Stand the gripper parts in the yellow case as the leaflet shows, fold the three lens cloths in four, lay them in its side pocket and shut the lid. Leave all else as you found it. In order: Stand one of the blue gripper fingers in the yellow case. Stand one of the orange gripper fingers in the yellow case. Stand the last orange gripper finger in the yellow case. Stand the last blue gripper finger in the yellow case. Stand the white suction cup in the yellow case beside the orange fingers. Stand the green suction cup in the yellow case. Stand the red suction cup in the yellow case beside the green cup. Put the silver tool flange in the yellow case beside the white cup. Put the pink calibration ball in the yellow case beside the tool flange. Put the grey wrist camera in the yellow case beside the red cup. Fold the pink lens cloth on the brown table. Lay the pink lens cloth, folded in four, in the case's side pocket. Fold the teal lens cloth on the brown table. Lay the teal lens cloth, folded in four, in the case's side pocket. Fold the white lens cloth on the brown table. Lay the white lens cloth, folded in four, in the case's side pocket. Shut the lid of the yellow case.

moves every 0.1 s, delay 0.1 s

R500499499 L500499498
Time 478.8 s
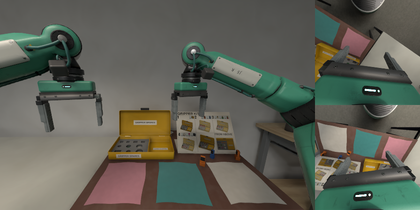C512 R532531344499600500407499464110e610519320 L443533322500600500406500465110e381518265 E479511

E499510
E496535
R499499498 E492569
L499500499 E488601
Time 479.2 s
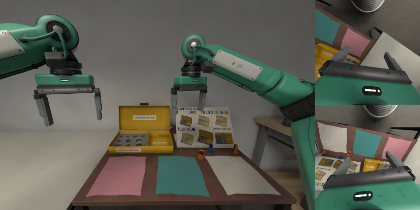C516 R531529345499600500407499463110e610517320 L443531321500600500407500464110e381516264 E479515

E486620
E485622
E487606
E491573
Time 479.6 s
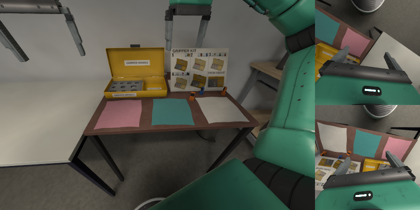C544 R524518349499600500409499458110e604506329 L437519320500600500409500459110e379505260 E476543

hold
hold
hold
hold
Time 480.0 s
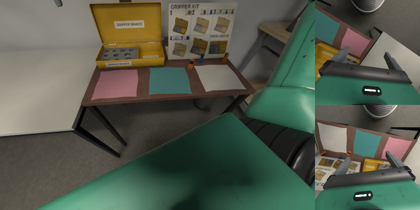C555 R521514352499600500410499456110e602502333 L435516321500600500410500457110e378501260 E474554

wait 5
R500500499e501497500 Le499499501
Re502496500
Re502495502 Le497497501
Re502496503 Le496497501
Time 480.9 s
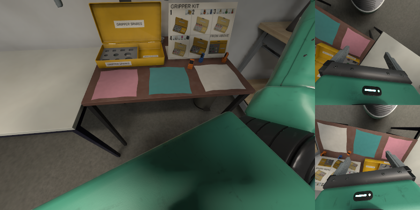C555 R521516352499600500410499456110e602502333 L435517321500600500410500457110e377502260 E474554

Re502495502 L500500499e496495501
Re502494502 Le496495501
Re503493502 Le495494501
R500499498e503492503 Le495493501
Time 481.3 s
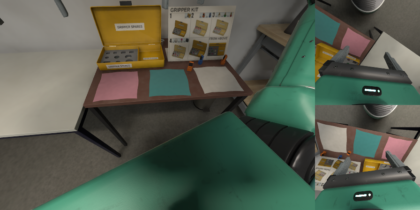C555 R521520352499600500410499456110e604504334 L435521321500600500410500457110e376504260 E474554

R500500498e504491503 Le494493501
Re504491503 Le494492501
Re504490503 Le494491501
Re504489503 Le494491501
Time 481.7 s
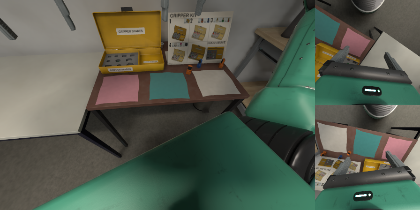C555 R521527352499600500410500456110e606507335 L435528321500600500410500457110e374507260 E474554

Re504488503 Le494490501
Re504488503 Le494490501
R500499498e503488503 L500500499e494490502
Re503488503 L499500499e494490502
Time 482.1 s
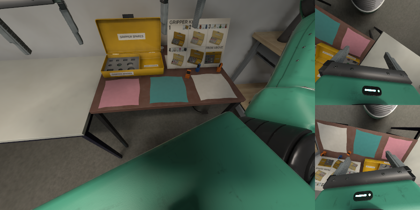C555 R521537352499600500410500456110e608511336 L435538321500600500410500457110e371511260 E474554

Re503488503 Le495489501
Re503488503 Le495490501
R500499498e503488503 Le496490502
Re503487503 L500499499e496490502
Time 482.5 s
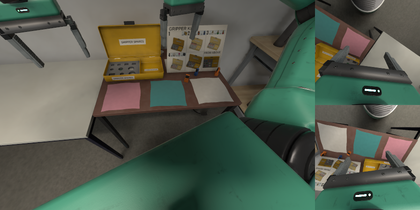C555 R521546351499600500410500456110e610514336 L435547321500600500410500457110e369515260 E474554

Re502487503 Le496490502
R500499498e502487503 Le496490502
Re502487503 Le496490501
Re502487502 Le496490501
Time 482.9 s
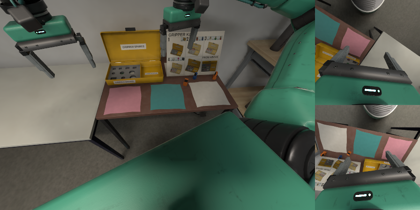C555 R521554351499600500410500456110e611518337 L435555321500600500410500457110e367519260 E474554

Re501488502 Le497490502
Re501488503 Le497491502
Re501487503 Le497490502
Re501486503 Le497489502
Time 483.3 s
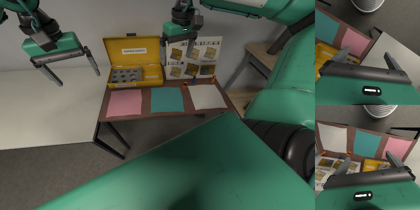C555 R521564351499600500410500456110e612521338 L435565321500600500410500457110e365523261 E474554

R500499498e501486503 Le497489502
R500498498e501486503 Le497489502
Re500487502 Le498491502
Re500489502 L499499499e498493502
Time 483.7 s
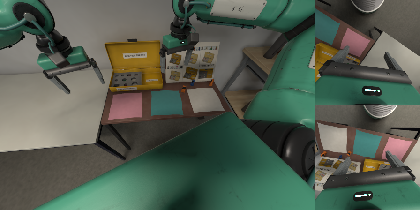C555 R521572351499600500410500456110e613525338 L435573321500600500410500457110e364528261 E474554

Re500491502 L499498499e499494502
Re499492502 Le499494501
Re499494502 Le499495501
R500498498e499494502 Le499496501
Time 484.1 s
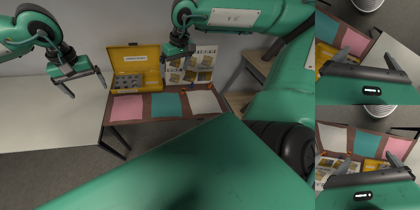C555 R521579351499600500410500456110e614527339 L435580321500600500410500457110e364531261 E474554

Re499495502
hold
hold
Re499497501 Le500499501
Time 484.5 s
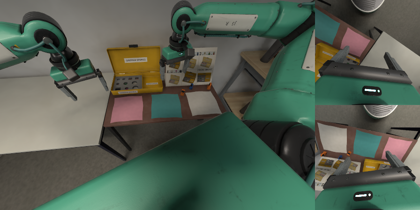C555 R521581351499600500410500456110e614528339 L435582321500600500410500457110e363532261 E474554

hold
hold
hold
hold
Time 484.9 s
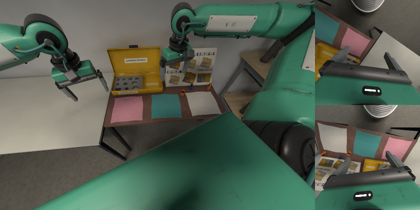C555 R521582351499600500410500456110e614528339 L435583321500600500410500457110e363532261 E474554

hold
B505498500
B513494500
B523489500
B531485500
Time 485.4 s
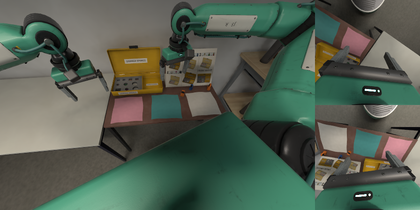C555 R521581352499600501410500456110e613528343 L435583321500600501410501457110e363533265 E474554

B539482500
B545479500
B551476499
B554475499
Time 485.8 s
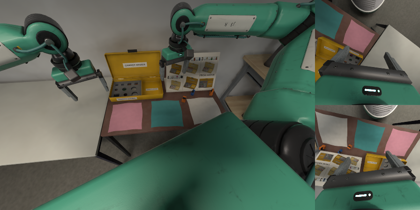C555 R521582352499600500410500456110e614528343 L435583321500600500410500457110e363533265 E474554

B555474500
B555474500
B554475500
B551477500
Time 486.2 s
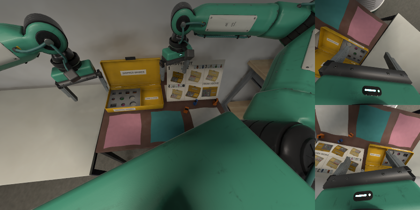C555 R521582351499600500410500456110e614528339 L435583321500600500410500457110e363532261 E474554

B545479500
B538482500
B531485500
B523489499
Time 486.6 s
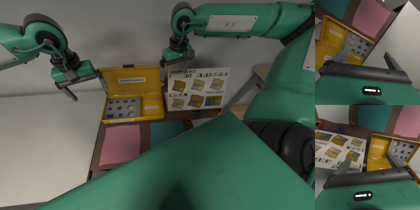C555 R522582351499600500410499456110e614528338 L435583320500600500410500457110e363532260 E474554

B514494499
hold
hold
hold
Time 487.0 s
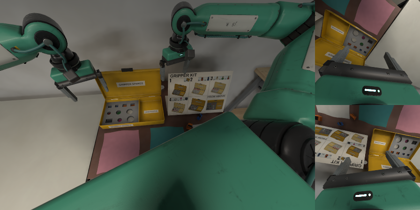C555 R521582351499600500410499456110e614528338 L435583320500600500410500457110e363532260 E474554

R500499499
hold
hold
hold
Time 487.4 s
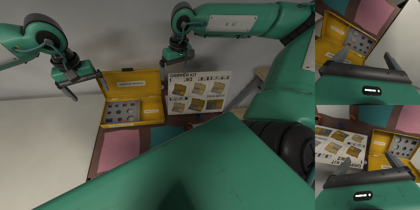C555 R521582351499600500410500456110e614528339 L435583321500600500410500457110e363532261 E474554

hold
R504502497500501500500 L496500492
R509506497500502500500 L491501486
R515511496500504500500 L485502479
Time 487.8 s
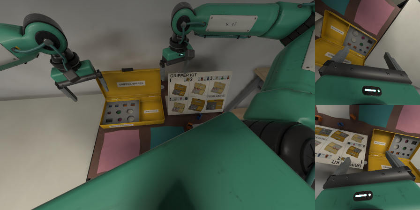C555 R522582351499600500410500457110e614529339 L435583320500600500410500457110e363533261 E474554

R520514496500505500500 L481502473
R523517495500506500500 L478503467
R525518495500506500500 L476503464
R526519495500506499500 L475504464e482506460
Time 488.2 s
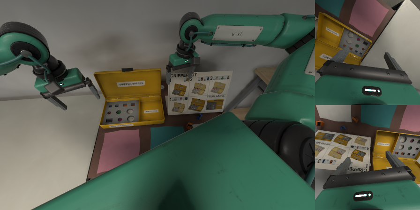C555 R531590350499600500407499464110e624537333 L426585308500600501410501457110e354536245 E474554

R527519495500506499500 L474504464e484506458
R527519495500507500500 L474504464e486506456
R526519495501507500500 L475504464e488509456
R526519495501506499500 L476504464e490511455
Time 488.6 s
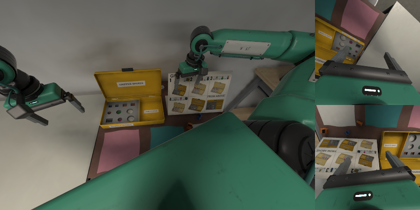C555 R543598349499600500404499474110e634545324 L415587293501600501410501457110e347539226 E474554

R526519495500506499500 L475504464e492511452
R526520496500506500500 L474504464
R525521498500506500500 L475503464
R525522499500506500500 L476504463
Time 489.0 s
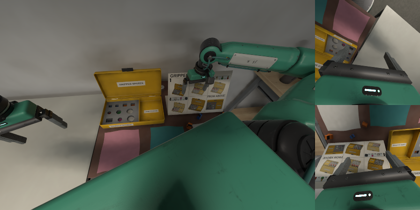C555 R554607348500600500402500482110e642553314 L404589278501600501410501457110e345544204 E474554

R524523501500506500500 L475504464
R522524502500506500500 L475504464
R522524502500506499500 L475504464499499501500
R522524503500506499500 L475504464
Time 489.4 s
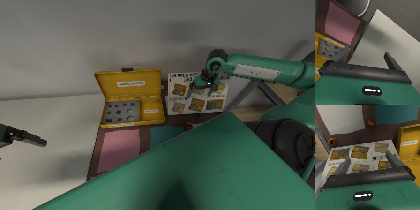C555 R564618349500600500400500491110e647558305 L394590263501600501410501457110e348550181 E474554

R522524504501506500500 L475504464
R522524503501506500500 L476504464500500500500
R522524503500506500500 L476503464
R520522503500505500500 L478503467e524514459
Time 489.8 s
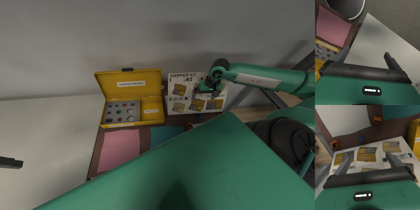C555 R572627350500600500400500499110e649560300 L384592250500600500410500457110e354555163 E474554

R518520503500504500500 L480503471e521515468
R514516502500504500500 L484502478e517510476
R510511502 L489502483
R505505501501501500500 L495501491
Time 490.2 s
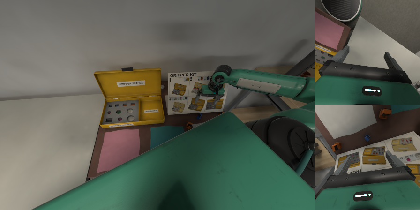C555 R580636352500600500400500507110e651561296 L375593237500600500410500457110e365561147 E474554

hold
R501499499 L500499499
hold
hold
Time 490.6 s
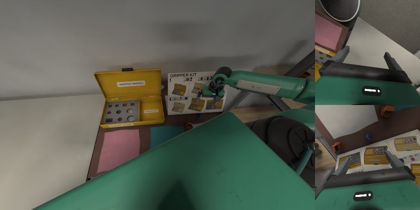C555 R581638352500600500400500507110e651561295 L374594236500600500410500457110e365561146 E474554

hold
R500498498 L501499498
hold
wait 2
R500501498500503500496
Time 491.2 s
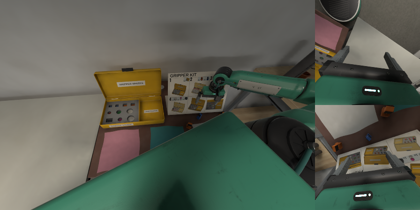C555 R581637352500600500400500507110e651561295 L374594236500600500410500457110e365561146 E474554

R499502497500506500489
R499504495500509500500
R499506494500512500492
R499507494500515500500
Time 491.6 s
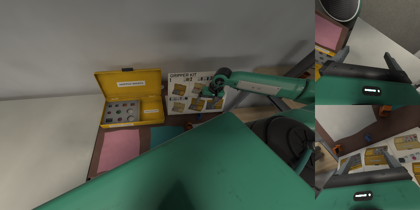C555 R581639351500600500402500517091e651561295 L374594236500600500410500457110e365561146 E474554

R498508494500516500491
R498508493500516500500
R498508493500516500491
R498508493500516500500
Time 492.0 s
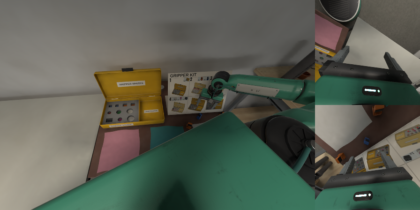C555 R580642349500600500408500540073e651561295 L374594236500600500410500457110e365561146 E474554

R498508493500516500491
R498508493500517500500e498495506
R498509493500517500492e498493506
R498509492500516500500
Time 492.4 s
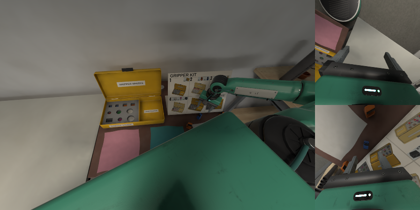C555 R579646346500600500421500561056e650559297 L374594236500600500410500457110e365561146 E474554

R498508493500516500493
R498507493500515500500
R499506494500513500496
R499505495500510500500
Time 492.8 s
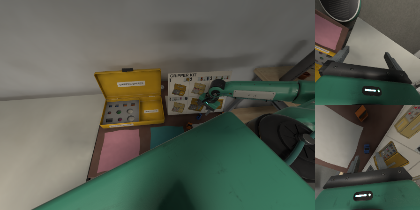C555 R578650344500600500435500576049e650559298 L374594236500600500410500457110e366561146 E474554

R499503497500507500500
R500501498500504500500
hold
hold
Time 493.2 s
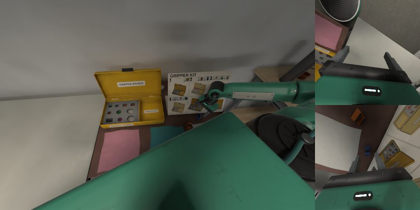C555 R577652343500600500445501583045e650559299 L374594236500600500410500457110e366561146 E474554

hold
R500504499500500500503
R500509499500499500495
R501513499500499500494
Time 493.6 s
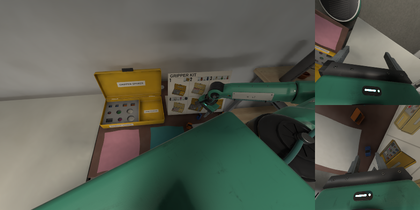C555 R577654343500600499444501583047e649558300 L374594236500600500410500457110e366561146 E474554

R501514499501499500500
R500516499501499500496
R500516499500498501494
R500513499
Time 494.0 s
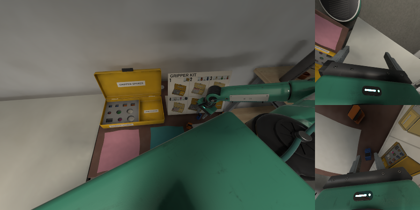C555 R577660343500600500443500582036e648558303 L374594236500600500410500457110e365561146 E474554

R501510499
R501505499
hold
R500499499
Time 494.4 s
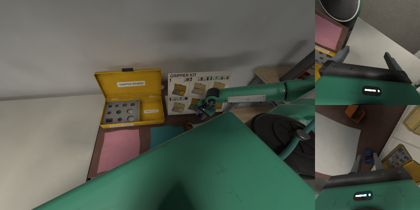C555 R578664342500600500442500582036e646558306 L374594236500600500410500457110e366561146 E474554

R500499500501500500494
hold
R500499499500500500494
hold
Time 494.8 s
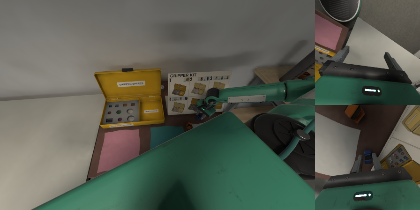C555 R577663343500600500442499582026e646558306 L374594236500600500410500457110e366561146 E474554

R501500499500500500494
hold
R500499499500500500494
R500499499
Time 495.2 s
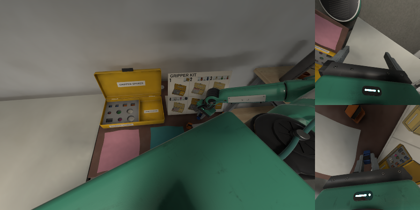C555 R578664343500600500442500582017e646558306 L374594236500600500410500457110e366561146 E474554

R500499499500500500494
hold
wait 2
R500492499
R499483499
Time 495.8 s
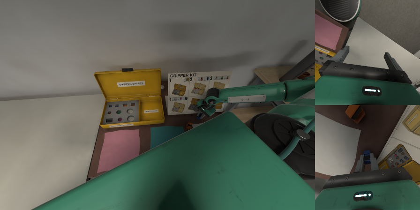C555 R577662342500600500442500582017e647558305 L374594236500600500410500457110e366561146 E474554

R499473498
R496467498500499500500
R489467497500497500500
R481471496500495500500 L500499499
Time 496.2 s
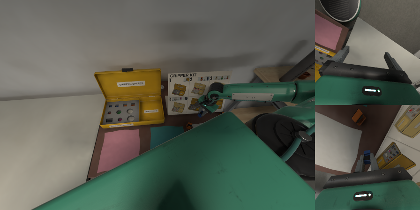C555 R575650342500600500441500581017e649558300 L374594236500600500410500457110e365561146 E474554

R471479496500492500500
R463486496500490500500
R458490496500489500500
R455492495500488500500
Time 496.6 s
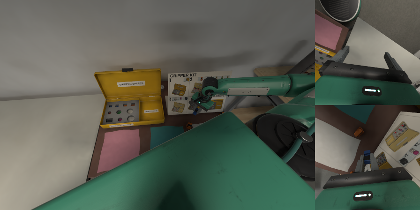C555 R560643340500600500430500572017e643557312 L374594236500600500410500457110e365561146 E474554

R455492495500487500500
R455492495500487500500
R455492495500488500500
R454493495500488501500
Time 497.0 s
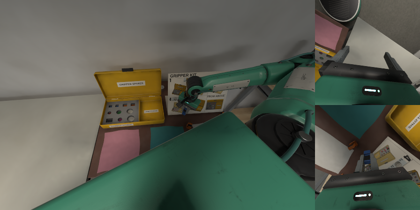C555 R541640338501600500418500557017e628557332 L374594236500600500410500457110e366561146 E474554

R455493496500488501500
R456493497500488500500
R456495500500489500500
R455497503500490501500e451496530
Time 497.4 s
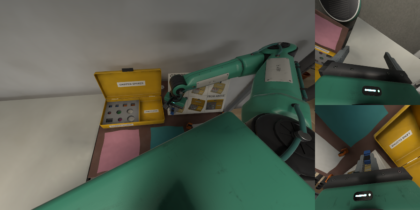C555 R521637338501600500409500542017e609557347 L374594235500600500410500457110e366561145 E474554

R455499507500491501500
R456499511500491500500
R457500512500491500500
R457501512500492501500
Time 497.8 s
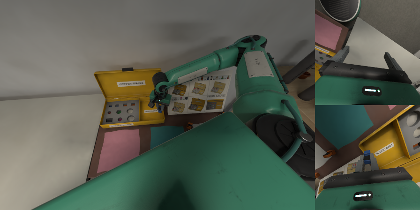C555 R504637341501600500405501531017e594555355 L374593235500600500410500457110e366561145 E474554

R456501512501492501500
R456501512501492501500
R456501512500492501500
R457501512500492500500e456500506
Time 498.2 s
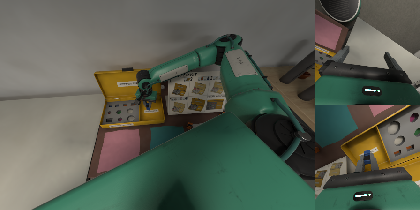C555 R482637347500600500402500518017e570557361 L374593235500600500410500457110e366561145 E474554

R457500512501492500500 Le499499501
R456500512501492501500
R456500512500492501500
R457502512500492501500
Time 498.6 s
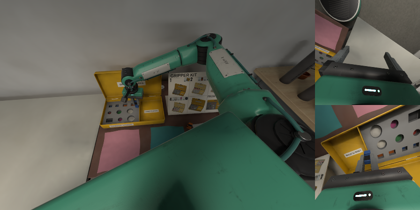C555 R466638352500600500400500508017e556557362 L374594235500600500410500457110e366561145 E474554

R457501513501492501500
R457501513501492501500
R457502513501492501500
R458505513501494500500
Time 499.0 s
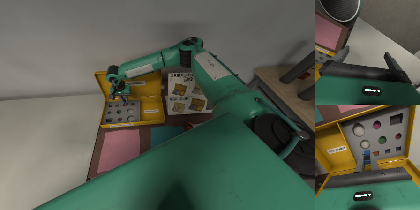C555 R444639358500600500400500494017e534560359 L375594235500600500410500457110e366561145 E474554

R461511514501496500500
R466515515500497501500
R473520513
R481522510501500501500
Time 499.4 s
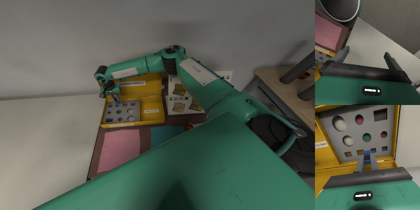C555 R429645364500600499401500489017e518566353 L375594235500600500410500457110e367561145 E474554

R491522505
R499518502
R502510500
R502503500
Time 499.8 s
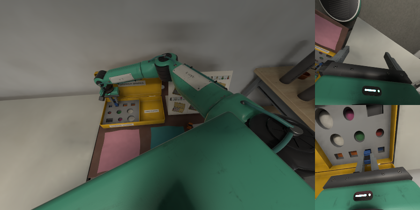C555 R426653365500600500401500490017e515571351 L375594235500600500410500457110e367561145 E474554

hold
hold
hold
hold
R503499500
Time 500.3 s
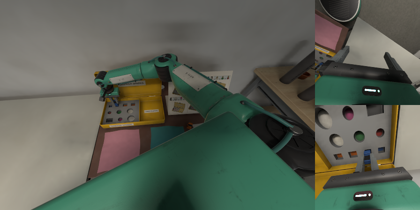C555 R426653365500600500401500490017e514571351 L375594235500600500410500457110e367561145 E474554

hold
hold
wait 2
R501499500
R500500500
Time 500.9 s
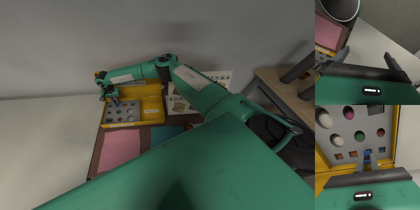C555 R426653365500600500401500490017e515571351 L375594235500600500410500457110e367561145 E474554

R499501500500501500500
R499501500
R500502500
R501504500
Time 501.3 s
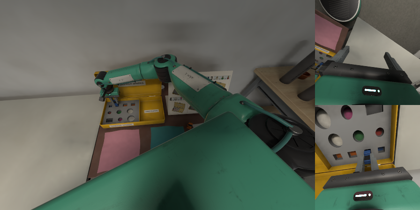C555 R426654366500600500400500491017e514572350 L375594235500600500410500457110e367561145 E474554

R501505499
R501504499
R501504500
R501504500
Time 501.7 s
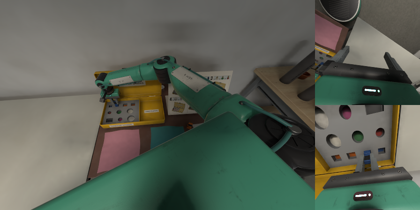C555 R426657366500600500400500491017e513574350 L375594235500600500410500457110e367561145 E474554

R501505499
R502505499
R502505499
R501504499
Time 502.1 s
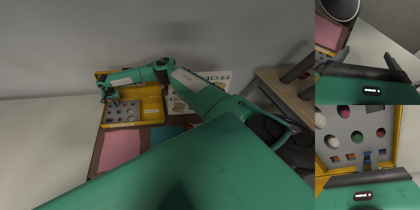C555 R426659366500600500400500491017e513575349 L375594235500600500410500457110e367561145 E474554

R501504499
R501499499
hold
hold
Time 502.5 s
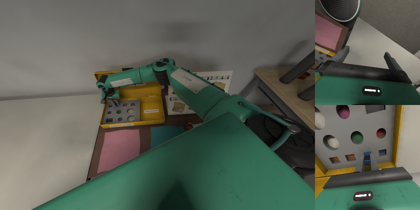C555 R425660366500600500400500491017e512575349 L375594235500600500410500457110e367561145 E474554

R502499500
hold
hold
R501499500500500500515
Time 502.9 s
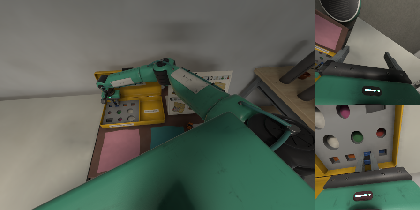C555 R426660366500600500400500491017e513575349 L375594235500600500410500457110e367561145 E474554

R501499500500500500513
R501499499
hold
hold
hold
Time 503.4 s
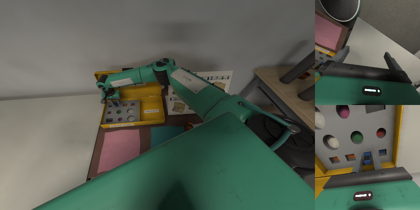C555 R426660366500600500400500491030e512575349 L375594235500600500410500457110e367561145 E474554

R501491500
R502483500
R503474499
R506469497500500500504
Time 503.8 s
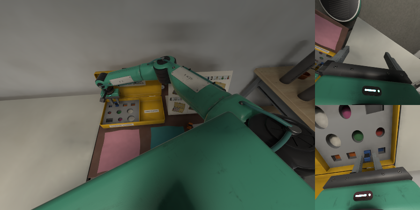C555 R426655366500600500400500491030e513573350 L375594235500600500410500457110e367561145 E474554

R512469495
R520473491
R529480487
R536486484
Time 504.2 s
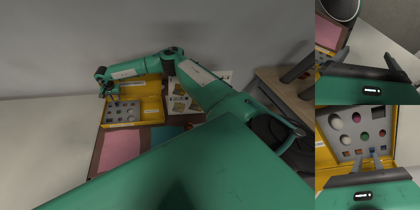C555 R433642362500600501400500491034e524564356 L375594235500600500410500457110e367561145 E474554

R541491481
R542491481499500500505
R543493481
R543494481499501499506
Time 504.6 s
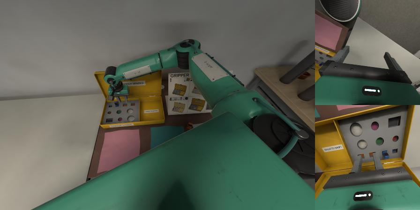C555 R450639354499600500400499491039e540560360 L375594235500600500410500457110e366561145 E474554

R543495482499502499500
R544497484499503499500
R545499486500505500500
R545501488500506500500
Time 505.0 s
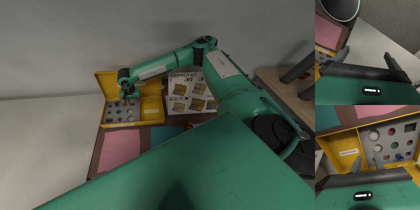C555 R468638348500600501400500495040e557558362 L375594235500600500410500457110e366561145 E474554

R545501488499506500505e537497498
R544501488499506499503
R544501488500506499500
R545502488500506500500
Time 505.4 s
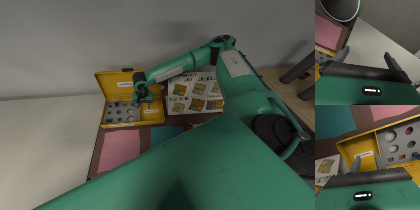C555 R487639343500600500400500504043e574558361 L374594235500600500410500457110e366561145 E474554

R545501488499506500500
R545501488499506500500
R544501488500506500500
R544501489500506500505
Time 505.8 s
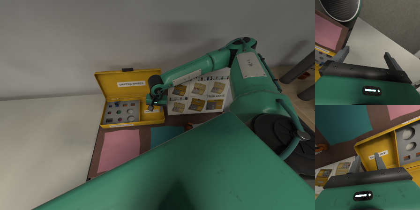C555 R505640338499600500401499513043e593558355 L374594235500600500410500457110e366561145 E474554

R544501488500506499500e540498482
R544501488500506499500e541498479
R544501488500506500500e543500474
R544502488499506500500e545501470
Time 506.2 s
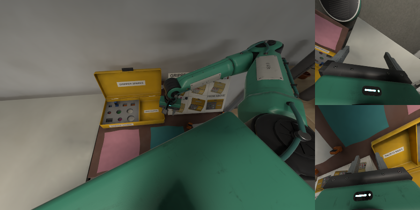C555 R524640334500600500402500522048e612557346 L374593235500600500410500457110e366561145 E474554

R544502488500506500500e543500467
R543502488500506500500
R542506489500506500500
R539511489500505499500
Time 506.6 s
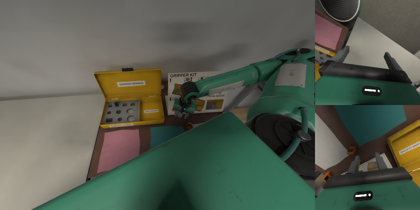C555 R542642329499600500405499531048e630558330 L374594236500600500410500457110e366561146 E474554

R535515490500504499500
R530517492500503500500
R523516495500502500500
R516512496500502500500
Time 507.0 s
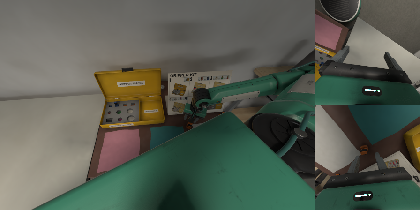C555 R555649326500600500406500535048e640559317 L374593236500600500410500457110e365561146 E474554

R508506498
hold
R500500499
hold
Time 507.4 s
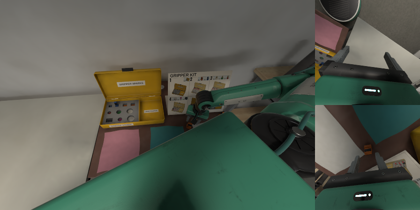C555 R557651326500600500407500536048e641559315 L374594236500600500410500457110e366561146 E474554

R500500499500500500503
R500503499
R500508499500500500495
R500512499
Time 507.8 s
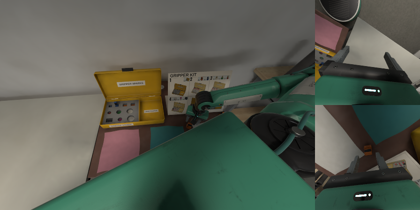C555 R557652325500600500407500536051e641559316 L374594236500600500410500457110e366561146 E474554

R499515499
R499516499500501500500
R499515499
R500513499
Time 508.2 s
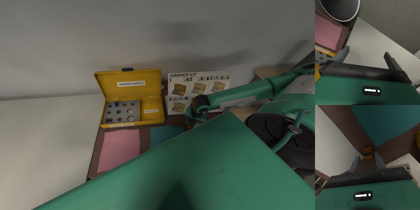C555 R556659325500600500407500537044e638561320 L374594236500600500410500457110e366561146 E474554

R500510498500500500503
R500505498
R500501499500500500494
hold
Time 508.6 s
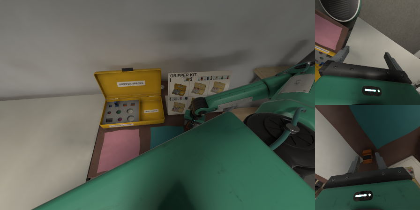C555 R556662325500600500407500537041e636562322 L374594236500600500410500457110e366561146 E474554

R501499500500500500494
hold
R500500500500500500494
R500500499
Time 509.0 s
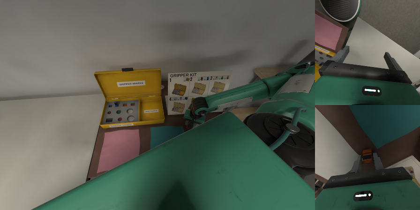C555 R556662325500600500407500537029e636562322 L374594236500600500410500457110e366561146 E474554

R500499499500500500494
R501499499
R501499499500500500494
hold
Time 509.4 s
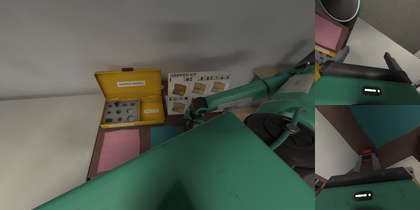C555 R556662325500600499407500537025e636562322 L374594236500600500410500457110e366561146 E474554

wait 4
R499500499
hold
hold
hold
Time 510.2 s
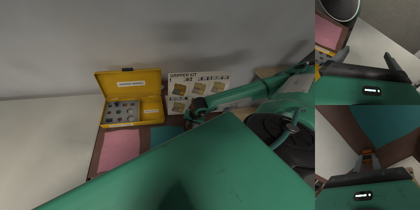C555 R555662325500600499407501537025e636562323 L374594236500600500410500457110e366561146 E474554

R501492500
R501483500
R500473500
R497468501
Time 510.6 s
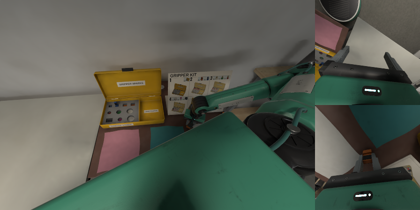C555 R555657325500600499407500537025e639560319 L374594236500600500410500457110e366561146 E474554

R491467503501499500500
R483471504500497500500
R473478505500495500500
R464485507500494500500
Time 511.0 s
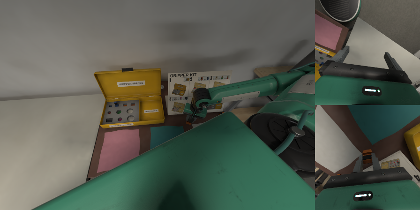C555 R550644327500600500406500534025e636559323 L374593236500600500410500457110e365561146 E474554

R459491507500494500500e462499544
R457493507500494500500e457497544
R457493507501493500500e455498540
R457492508501493501500e454499534
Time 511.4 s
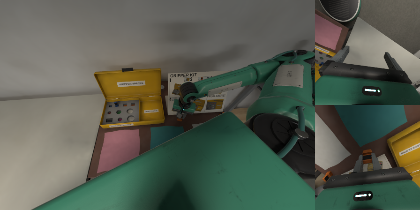C555 R532641330501600500403501526025e618559341 L374594236500600500410500457110e366561146 E474554

R457493507500493501500e454499530
R456493508500493501500e453498527
R457495509500493500500e453498524
R457495511500494500500e456497520 Le498502503
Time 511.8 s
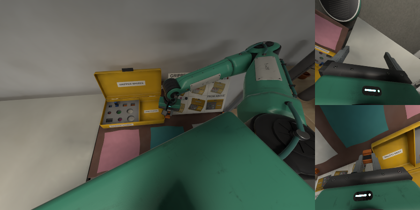C555 R513638334500600500401500515025e598559353 L374594235500600500410500457110e366561145 E474554

R458497513500495501500e457500516
R459498516501495501500e460499514 Le499501501
R460500518501495501500
R460502518500495500500
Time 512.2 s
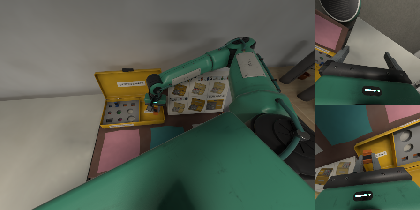C555 R495637340500600500400500507025e580557359 L374594235500600500410500457110e366561145 E474554

R459501519500496501500
R460501519501496501500
R460501519501496501500
R460501519501496500500
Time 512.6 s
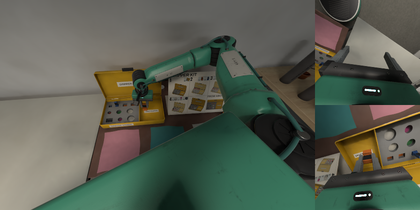C555 R477637348500600500400500501025e564559362 L374593235500600500410500457110e366561145 E474554

R460502519501496500500
R460502519500495501500
R461503519500496501500
R462505520501497501500
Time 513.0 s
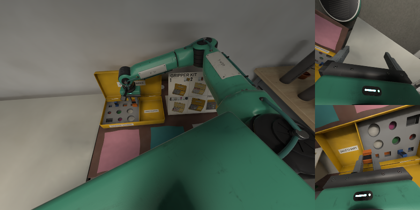C555 R460638356500600500400500494025e548561361 L374594235500600500410500457110e367561145 E474554

R464510520501497501500
R467515519
R474519516
R481522512
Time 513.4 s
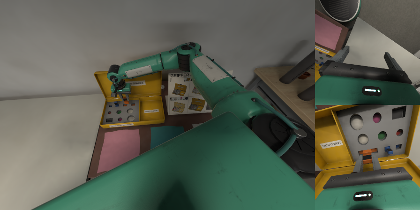C555 R446643364500600500400500491025e536565359 L375593235500600500410500457110e367561145 E474554

R491522507
R499518503
R502510500e496504498
Re497500499
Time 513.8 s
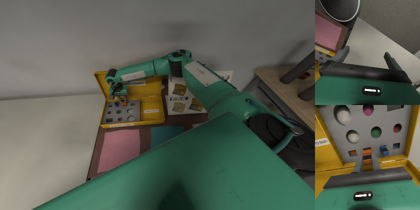C555 R440652367500600500400500491025e529570357 L375593235500600500410500457110e367561145 E474554

hold
hold
hold
hold
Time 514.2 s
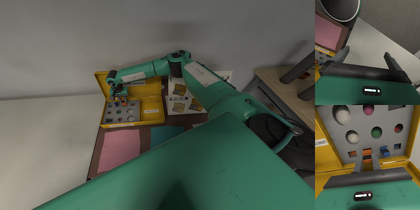C555 R440653367500600500400500491025e529571357 L375594235500600500410500457110e367561145 E474554

R502499500
R503499500
hold
hold
hold
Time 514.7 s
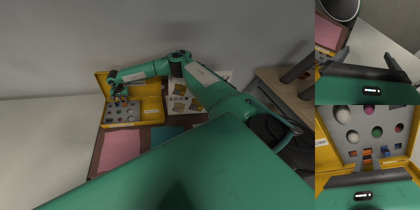C555 R441653367500600500400500491025e529571357 L375594235500600500410500457110e367561145 E474554

hold
R501499499
R500500498
hold
R501502499500500499500
R502503500
R501505499
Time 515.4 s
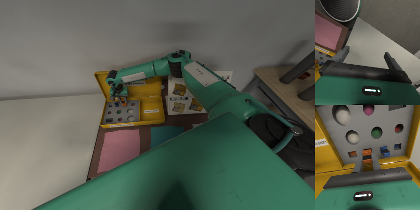C555 R440654367501600500400501491025e528571356 L375594235500600500410500457110e367561145 E474554

R501505500
R502505500
R502504499
R501504499
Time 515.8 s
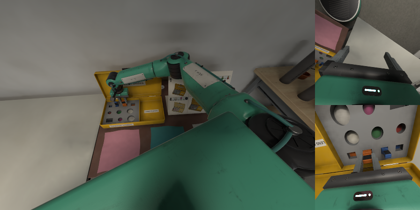C555 R440656367501600500400501491025e528572356 L375594235500600500410500457110e367561145 E474554

R501504499
R501505500
R501505500
R501504499
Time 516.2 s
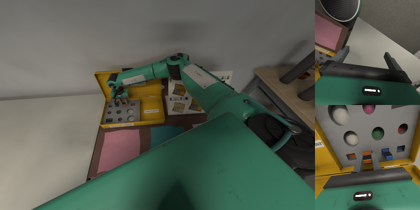C555 R440659367501600500400501491025e527574356 L375594235500600500410500457110e367561145 E474554

R501499499
hold
hold
hold
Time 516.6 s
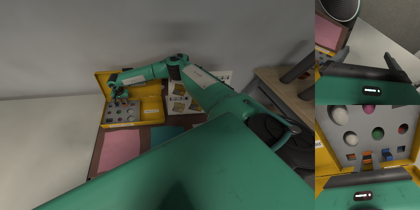C555 R440659367501600500400501491025e527574356 L375594235500600500410500457110e367561145 E474554

hold
hold
R502499500500500500515
R502499500500500500511
hold
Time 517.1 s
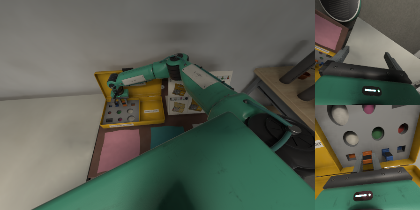C555 R440659367501600500400501491036e528574356 L375594235500600500410500457110e367561145 E474554

R501499499
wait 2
R501498500
R501492500
R502483499
R503475498
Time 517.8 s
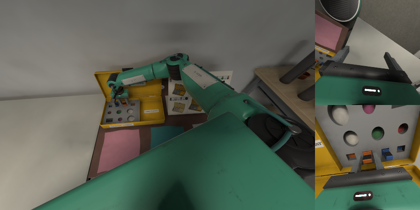C555 R440657367501600500400501491036e528572356 L375594235500600500410500457110e367561145 E474554

R506470497
R513471492500501501500
R521474487500502501506
R530482482500502500500
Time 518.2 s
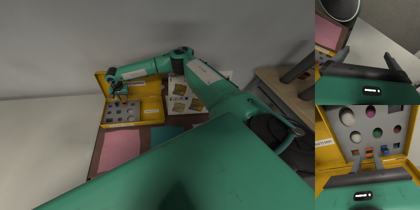C555 R443646365500600500400500492036e533567358 L375594235500600500410500457110e367561145 E474554

R536487479500502500500
R539491476499503500500
R540491476499504500500
R540493477499505500500
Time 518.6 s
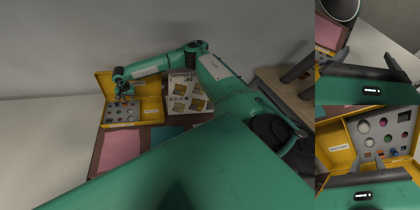C555 R456640357499600501400499495042e547562361 L375594235500600500410500457110e367561145 E474554

R540494479499507500500
R541496482499510499500
R542498485500513499505
R542500487500515500500e537495497
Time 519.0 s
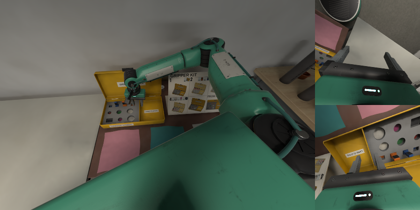C555 R475638347499600500400499508044e566560362 L374594235500600500410500457110e366561145 E474554

R542500489500517500500e537497495 Le499498501
R541500489499517500500e539499493
R541500489499517500500e538500491
R542501488500517499500
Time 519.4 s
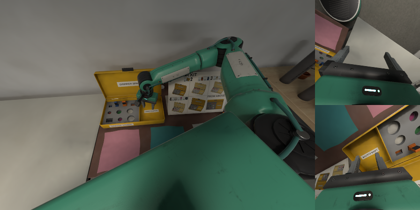C555 R490638343499600501404499529047e579559360 L374594235500600500410500457110e366560145 E474554

R542500489500517499500
R541500489500517500500
R541500489500517500500
R541500489500517500500
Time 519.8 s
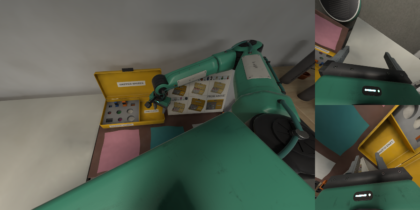C555 R508638339499600501415499553047e596560354 L374594235500600500410500457110e366560145 E474554

R542500490499517500500
R543501492499517499500
R543501494500516499500
R543501498500516500500
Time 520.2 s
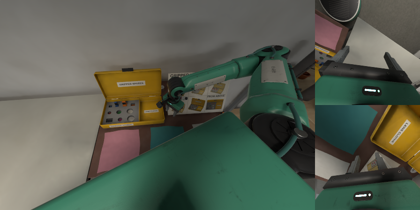C555 R527639335500600500433500574047e619560340 L374594235500600500410500457110e366560145 E474554

R544501500500516500500
R546501502500516500500
R546502504500516500500
R545502505500516499500
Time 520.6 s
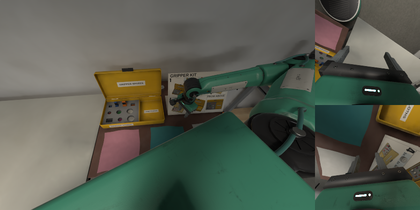C555 R546640335499600500453499588047e637559322 L374594236500600500410500457110e366560145 E474554

R545502504500516499500
R545501504500516500500
R545501504500516500500e522496452
R546502504500516500500e518497454
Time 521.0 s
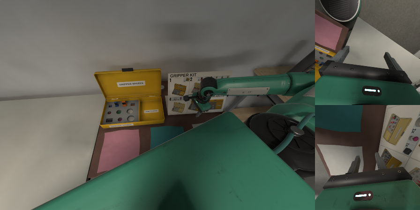C555 R566641337500600500475500597047e649556302 L374594236500600500410500457110e366560146 E474554

R546502504500516499500e516497456
R545501504501515499500e513497459
R545502504501515499500e511499462
R545502504500516500500e508498464
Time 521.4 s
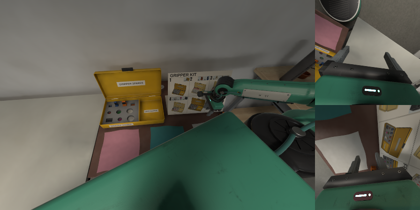C555 R585641340500600501498499600047e654555284 L374593236500600500410500457110e365560146 E474554

R545502504500516500500e506498467
R544505505500515500500e504498473
R542509504500514499500e503500480
R538513505500511499500
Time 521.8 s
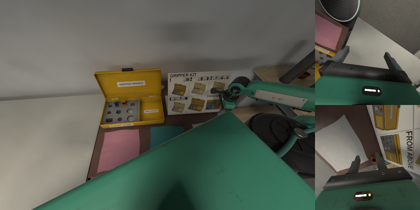C555 R604643342500600500521500598047e656555272 L374594236500600500410500457110e365560146 E474554

R532515505500509500500
R524515503500507500500
R517511502501504499500
R509506501501502499500
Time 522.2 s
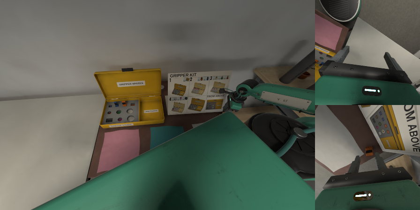C555 R615649343500600500532500595047e656554270 L374594236500600500410500457110e365560146 E474554

hold
R499499499500500500500
hold
hold
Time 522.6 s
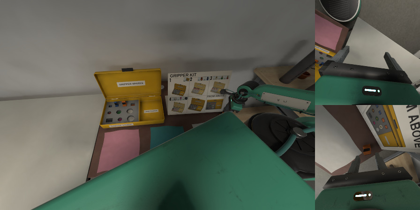C555 R618651344501600500534499594047e656554271 L374594236500600500410500457110e365560146 E474554

hold
hold
R499500499
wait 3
R500503499
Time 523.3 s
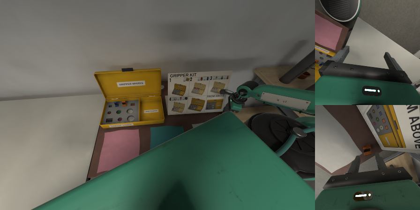C555 R617651344501600500534499594047e656554271 L374594236500600500410500457110e365560146 E474554

R500508500500499500503
R500512500e500503507
R500514499500498501494e499504507
R500515499e500503509
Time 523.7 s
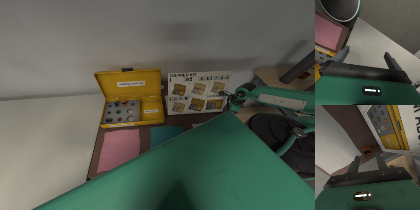C555 R617656344500600500532500595049e656555273 L374594236500600500410500457110e365560146 E474554

R500515499500499500500e499501510
R499513500500499500500e500500509
R500510500500499500500e500500506
R500505499
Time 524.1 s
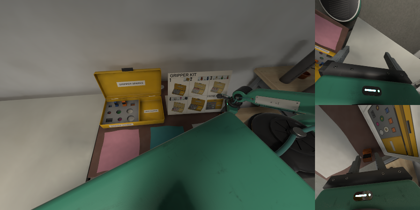C555 R617661344500600500531500595044e655555277 L374593236500600500410500457110e365560146 E474554

hold
R500499499500500500503
R500499499500500500494
R500499499500500500494
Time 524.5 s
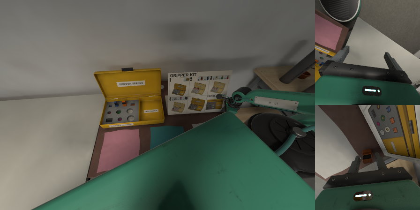C555 R617662344500600500531500595044e655555278 L374593236500600500410500457110e365560146 E474554

R500499499500500500494
R500499499500500500494
hold
R500499499500500500494
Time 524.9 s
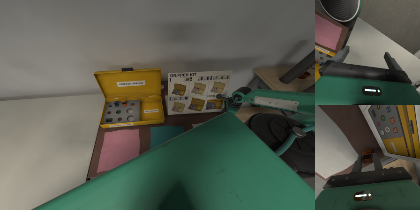C555 R617662344500600500531500595032e655555278 L374593236500600500410500457110e365560146 E474554

hold
hold
R500500499501500500494
hold
hold
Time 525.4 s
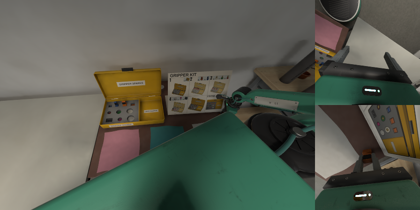C555 R617662344500600500531500595025e655555277 L374593236500600500410500457110e365560146 E474554

hold
hold
R500492499
R499483499
R498474497500499500500
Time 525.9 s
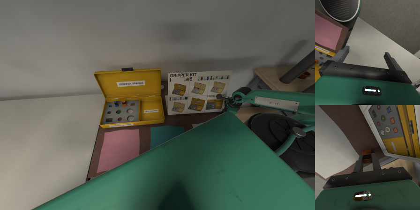C555 R617661344500600500531500595025e655555276 L374593236500600500410500457110e365560146 E474554

R495469496500498500500e502500483
R487469496500496500500e502502487
R479473496500493500500
R470482496499488500500
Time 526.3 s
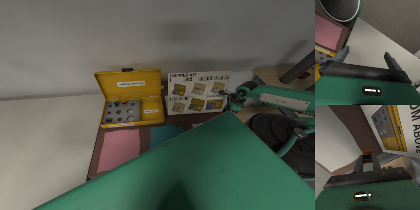C555 R613648343500600501526499596025e656555270 L374594236500600500410500457110e365560146 E474554

R462490495499485501500
R458493495500484501500e496502523
R457494495500483500500e496504527
R456495495500483500500e495504531
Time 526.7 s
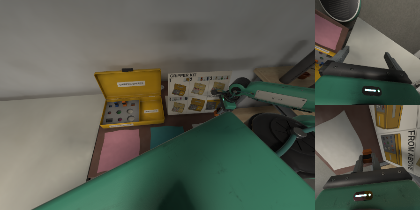C555 R597643341500600500505500600025e655555279 L374594236500600500410500457110e365560146 E474554

R456495495500483501500
R457495494500483501500
R457495494500483500500
R457495494500483500500
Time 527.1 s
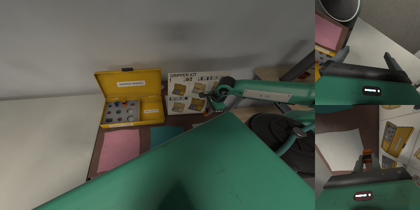C555 R578641339500600500479500598025e651556295 L374593236500600500410500457110e365560146 E474554

R456495494500483500500
R456495495500483501500
R457495495499483501500
R458495494499483500500
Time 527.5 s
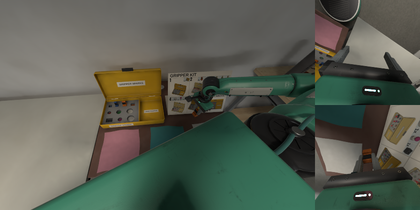C555 R561640337500600500458500591025e645557309 L374594236500600500410500457110e366560146 E474554

R457495494500483500500e468501547
R457495495500483501500e464499545
R457495496500483501500
R458496498500484500500
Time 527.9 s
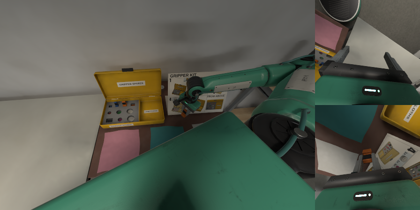C555 R540638335500600499434500575025e627559333 L374594236500600500410500457110e366560145 E474554

R458496501500484500500
R458498506500484501500
R458499511500485501500
R459500515500486500500e457497527
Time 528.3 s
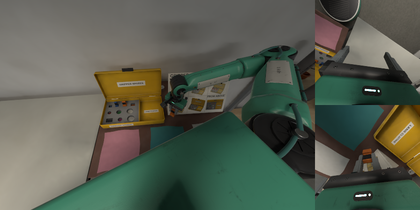C555 R522637337500600499418501557025e609560347 L374594235500600500410500457110e366560145 E474554

R459500517501486500500
R459500518501486501500
R459500518500486501500
R460500518500486501500
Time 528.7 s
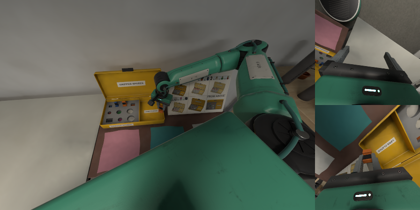C555 R504637344501600500408501539025e591559356 L374594235500600500410500457110e366560145 E474554

R460500518501486501500
R459500518501486501500e458500510
R459500518500486500500e457498509 Le499500501
R459500517500485500500
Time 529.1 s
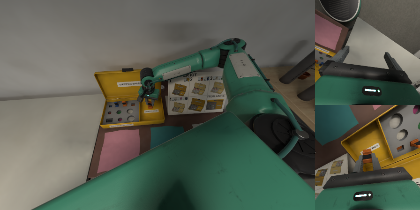C555 R486638352500600499402500519025e573560361 L374595235500600500410500457110e366561145 E474554

R460501517501486501500
R460501519501487501500
R462505519500488500500
R465510519500491500500
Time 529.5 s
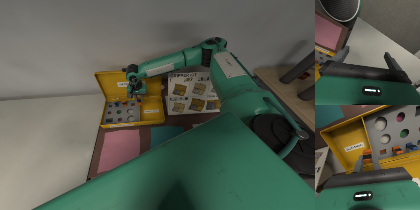C555 R468638360501600499400501498025e556561362 L374594235500600500410500457110e367561145 E474554

R470516519501495501500
R478522516501497501500
R486525512501499501500
R494523506
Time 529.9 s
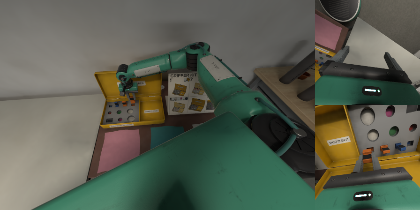C555 R456646367501600499400501490025e544567360 L375594235500600500410500457110e367561145 E474554

R499518502
R502510500
hold
hold
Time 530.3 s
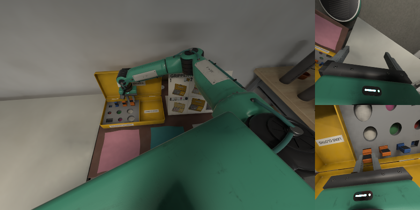C555 R455653368500600500400500491025e543570360 L375594235500600500410500457110e367561145 E474554

hold
hold
R502499500
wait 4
R502500500
R502501500
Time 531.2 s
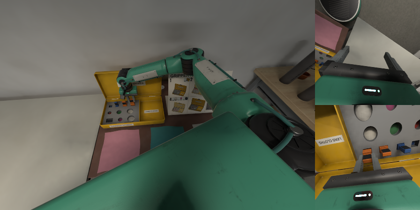C555 R455653368500600500400500491025e543570360 L375594235500600500410500457110e367561145 E474554

R501501501
R501502500
R501503500
R501504499
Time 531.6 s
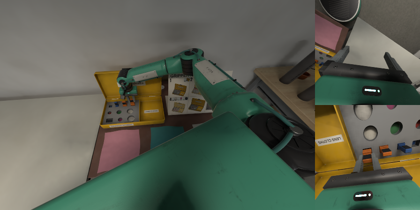C555 R455654369500600500400500491025e543571360 L375594235500600500410500457110e367561145 E474554

R501505499
R502505499
R502505500
R501504500
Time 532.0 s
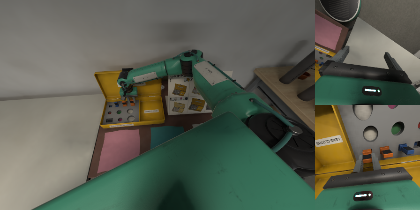C555 R455656369500600500400500491025e543572360 L375594235500600500410500457110e367561145 E474554

R501504500
R501504499
R501505499
R501505499
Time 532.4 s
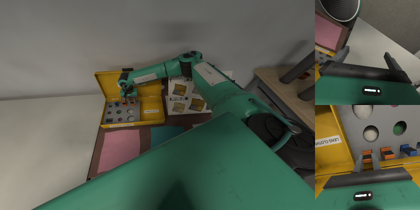C555 R455658369500600500400500491025e542573359 L375594235500600500410500457110e367561145 E474554

R501499499
hold
R501499500
hold
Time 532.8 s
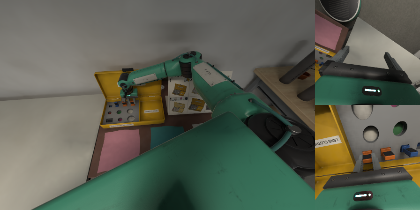C555 R455659369500600500400500491025e542573359 L375594235500600500410500457110e367561145 E474554

hold
hold
R502499499500500500515
R502499500500500500511
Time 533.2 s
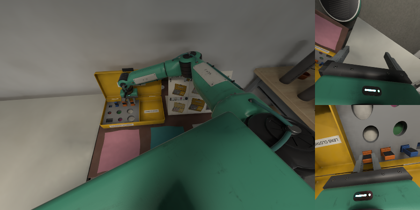C555 R455659369500600500400500491029e542573359 L375594235500600500410500457110e367561145 E474554

R501499500
hold
hold
hold
R501492499
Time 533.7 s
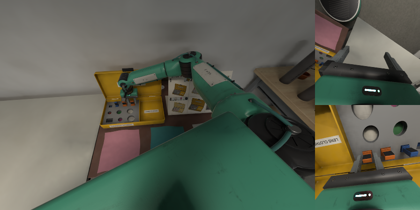C555 R455659369500600500400500491036e542573359 L375594235500600500410500457110e367561145 E474554

R502483499
R503474499
R504468497500500500504
R508464493
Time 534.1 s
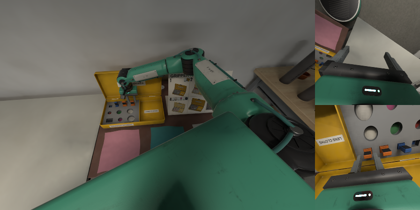C555 R456651368500600500400500491036e544570360 L375594235500600500410500457110e367561145 E474554

R513463489
R518465484
R522468481
R526470481
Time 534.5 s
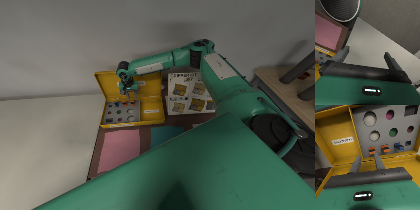C555 R462634362500600500400500491040e553560362 L375594235500600500410500457110e367561145 E474554

R529472483
R533474486
R536475488499500500503
R537477489
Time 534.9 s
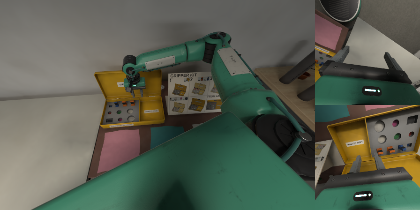C555 R475623356500600500400500491043e567554362 L374594235500600500410500457110e367561145 E474554

R537477491500499500500
R535479492e533487493
R531481492
R524485493
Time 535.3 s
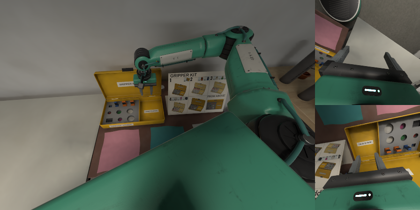C555 R488615353499600501401499490043e578549360 L374593235500600500410500457110e366560145 E474554

R517489496499500500504
R510494498
R504498499500500500497
hold
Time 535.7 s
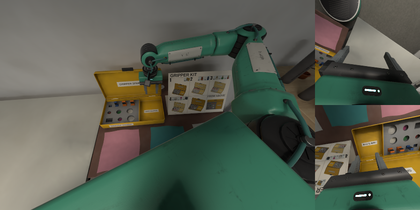C555 R494611351499600500401499490045e586547357 L374593235500600500410500457110e366561145 E474554

R501500499
hold
hold
hold
R501497500e498497501 L501497499e499494501
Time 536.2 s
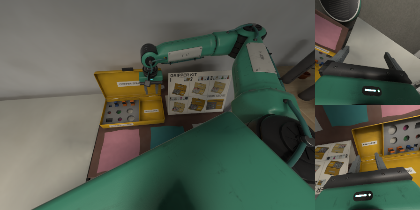C555 R494611351499600500401499490044e586547357 L374593235500600500410500457110e366561145 E474554

R501491500e498491501 L501491499e499488501
R501483499e498484501 L501483499e499482501
R502477499e499478500 L502476499e498478502
R502475499500500500500e499478500 L502474500e497479503
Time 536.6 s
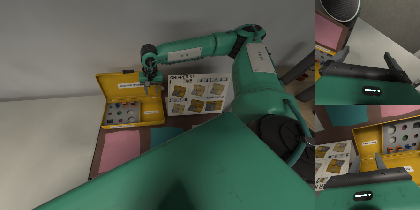C555 R494611351499600500401500490044e586547357 L374593235500600500410500457110e366560145 E474554

R501475499e499480500 L502475500e497480503
R501480500e499483501 L501480500e498482502
R501481500e499481501 L501481499e499481501
R501480499e499479501 L501479499e500478501
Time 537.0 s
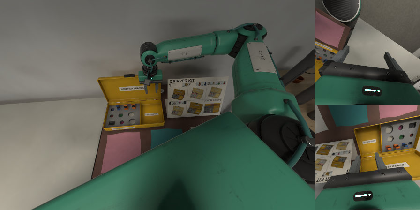C555 R494610351500600500401500490044e586548357 L374592235500600500410500457110e366561146 E474554

R501483499e498480501 L502483499e500476499
R502491499e499489501 L502491499e499485501
hold
hold
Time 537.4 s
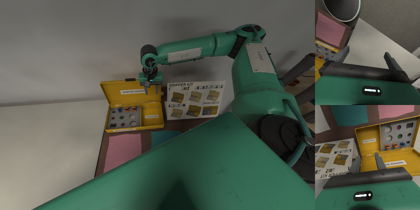C555 R494612351500600500401500490044e586548358 L374594235500600500410500457110e366560145 E474554

hold
hold
hold
B506498500
B519493500
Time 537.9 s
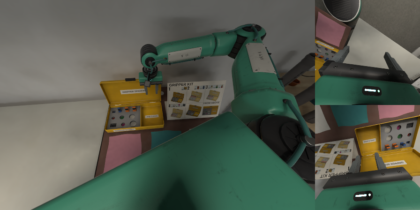C555 R494611351500600500401500490044e586547358 L374594235500600500410500457110e366561146 E474554

B533488500
B540485500
B540486500
B534488500
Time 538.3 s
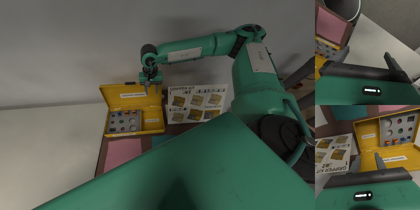C555 R494612352500600500401500490044e586547359 L375594236500600500410500457110e366560148 E474554

B520493500
hold
hold
hold
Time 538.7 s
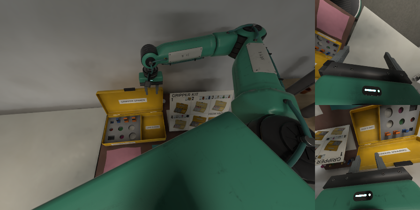C555 R494611350500600500401500490044e587547356 L375594234500600500410500457110e367561143 E474554

hold
hold
hold
hold
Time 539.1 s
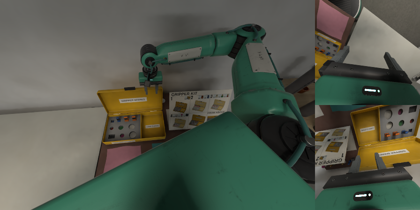C555 R494612352500600500401500490044e586547358 L374594236500600500410500457110e366560146 E474554

hold
hold
hold
R506500506
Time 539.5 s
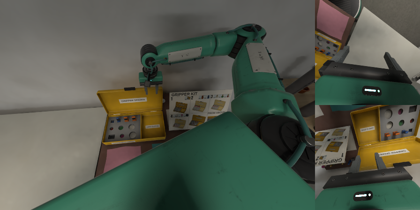C555 R494611351500600500401500490044e586547358 L374594235500600500410500457110e366561145 E474554

R513501512
R521500518
R527500522
R531500527
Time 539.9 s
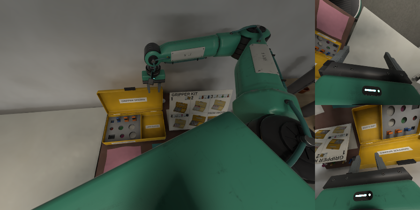C555 R499612356500600500401500490044e592548356 L374594235500600500410500457110e367560145 E474554

R534500530
R534500532
R534501532e523500488
R534501531e519499489
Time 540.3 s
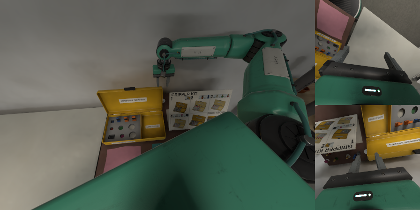C555 R514612370499600500401499490044e605550349 L374594235500600500410500457110e366561145 E474554

R534500531
R535500531
R535502531
R535504530
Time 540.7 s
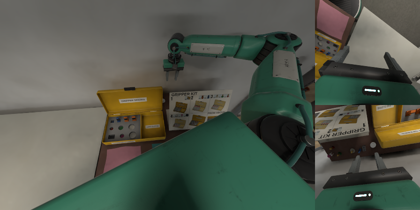C555 R528613384499600500401499490044e613551344 L374594235500600500410500457110e366561145 E474554

R535506528
R536510526
R534515523e508504494
R529522519e504504497
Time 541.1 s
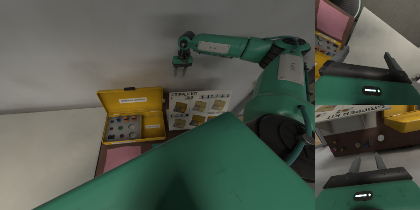C555 R541616395499600500401499490044e617552342 L374594235500600500410500457110e366561145 E474554

R521528514e502507499
R513533508e499509501
R508533504
R504527502
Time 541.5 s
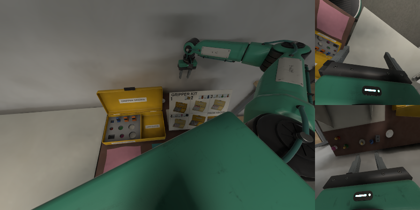C555 R551629402500600500401500490044e618556341 L374594235500600500410500457110e366561145 E474554

R502519501
R500509500
hold
R500499499
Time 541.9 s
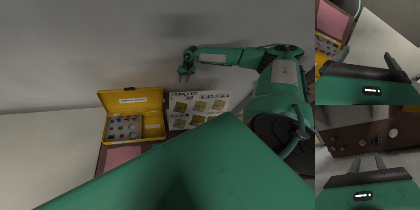C555 R551636402500600500400500490044e618558341 L374594235500600500410500457110e366560145 E474554

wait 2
R501499499
R500501499500498500500
R499504499500496500500
R497509499500493500497
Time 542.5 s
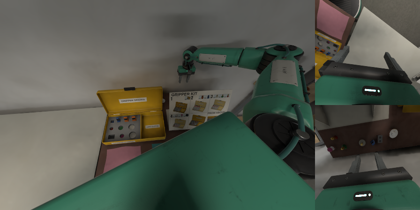C555 R551637402500600500401500487044e617558342 L374594235500600500410500457110e366561145 E474554

R495513500500490500500
R494516500500488500496
R493518500500486500500
R493519500500485500497
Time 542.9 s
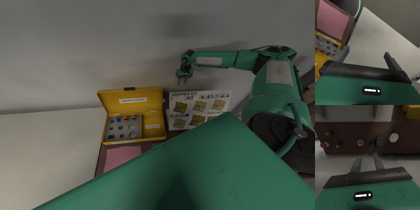C555 R548644403500600500405500470038e614560344 L374594235500600500410500457110e366560145 E474554

R493519500500484500500
R493520499500485500500
R494521500501487500500
R494523500501489500496e489506506
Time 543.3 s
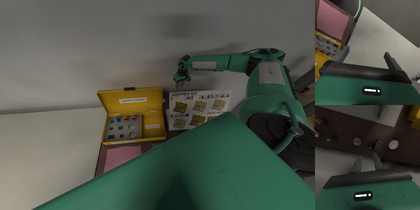C555 R545653403500600500413500450035e610564346 L374594235500600500410500457110e366560145 E474554

R495523500500491500500
R497523500500493500500
R498524499
R499521500
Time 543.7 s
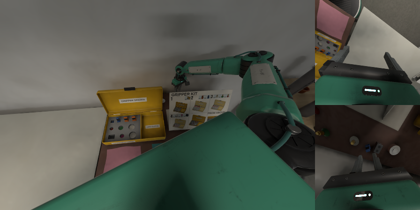C555 R544664403500600500419500442031e606568348 L374594235500600500410500457110e366560145 E474554

R500516499
R501509499
hold
hold
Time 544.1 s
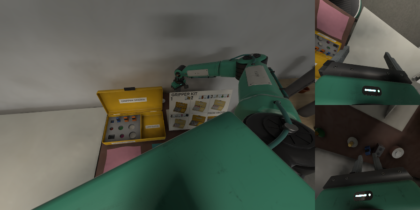C555 R543669403500600500419500442031e604570349 L374594235500600500410500457110e366561145 E474554

R500499499
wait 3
R500499500
hold
hold
R500499499
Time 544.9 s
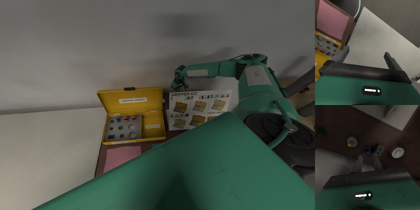C555 R543669404500600500419500442031e604570349 L374594235500600500410500457110e366560145 E474554

hold
R500500499
R501503499500499500500
R501507499500499500503
R501512499
R500515499500499501495
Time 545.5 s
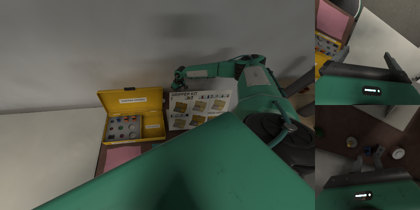C555 R543672404500600500419500441034e603572349 L374594235500600500410500457110e366561145 E474554

R500516499
R500515500
R501513499500499500500
R501509499
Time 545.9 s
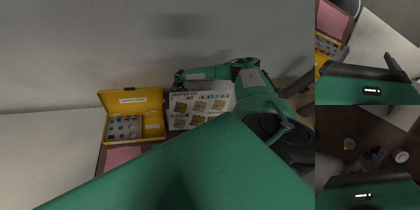C555 R543679404500600500420499440029e601575349 L374594235500600500410500457110e366561145 E474554

R501504499
R500501499500500500503
hold
R501499499500500500494
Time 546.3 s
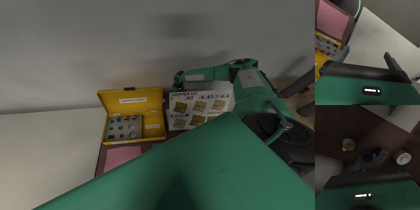C555 R543680404499600500420499440032e600576350 L374594235500600500410500457110e366561145 E474554

R501499499500500500494
R501499499500500500494
hold
R500499499501500500494
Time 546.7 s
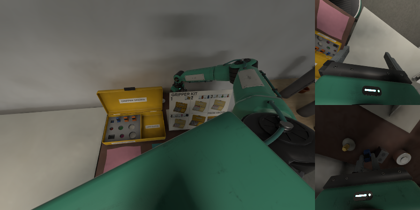C555 R543680404500600499420499440022e600576350 L374594235500600500410500457110e366561145 E474554

hold
R501500499500500500494
hold
hold
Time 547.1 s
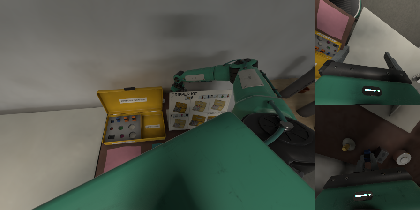C555 R543680404500600500420500440017e600576350 L374594235500600500410500457110e366561145 E474554

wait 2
R500492499
R500483499500501500500
R501471499500502500500
R501464498500503500500e509481499
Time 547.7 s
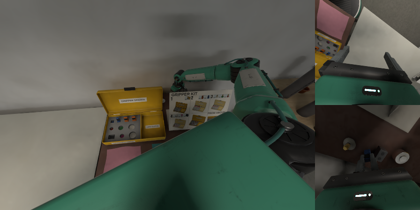C555 R543676403500600500420500441017e603573349 L374594235500600500410500457110e366560145 E474554

R501457498500503500500
R499454497500503500500
R499453497500505500500
R498453496499506499500
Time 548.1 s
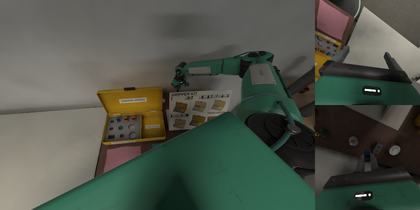C555 R543658403500600501417500444017e609564347 L374594235500600500410500457110e366561145 E474554

R497453495499508499500
R496453495500509500500
R496453494500510500500
R495453494500510500500e504483499
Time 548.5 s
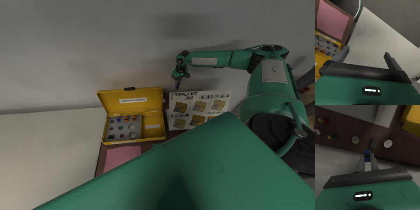C555 R541638401500600500411500455017e612558345 L374594235500600500410500457110e366560145 E474554

R495454494500509500500e501482499
R495455494500509500500
R494456492499509500500
R493460489499509500500
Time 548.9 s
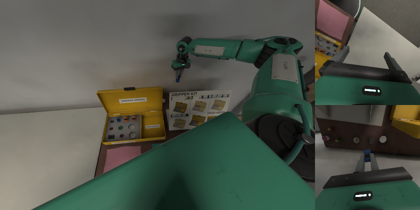C555 R539620399500600501406500466017e614552344 L374594235500600500410500457110e366560145 E474554

R488470482500508500500
R484480475500506500500
R479489468500504500500
R476495464500504500500
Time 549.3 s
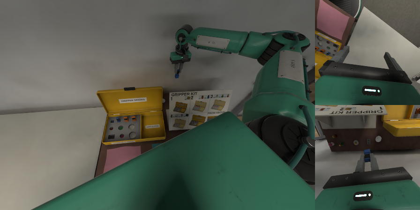C555 R533607390500600500402500478017e614548344 L374594235500600500410500457110e366560145 E474554

R475499461500504500500e492495505
R474500460499503500500
R474499460499503500500
R474499460499503501500
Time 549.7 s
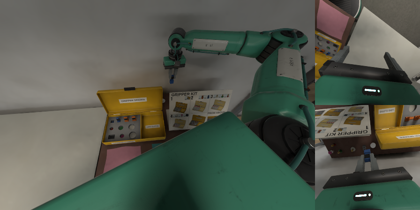C555 R522606374501600500401501483017e609547347 L374594235500600500410500457110e366561145 E474554

R475499460500503501500
R475500461500503500500
R474501463499503500500e477494512
R472502465499503500500e471495514
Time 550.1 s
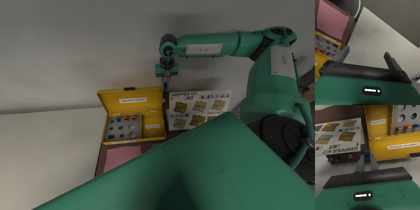C555 R511607357501600500401501488017e601546351 L374594235500600500410500457110e366561145 E474554

R470506472500503500500e467499515
R466510479e463501515
R463515486
R460516491
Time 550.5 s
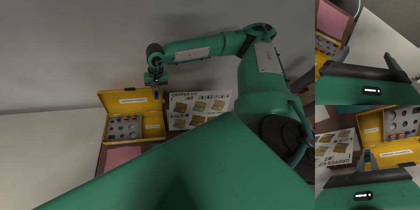C555 R496610347501600500400501491017e585546358 L374594235500600500410500457110e366561145 E474554

R460518493
R460519493
R460518493
R460518493
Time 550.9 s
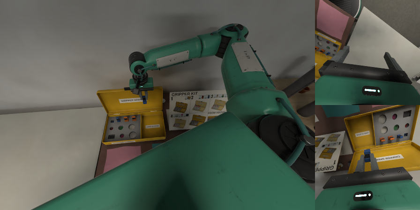C555 R481617344501600500400501491017e571549361 L374593235500600500410500457110e366560145 E474554

R460518493e455509502
R460519493
R460518493
R460519493
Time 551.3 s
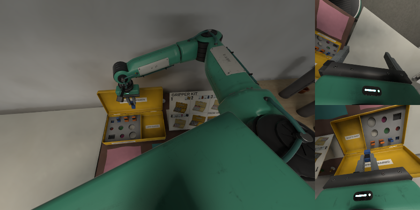C555 R461627341501600500400501491017e547556362 L375594235500600500410500457110e367561145 E474554

R459518494
R460518494
R460518494501500501500
R460518494
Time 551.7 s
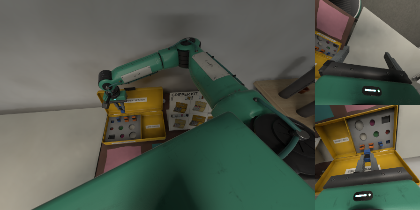C555 R443635338501600499400501491017e529562358 L375594235500600500410500457110e367560145 E474554

R461519495
R462520497
R466523502
R471527507
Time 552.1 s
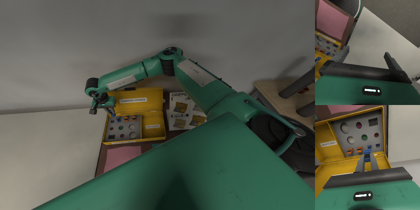C555 R426644337501600499400501491017e513569351 L375594235500600500410500457110e367560145 E474554

R478533511
R484536513
R491537510
R495534506
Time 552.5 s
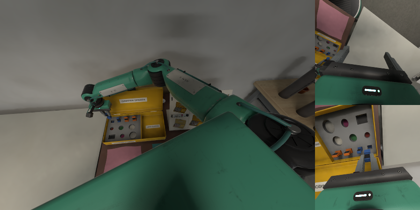C555 R416659341501600499400501492017e505578344 L375594235500600500410500457110e367560145 E474554

R499528503
R501520502
R502511500
hold
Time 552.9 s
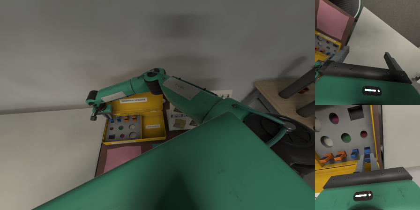C555 R415670342501600500400501492017e503584341 L375594235500600500410500457110e367560145 E474554

hold
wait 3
R502498499
hold
R502499500
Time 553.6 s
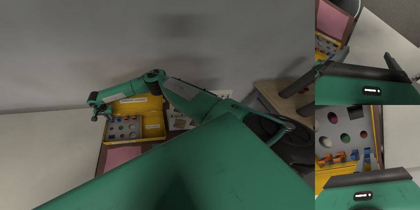C555 R415670342501600500400501492017e503584341 L375594235500600500410500457110e367560145 E474554

R502499500
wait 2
R501501499
R501503499500499501500
R502504499
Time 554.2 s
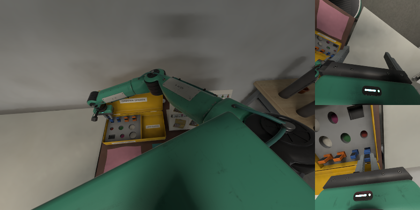C555 R415671342500600500400500491017e503584341 L375594235500600500410500457110e367560145 E474554

R502503499
R501503499
R501504499
R501504499
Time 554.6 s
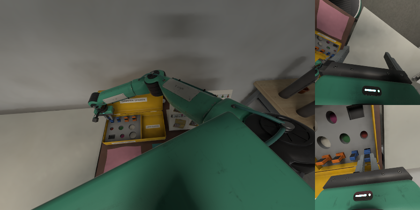C555 R415673342500600500400500491017e503585340 L375594235500600500410500457110e367560145 E474554

R501504500
R501504500
R502504500
R502504499501500500500
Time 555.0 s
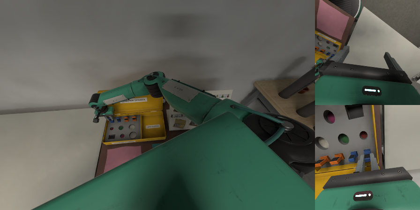C555 R415675342500600500400500491017e503587340 L375594235500600500410500457110e367560145 E474554

R502504499
R501504499
R501504500
R502504500
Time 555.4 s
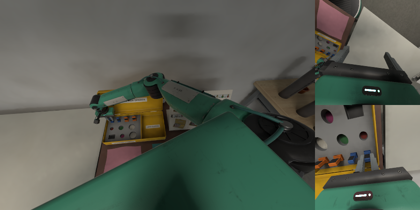C555 R415677342500600500400500491017e502588339 L375594235500600500410500457110e367560145 E474554

R502504500
R501499500
hold
R501499500
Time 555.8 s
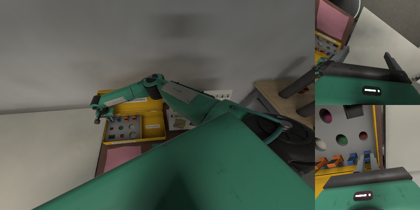C555 R415678342500600500400500491017e502588339 L375594235500600500410500457110e367560145 E474554

hold
hold
hold
R502499500500500500515
R502499500500500500510
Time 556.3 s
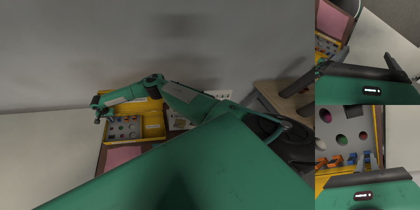C555 R415678342500600500400500491023e502588339 L375594235500600500410500457110e367560145 E474554

hold
hold
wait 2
R501491499
R501482499
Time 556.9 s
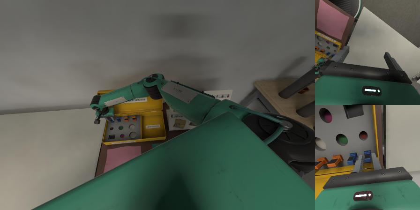C555 R416678342500600500400500491027e502587339 L375594235500600500410500457110e367560145 E474554

R503472499
R505467498500500500505
R509461496
R515459494
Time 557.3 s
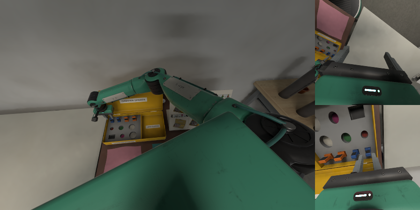C555 R417666342500600501400500491032e506579344 L375594235500600500410500457110e367560145 E474554

R521460492499500500500
R526463491
R531466492
R534470495500500500505
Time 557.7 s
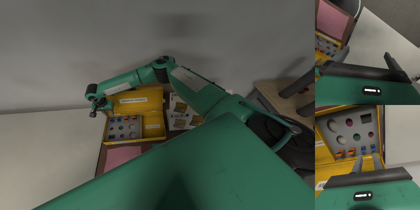C555 R425649339499600501400499491032e517569352 L375594235500600500410500457110e367560145 E474554

R539475499
R542479502499500499496
R544481505
R545483505
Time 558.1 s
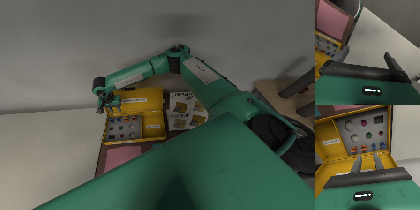C555 R441639339499600501400499490033e532563359 L375594235500600500410500457110e367560145 E474554

R545483505
R545483505
R545482506
R545482505
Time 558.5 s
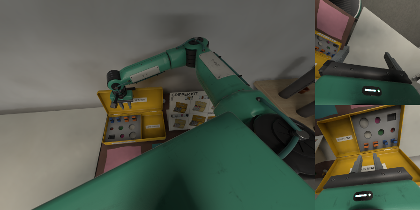C555 R460632341499600501400500490033e551558362 L375594235500600500410500457110e367561145 E474554

R544483505
R544483506
R545483506
R545483505499501500500e546489493
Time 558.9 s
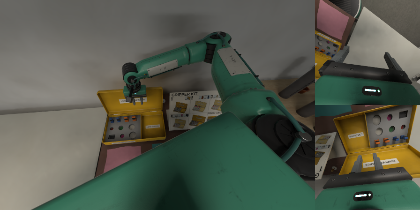C555 R478624344499600501400500490033e571553361 L375594235500600500410500457110e367561145 E474554

R544483505e546487491
R544483506e544490488 Le499498501
R543485509
R541488513
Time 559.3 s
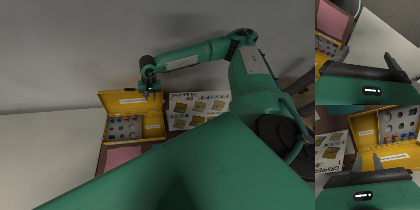C555 R496618347499600500400499491033e591550356 L374595235500600500410500457110e367561145 E474554

R538490520
R536494525
R534497530
R533498533
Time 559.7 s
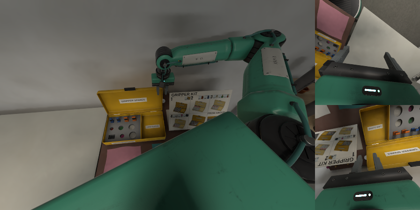C555 R512614356499600500400499491033e606550349 L374594235500600500410500457110e366560145 E474554

R532499534
R532499534e520499487
R533498534e517498488
R533498534
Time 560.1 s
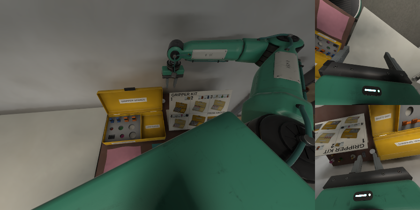C555 R526614371499600500400499491033e615550343 L374594235500600500410500457110e366560145 E474554

R533499533500499500500
R533499533
R532499534
R531500533
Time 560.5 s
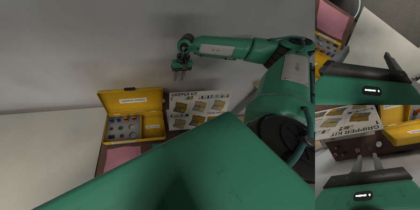C555 R540613385499600499401499490033e621551339 L374594235500600500410500457110e366560145 E474554

R529504530
R526511526
R522523520e500504500
R518532514e499505501
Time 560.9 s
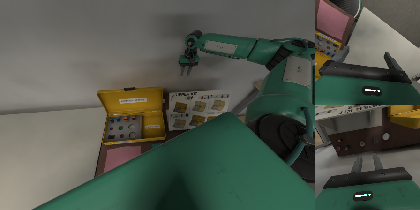C555 R551617398499600499400499490033e622553338 L374594235500600500410500457110e366560145 E474554

R515538510e498508502
R513542508e496511503
R512544507e495512504
R511545506e493513505
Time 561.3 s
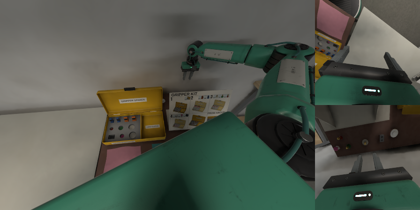C555 R557634403499600499400499490033e620557339 L374594235500600500410500457110e366560145 E474554

R508544504e492513506 Le499500501
R506544503e490513507
R504545501
R501545499
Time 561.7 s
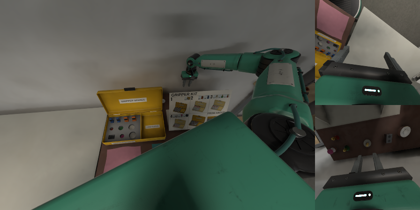C555 R560652405499600499400499490033e618561341 L374594235500600500410500457110e366561145 E474554

R501542499
R500536499
R500528499
R500520499
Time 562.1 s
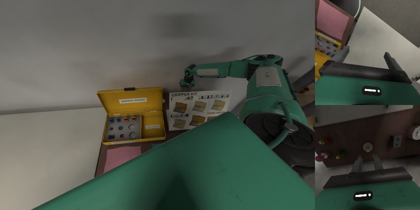C555 R561672405499600499400499490033e612570344 L374594235500600500410500457110e366561145 E474554

R501510499
hold
hold
hold
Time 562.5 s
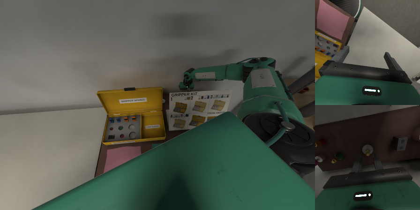C555 R561676405499600499400499490033e611571344 L374594235500600500410500457110e366561145 E474554

hold
hold
R499499499
hold
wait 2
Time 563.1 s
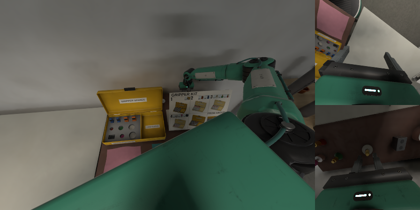C555 R560676405499600499400499490033e611571344 L374594235500600500410500457110e366561145 E474554

R501504499500500500503
R501510499501500500496
R500515499501499500496
R500516499
R500515498500500499495
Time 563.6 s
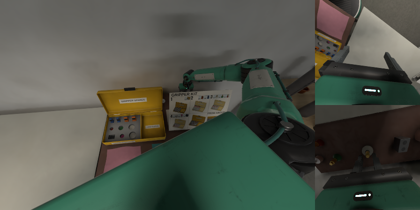C555 R560681405499600500401499490032e609574345 L374594235500600500410500457110e366561145 E474554

R500512499
R500506499
hold
hold
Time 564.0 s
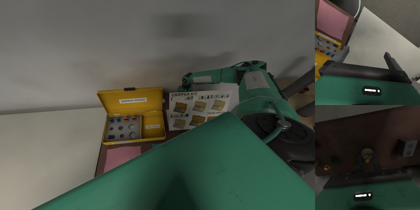C555 R560685405500600500401500490028e607576345 L374594235500600500410500457110e366561145 E474554

R501499499500500500496
hold
R500499500500500500496
R500499500
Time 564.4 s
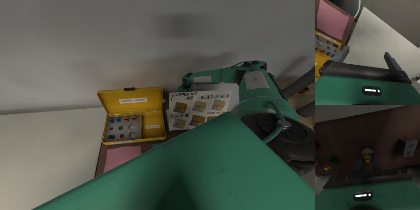C555 R560685405500600500401500490019e607576346 L374594235500600500410500457110e366561145 E474554

R500499499501500500496
hold
R501499499500500500496
Re497498502
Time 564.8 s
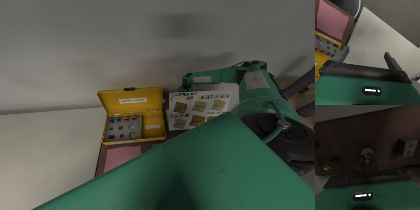C555 R560685405500600501401500490014e608576346 L374594235500600500410500457110e366561145 E474554

R500499499500500500496
hold
R500499499500500500496
R501499499500500500505
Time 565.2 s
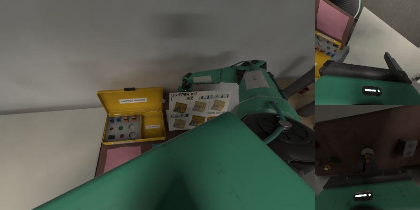C555 R560685405500600500401500490014e607575346 L374595235500600500410500457110e366561145 E474554

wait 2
R500492500
R500483500
R500472500
R501465499
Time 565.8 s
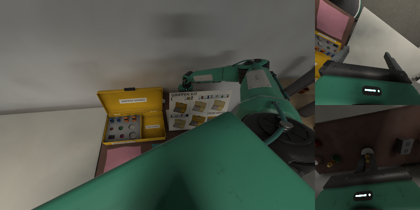C555 R560679405501600501401501490014e610572345 L374595235500600500410500457110e366561145 E474554

R500458499
R500455499
R499454499
R498454498
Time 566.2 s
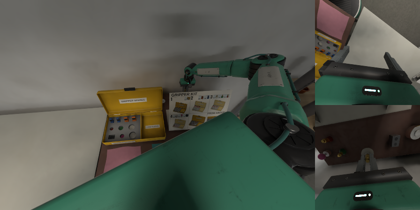C555 R560660405500600501401500490014e616565342 L374594235500600500410500457110e366561145 E474554

R497454497e509483495
R495454496e507483496
R494454494
R493454494
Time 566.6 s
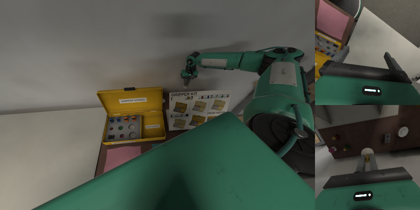C555 R558641403500600501401500490014e620558339 L374594235500600500410500457110e366561145 E474554

R494455494
R493455494
R493456493
R492458491
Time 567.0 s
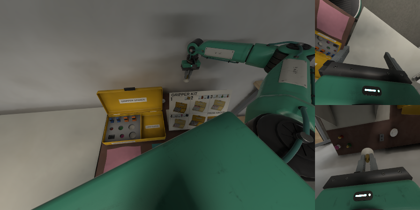C555 R555622401500600501401500490014e622554338 L374594235500600500410500457110e366561145 E474554

R488465487
R483473482e497491502
R477483476e496492503
R473491471e495494504
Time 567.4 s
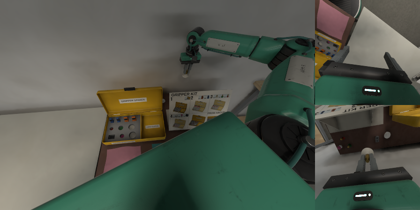C555 R548610394501600501401501490014e622550338 L374594235500600500410500457110e366561145 E474554

R472497467
R471499465499501501500
R470499465
R470499466
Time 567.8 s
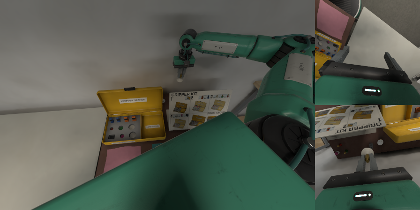C555 R535609380500600500400500490014e619549340 L374594235500600500410500457110e366561145 E474554

R470499466
R469499465
R470499465e481496513
R470499465e478494514
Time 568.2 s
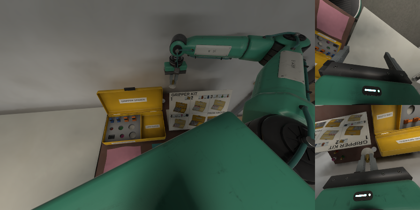C555 R522609365500600500400500491014e612549345 L374594235500600500410500457110e366561145 E474554

R470499465e475495515
R471500466e473497515
R471502468e472497515
R470504470
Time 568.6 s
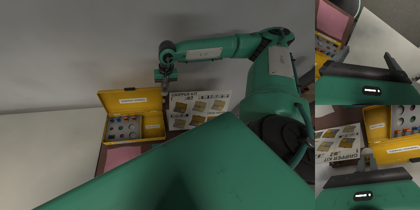C555 R509610351500600500400500491014e601547351 L374594235500600500410500457110e366561145 E474554

R469510475500501501500
R469517480
R469523485
R468526489
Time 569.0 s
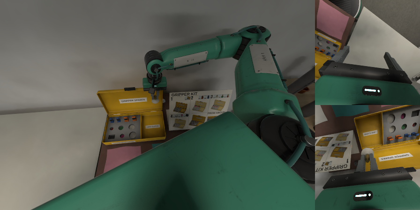C555 R497615343500600500400500491014e590548356 L374594235500600500410500457110e366561145 E474554

R468528490e458512510
R468528490 Le499500501
R468528490
R468528490
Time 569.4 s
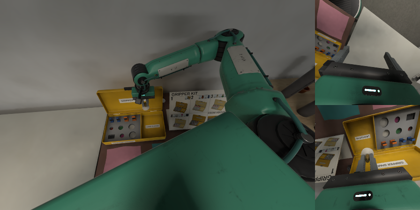C555 R483627339500600500400500492014e573553361 L374594235500600500410500457110e366561145 E474554

R469529490
R469528491
R469529491
R470530491
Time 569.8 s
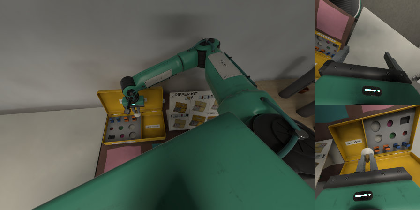C555 R468640335500600500400500492014e556561362 L374594235500600500410500457110e367561145 E474554

R473532491
R477534492
R482537494
R488540496
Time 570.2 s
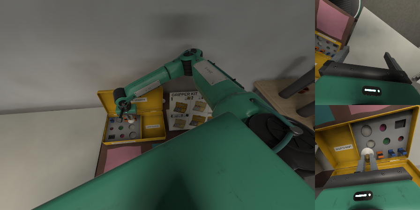C555 R456657332500600500400500492014e540573359 L375594235500600500410500457110e367561145 E474554

R493539497
R498535498
R500528499
R501519499
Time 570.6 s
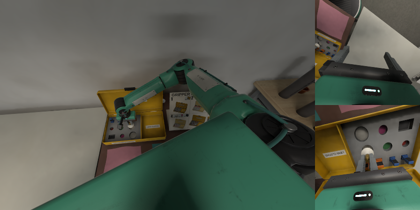C555 R454671331500600500400500492014e536581356 L375594235500600500410500457110e367561145 E474554

R502510500
R502503499500499500500
hold
hold
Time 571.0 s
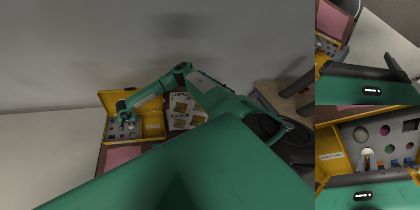C555 R454675331500600500400500491014e536584355 L375594235500600500410500457110e367561145 E474554

hold
hold
hold
R502499500
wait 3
R501499500
R501500500
R501501500
R501502501
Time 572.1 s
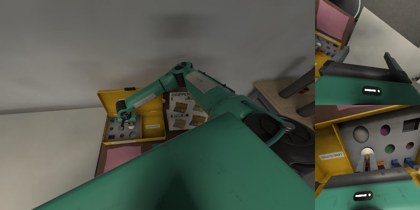C555 R454676331500600500400500491014e536584355 L375594235500600500410500457110e367561145 E474554

R500503501501500500500
R500504500
R501504499
R501504499
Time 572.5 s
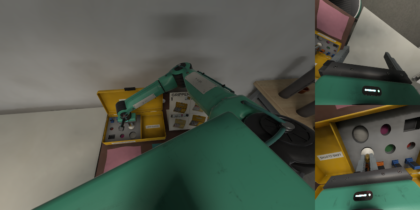C555 R454678332500600501400500491014e535585355 L375594235500600500410500457110e367561145 E474554

R501504500
R501504500
R502504499
R502505499
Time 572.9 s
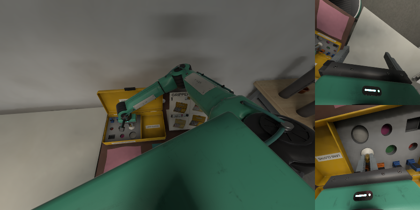C555 R454679332500600501400500491014e535586355 L375594235500600500410500457110e367561145 E474554

R501505499
R501505499
R501504500
R501504500
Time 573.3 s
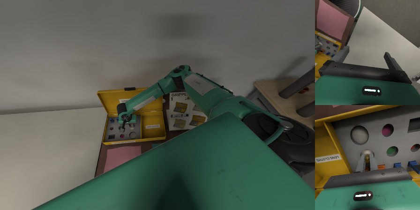C555 R454682331500600501400500491014e535588354 L375594235500600500410500457110e367561145 E474554

R501499500
hold
hold
hold
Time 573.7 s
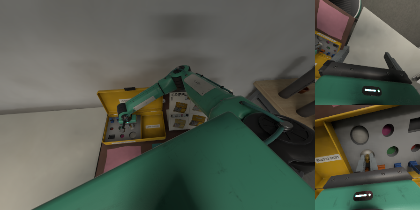C555 R454682332500600500400500491014e534588354 L375594235500600500410500457110e367561145 E474554

hold
hold
R501499499500500500514
R501499499500500500512
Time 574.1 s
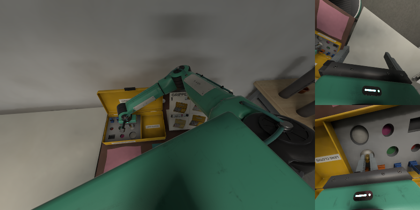C555 R454682332500600501400500491014e534588354 L375594235500600500410500457110e367561145 E474554

hold
hold
hold
hold
R502492500
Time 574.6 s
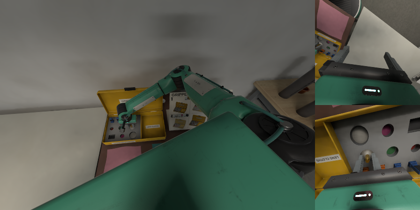C555 R453682331500600501400500491026e534588354 L375594235500600500410500457110e367561145 E474554

R502482500
R502472501
R503465501500500500504
R507459502
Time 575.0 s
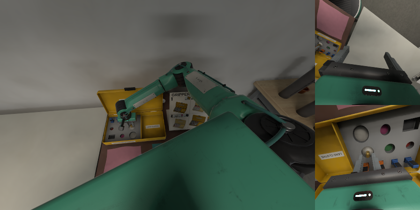C555 R454671332500600501400500491030e537582356 L375594235500600500410500457110e367561145 E474554

R511457503
R514456505
R517457506
R520459506
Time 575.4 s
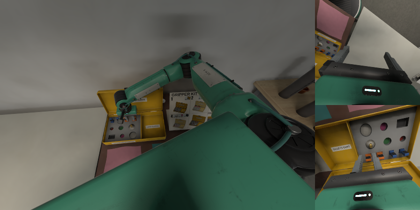C555 R459653334500600501400500491030e544571360 L375594235500600500410500457110e367561145 E474554

R523462506
R528466507
R533471509
R538475510
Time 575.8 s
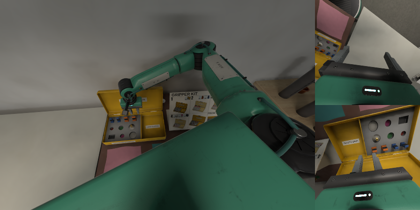C555 R471638337500600501400500491030e558562362 L375594235500600500410500457110e367561145 E474554

R540477510
R541478510499501499500
R541479510e542485494
R541478510e544484491
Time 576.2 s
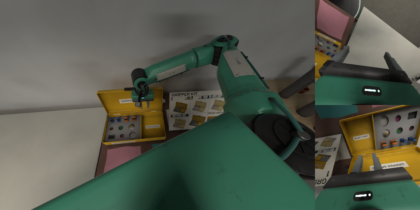C555 R487629341500600500400500491030e576556360 L374594235500600500410500457110e367561145 E474554

R541478510e546487489
R541478509e545490486 Le498501503
R541479510500500500500e544491483
R541482512e543493481 Le498503503
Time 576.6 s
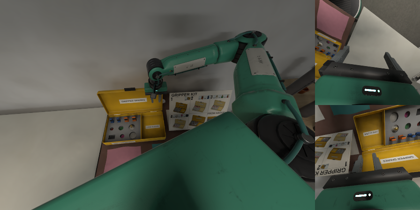C555 R504619346500600500400500491030e596550354 L374594235500600500410500457110e366561145 E474554

R540482515500501500500
R539488519500502500500
R538493522500503499500
R537496525500503499500
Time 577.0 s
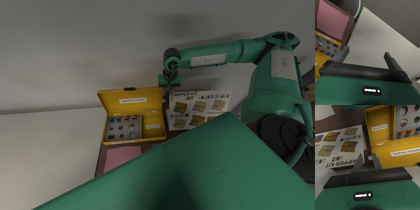C555 R521615354500600500400500494030e613550345 L374594235500600500410500457110e366561145 E474554

R537498527500503500500
R537499528500504500500
R537499528500504500500
R537499528500504499500e519498483
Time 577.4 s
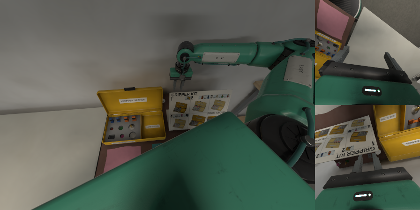C555 R536614366499600500400499499030e624552336 L374594235500600500410500457110e366561145 E474554

R537499528500504499500
R536498528501504500500
R537499528501504500500
R537499528500504500500
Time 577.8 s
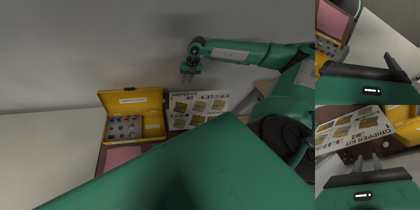C555 R552614378499600500400499505030e631552329 L374594235500600500410500457110e366561145 E474554

R537498528500504499500
R537498528501504499500
R537499528501504500500
R537499528500504500500
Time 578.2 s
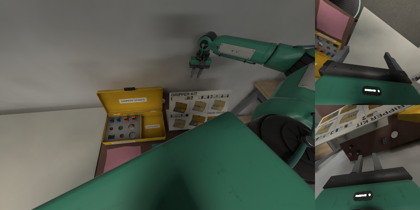C555 R566613389500600500401500510030e633553326 L374594235500600500410500457110e366561145 E474554

R536500527500503499500
R532506525501503499500
R528514521501503500500
R523524516e496501504
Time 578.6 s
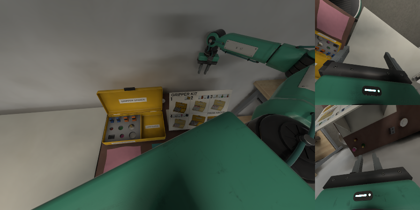C555 R582617402500600499401500516030e634554325 L374594235500600500410500457110e366561145 E474554

R518532512e495502505
R514538510e495505507
R513542508e493508508
R512542508e492507509
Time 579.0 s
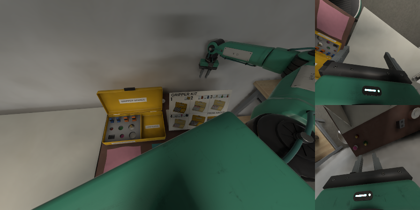C555 R588630406500600499401500516030e632555327 L374594235500600500410500457110e366561145 E474554

R511543507
R509544505
R506544502
R503544500
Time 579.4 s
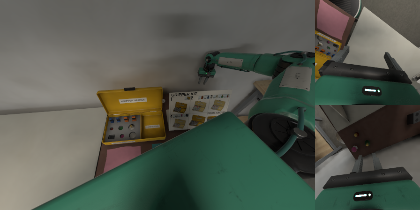C555 R592652410500600499401500516030e628560332 L374594235500600500410500457110e366561145 E474554

R501544500
R501541499
R500536498e486513512
R500528498
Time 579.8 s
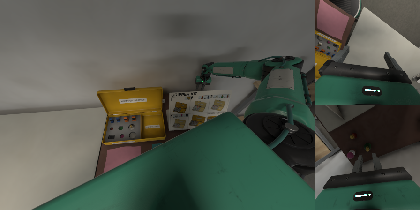C555 R592670410500600499401500516030e622566337 L374594235500600500410500457110e366561145 E474554

R500519499
R500510499
R500502499
hold
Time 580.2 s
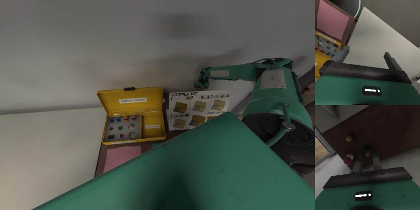C555 R592676410500600500401500516030e620569338 L374594235500600500410500457110e366561145 E474554

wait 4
R499499499
hold
hold
hold
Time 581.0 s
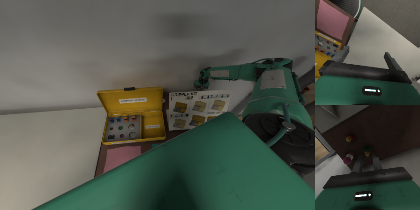C555 R592676410500600500401500516030e620568338 L374594235500600500410500457110e366561145 E474554

R500507499
R501516499500500500503
R501521499
R500519499501500499495
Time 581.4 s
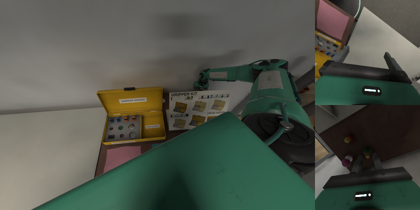C555 R592682410500600499401500516033e618572339 L374594235500600500410500457110e366561145 E474554

R501511499501500499500
hold
hold
R500498499500500500496
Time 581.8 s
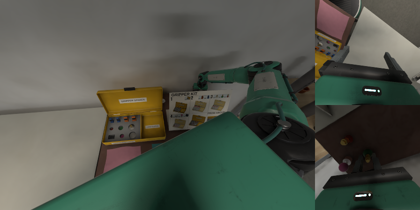C555 R592685410500600500401500516028e617573340 L374594235500600500410500457110e366561145 E474554

R500499499
R500499499500500500496
hold
R500499499500500500496
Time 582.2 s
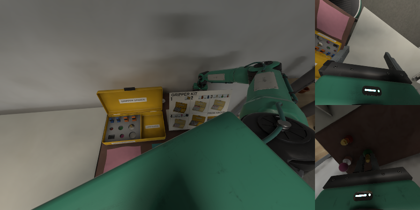C555 R592685410501600500401501516020e617573340 L374594235500600500410500457110e366561145 E474554

hold
R500499499500500500496
hold
R500499499500500500496
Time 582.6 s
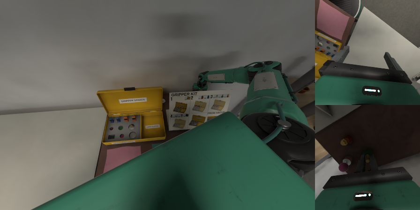C555 R592685410501600500401501516014e616573340 L374594235500600500410500457110e366561145 E474554

hold
R500499499500500500496
R500499499500500500505
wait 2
R501491499
R501482499
R500472499
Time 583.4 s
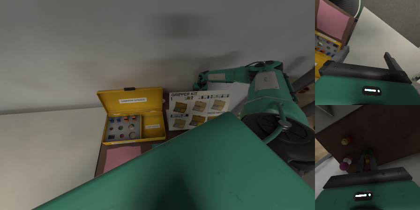C555 R593682410501600500401501516014e617572340 L374594235500600500410500457110e366561145 E474554

R499464499
R500458499
R500454499
R499453499e513480489
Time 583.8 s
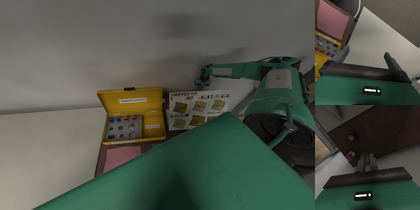C555 R592664410501600500401501516014e624564335 L374594235500600500410500457110e366561145 E474554

R498453498
R496453496
R495454494
R494454494
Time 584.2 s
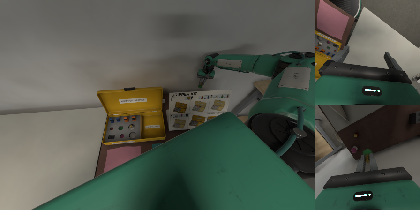C555 R591645408501600500401501516014e630558330 L374594235500600500410500457110e366561145 E474554

R493454494
R492453494
R492454494
R492456493
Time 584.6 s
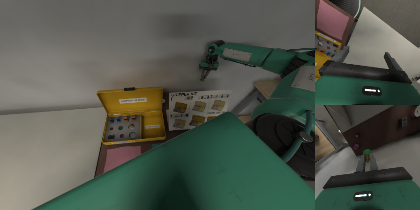C555 R588625406501600500401501516014e633555326 L374594235500600500410500457110e366561145 E474554

R490458492
R485466488500499500500
R479475483
R471486478500498500500e499495500
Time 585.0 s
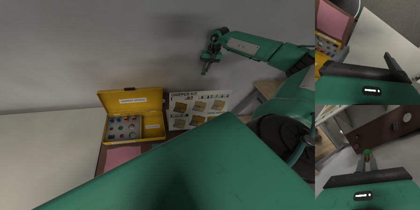C555 R583612402501600500401501515014e634553325 L374594235500600500410500457110e366561145 E474554

R466493474500497501500e498496502
R463497473500496501500e496496504
R463499472499496500500
R462499472499497500500
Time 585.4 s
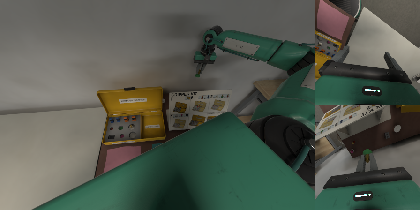C555 R566609390501600500401501510014e633551326 L374594235500600500410500457110e366561145 E474554

R462499472500497501500
R463499472500497501500
R463500471499497501500
R463499472499497500500
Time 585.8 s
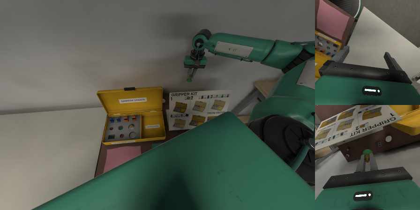C555 R550609379500600500400500506014e629551331 L374594235500600500410500457110e366561145 E474554

R463499472500496500500
R463499472500496501500e481494517
R463499472500497501500
R463499472500497501500
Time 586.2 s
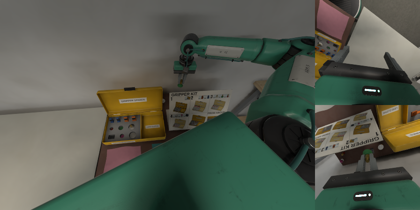C555 R534609367500600500400500501014e622549338 L374594235500600500410500457110e366561145 E474554

R463499472500497500500
R463499472500496500500
R463499472499496500500e469494521
R464500473499497501500e466494520
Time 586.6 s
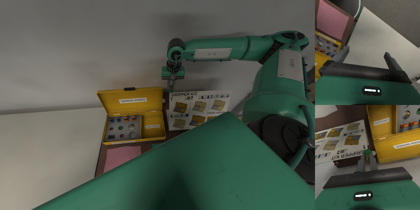C555 R518609356500600500400500495014e609547347 L374594235500600500410500457110e366561145 E474554

R464500473500497501500e465495519
R464503475500497501500e461497518
R463507479 Le499500501
R463512484500499500500
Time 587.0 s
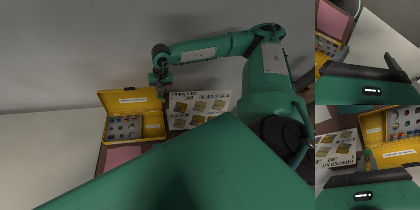C555 R504610346500600500400500492014e598545353 L374593235500600500410500457110e366561145 E474554

R463517487
R463522489500499501500
R463522490
R463523491
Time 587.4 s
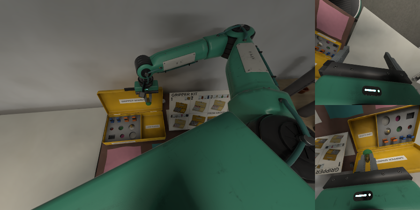C555 R485620341500600500400500491014e574550360 L374595235500600500410500457110e367561145 E474554

R463523491
R463523491
R463522491
R463522491
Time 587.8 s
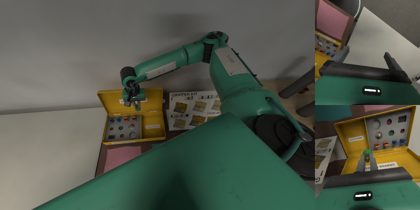C555 R468630337500600500400500491014e556556362 L374595235500600500410500457110e367561145 E474554

R463523491
R464523492
R464523491
R464523491e460514491
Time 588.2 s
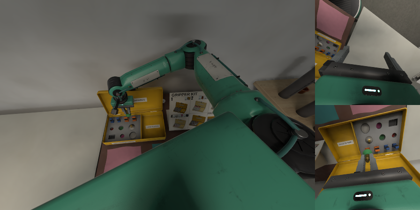C555 R452641334500600499400500491014e538564360 L375595235500600500410500457110e367561145 E474554

R466525492
R470528492
R474533493
R481537495
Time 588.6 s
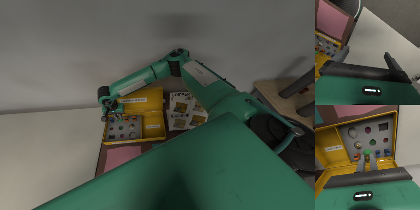C555 R438653330500600499400500491014e524571355 L375594235500600500410500457110e367561145 E474554

R487539496501500501500
R494538497
R498536499
R500528499
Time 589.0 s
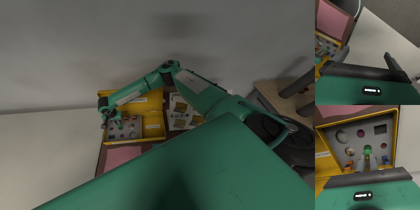C555 R434670329500600500400500491014e518581350 L375594235500600500410500457110e367561145 E474554

R501520499
R502509500
R502503500
hold
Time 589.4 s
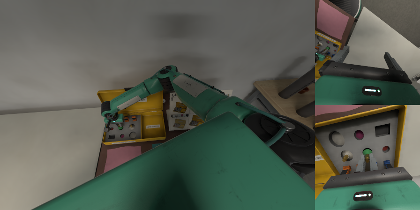C555 R434676329499600500400499491014e518585349 L375594235500600500410500457110e367561145 E474554

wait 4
R502498500
hold
hold
hold
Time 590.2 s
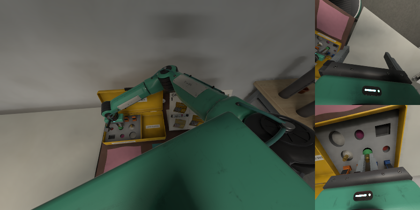C555 R434675330499600500400499491014e518585349 L375594235500600500410500457110e367561145 E474554

R501500499
R501501499
R501502500
R501502500
R501502499500500499500
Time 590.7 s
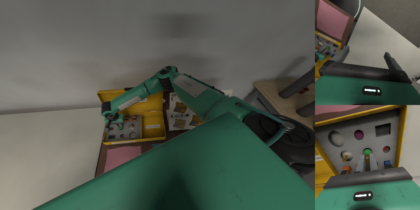C555 R434677330500600500400500491014e518585349 L375594235500600500410500457110e367561145 E474554

R501503499
R501504499
R501505500
R501505500
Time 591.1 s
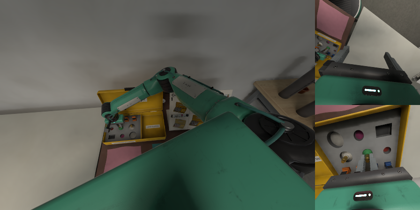C555 R434679330501600500400501491014e517586348 L375594235500600500410500457110e367561145 E474554

R502505500
R502504499
R501504499
R501504499
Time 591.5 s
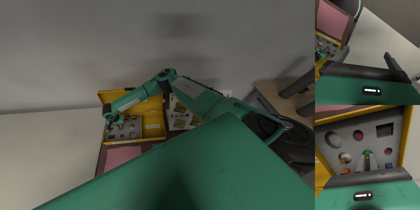C555 R434681330501600500400501491014e516588347 L375594235500600500410500457110e367561145 E474554

R502505500
R502505500
R501499500
hold
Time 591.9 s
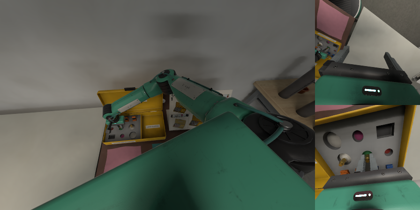C555 R434682330500600500400500491014e516588347 L375594235500600500410500457110e367561145 E474554

R501499500
hold
hold
hold
R501499500500500500515
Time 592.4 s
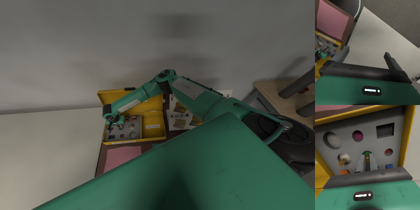C555 R434682330501600500400501491014e516588347 L375594235500600500410500457110e367561145 E474554

R501499500500500501512
hold
hold
hold
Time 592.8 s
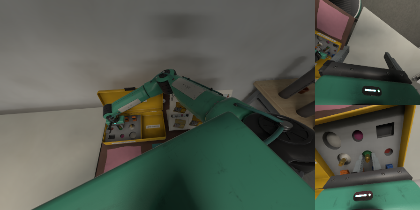C555 R434682330500600500400500491026e517588347 L375594235500600500410500457110e367561145 E474554

hold
R501492499
R502483499
R502473500
R503467500
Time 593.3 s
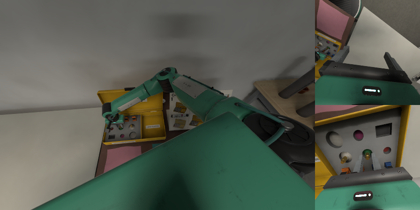C555 R434676330500600500400500491026e518585349 L375594235500600500410500457110e367561145 E474554

R506461501
R510458503500500499504
R513457504
R516457505
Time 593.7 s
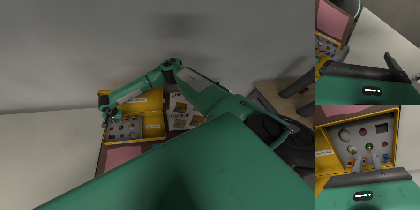C555 R437661330500600500400500491030e521577353 L375594235500600500410500457110e367561145 E474554

R519459505
R522462506
R528468507
R533474507500500500503
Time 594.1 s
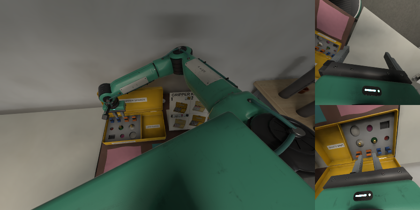C555 R445644333500600500400500491030e530567358 L375594235500600500410500457110e367561145 E474554

R538479508
R541481508
R543483508499500499500
R543483509499500499503
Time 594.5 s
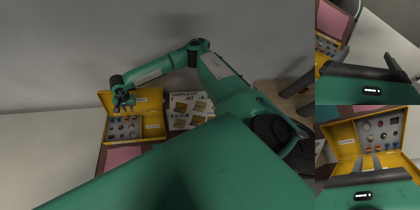C555 R463634337500600500400500491030e550559362 L375594235500600500410500457110e367561145 E474554

R542484509500500500503
R542484508500500500495
R543483508e542487496
R543483508e542486494
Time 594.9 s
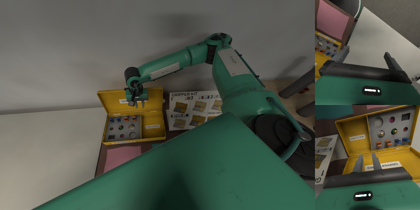C555 R480627341500600500400500490028e569554361 L375594235500600500410500457110e367561145 E474554

R543484509
R542484509
R542483509
R542484508
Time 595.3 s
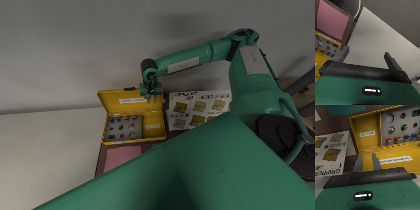C555 R496621344500600500400500490028e584551358 L374594235500600500410500457110e366561145 E474554

R542485510
R542486512499501499500
R541489515498502500500
R540493518498502500500e536499478
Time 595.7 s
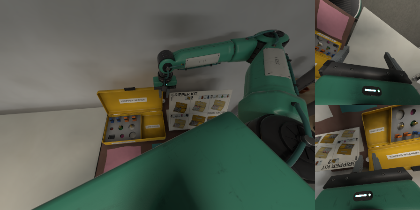C555 R516615350500600499400500492028e608550348 L374594235500600500410500457110e366561145 E474554

R539496521498503500500e533500478
R539498523497503499500e530502479
R539499523497504499500e525502480
R538499524497504500500
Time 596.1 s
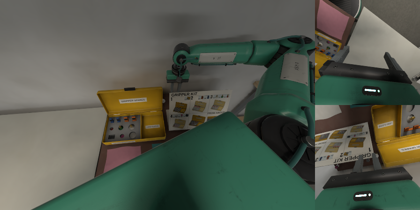C555 R530614359500600495400500495028e618550341 L374594235500600500410500457110e366561145 E474554

R538499524498503500500
R538499523498503500500
R538499523497504500500
R538499524497504499500
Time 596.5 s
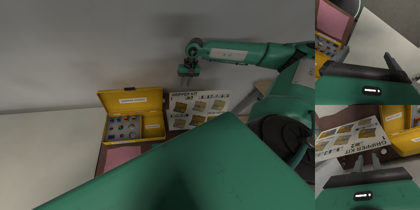C555 R548614370499600491400499502028e630552330 L374594235500600500410500457110e366561145 E474554

R537499524498503499500
R538499524498503500500
R538498524497504500500
R538498524497504499500
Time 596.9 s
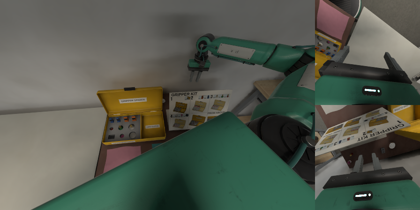C555 R564613381498599486400499507028e634553326 L374594235500600500410500457110e366561145 E474554

R537499523498503499500e501496497
R538499523498503500500e502497498
R538498523498504500500
R537501522497504499500
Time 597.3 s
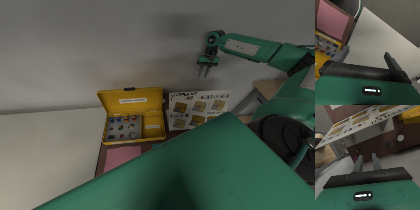C555 R578613390497598483401499511028e634553325 L374594235500600500410500457110e366561145 E474554

R533507520497503499500
R529514518498502500500
R524524513498501500500
R520531509498500500500
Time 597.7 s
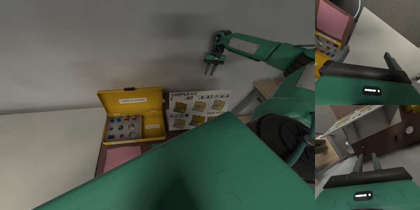C555 R593620399496597478401500515028e632554327 L374594235500600500410500457110e366561145 E474554

R516537507497500500500
R514540506497500500500
R514541505498500500500e488507513
R513541504498500500500
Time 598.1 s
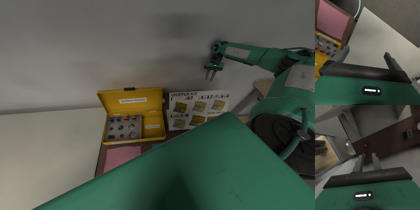C555 R599637402496596473401500515028e628558332 L374594235500600500410500457110e366561145 E474554

R510541501497500500500
R507542497497500500500
R504543492497500501500
R501542489498500501500
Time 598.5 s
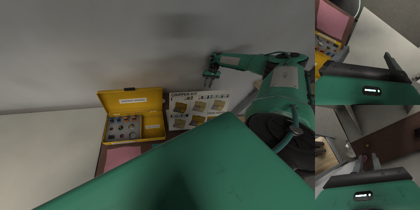C555 R603653402495595469401500515028e623562336 L374594235500600500410500457110e366561145 E474554

R499539488499500500500
R498535488499500500500
R498527490
R500519492e495505503
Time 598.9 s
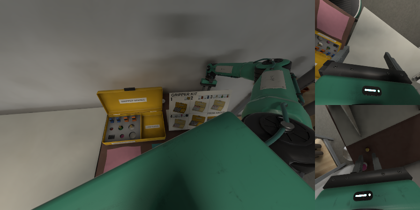C555 R602670398495594466401500515028e620569338 L374594235500600500410500457110e366561145 E474554

R499509495
R499502498
R500499499
hold
hold
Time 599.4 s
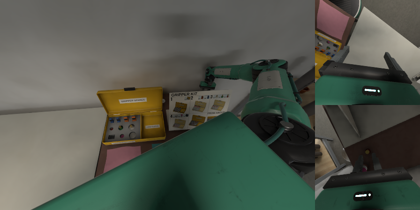C555 R602674397495594466401500515028e619570339 L374594235500600500410500457110e366561145 E474554

hold
hold
R499499498
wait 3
R500502498
R500506497500500500503
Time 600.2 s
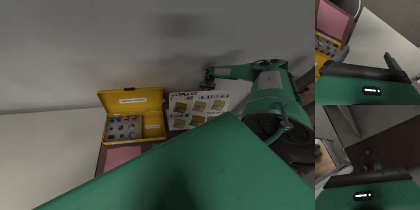C555 R602674396495594466401500515028e619571339 L374594235500600500410500457110e366561145 E474554

R500511495
R500513494500501500497
R499514494
R499513494
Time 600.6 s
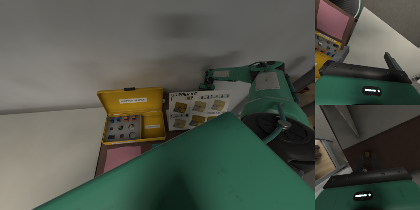C555 R601680394494594466401500516026e618573339 L374594235500600500410500457110e366561145 E474554

R500511495
R500509496
R500504497
hold
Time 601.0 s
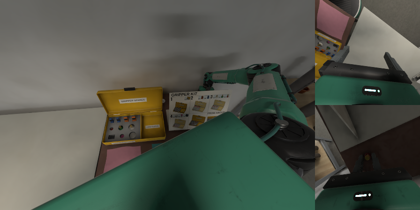C555 R601684393494594466401500516026e617575339 L374594235500600500410500457110e366561145 E474554

R500499499500500500496
R500499499
R500499499500500500496
hold
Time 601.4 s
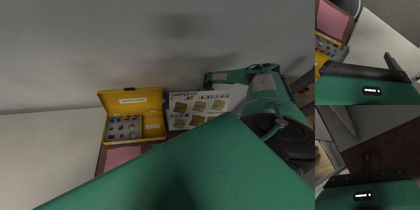C555 R601684393494594466401500516018e617575339 L374594235500600500410500457110e366561145 E474554

R500499499500500500496
hold
R500499499500500500496
hold
R500499499501500500496
R500499499501500500505
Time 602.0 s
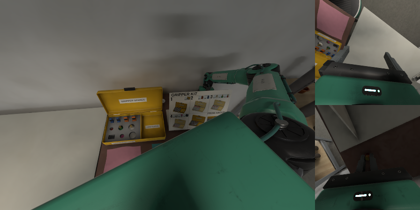C555 R601684393495594466401500516014e617575339 L374594235500600500410500457110e366561145 E474554

R500499499500500500500
hold
hold
R500491500
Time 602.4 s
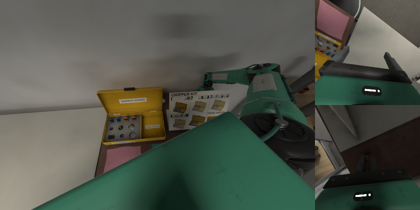C555 R601684393495594466401500516014e617575339 L374594235500600500410500457110e366561145 E474554

R500482501
R500472503
R500466505
R500459507
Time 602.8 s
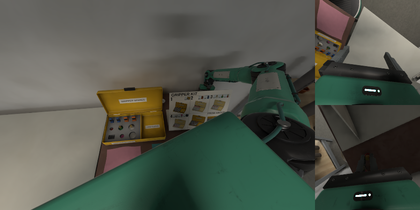C555 R601675394495594466401500516014e620570337 L374594235500600500410500457110e366561145 E474554

R500456508
R499454507
R497454505
R494454501e507482496
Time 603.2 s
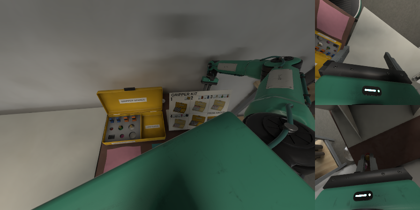C555 R601657398495594467401500516014e625563335 L374594235500600500410500457110e366561145 E474554

R493455499
R492454497
R491455496
R490454496
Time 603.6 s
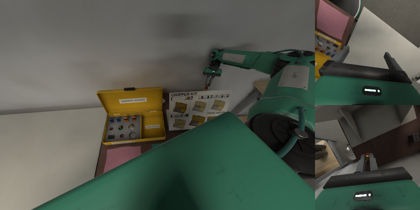C555 R598638397495594467401500516014e629557331 L374594235500600500410500457110e366561145 E474554

R490454496
R490455496
R489457495
R485464491500501500500
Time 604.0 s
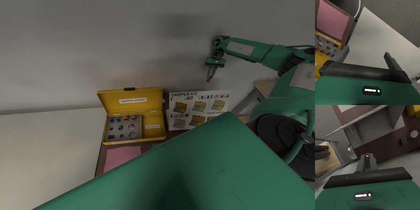C555 R594621396495594467401500516014e631554329 L374594235500600500410500457110e366561145 E474554

R479471487500502500500
R472481482499502500500
R467490479499503500500
R463496476500503501500e500497499
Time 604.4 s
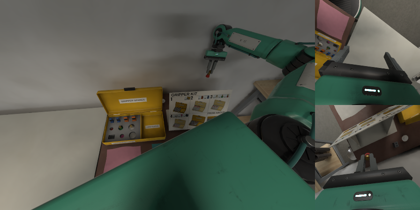C555 R584608390494594466402501518014e632553328 L374594235500600500410500457110e366561145 E474554

R461498475500504501500e499496501
R461499474500504501500
R461500474500504500500
R461499474500503501500
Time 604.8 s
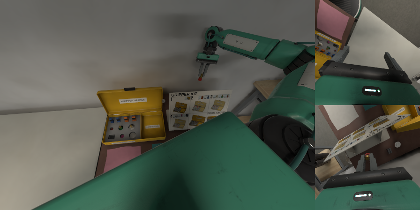C555 R569608381493594467403500523014e632552328 L374594235500600500410500457110e366561145 E474554

R461499474499503501500
R462499474499504501500
R462499475500504500500
R461499475500503500500e488494512
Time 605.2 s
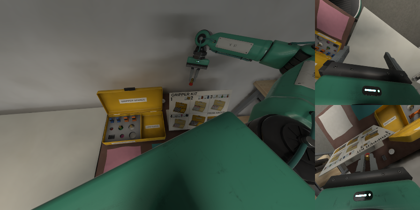C555 R551608369490594467404500529014e629552331 L374594235500600500410500457110e366561145 E474554

R461499474500503501500
R461499475500504501500
R462499475500504500500
R462499474500504500500
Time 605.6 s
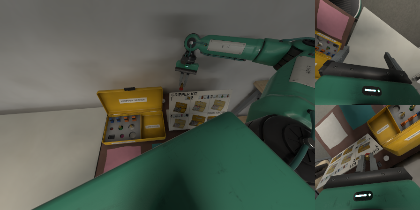C555 R534608359489594468406500534014e622550337 L374594235500600500410500457110e366561145 E474554

R462499474500503501500
R462500475500503501500e476496518
R462500476500503500500e473493519
R462503479500503500500e469497520
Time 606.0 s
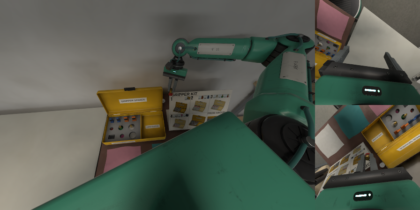C555 R517608349488594469408500538014e612548345 L374594235500600500410500457110e366561145 E474554

R461507482e468501520
R460511486500502501500e463502520
R461515489e460503519
R461516491e460504517
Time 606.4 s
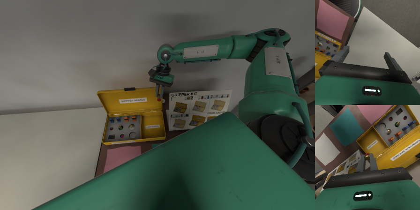C555 R500612342487594469409501541014e597549354 L374594235500600500410500457110e366561145 E474554

R460517492e458506516 Le499500501
R460518492e457508514
R460518492e457508512 Le499498502
R461519492e458512510
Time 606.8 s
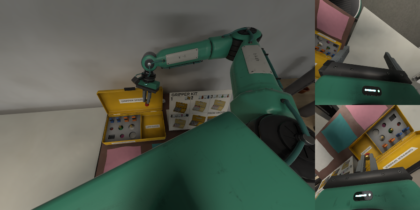C555 R482619338487594469409501541014e578551360 L374594235500600500410500457110e366561145 E474554

R461517493e456511507
R461519492e456510506
R461519492
R460517493
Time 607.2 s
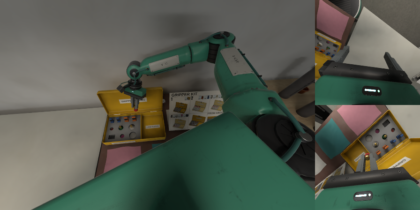C555 R465628335487594469409501541014e560556362 L374594235500600500410500457110e366561145 E474554

R460518493
R461518492
R461518492
R460517493
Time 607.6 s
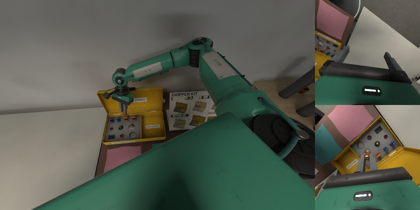C555 R447636332487594468409501541014e542562361 L375594235500600500410500457110e367561145 E474554

R460518493
R462519493e459513488
R464521493
R467525495501500501500
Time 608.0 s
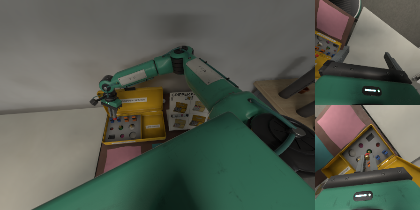C555 R430644329487594468409501541014e524568356 L375594235500600500410500457110e367561145 E474554

R472530496
R480535497
R486538498
R493538499
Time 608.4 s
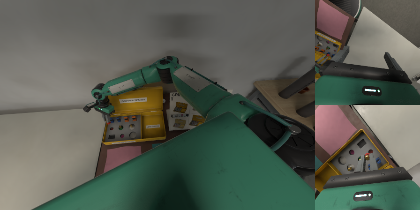C555 R418658328486594468409501541014e513579349 L375594235500600500410500457110e367561145 E474554

R497535499
R500528500
R502519500
R502510500
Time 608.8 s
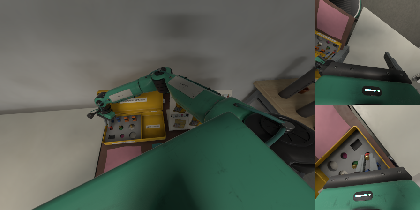C555 R416672328486594469409500541014e511586345 L375594235500600500410500457110e367561145 E474554

hold
hold
hold
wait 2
R503499500
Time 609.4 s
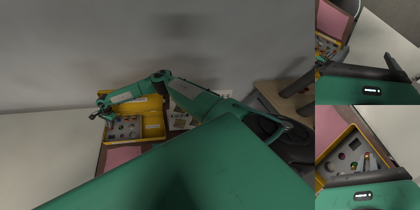C555 R416674328486594469409500541014e511587345 L375594235500600500410500457110e367561145 E474554

hold
hold
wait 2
R501500499
R501501499
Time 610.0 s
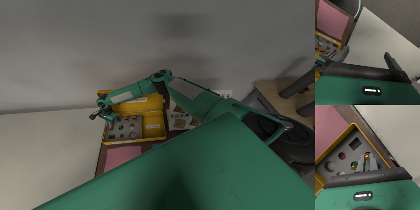C555 R417674328486594469409500541014e511587345 L375594235500600500410500457110e367561145 E474554

R502502499
R502503499
R502504499
R501504499
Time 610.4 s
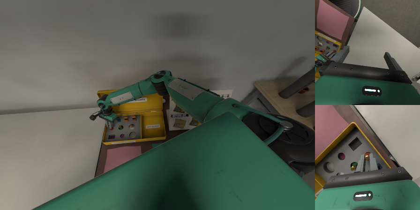C555 R417676328486594469409500541014e511588344 L375594235500600500410500457110e367561145 E474554

R501504500
R501504500
R501504500
R501504499
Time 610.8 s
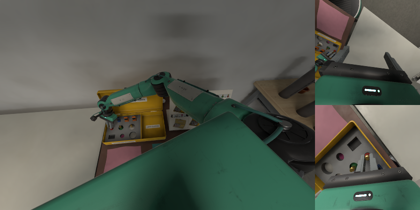C555 R417678328486594469409500541014e510590343 L375594235500600500410500457110e367561145 E474554

R502504499
R502505499
R501505500
R501504500
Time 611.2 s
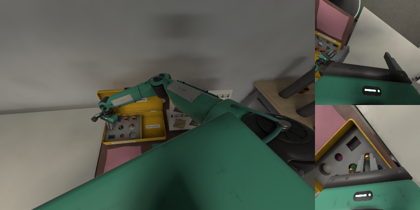C555 R417681328486594469409501541014e510591342 L375594235500600500410500457110e367561145 E474554

R501499499
hold
hold
R501499500
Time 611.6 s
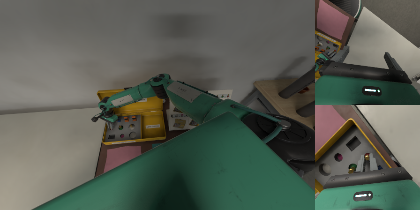C555 R417681328486594469409500541014e510591342 L375594235500600500410500457110e367561145 E474554

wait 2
R501499500500500500514
R501499500500499500512
R501499499
hold
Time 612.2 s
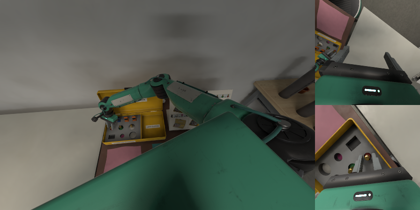C555 R417681328486594468409501541028e510591342 L375594235500600500410500457110e367561145 E474554

hold
hold
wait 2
R501491499
R502483499
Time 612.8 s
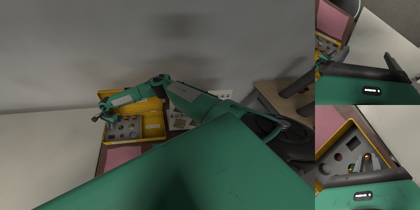C555 R417681328487594468409501541026e510591342 L375594235500600500410500457110e367561145 E474554

R503473498501501501500
R505467498501501500504
R508461500501501499500
R512459501502502499504
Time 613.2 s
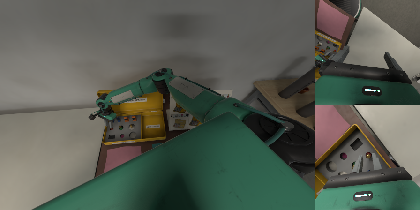C555 R418670327486594470409500541030e512585346 L375594235500600500410500457110e367561145 E474554

R516458503503503499500
R520459504504504498505
R523461505504504498500
R526464505503504498504
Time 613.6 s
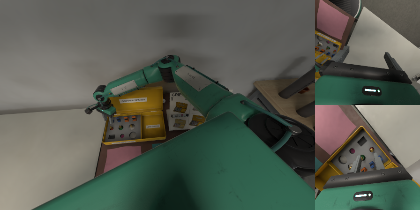C555 R425651328487596476411499546039e521568354 L375594235500600500410500457110e367561145 E474554

R530469506502505498500
R534473507502505498500e529474511
R538478509502505499500
R541482509501505499505
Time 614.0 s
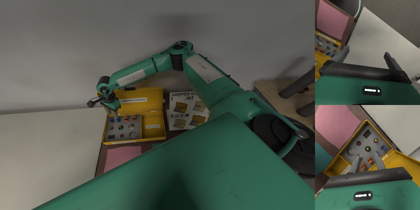C555 R436639331487597480414499551043e530560358 L375594235500600500410500457110e367561145 E474554

R542484509500506499500
R543484509500506499503
R542483509501505499500
R542483508501505498503
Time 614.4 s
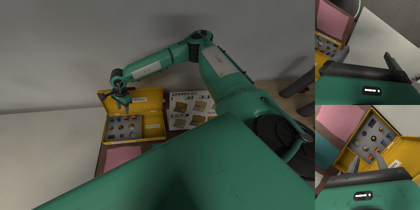C555 R455631335486598483419499559051e553551362 L375594235500600500410500457110e366561145 E474554

R542483508500506498500
R543484509500506499503e542487497
R542484510501505499500
R542484509501505499503
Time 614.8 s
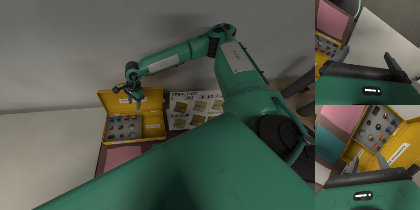C555 R472625339486598485425499566057e571546361 L374594235500600500410500457110e367561145 E474554

R542484508500506499500
R542483509500506499500
R542483510501505499500
R542485511501505499504e541494484
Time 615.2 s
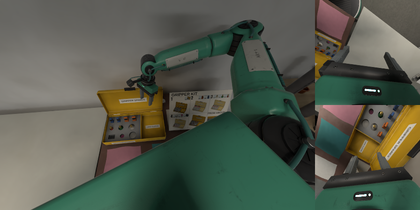C555 R490618344486598487430499572060e591544356 L374594235500600500410500457110e366561145 E474554

R539487514500506499500e540495483
R536490519500507500500e535500483
R532493526500507500500e532503484
R530496531499507501500e526504485
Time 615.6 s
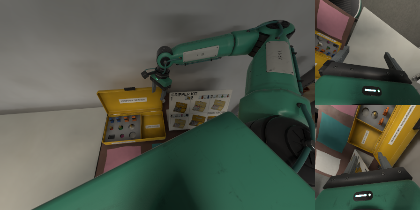C555 R506613351485598489437499578064e607544348 L374594235500600500410500457110e366561145 E474554

R529498534499507501500e523504486
R527498536500508501500
R527499535500508501500
R528499535499508501500
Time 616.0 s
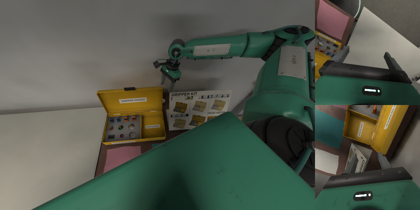C555 R517612366482598490447499585064e616545342 L374594235500600500410500457110e366561145 E474554

R528498535499508501500
R527498535500508501500
R525501534500507501500
R521506531500506501500e503501498
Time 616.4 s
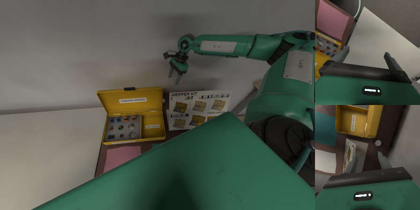C555 R528611379479597490456499590064e619547340 L374594235500600500410500457110e366561145 E474554

R514514525500505501500e496500503
R507523520500504500500e493504506
R500532515
R494538511
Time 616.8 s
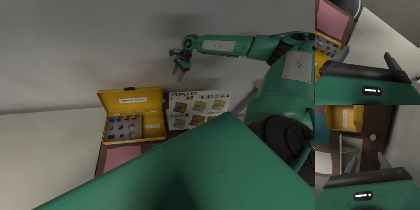C555 R534617391478597491462500593064e619548340 L374594235500600500410500457110e366561145 E474554

R491542508
R489542506
R488542504e481512513
R486541503e480513512
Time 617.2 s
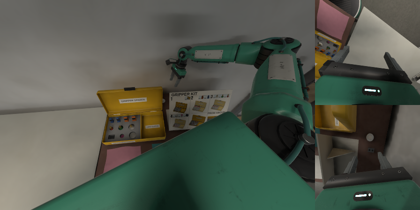C555 R530635395478597491463500593064e612554345 L374594235500600500410500457110e366561145 E474554

R485540500e479515512
R483540498e477517512
R483540497e478518510
R484540497e479519508
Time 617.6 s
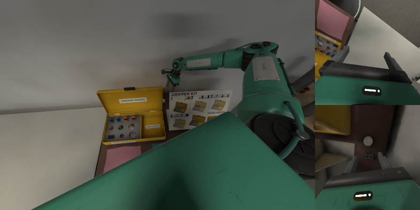C555 R523655396478597491463500593064e601562352 L374594235500600500410500457110e366561145 E474554

R487537496e480518507
R489533496e481517506
R493526497e487514503
R496519497e490511502
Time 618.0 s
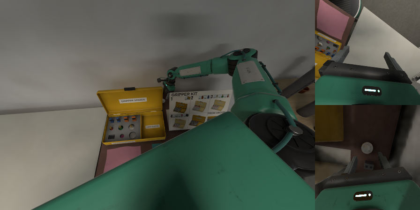C555 R517671395478597491463500593064e593570354 L374594235500600500410500457110e366561145 E474554

R498509498
R500503499
hold
hold
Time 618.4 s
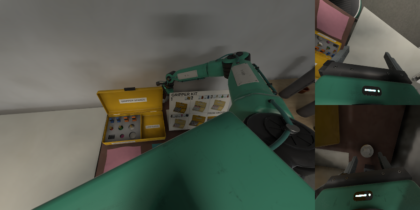C555 R516675394478597491463500593064e592571354 L374594235500600500410500457110e366561145 E474554

hold
hold
R500498499
hold
R500499499
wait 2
R500503499
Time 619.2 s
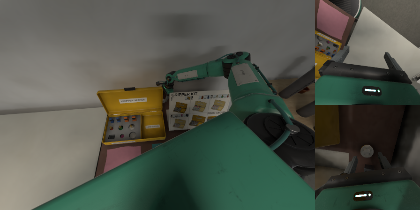C555 R516675394478597491463500593064e592571354 L374594235500600500410500457110e366561145 E474554

R499507498500500501503
R497511497
R497513497500500500494
R497514497
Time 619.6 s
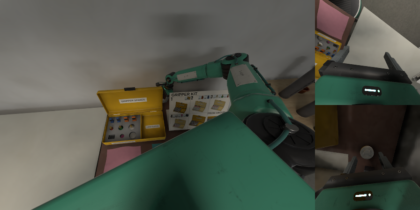C555 R515679394477597491463500593067e590574354 L374594235500600500410500457110e366561145 E474554

R497513497
R497512497
R499509498
R500504499
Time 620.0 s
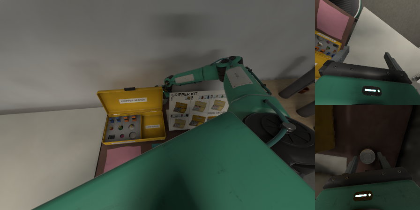C555 R513685393477597491463500593061e587577355 L374594235500600500410500457110e366561145 E474554

hold
hold
R501499499500500501493
hold
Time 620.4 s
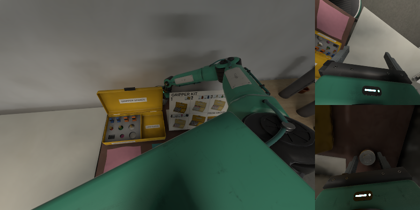C555 R513685393477597491463500593059e587577355 L374594235500600500410500457110e366561145 E474554

R501500499500500500493
hold
R500499499500500500493
hold
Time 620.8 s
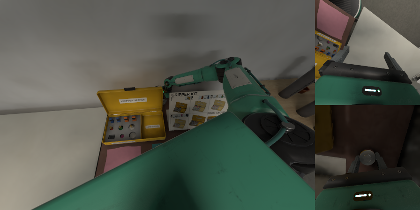C555 R513685393477597491463500593047e587577355 L374594235500600500410500457110e366561145 E474554

R501499499500500500493
hold
hold
R502492500
R503483500
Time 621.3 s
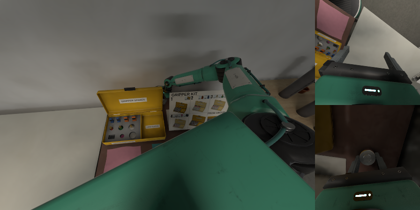C555 R513684393477597491463500593047e588577354 L374594235500600500410500457110e366561145 E474554

R505472501
R508465502
R512460503e516477498
R515457503
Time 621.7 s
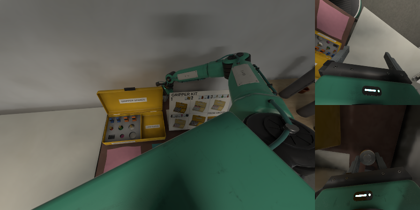C555 R516671394477597492463499593047e594569354 L374594235500600500410500457110e366561145 E474554

R518456503
R519457503
R519457503
R518457503
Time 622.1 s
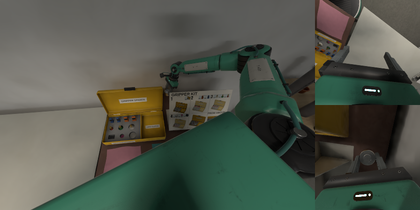C555 R523655395477597492463499593047e602562351 L374594235500600500410500457110e366561145 E474554

R516457501
R515456498e517483490 Le499499501
R513455495e515483490
R511455493e514485490
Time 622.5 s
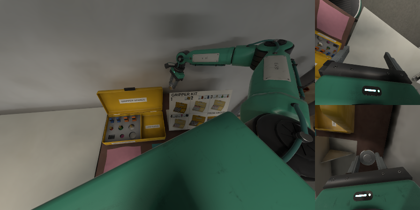C555 R530635395477597492463499593047e613554345 L374594235500600500410500457110e366562145 E474554

R510455491e514488490 Le498499502
R509455490e514490489
R505460487500498500500e511491491
R501467483500496500500e506490494
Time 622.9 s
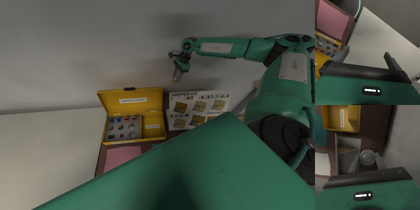C555 R534616391477597491462499592047e619549340 L374594235500600500410500457110e366561145 E474554

R492476476499493500500e503494497
R486485470499489500500e500498500
R480493464500487500500e496496503
R476497461500485500500
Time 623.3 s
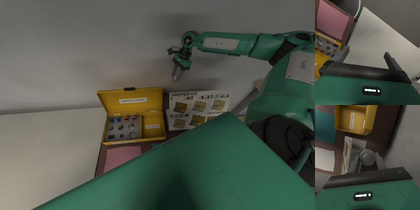C555 R530609381479597488451500587047e620547339 L374594235500600500410500457110e366561145 E474554

R475498460500485500500
R476498460499485500500
R476499460499485500500
R476499461500484501500e481495512
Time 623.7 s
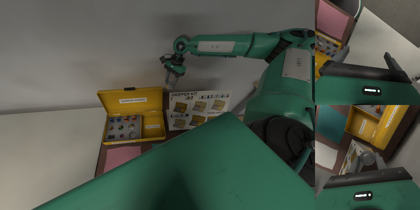C555 R518609362483597483431500572047e615545343 L374594235500600500410500457110e366561145 E474554

R476499461500484501500
R476499461499485500500
R475502463499486500500
R474506467500486500500
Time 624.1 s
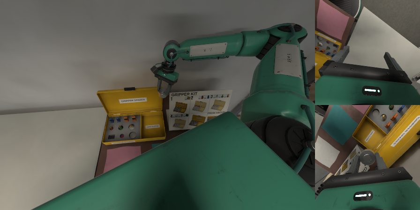C555 R508609348486597480418500557047e608544347 L374594235500600500410500457110e366561145 E474554

R473513471500487500500e464499518
R472519476500488501500e462502517
R471523479500488501500e459506516
R471526481500488500500
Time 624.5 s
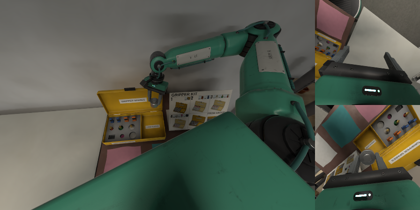C555 R494618336491597478408500538047e590544356 L374594235500600500410500457110e366561145 E474554

R470526482500489500500
R470526482500489501500
R470526482500489501500
R471526482500489501500
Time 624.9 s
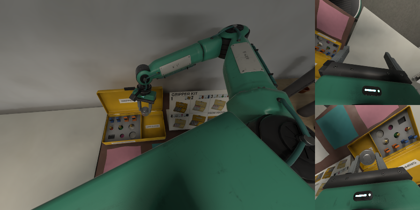C555 R481629328495597476402500522047e571550361 L374593235500600500410500457110e366561145 E474554

R471527482500489500500e456515505
R471527482500489500500e455515502
R471528483500490501500e457519499
R473529485500491501500e461520497
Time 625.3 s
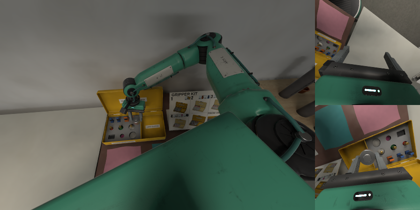C555 R468642321499597475400500506047e552558362 L375594235500600500410500457110e367561145 E474554

R477532487500493501500
R481535489500496501500
R487538493501498501500
R492540496
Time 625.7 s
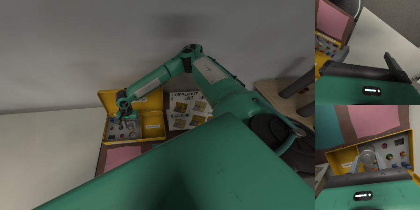C555 R459655317500597475400500499047e541566360 L375594235500600500410500457110e367561145 E474554

R496540497500500500500
R499535499
R501527499
R502519500
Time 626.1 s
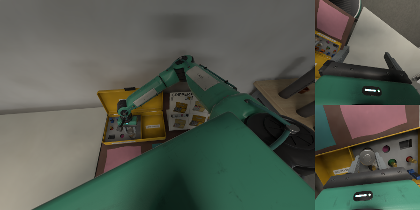C555 R457673316501597475400500499047e536579357 L375594235500600500410500457110e367561145 E474554

R501510500
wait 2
R502498499
hold
R502500500
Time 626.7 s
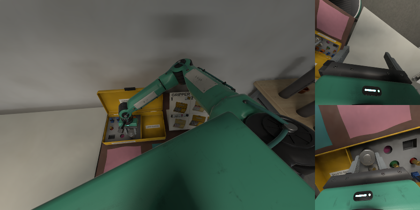C555 R457676316500597476400500499047e535580356 L375594235500600500410500457110e367561145 E474554

R501501500
R501501499
R501501499
R501503499
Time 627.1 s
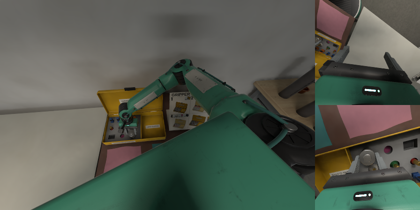C555 R457677316500597476400500499047e535581356 L375594235500600500410500457110e367561145 E474554

R501504499
R502504499
R502504500
R501504500
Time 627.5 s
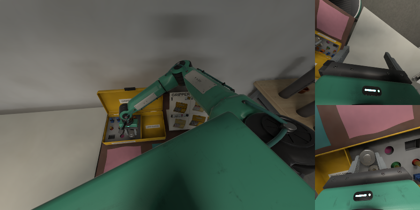C555 R457679316501597476400500499047e535583356 L375594235500600500410500457110e367561145 E474554

R501504499
R501504499
R501504499
R501504500e496501499
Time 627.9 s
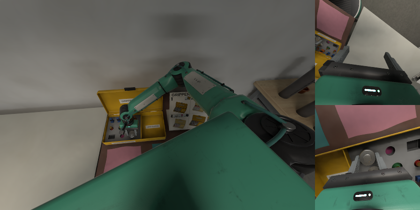C555 R457681316500597476400500499047e535584355 L375594235500600500410500457110e367561145 E474554

R501504500
R501504500
R501499500
hold
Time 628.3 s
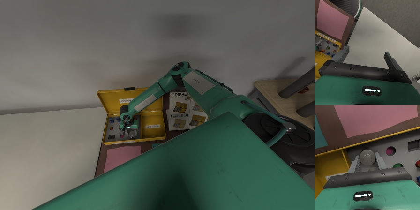C555 R457682316500597476400500499047e534584355 L375594235500600500410500457110e366561145 E474554

hold
hold
R502499499
hold
R502499499500500500515
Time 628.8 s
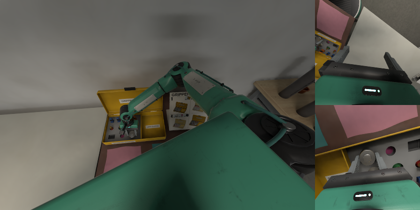C555 R457682316500597476400500499047e534584355 L375594235500600500410500457110e367561145 E474554

R501499499500500500511
hold
hold
hold
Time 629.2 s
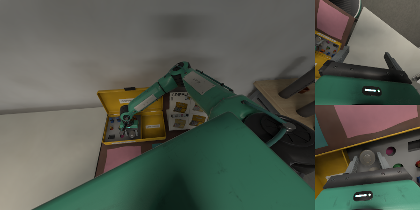C555 R457682316500597476400500499058e534584355 L375594235500600500410500457110e367561145 E474554

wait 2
R501492500
R501483500
R502473501501500501500
R503466502501500501503
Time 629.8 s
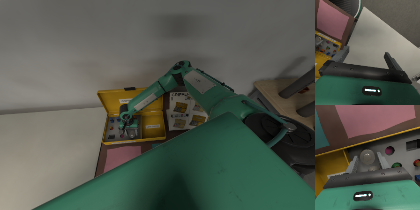C555 R457678316500597476400500499058e535580356 L375594235500600500410500457110e367561145 E474554

R506460504502500500500
R510457506503500499492
R512457508504500500500
R515458510505500500500
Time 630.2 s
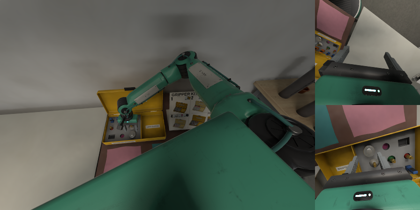C555 R460660318500598480400500499053e540568360 L375594235500600500410500457110e367561145 E474554

R518460511505500500500e516468505
R520462512505500500497e519469504
R525467513504500500507e526474504
R530471514503501500500e530477501
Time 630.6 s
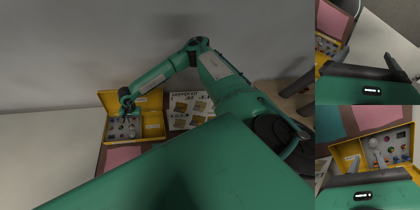C555 R467644323499599487400499499050e550555362 L375594235500600500410500457110e367561145 E474554

R535477516503502499500
R538480517503502499500
R538481517502502500500
R539482516502502500503
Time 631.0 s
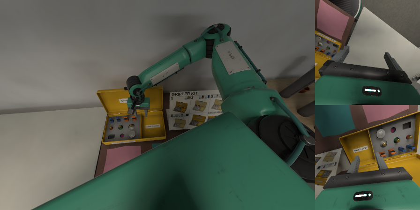C555 R482633330499600492400499501050e568547361 L375593235500600500410500457110e366561145 E474554

R539482517502503499500
R539482517502503499494e544488490
R539482516502502499500e542488487
R539482517502502500497e544491484
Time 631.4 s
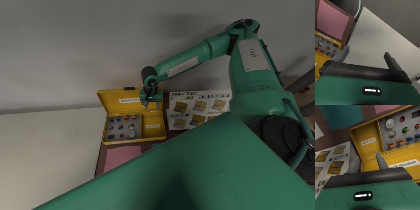C555 R498627337499600495400500505047e587543357 L374594235500600500410500457110e366561145 E474554

R538482517502502500500
R538481517503502500500
R539483517503502499500
R539484518502503499500
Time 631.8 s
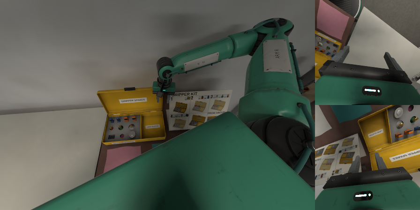C555 R514619345499600499400499508046e607542348 L374594235500600500410500457110e366561145 E474554

R538487519501503500500
R538491521501503500500e534502475
R538494523501503499500
R538497524501503499500
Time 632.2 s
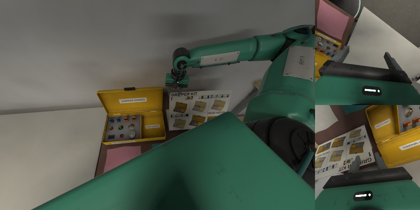C555 R530614354499600500401499512046e622543337 L374594235500600500410500457110e366561145 E474554

R538499525500503500500
R538499525500503500500
R539499524500503499500
R538499524501503499500
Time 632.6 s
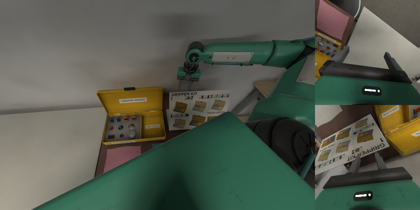C555 R546614365499600500401499517046e632548327 L374594235500600500410500457110e366561145 E474554

R538499525501503500500
R538499525500503500500
R538499524500503499500
R538499524501503499500
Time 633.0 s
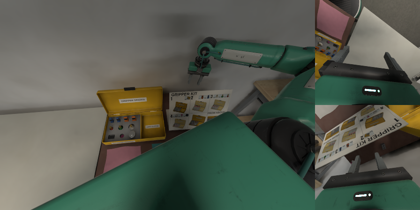C555 R563613376499600500402499521046e638551320 L374594236500600500410500457110e366561145 E474554

R538499525501504500500
R538498525500504500500
R537498524500503499500
R537499524501503499500
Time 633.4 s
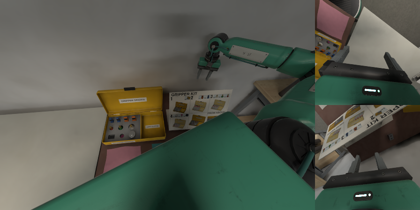C555 R579613387499600500403499526046e640553317 L374594236500600500410500457110e366561145 E474554

R538499524501503499500
R538499524501503500500e498497501
R535503522500503500500
R531509520
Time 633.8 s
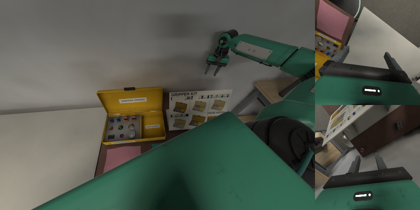C555 R595614397499600500405499530046e640553316 L374594235500600500410500457110e366561145 E474554

R525520516501502499500
R520528514
R515535510
R513539508
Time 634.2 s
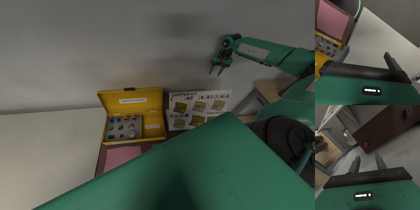C555 R605624404500600500405500533046e638554319 L374594235500600500410500457110e366561145 E474554

R512542507500500500500e490500513 Le498500501
R511542507
R509540507
R507543503
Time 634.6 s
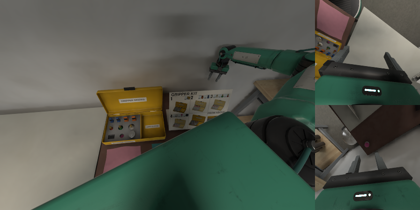C555 R610641408499600500405499533046e634554325 L374593235500600500410500457110e366560145 E474554

R505544501
R503543500
R501540499
R500536499
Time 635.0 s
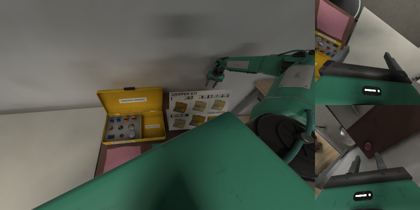C555 R611660409500600500405500533046e628559332 L374593235500600500410500457110e366560145 E474554

R500527499
R500519499
R500509499
hold
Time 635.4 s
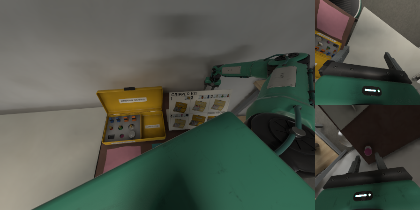C555 R611672409500600500405500533046e625562335 L374593235500600500410500457110e366560145 E474554

hold
R500499498
hold
R500501499500500500503
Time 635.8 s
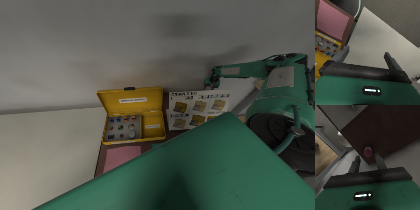C555 R611672409500600500406499533046e625562335 L374593235500600500410500457110e366560145 E474554

R500504499
R500508499500500500496
R500512499
R499514500
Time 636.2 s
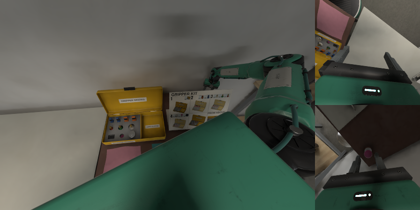C555 R611676409500600500406500533043e623564336 L374593235500600500410500457110e366560145 E474554

R499514500
R500512499
R499510499
R500506499500500499503
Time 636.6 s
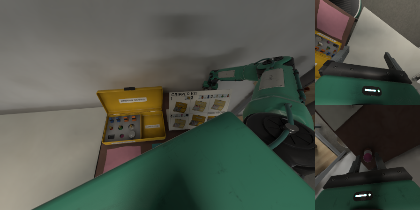C555 R611681409500600500406500533043e621567337 L374593235500600500410500457110e366560145 E474554

R500502499
R500499499500500500495
hold
R500499499500500500494
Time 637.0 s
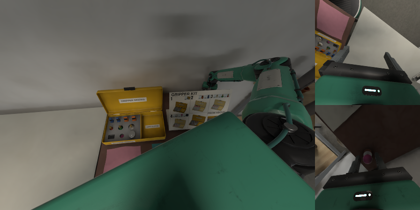C555 R611682409500600500405500533041e620568338 L374593235500600500410500457110e366560145 E474554

R500499499501500500494
R500499499501500500494
R500499499500500500494
R500499499500500500494
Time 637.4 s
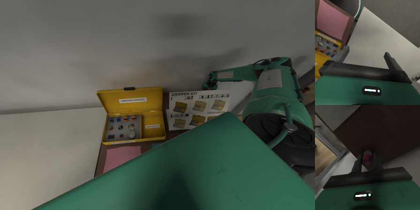C555 R611682409500600500406500533029e620568338 L374593235500600500410500457110e366560145 E474554

R500499499500500500494
hold
R500499499500500500494
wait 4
R500491499
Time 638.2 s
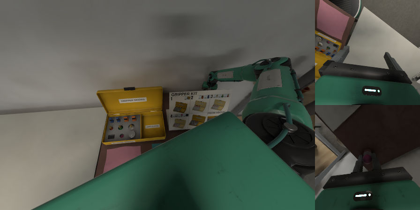C555 R611682409500600500406500533026e620568338 L374593235500600500410500457110e366560145 E474554

R500482499
R500472499
R500465499
R500458499
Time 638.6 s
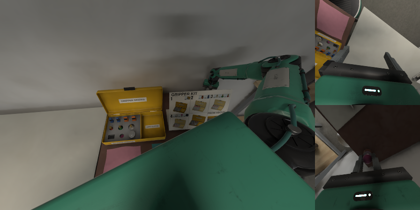C555 R611672409500600501405500533026e625563335 L374593235500600500410500457110e366560145 E474554

R500455499
R499454498
R497454497
R496454496
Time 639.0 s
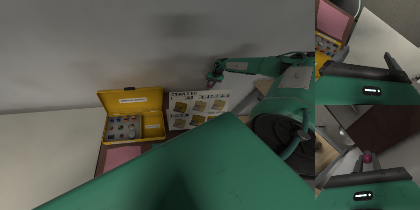C555 R610653409500600501405500533026e632557328 L374593235500600500410500457110e366560145 E474554

R495454495e511490488
R494454495e509490489 Le499501501
R493454495
R493454494
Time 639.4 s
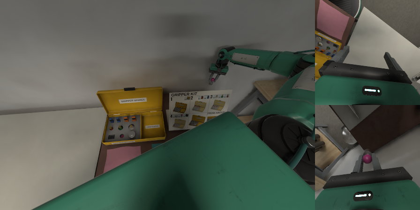C555 R608634407500600501405500533026e637554322 L374594235500600500410500457110e366561145 E474554

R493454494
R492455493
R491457492
R487464490499499500500
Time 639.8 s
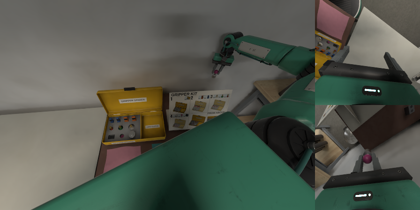C555 R605617405500600501405500533026e639553319 L374594235500600500410500457110e366561145 E474554

R480472487499498500500
R472482483500497500500
R467491480500496500500
R463496477500496500500
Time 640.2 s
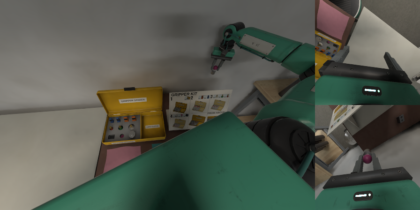C555 R594607398501600501404500529026e640552317 L374594235500600500410500457110e366561145 E474554

R461498476500496501500
R460499476500495501500
R460499476499495501500
R460499476499495500500e493493509
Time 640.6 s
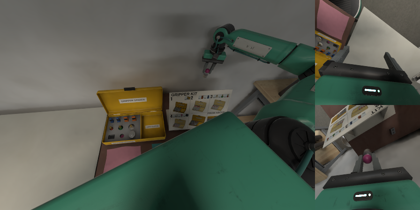C555 R577606388500600501402500522026e639552319 L374594235500600500410500457110e366561145 E474554

R461499476500495500500e491492511
R461498476500495501500e491494512
R461499475499496501500e488493514
R461499475499496501500
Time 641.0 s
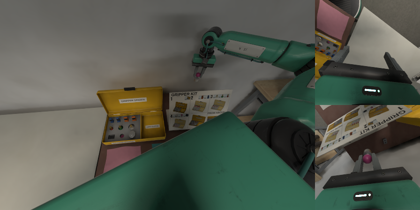C555 R560606378500600500401500515026e635549324 L374594235500600500410500457110e366561145 E474554

R461499476500495500500
R461499476500495500500
R461499476500495501500
R461499476500495501500
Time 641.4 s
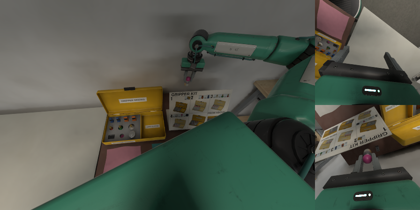C555 R543606369500600500400500508026e628545331 L374594235500600500410500457110e366561145 E474554

R462499476500495500500
R462499476500495500500e471487523
R461499476500495501500
R461499477500496501500
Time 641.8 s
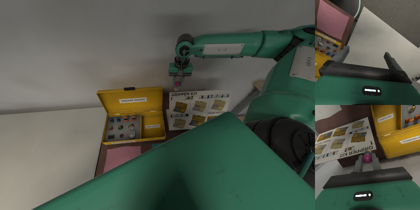C555 R526606359500600501400500501026e617541341 L374594235500600500410500457110e366561145 E474554

R462500476499496501500
R462499476499495500500
R462500476500495500500e459491521
R462503478500496501500e458490518
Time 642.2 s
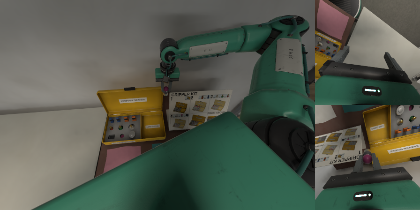C555 R509607349501600500400501494026e601538350 L374594235500600500410500457110e366561145 E474554

R463508479500497501500e458495517
R465513480
R467518480500499500500
R467522481
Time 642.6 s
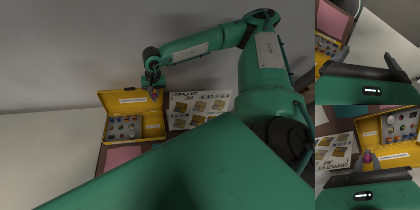C555 R494612340501600500400501491026e583538357 L374594235500600500410500457110e366561145 E474554

R467523482
R467523482e457510509
R467524482e457510507
R468523482e456512504
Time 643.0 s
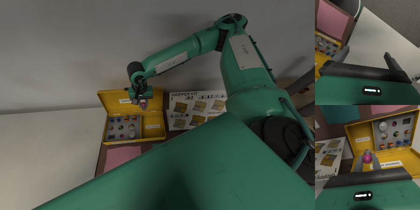C555 R479623333501600500400501491026e563542361 L374594235500600500410500457110e367561145 E474554

R468523482
R468523482
R467524483
R467524483
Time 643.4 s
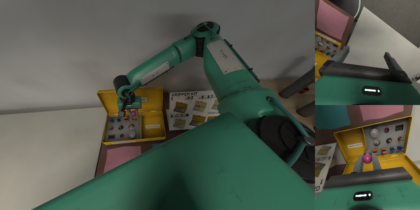C555 R464633326501600499400501491026e544549361 L375594235500600500410500457110e367561145 E474554

R468523482
R468524482
R469525484e463518490
R471528486e464519488
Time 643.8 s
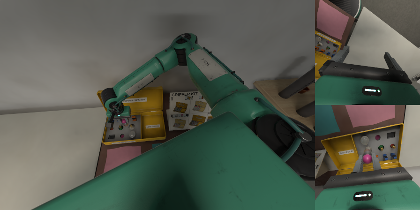C555 R450644318501600499400501491026e527557358 L375594235500600500410500457110e367561145 E474554

R474530488501499501500
R479535491
R484538494
R491538497
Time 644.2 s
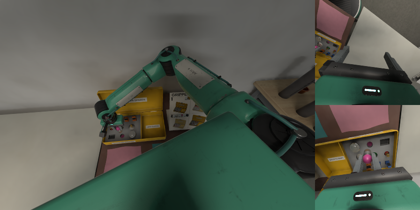C555 R440660315501600500400501490026e516568352 L375594235500600500410500457110e367561145 E474554

R496535498
R500527499
R501519499
R501510500
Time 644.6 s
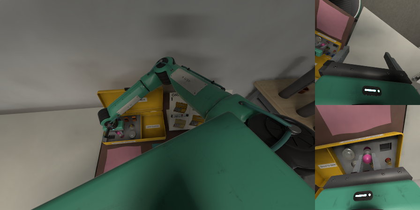C555 R439672314501600500400501491026e514576350 L375594235500600500410500457110e367561145 E474554

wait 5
R502499500
hold
hold
hold
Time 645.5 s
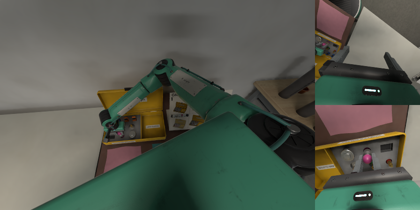C555 R439673314500600500400500490026e514577350 L375594235500600500410500457110e367561145 E474554

R502499499
R502500499
R502502499500500501500
R502503499
R502503499
R502503499
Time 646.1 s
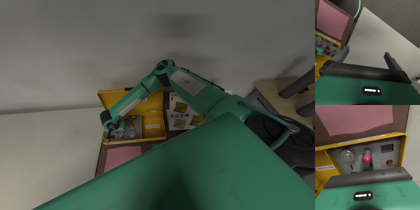C555 R439675314500600500400500491026e514578349 L375594235500600500410500457110e367561145 E474554

R501504499
R501505500
R501505500
R502505500
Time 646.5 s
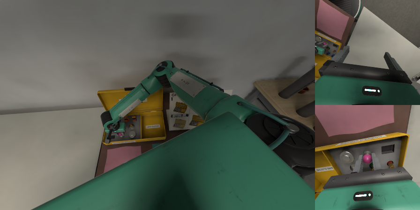C555 R439677314500600500400500491026e514579349 L375594235500600500410500457110e367561145 E474554

R502505499
R501504499
R501504499
R501504500
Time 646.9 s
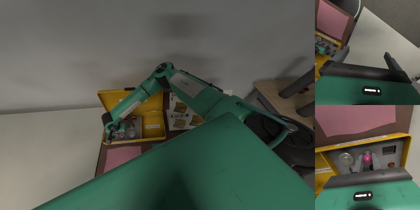C555 R439679314500600500400500490026e514581348 L375594235500600500410500457110e367561145 E474554

R501504500
R501504500
R501499500
hold
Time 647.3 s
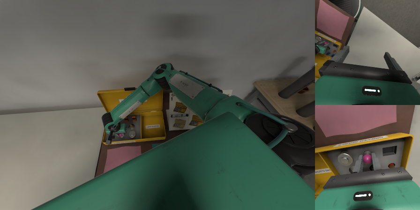C555 R439680314500600500400500490026e513581348 L375594235500600500410500457110e366561146 E474554

R501499500
hold
hold
hold
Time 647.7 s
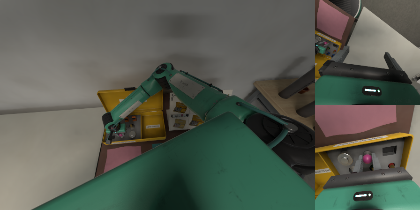C555 R439680314500600500400500491026e514581348 L375594235500600500410500457110e367561145 E474554

R501499499500500500515
R501499499500500500512
hold
hold
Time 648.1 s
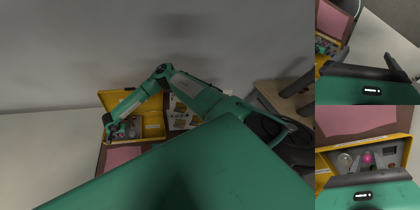C555 R439680314500600500400500491038e513581348 L375594235500600500410500457110e367561145 E474554

hold
hold
R501492500
R501483500
R502473501
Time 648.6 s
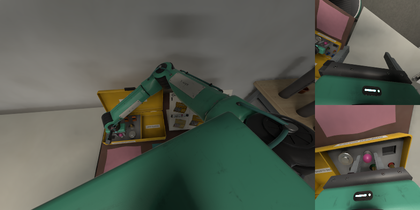C555 R439677314500600500400500491038e514579349 L375594235500600500410500457110e367561145 E474554

R504466501500500500504
R507460503
R510458506
R513458508
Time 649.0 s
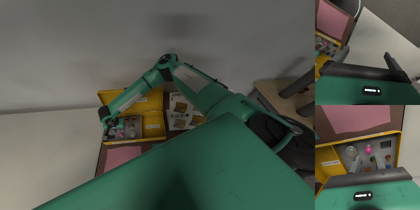C555 R441661316499600500400499490042e518569353 L375594235500600500410500457110e367561145 E474554

R517459509
R520461511
R523465512499501500505
R527470514
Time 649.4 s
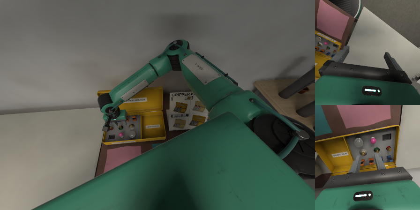C555 R448646320499600500400499491042e525560357 L375594235500600500410500457110e367561145 E474554

R531474516
R535477517500500499497
R537480517e539483506
R538481517e540483504
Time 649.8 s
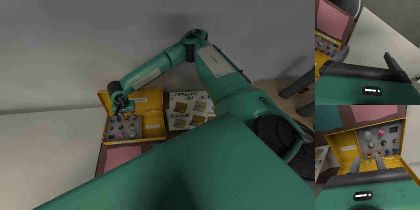C555 R463634327499600500400499491044e545551361 L375594235500600500410500457110e367561145 E474554

R538481518
R537481518
R538481518
R538481518
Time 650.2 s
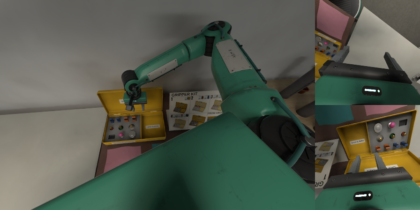C555 R478627335499600500400499491044e564545361 L375594235500600500410500457110e367561145 E474554

R537481517
R537481518e542488491
R537481518
R536483520
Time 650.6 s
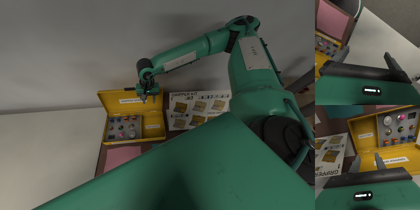C555 R494618343499600500400499491044e583541358 L374594235500600500410500457110e366561145 E474554

R534487524
R531491528
R528494532500501500500
R527496536
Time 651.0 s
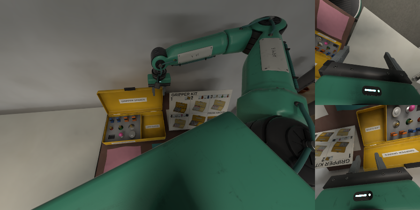C555 R507614355499600500400499491044e598541352 L374594235500600500410500457110e366561145 E474554

R526498537500502500500e518502491
R525499537e515500492
R525499536
R525498537501501499500
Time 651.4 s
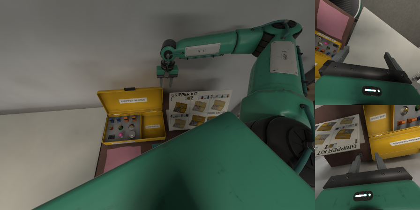C555 R516614369499600499400499493044e605542349 L374594235500600500410500457110e366561145 E474554

R525498537501502499500
R525499536
R524502535
R520508531501501500500
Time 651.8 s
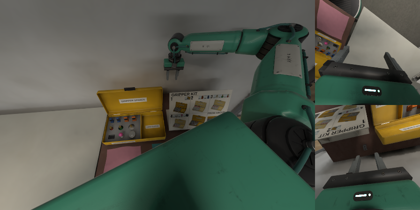C555 R528614387500600499400500495044e610544346 L374594235500600500410500457110e366561145 E474554

R516515526e499503501
R512526519
R507534514
R504541510
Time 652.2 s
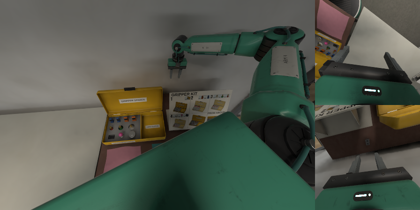C555 R533624396500600500400500496044e608547347 L374594235500600500410500457110e366561145 E474554

R503542508
R502543506
R502543504e488514507
R501543502e488514506
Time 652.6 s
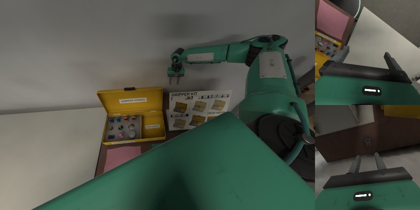C555 R533643400500600500400500496044e604554350 L374594235500600500410500457110e366561145 E474554

R500543500e486517507
R500544498e488519505
R500543497e487520505
R500541497e486519505
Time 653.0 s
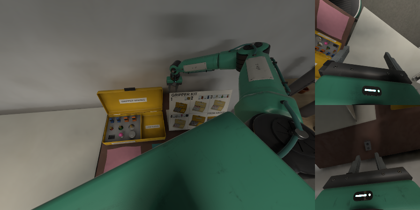C555 R533663400500600500400500496044e599562352 L374595235500600500410500457110e366561145 E474554

R500536498
R501528498
R501520498
R501510499
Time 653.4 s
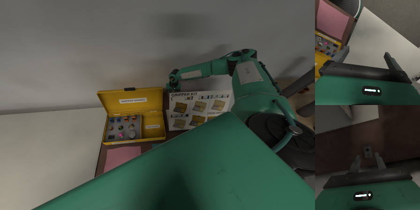C555 R533676399500600500400500496044e595569353 L374594235500600500410500457110e366561145 E474554

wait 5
R500499499
hold
hold
R500499500
hold
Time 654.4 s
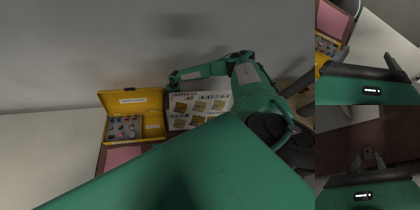C555 R533677399500600500400500496044e595569354 L374594235500600500410500457110e366561145 E474554

R500501499500500500503
R500507498
R500514498500499500494
R500518498
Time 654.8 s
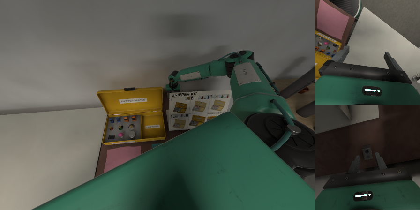C555 R533679399500600500400500496047e593571354 L374594235500600500410500457110e366561145 E474554

R500517499500499500500
R500510499
hold
hold
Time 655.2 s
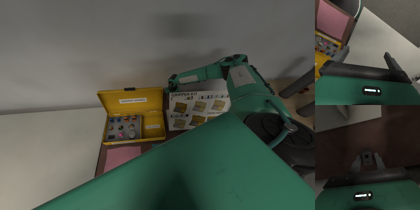C555 R532685399500600500400500495042e591574354 L374594235500600500410500457110e366561145 E474554

R501499499500500501494
hold
R501499500500500500494
hold
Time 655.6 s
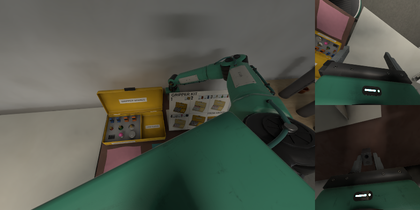C555 R532685399499600500400499495029e592574354 L374594235500600500410500457110e366561145 E474554

R501499499500500500494
hold
R501499499500500500494
hold
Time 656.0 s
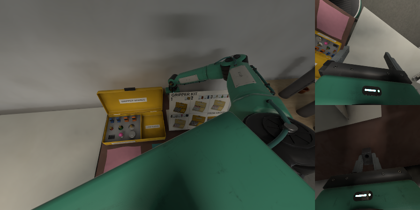C555 R533685399500600499400500495027e592574354 L374594235500600500410500457110e366561145 E474554

R500499500500500500494
hold
hold
R501492499
R501483499
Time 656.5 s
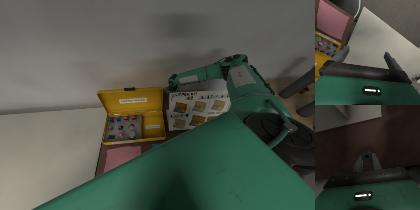C555 R532685399500600499400500495027e591574354 L374594235500600500410500457110e366561145 E474554

R501472500
R501465500
R502458501e512477498
R502454500
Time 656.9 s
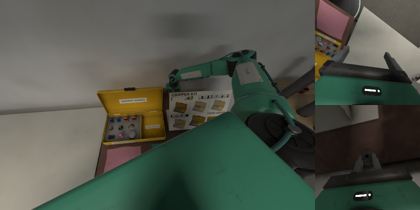C555 R533670399499600500400499494027e597566353 L374594235500600500410500457110e366561145 E474554

R501453500
R501453498
R501453497
R500454495
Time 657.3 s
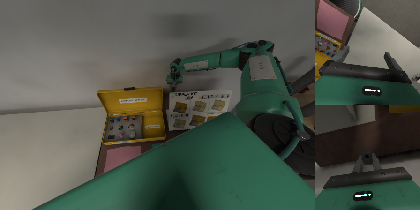C555 R533649399500600500400500494027e603557350 L374594235500600500410500457110e366561145 E474554

R499453494e507480496
R499453494
R499453494
R500454493
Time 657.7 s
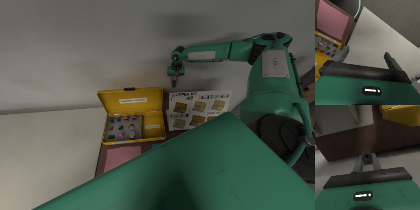C555 R532632397500600500400499494027e607551349 L374594235500600500410500457110e366561145 E474554

R499455492500501500500
R496459489500502500500
R493468484500504500500
R488476477500506500500e499489499
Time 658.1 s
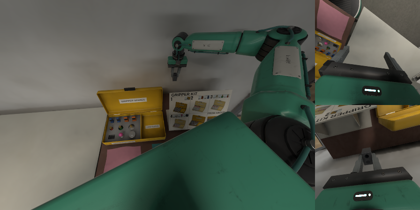C555 R531613392499600500400499498027e610544346 L374594235500600500410500457110e366561145 E474554

R483487469500508499500e496489501
R478494463500510500500
R476498461500512500500
R477499460499512500500
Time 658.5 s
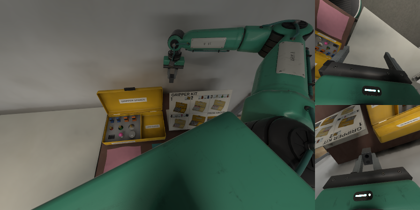C555 R522609378500600501401500512027e609541346 L374594235500600500410500457110e366561145 E474554

R477499459499512500500
R477499460500512500500
R476499460500512500500e482493509
R476499460500512501500e479492509
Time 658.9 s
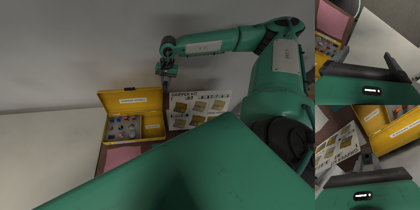C555 R511609361500600501405500530027e602539350 L374594235500600500410500457110e366561145 E474554

R476500460500512500500e476494511
R476500461500513500500e472493511
R474504466500513500500
R471508470500513500500
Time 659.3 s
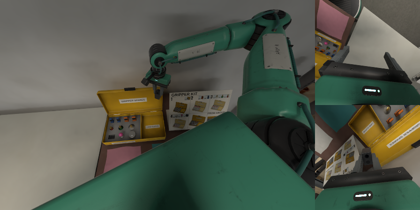C555 R500610345501600501412500547027e590536355 L374594235500600500410500457110e366561145 E474554

R467512476500513501500
R465516481500514501500e456504512
R464518484500514501500e453505510
R463519484500514500500e451507508
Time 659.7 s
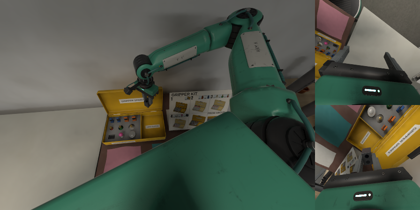C555 R485617336501600501423500564027e571538359 L374594235500600500410500457110e366561145 E474554

R463519484500514500500e453509506
R462519484500514501500
R463519485500514501500
R463520485500514501500
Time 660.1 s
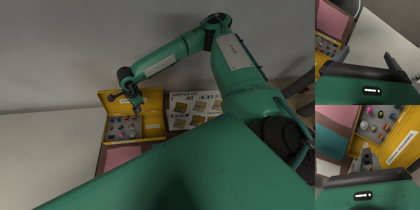C555 R469626330501600500438501579027e551542361 L375594235500600500410500457110e367561145 E474554

R463519485501514501500
R463518485501514501500
R463519485500514500500e455514491
R463519485500514500500
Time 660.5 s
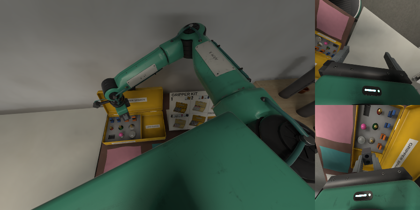C555 R452634324501600500456501590027e532549359 L375594235500600500410500457110e367561145 E474554

R462519485501514501500
R462519485501514501500
R464520485501514501500
R466522486500513501500
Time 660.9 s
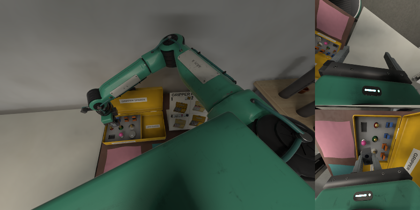C555 R435643317501600500476500597027e515556353 L375594235500600500410500457110e367561145 E474554

R469526488500510501500
R473531490500508501500
R480536493501506501500
R486539496501503501500
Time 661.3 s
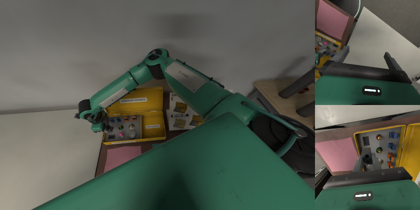C555 R423657313501600500489500599027e503567345 L375594235500600500410500457110e367561145 E474554

R493539498500501501500
R498536498
R501529499
R502520499
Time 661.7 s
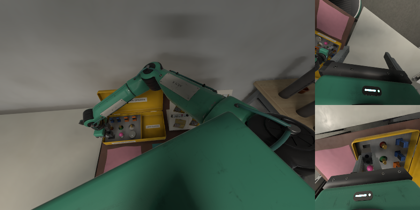C555 R421672312501600500491500600027e500578341 L375594235500600500410500457110e367561145 E474554

R502509500
R502502500
hold
hold
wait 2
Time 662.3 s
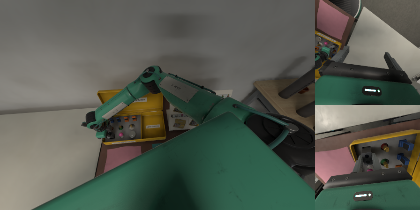C555 R421675313500600500490500600027e500579340 L375594235500600500410500457110e367561145 E474554

R501500499
R501501499
R502501499500501500500
R502501500
R502502500
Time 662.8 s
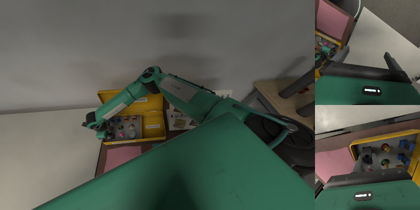C555 R421676312501600500491500600027e500580340 L375594235500600500410500457110e367561145 E474554

R501504500
R501504499501500501500
R501504499
R501504499
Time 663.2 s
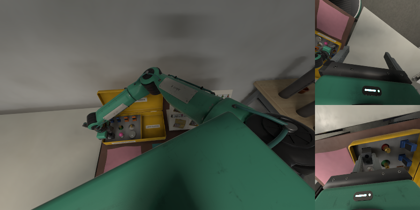C555 R421678313500600501491499600027e499581339 L375594235500600500410500457110e367561145 E474554

R501505500
R502505499
R502504499
R501504500
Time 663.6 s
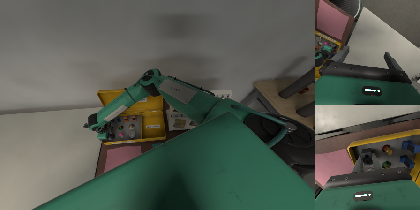C555 R421681312500600501491499600027e499583339 L375594235500600500410500457110e367561145 E474554

R501504500
R501504500
R501499500
hold
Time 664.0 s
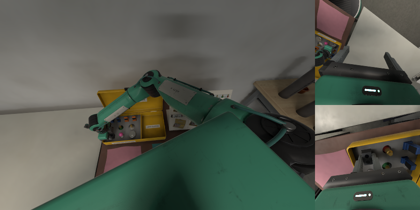C555 R421682313500600501491499600027e499583339 L375594236500600500410500457110e367561146 E474554

R501499499
hold
R502499499
hold
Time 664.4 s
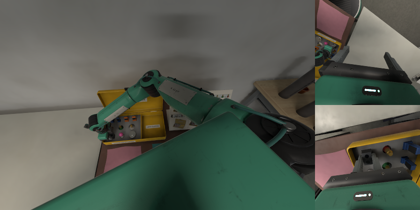C555 R421682312500600501491499600027e499583338 L375594235500600500410500457110e367561145 E474554

R502499500500500500514
R501499500500500500509
hold
hold
R502499499
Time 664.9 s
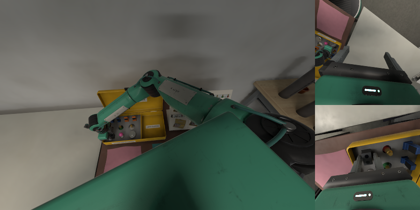C555 R421682313500600501491499600036e499583338 L375594235500600500410500457110e367561145 E474554

hold
hold
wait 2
R501491500
R501482500
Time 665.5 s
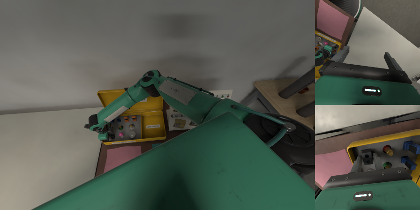C555 R421681312500600501491499600036e499583339 L375594235500600500410500457110e367561145 E474554

R501473500500501500500
R501467499499502500505
R501461501500506500500
R502460502500509500506
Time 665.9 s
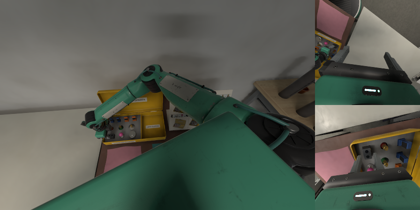C555 R421671313500600500493500600041e500577341 L375594235500600500410500457110e367561145 E474554

R502464502500511500500
R503470502499512500503
R503476501499511500500
R502483501500508500500
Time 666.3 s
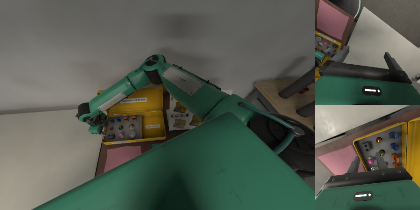C555 R422655314500600500510500599050e503567345 L375594235500600500410500457110e367561145 E474554

R502491501500504499500
hold
R501499499500501500500
hold
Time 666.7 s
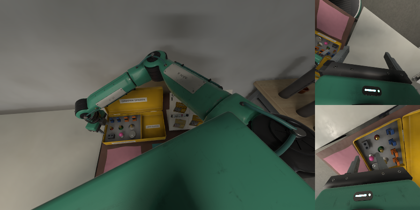C555 R422652314500600500516500599050e503566346 L375594235500600500410500457110e367561145 E474554

hold
hold
hold
R502499500
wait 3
B497500500
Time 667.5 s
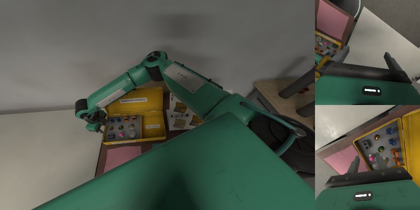C555 R422652314500600500516500599050e504566346 L375594235500600500410500457110e367561145 E474554

B488500500
B475501500
B462502500
B452502500
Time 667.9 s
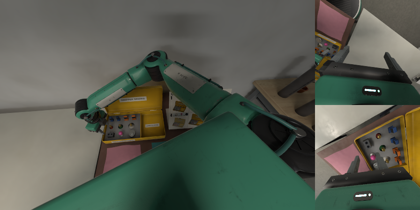C555 R422652313500600499516501599050e505565341 L375594234500600500410500457110e369561140 E474554

B444502500
B438502500
B436503500
B437503500
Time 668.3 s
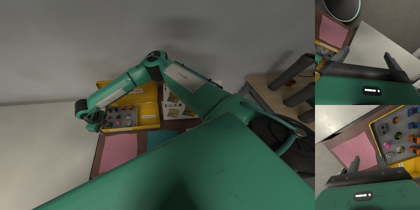C555 R422652314500600500516500599050e505566342 L375594235500600500410500457110e368561142 E474554

B442502500
B449502500
B458502501
B469501500
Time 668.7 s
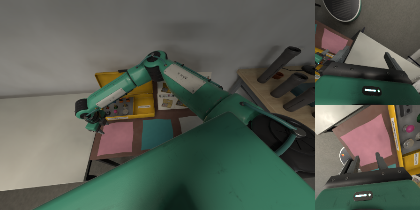C555 R421652315500600500516500599050e504566345 L375594236500600500410500457110e367561145 E474554

B483500500
hold
hold
hold
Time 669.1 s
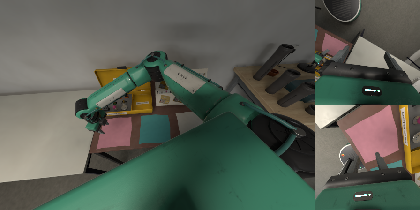C555 R421652315500600500516500599050e503566347 L375594236500600500410500457110e366561147 E474554

hold
hold
hold
hold
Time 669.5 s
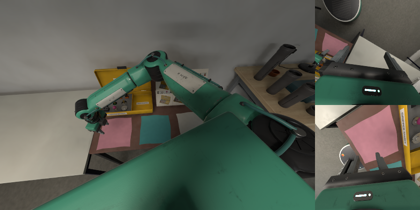C555 R422652314500600500516500599050e504566346 L375594235500600500410500457110e367561145 E474554

hold
R501500503500502500500 L504504505500501500500
R501500504500505500500 L508510510500501500493
R502500507500509500500 L512516516500502500500
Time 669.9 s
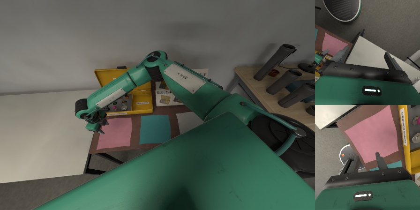C555 R422652315500600500518500598050e504566346 L376596237500600500410500457110e366560147 E474554

R502501510500512500500 L514521521500503500494
R501502513500513500500 L516526525500504500500
R500502514500514501500 L517529528500504501494
R500502514501515501500 L518529529501504501500
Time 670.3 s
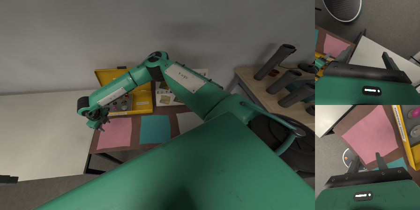C555 R422653319501600499533500594050e505567347 L380604245500600500408500461097e360557155 E474554

R501502514501515500500 L519529529501504500495
R502501514500515500500 L519529529500504500500
R502501514500515500500 L519530529500504500494
R501502514500515500500 L518529529501504500500
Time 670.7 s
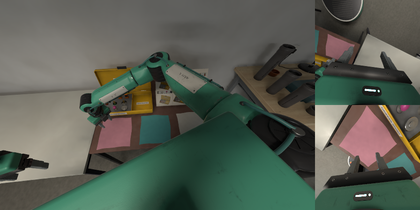C555 R422654325500600500553500585050e506568347 L388617257500600499406500466086e351555173 E474554

R501502514500515500500 L518529529501504500494e488502549
R501502514500515500500 L518529529501504500500
R501502514501515501500 L519529529501504500495
R501502514501515501500 L520529528500504500500
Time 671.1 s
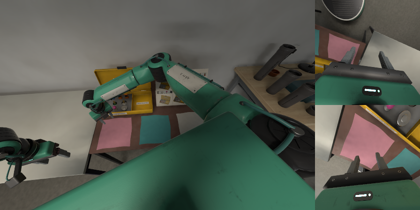C555 R421655331500600499571500571050e508569347 L395631270500600500404500472074e346556194 E474554

R501502514500515500500 L521529527500504500496
R501503513500515500500 L522529526501504500500
R501505512500515500500 L524529525501504500496
R502508510500515500500 L525529525501504500500
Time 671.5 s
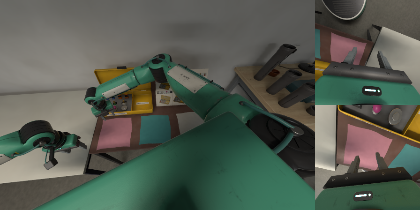C555 R421657337500600500586500551050e509571347 L405646283500600500402500479061e346564219 E474554

R502512508500515500500 L525529525501504500496e510516545
R501517506501515500500 L524529525500504500500
R501520504501515500500 L524529525500504500496
R501521503500514501500 L524530524501504500500
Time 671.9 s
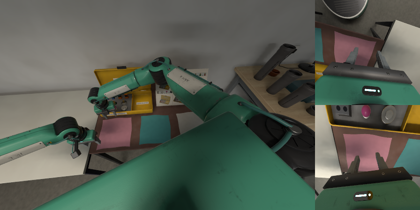C555 R421663341500600500595500530050e508575346 L414658294500600499401500484053e351571238 E474554

R501524502500513501500 L523530523501503500500
R501527502501510500500 L520532519500503500500
R501530501501507500500 L515535514
R501530500500504500500 L509536508501501500500
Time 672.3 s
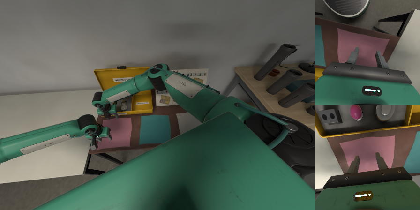C555 R421674342500600500599500513050e506583343 L423672303500600499401500489053e358581250 E474554

R501529499500502501500 L505533503501501500503
R501523499 L503526501
R502516500 L501519500501500500495
R502508500 L501510500
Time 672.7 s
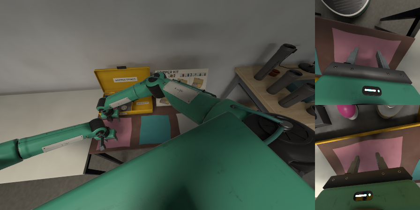C555 R421686342500600500599500510050e504590339 L425686304500600500400500490056e362588252 E474554

hold
hold
hold
hold
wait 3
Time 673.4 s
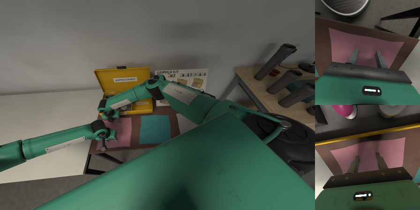C555 R421688342500600500599500510050e504590339 L425688304500600500400500490051e362588252 E474554

L502499500
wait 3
R501500499 L502500499
R501502499 L502503499
R501504499 L503507499
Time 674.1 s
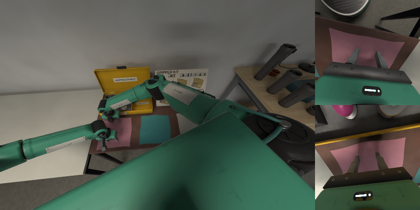C555 R421688342500600500599500510050e504590338 L425688304500600500400500490051e362589252 E474554

R501505499500501499500 L503509499
R502505498 L503509498499500501500
R502505498 L502508498
R502504500 L502506499
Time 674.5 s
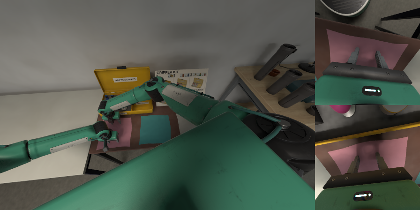C555 R421690342500600500600500509050e503592337 L426692304500600500400500490051e364591253 E474554

hold
R502503500 L501504498
L501502498
R502502500
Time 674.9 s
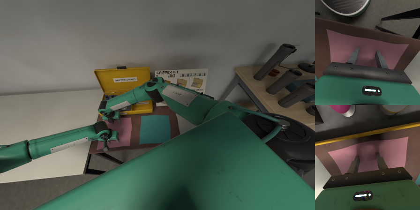C555 R421691342500600500600500509050e503592337 L426692305500600500400500490051e363591253 E474554

hold
hold
L501501499
R502501500
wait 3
R502502500500500500500 L501502499500500500500
hold
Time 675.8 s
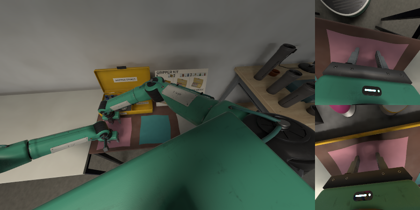C555 R421690342500600500600500510050e503592337 L426692305500600500400500490051e363591253 E474554

L501501498
R502501500500500500500 L501501499500500500500
hold
R502502500
L501502499
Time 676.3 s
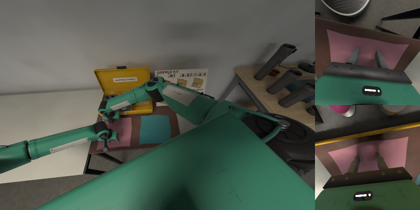C555 R421690342500600500600500510050e503592337 L426692304501600500400501490051e363591253 E474554

hold
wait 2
R502502500500500500494 L501501499499500500493
hold
hold
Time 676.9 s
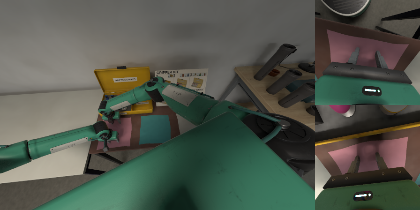C555 R421690342500600500600500510044e503592337 L426692304501600500400501490044e363591253 E474554

L501502499
R502501500500500500495 L501502499500500500495
hold
R502502500 L501501499
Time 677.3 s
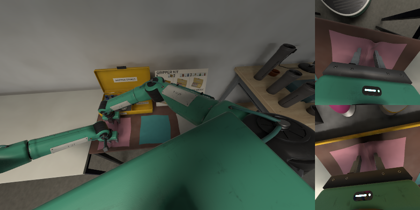C555 R421690342500600500600500510039e503592337 L426692304501600500401501490039e363591253 E474554

hold
hold
hold
L501502499
hold
hold
L501501499
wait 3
L500502499
hold
hold
L501501499
hold
hold
L501502499
hold
hold
L501501499
hold
hold
L501502499
hold
hold
L501501499
hold
hold
L501502499
hold
hold
L501501499
hold
hold
L501502499
hold
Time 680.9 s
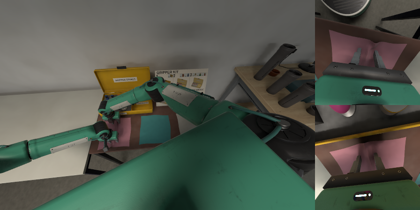C555 R421690342500600500600500510039e503592337 L426692304501600500401501490039e363591253 E474554

hold
L501501499
hold
hold
L501502499
hold
hold
L501501499
hold
hold
L501502499
R502502500500500500494 L501502499500500500494
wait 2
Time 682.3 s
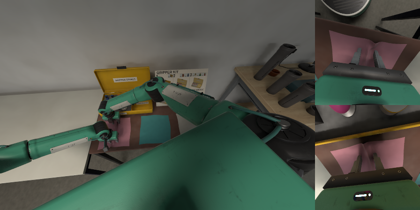C555 R421690342500600500600500510033e503592338 L426692305501600500401501490033e363591253 E474554

L500501499
R502503500500500500494 L500501499500500500495
hold
R502502500 L501502499
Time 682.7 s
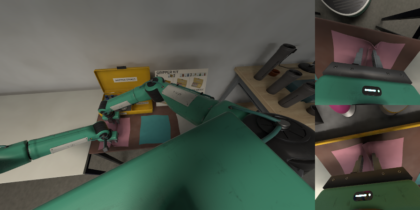C555 R421690342500600500600500510027e503592337 L426692305501600500401501490028e363591253 E474554

hold
hold
hold
L501501499
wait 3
L501502499
hold
hold
L501501499
hold
hold
L501502499
hold
hold
L501501499
hold
hold
L501502499
hold
hold
L501501499
hold
hold
L501502499
hold
hold
L501501499
hold
hold
L501502499
hold
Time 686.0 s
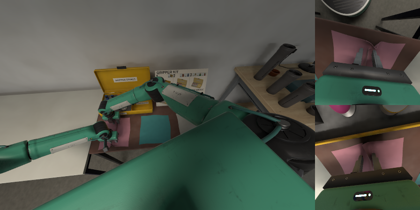C555 R421690342500600500600500510027e503592338 L426692305501600500401501490028e363591253 E474554

hold
L501501499
hold
L501502499
hold
hold
hold
L501501499
hold
hold
L501502499
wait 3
R502502500500500500494 L501501499499500500494
hold
hold
L501502499
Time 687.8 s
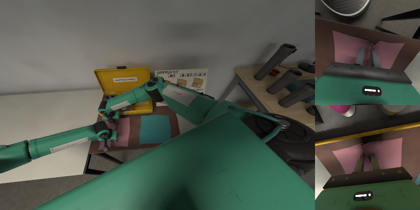C555 R421690342500600500600500510022e503592337 L426692304501600500401501490022e363591253 E474554

R502502500500500500495 L501502499500500500494
hold
hold
L501501499
R502502500500500500494 L501501499500500500494
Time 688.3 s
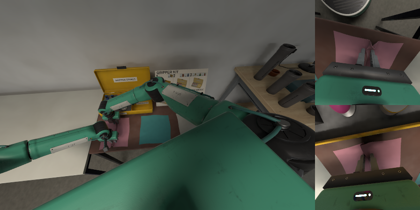C555 R421690342500600500600500510017e503592337 L426692305501600500401501490017e363591253 E474554

hold
L501502499
hold
R501502500500500500496 L501502499500500500497
L501501499
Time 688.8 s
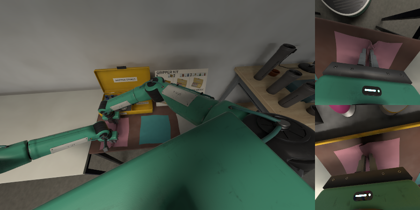C555 R421690342500600500600500510011e503592338 L426692305501600500401501490011e363591253 E474554

hold
L500502499
R502502500500500500497 L500502499499500500497
hold
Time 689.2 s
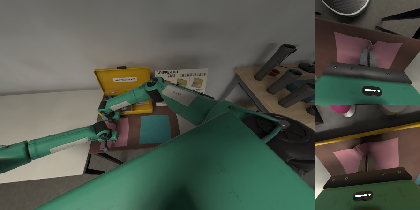C555 R421690342500600500600500510002e503592337 L426692305501600500401501490002e363591253 E474554

L501501499
hold
L501502499500500500497
hold
hold
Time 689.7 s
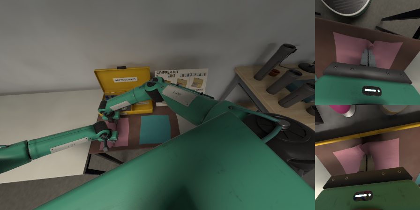C555 R421690342500600500600500510002e503592337 L426692305501600500401501490002e363591253 E474554

L501501499500500500504
hold
hold
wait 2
R502498500 L501498499
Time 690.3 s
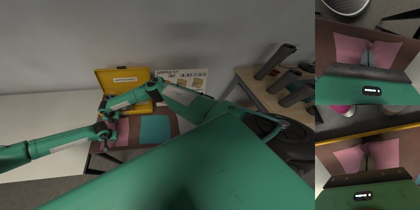C555 R421690342500600500600500510002e503592337 L426692305501600500401501490002e363591253 E474554

R502494500 L501493498
R501487500 L501487499
R501482500 L501482499499500501500
R501479500 L500479498
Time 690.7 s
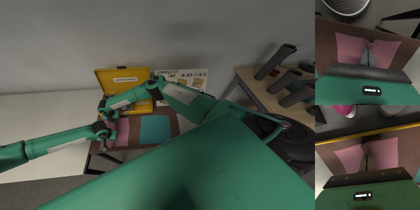C555 R421686342500600500600500509002e504589339 L426687304501600500401501490002e362589252 E474554

R500478499 L500478498
R499477500501500501500 L499478499
R498478500 L497479498
R496478501 L495479498
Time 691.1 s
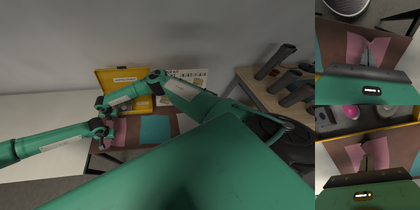C555 R420677342499600501600501510002e505584342 L425678304500600500401500490002e360584251 E474554

R494479500 L495479498
R493479500 L494479498
R493479500 L493479497
R492481500 L493481497
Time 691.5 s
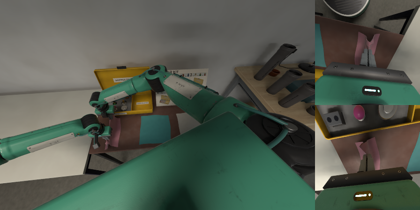C555 R417668342499600500600501510002e504579343 L422669303500600500401500490002e357579248 E474554

R492482500 L493483497
R494486500 L495487497
R497490501 L496491498
R499495501 L499495498
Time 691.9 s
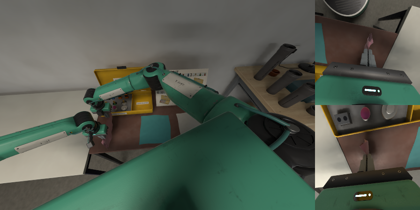C555 R414663341499600500600501510002e502576342 L419664303500600500401500490002e355575245 E474554

L501498498
R501499501
hold
hold
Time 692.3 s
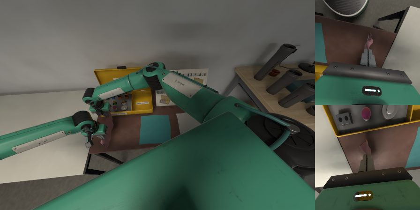C555 R414662341499600500600501510002e502576342 L418663303500600500401500490002e354575245 E474554

hold
hold
hold
hold
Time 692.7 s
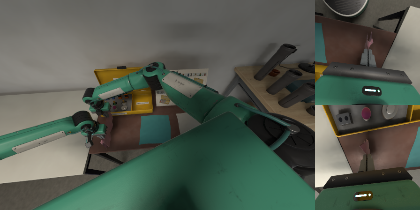C555 R414662341499600500600501510002e502576342 L418663303500600500401500490002e354575245 E474554

hold
hold
hold
hold
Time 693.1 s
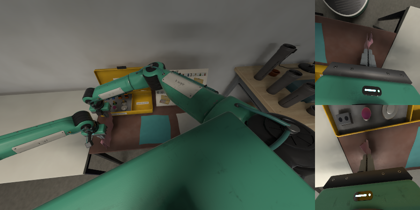C555 R414662341499600500600501510002e502576342 L418663303500600500401500490002e354575245 E474554

hold
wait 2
R503501502500500501500 L504502499500500502500
R506503502500500502500 L506504499500500503500
R509505502500500504500 L509506500499501504500
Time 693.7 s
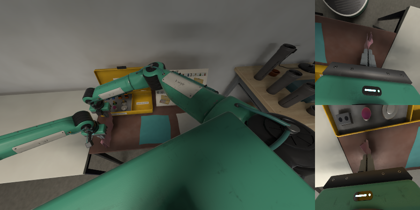C555 R414663342499600499600501510002e503577343 L419664303499600500401499490002e355575246 E474554

R511506502500500505500 L511507500499500505500
R513508501500500506500 L513509500499500506500
R513509501500500507500 L513510500499500506500
R514510500499500507500 L513510501499500507500
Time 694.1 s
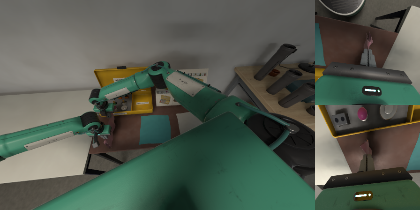C555 R418666342491600499599509510002e511578347 L423667304492600499401492490002e359578253 E474554

R514510501499500507500 L514510501499500507500
R514510501499500507500 L515510501499500507500
R514509501500500507500 L514509501500500507500
R514509500500500507500 L514508501500500507500
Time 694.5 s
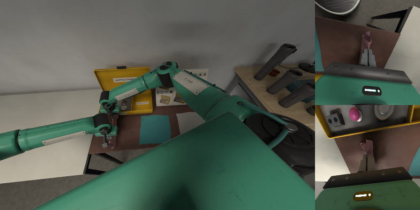C555 R423670342481598498598519510002e520581351 L428672304482598498402482490002e366582262 E474554

R513509500499500506500 L514508500499500507500
R513509500499500506500 L513509500499500507500
R513508500499500507500 L513509501499500507500
R514508500499500507500 L514509501500500507500
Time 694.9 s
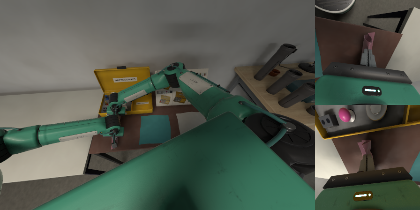C555 R428674343472596498596528510002e529584353 L433676305472596497405472490002e374586270 E474554

R514508500499500507500 L514508500500500507500
R513508500499500507500e519506502 L513508500499500507500
R513508500499500507500 L513508501499500506500
R513509500500500507500 L513508501500500506500
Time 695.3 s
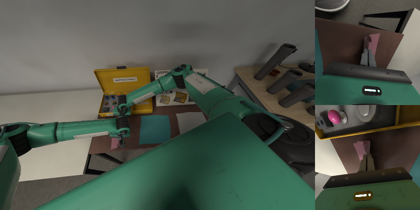C555 R434678343463593496592538509002e538587354 L439680305462593496408462491002e382591277 E474554

R513509500500500507500 L513508500500501507500
R512508500499500507500 L513508500499501507500
R512508500499500506500 L513509500499500507500
R512508500499500506500 L513509500500500506500
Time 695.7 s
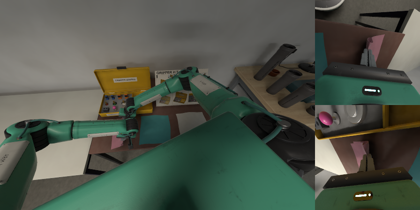C555 R439683344454588496588547509002e547592354 L444684306454588495412453492002e392595282 E474554

R512509499499500507500 L512509500500500506500
R511508499500500507500 L510509500499500506500
R510507499500500505500 L510507500499500506500
R507505500500500504500 L508505500500500504500
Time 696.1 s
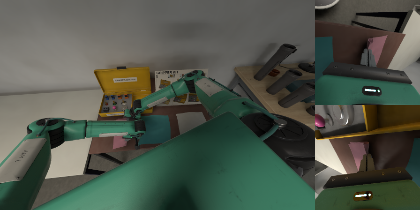C555 R444687344446584495583555508002e555596353 L449688306446584494417445492002e401599286 E474554

R505504499500500503500 L506504499500500503500
R502502499
R501500499
hold
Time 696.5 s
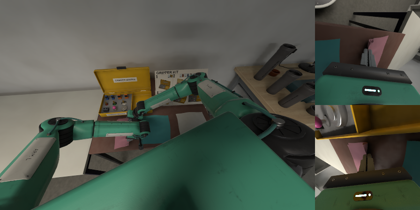C555 R445688345443582495581557508002e557597352 L451690306442582494419442492002e404600286 E474554

hold
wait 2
R499499498 L499500499
R498499498 L498500499
hold
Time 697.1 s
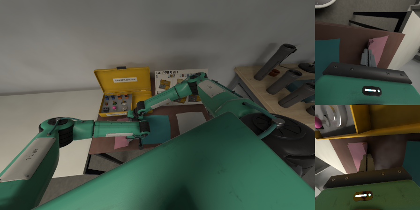C555 R445688345443582495582557508002e557597352 L450690306442582494419442492002e404600286 E474554

hold
hold
R500499498500500500514 L500498499500500500514
R500498498500500500512 L500498499500500500512
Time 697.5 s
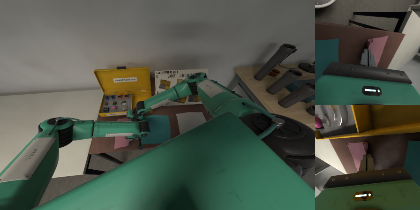C555 R445688345443582495582557508003e557597352 L450690306442582494419442492002e404600286 E474554

L500498499
R500497499 L500498498
hold
L500498499
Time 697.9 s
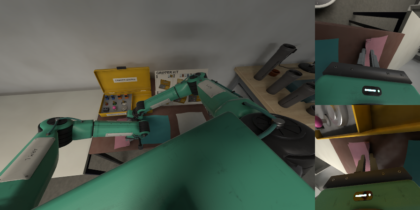C555 R445688344443582495582557508014e557597352 L450689306443582494419442492014e404600286 E474554

R500498498
hold
hold
R500499499
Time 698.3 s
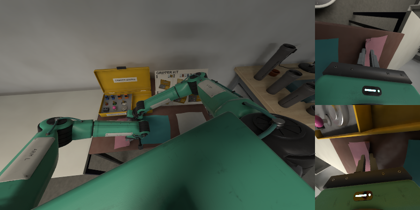C555 R445687344443582495582557508014e557597352 L450689306442582494419442492014e404600286 E474554

R501498499 L501498499
R504494499 L504494499
R508488499e505490505 L507488499
R510481500500500498500 L510482499501500498500
R511475500500500496500 L510477498501500496500
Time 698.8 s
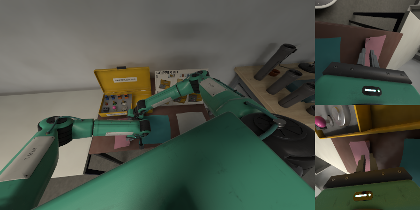C555 R448683345444583495582556508014e560593354 L453684306443582494418443492014e404598288 E474554

R508471500501500491500 L506471495501500492500
R503470499501499486504 L502469492501500488500
R499470498502498484500e475468510 L497468490502500486500
R497474496502496484500e472469508 L493470488502500485504
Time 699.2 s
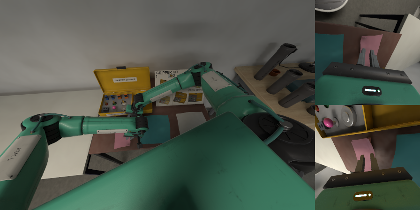C555 R450670345458591496590542510018e556582358 L454672304457590496410457491014e393591285 E474554

R496482495503493486500 L486475486501499487500
R495489493503489489508 L480481484501499490508
R494493493503486490500 L475485483501500492500
R494494493504486491505 L472487482500500493504
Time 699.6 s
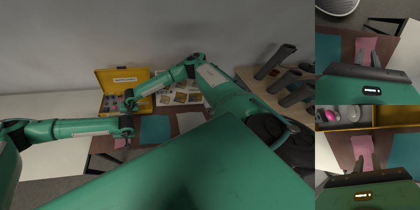C555 R448665343476597495594525525026e545574359 L447663298472596498404472490022e377584274 E474554

R494495492504486491500 L470488481500500493500
R494495493504486491505 L470488481501500493504
R494495493504486491500 L471487481501500493500
R495495493503486491505 L471487482501500493504
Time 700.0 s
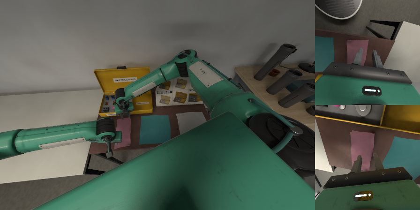C555 R446663340488599497590512543036e537571358 L436658291482598499402482490030e365580262 E474554

R495495493503486492500 L472487482500500493500
R494497493503485494504 L472487482500500493504
R495500492502484496500 L472487482500500493500
R496502492501483498503 L471488481501500493503
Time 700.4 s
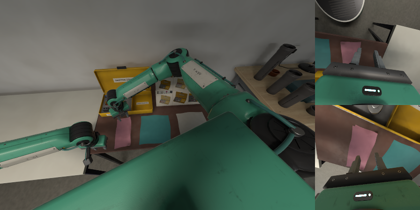C555 R443662337500600500577500564045e526569355 L422652283494600500401494490038e350571235 E474554

R496503492500483500500 L471489481500500495500
R496503492500483501504 L471491481500500496503
R496504492500483500500 L470493482
R496504491500483500504 L469495481500500500503
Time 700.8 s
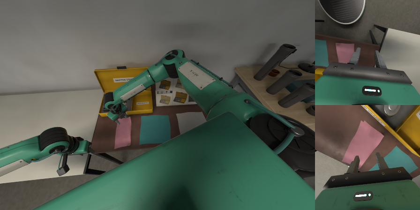C555 R441664334500600500560500580052e523569355 L410649276500600500400500490044e346567218 E474554

R496503491500483500500e490501496 L469496480
R496503492500483501503e490500496 L469496480
R496503493500485501500 L471496481
R497503493500487500500 L475497484500500500503
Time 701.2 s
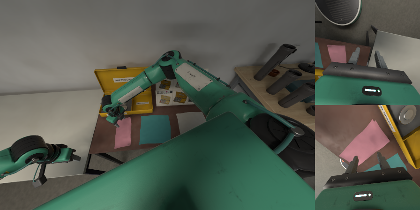C555 R438666331500600500536500593059e519570353 L395648267500600500400500490047e346562194 E474554

R498502494500489500500 L481498488
R499501496500492500500 L486498491
R500500498 L493498495
R501499499500499500504
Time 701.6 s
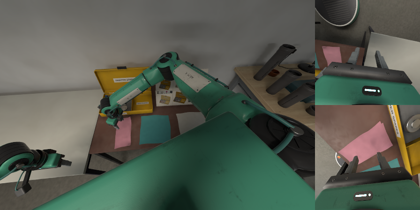C555 R437667329500600500525500597059e517571352 L389647263501600500400501490050e347561186 E474554

R501499500
R501499500500500500497
hold
hold
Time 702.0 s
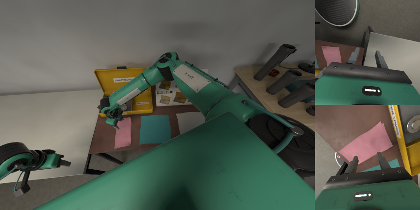C555 R437667329501600500525500597060e517571352 L388647263500600500400500490050e347561186 E474554

hold
hold
R502499500 L502499500
R503499501 L503499500
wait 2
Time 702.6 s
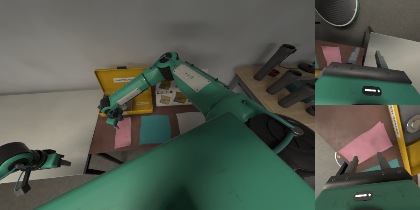C555 R438667329501600500525500597060e517571352 L389647264500600500400500490050e347561186 E474554

hold
R502502498500498501503
R502506497500495501496
R502510496500492500500
R502513494500489500493
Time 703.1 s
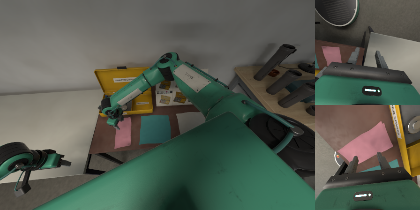C555 R438669329500600500520500598060e517572352 L389647264500600500400500490050e347561186 E474554

R502516493500488500500
R502518493500487501497
R502519494500488501500
R503520494500489500500
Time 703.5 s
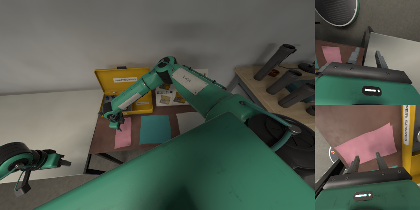C555 R438676326500600500502500600051e516577350 L389647264500600500400500490050e347561186 E474554

R502520495500492500500
R502519496500494501500
R502516497
R501511498500499500503
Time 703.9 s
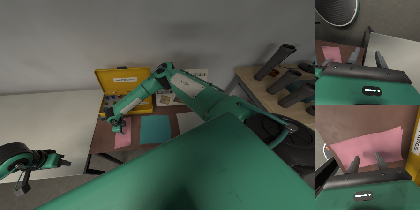C555 R439685324500600500491500600051e514582348 L389647264500600500400500490050e347561186 E474554

R501506499
R501501500500500500496
hold
hold
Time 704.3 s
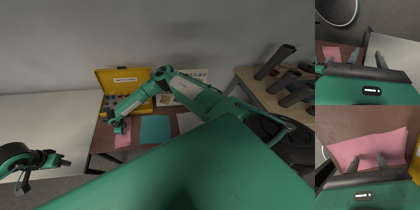C555 R438688324500600499490501600050e514583347 L389647264500600500400500490050e347561186 E474554

hold
hold
R501501499
R501503499
R501504499
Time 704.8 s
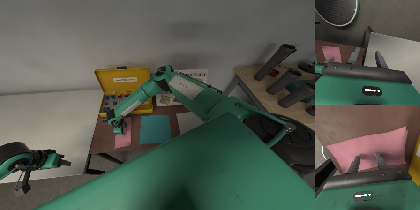C555 R438688324500600499490501600050e514584347 L389647264500600500400500490050e347561186 E474554

R501505500501500501500
R501505500
R501504500
R501503500
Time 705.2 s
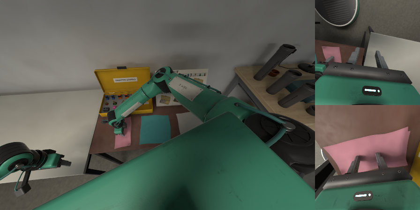C555 R438691324499600500490500600050e513585346 L389647264500600500400500490050e347561186 E474554

R502502499
R502503499
L501499500
hold
R502502500
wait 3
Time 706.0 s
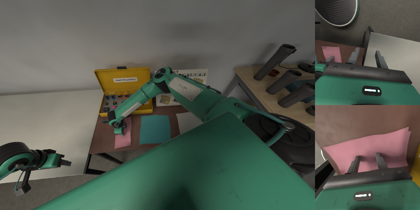C555 R438691324499600500490500600050e513585347 L389647264500600500400500490050e347561187 E474554

hold
R502502499500500500495
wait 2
R502503500
R502502500500500500495
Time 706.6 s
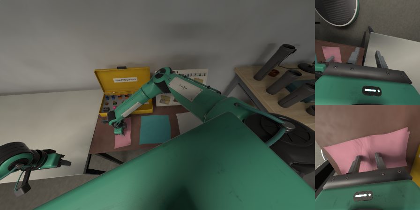C555 R438691324499600500490500600045e513585347 L389647264500600500400500490050e347561187 E474554

hold
hold
hold
R502503500500500500494
hold
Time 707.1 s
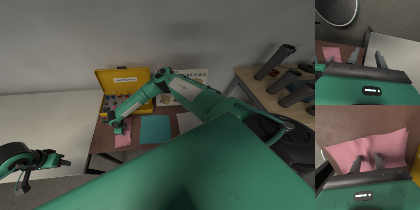C555 R438691324499600500490500600035e513586347 L389647264500600500400500490050e347561187 E474554

R502502499
hold
R502502500500500500495
hold
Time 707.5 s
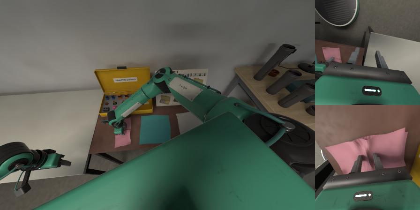C555 R438691324499600500490500600030e513585347 L389647264500600500400500490050e347561187 E474554

hold
hold
R502503500500500500495
hold
R502502499
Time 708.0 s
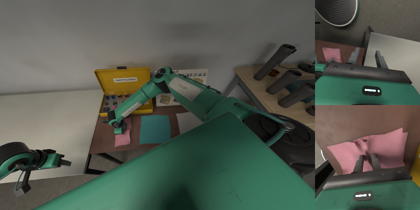C555 R438691324499600500490500600025e513586347 L389647264500600500400500490050e347561187 E474554

hold
R502502500500500500495
hold
R502503500500500500497
R502502499500500500490
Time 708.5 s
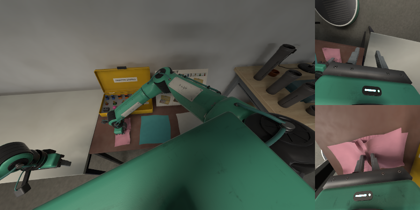C555 R438691325499600500490500600018e513586347 L389647264500600500400500490050e347561187 E474554

R502502499500500500497
hold
hold
hold
R502503500500500500495
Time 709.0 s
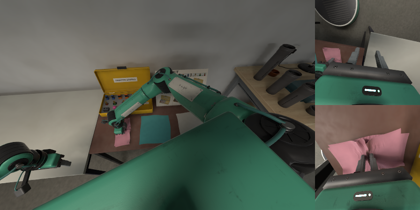C555 R438691324499600500490500600015e513585347 L389647264500600500400500490050e347561187 E474554

hold
R502502499
hold
R502502500500500500497
hold
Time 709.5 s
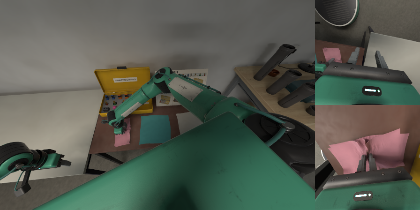C555 R438691324499600500490500600005e513586346 L389647264500600500400500490050e347561187 E474554

hold
hold
R502503500500500500497
hold
hold
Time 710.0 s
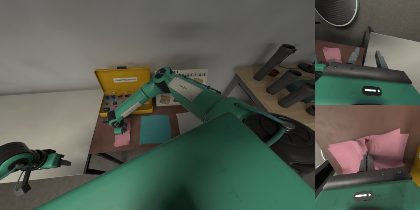C555 R438691325499600500490500600002e513586347 L389647264500600500400500490050e347561187 E474554

R502502499
hold
R502502499500500500504
hold
hold
R502503499
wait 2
R502502499500500500515
R502502499500500500507
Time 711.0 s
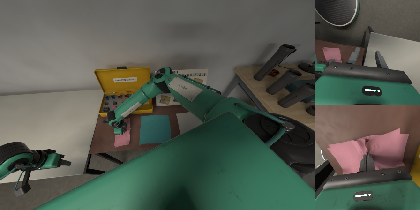C555 R438691324499600500490500600004e513586347 L389647264500600500400500490050e347561187 E474554

hold
R502502500500500500497
hold
R502502500500500500507
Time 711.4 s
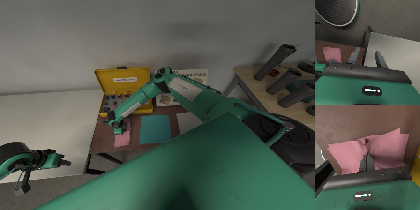C555 R438691324499600500490500599002e513586347 L389647264500600500400500490050e347561187 E474554

hold
hold
R502502500500500500506
hold
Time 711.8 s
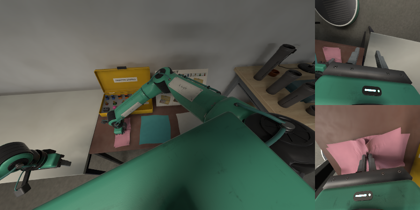C555 R438691324499600500490500599014e513586346 L389647264500600500400500490050e347561187 E474554

hold
hold
R503503499500500500508
hold
R502502499
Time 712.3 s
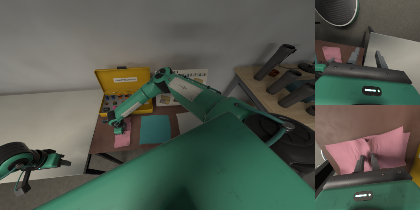C555 R438691324499600500490500599021e513586347 L389647264500600500400500490050e347561187 E474554

hold
R502502499500500500507
hold
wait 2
R502503499500500500508
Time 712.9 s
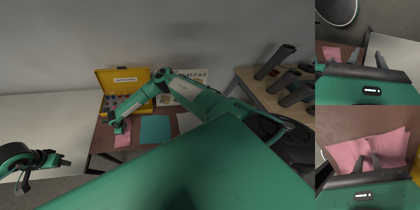C555 R438691324499600500490500599028e513586346 L389647264500600500400500490050e347561187 E474554

hold
hold
R502502499
R503502499500500500507
hold
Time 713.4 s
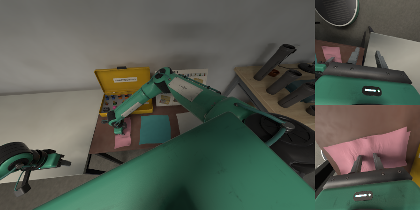C555 R438691324499600500490500599042e513586347 L389647264500600500400500490050e347561187 E474554

hold
R502503500
R502502500500500500508
hold
R502503499
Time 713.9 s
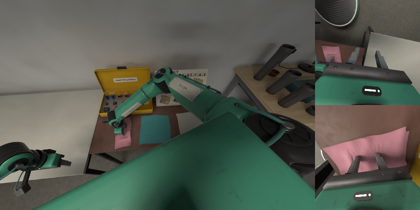C555 R438691325499600500490500599050e513586347 L389647264500600500400500490050e347561187 E474554

hold
hold
R502502499
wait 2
R502495499
R502491498500500500497
R502487496
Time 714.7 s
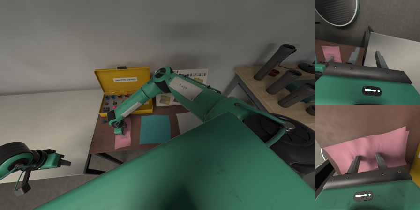C555 R438689324499600500490500599047e514584347 L389647264500600500400500490050e347561186 E474554

R503485491
R503488483
R504494474500500500495
R505497470
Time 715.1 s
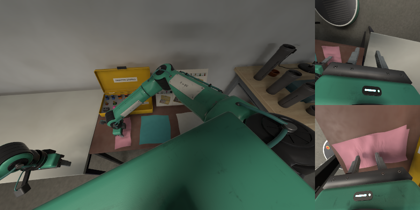C555 R439685317499600500490500599042e513582347 L389647264500600500400500490050e347561186 E474554

R505498470500500499497
R505498470
R504499470
R504502475
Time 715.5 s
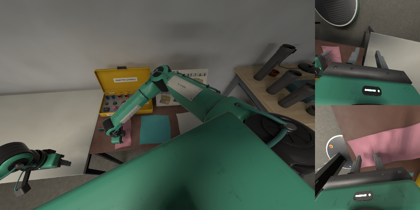C555 R440684306500600500490500599039e511583346 L389647264500600500400500490050e347561186 E474554

R504505481
R503508487
R502509492500500500503
R502506497
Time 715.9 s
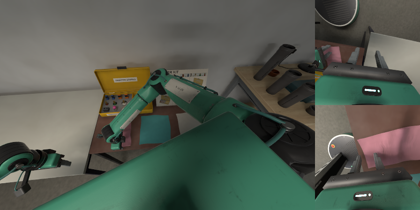C555 R441687299500600500490500599039e508585344 L389647264500600500400500490050e347561187 E474554

R501501500500500501495
hold
hold
hold
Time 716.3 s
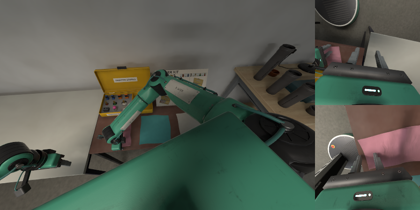C555 R441688299500600500490500599037e508587343 L389647264500600500400500490050e347561187 E474554

hold
R501500499
R502503500501500500500
R502505501
R502505501502500500500
R502505501
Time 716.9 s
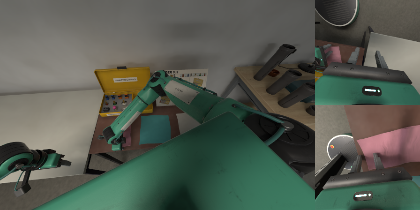C555 R441690299500600502490498599037e508588342 L389647264500600500400500490050e347561187 E474554

R502505501502500501500
R502504501
R502504500501500500500
R502503500
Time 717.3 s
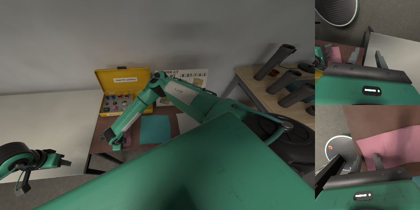C555 R441691300499600504490496599037e507588342 L389647264500600500400500490050e347561187 E474554

R502502500
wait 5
R502501500
hold
hold
R502502500500500500496
R502502501
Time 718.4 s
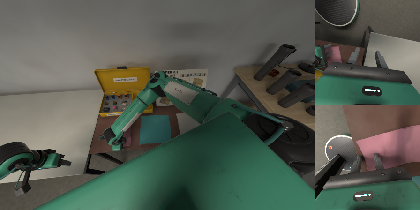C555 R441691300499600504490496599037e507588342 L389647264500600500400500490050e347561187 E474554

R501502502501500500494
R501501503
R501502503501500500496
R501502503
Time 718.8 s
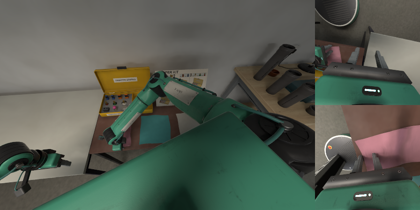C555 R441691301499600504490496599026e507588342 L389647264500600500400500490050e347561187 E474554

R501502502501500500496
R501501503
R502502503501501500496
R502502503
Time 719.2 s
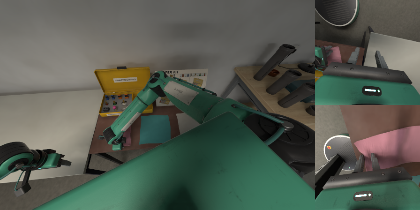C555 R441691301499600505490495599019e507588342 L389647264500600500400500490050e347561187 E474554

R502501503501500501496
hold
R501502502501500500496
R501502503
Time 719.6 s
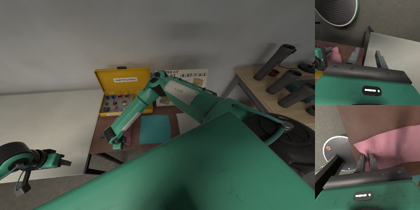C555 R441691302499600506490494599015e508587343 L389647264500600500400500490050e347561187 E474554

R502502502501500500497
R502501503
R502501502501500500497
R501501502502500500500
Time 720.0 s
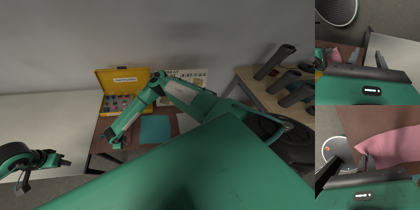C555 R441691303499600507490493599002e507587343 L389647264500600500400500490050e347561187 E474554

R501502501
hold
R502501501500500500497
hold
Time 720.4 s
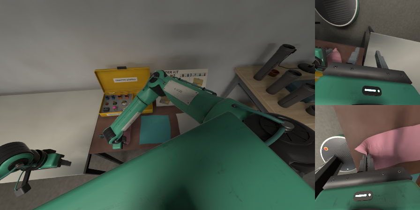C555 R441691304499600509490491599002e507587343 L389647264500600500400500490050e347561187 E474554

hold
R501501500500500500504
hold
hold
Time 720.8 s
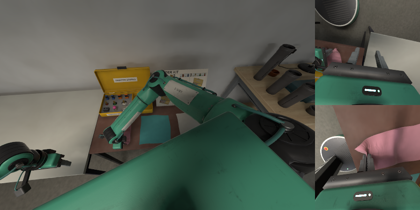C555 R441691304499600509490491599002e507587343 L389647264500600500400500490050e347561187 E474554

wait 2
R501497501
R501495502
R501490504
R501486505499500500500
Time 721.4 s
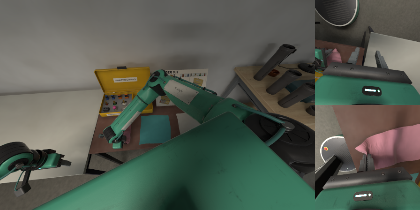C555 R441690304499600509490491599002e507586343 L389647264500600500400500490050e347561187 E474554

R500483506
R500482507499500500500
R500480507
R500481507499500500500
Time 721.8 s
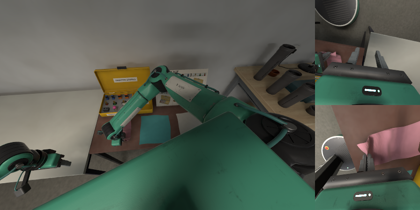C555 R441682307499600507490493599002e510581346 L389647264500600500400500490050e347561187 E474554

R501482507499500500500
R501484506
R500488504499500500500
R500491503
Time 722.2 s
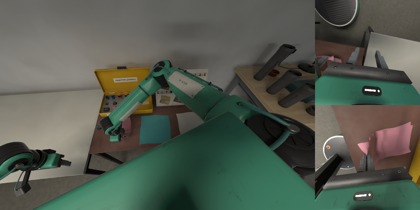C555 R440676310499600506490494599002e511577348 L389647264500600500400500490050e347561186 E474554

hold
hold
hold
hold
hold
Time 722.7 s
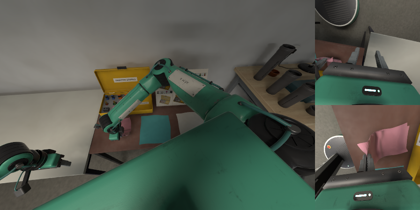C555 R440674311499600506490494599002e512576349 L389647264500600500400500490050e347561186 E474554

R501494502
R501489506
R501484510
R500480512
R500476514
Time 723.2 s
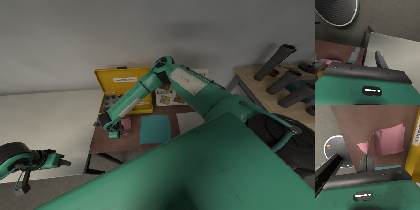C555 R440670313499600506490494599002e513573350 L389647264500600500400500490050e347561186 E474554

R500474516
R499472517
R499472517e506480505
R499472517
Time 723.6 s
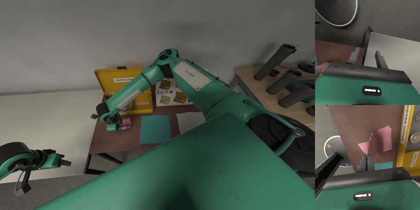C555 R439659320499600505490494599002e517566353 L389647264500600500400500490050e347561186 E474554

R500473517
R501473515
R502472515
R504472515
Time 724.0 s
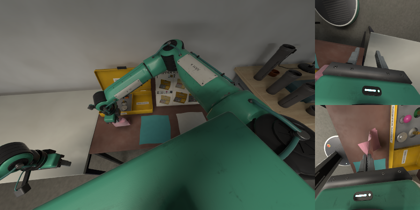C555 R439646328499600505490495599002e521557355 L389647264500600500400500490050e347561186 E474554

R506472514
R507471513501500500500
R508471512
R508472513
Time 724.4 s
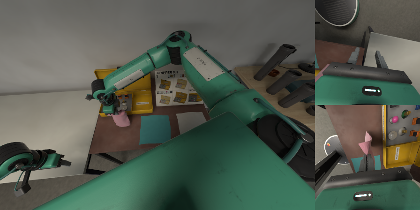C555 R441634334499600506490494599002e527550357 L389647264500600500400500490050e347561186 E474554

R509474513
R511477514
R514481515501501500500
R517486517
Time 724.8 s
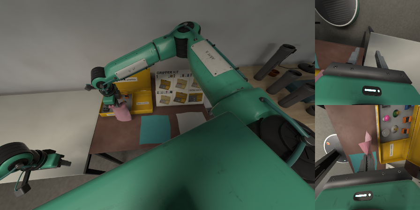C555 R444624340499600506490494599002e533544358 L389647264500600500400500490050e347561186 E474554

R520490519
R522495521
R523498521e521496503
R524499521500500499500e523498503
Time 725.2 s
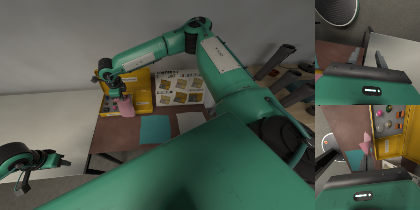C555 R452621348499600507491493599002e543542360 L389647264500600500400500490050e347561186 E474554

R524499521e524501503
R524500521e523501502
R524500522
R522501522
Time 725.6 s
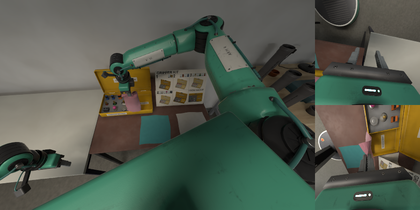C555 R461621357499600507491493599002e551542361 L389647263500600500400500490050e347561186 E474554

R520502523
R516506523
R513509522
R509514519
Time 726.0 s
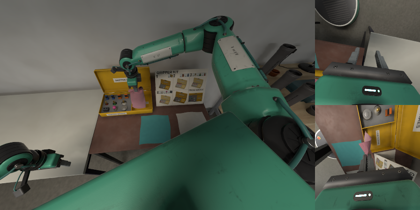C555 R469623368500600507491493599002e560544361 L389647263500600500400500490050e347561186 E474554

R506517516
R504521510
R502521505
R501518501
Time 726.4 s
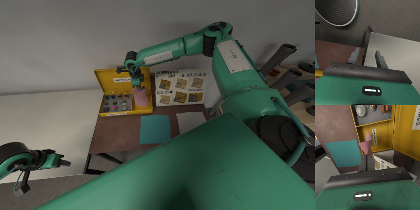C555 R471631374500600507491493599002e560549361 L389647263500600500400500490050e347561186 E474554

R501513500
R502507499
R502502499
R501499499500500501500
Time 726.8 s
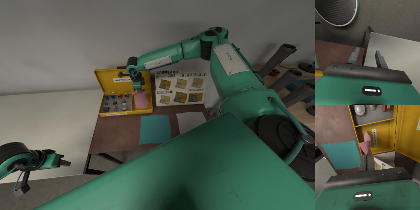C555 R471636374500600507491493599002e559551362 L389647263500600500400500490050e347561186 E474554

hold
hold
hold
hold
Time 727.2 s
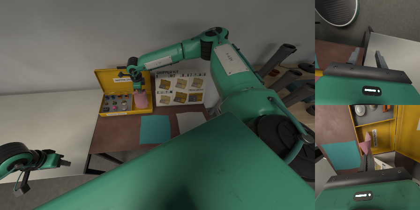C555 R471636374499600507491493599002e560551362 L389647263500600500400500490050e347561186 E474554

hold
hold
hold
hold
hold
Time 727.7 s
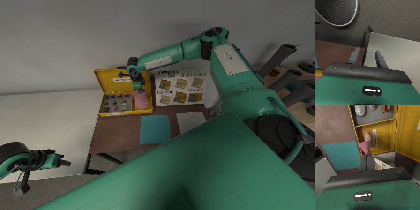C555 R471636374499600507491493599002e560551362 L389647263500600500400500490050e347561186 E474554

R502502501
R501504503
R501507505
R500508507
R500509509
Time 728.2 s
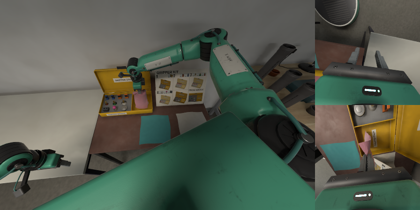C555 R471638375499600507491493599002e559553362 L389647263500600500400500490050e347561186 E474554

R500509511e494504500
R500509512
R500508513
R500509512
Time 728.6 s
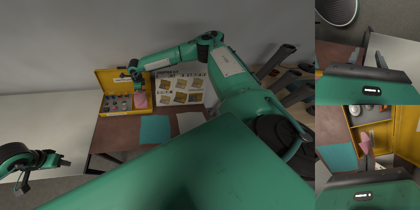C555 R470643381499600507491493599002e557556362 L389647263500600500400500490050e347561186 E474554

R500508512
R500509512
R500510511
R500510511
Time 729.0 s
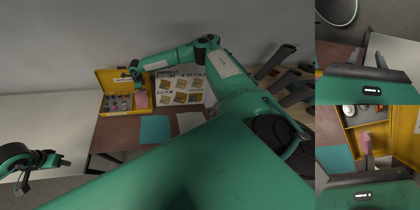C555 R470647386499600507491493599002e554559362 L389647263500600500400500490050e347561186 E474554

R500510511
R500511511
R500511511
R500510511
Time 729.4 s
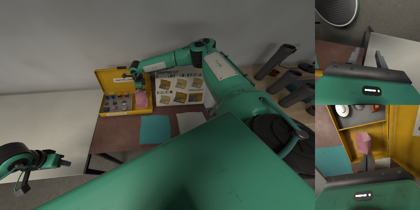C555 R469652391499600507491493599002e552562361 L389647263500600500400500490050e347561186 E474554

R500510510
R500510510
R500509511
R501510511
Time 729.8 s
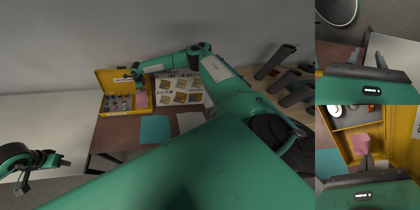C555 R469656395499600507491493599002e550565361 L389647263500600500400500490050e347561186 E474554

R500510511
R500510511
R500510510
R501510509
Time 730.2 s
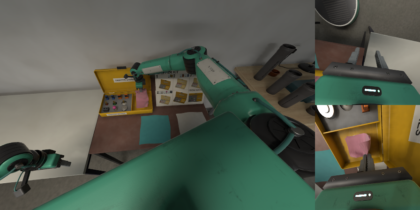C555 R468661401499600507491493599002e546570360 L389647263500600500400500490050e347561186 E474554

R500508509
R500506507
R501504505
hold
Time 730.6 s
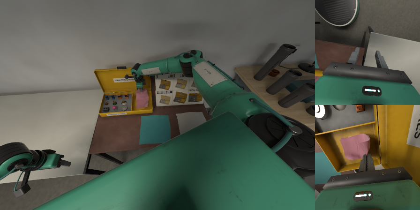C555 R468665405499600507491493599002e543573359 L389647263500600500400500490050e347561186 E474554

hold
R501499499
hold
hold
R502500497
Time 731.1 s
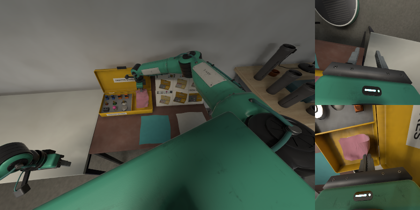C555 R468665405499600507491493599002e543573359 L389647263500600500400500490050e347561186 E474554

R502501494
R502503491
R503504489
R503505487
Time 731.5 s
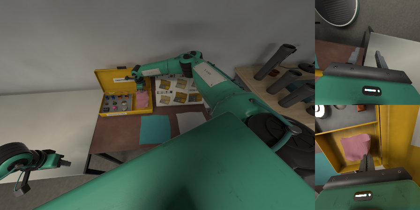C555 R468667402499600507491493599002e544573359 L389647263500600500400500490050e347561186 E474554

R503505487
R503507486
R503508487
R503509487
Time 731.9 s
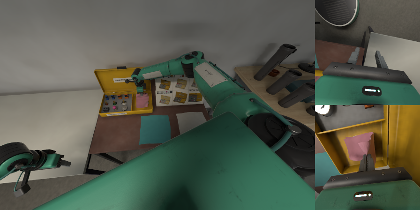C555 R469670397499600507491493599002e546573359 L389647263500600500400500490050e347561186 E474554

R503509487
R503510487
R502510488
R502510489
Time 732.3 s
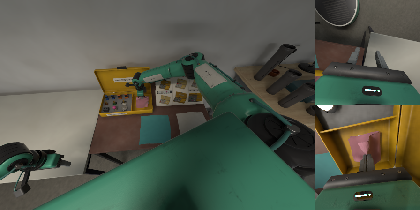C555 R469675392499600507491493599002e547576359 L389647263500600500400500490050e347561186 E474554

R502510490
R502511491e497505498
R502512491e495505498
R502513492
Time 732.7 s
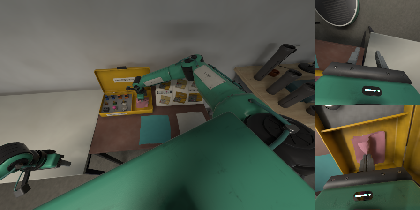C555 R470680388499600507491493599002e546578359 L389647263500600500400500490050e347561186 E474554

R502513493
R502512495
R501511496
R501509497
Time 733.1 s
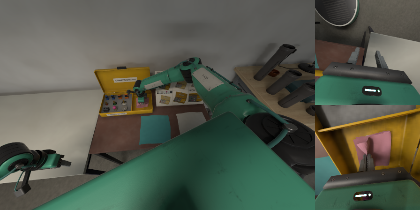C555 R470685386499600507491493599002e546580358 L389647263500600500400500490050e347561186 E474554

R502506498
R502502499
hold
hold
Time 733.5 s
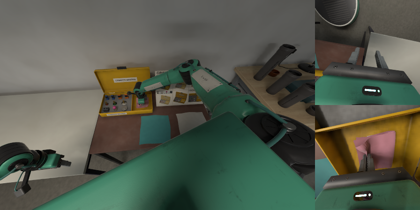C555 R470688385499600507491493599002e545582357 L389647263500600500400500490050e347561186 E474554

hold
R501499498500500500515
R502498496
R502498495
R502498495500500500510
R502499494
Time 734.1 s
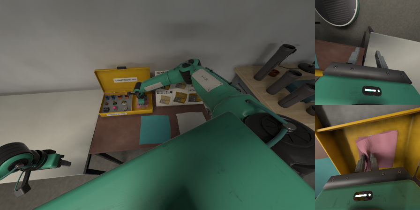C555 R470687384499600507491493599027e545582357 L389647263500600500400500490050e347561186 E474554

R502498494500500500509
R502498494
R501498495
R501499496
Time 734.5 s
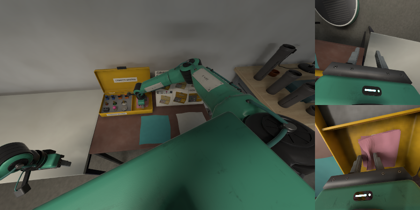C555 R471687382499600507491493599036e546581358 L389647263500600500400500490050e347561186 E474554

hold
hold
hold
R501494499
R502487499
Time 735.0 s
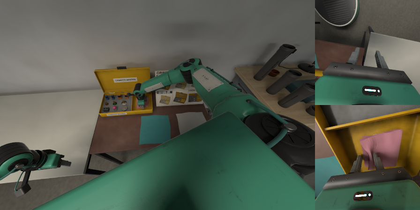C555 R470687381500600507491493599036e546580358 L389647263500600500400500490050e347561186 E474554

R502480500
R502475499500500501505
R503470499499503500500
R506469498498505500505
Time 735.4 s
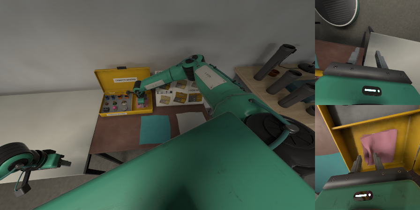C555 R471678381499600507491493599041e550574360 L389647263500600500400500490050e347561186 E474554

R508468497498507500500
R511469495497510500505
R512471494497511500500e512482503
R512475495497511500500
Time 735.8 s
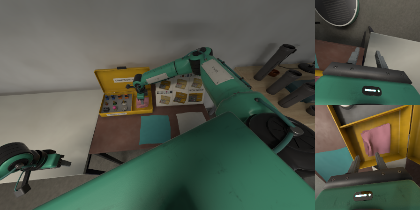C555 R474665379500600504504496600048e557567361 L389647263500600500400500490050e347561186 E474554

R511481496497509500500
R508487496498507500500
R505493498
R502497499499501500505
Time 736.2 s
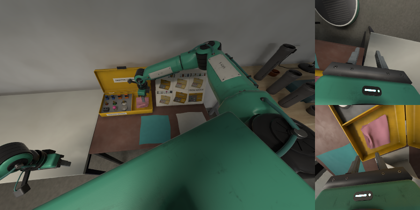C555 R477657378500600501516499599048e561563361 L389647263500600500400500490050e347561186 E474554

hold
R501499499500500500497
hold
hold
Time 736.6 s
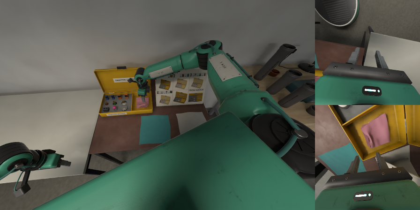C555 R478657378500600500516500599050e561563361 L389647263500600500400500490050e347561186 E474554

hold
R502500498500502500500 L508500502
R504500496500505500500 L516501506
R506500494500509500500 L525503509
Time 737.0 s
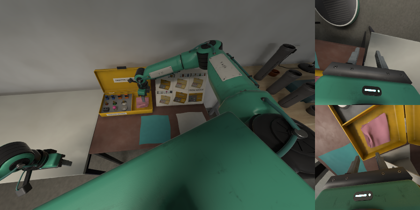C555 R478657377500600500519500598050e561563362 L392647265500600500400500490050e347561189 E474554

R507499493500511500500 L532504512
R509499491500513500500 L538504514500501500500
R510499490500514500500 L541504516
R509499489500515500500 L542505516500501501500e502513555
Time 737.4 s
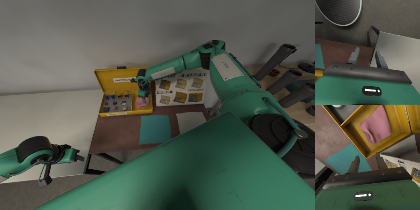C555 R481657374500600500537500593050e565562361 L406649271500600500400500491050e345566206 E474554

R509499489500515500500 L542505516e505512556
R509499489500515500500 L542505516500501500500
R509499489500515500500 L542506516
R509499489500515500500 L542505516
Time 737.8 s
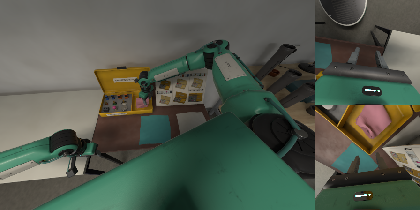C555 R484657369500600500557500582050e568562361 L424652277500600500400500492050e349573229 E474554

R509499489500515500500 L542505516500501500500
R509500489500515500500 L541507516
R508499489500515500500 L540508516501501500500
R508499489500515500500 L540509517
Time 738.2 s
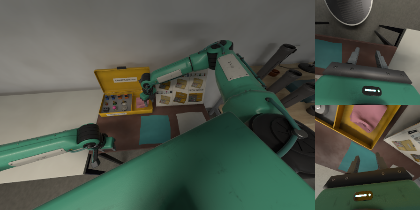C555 R488657365500600500574500567050e572562360 L441655285499600500400499493050e358581250 E474554

R508499489500515500500 L540510518
R509500488500515500500e506500499 L539511518500501500500
R508501488500515500500e505501499 L539511517
R507504489500514500500e504503499 L539511517
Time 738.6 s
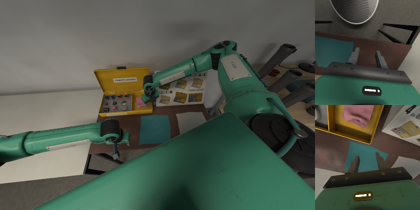C555 R491657360500600500587500549050e575563359 L458660293499600499400499494050e371588266 E474554

R507507488500515500500e503505499 L538511518500501499500
R507510487500515500500 L538511518
R506512487500515499500 L539511517501501500500
R506514487500515499500 L539510517501501500500
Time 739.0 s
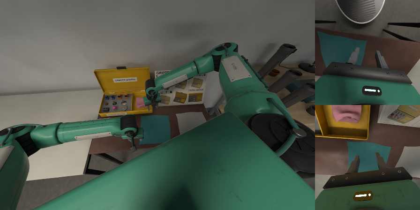C555 R494662356500600500596500528050e577565359 L474665301499600499400499495050e386594278 E474554

R506515487500514500500 L538511517
R505517488500513500500 L537512517
R504520489500511500500 L536515515
R503525492500509500500 L531520512
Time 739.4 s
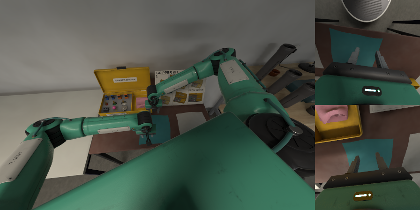C555 R496670351500600500600500509050e577571358 L490671308499600499400499496050e402599286 E474554

R502529494500506500500e493515499 L525526509
R501530496 L517530506501501499500
R500529498501501500500 L510530502
R500524498 L504525500
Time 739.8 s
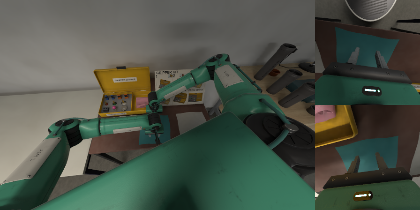C555 R497683350500600500600500503050e574578357 L498683311500600500400500497050e412605287 E474554

R499517498 L501519499500500500500
R499508499 L500510499
hold
R500499499
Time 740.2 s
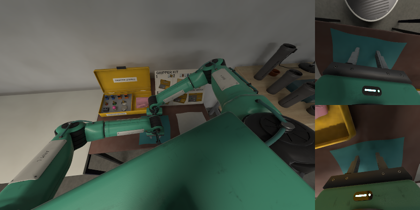C555 R496688350500600500600500503050e573581356 L499689312500600499400500497050e414608286 E474554

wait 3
R499499499 L498499498
R498499499 L497499498
hold
hold
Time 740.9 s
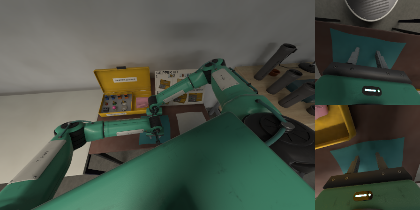C555 R496688350500600500600500503050e572581357 L498689311500600500400500497050e413608286 E474554

hold
R500500498 L500500499
R500502498 L501503499
R500504498 L501505499
R501506499 L501506499501500499500
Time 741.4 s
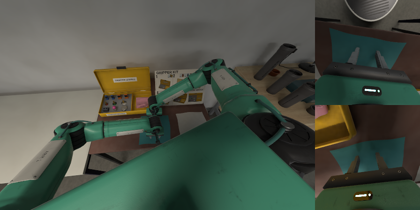C555 R496688350500600500600500503050e572582356 L499690311500600499400500497050e414608286 E474554

R501506499499500500500 L502506499
R500505498 L501506499
R500504498 L501504499
R500504498
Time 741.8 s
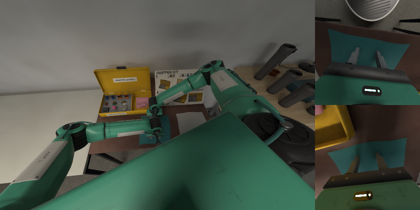C555 R496691350500600500600500503050e572583356 L499692312501600500400501497050e414609285 E474554

R501503498500500500500
hold
R500502498 L500502498
hold
L500501499
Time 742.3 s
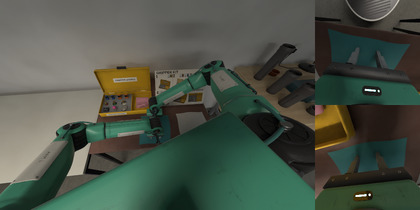C555 R496691350500600500600500503050e572583356 L499692312501600500400501497050e414609286 E474554

hold
R501501498
hold
hold
hold
hold
R500502498
hold
L500502499
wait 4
L499501498
hold
hold
hold
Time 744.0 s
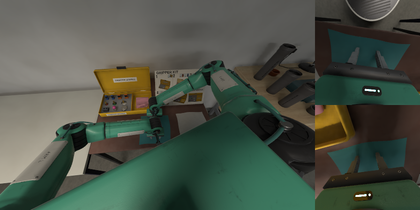C555 R496691350500600500600500503050e572583356 L499692312501600500400501497050e414609286 E474554

L500502499500500499500
hold
hold
L500501499
hold
hold
R500501498
L500502499
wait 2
R500502498500500500495 L499502499500500499494
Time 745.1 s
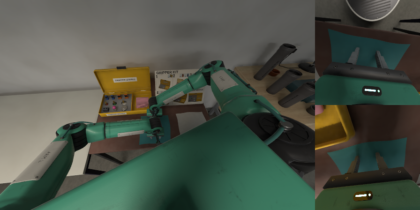C555 R496691350500600500600500503050e572583356 L499692312501600500400501497050e414609286 E474554

hold
L500501498
hold
L500502499
hold
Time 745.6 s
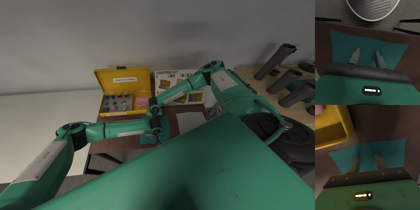C555 R496691350500600500600500503045e572583356 L499692312501600500400501497044e414609286 E474554

hold
hold
L500501499
hold
hold
L500502499
R501501498
hold
R500502498
L500501499
hold
hold
L500502498
hold
hold
L500501499
hold
L500502499
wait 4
L500501499
hold
hold
L500502498
hold
hold
hold
L500501499
hold
hold
L500502499
hold
hold
hold
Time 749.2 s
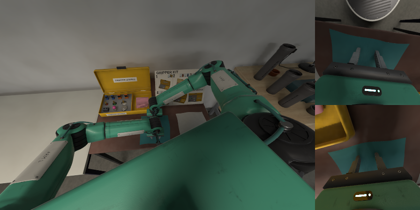C555 R496691350500600500600500503045e572583356 L499692312501600500400501497044e414609286 E474554

hold
L500501498
hold
L499502499
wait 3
L500501499
R500502498500500500494 L500502499500500500495
hold
hold
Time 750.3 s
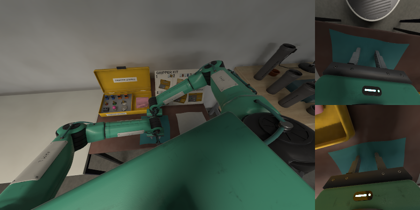C555 R496691350500600500600500503041e572583356 L499692312501600500400501497044e414609286 E474554

hold
L499501499
hold
R500502499500500499494 L500502499500500499494
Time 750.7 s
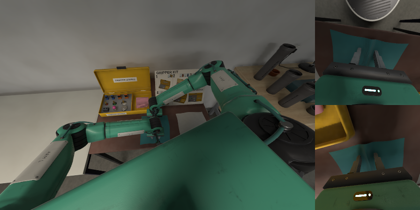C555 R496691350500600500600500503039e572583356 L499692312501600500400501497039e414609286 E474554

hold
hold
R501502498
R501502498500500500495 L500501499500500500495
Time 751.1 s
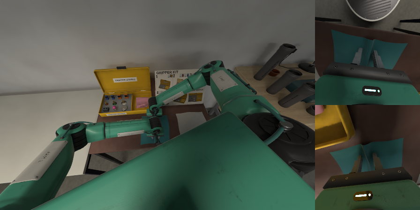C555 R496691350500600500600500503033e572583356 L499692312501600500400501497033e414609286 E474554

hold
hold
L499502498
hold
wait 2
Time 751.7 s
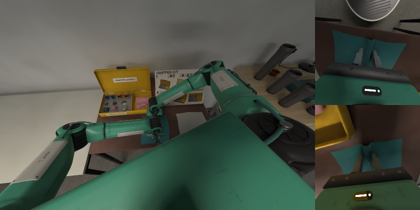C555 R496691350500600500600500503028e572583356 L499692312501600500400501497028e414609286 E474554

hold
hold
hold
L500501499
hold
hold
L499502498
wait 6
L500501499
hold
L500502499
hold
hold
hold
hold
hold
L499501498
hold
L500502499
hold
hold
hold
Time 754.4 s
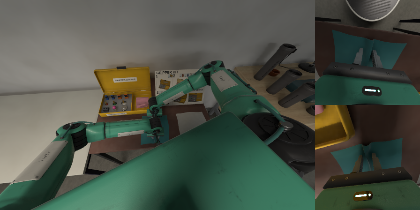C555 R496691350500600500600500503028e572583356 L499692312501600500400501497028e414609286 E474554

hold
L500501499
hold
hold
L500502499
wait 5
L499501499
hold
L500502499
hold
hold
hold
R501502499499499500494 L500501499500500499494
hold
R501502499500500499500 L500502499
hold
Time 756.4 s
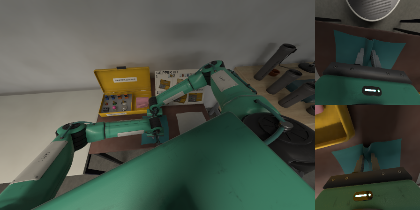C555 R496691350500600500600500504022e572583356 L499692312501600500400501497022e414609286 E474554

R500502498500500500495 L499502499500500500494
hold
hold
hold
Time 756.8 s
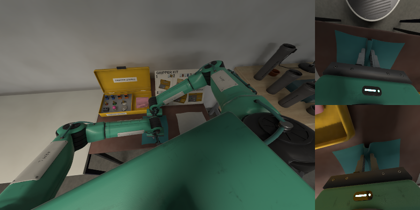C555 R496691350500600500600500503017e572583356 L499692312501600500400501497016e414609286 E474554

L500501499
hold
hold
L499502498
hold
hold
hold
hold
hold
L500501499
hold
L500502499
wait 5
L499501498
hold
L500502499
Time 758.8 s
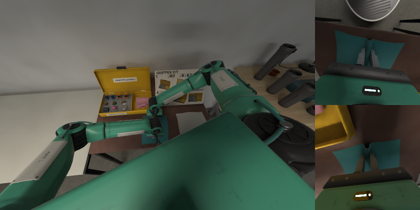C555 R496691350500600500600500503017e572583356 L499692312501600500400501497016e414609286 E474554

R501501498
hold
R500502499
L499501499
hold
hold
L500502499
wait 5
L499501499
hold
hold
L500502499
hold
hold
hold
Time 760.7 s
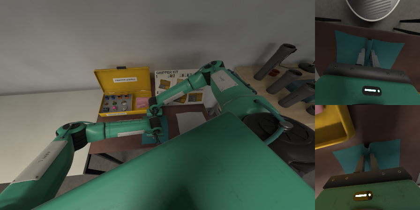C555 R496691350500600500600500503017e572583356 L499692312501600500400501497016e414609286 E474554

hold
L499501499
hold
hold
R500501499 L500502499
hold
hold
R501502499500500500494 L499502499500500500495
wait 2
R500502498
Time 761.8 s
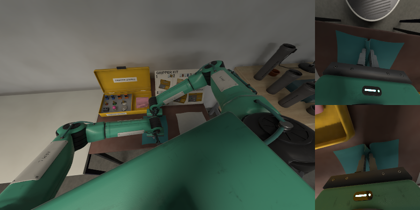C555 R497691350500600500600500504011e573583356 L499692312501600500400501497013e414609286 E474554

R500502498500500499496 L500501499500500499495
hold
L500502498
hold
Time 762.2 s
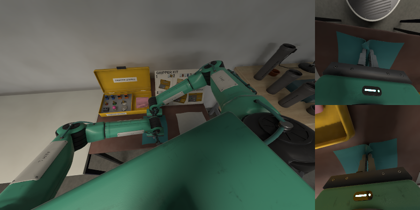C555 R497691350500600500600500504005e572583356 L499692312502600500400502497011e414609286 E474554

R500502499500500500497 L499502498500501500496
L499502498500500500504
L500502499500500500500
R500501499
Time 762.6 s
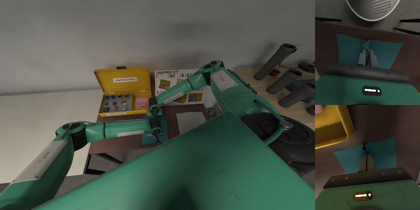C555 R496691350500600500600500504002e572583356 L499692312501600500400501497011e414609286 E474554

L499501498
R500502499
L499502498
hold
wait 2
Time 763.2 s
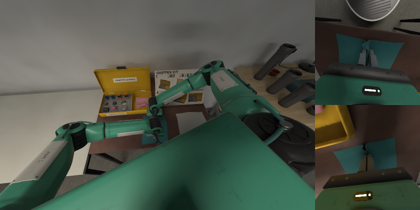C555 R496691350500600500600500504002e572583356 L499692312501600500400501497011e414609286 E474554

R500500499 L499500499
R500498499 L499498499
R500495499500501500500 L499495499
R500492498 L500492498
R500489498 L500490498500500501500
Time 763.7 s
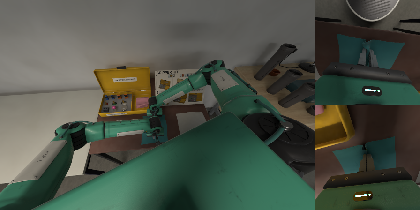C555 R497689349500600500600500503002e573582356 L499690312501600500400501497011e413608286 E474554

R500489499 L500489498
R500490499 L500489499
R499491499 L499491499
R499492499 L499493499
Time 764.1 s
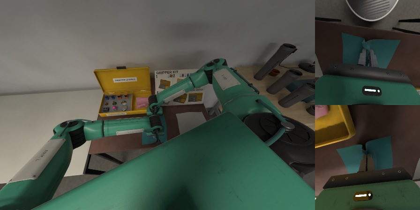C555 R497685349500600500600500503002e574580356 L499686312500600500400500497011e413606287 E474554

R499494499 L499495499
hold
L500499499
hold
hold
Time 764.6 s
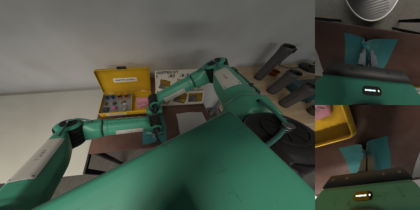C555 R497684350500600500600500503002e575580356 L499685312500600500400500497011e413605287 E474554

R500496499 L500496499
R501492499501499500500 L501492499500499501500
R501487499 L502487499
R502484499500499500500 L504484499500499500500
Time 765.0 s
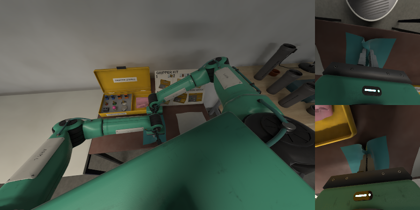C555 R497681349500600500600500504002e576578357 L500682312499600500400499496011e413604288 E474554

R503482500500498500500e503487502 L505481499500498500500
R504481499 L506480499500498500500
R504480500500498500500 L506480500
R505480500500498500500 L507480500500499500500
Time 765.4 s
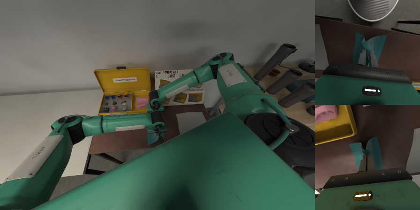C555 R499673350500600500600500506002e579573357 L502674312500600500400500494011e414601290 E474554

R505480500 L507480500500498500500
R505481499500498500500 L508481500500498500500
R506482500 L508482500500498500500
R506484500 L507484499
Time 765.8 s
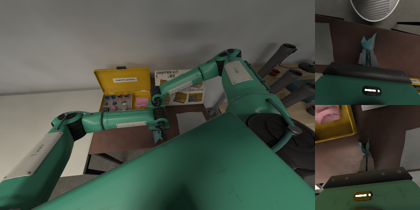C555 R501665350499600500600501509002e583568357 L506666313500600500400500491011e416598293 E474554

R505488500500499499500 L505488499
R503491500 L504492499e504501501
L502495499
L501498499500499500500
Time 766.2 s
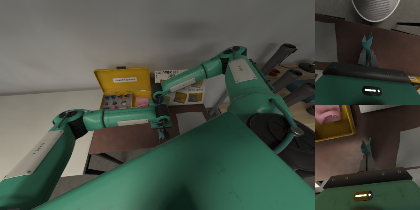C555 R503662351500600500600500510002e585566356 L507663313500600500400500491011e417597293 E474554

R499499498
hold
L499499498
R500499499
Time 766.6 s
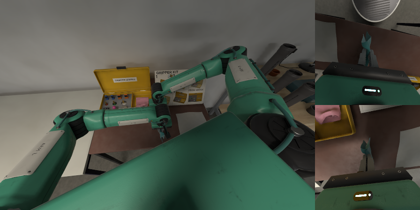C555 R503662350500600500600500510002e585566356 L508663313499600500401499490011e418597293 E474554

hold
hold
hold
hold
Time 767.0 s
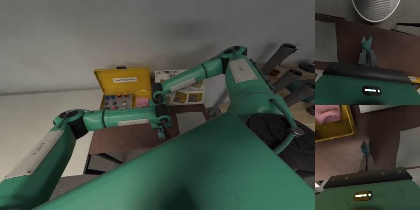C555 R503662351500600500600500510002e586566356 L507663313499600500401499490011e418597293 E474554

hold
hold
hold
hold
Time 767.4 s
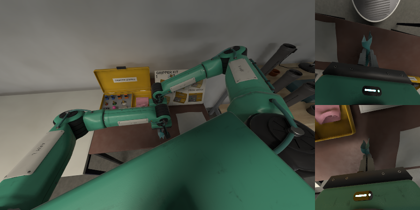C555 R503662351500600500600500510002e586566356 L507663313499600500401499490011e418597293 E474554

hold
hold
hold
hold
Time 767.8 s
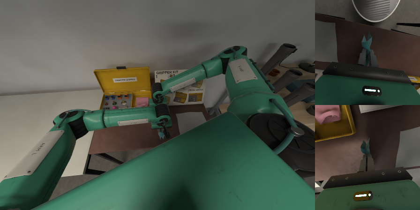C555 R503662351500600500600500510002e586566356 L507663313499600500401499490011e418597293 E474554

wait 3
R497501499 L498501498501500499500
R495503498501500498500 L495503498501500498500
R493505498501500496500 L492505498501500496500
R491507498501500495500 L490507498500500495500
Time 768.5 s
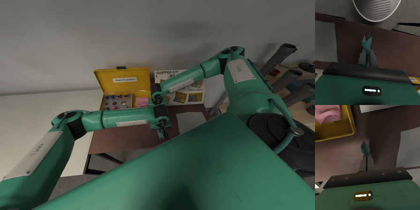C555 R501663350503600501599497510002e582567357 L506664313502600501401502490011e414598292 E474554

R489509498501500495500 L489509497500500494500
R488509498501499494500e472505505 L488509497501500493500
R489509498501500494500e470505504 L488509498501500493500
R488509498501500494500e471506503 L488510498501501493500
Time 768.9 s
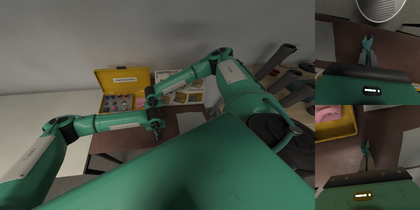C555 R497667350510599501599490510002e574569359 L502668312511599501401511490011e408600288 E474554

R488510497501500493500e471508502 L488510497501500494500
R488509497501500493500e470506502 L487509497501500494500
R487508498501500494500e471506501 L487509498501500493500
R487508499501500493500e471509499 L487509498501500493500
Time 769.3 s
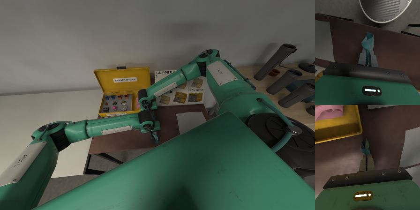C555 R491671350521598502597479510002e559572360 L496672312521598502403521490011e398604281 E474554

R487508497501500493500e471509498 L487508497501500493500
R487508497501499494500 L487508497501500493500
R488509497501499493500 L487509497501500493500
R488508498501500493500 L487509498501500493500
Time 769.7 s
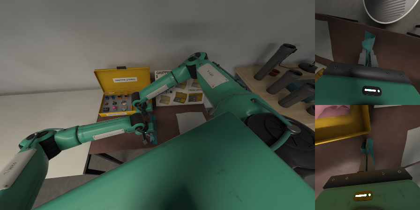C555 R486676349531595503595469510002e548576359 L491676311531595504406531491011e390606273 E474554

R487508498501500493500 L487509498501500493500
R487508498501500494500 L488509498500500494500
R488508498501500494500 L488509497500500494500
R488508498502500494500 L488508498501500493500
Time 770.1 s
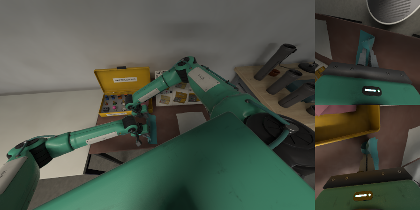C555 R481680348540592504591460509002e537580356 L486681311540592504409540491011e384608266 E474554

R488508498502500493500 L488508498501500493500
R488509498501500493500 L488509497501500493500
R488509498501500494500 L488509497501500493500
R489509499501499494500 L488509498501500494500
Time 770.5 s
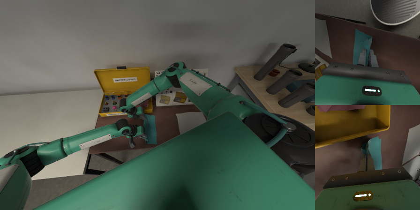C555 R475684348549587505587451508002e526584352 L480685310549587506414550492011e379610258 E474554

R490508499501499494500 L490509498500500494500
R491508499501500495500 L492508498500500494500
R493505499501500496500 L494506498500500496500
R496503499501500497500 L495504498501500498500
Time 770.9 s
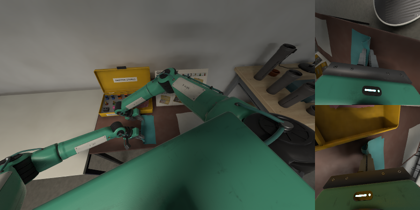C555 R472687348555583505583445508002e519588348 L477688310556583506418556492011e377611254 E474554

R498501499 L499501499501500499500
L501500499500500499500
hold
hold
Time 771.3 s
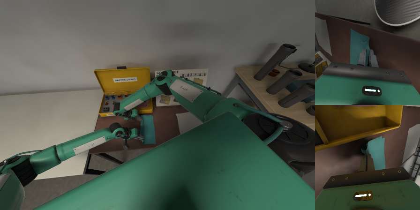C555 R471688347557582506582443508002e516589346 L476689310557582506419558492011e376612252 E474554

hold
L500499499
R502499500
R502500500
hold
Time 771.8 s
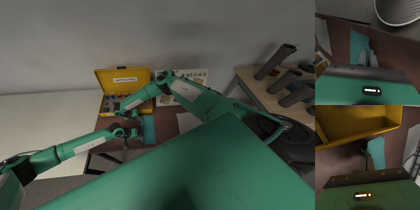C555 R471688347557582506582443508002e516589346 L476689310557582506419558492011e376611252 E474554

hold
R501499500
hold
R501498500500500500514 L501499499500500500514
R501498500500500500507 L501498499500500500505
R501498499500500500504 L501497499500500500496
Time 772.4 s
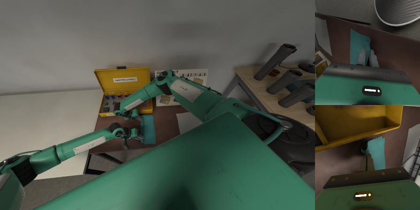C555 R471688348557582506582443508016e516589346 L476689310557582506419558492025e376611252 E474554

R501497499
L501498500
R501497499 L501497500
R501498499
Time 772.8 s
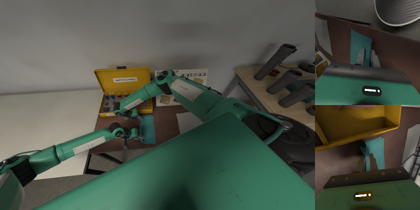C555 R471687348557582506582443508014e516589346 L476688310557582506419558492020e375611252 E474554

hold
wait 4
L502500499
hold
hold
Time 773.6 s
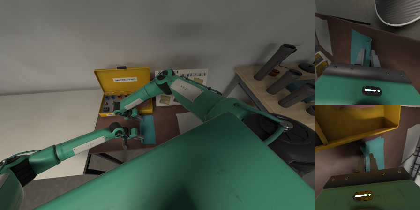C555 R471687348557582506582443508014e516589346 L476688310558582506419558492020e376611252 E474554

hold
R497493499 L498494499
R493487499 L494489499500500501500
R491480498500500502500 L490483498
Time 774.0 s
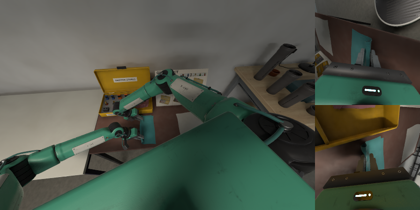C555 R469684348557582506582443508014e515587346 L474686310557582506419557492020e374610252 E474554

R491476497500500504500 L488479496500500503500
R496471498499500509500 L488475494499500507500
R502470498498500514500 L489473491499500510500
R507471498497498516500 L490472490499500513500
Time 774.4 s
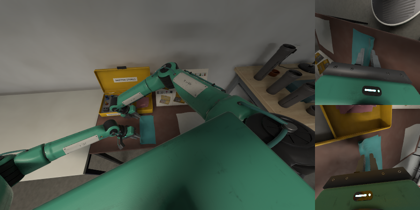C555 R467673347546589505588454509014e523579352 L469676307550586506414550492020e370603252 E474554

R508475497497496515503 L489473489498500514505
R509484495497492512500 L485476488498499513500
R509492492496488510506 L481479487498498511500
R509497491496486508500 L476484485498497509500
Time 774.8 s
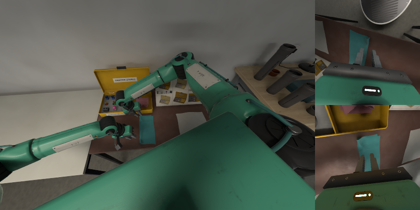C555 R470666345527596505594472521020e537573358 L462666302533594504406533489025e366594254 E474554

R510497492496485508503 L472486485498495508503
R510498492496485508500 L471488484498495507500
R510498491496485508503e521496503 L471488484498495507503
R511498490496485508500e522494503 L471488484498495507500
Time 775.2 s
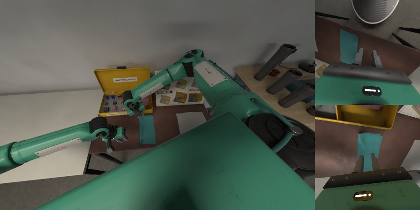C555 R474665342515599505589485543026e547571360 L450661296522597504404523481031e359588248 E474554

R510497491496485508503e524498502 L471487484498495507503
R510497491496486508500e524500501 L472488484498495507500
R510498491497485507500 L471488485498495507503
R509500489498484505500 L471488484498495507500
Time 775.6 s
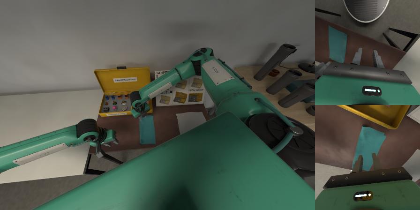C555 R478665339504600502580496560029e555570360 L439656291513599503404514475037e355583242 E474554

R507501486498484503503 L471487483498495507503
R506502484499483501500 L471487484498494507500e490484481
R506503485499483501500 L471488484498494507500e491484481
R506503485500483500500 L473490484499492505500e492488476
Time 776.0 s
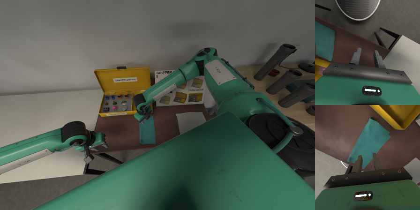C555 R481666333500600500560500580032e559570360 L424650283502600501406502465040e349575230 E474554

R507503485500483500500 L477492485499489503505e492490474
R507503483500482500500 L478492485500487501500
R506503484500483500504 L478493485500486501500
R506503484500483500500 L479494485500485500500
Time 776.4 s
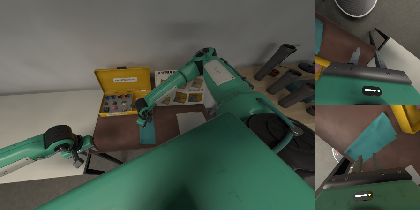C555 R483667327500600500540500592032e558570360 L415648278500600500413500451045e347572221 E474554

R506503485500483500500 L479494486500486500504
R506502486499484500500e494498500 L481494487500487500500
R506502487499486500500e494498500 L484494488500488500500
R505502490500489500500e497498501 L488495491500491500500
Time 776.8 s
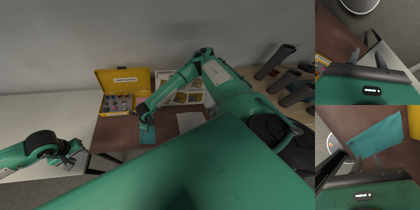C555 R485669320500600500515500599036e556570361 L406645272500600500426500433049e345568205 E474554

R504501493500492500500e497500500 L491497494500494501500
R503500496500496500500e498499500 L496498497500497501500
L500499498500499500504
L501499499
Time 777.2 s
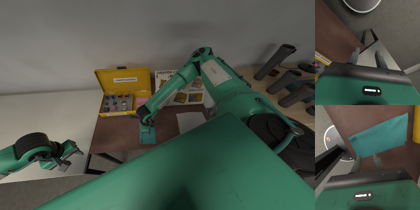C555 R486670319500600500507500600036e555570361 L403645270500600500430500429052e345567201 E474554

hold
hold
hold
R500503496500498501500
R500508492501497501500 L502499500500500500503
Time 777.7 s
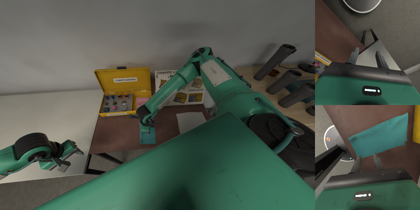C555 R486670318500600500507500600036e555570361 L403645270500600500430500429053e345567201 E474554

R499512486502495500500
R499516483502493500500 L501499499500500500496
R499520481502492501500
R499522481502492501500
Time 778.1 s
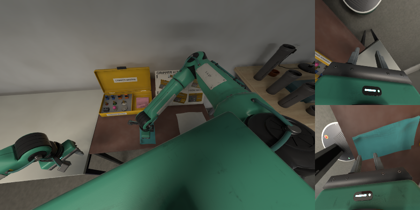C555 R485677312499600503497497600036e549576359 L403645270500600500430500429050e346567201 E474554

R499522483501494501500e483517494
R500521486501496500500
R501517491
R502513495500499500500
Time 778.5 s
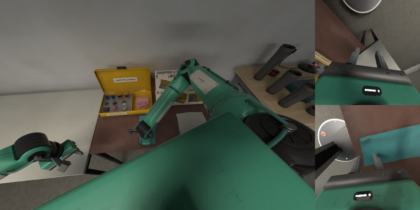C555 R484686306499600504490496599036e543583357 L403644270500600500430500429050e346567201 E474554

R502507498
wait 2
R501499500
R501500500
R501502500
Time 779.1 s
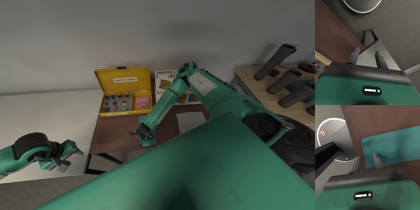C555 R484688305499600504490496599036e543585356 L403644270500600500430500429050e345567201 E474554

R501505500
R501507500
R502507500
R502504500
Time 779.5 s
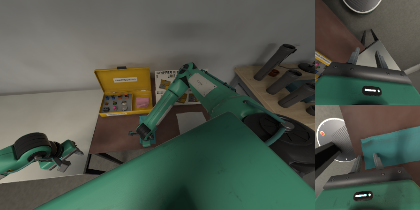C555 R484690306499600504490496599036e543587356 L403644270500600500430500429050e345567201 E474554

R501503500
hold
hold
hold
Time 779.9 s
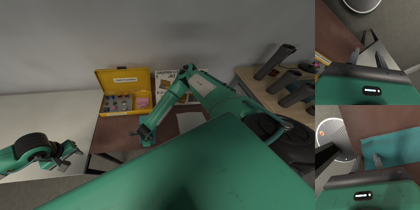C555 R484691306499600504490496599036e543587356 L403644270500600500430500429050e345567201 E474554

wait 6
R501501500500500501496
R501501501
R501501501500500500497
R501501502
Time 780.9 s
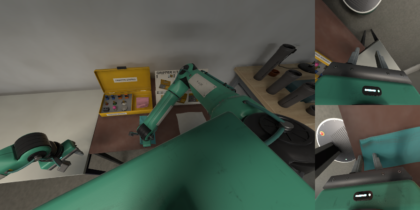C555 R484691306499600504490496599029e543587356 L403644270500600500430500429050e345567201 E474554

R501502502500500500496
R501502502
R501502502501500500497
R501501503
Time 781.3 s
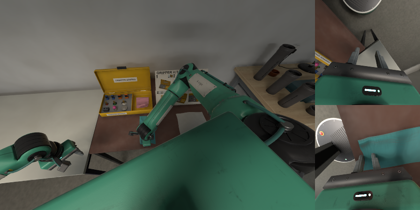C555 R484691307499600505490495599022e543587356 L403644270500600500430500429050e345567201 E474554

R501501502501500501496
R501502502
R502502502500500500496
hold
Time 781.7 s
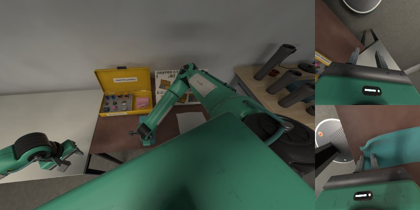C555 R484691308498600506490494599015e544586356 L403644270500600500430500429050e345567201 E474554

R501502502501500500496
R501501503
R502501502501500500497
R501502502
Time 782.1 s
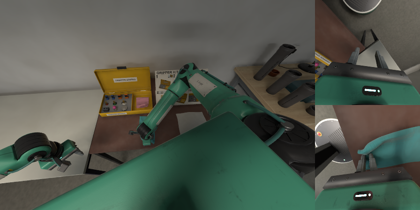C555 R484691309498600507490493599010e544586356 L403644270500600500430500429050e345567201 E474554

R501502502501500500497
R501501503502500500500
R502501501502500500497
R502502501
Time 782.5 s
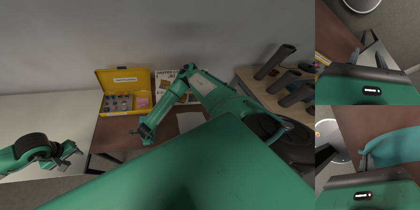C555 R484691310498600509490491599002e544586356 L403644270500600500430500429050e345567201 E474554

R502502500
hold
hold
R502502500500500500504
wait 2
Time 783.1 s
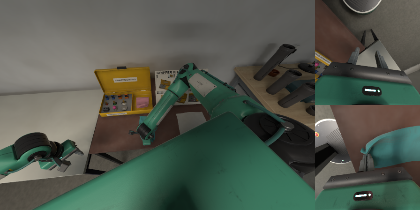C555 R484691310498600509490491599002e544586356 L403644270500600500430500429050e346567201 E474554

hold
hold
R501497501
R501495503499500500500
R501490504
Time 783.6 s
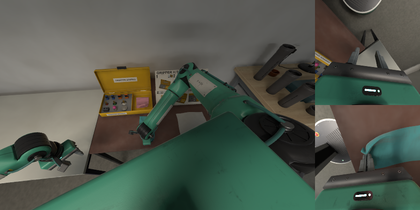C555 R484690310498600509490491599002e544585356 L403644270500600500430500429050e346567201 E474554

R501486505499501500500
R501483506499501499500
R501482507499500499500
R500481508499500499500
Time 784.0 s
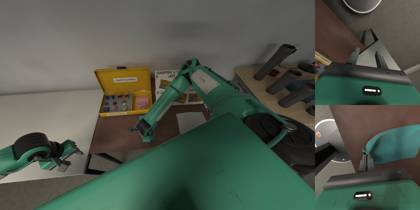C555 R484683313499600507490493599002e546580358 L403644270500600500430500429050e345567201 E474554

R500481508
R501482507499500500500e504483504
R501484506498500500500
R501488505
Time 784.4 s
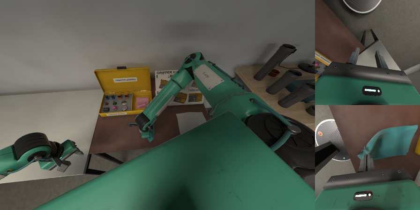C555 R484676316499600505490495599002e548574360 L403644270500600500430500429050e345567201 E474554

R501492503
R501495501
hold
hold
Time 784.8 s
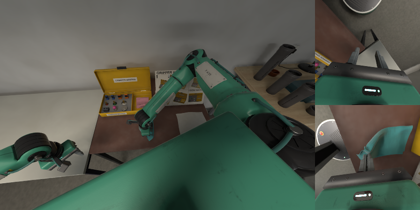C555 R484674317500600505490495599002e549572360 L403645270500600500430500429050e345567201 E474554

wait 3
R501500497501500500500
R501500495503500500500
R502500493504500500500
R503501491505500501500
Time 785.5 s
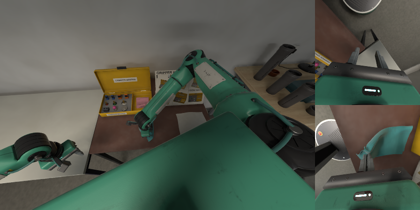C555 R484674316500600508490492599002e547573360 L403645270500600500430500429050e345567201 E474554

R503501489507500501500
R502501488508500501500
R502501487508500501500
R502501488508500501500e482507496
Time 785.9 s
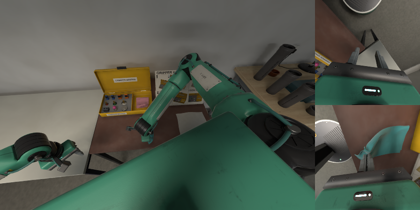C555 R484675311498598519491481598002e542577358 L403644270500600500430500429050e345567201 E474554

R502501488508500501500
R502500488508500501500
R503501488508500500500
R502501488508500500500
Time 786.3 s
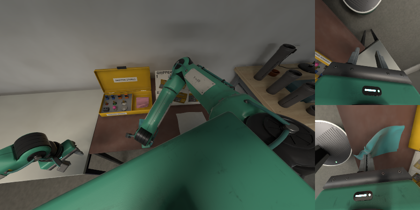C555 R485675306498595530491470595002e534581356 L403644270500600500430500429050e346567201 E474554

R502502489508500501500
R502504490508500501500
R502507491509499501500
R501508492509499501500
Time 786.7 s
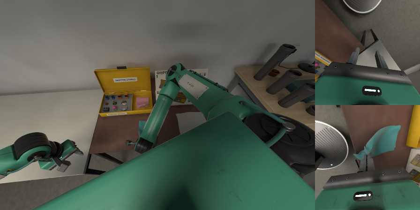C555 R485677302497592540491460591002e529585353 L403644270500600500430500429050e346567201 E474554

R502509493509500501500
R502509494509500501500
R501510494510500502500
R501510494510500502500
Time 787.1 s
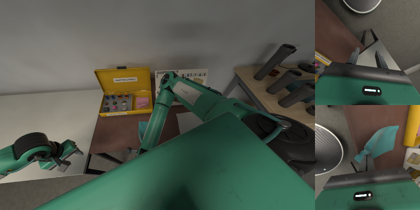C555 R485681299495584553491446584002e520594346 L403644270500600500430500429050e346567201 E474554

R502509494509500501500
R502509493509500501500
R501509493510500501500
R502509494510500501500
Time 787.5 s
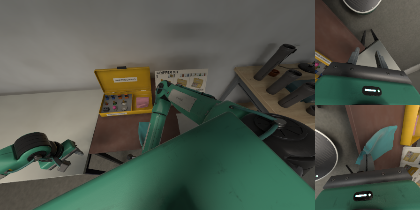C555 R485685297494577563492437577002e515600341 L403644270500600500430500429050e346567201 E474554

R502508494508500501500
R501507494507500501500
R501505496506500501500
R501504496504500501500
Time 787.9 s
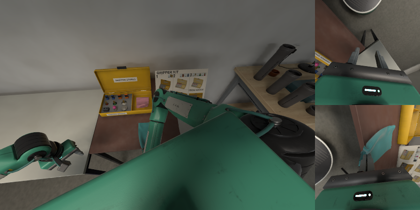C555 R486689294493568573493427568002e510608333 L403644270500600500430500429050e346567201 E474554

R501502498502500501500
hold
hold
R502501498500500500514
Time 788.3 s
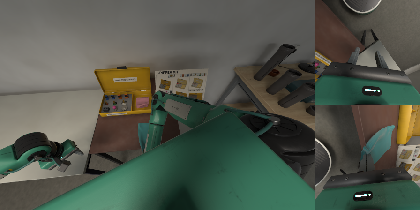C555 R486690294493567574494426567002e510609332 L403644270500600500430500429050e346567201 E474554

R502502496500500500522
R501503495
R501504495500500500534
R502504495
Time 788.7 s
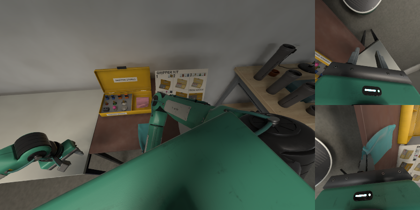C555 R486691293493567574494426567002e510610331 L403644270500600500430500429050e346567201 E474554

R502504495500500500540
R502504495500500500525
R501504495500500500518
R501504495
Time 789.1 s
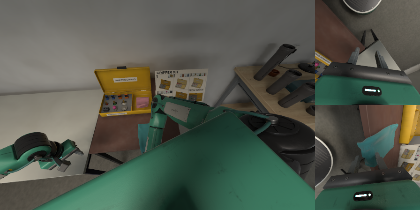C555 R486693291493567574494426567058e509612329 L403644270500600500430500429050e346567201 E474554

R502504495
Re496500497
R501500499
hold
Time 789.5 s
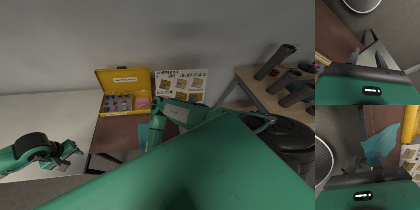C555 R486694289493567574493426567060e508613327 L403644271500600500430500429050e346567201 E474554

hold
R500500501500500500517
R500501503501499500531
R499502506
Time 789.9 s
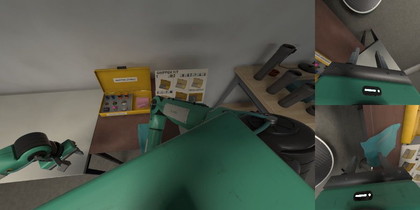C555 R486695290493567574493426567085e508613327 L403644271500600500430500429050e346567201 E474554

R499502508500500501507
R500502510
R500502510500500500500
R500502511
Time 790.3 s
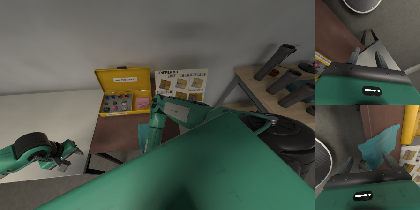C555 R485696294492567574493426566092e509611329 L403644271500600500430500429050e346567201 E474554

R500501511
R500500511
R500500511500500500504
R500499511
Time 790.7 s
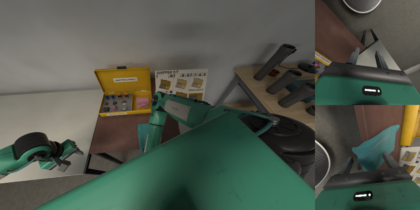C555 R485696299493567574493426566096e510609332 L403644270500600500430500429050e346567201 E474554

R500499509
R500499507500500500497
R501499505
hold
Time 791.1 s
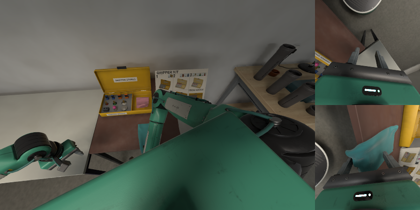C555 R484696302493567574493426566093e511607334 L403644270500600500430500429050e346567201 E474554

hold
R501500500
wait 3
R501498499500500501497
R501498498500500501493
R501497497
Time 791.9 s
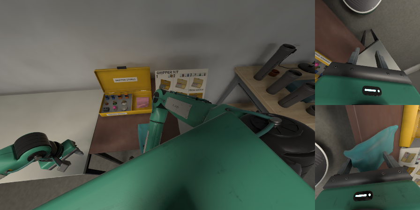C555 R484696302492567574493426566086e511607334 L403644270500600500430500429050e346567201 E474554

R501496495500500500493
R502496495
R502496495500500500493
R502496495
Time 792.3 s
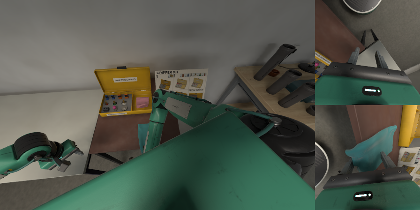C555 R485695301492567574493426566072e511607334 L403644270500600500430500429050e346567201 E474554

R501496494500500500493
R501496494
R501496495500500500494
R502496495
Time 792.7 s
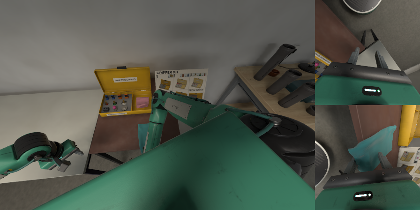C555 R485693299492567574493426567065e510608333 L403644270500600500430500429050e346567201 E474554

R502496494500500501493
R502496494
R501496494500500500493
R501496494
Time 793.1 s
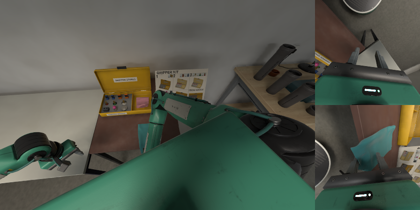C555 R485692296492567574494426567045e509608332 L403644270500600500430500429050e346567201 E474554

R502496495500500500493
R502496495
R502497494500500500493
R502498494
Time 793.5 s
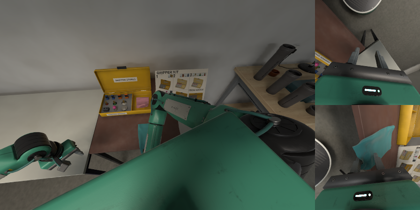C555 R485690294492567574494426567031e509609331 L403644270500600500430500429050e346567201 E474554

R502498495501500500493
R501498496
R501499497500500500493
hold
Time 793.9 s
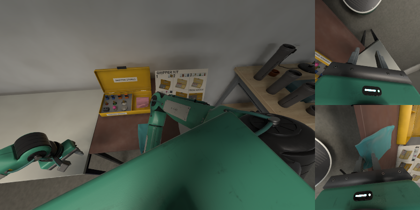C555 R485690292492567574493425566017e508610330 L403644270500600500430500429050e346567201 E474554

R501500500500500500493
R501500500
R501500499500500500496
hold
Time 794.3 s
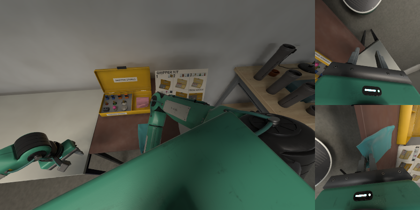C555 R485690292492567574493426566003e508610330 L403644270500600500430500429050e346567201 E474554

R501499500500500501497
hold
hold
hold
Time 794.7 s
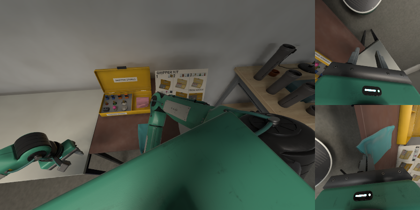C555 R485690292492567574494426567002e508610330 L403644270500600500430500429050e346567201 E474554

R502495501498500499500
R501490502496500499504
R501485504494500499500
R501481506492501499500
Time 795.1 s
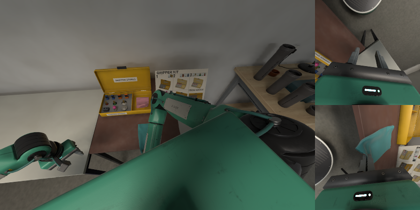C555 R485687293493570571493428569002e509608332 L403644271500600500430500429050e346567201 E474554

R501478509490501499500
R500476510490500499500
R500476512490500499500
R500477513489500499500
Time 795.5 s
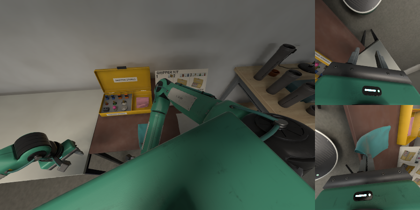C555 R485678296494579561492439579002e514598341 L403644270500600500430500429050e346567201 E474554

R500478515489500499500
R500478515489500499500
R500479515489500499500
R499478516489500499500
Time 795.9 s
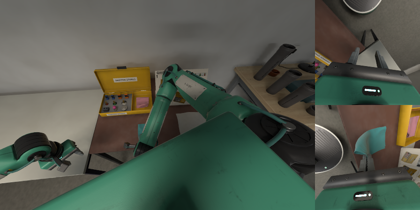C555 R484668303495588547491453588002e524585351 L403644270500600500430500429050e346567201 E474554

R499478516489500499500
R499478516489501499500
R500479516490501499500
R499479517491500499500e526471509
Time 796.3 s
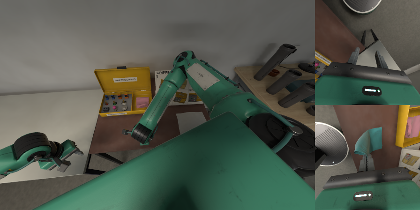C555 R483659310497595532491468594002e537573358 L403644270500600500430500429050e346567201 E474554

R499479518492500499500
R498479519493500499500
R499481519494500499500
R498481520495500500500
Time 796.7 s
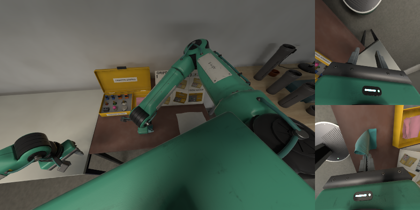C555 R482650318498598521490479597002e547562361 L403644270500600500430500429050e346567201 E474554

R498481521495501500500
R498480521495501500500
R498480520495500499500
R498480520495500499500
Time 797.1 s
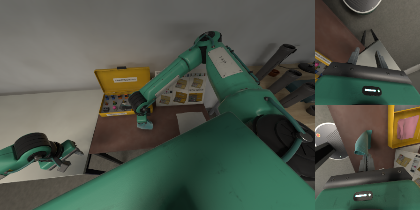C555 R481642327499599513491486599002e556555362 L403644270500600500430500429050e345567201 E474554

R498480519496500500500
R498478518497501500500
R498478518
R497477517499500500500e507485499
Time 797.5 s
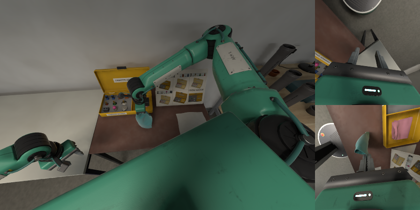C555 R479632336500600508491492599002e562548361 L403644270500600500430500429050e345567201 E474554

R497476517
R497476517
R497479518
R496481519
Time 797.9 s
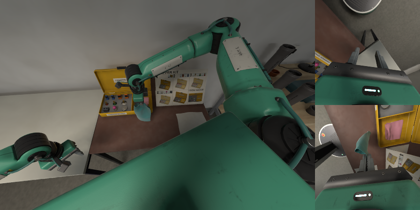C555 R478623344499600507491493599002e565543361 L403644270500600500430500429050e345567201 E474554

R495485521
R495490523
R494494526
R494497527
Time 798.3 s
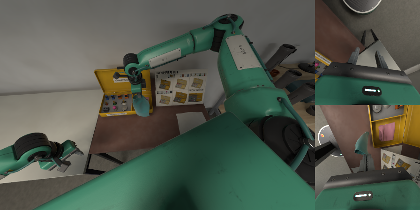C555 R475618352500600507491493599002e565541361 L403644270500600500430500429050e345567201 E474554

R494499527
R494501527e493502501
R495503527e492503501
R496506526e492506501
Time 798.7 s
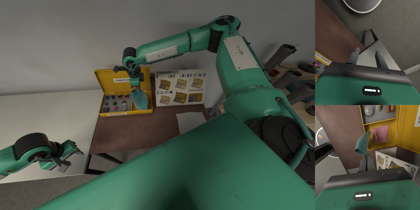C555 R472619366500600507491493599002e563543361 L403645270500600500430500429050e345567201 E474554

R498511522e494508501
R500515517
R501517511
R501518505
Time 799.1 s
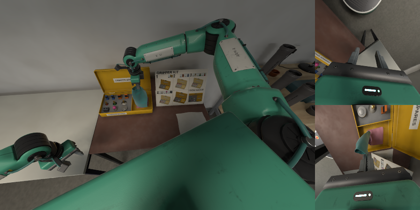C555 R471625373500600507491493599002e561546361 L403644270500600500430500429050e346567200 E474554

R500516502
R501512500
R501506499
hold
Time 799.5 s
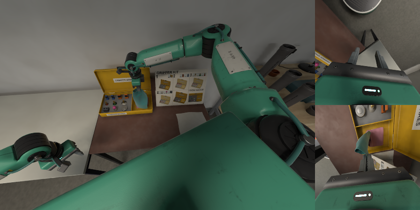C555 R471630374500600507491493599002e560549361 L403644270500600500430500429050e346567200 E474554

R501499499
hold
hold
hold
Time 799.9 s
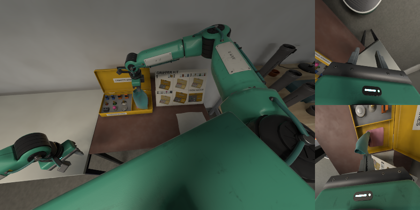C555 R471630374500600507491493599002e560549361 L403644270500600500430500429050e345567200 E474554

hold
hold
hold
hold
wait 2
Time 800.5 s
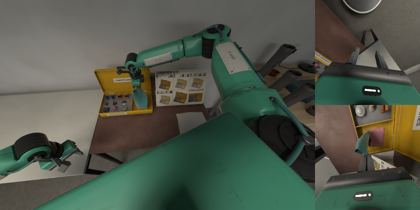C555 R471630374500600507491493599002e560549361 L403644270500600500430500429050e345567200 E474554

hold
hold
R501501499
R501504499
R501507500
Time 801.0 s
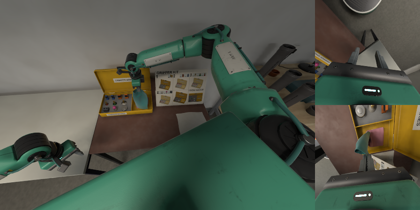C555 R471631374500600507491493599002e560550361 L403644270500600500430500429050e345567201 E474554

R501508503
R501509505
R501509508
R501508510
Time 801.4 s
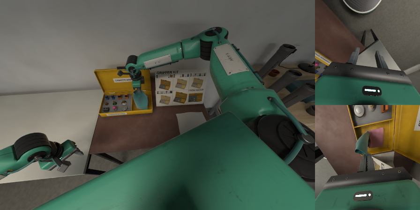C555 R471635376500600507491493599002e559552362 L403644270500600500430500429050e345567200 E474554

R500507511
R500507511
R500507511
R500507510
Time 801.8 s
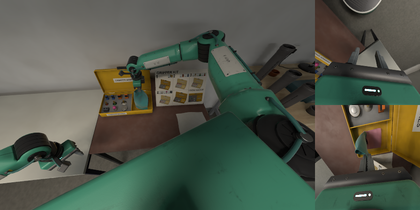C555 R470638381500600507491493599002e558554362 L403644270500600500430500429050e346567200 E474554

R500507510
R500507510
R500508510
R501509510
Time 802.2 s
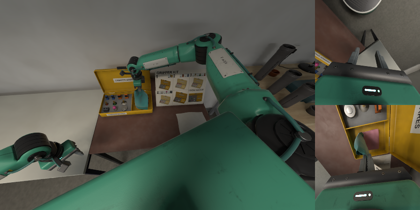C555 R470642386500600507491493599002e556556362 L403644270500600500430500429050e346567200 E474554

R501509510
R500509510
R500509509
R500509509
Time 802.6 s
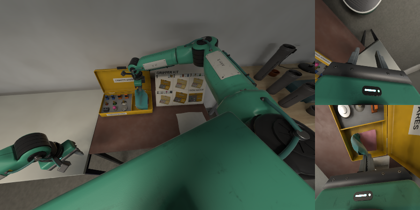C555 R469647391500600507491493599002e553560361 L403644270500600500430500429050e345567200 E474554

R500509509
R500509510
R500508510
R500508509
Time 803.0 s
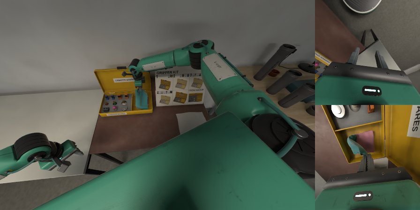C555 R469651395500600507491493599002e552562361 L403644270500600500430500429050e346567200 E474554

R500509509
R500509510
R501509510
R501509509
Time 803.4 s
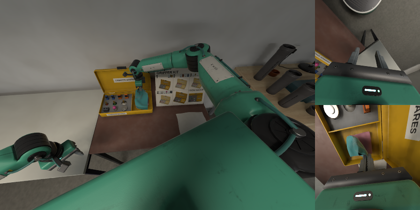C555 R469655399500600506491494599002e548566361 L403644270500600500430500429050e346567200 E474554

R500508509
R500507508
R500507507
R500505506
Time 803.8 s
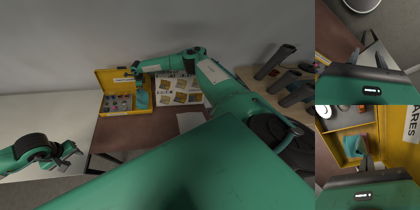C555 R468659403500600506491494599002e545569360 L403644270500600500430500429050e346567200 E474554

R500503504
R501501502
hold
hold
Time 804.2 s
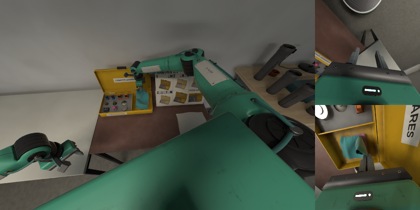C555 R468660405500600507491493599002e544570360 L403644270500600500430500429050e346567200 E474554

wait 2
R501500497501499500500
R501501494503499501500
R502502492504500501500
R503502490505500501500
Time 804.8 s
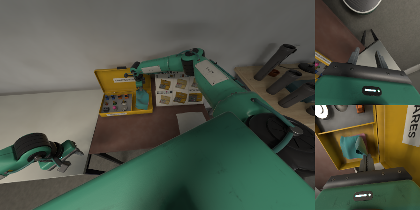C555 R468661403499600510490490599002e546570360 L403644270500600500430500429050e346567200 E474554

R502503488505500501500e503494501
R502503486506500501500e503493501
R502504486506500501500e502497501
R502505487506500501500e503500500
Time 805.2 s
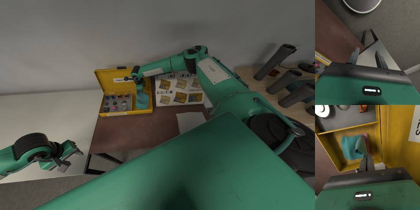C555 R468662399498599517491483598002e548567360 L403645270500600500430500429050e346567200 E474554

R502505487506500500500
R502505487506500500500
R502507487507500501500
R502506488507500501500
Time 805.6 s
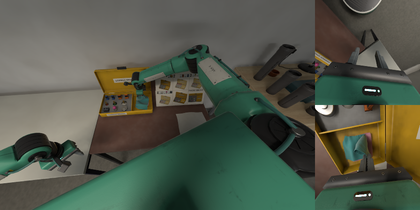C555 R469666393497596527491473596002e550567361 L403645270500600500430500429050e346567200 E474554

R502506488506499501500
R502506488506500501500
R502508488506500501500
R502509489506500500500
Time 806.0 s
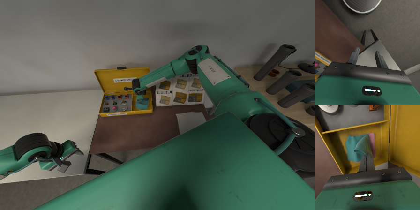C555 R469669388496593536491464593002e550568360 L403645270500600500430500429050e346567201 E474554

R502509490507500500500
R502509490507500501500
R502509490506500501500
R502510491506500501500
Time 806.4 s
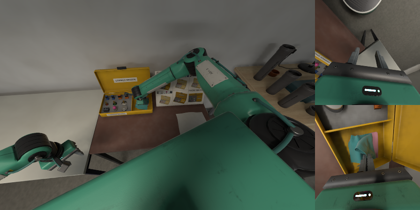C555 R469673384495589545492455589002e548572360 L403645270500600500430500429050e346567201 E474554

R501511492507500501500
R501511492507500501500
R502510494506500501500
R502510495505499500500
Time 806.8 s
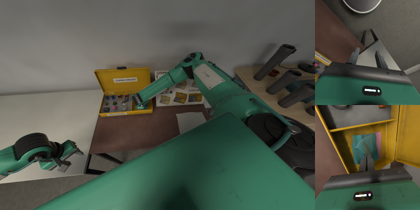C555 R469678381494585553492447584002e547576359 L403645270500600500430500429050e346567201 E474554

R501507496504499500500e493507498
R501505497e494504499
Re497503499
hold
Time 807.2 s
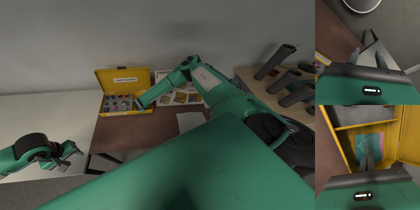C555 R469681380494582557492443582002e545578358 L403644270500600500430500429050e346567201 E474554

hold
R502500499501500501500
hold
hold
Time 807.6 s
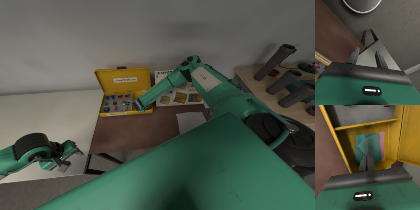C555 R470681380494582557492442581002e545578358 L403645270500600500430500429050e346567201 E474554

R501499500
R501499500500500500514
R501498500500500500507
R501498500500500500510
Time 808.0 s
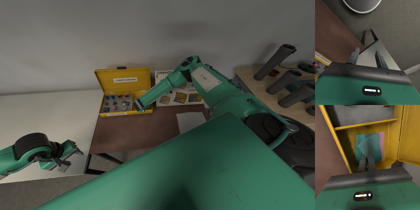C555 R470681380494582557492442581015e545578358 L403645270500600500430500429050e346567201 E474554

R501498500
R502497499
R502495498
R502494496
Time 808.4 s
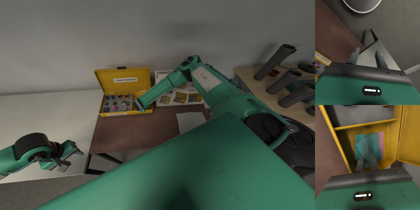C555 R470680380494582557492442581016e546578358 L403645270500600500430500429050e346567201 E474554

R501492494
R502489493500500500504
R502487492
R502486491499500500503
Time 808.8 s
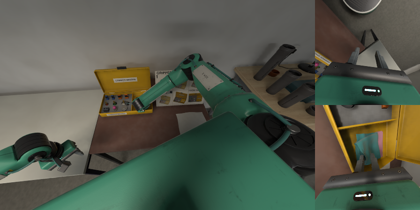C555 R470676377494582557492442581020e547575359 L403645270500600500430500429050e346567201 E474554

R503487490497501500500
R504487489496501499503
R504487489495500499500e501489502
R504487489495500499503
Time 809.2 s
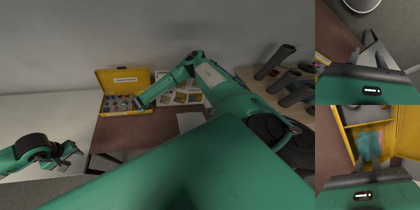C555 R471671373495585553492447584026e548571360 L403645270500600500430500429050e345567201 E474554

R504489489495501499500
R503490490496501500500
R503492492497500500500
R503494495497500500500
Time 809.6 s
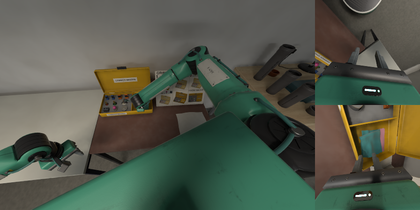C555 R472667369496588548492452587029e550568361 L403645270500600500430500429050e346567201 E474554

hold
R501498499500500500504
hold
R501499499500500500497
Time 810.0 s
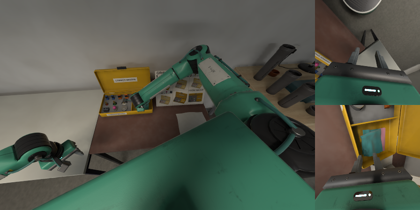C555 R472666368496588547492453588033e551568361 L403645270500600500430500429050e345567201 E474554

hold
hold
R503499498499498499500 L503500503500497501500
R504498495498495498503 L504501507500493501500
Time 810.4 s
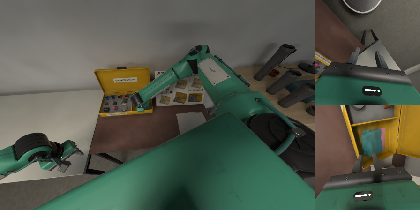C555 R472666368496589546491454588030e551567361 L403645271500600500431500427050e346567202 E474554

R505497493497491497500 L506502511500489500500
R507496491495489496500 L507502514500486500500
R509496489494487495500 L507503516500484500500
R509496487494486495505 L509503517500483500500
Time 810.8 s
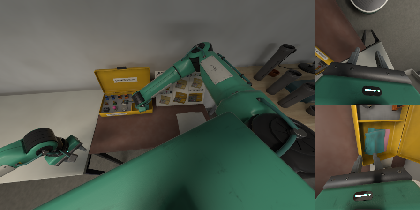C555 R474665364494592539474461588033e553564361 L405646276500600500446500416050e346570209 E474554

R510496487494485495500 L509504518500482500500
R509496487494485494500e503488501 L509504518500481500500
R509495488494486494500e502486501 L508503519501481501500
R509495487494486494505e502487501 L508503519501482501500
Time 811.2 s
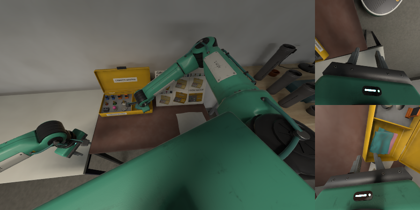C555 R478663359495595530452471583038e555559362 L408648284500600499472499404050e347574218 E474554

R510495487494485495500 L509504518500482500500e505507523
R510496487493485495500 L509504518500482500500
R509496488494485495500e508499500 L508503519501482500500
R508498488495485495500e511509500 L508504518501482500500
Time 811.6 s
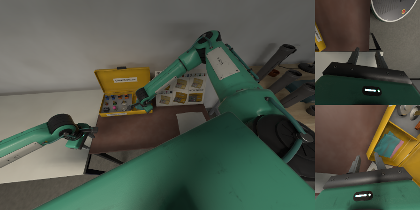C555 R482661354496598520433482572043e558555362 L412650293500600499498499400050e349577227 E474554

R507498491497485496500e509506500 L509503518500482500500
R506499493498484497505 L509503518500482500500
R506500493498483498500 L508504519500481500500
R505500493498483498500 L508504518501481501500
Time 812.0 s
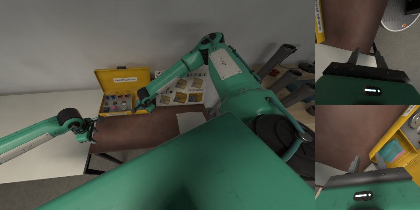C555 R484661350497599516417489555048e560556361 L415652301500600499526499403050e352580235 E474554

R505501494498484498500 L509504518501482501500
R505501494498484499500e506503500 L508504518500482500500
R506501494499483499500e510509499 L508504518500482500500
R506501494499483498503e507509499 L510503517501482500500
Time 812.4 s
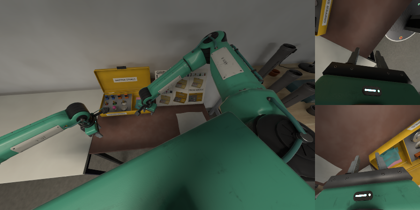C555 R486661348496599513406492532048e563556361 L418654309500600499551499414050e356584242 E474554

R505500494499483498500e502500500 L511503516501482500500
R505501493498484499500 L511505515500482500500
R505501493498484499496 L512506514500481500500
R505500495499483499500e504501500 L513504514501481500500
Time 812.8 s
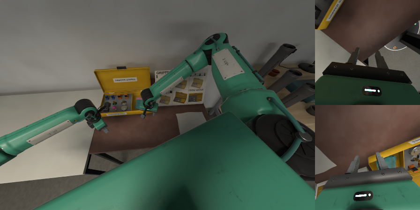C555 R488662346495599509401494509047e565556361 L423656316501600499573499431050e360588249 E474554

R505501494499483498500e503504500 L513505513500482501500e512508516
R505500493499484498500e503502500 L513504514500482501500
R505500494498484499500e504505499 L513504515501482500500
R506502493498483498500e509511499 L513506513501482500500
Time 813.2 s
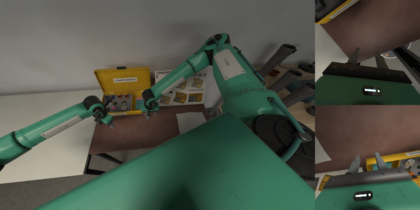C555 R490663344496600506401497484047e567558361 L428659322500600499589499454050e365592255 E474554

R505500494499483498504 L513504513500482500500
R505500494499483499500 L513505513500482500500
R505501494499483499500 L513505514501482500500
R505501494499484498500 L513505514501481500500
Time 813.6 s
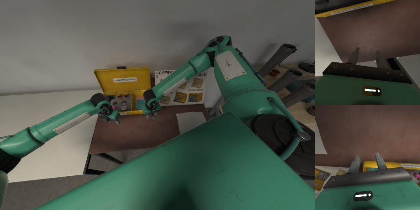C555 R491663342496600504407498462047e568559361 L433661328501600499597499476050e369595259 E474554

R505500493498484498505 L513504513500481500500
R505500493498484498500e503503500 L512505513500482501500
R505501494499485499497e507509499 L511504512500484501500
R505501495499486499500e504507499 L511504511500485500500
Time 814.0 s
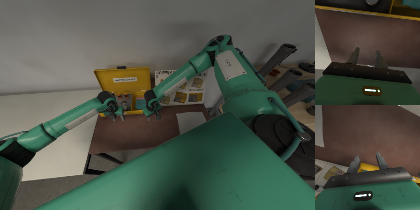C555 R494664339499600501421500439049e570559360 L438663334500600499600500506050e377599266 E474554

R503500496499489499500e501502500 L509502508501488500500
R502500496500492499500 L506502505501492500500
hold
R500499498500499500500 L500499500500499500500
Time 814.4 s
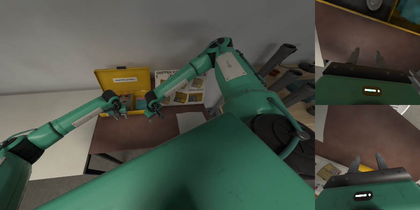C555 R495664338500600500429500430049e570560360 L441664337501600500598499519050e380601268 E474554

hold
R500499499
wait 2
R499499498
L499499499
hold
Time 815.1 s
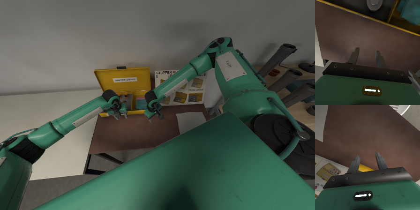C555 R495664338500600500429500430049e570560360 L441664337501600499598500519050e380601268 E474554

hold
hold
B500500497
L500499498 B500500489
R500499499 B500500477
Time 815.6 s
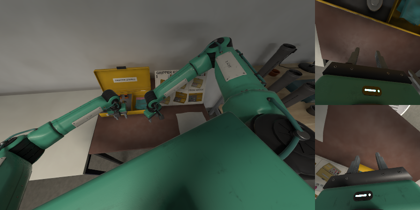C555 R495664338500600500429500430049e571560360 L441664337501600499598500519050e380601269 E474554

B500500464
B500500452
B500500443
B500500435
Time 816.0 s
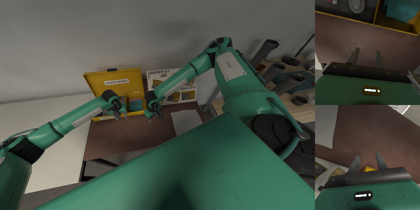C555 R495664338500600500429500430049e573560359 L441664337501600499598499519050e381601270 E474554

B500500428
B500500424
B500500422
B500500422
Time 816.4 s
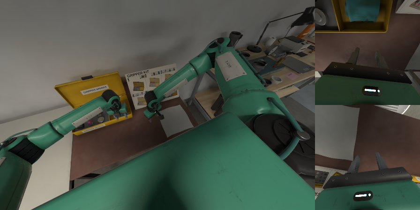C555 R495664338500600500429500430049e574560358 L441664337501600499598500519050e381601271 E474554

B500500425
B500500430
B500500436
B500500444
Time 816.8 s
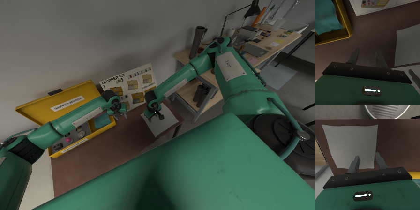C555 R494664338500600500429500430049e573560359 L441664337500600499598500519050e381601270 E474554

B500500455
B500500466
B500500478
hold
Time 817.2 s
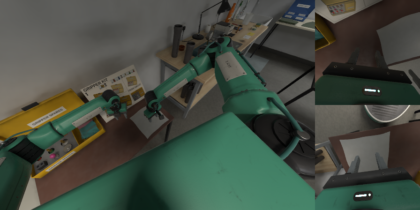C555 R494664338500600500429500430049e570560360 L441664337500600499598500519050e379601268 E474554

hold
hold
R500502498 L504501503500497500500 B500500500
R501505498 L509503508500494500500
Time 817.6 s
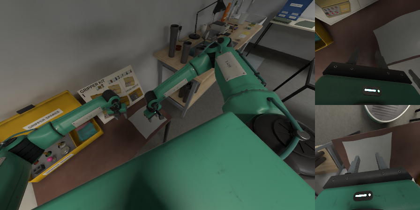C555 R494664338500600500429500430049e570560360 L441664337501600499598500519050e381601268 E474554

R502509499 L514506513500492500500
R501512499 L518507517500489500500
R501514498 L520509521501486501500
R501515498 L522510523501485501500
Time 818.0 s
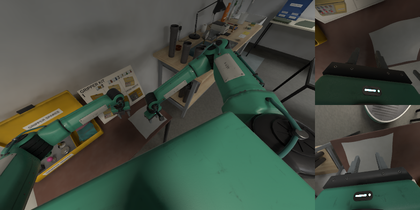C555 R495669338500600500429500430049e568564360 L447667344501600499594500533050e389604274 E474554

R501516498 L524511523501485500500
R500516498 L524510523501485500500
R500516498 L523510523500485500500
R500516499 L522511523500485500500
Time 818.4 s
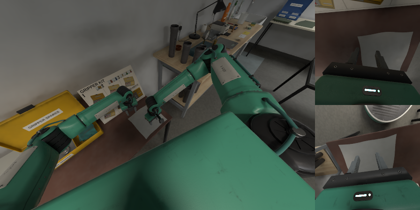C555 R495676337500600500429500430049e567568360 L457672355500600500585500553050e403606282 E474554

R500516499e499515498 L520516520501487500500
R499515499e503521496 L517521515501490500500
R499514499e502519496 L513524510501493500500
R499513499 L510524506501496500500
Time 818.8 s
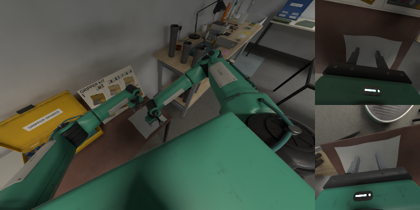C555 R495682337500600500429500430049e567574359 L464679362500600499575500566050e413608286 E474554

R499510499 L507520504501498501500
R499506499 L505514502
R500502499 L503507500501499500500
hold
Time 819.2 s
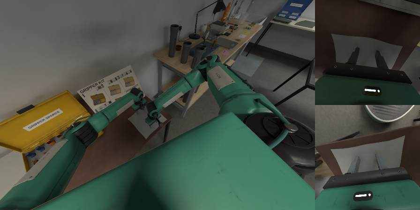C555 R494687337500600500429500430049e566578358 L468688365500600500572500569050e422610287 E474554

L499499499
hold
R499500499 L499499499
R499502499 L499502499
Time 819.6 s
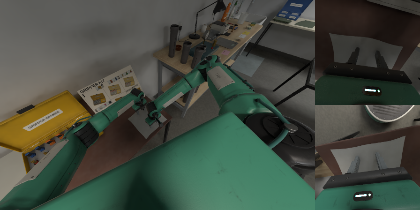C555 R495688337500600500429500430049e566578358 L468689365500600500572500570050e422610287 E474554

R500504498 L499505498
R500506498 L500507498
R499507498 L500508498
R499507498500501499500 L499508499
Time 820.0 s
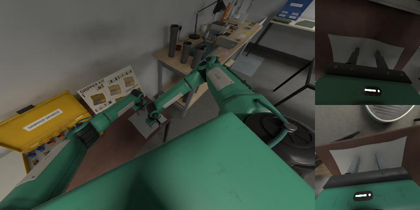C555 R495690337500600500429500430049e566580358 L468691365500600500571500570050e424611287 E474554

R499505499 L499507499
R500505499500500500500 L499507498499500500500
R500504499 L499505498
R500503499 L499504498
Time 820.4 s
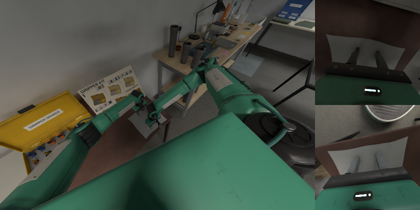C555 R494691338500600500428500430049e565581359 L468692366500600501572500570050e424611288 E474554

R500502499
hold
L499503498
R500501499
L499502498
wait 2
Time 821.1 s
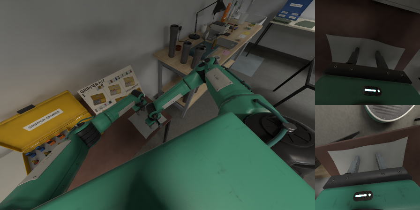C555 R494691338500600500428500430049e565580358 L468692366500600500572500570050e424611287 E474554

hold
hold
R500501499499500500500 L499503498500500500500
R500502499499500501500
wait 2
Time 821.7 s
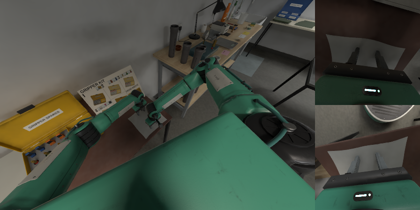C555 R494691338499600500428499430049e565580358 L468692366500600501572499570050e424611287 E474554

R500501499
hold
R500502499
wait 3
R500501499500500499500
hold
R500502499
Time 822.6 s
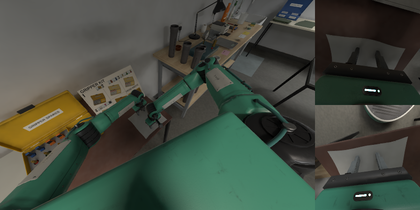C555 R494691338500600500428500430049e565580358 L468692366500600501572499570050e424611287 E474554

R500502499500500500500
hold
R500501499
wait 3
R500502499500500500493 L499503498500500500493
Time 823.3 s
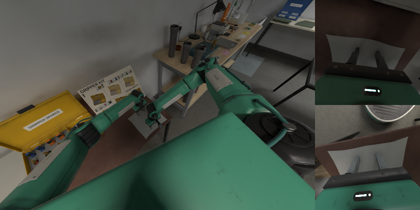C555 R494691338500600500428500430049e565580358 L468692366500600501572499570050e424611287 E474554

hold
R500502499500500500497 L499503498500500500497
R500501499
R500501499500500500494 L499503498499500500493
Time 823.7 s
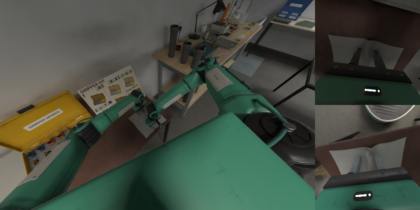C555 R494691338500600500428500430039e565580358 L468692366500600501572499570040e424611287 E474554

R500502499
hold
hold
L499503498500499500500
hold
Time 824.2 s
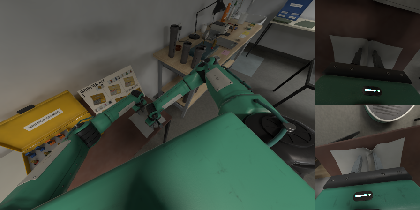C555 R494691338500600500428500430034e565580358 L468692366500600501572499570033e424611287 E474554

R500501499
hold
hold
R500502499
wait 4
R500501499
hold
R500502499
hold
hold
hold
R500501499
hold
R500502499
hold
hold
hold
R500501499
hold
R500502499
hold
hold
R500501499
hold
R500502499
hold
hold
hold
R500501499
hold
R500502499
hold
hold
R500501499
hold
R500502499
hold
hold
hold
R500501499
hold
R500502499500500500493 L499503498500500500493
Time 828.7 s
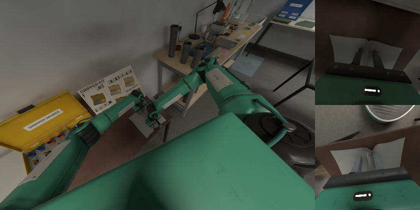C555 R494691338500600500428500430034e565580358 L468692366500600501571499570033e424611287 E474554

hold
L499503498500500500497
R500501499500500499497
hold
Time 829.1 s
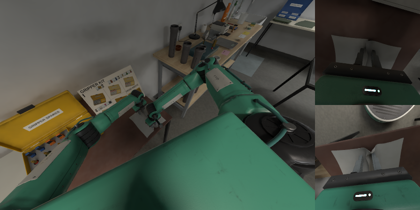C555 R494691338500600500428500430024e565580358 L468692366500600501572499570023e424611287 E474554

R500502499
R500502499500500500493 L499503498499500500493
hold
hold
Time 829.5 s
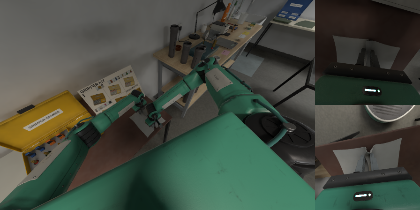C555 R494691338500600500428500430017e565580358 L468692366500600500572500570017e424611287 E474554

hold
R501501499500500500493 L500503498500500500493
hold
R500502499500500500497 L499503498500500500497
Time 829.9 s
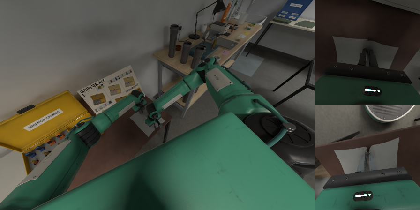C555 R494691338500600500428500430010e565580358 L468692366500600501572499570010e424611287 E474554

hold
R500502499500500499497 L499503498500500500497
hold
hold
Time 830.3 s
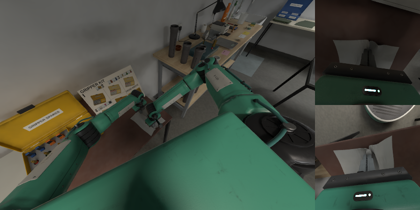C555 R494691338501600500428500430002e565580358 L468692366500600501572499570002e424611287 E474554

hold
hold
R500501499500500500504 L500503498500500499504
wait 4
R500497499 L499499498
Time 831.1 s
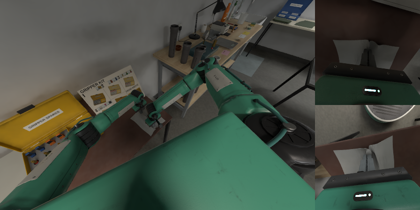C555 R494691338500600500428500430002e565580358 L468692366501600501572499570002e424611287 E474554

R500492499 L499494498499500500500
R500485499 L499486499
R500480498 L500479499
R500476498 L500475498
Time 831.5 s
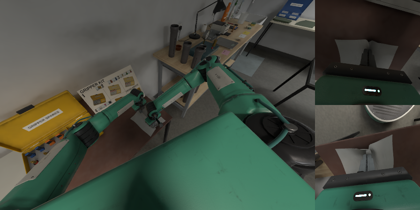C555 R494686337500600500428500430002e567577358 L468687365501600500572500570002e421610287 E474554

R499474498 L499474498
R499475498 L498474497
R498475497 L498475496
R497476493 L497476493
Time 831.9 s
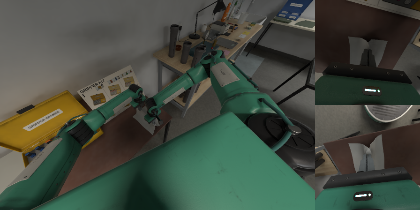C555 R494675337500600500428500430002e569571359 L468677365501600500572500570002e416606288 E474554

R496476491 L496476491499500501500
R495477489 L494477489
R494479487 L494478487500500500500
R493484484 L492483484
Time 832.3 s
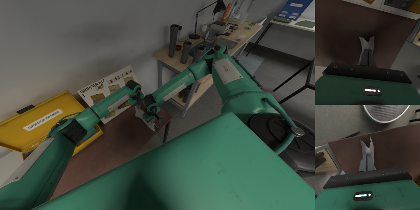C555 R492665333500600500428500430002e569567360 L466667360500600500571500570002e409604286 E474554

R491487482 L491487482
R490492480e485498502 L490493480
R489496478 L489497478
R489499476 L488499476
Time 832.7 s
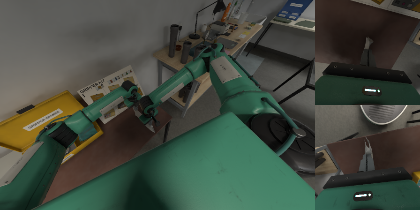C555 R489662326500600500428500430002e565566360 L462664354500600500571500570002e403604283 E474554

R489499475 L488499476
R489499476 L489499476
R489499476 L489499476
R489500476 L488500476
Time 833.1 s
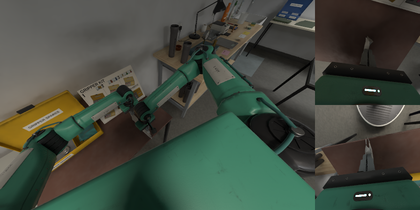C555 R484662316500600500428501430002e557568360 L458663344500600500571500570002e395606277 E474554

R488500476 L488500476
R488499476 L488499476
R489499476 L489499477
R490500478 L490499479
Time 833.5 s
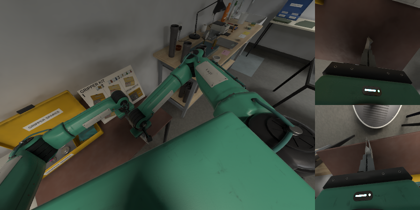C555 R479662305500600500428500430002e545573359 L452663333500600500571500570002e385607268 E474554

R492500480 L491500481
R494499485 L493500485
R496499489 L496500489
R498499494 L498499494
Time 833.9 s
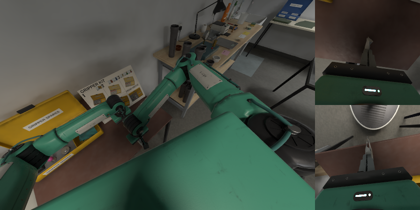C555 R476662299500600500428500430002e539575358 L449663327501600499571500570002e381608264 E474554

R500500497
hold
hold
hold
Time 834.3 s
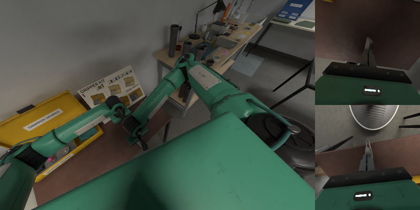C555 R475662298500600500428500430002e538575358 L449663326500600499571500570002e381608263 E474554

hold
hold
L501499500
R502499499
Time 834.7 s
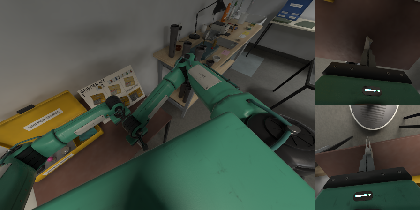C555 R475662298500600500428500430002e538575358 L449663326501600499571500570002e381608263 E474554

hold
R501500499
hold
hold
hold
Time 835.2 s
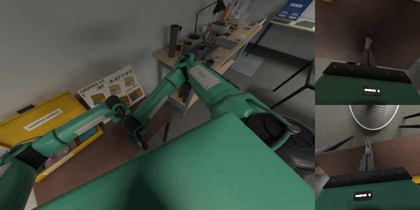C555 R476662299500600500428500430002e538575358 L449663326501600499571500570002e381608263 E474554

hold
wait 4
Re509513499
Re516525497
R501499499e518529495
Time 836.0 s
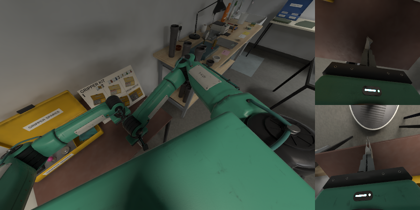C555 R476662299501600500428500430002e542581357 L449663326501600499571500570002e381608263 E474554

R500499499500500501500e517529493
R500500498e514527492 L500500499
R499502497501500499500e504518494 L499502497501500500500
R498504495502500498500 L497503496502500499500
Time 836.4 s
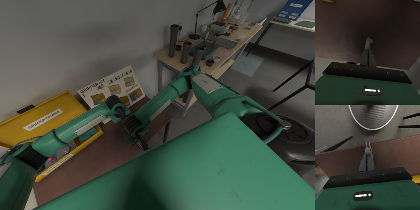C555 R475662298500600500428500430002e546591354 L449664326501600499571500570002e381608263 E474554

R496506493503500498500 L495505494503500498500
R495507491504500497500 L494507492504500497500
R494509490504500496500 L494509490505500496500
R493510490504500496500 L493510490506500496500
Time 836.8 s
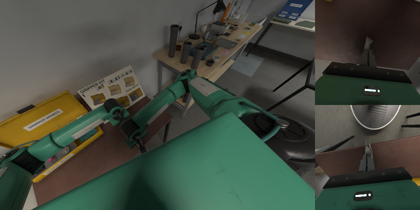C555 R474665296503600504428505430002e541593353 L447666324503600503571496570002e378609259 E474554

R494510490504499496500 L493509490505500496500
R494510490505500496500 L493509490505500496500
R493509490505500496500 L492509490505500495500
R492509490505500495500 L492510490505500495500
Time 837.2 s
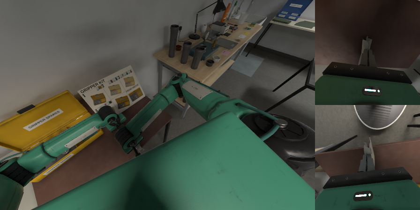C555 R471669293510599510429514431002e531596349 L444670320509599510571486569002e373611249 E474554

R492509490505500495500 L492509491505500496500
R492509490505500496500 L492509491505500496500
R492508490505500496500 L492509491505500495500
R493508490505500495500 L492509491505500495500
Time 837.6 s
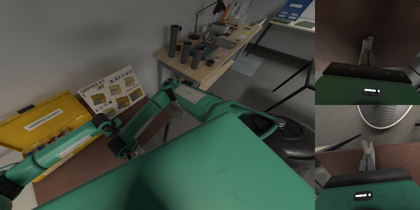C555 R467673289517597517430524432002e521599344 L441675316516597517570476568002e369612239 E474554

R493508491505500495500 L492508491505500495500
R492509491504500496500 L492508491506500496500
R492509490504500496500 L492509491505500496500
R493509490505500495500 L492509491505500495500
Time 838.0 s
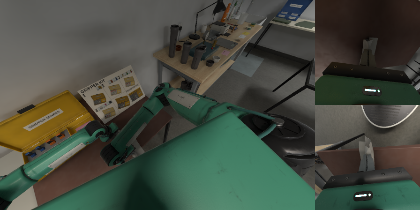C555 R463678285524594524432534435002e509603335 L437679312524594525567465565002e365612226 E474554

R493508491505500495500 L492509491505500495500
R492508491505500496500 L492508491505500496500
R492508491505499496500 L492508491505499496500
R493509491505499496500 L493509491505500495500
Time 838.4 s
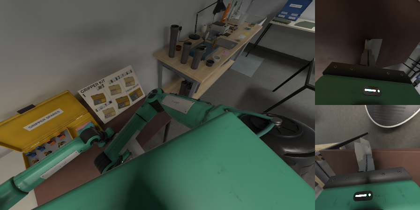C555 R459682281531590531435544438002e501605328 L433683309530590532565456562002e363612217 E474554

R493509491505500496500 L492510491505500495500
R493509491505500496500 L493509492505500496500
R493508492504500496500 L494508492505500496500
R494507493503500496500 L494507493504500496500
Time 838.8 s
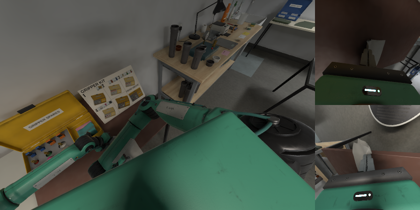C555 R456686277537585538439552441002e494608319 L429687305537585538561447559002e362610210 E474554

R496506494503500497500 L496506495503500497500
R498503496 L498504496
R500501498501500500500 L499501498501500500500
hold
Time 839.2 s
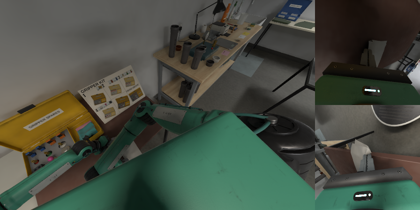C555 R454689275540582540441557443002e492609315 L427690303540582541559443557002e361610207 E474554

L501499500
hold
R501499499
R501499499500500500514 L501499500500499500515
R501498499500500500506 L501498500500499500506
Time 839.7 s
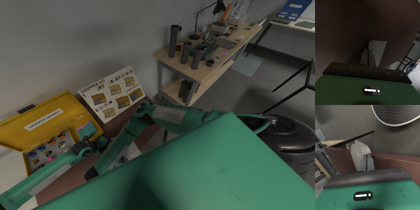C555 R454689275540582541441557443002e491609315 L427690303540582541559443557002e361610207 E474554

R502498500500500500507 L502498500500500500505
R501498500 L502498499
R501498500500500500503 L502498499500500500503
L501498499
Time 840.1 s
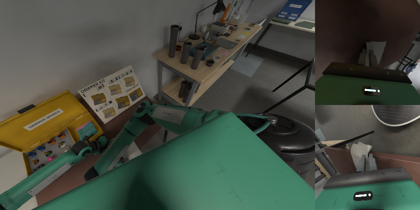C555 R454688275540582540441557443014e491609315 L427689303540582541559443557014e361610207 E474554

R501497499 L501497499
R499494498 L499494498
R498492497e499502498 L498492496
R498494497e505510497 L499494497
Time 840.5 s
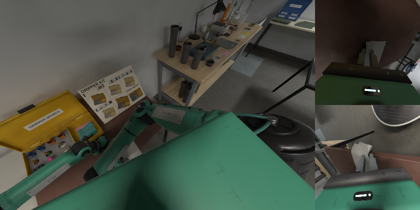C555 R453687275540582541441557443014e491609315 L427688303540582541559443557014e360608206 E474554

Re509516496
R501499499500500500504e510516495 L501498499500500500504
R499494497e504509495 L499493496
R496488494 L496488494
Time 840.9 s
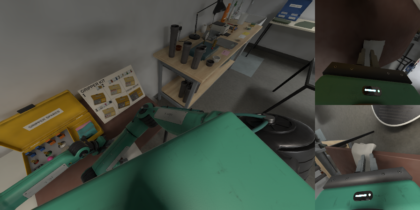C555 R453685274540582540441557442015e494613314 L426686302540582541559443557018e360608205 E474554

R495487493501500500497 L495487493e493488495
R496489494 L496489494e494489497
R498493497 L499493497
L501497499500500500503
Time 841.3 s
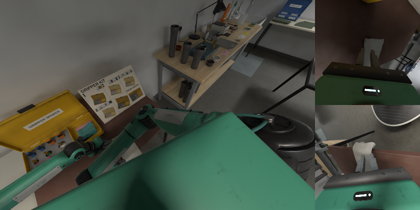C555 R450680272540582541441557443015e493613312 L424682300540582541559443557018e357603203 E474554

hold
L501499500500500500494
hold
hold
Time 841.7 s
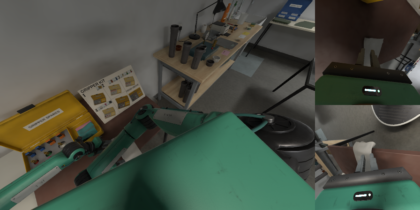C555 R450680272540582541441557443015e492613312 L424681300540582541558443557015e357603203 E474554

hold
hold
hold
R502499500
L502499500
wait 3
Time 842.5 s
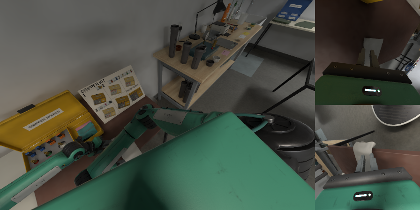C555 R450680272540582541441557443015e493613312 L424681300540582541558443557015e357603203 E474554

R505496501498500502503 L498495496499501501503
R509492503496500504509e507491517 L495490493498501503506
R514487505494500506500e509483527 L492484491498501504500
R518484506493501507505e511478533 L490480490497501504504
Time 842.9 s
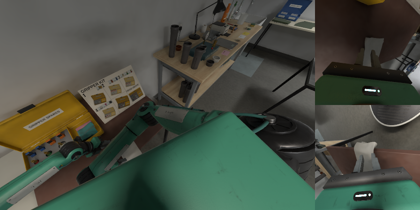C555 R453677273536586537438551440024e495609319 L422678297538584539561446558021e356600202 E474554

R521481508492501508500e514472537 L489478488496502506500
R523481510491501508504e521474538 L491479488496504507505
R525484513492502507500 L497484490498506509500
R526487516493504506500 L504490493499509510504
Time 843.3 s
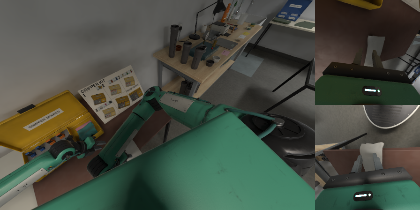C555 R463670278525593526432536436033e505600334 L418670293531589533569455557030e353594200 E474554

R526489518495504506500 L508493496500510511500
R526490519495504506505 L509494497500511511504
R526491520495505505500 L510495496500511511500
R526491520496505505503 L510495496500511511504
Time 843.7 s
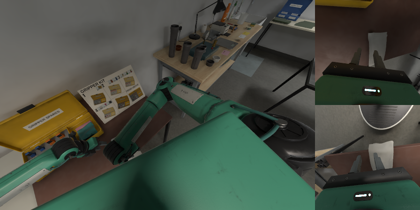C555 R472666285519597518426526438038e517597343 L420668291522593530582466546038e353595203 E474554

R526491519496505505500 L511495497500511511500
R525491519495505505503 L511495497500511512504
R525491520495505506500 L511496496500511512500
R526491520496504506503e554491512 L512496496500511511503
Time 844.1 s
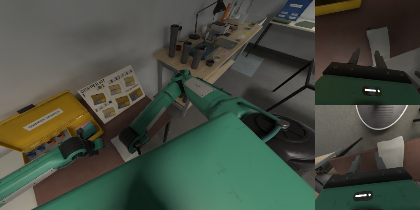C555 R483662294511599509419514443044e541591354 L425666290509596527594482530046e355598210 E474554

R526491520496504505500 L513498496500511511500
R526491519495505505500 L513500495500511511503
R526491519496505505500 L514501495500511511500
R526492520497505505503 L514501495500512512503
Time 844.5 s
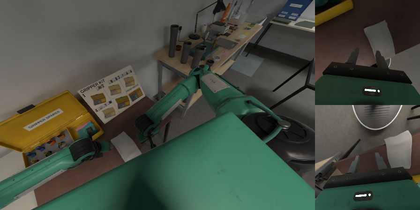C555 R494658303503600503415504448047e564587356 L430666288498596527599498514052e357603218 E474554

R527494520497506504500 L515501495500511512500
R528495519498506502500 L515502495499511511503e510509525
R529496518499506500500 L514502495499511511500
R529497518500507500500 L513501495499511512504
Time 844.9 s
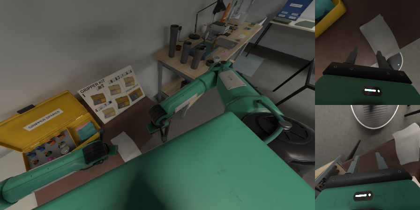C555 R505656312500600499411499455050e585581354 L435667286487595527599515496058e361607227 E474554

R528497519500507500500 L514501494500511511500
R529497519500507500500 L515501495500511511503
R529497518500507500500 L514501495500511511500e514504530
R529497518501507500500 L514500495499511511503e513497537
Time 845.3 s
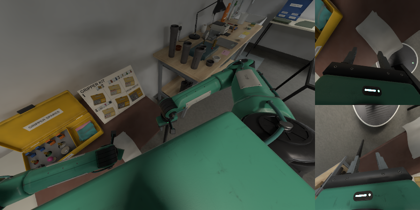C555 R518655320499600499406499465050e603575348 L441668284476592530593531480065e367611238 E474554

R526497517501506499500 L514500496499511512500e515495540
R523498515500505499500 L514502496500511512505e518494541
R518498511500505500500 L516505495500511511500e523495541
R513498508 L518508495501510511505e528497542
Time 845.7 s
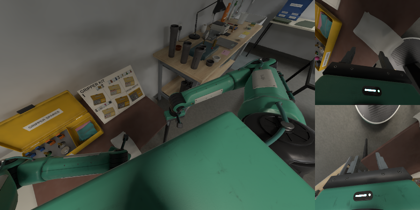C555 R528655327499600500404499473050e615571342 L447669283466587535582546466073e375609255 E474554

R506498503500501500500 L521513494502509512500e537500545
R502499500 L523517494502509513506e545501546
L524519495502509513500e551501544
L524520495502508512505e555500539
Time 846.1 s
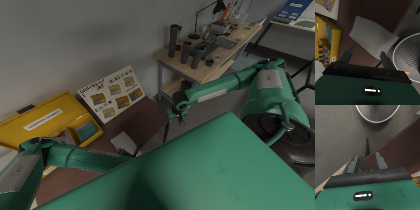C555 R529654328499600500404499473050e616570340 L455675281457580542568560458084e388609270 E474554

L523521494502508511500e556500534
L521522494502507510500e555500527
L516522495502505508500e547501519
L511522496501504506500e537502511
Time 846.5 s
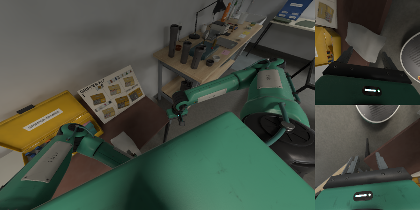C555 R529654328499600500404499473050e616570340 L465686279449569551551572454089e416610286 E474554

L507519497500502504500e523505504
L504514498500501502504e512506500
L502507498
hold
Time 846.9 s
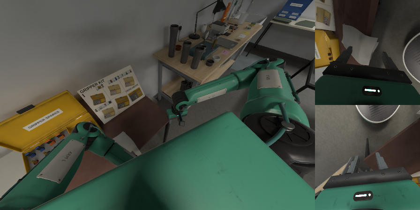C555 R529654328499600499404499473050e616570340 L467692278447567553547575453093e423612287 E474554

L500499498500500500497
hold
L500500499
hold
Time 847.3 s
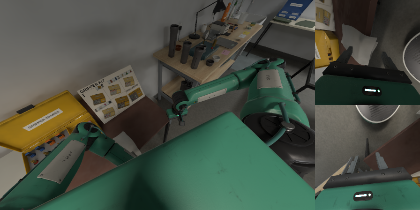C555 R529654328499600500404499473050e616570340 L467692278447567552547575453090e423612287 E474554

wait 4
R498499498 L498500498
L497500498
R498499498
hold
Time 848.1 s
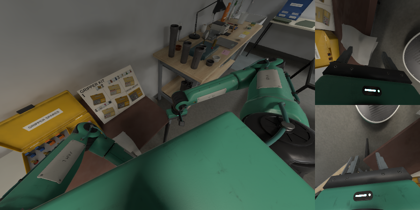C555 R529654328499600499404499473050e616570341 L467692278447567552547575453090e423612287 E474554

hold
L498500500
L496502501500500499504
L494504503
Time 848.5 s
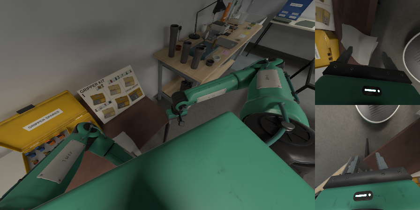C555 R529654327499600500404499473050e615570341 L466692278447567552547574453090e423612287 E474554

L492505504
L491506505
L490506506
L489505507
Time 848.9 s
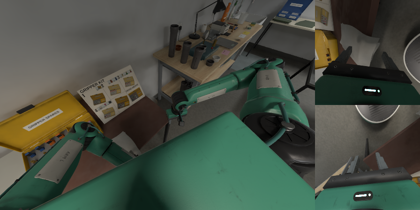C555 R529654327499600499404499473050e616570341 L463695281448567552547574452094e420611287 E474554

L489503508500499500503
L491501508
L492500507500500500495
L493499505
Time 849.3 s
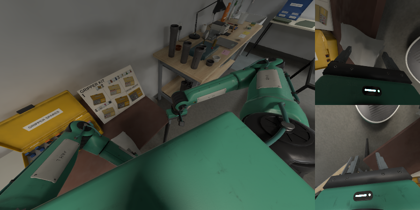C555 R529654327499600500404499473050e616570341 L459696284447567552548574453097e417608287 E474554

L495499503500500500496
hold
L500498499501500500493
L501497497
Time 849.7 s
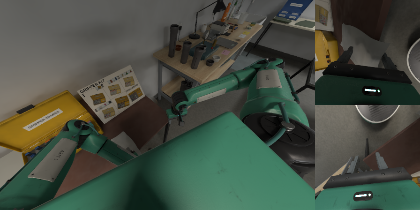C555 R529654327499600500404499473050e616570341 L457696286447567552548574453081e416607287 E474554

L502496496500500500493
L502496496
L502496497500500500493
L502496497
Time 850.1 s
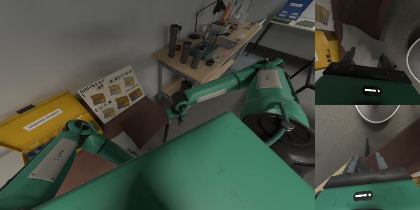C555 R529654327499600500404499473050e616570341 L458695285447567552548574453067e416608288 E474554

L502496496500500500493
L503496495
L503497495500500500493
L503497496
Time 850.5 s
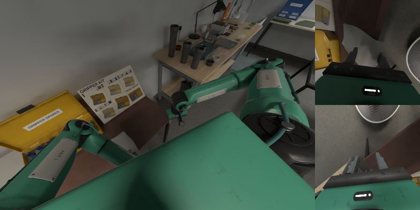C555 R529654327499600499404499473050e616570341 L460693284447567552548574453053e417608288 E474554

L503497496500500500493
L504497495
L504497495500500500493
L503497495
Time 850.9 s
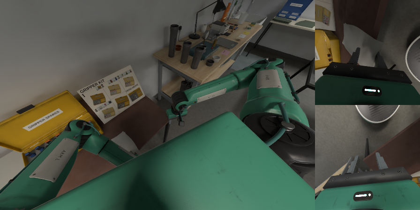C555 R529654327499600499404499473050e616570341 L461692282447567552548574453046e418608288 E474554

L503497496501500500493
L503498496
L503498496500500500493
L502499496
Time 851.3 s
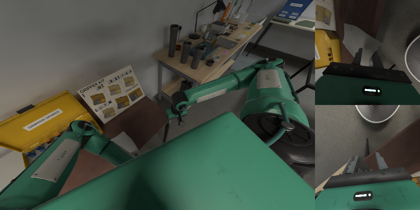C555 R529654327499600499404499473050e616570341 L463691281447567552548574453025e419609287 E474554

L501499497500500499493
hold
L500500499500500500493
L500500499
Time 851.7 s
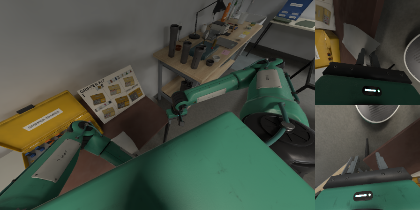C555 R529654327499600500404499473050e616570341 L463691280448567552548574453018e419609287 E474554

L500499499500500500496
L499499499
L499499499500500500497
hold
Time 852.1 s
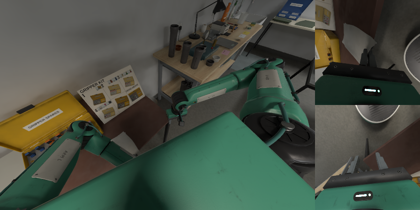C555 R529654327499600500404499473050e615570341 L463691280447567552548574453003e419609287 E474554

hold
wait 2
L500500498500500500504
hold
hold
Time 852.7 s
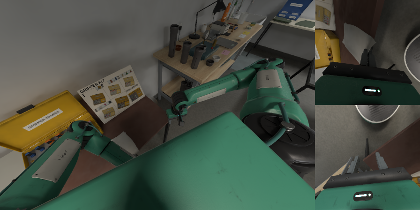C555 R529654327499600499404499473050e616570341 L463691280447567552548574453003e419610287 E474554

hold
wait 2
L498495500499500498500
L497490501498500497500
L496485502496500496500
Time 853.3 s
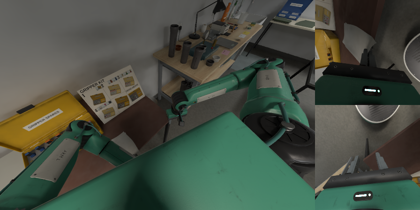C555 R529654327499600500404499473050e615570341 L463690280448569551549573452003e418609287 E474554

L494482503495500495500
L492479505494500493500
L491477506493500492500
L490476507493500492500
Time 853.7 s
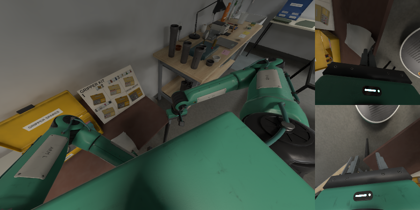C555 R529654327499600499404499473050e616570341 L460681283456578544556562445003e407598290 E474554

L489476507492500493500
L488477508492500493500e469465498
L488478508493500492500e468464495
L487479508493500492500
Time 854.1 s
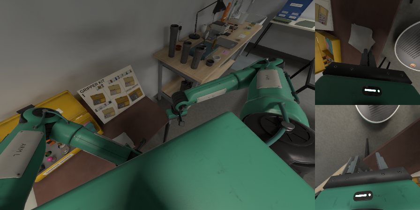C555 R529654327499600499404499473050e616570340 L455671286465587535562549439003e394584288 E474554

L487478508492500492500
L486478508492500492500
L486478508493500492500
L486479509493500493500
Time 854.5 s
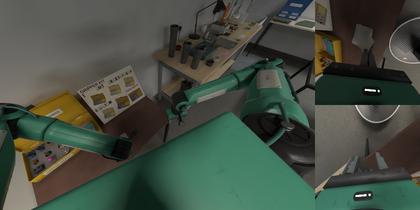C555 R529654327499600499404499473050e616570340 L450662290476594525567535434003e380570282 E474554

L485479508493500494500
L484479508494500494500e477470481
L483479508496500495500
L481480508496500496500
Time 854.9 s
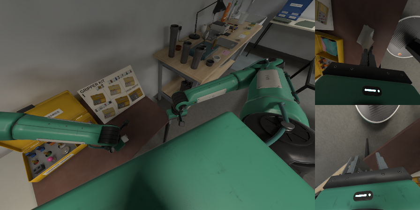C555 R529654327499600499404499473050e616570340 L444654294483597517569524432003e372561276 E474554

L481481508496500496500
L480481508496500496500
L480481507496500496500
L481481507496500496500
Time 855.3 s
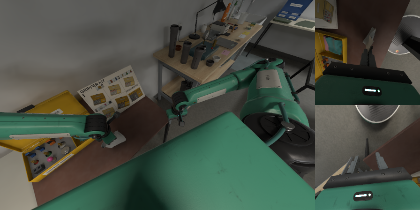C555 R529654327499600499404499473050e616570340 L435645299490599511570515430003e362550264 E474554

L481481508497500497500
L481481507497500497500e490484481
L480480506497500497500e491484481
L479480505
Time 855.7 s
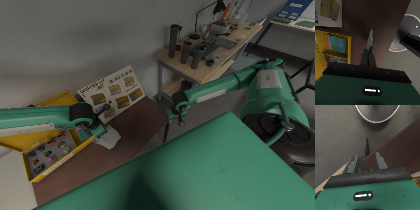C555 R529654327499600499404499473050e616570340 L427637302494600506571508430003e357543255 E474554

L479480504499500499500
L479480503
L479479503
L479479503
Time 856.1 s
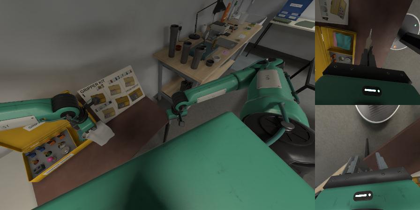C555 R529654327499600500404499473050e616570341 L418629304495600505571507430003e354539247 E474554

L479480503
L479483503
L477486504
L476490505e495496485
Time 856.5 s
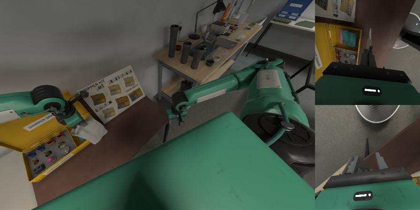C555 R529654327499600500404499473050e616570341 L408622306495600505571507430003e351536239 E474554

L474493506e496497487
L473495506e496500488
L472498506e497503491
L472499506e497504492
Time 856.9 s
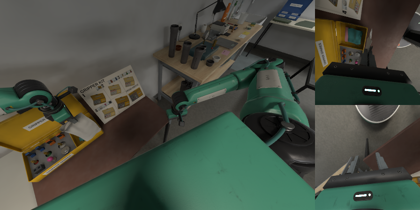C555 R529654328499600500404499473050e616570341 L397620310495600505571507430003e350536233 E474554

L472500507e498503494
L473502508500500500500e499502497
L474504509
L477507510
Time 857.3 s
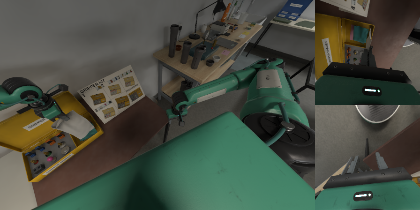C555 R529654328500600500404499473050e616570341 L385621313495600505571507430003e349537231 E474554

L480511509
L485514508
L490515506
L495514502
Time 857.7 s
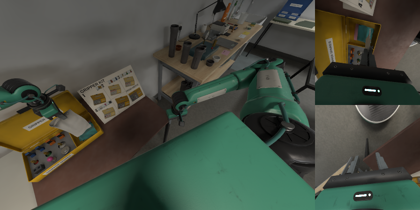C555 R529654327500600500404499473050e616570341 L378627317495600505571507430003e349540232 E474554

L498511500
hold
L501501499
hold
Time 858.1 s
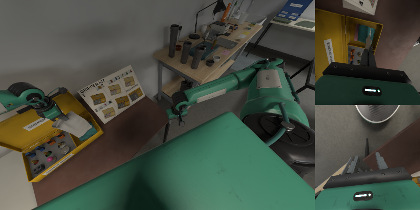C555 R529654327500600500404499473050e616570341 L377630317495600505571507430003e349542233 E474554

hold
hold
hold
hold
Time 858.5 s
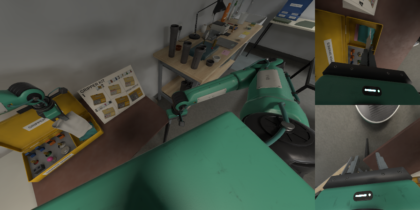C555 R529654327500600500404499473050e616570341 L377630317495600505571507430003e349542233 E474554

L501498499
hold
hold
hold
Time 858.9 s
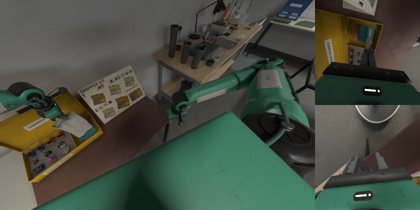C555 R529654327500600500404499473050e616570341 L377630318495600505571507430003e349541233 E474554

hold
hold
hold
hold
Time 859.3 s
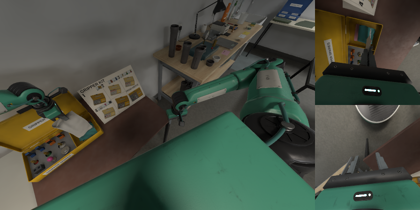C555 R529654327500600500404499473050e616570341 L377630318495600505571507430003e349541233 E474554

hold
hold
L501502499
L500505499
L500508499
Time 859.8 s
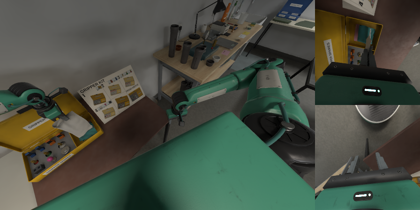C555 R529654327500600500404499473050e616570341 L377631318495600505571507430003e349542233 E474554

L499510499500500499500
L498511500
L496511502500500500500
L494510504501500502500
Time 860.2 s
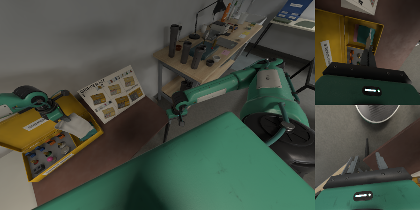C555 R529654327500600500404499473050e616570341 L376636318495600505571507430003e349544235 E474554

L493510506
L492509508502500501500
L491508508502500501500e503502510
L491507508502500502500e503502510
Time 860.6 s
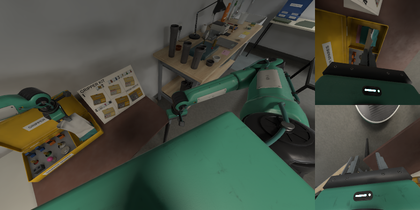C555 R529654327500600500404499473050e616570341 L373640322493600507571510430003e349546237 E474554

L492507508502500502500
L492509507
L492509507502500501500
L492509507502500502500
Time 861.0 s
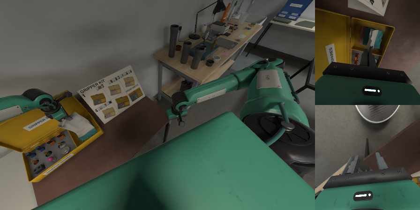C555 R529654327500600500404499473050e616570341 L369644325491599509571513430003e350548240 E474554

L493509507502500502500
L493510507
L493509507501500502500
L492510506502500502500
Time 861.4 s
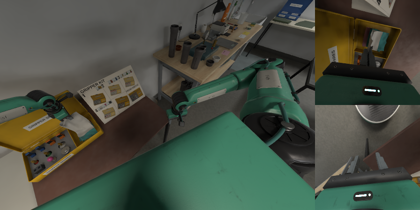C555 R529654327500600500404499473050e616570341 L366649329489599511570516431003e351551243 E474554

L492510506
L492509507502500501500
L493509507502500502500
L493510507
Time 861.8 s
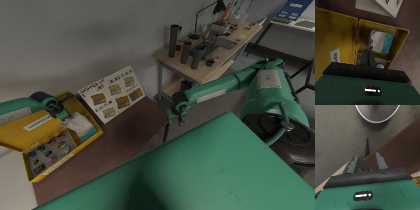C555 R529654327500600500404499473050e616570341 L362653332487598514570519431003e352554245 E474554

L492509507501500502500
L492509507502500502500
L493510506
L494509506502500501500
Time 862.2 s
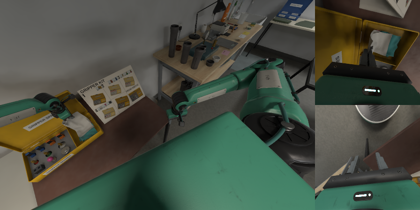C555 R529654327500600500404499473050e616570340 L359658335485598515569522431003e353557247 E474554

L494507505
L495506504501500501500
L496503503
L499501501
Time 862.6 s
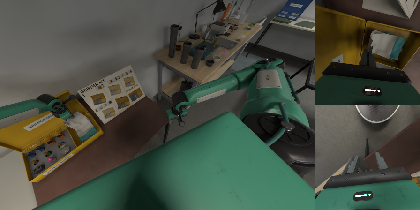C555 R529654327500600500404499473050e616570340 L357661338484597517569523432003e354559249 E474554

hold
hold
hold
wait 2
L501500497501500501500
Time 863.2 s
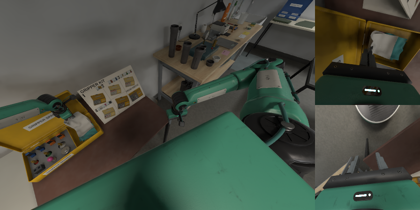C555 R529654327500600500404499473050e616570340 L357661338484597517569523432003e354559249 E474554

L503501496502500502500e501497503
L505502494502500503500e500498500
L507502493503500503500e500498500
L507503491503499503500e499500498
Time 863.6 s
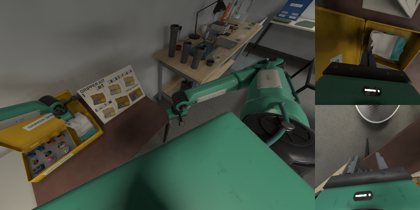C555 R529654327500600500404499473050e616570340 L358662336480596520568528432003e353557248 E474554

L507504491504499504500e499503498
L508507490503500504500e498508495
L508505491503500504500e498509494
L508506491503500503500e498511494
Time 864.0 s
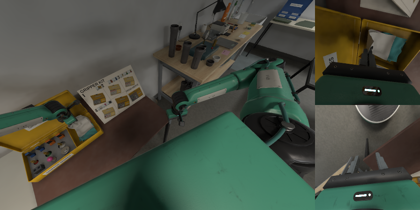C555 R529654327499600500404499473050e616570340 L362665332475594524567535434003e352560246 E474554

L508507492504500503500e498510494
L508507492503500503500e499510496
L508506492503500503500
L507508492503500503500
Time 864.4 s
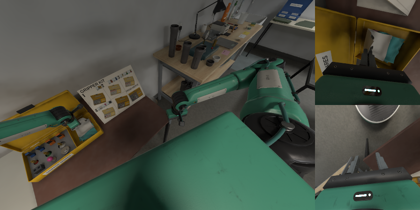C555 R529654327499600500404499473050e616570340 L365668329471591528565540436003e351563243 E474554

L507509492504500504500
L506509492504500504500
L506509493504500504500
L505510494504500504500
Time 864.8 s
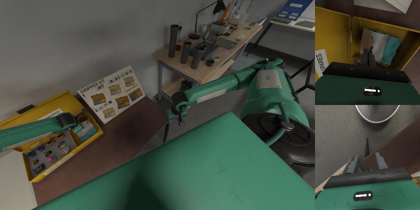C555 R529654327500600500404499473050e616570341 L368672326466588533563547438003e351567242 E474554

L506510494503500504500
L505510494503500504500
L505510495504500503500
L504510496504500503500
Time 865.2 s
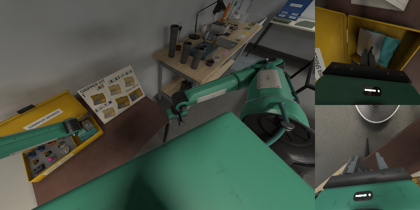C555 R529654327499600500404499473050e616570341 L370677324462584537560554441003e352572242 E474554

L503509497503500503500
L502507497502500502500
L501505498502500502500
L501502498501500501500
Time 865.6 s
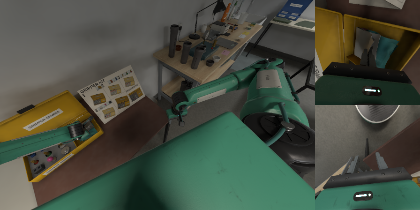C555 R529654327500600500404499473050e616570341 L371680323459582540558558443003e353575242 E474554

hold
L500499499
hold
L500499499500500500514
L500499499500500500507
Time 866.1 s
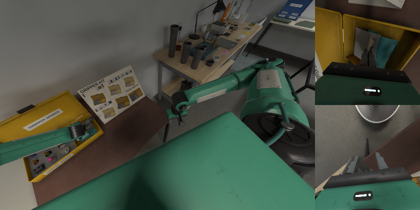C555 R529654327500600500404499473050e616570341 L371681323459582540558558443009e353576242 E474554

L500498499500500500507
hold
L501497499500500500507e500497502
L502494497e500495503
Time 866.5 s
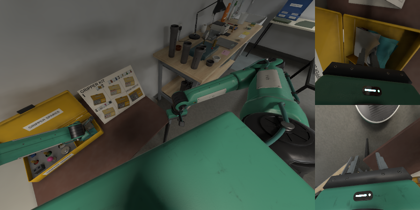C555 R529654327500600500404499473050e616570341 L371680323459582540558557443017e353576242 E474554

L504491496
L505488494
L505485492500500500507
L504482491499500499500
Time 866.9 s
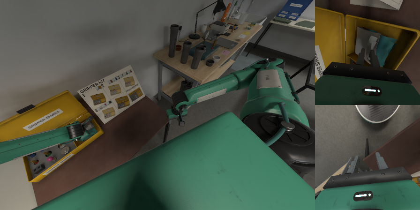C555 R529654327499600500404499473050e616570340 L373675321459582540558557443024e352572240 E474554

L502479491498500497505
L499478491496500496500
L497479491495500496506
L496479491496500496500e495482490
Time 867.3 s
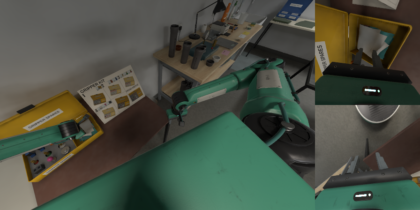C555 R529654328500600500404499473050e616570341 L372666318463586536561552440035e349566235 E474554

L495479491496500496503e495481489
L493479492496500496500e496484489
L491480493496500496504e496484488
L490480494497500496500
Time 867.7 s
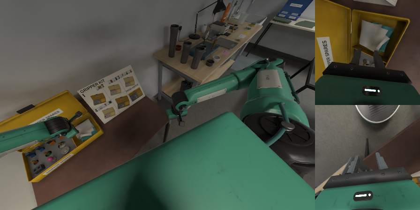C555 R529654327500600500404499473050e616570341 L369658315468590531564544437042e347558230 E474554

L490480494497500497503
L490480494497500497500
L490480494497500497503
L491482494497500497500
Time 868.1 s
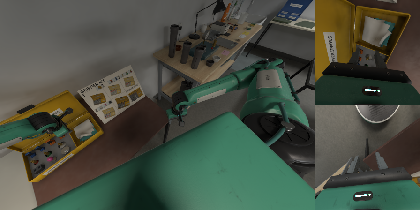C555 R529654328500600500404499473050e616570341 L365650313473592527566539435048e346554224 E474554

L491484494497500497500
L493487496498500498500
L495490497499500499500
hold
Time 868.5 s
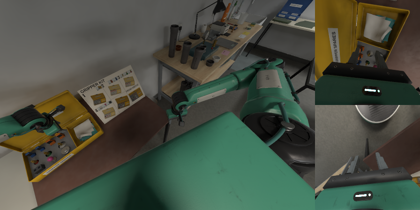C555 R529654328500600500404499473050e616570341 L362644311476594525567535434048e345551220 E474554

L500497499499500500505
L501499499
L500499499500500500500
L500500499501500500497
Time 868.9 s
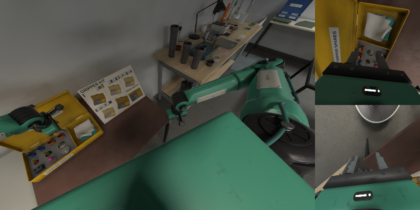C555 R529654328500600500404499473050e616570341 L361644311476594524567534434053e345551219 E474554

hold
L501499499500500500500
hold
hold
L502502500e501498506
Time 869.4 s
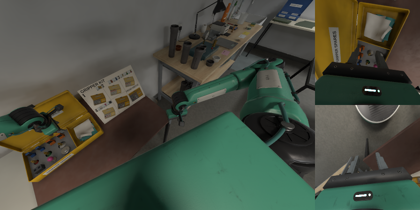C555 R529654328500600500404499473050e616570341 L361644311476594524567534434050e345551219 E474554

L504507501500500500503
L506511503
L508515504500500500495
L510517505
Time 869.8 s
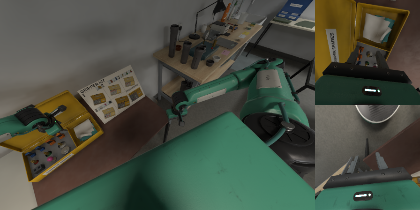C555 R529654328500600500404499473050e616570341 L363648312476594524567534434053e345551222 E474554

L511519506
L511520506
L511521506
L511520506
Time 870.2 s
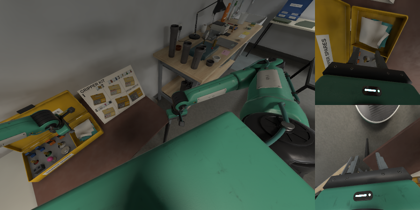C555 R529654328500600500404499473050e616570341 L367656315476594524567534434048e347555229 E474554

L510520506500500500503e506508521
L511520505e506510519
L510520506501500501495e506513517
L509521504e506515515
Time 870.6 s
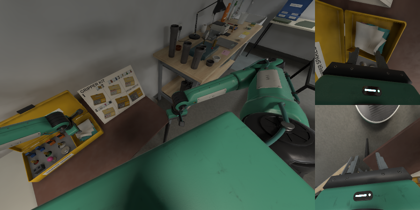C555 R529654327500600500404499473050e616570341 L372667318475594524567534434046e349561238 E474554

L508521504500500500500e506514514
L505523503e506513513
L504523502
L502521501
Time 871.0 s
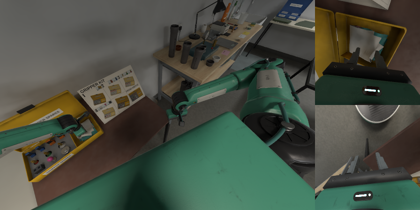C555 R529654327499600500404499473050e616570341 L375677320476594524567534434046e352567243 E474554

L501519500
L501514500
L501510499
L501505499
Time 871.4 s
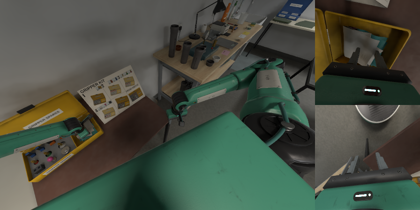C555 R529654327500600500404499473050e616570341 L375684320476594524567534434046e353572245 E474554

hold
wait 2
L500499500
L500499501
L501499503
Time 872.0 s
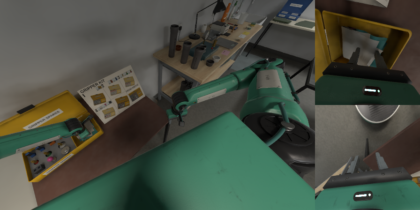C555 R529654327500600500404499473050e616570341 L375684320476594524567534434046e354572245 E474554

L502499504
L502499504
L502499505
L502499505501500500500
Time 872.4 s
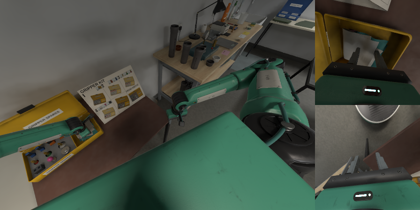C555 R529654327500600500404499473050e616570341 L375684322476594524567534434046e354572247 E474554

L502499504
L501499502
L501499502
hold
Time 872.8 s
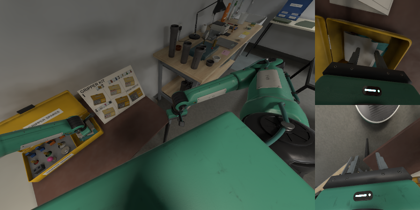C555 R529654327500600500404499473050e616570341 L376684324476594524567535434046e355573248 E474554

hold
hold
L500499500
L500499501
L500498503
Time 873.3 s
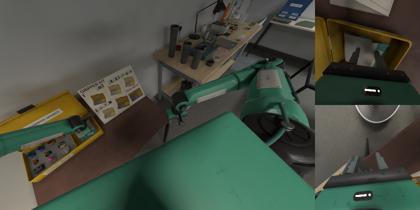C555 R529654327500600500404499473050e616570341 L376684325476594524567535434046e355573249 E474554

L499498504
L499497505
L499497505
L499498506
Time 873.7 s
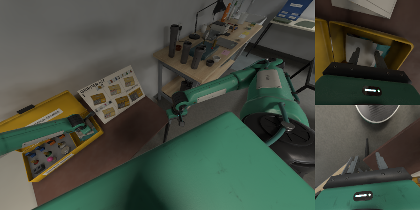C555 R529654327500600500404499473050e616570340 L376684327476594524567535434046e356573250 E474554

L498498505
L498498504499500500500e503497507
L498498504e503497507
L498499503500500500500e503501506
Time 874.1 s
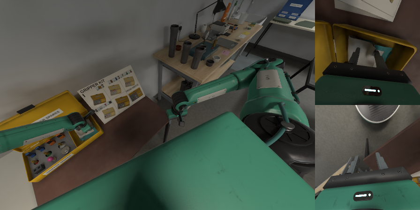C555 R529654327500600500404499473050e616570341 L375683330475594524567534434046e357572252 E474554

L498499502
hold
hold
hold
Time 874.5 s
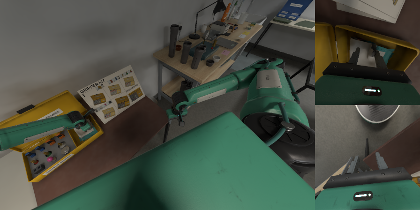C555 R529654327499600500404499473050e616570340 L374683331476594524567534434046e357572252 E474554

L501496498
L501492497
L501487496
L501483495
L501481494
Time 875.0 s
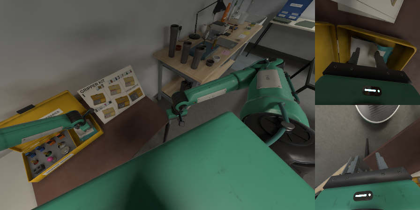C555 R529654327499600500404499473050e616570340 L374680330476594524567534434046e356570251 E474554

L500480493
L499478492
L499479492e495487492
L497480491e495487491
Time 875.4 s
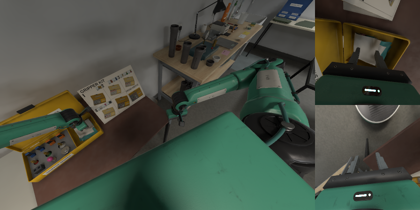C555 R529654327500600500404499473050e616570340 L374671327476594524567534434046e353564246 E474554

L495481490500500499505e495488490
L492482490
L491483490499500499504
L490483489
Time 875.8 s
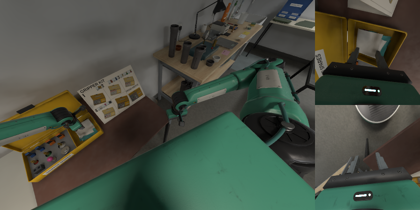C555 R529654327500600499404499473050e616570340 L372664324476594524567534434051e350560241 E474554

L490483490
L490483489
L490483489499500499503
L490483490
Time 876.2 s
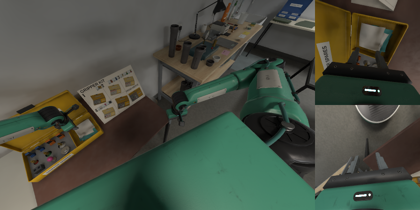C555 R529654327500600500404499473050e616570341 L367656319477594523567533434050e348555232 E474554

L491483490
L492484491
L493486491
L494489493499500500500
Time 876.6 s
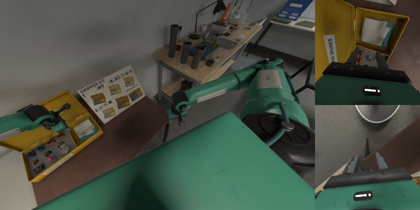C555 R529654328500600500404499473050e616570341 L364649316478595523567532433053e346552226 E474554

L495492495499500500505
L498495497
L500498498500500500496
hold
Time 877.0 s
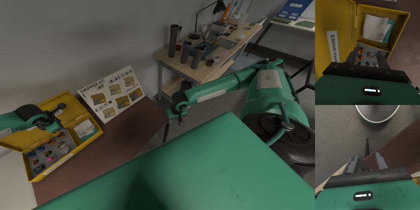C555 R529654328500600500404499473050e616570341 L362646314478595522567531433058e346551224 E474554

hold
hold
hold
L497493500500500499500e500494500
L492487501499500499505
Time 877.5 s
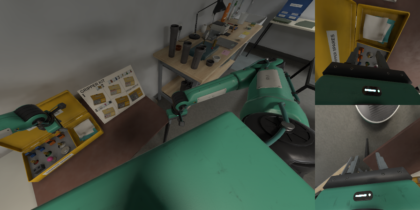C555 R529654327500600500404499473050e616570341 L361646314478595522568531433055e346551224 E474554

L487480501499500499500
L484476501498500498500
L481470502498500497500
L479467502498500497500
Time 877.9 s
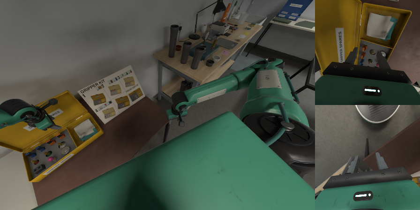C555 R529655327500600500404499473050e616570341 L354636315481596519568527432060e346547221 E474554

L479466502498500498500
L479466502498500498500
L478468504497500498500e502488503
L476471505497500497504
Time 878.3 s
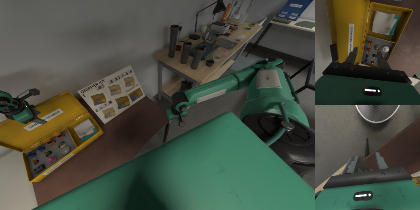C555 R529655328500600500404499473050e616570341 L346624316484597517569523432060e345545218 E474554

L473475508497500497500
L470481511497500497500
L469487514497500497500
L469492516497500497500
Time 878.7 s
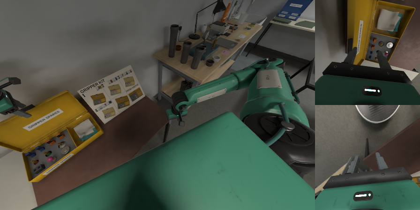C555 R529654328500600500404499473050e616570341 L332614322489599511570516431064e347541224 E474554

L471496517498500498500
L475499516498500498503
L482501513
L488502510499500499495
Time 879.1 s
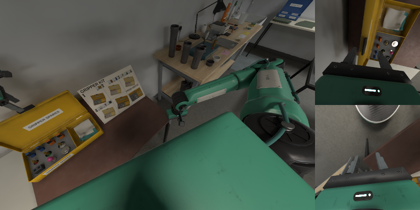C555 R529654327500600500404499473050e617570340 L321613328493599508571511430067e349542233 E474554

L494501505
hold
hold
hold
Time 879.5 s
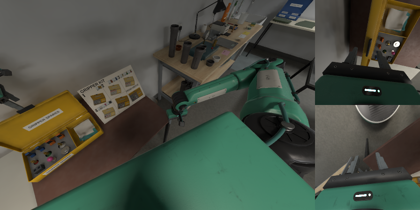C555 R529654327500600500404499473050e617570340 L319614330493599507571510430061e350543238 E474554

hold
hold
L501502499
L501506499500500500503
L501511499
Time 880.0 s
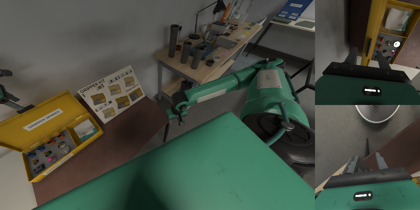C555 R529654327500600500404499473050e617570340 L319615330493599507571510430061e350544238 E474554

L501514500500500500497
L500516500499500500500
L500518499499500500496e503506510
L501519499
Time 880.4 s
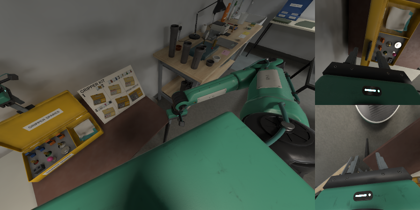C555 R529654327500600500404499473050e617570340 L319623330493600506571509430054e350547240 E474554

L501517500500500500494
L500517500
L499516500
L500512500
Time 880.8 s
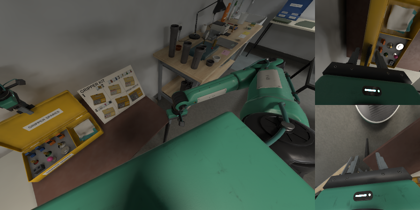C555 R529654327500600500404499473050e617570340 L318631331494600506571509430048e351550242 E474554

L500508499
hold
L501500499500500500503
hold
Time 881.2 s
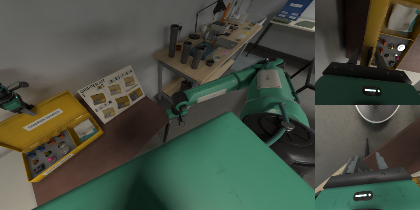C555 R529654327500600500404499473050e617570340 L318633331494600506571509430050e351551242 E474554

L501499499500500500495
hold
hold
L503497497501500501496
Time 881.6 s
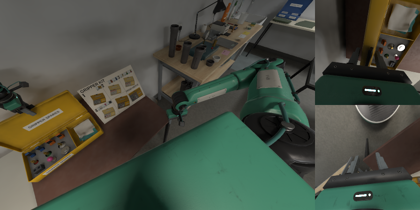C555 R529654327500600500404499473050e617570340 L318633331494600506571509430046e351551243 E474554

L506496494502500501500
L508495490503499502500
L510495488503499503500
L512495486503500503500
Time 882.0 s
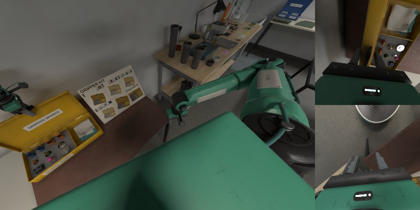C555 R529654327500600500404499473050e617570340 L321632328491599510571513431043e349549236 E474554

L514495486503500503500
L515496486503500503500
L515497485503500504500
L514498485504500504500
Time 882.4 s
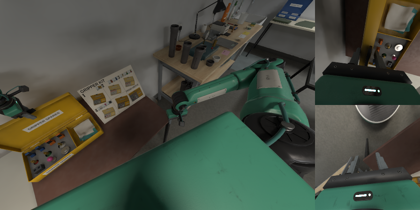C555 R529654327500600500404499473050e617570341 L327630322485598514570520431043e347547226 E474554

L514499485504500503500
L514500485503500503500
L515501485503500503500e498498485
L514502486503500503500e499497488
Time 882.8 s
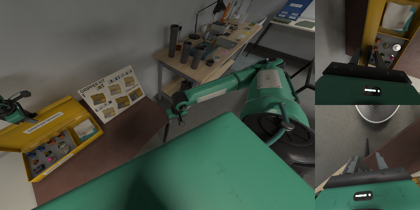C555 R529654327500600500404499473050e616570341 L333631316481596520569528433043e345547217 E474554

L512502488503500503500
L509502491502500502500
L507500493501500501500
L504500496501500501500
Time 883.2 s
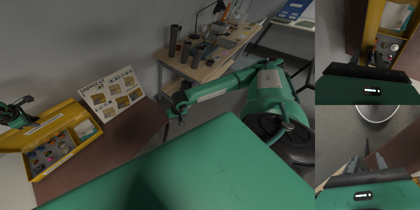C555 R529654328500600500404499473050e616570341 L337631313478595523568532434042e345546213 E474554

hold
L501499499
hold
L501499499
L503500497
L506501494500500501505
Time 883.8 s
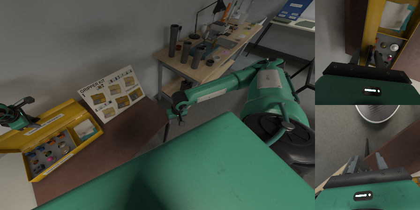C555 R529654328500600500404499473050e616570341 L337632312477594523567533434042e345546212 E474554

L509502490
L511504488501500501500
L513506486501499501500
L515507485501500502505
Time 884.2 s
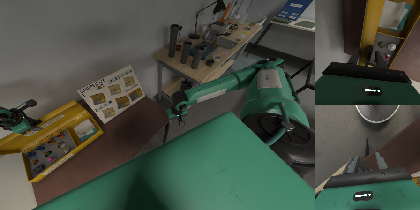C555 R529654328500600500404499473050e616570341 L342634308475594524567534434047e345547208 E474554

L515509485502500502500
L514510486502500502500
L514511487
L513511487501500501505
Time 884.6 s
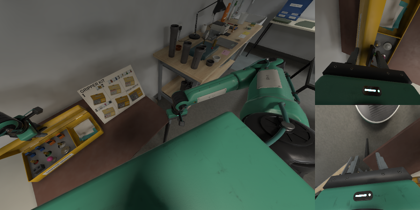C555 R529654328500600500404499473050e616570341 L348638302473593526566538435052e345550204 E474554

L513512487502500502500
L512513487502500502500e500511494
L512514488502500502500e499512494
L511514488502500501505e500510496
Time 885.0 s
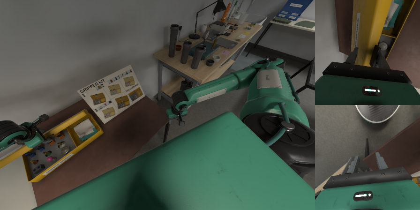C555 R529654328500600500404499473050e616570341 L353644297471591529565541436058e344554200 E474554

L510515490502500501500e500505500
L510516490501500502505
L509516491501500502500
L509517491502500502500
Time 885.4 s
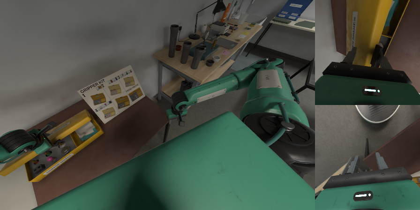C555 R529654328500600500404499473050e616570341 L357651293469590530564544437068e345557200 E474554

L508518492502500502500
L507518493502500502504
L506517494
L505515495501500501500
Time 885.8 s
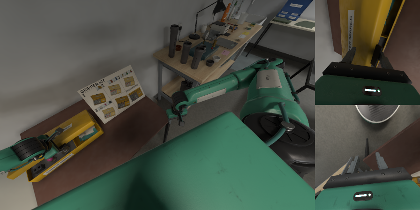C555 R529654328500600500404499473050e616570341 L360659290466588533563547438072e345560201 E474554

L504512496501500501500
L503508497501500501500
L501504498
hold
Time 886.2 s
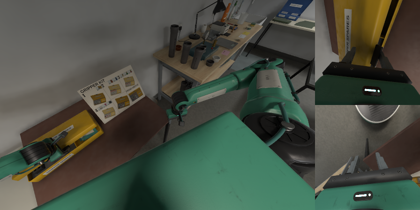C555 R529654328500600500404499473050e616570341 L361664289466588534562548439072e345562202 E474554

hold
L500499499500500500504
L500500500
L500502500
L499503500501500501500
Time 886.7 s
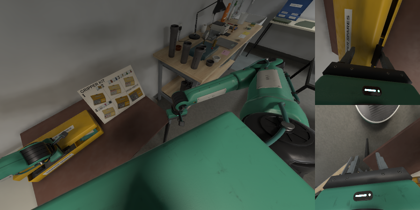C555 R529654328500600500404499473050e616570341 L361664289466588534563548439076e345563203 E474554

L499504501501500501504
L498505502501500501500
L498505502
L498504502501500501503
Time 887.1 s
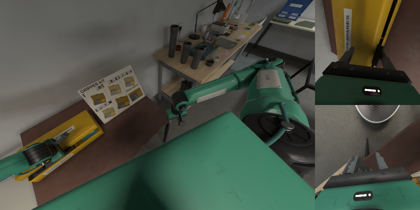C555 R529654328499600500404499473050e616570341 L361666289465587534562549439081e344564204 E474554

L497505503502500502500
L498505502
L497504503502500501503
L496504503
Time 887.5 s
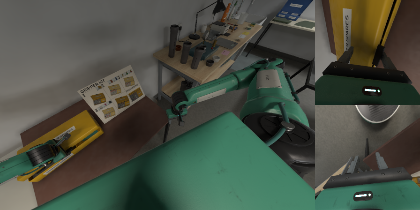C555 R529654328499600500404499473050e616570341 L361669289465587535561550439089e344565205 E474554

L497504503
L497505503502499502503
L496505504
L497504503
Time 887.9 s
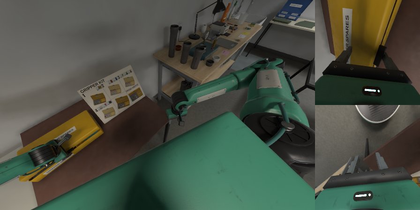C555 R529654328499600500404499473050e616570341 L361672289464586536561550439093e345567206 E474554

L496503504502500502500
L496504504502500502503
L496504504
L496504503
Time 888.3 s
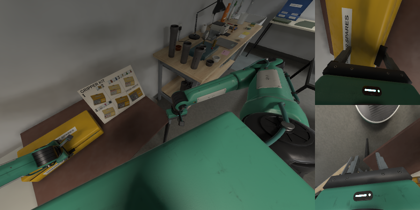C555 R529654328499600500404499473050e616570341 L360674289464586536561551439098e345568207 E474554

L496503504
L496503504502499502500
L496504504
L500499499500500500500
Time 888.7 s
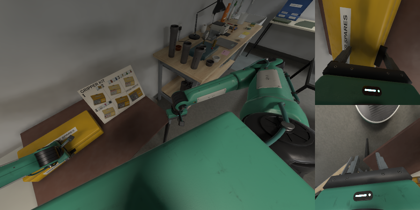C555 R529654328499600500404499473050e616570341 L360676290463586537561552440098e345569208 E474554

hold
hold
L501498499500500500500
hold
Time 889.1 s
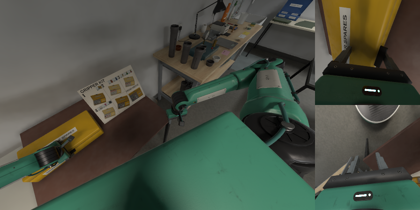C555 R529654328500600500404499473050e616570341 L361676289464586536561551439097e345569207 E474554

hold
L502499498
L504499496
L506500494
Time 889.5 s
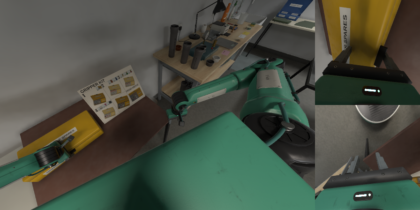C555 R529654328500600500404499473050e616570341 L361676289464586536561551439097e345569207 E474554

L507500493
L508499492
L508497491
L508497492
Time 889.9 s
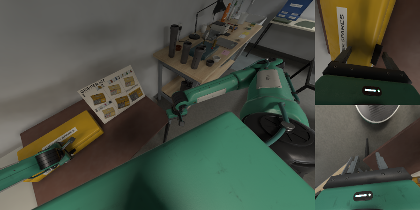C555 R529654328500600500404499473050e616570341 L364675286464586536561551439097e345569205 E474554

L508497493
L506498494
L504498495
hold
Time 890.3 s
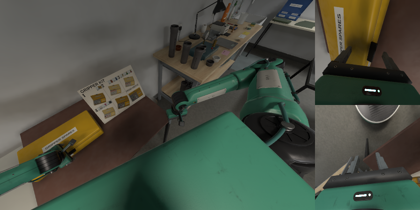C555 R529654328500600500404499473050e616570341 L366675284464586536561551439097e345569203 E474554

hold
hold
R501499499500500500540 L503495497499500499505
R501499499500500500540 L506489494497500497500
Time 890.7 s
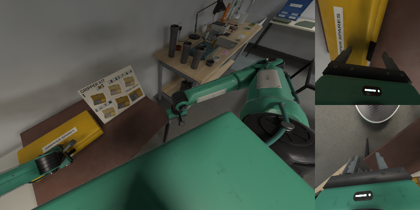C555 R529654328500600499404499473060e616570341 L367674283465587536561550439102e345569203 E474554

R501499499500500500540 L509482491496500496500
R500500499500500500528 L512477489495500494504
L515475486493500493500
L518474484493500493500
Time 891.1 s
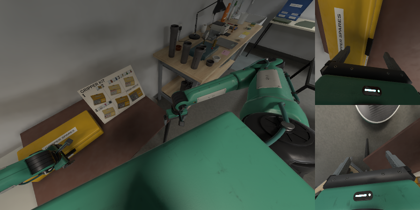C555 R529654328500600499404500473110e616570341 L371665279472592529565540435106e345564197 E474554

L521475483493499493500
R501499499 L523477482493499493503
L525478482493500494500
L525479482493500494500
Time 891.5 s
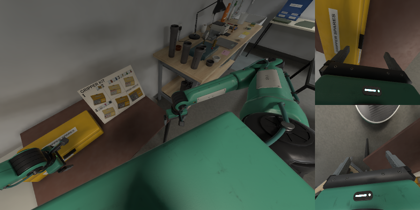C555 R529654328500600499404500473110e616570341 L381655271481596519569527432109e346561191 E474554

L524481483494500494500
L521483485495500494500
L516487487496500496500
L512490491497500497500
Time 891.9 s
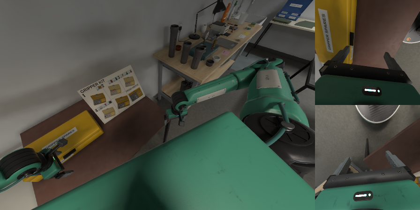C555 R529654328500600499404500473110e616570341 L389648265488599512570517431109e346559188 E474554

L507494495498500498500
hold
hold
hold
hold
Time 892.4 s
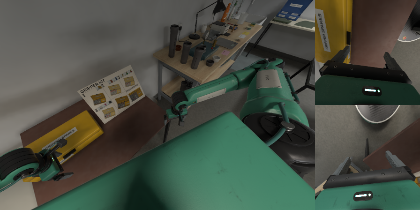C555 R529654328500600499404500473110e616570341 L391647264490599510571514430109e346559188 E474554

hold
R502499500
hold
hold
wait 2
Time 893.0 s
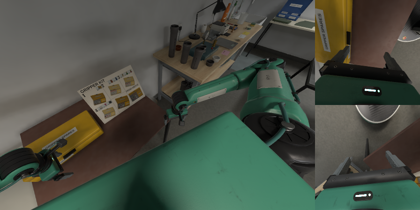C555 R529654328500600499404500473110e616570341 L391647264490599510571514430109e346559188 E474554

hold
hold
hold
hold
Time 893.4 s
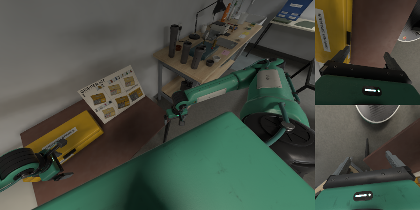C555 R529654328500600499404500473110e616570341 L391647264490599510571514430109e346559188 E474554

hold
hold
hold
hold
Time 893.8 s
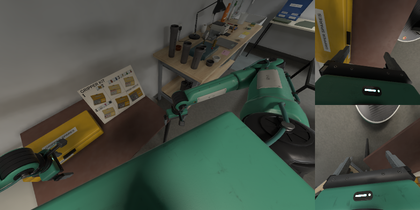C555 R529654328500600499404500473110e616570341 L391647264490599510571514430109e346559188 E474554

done
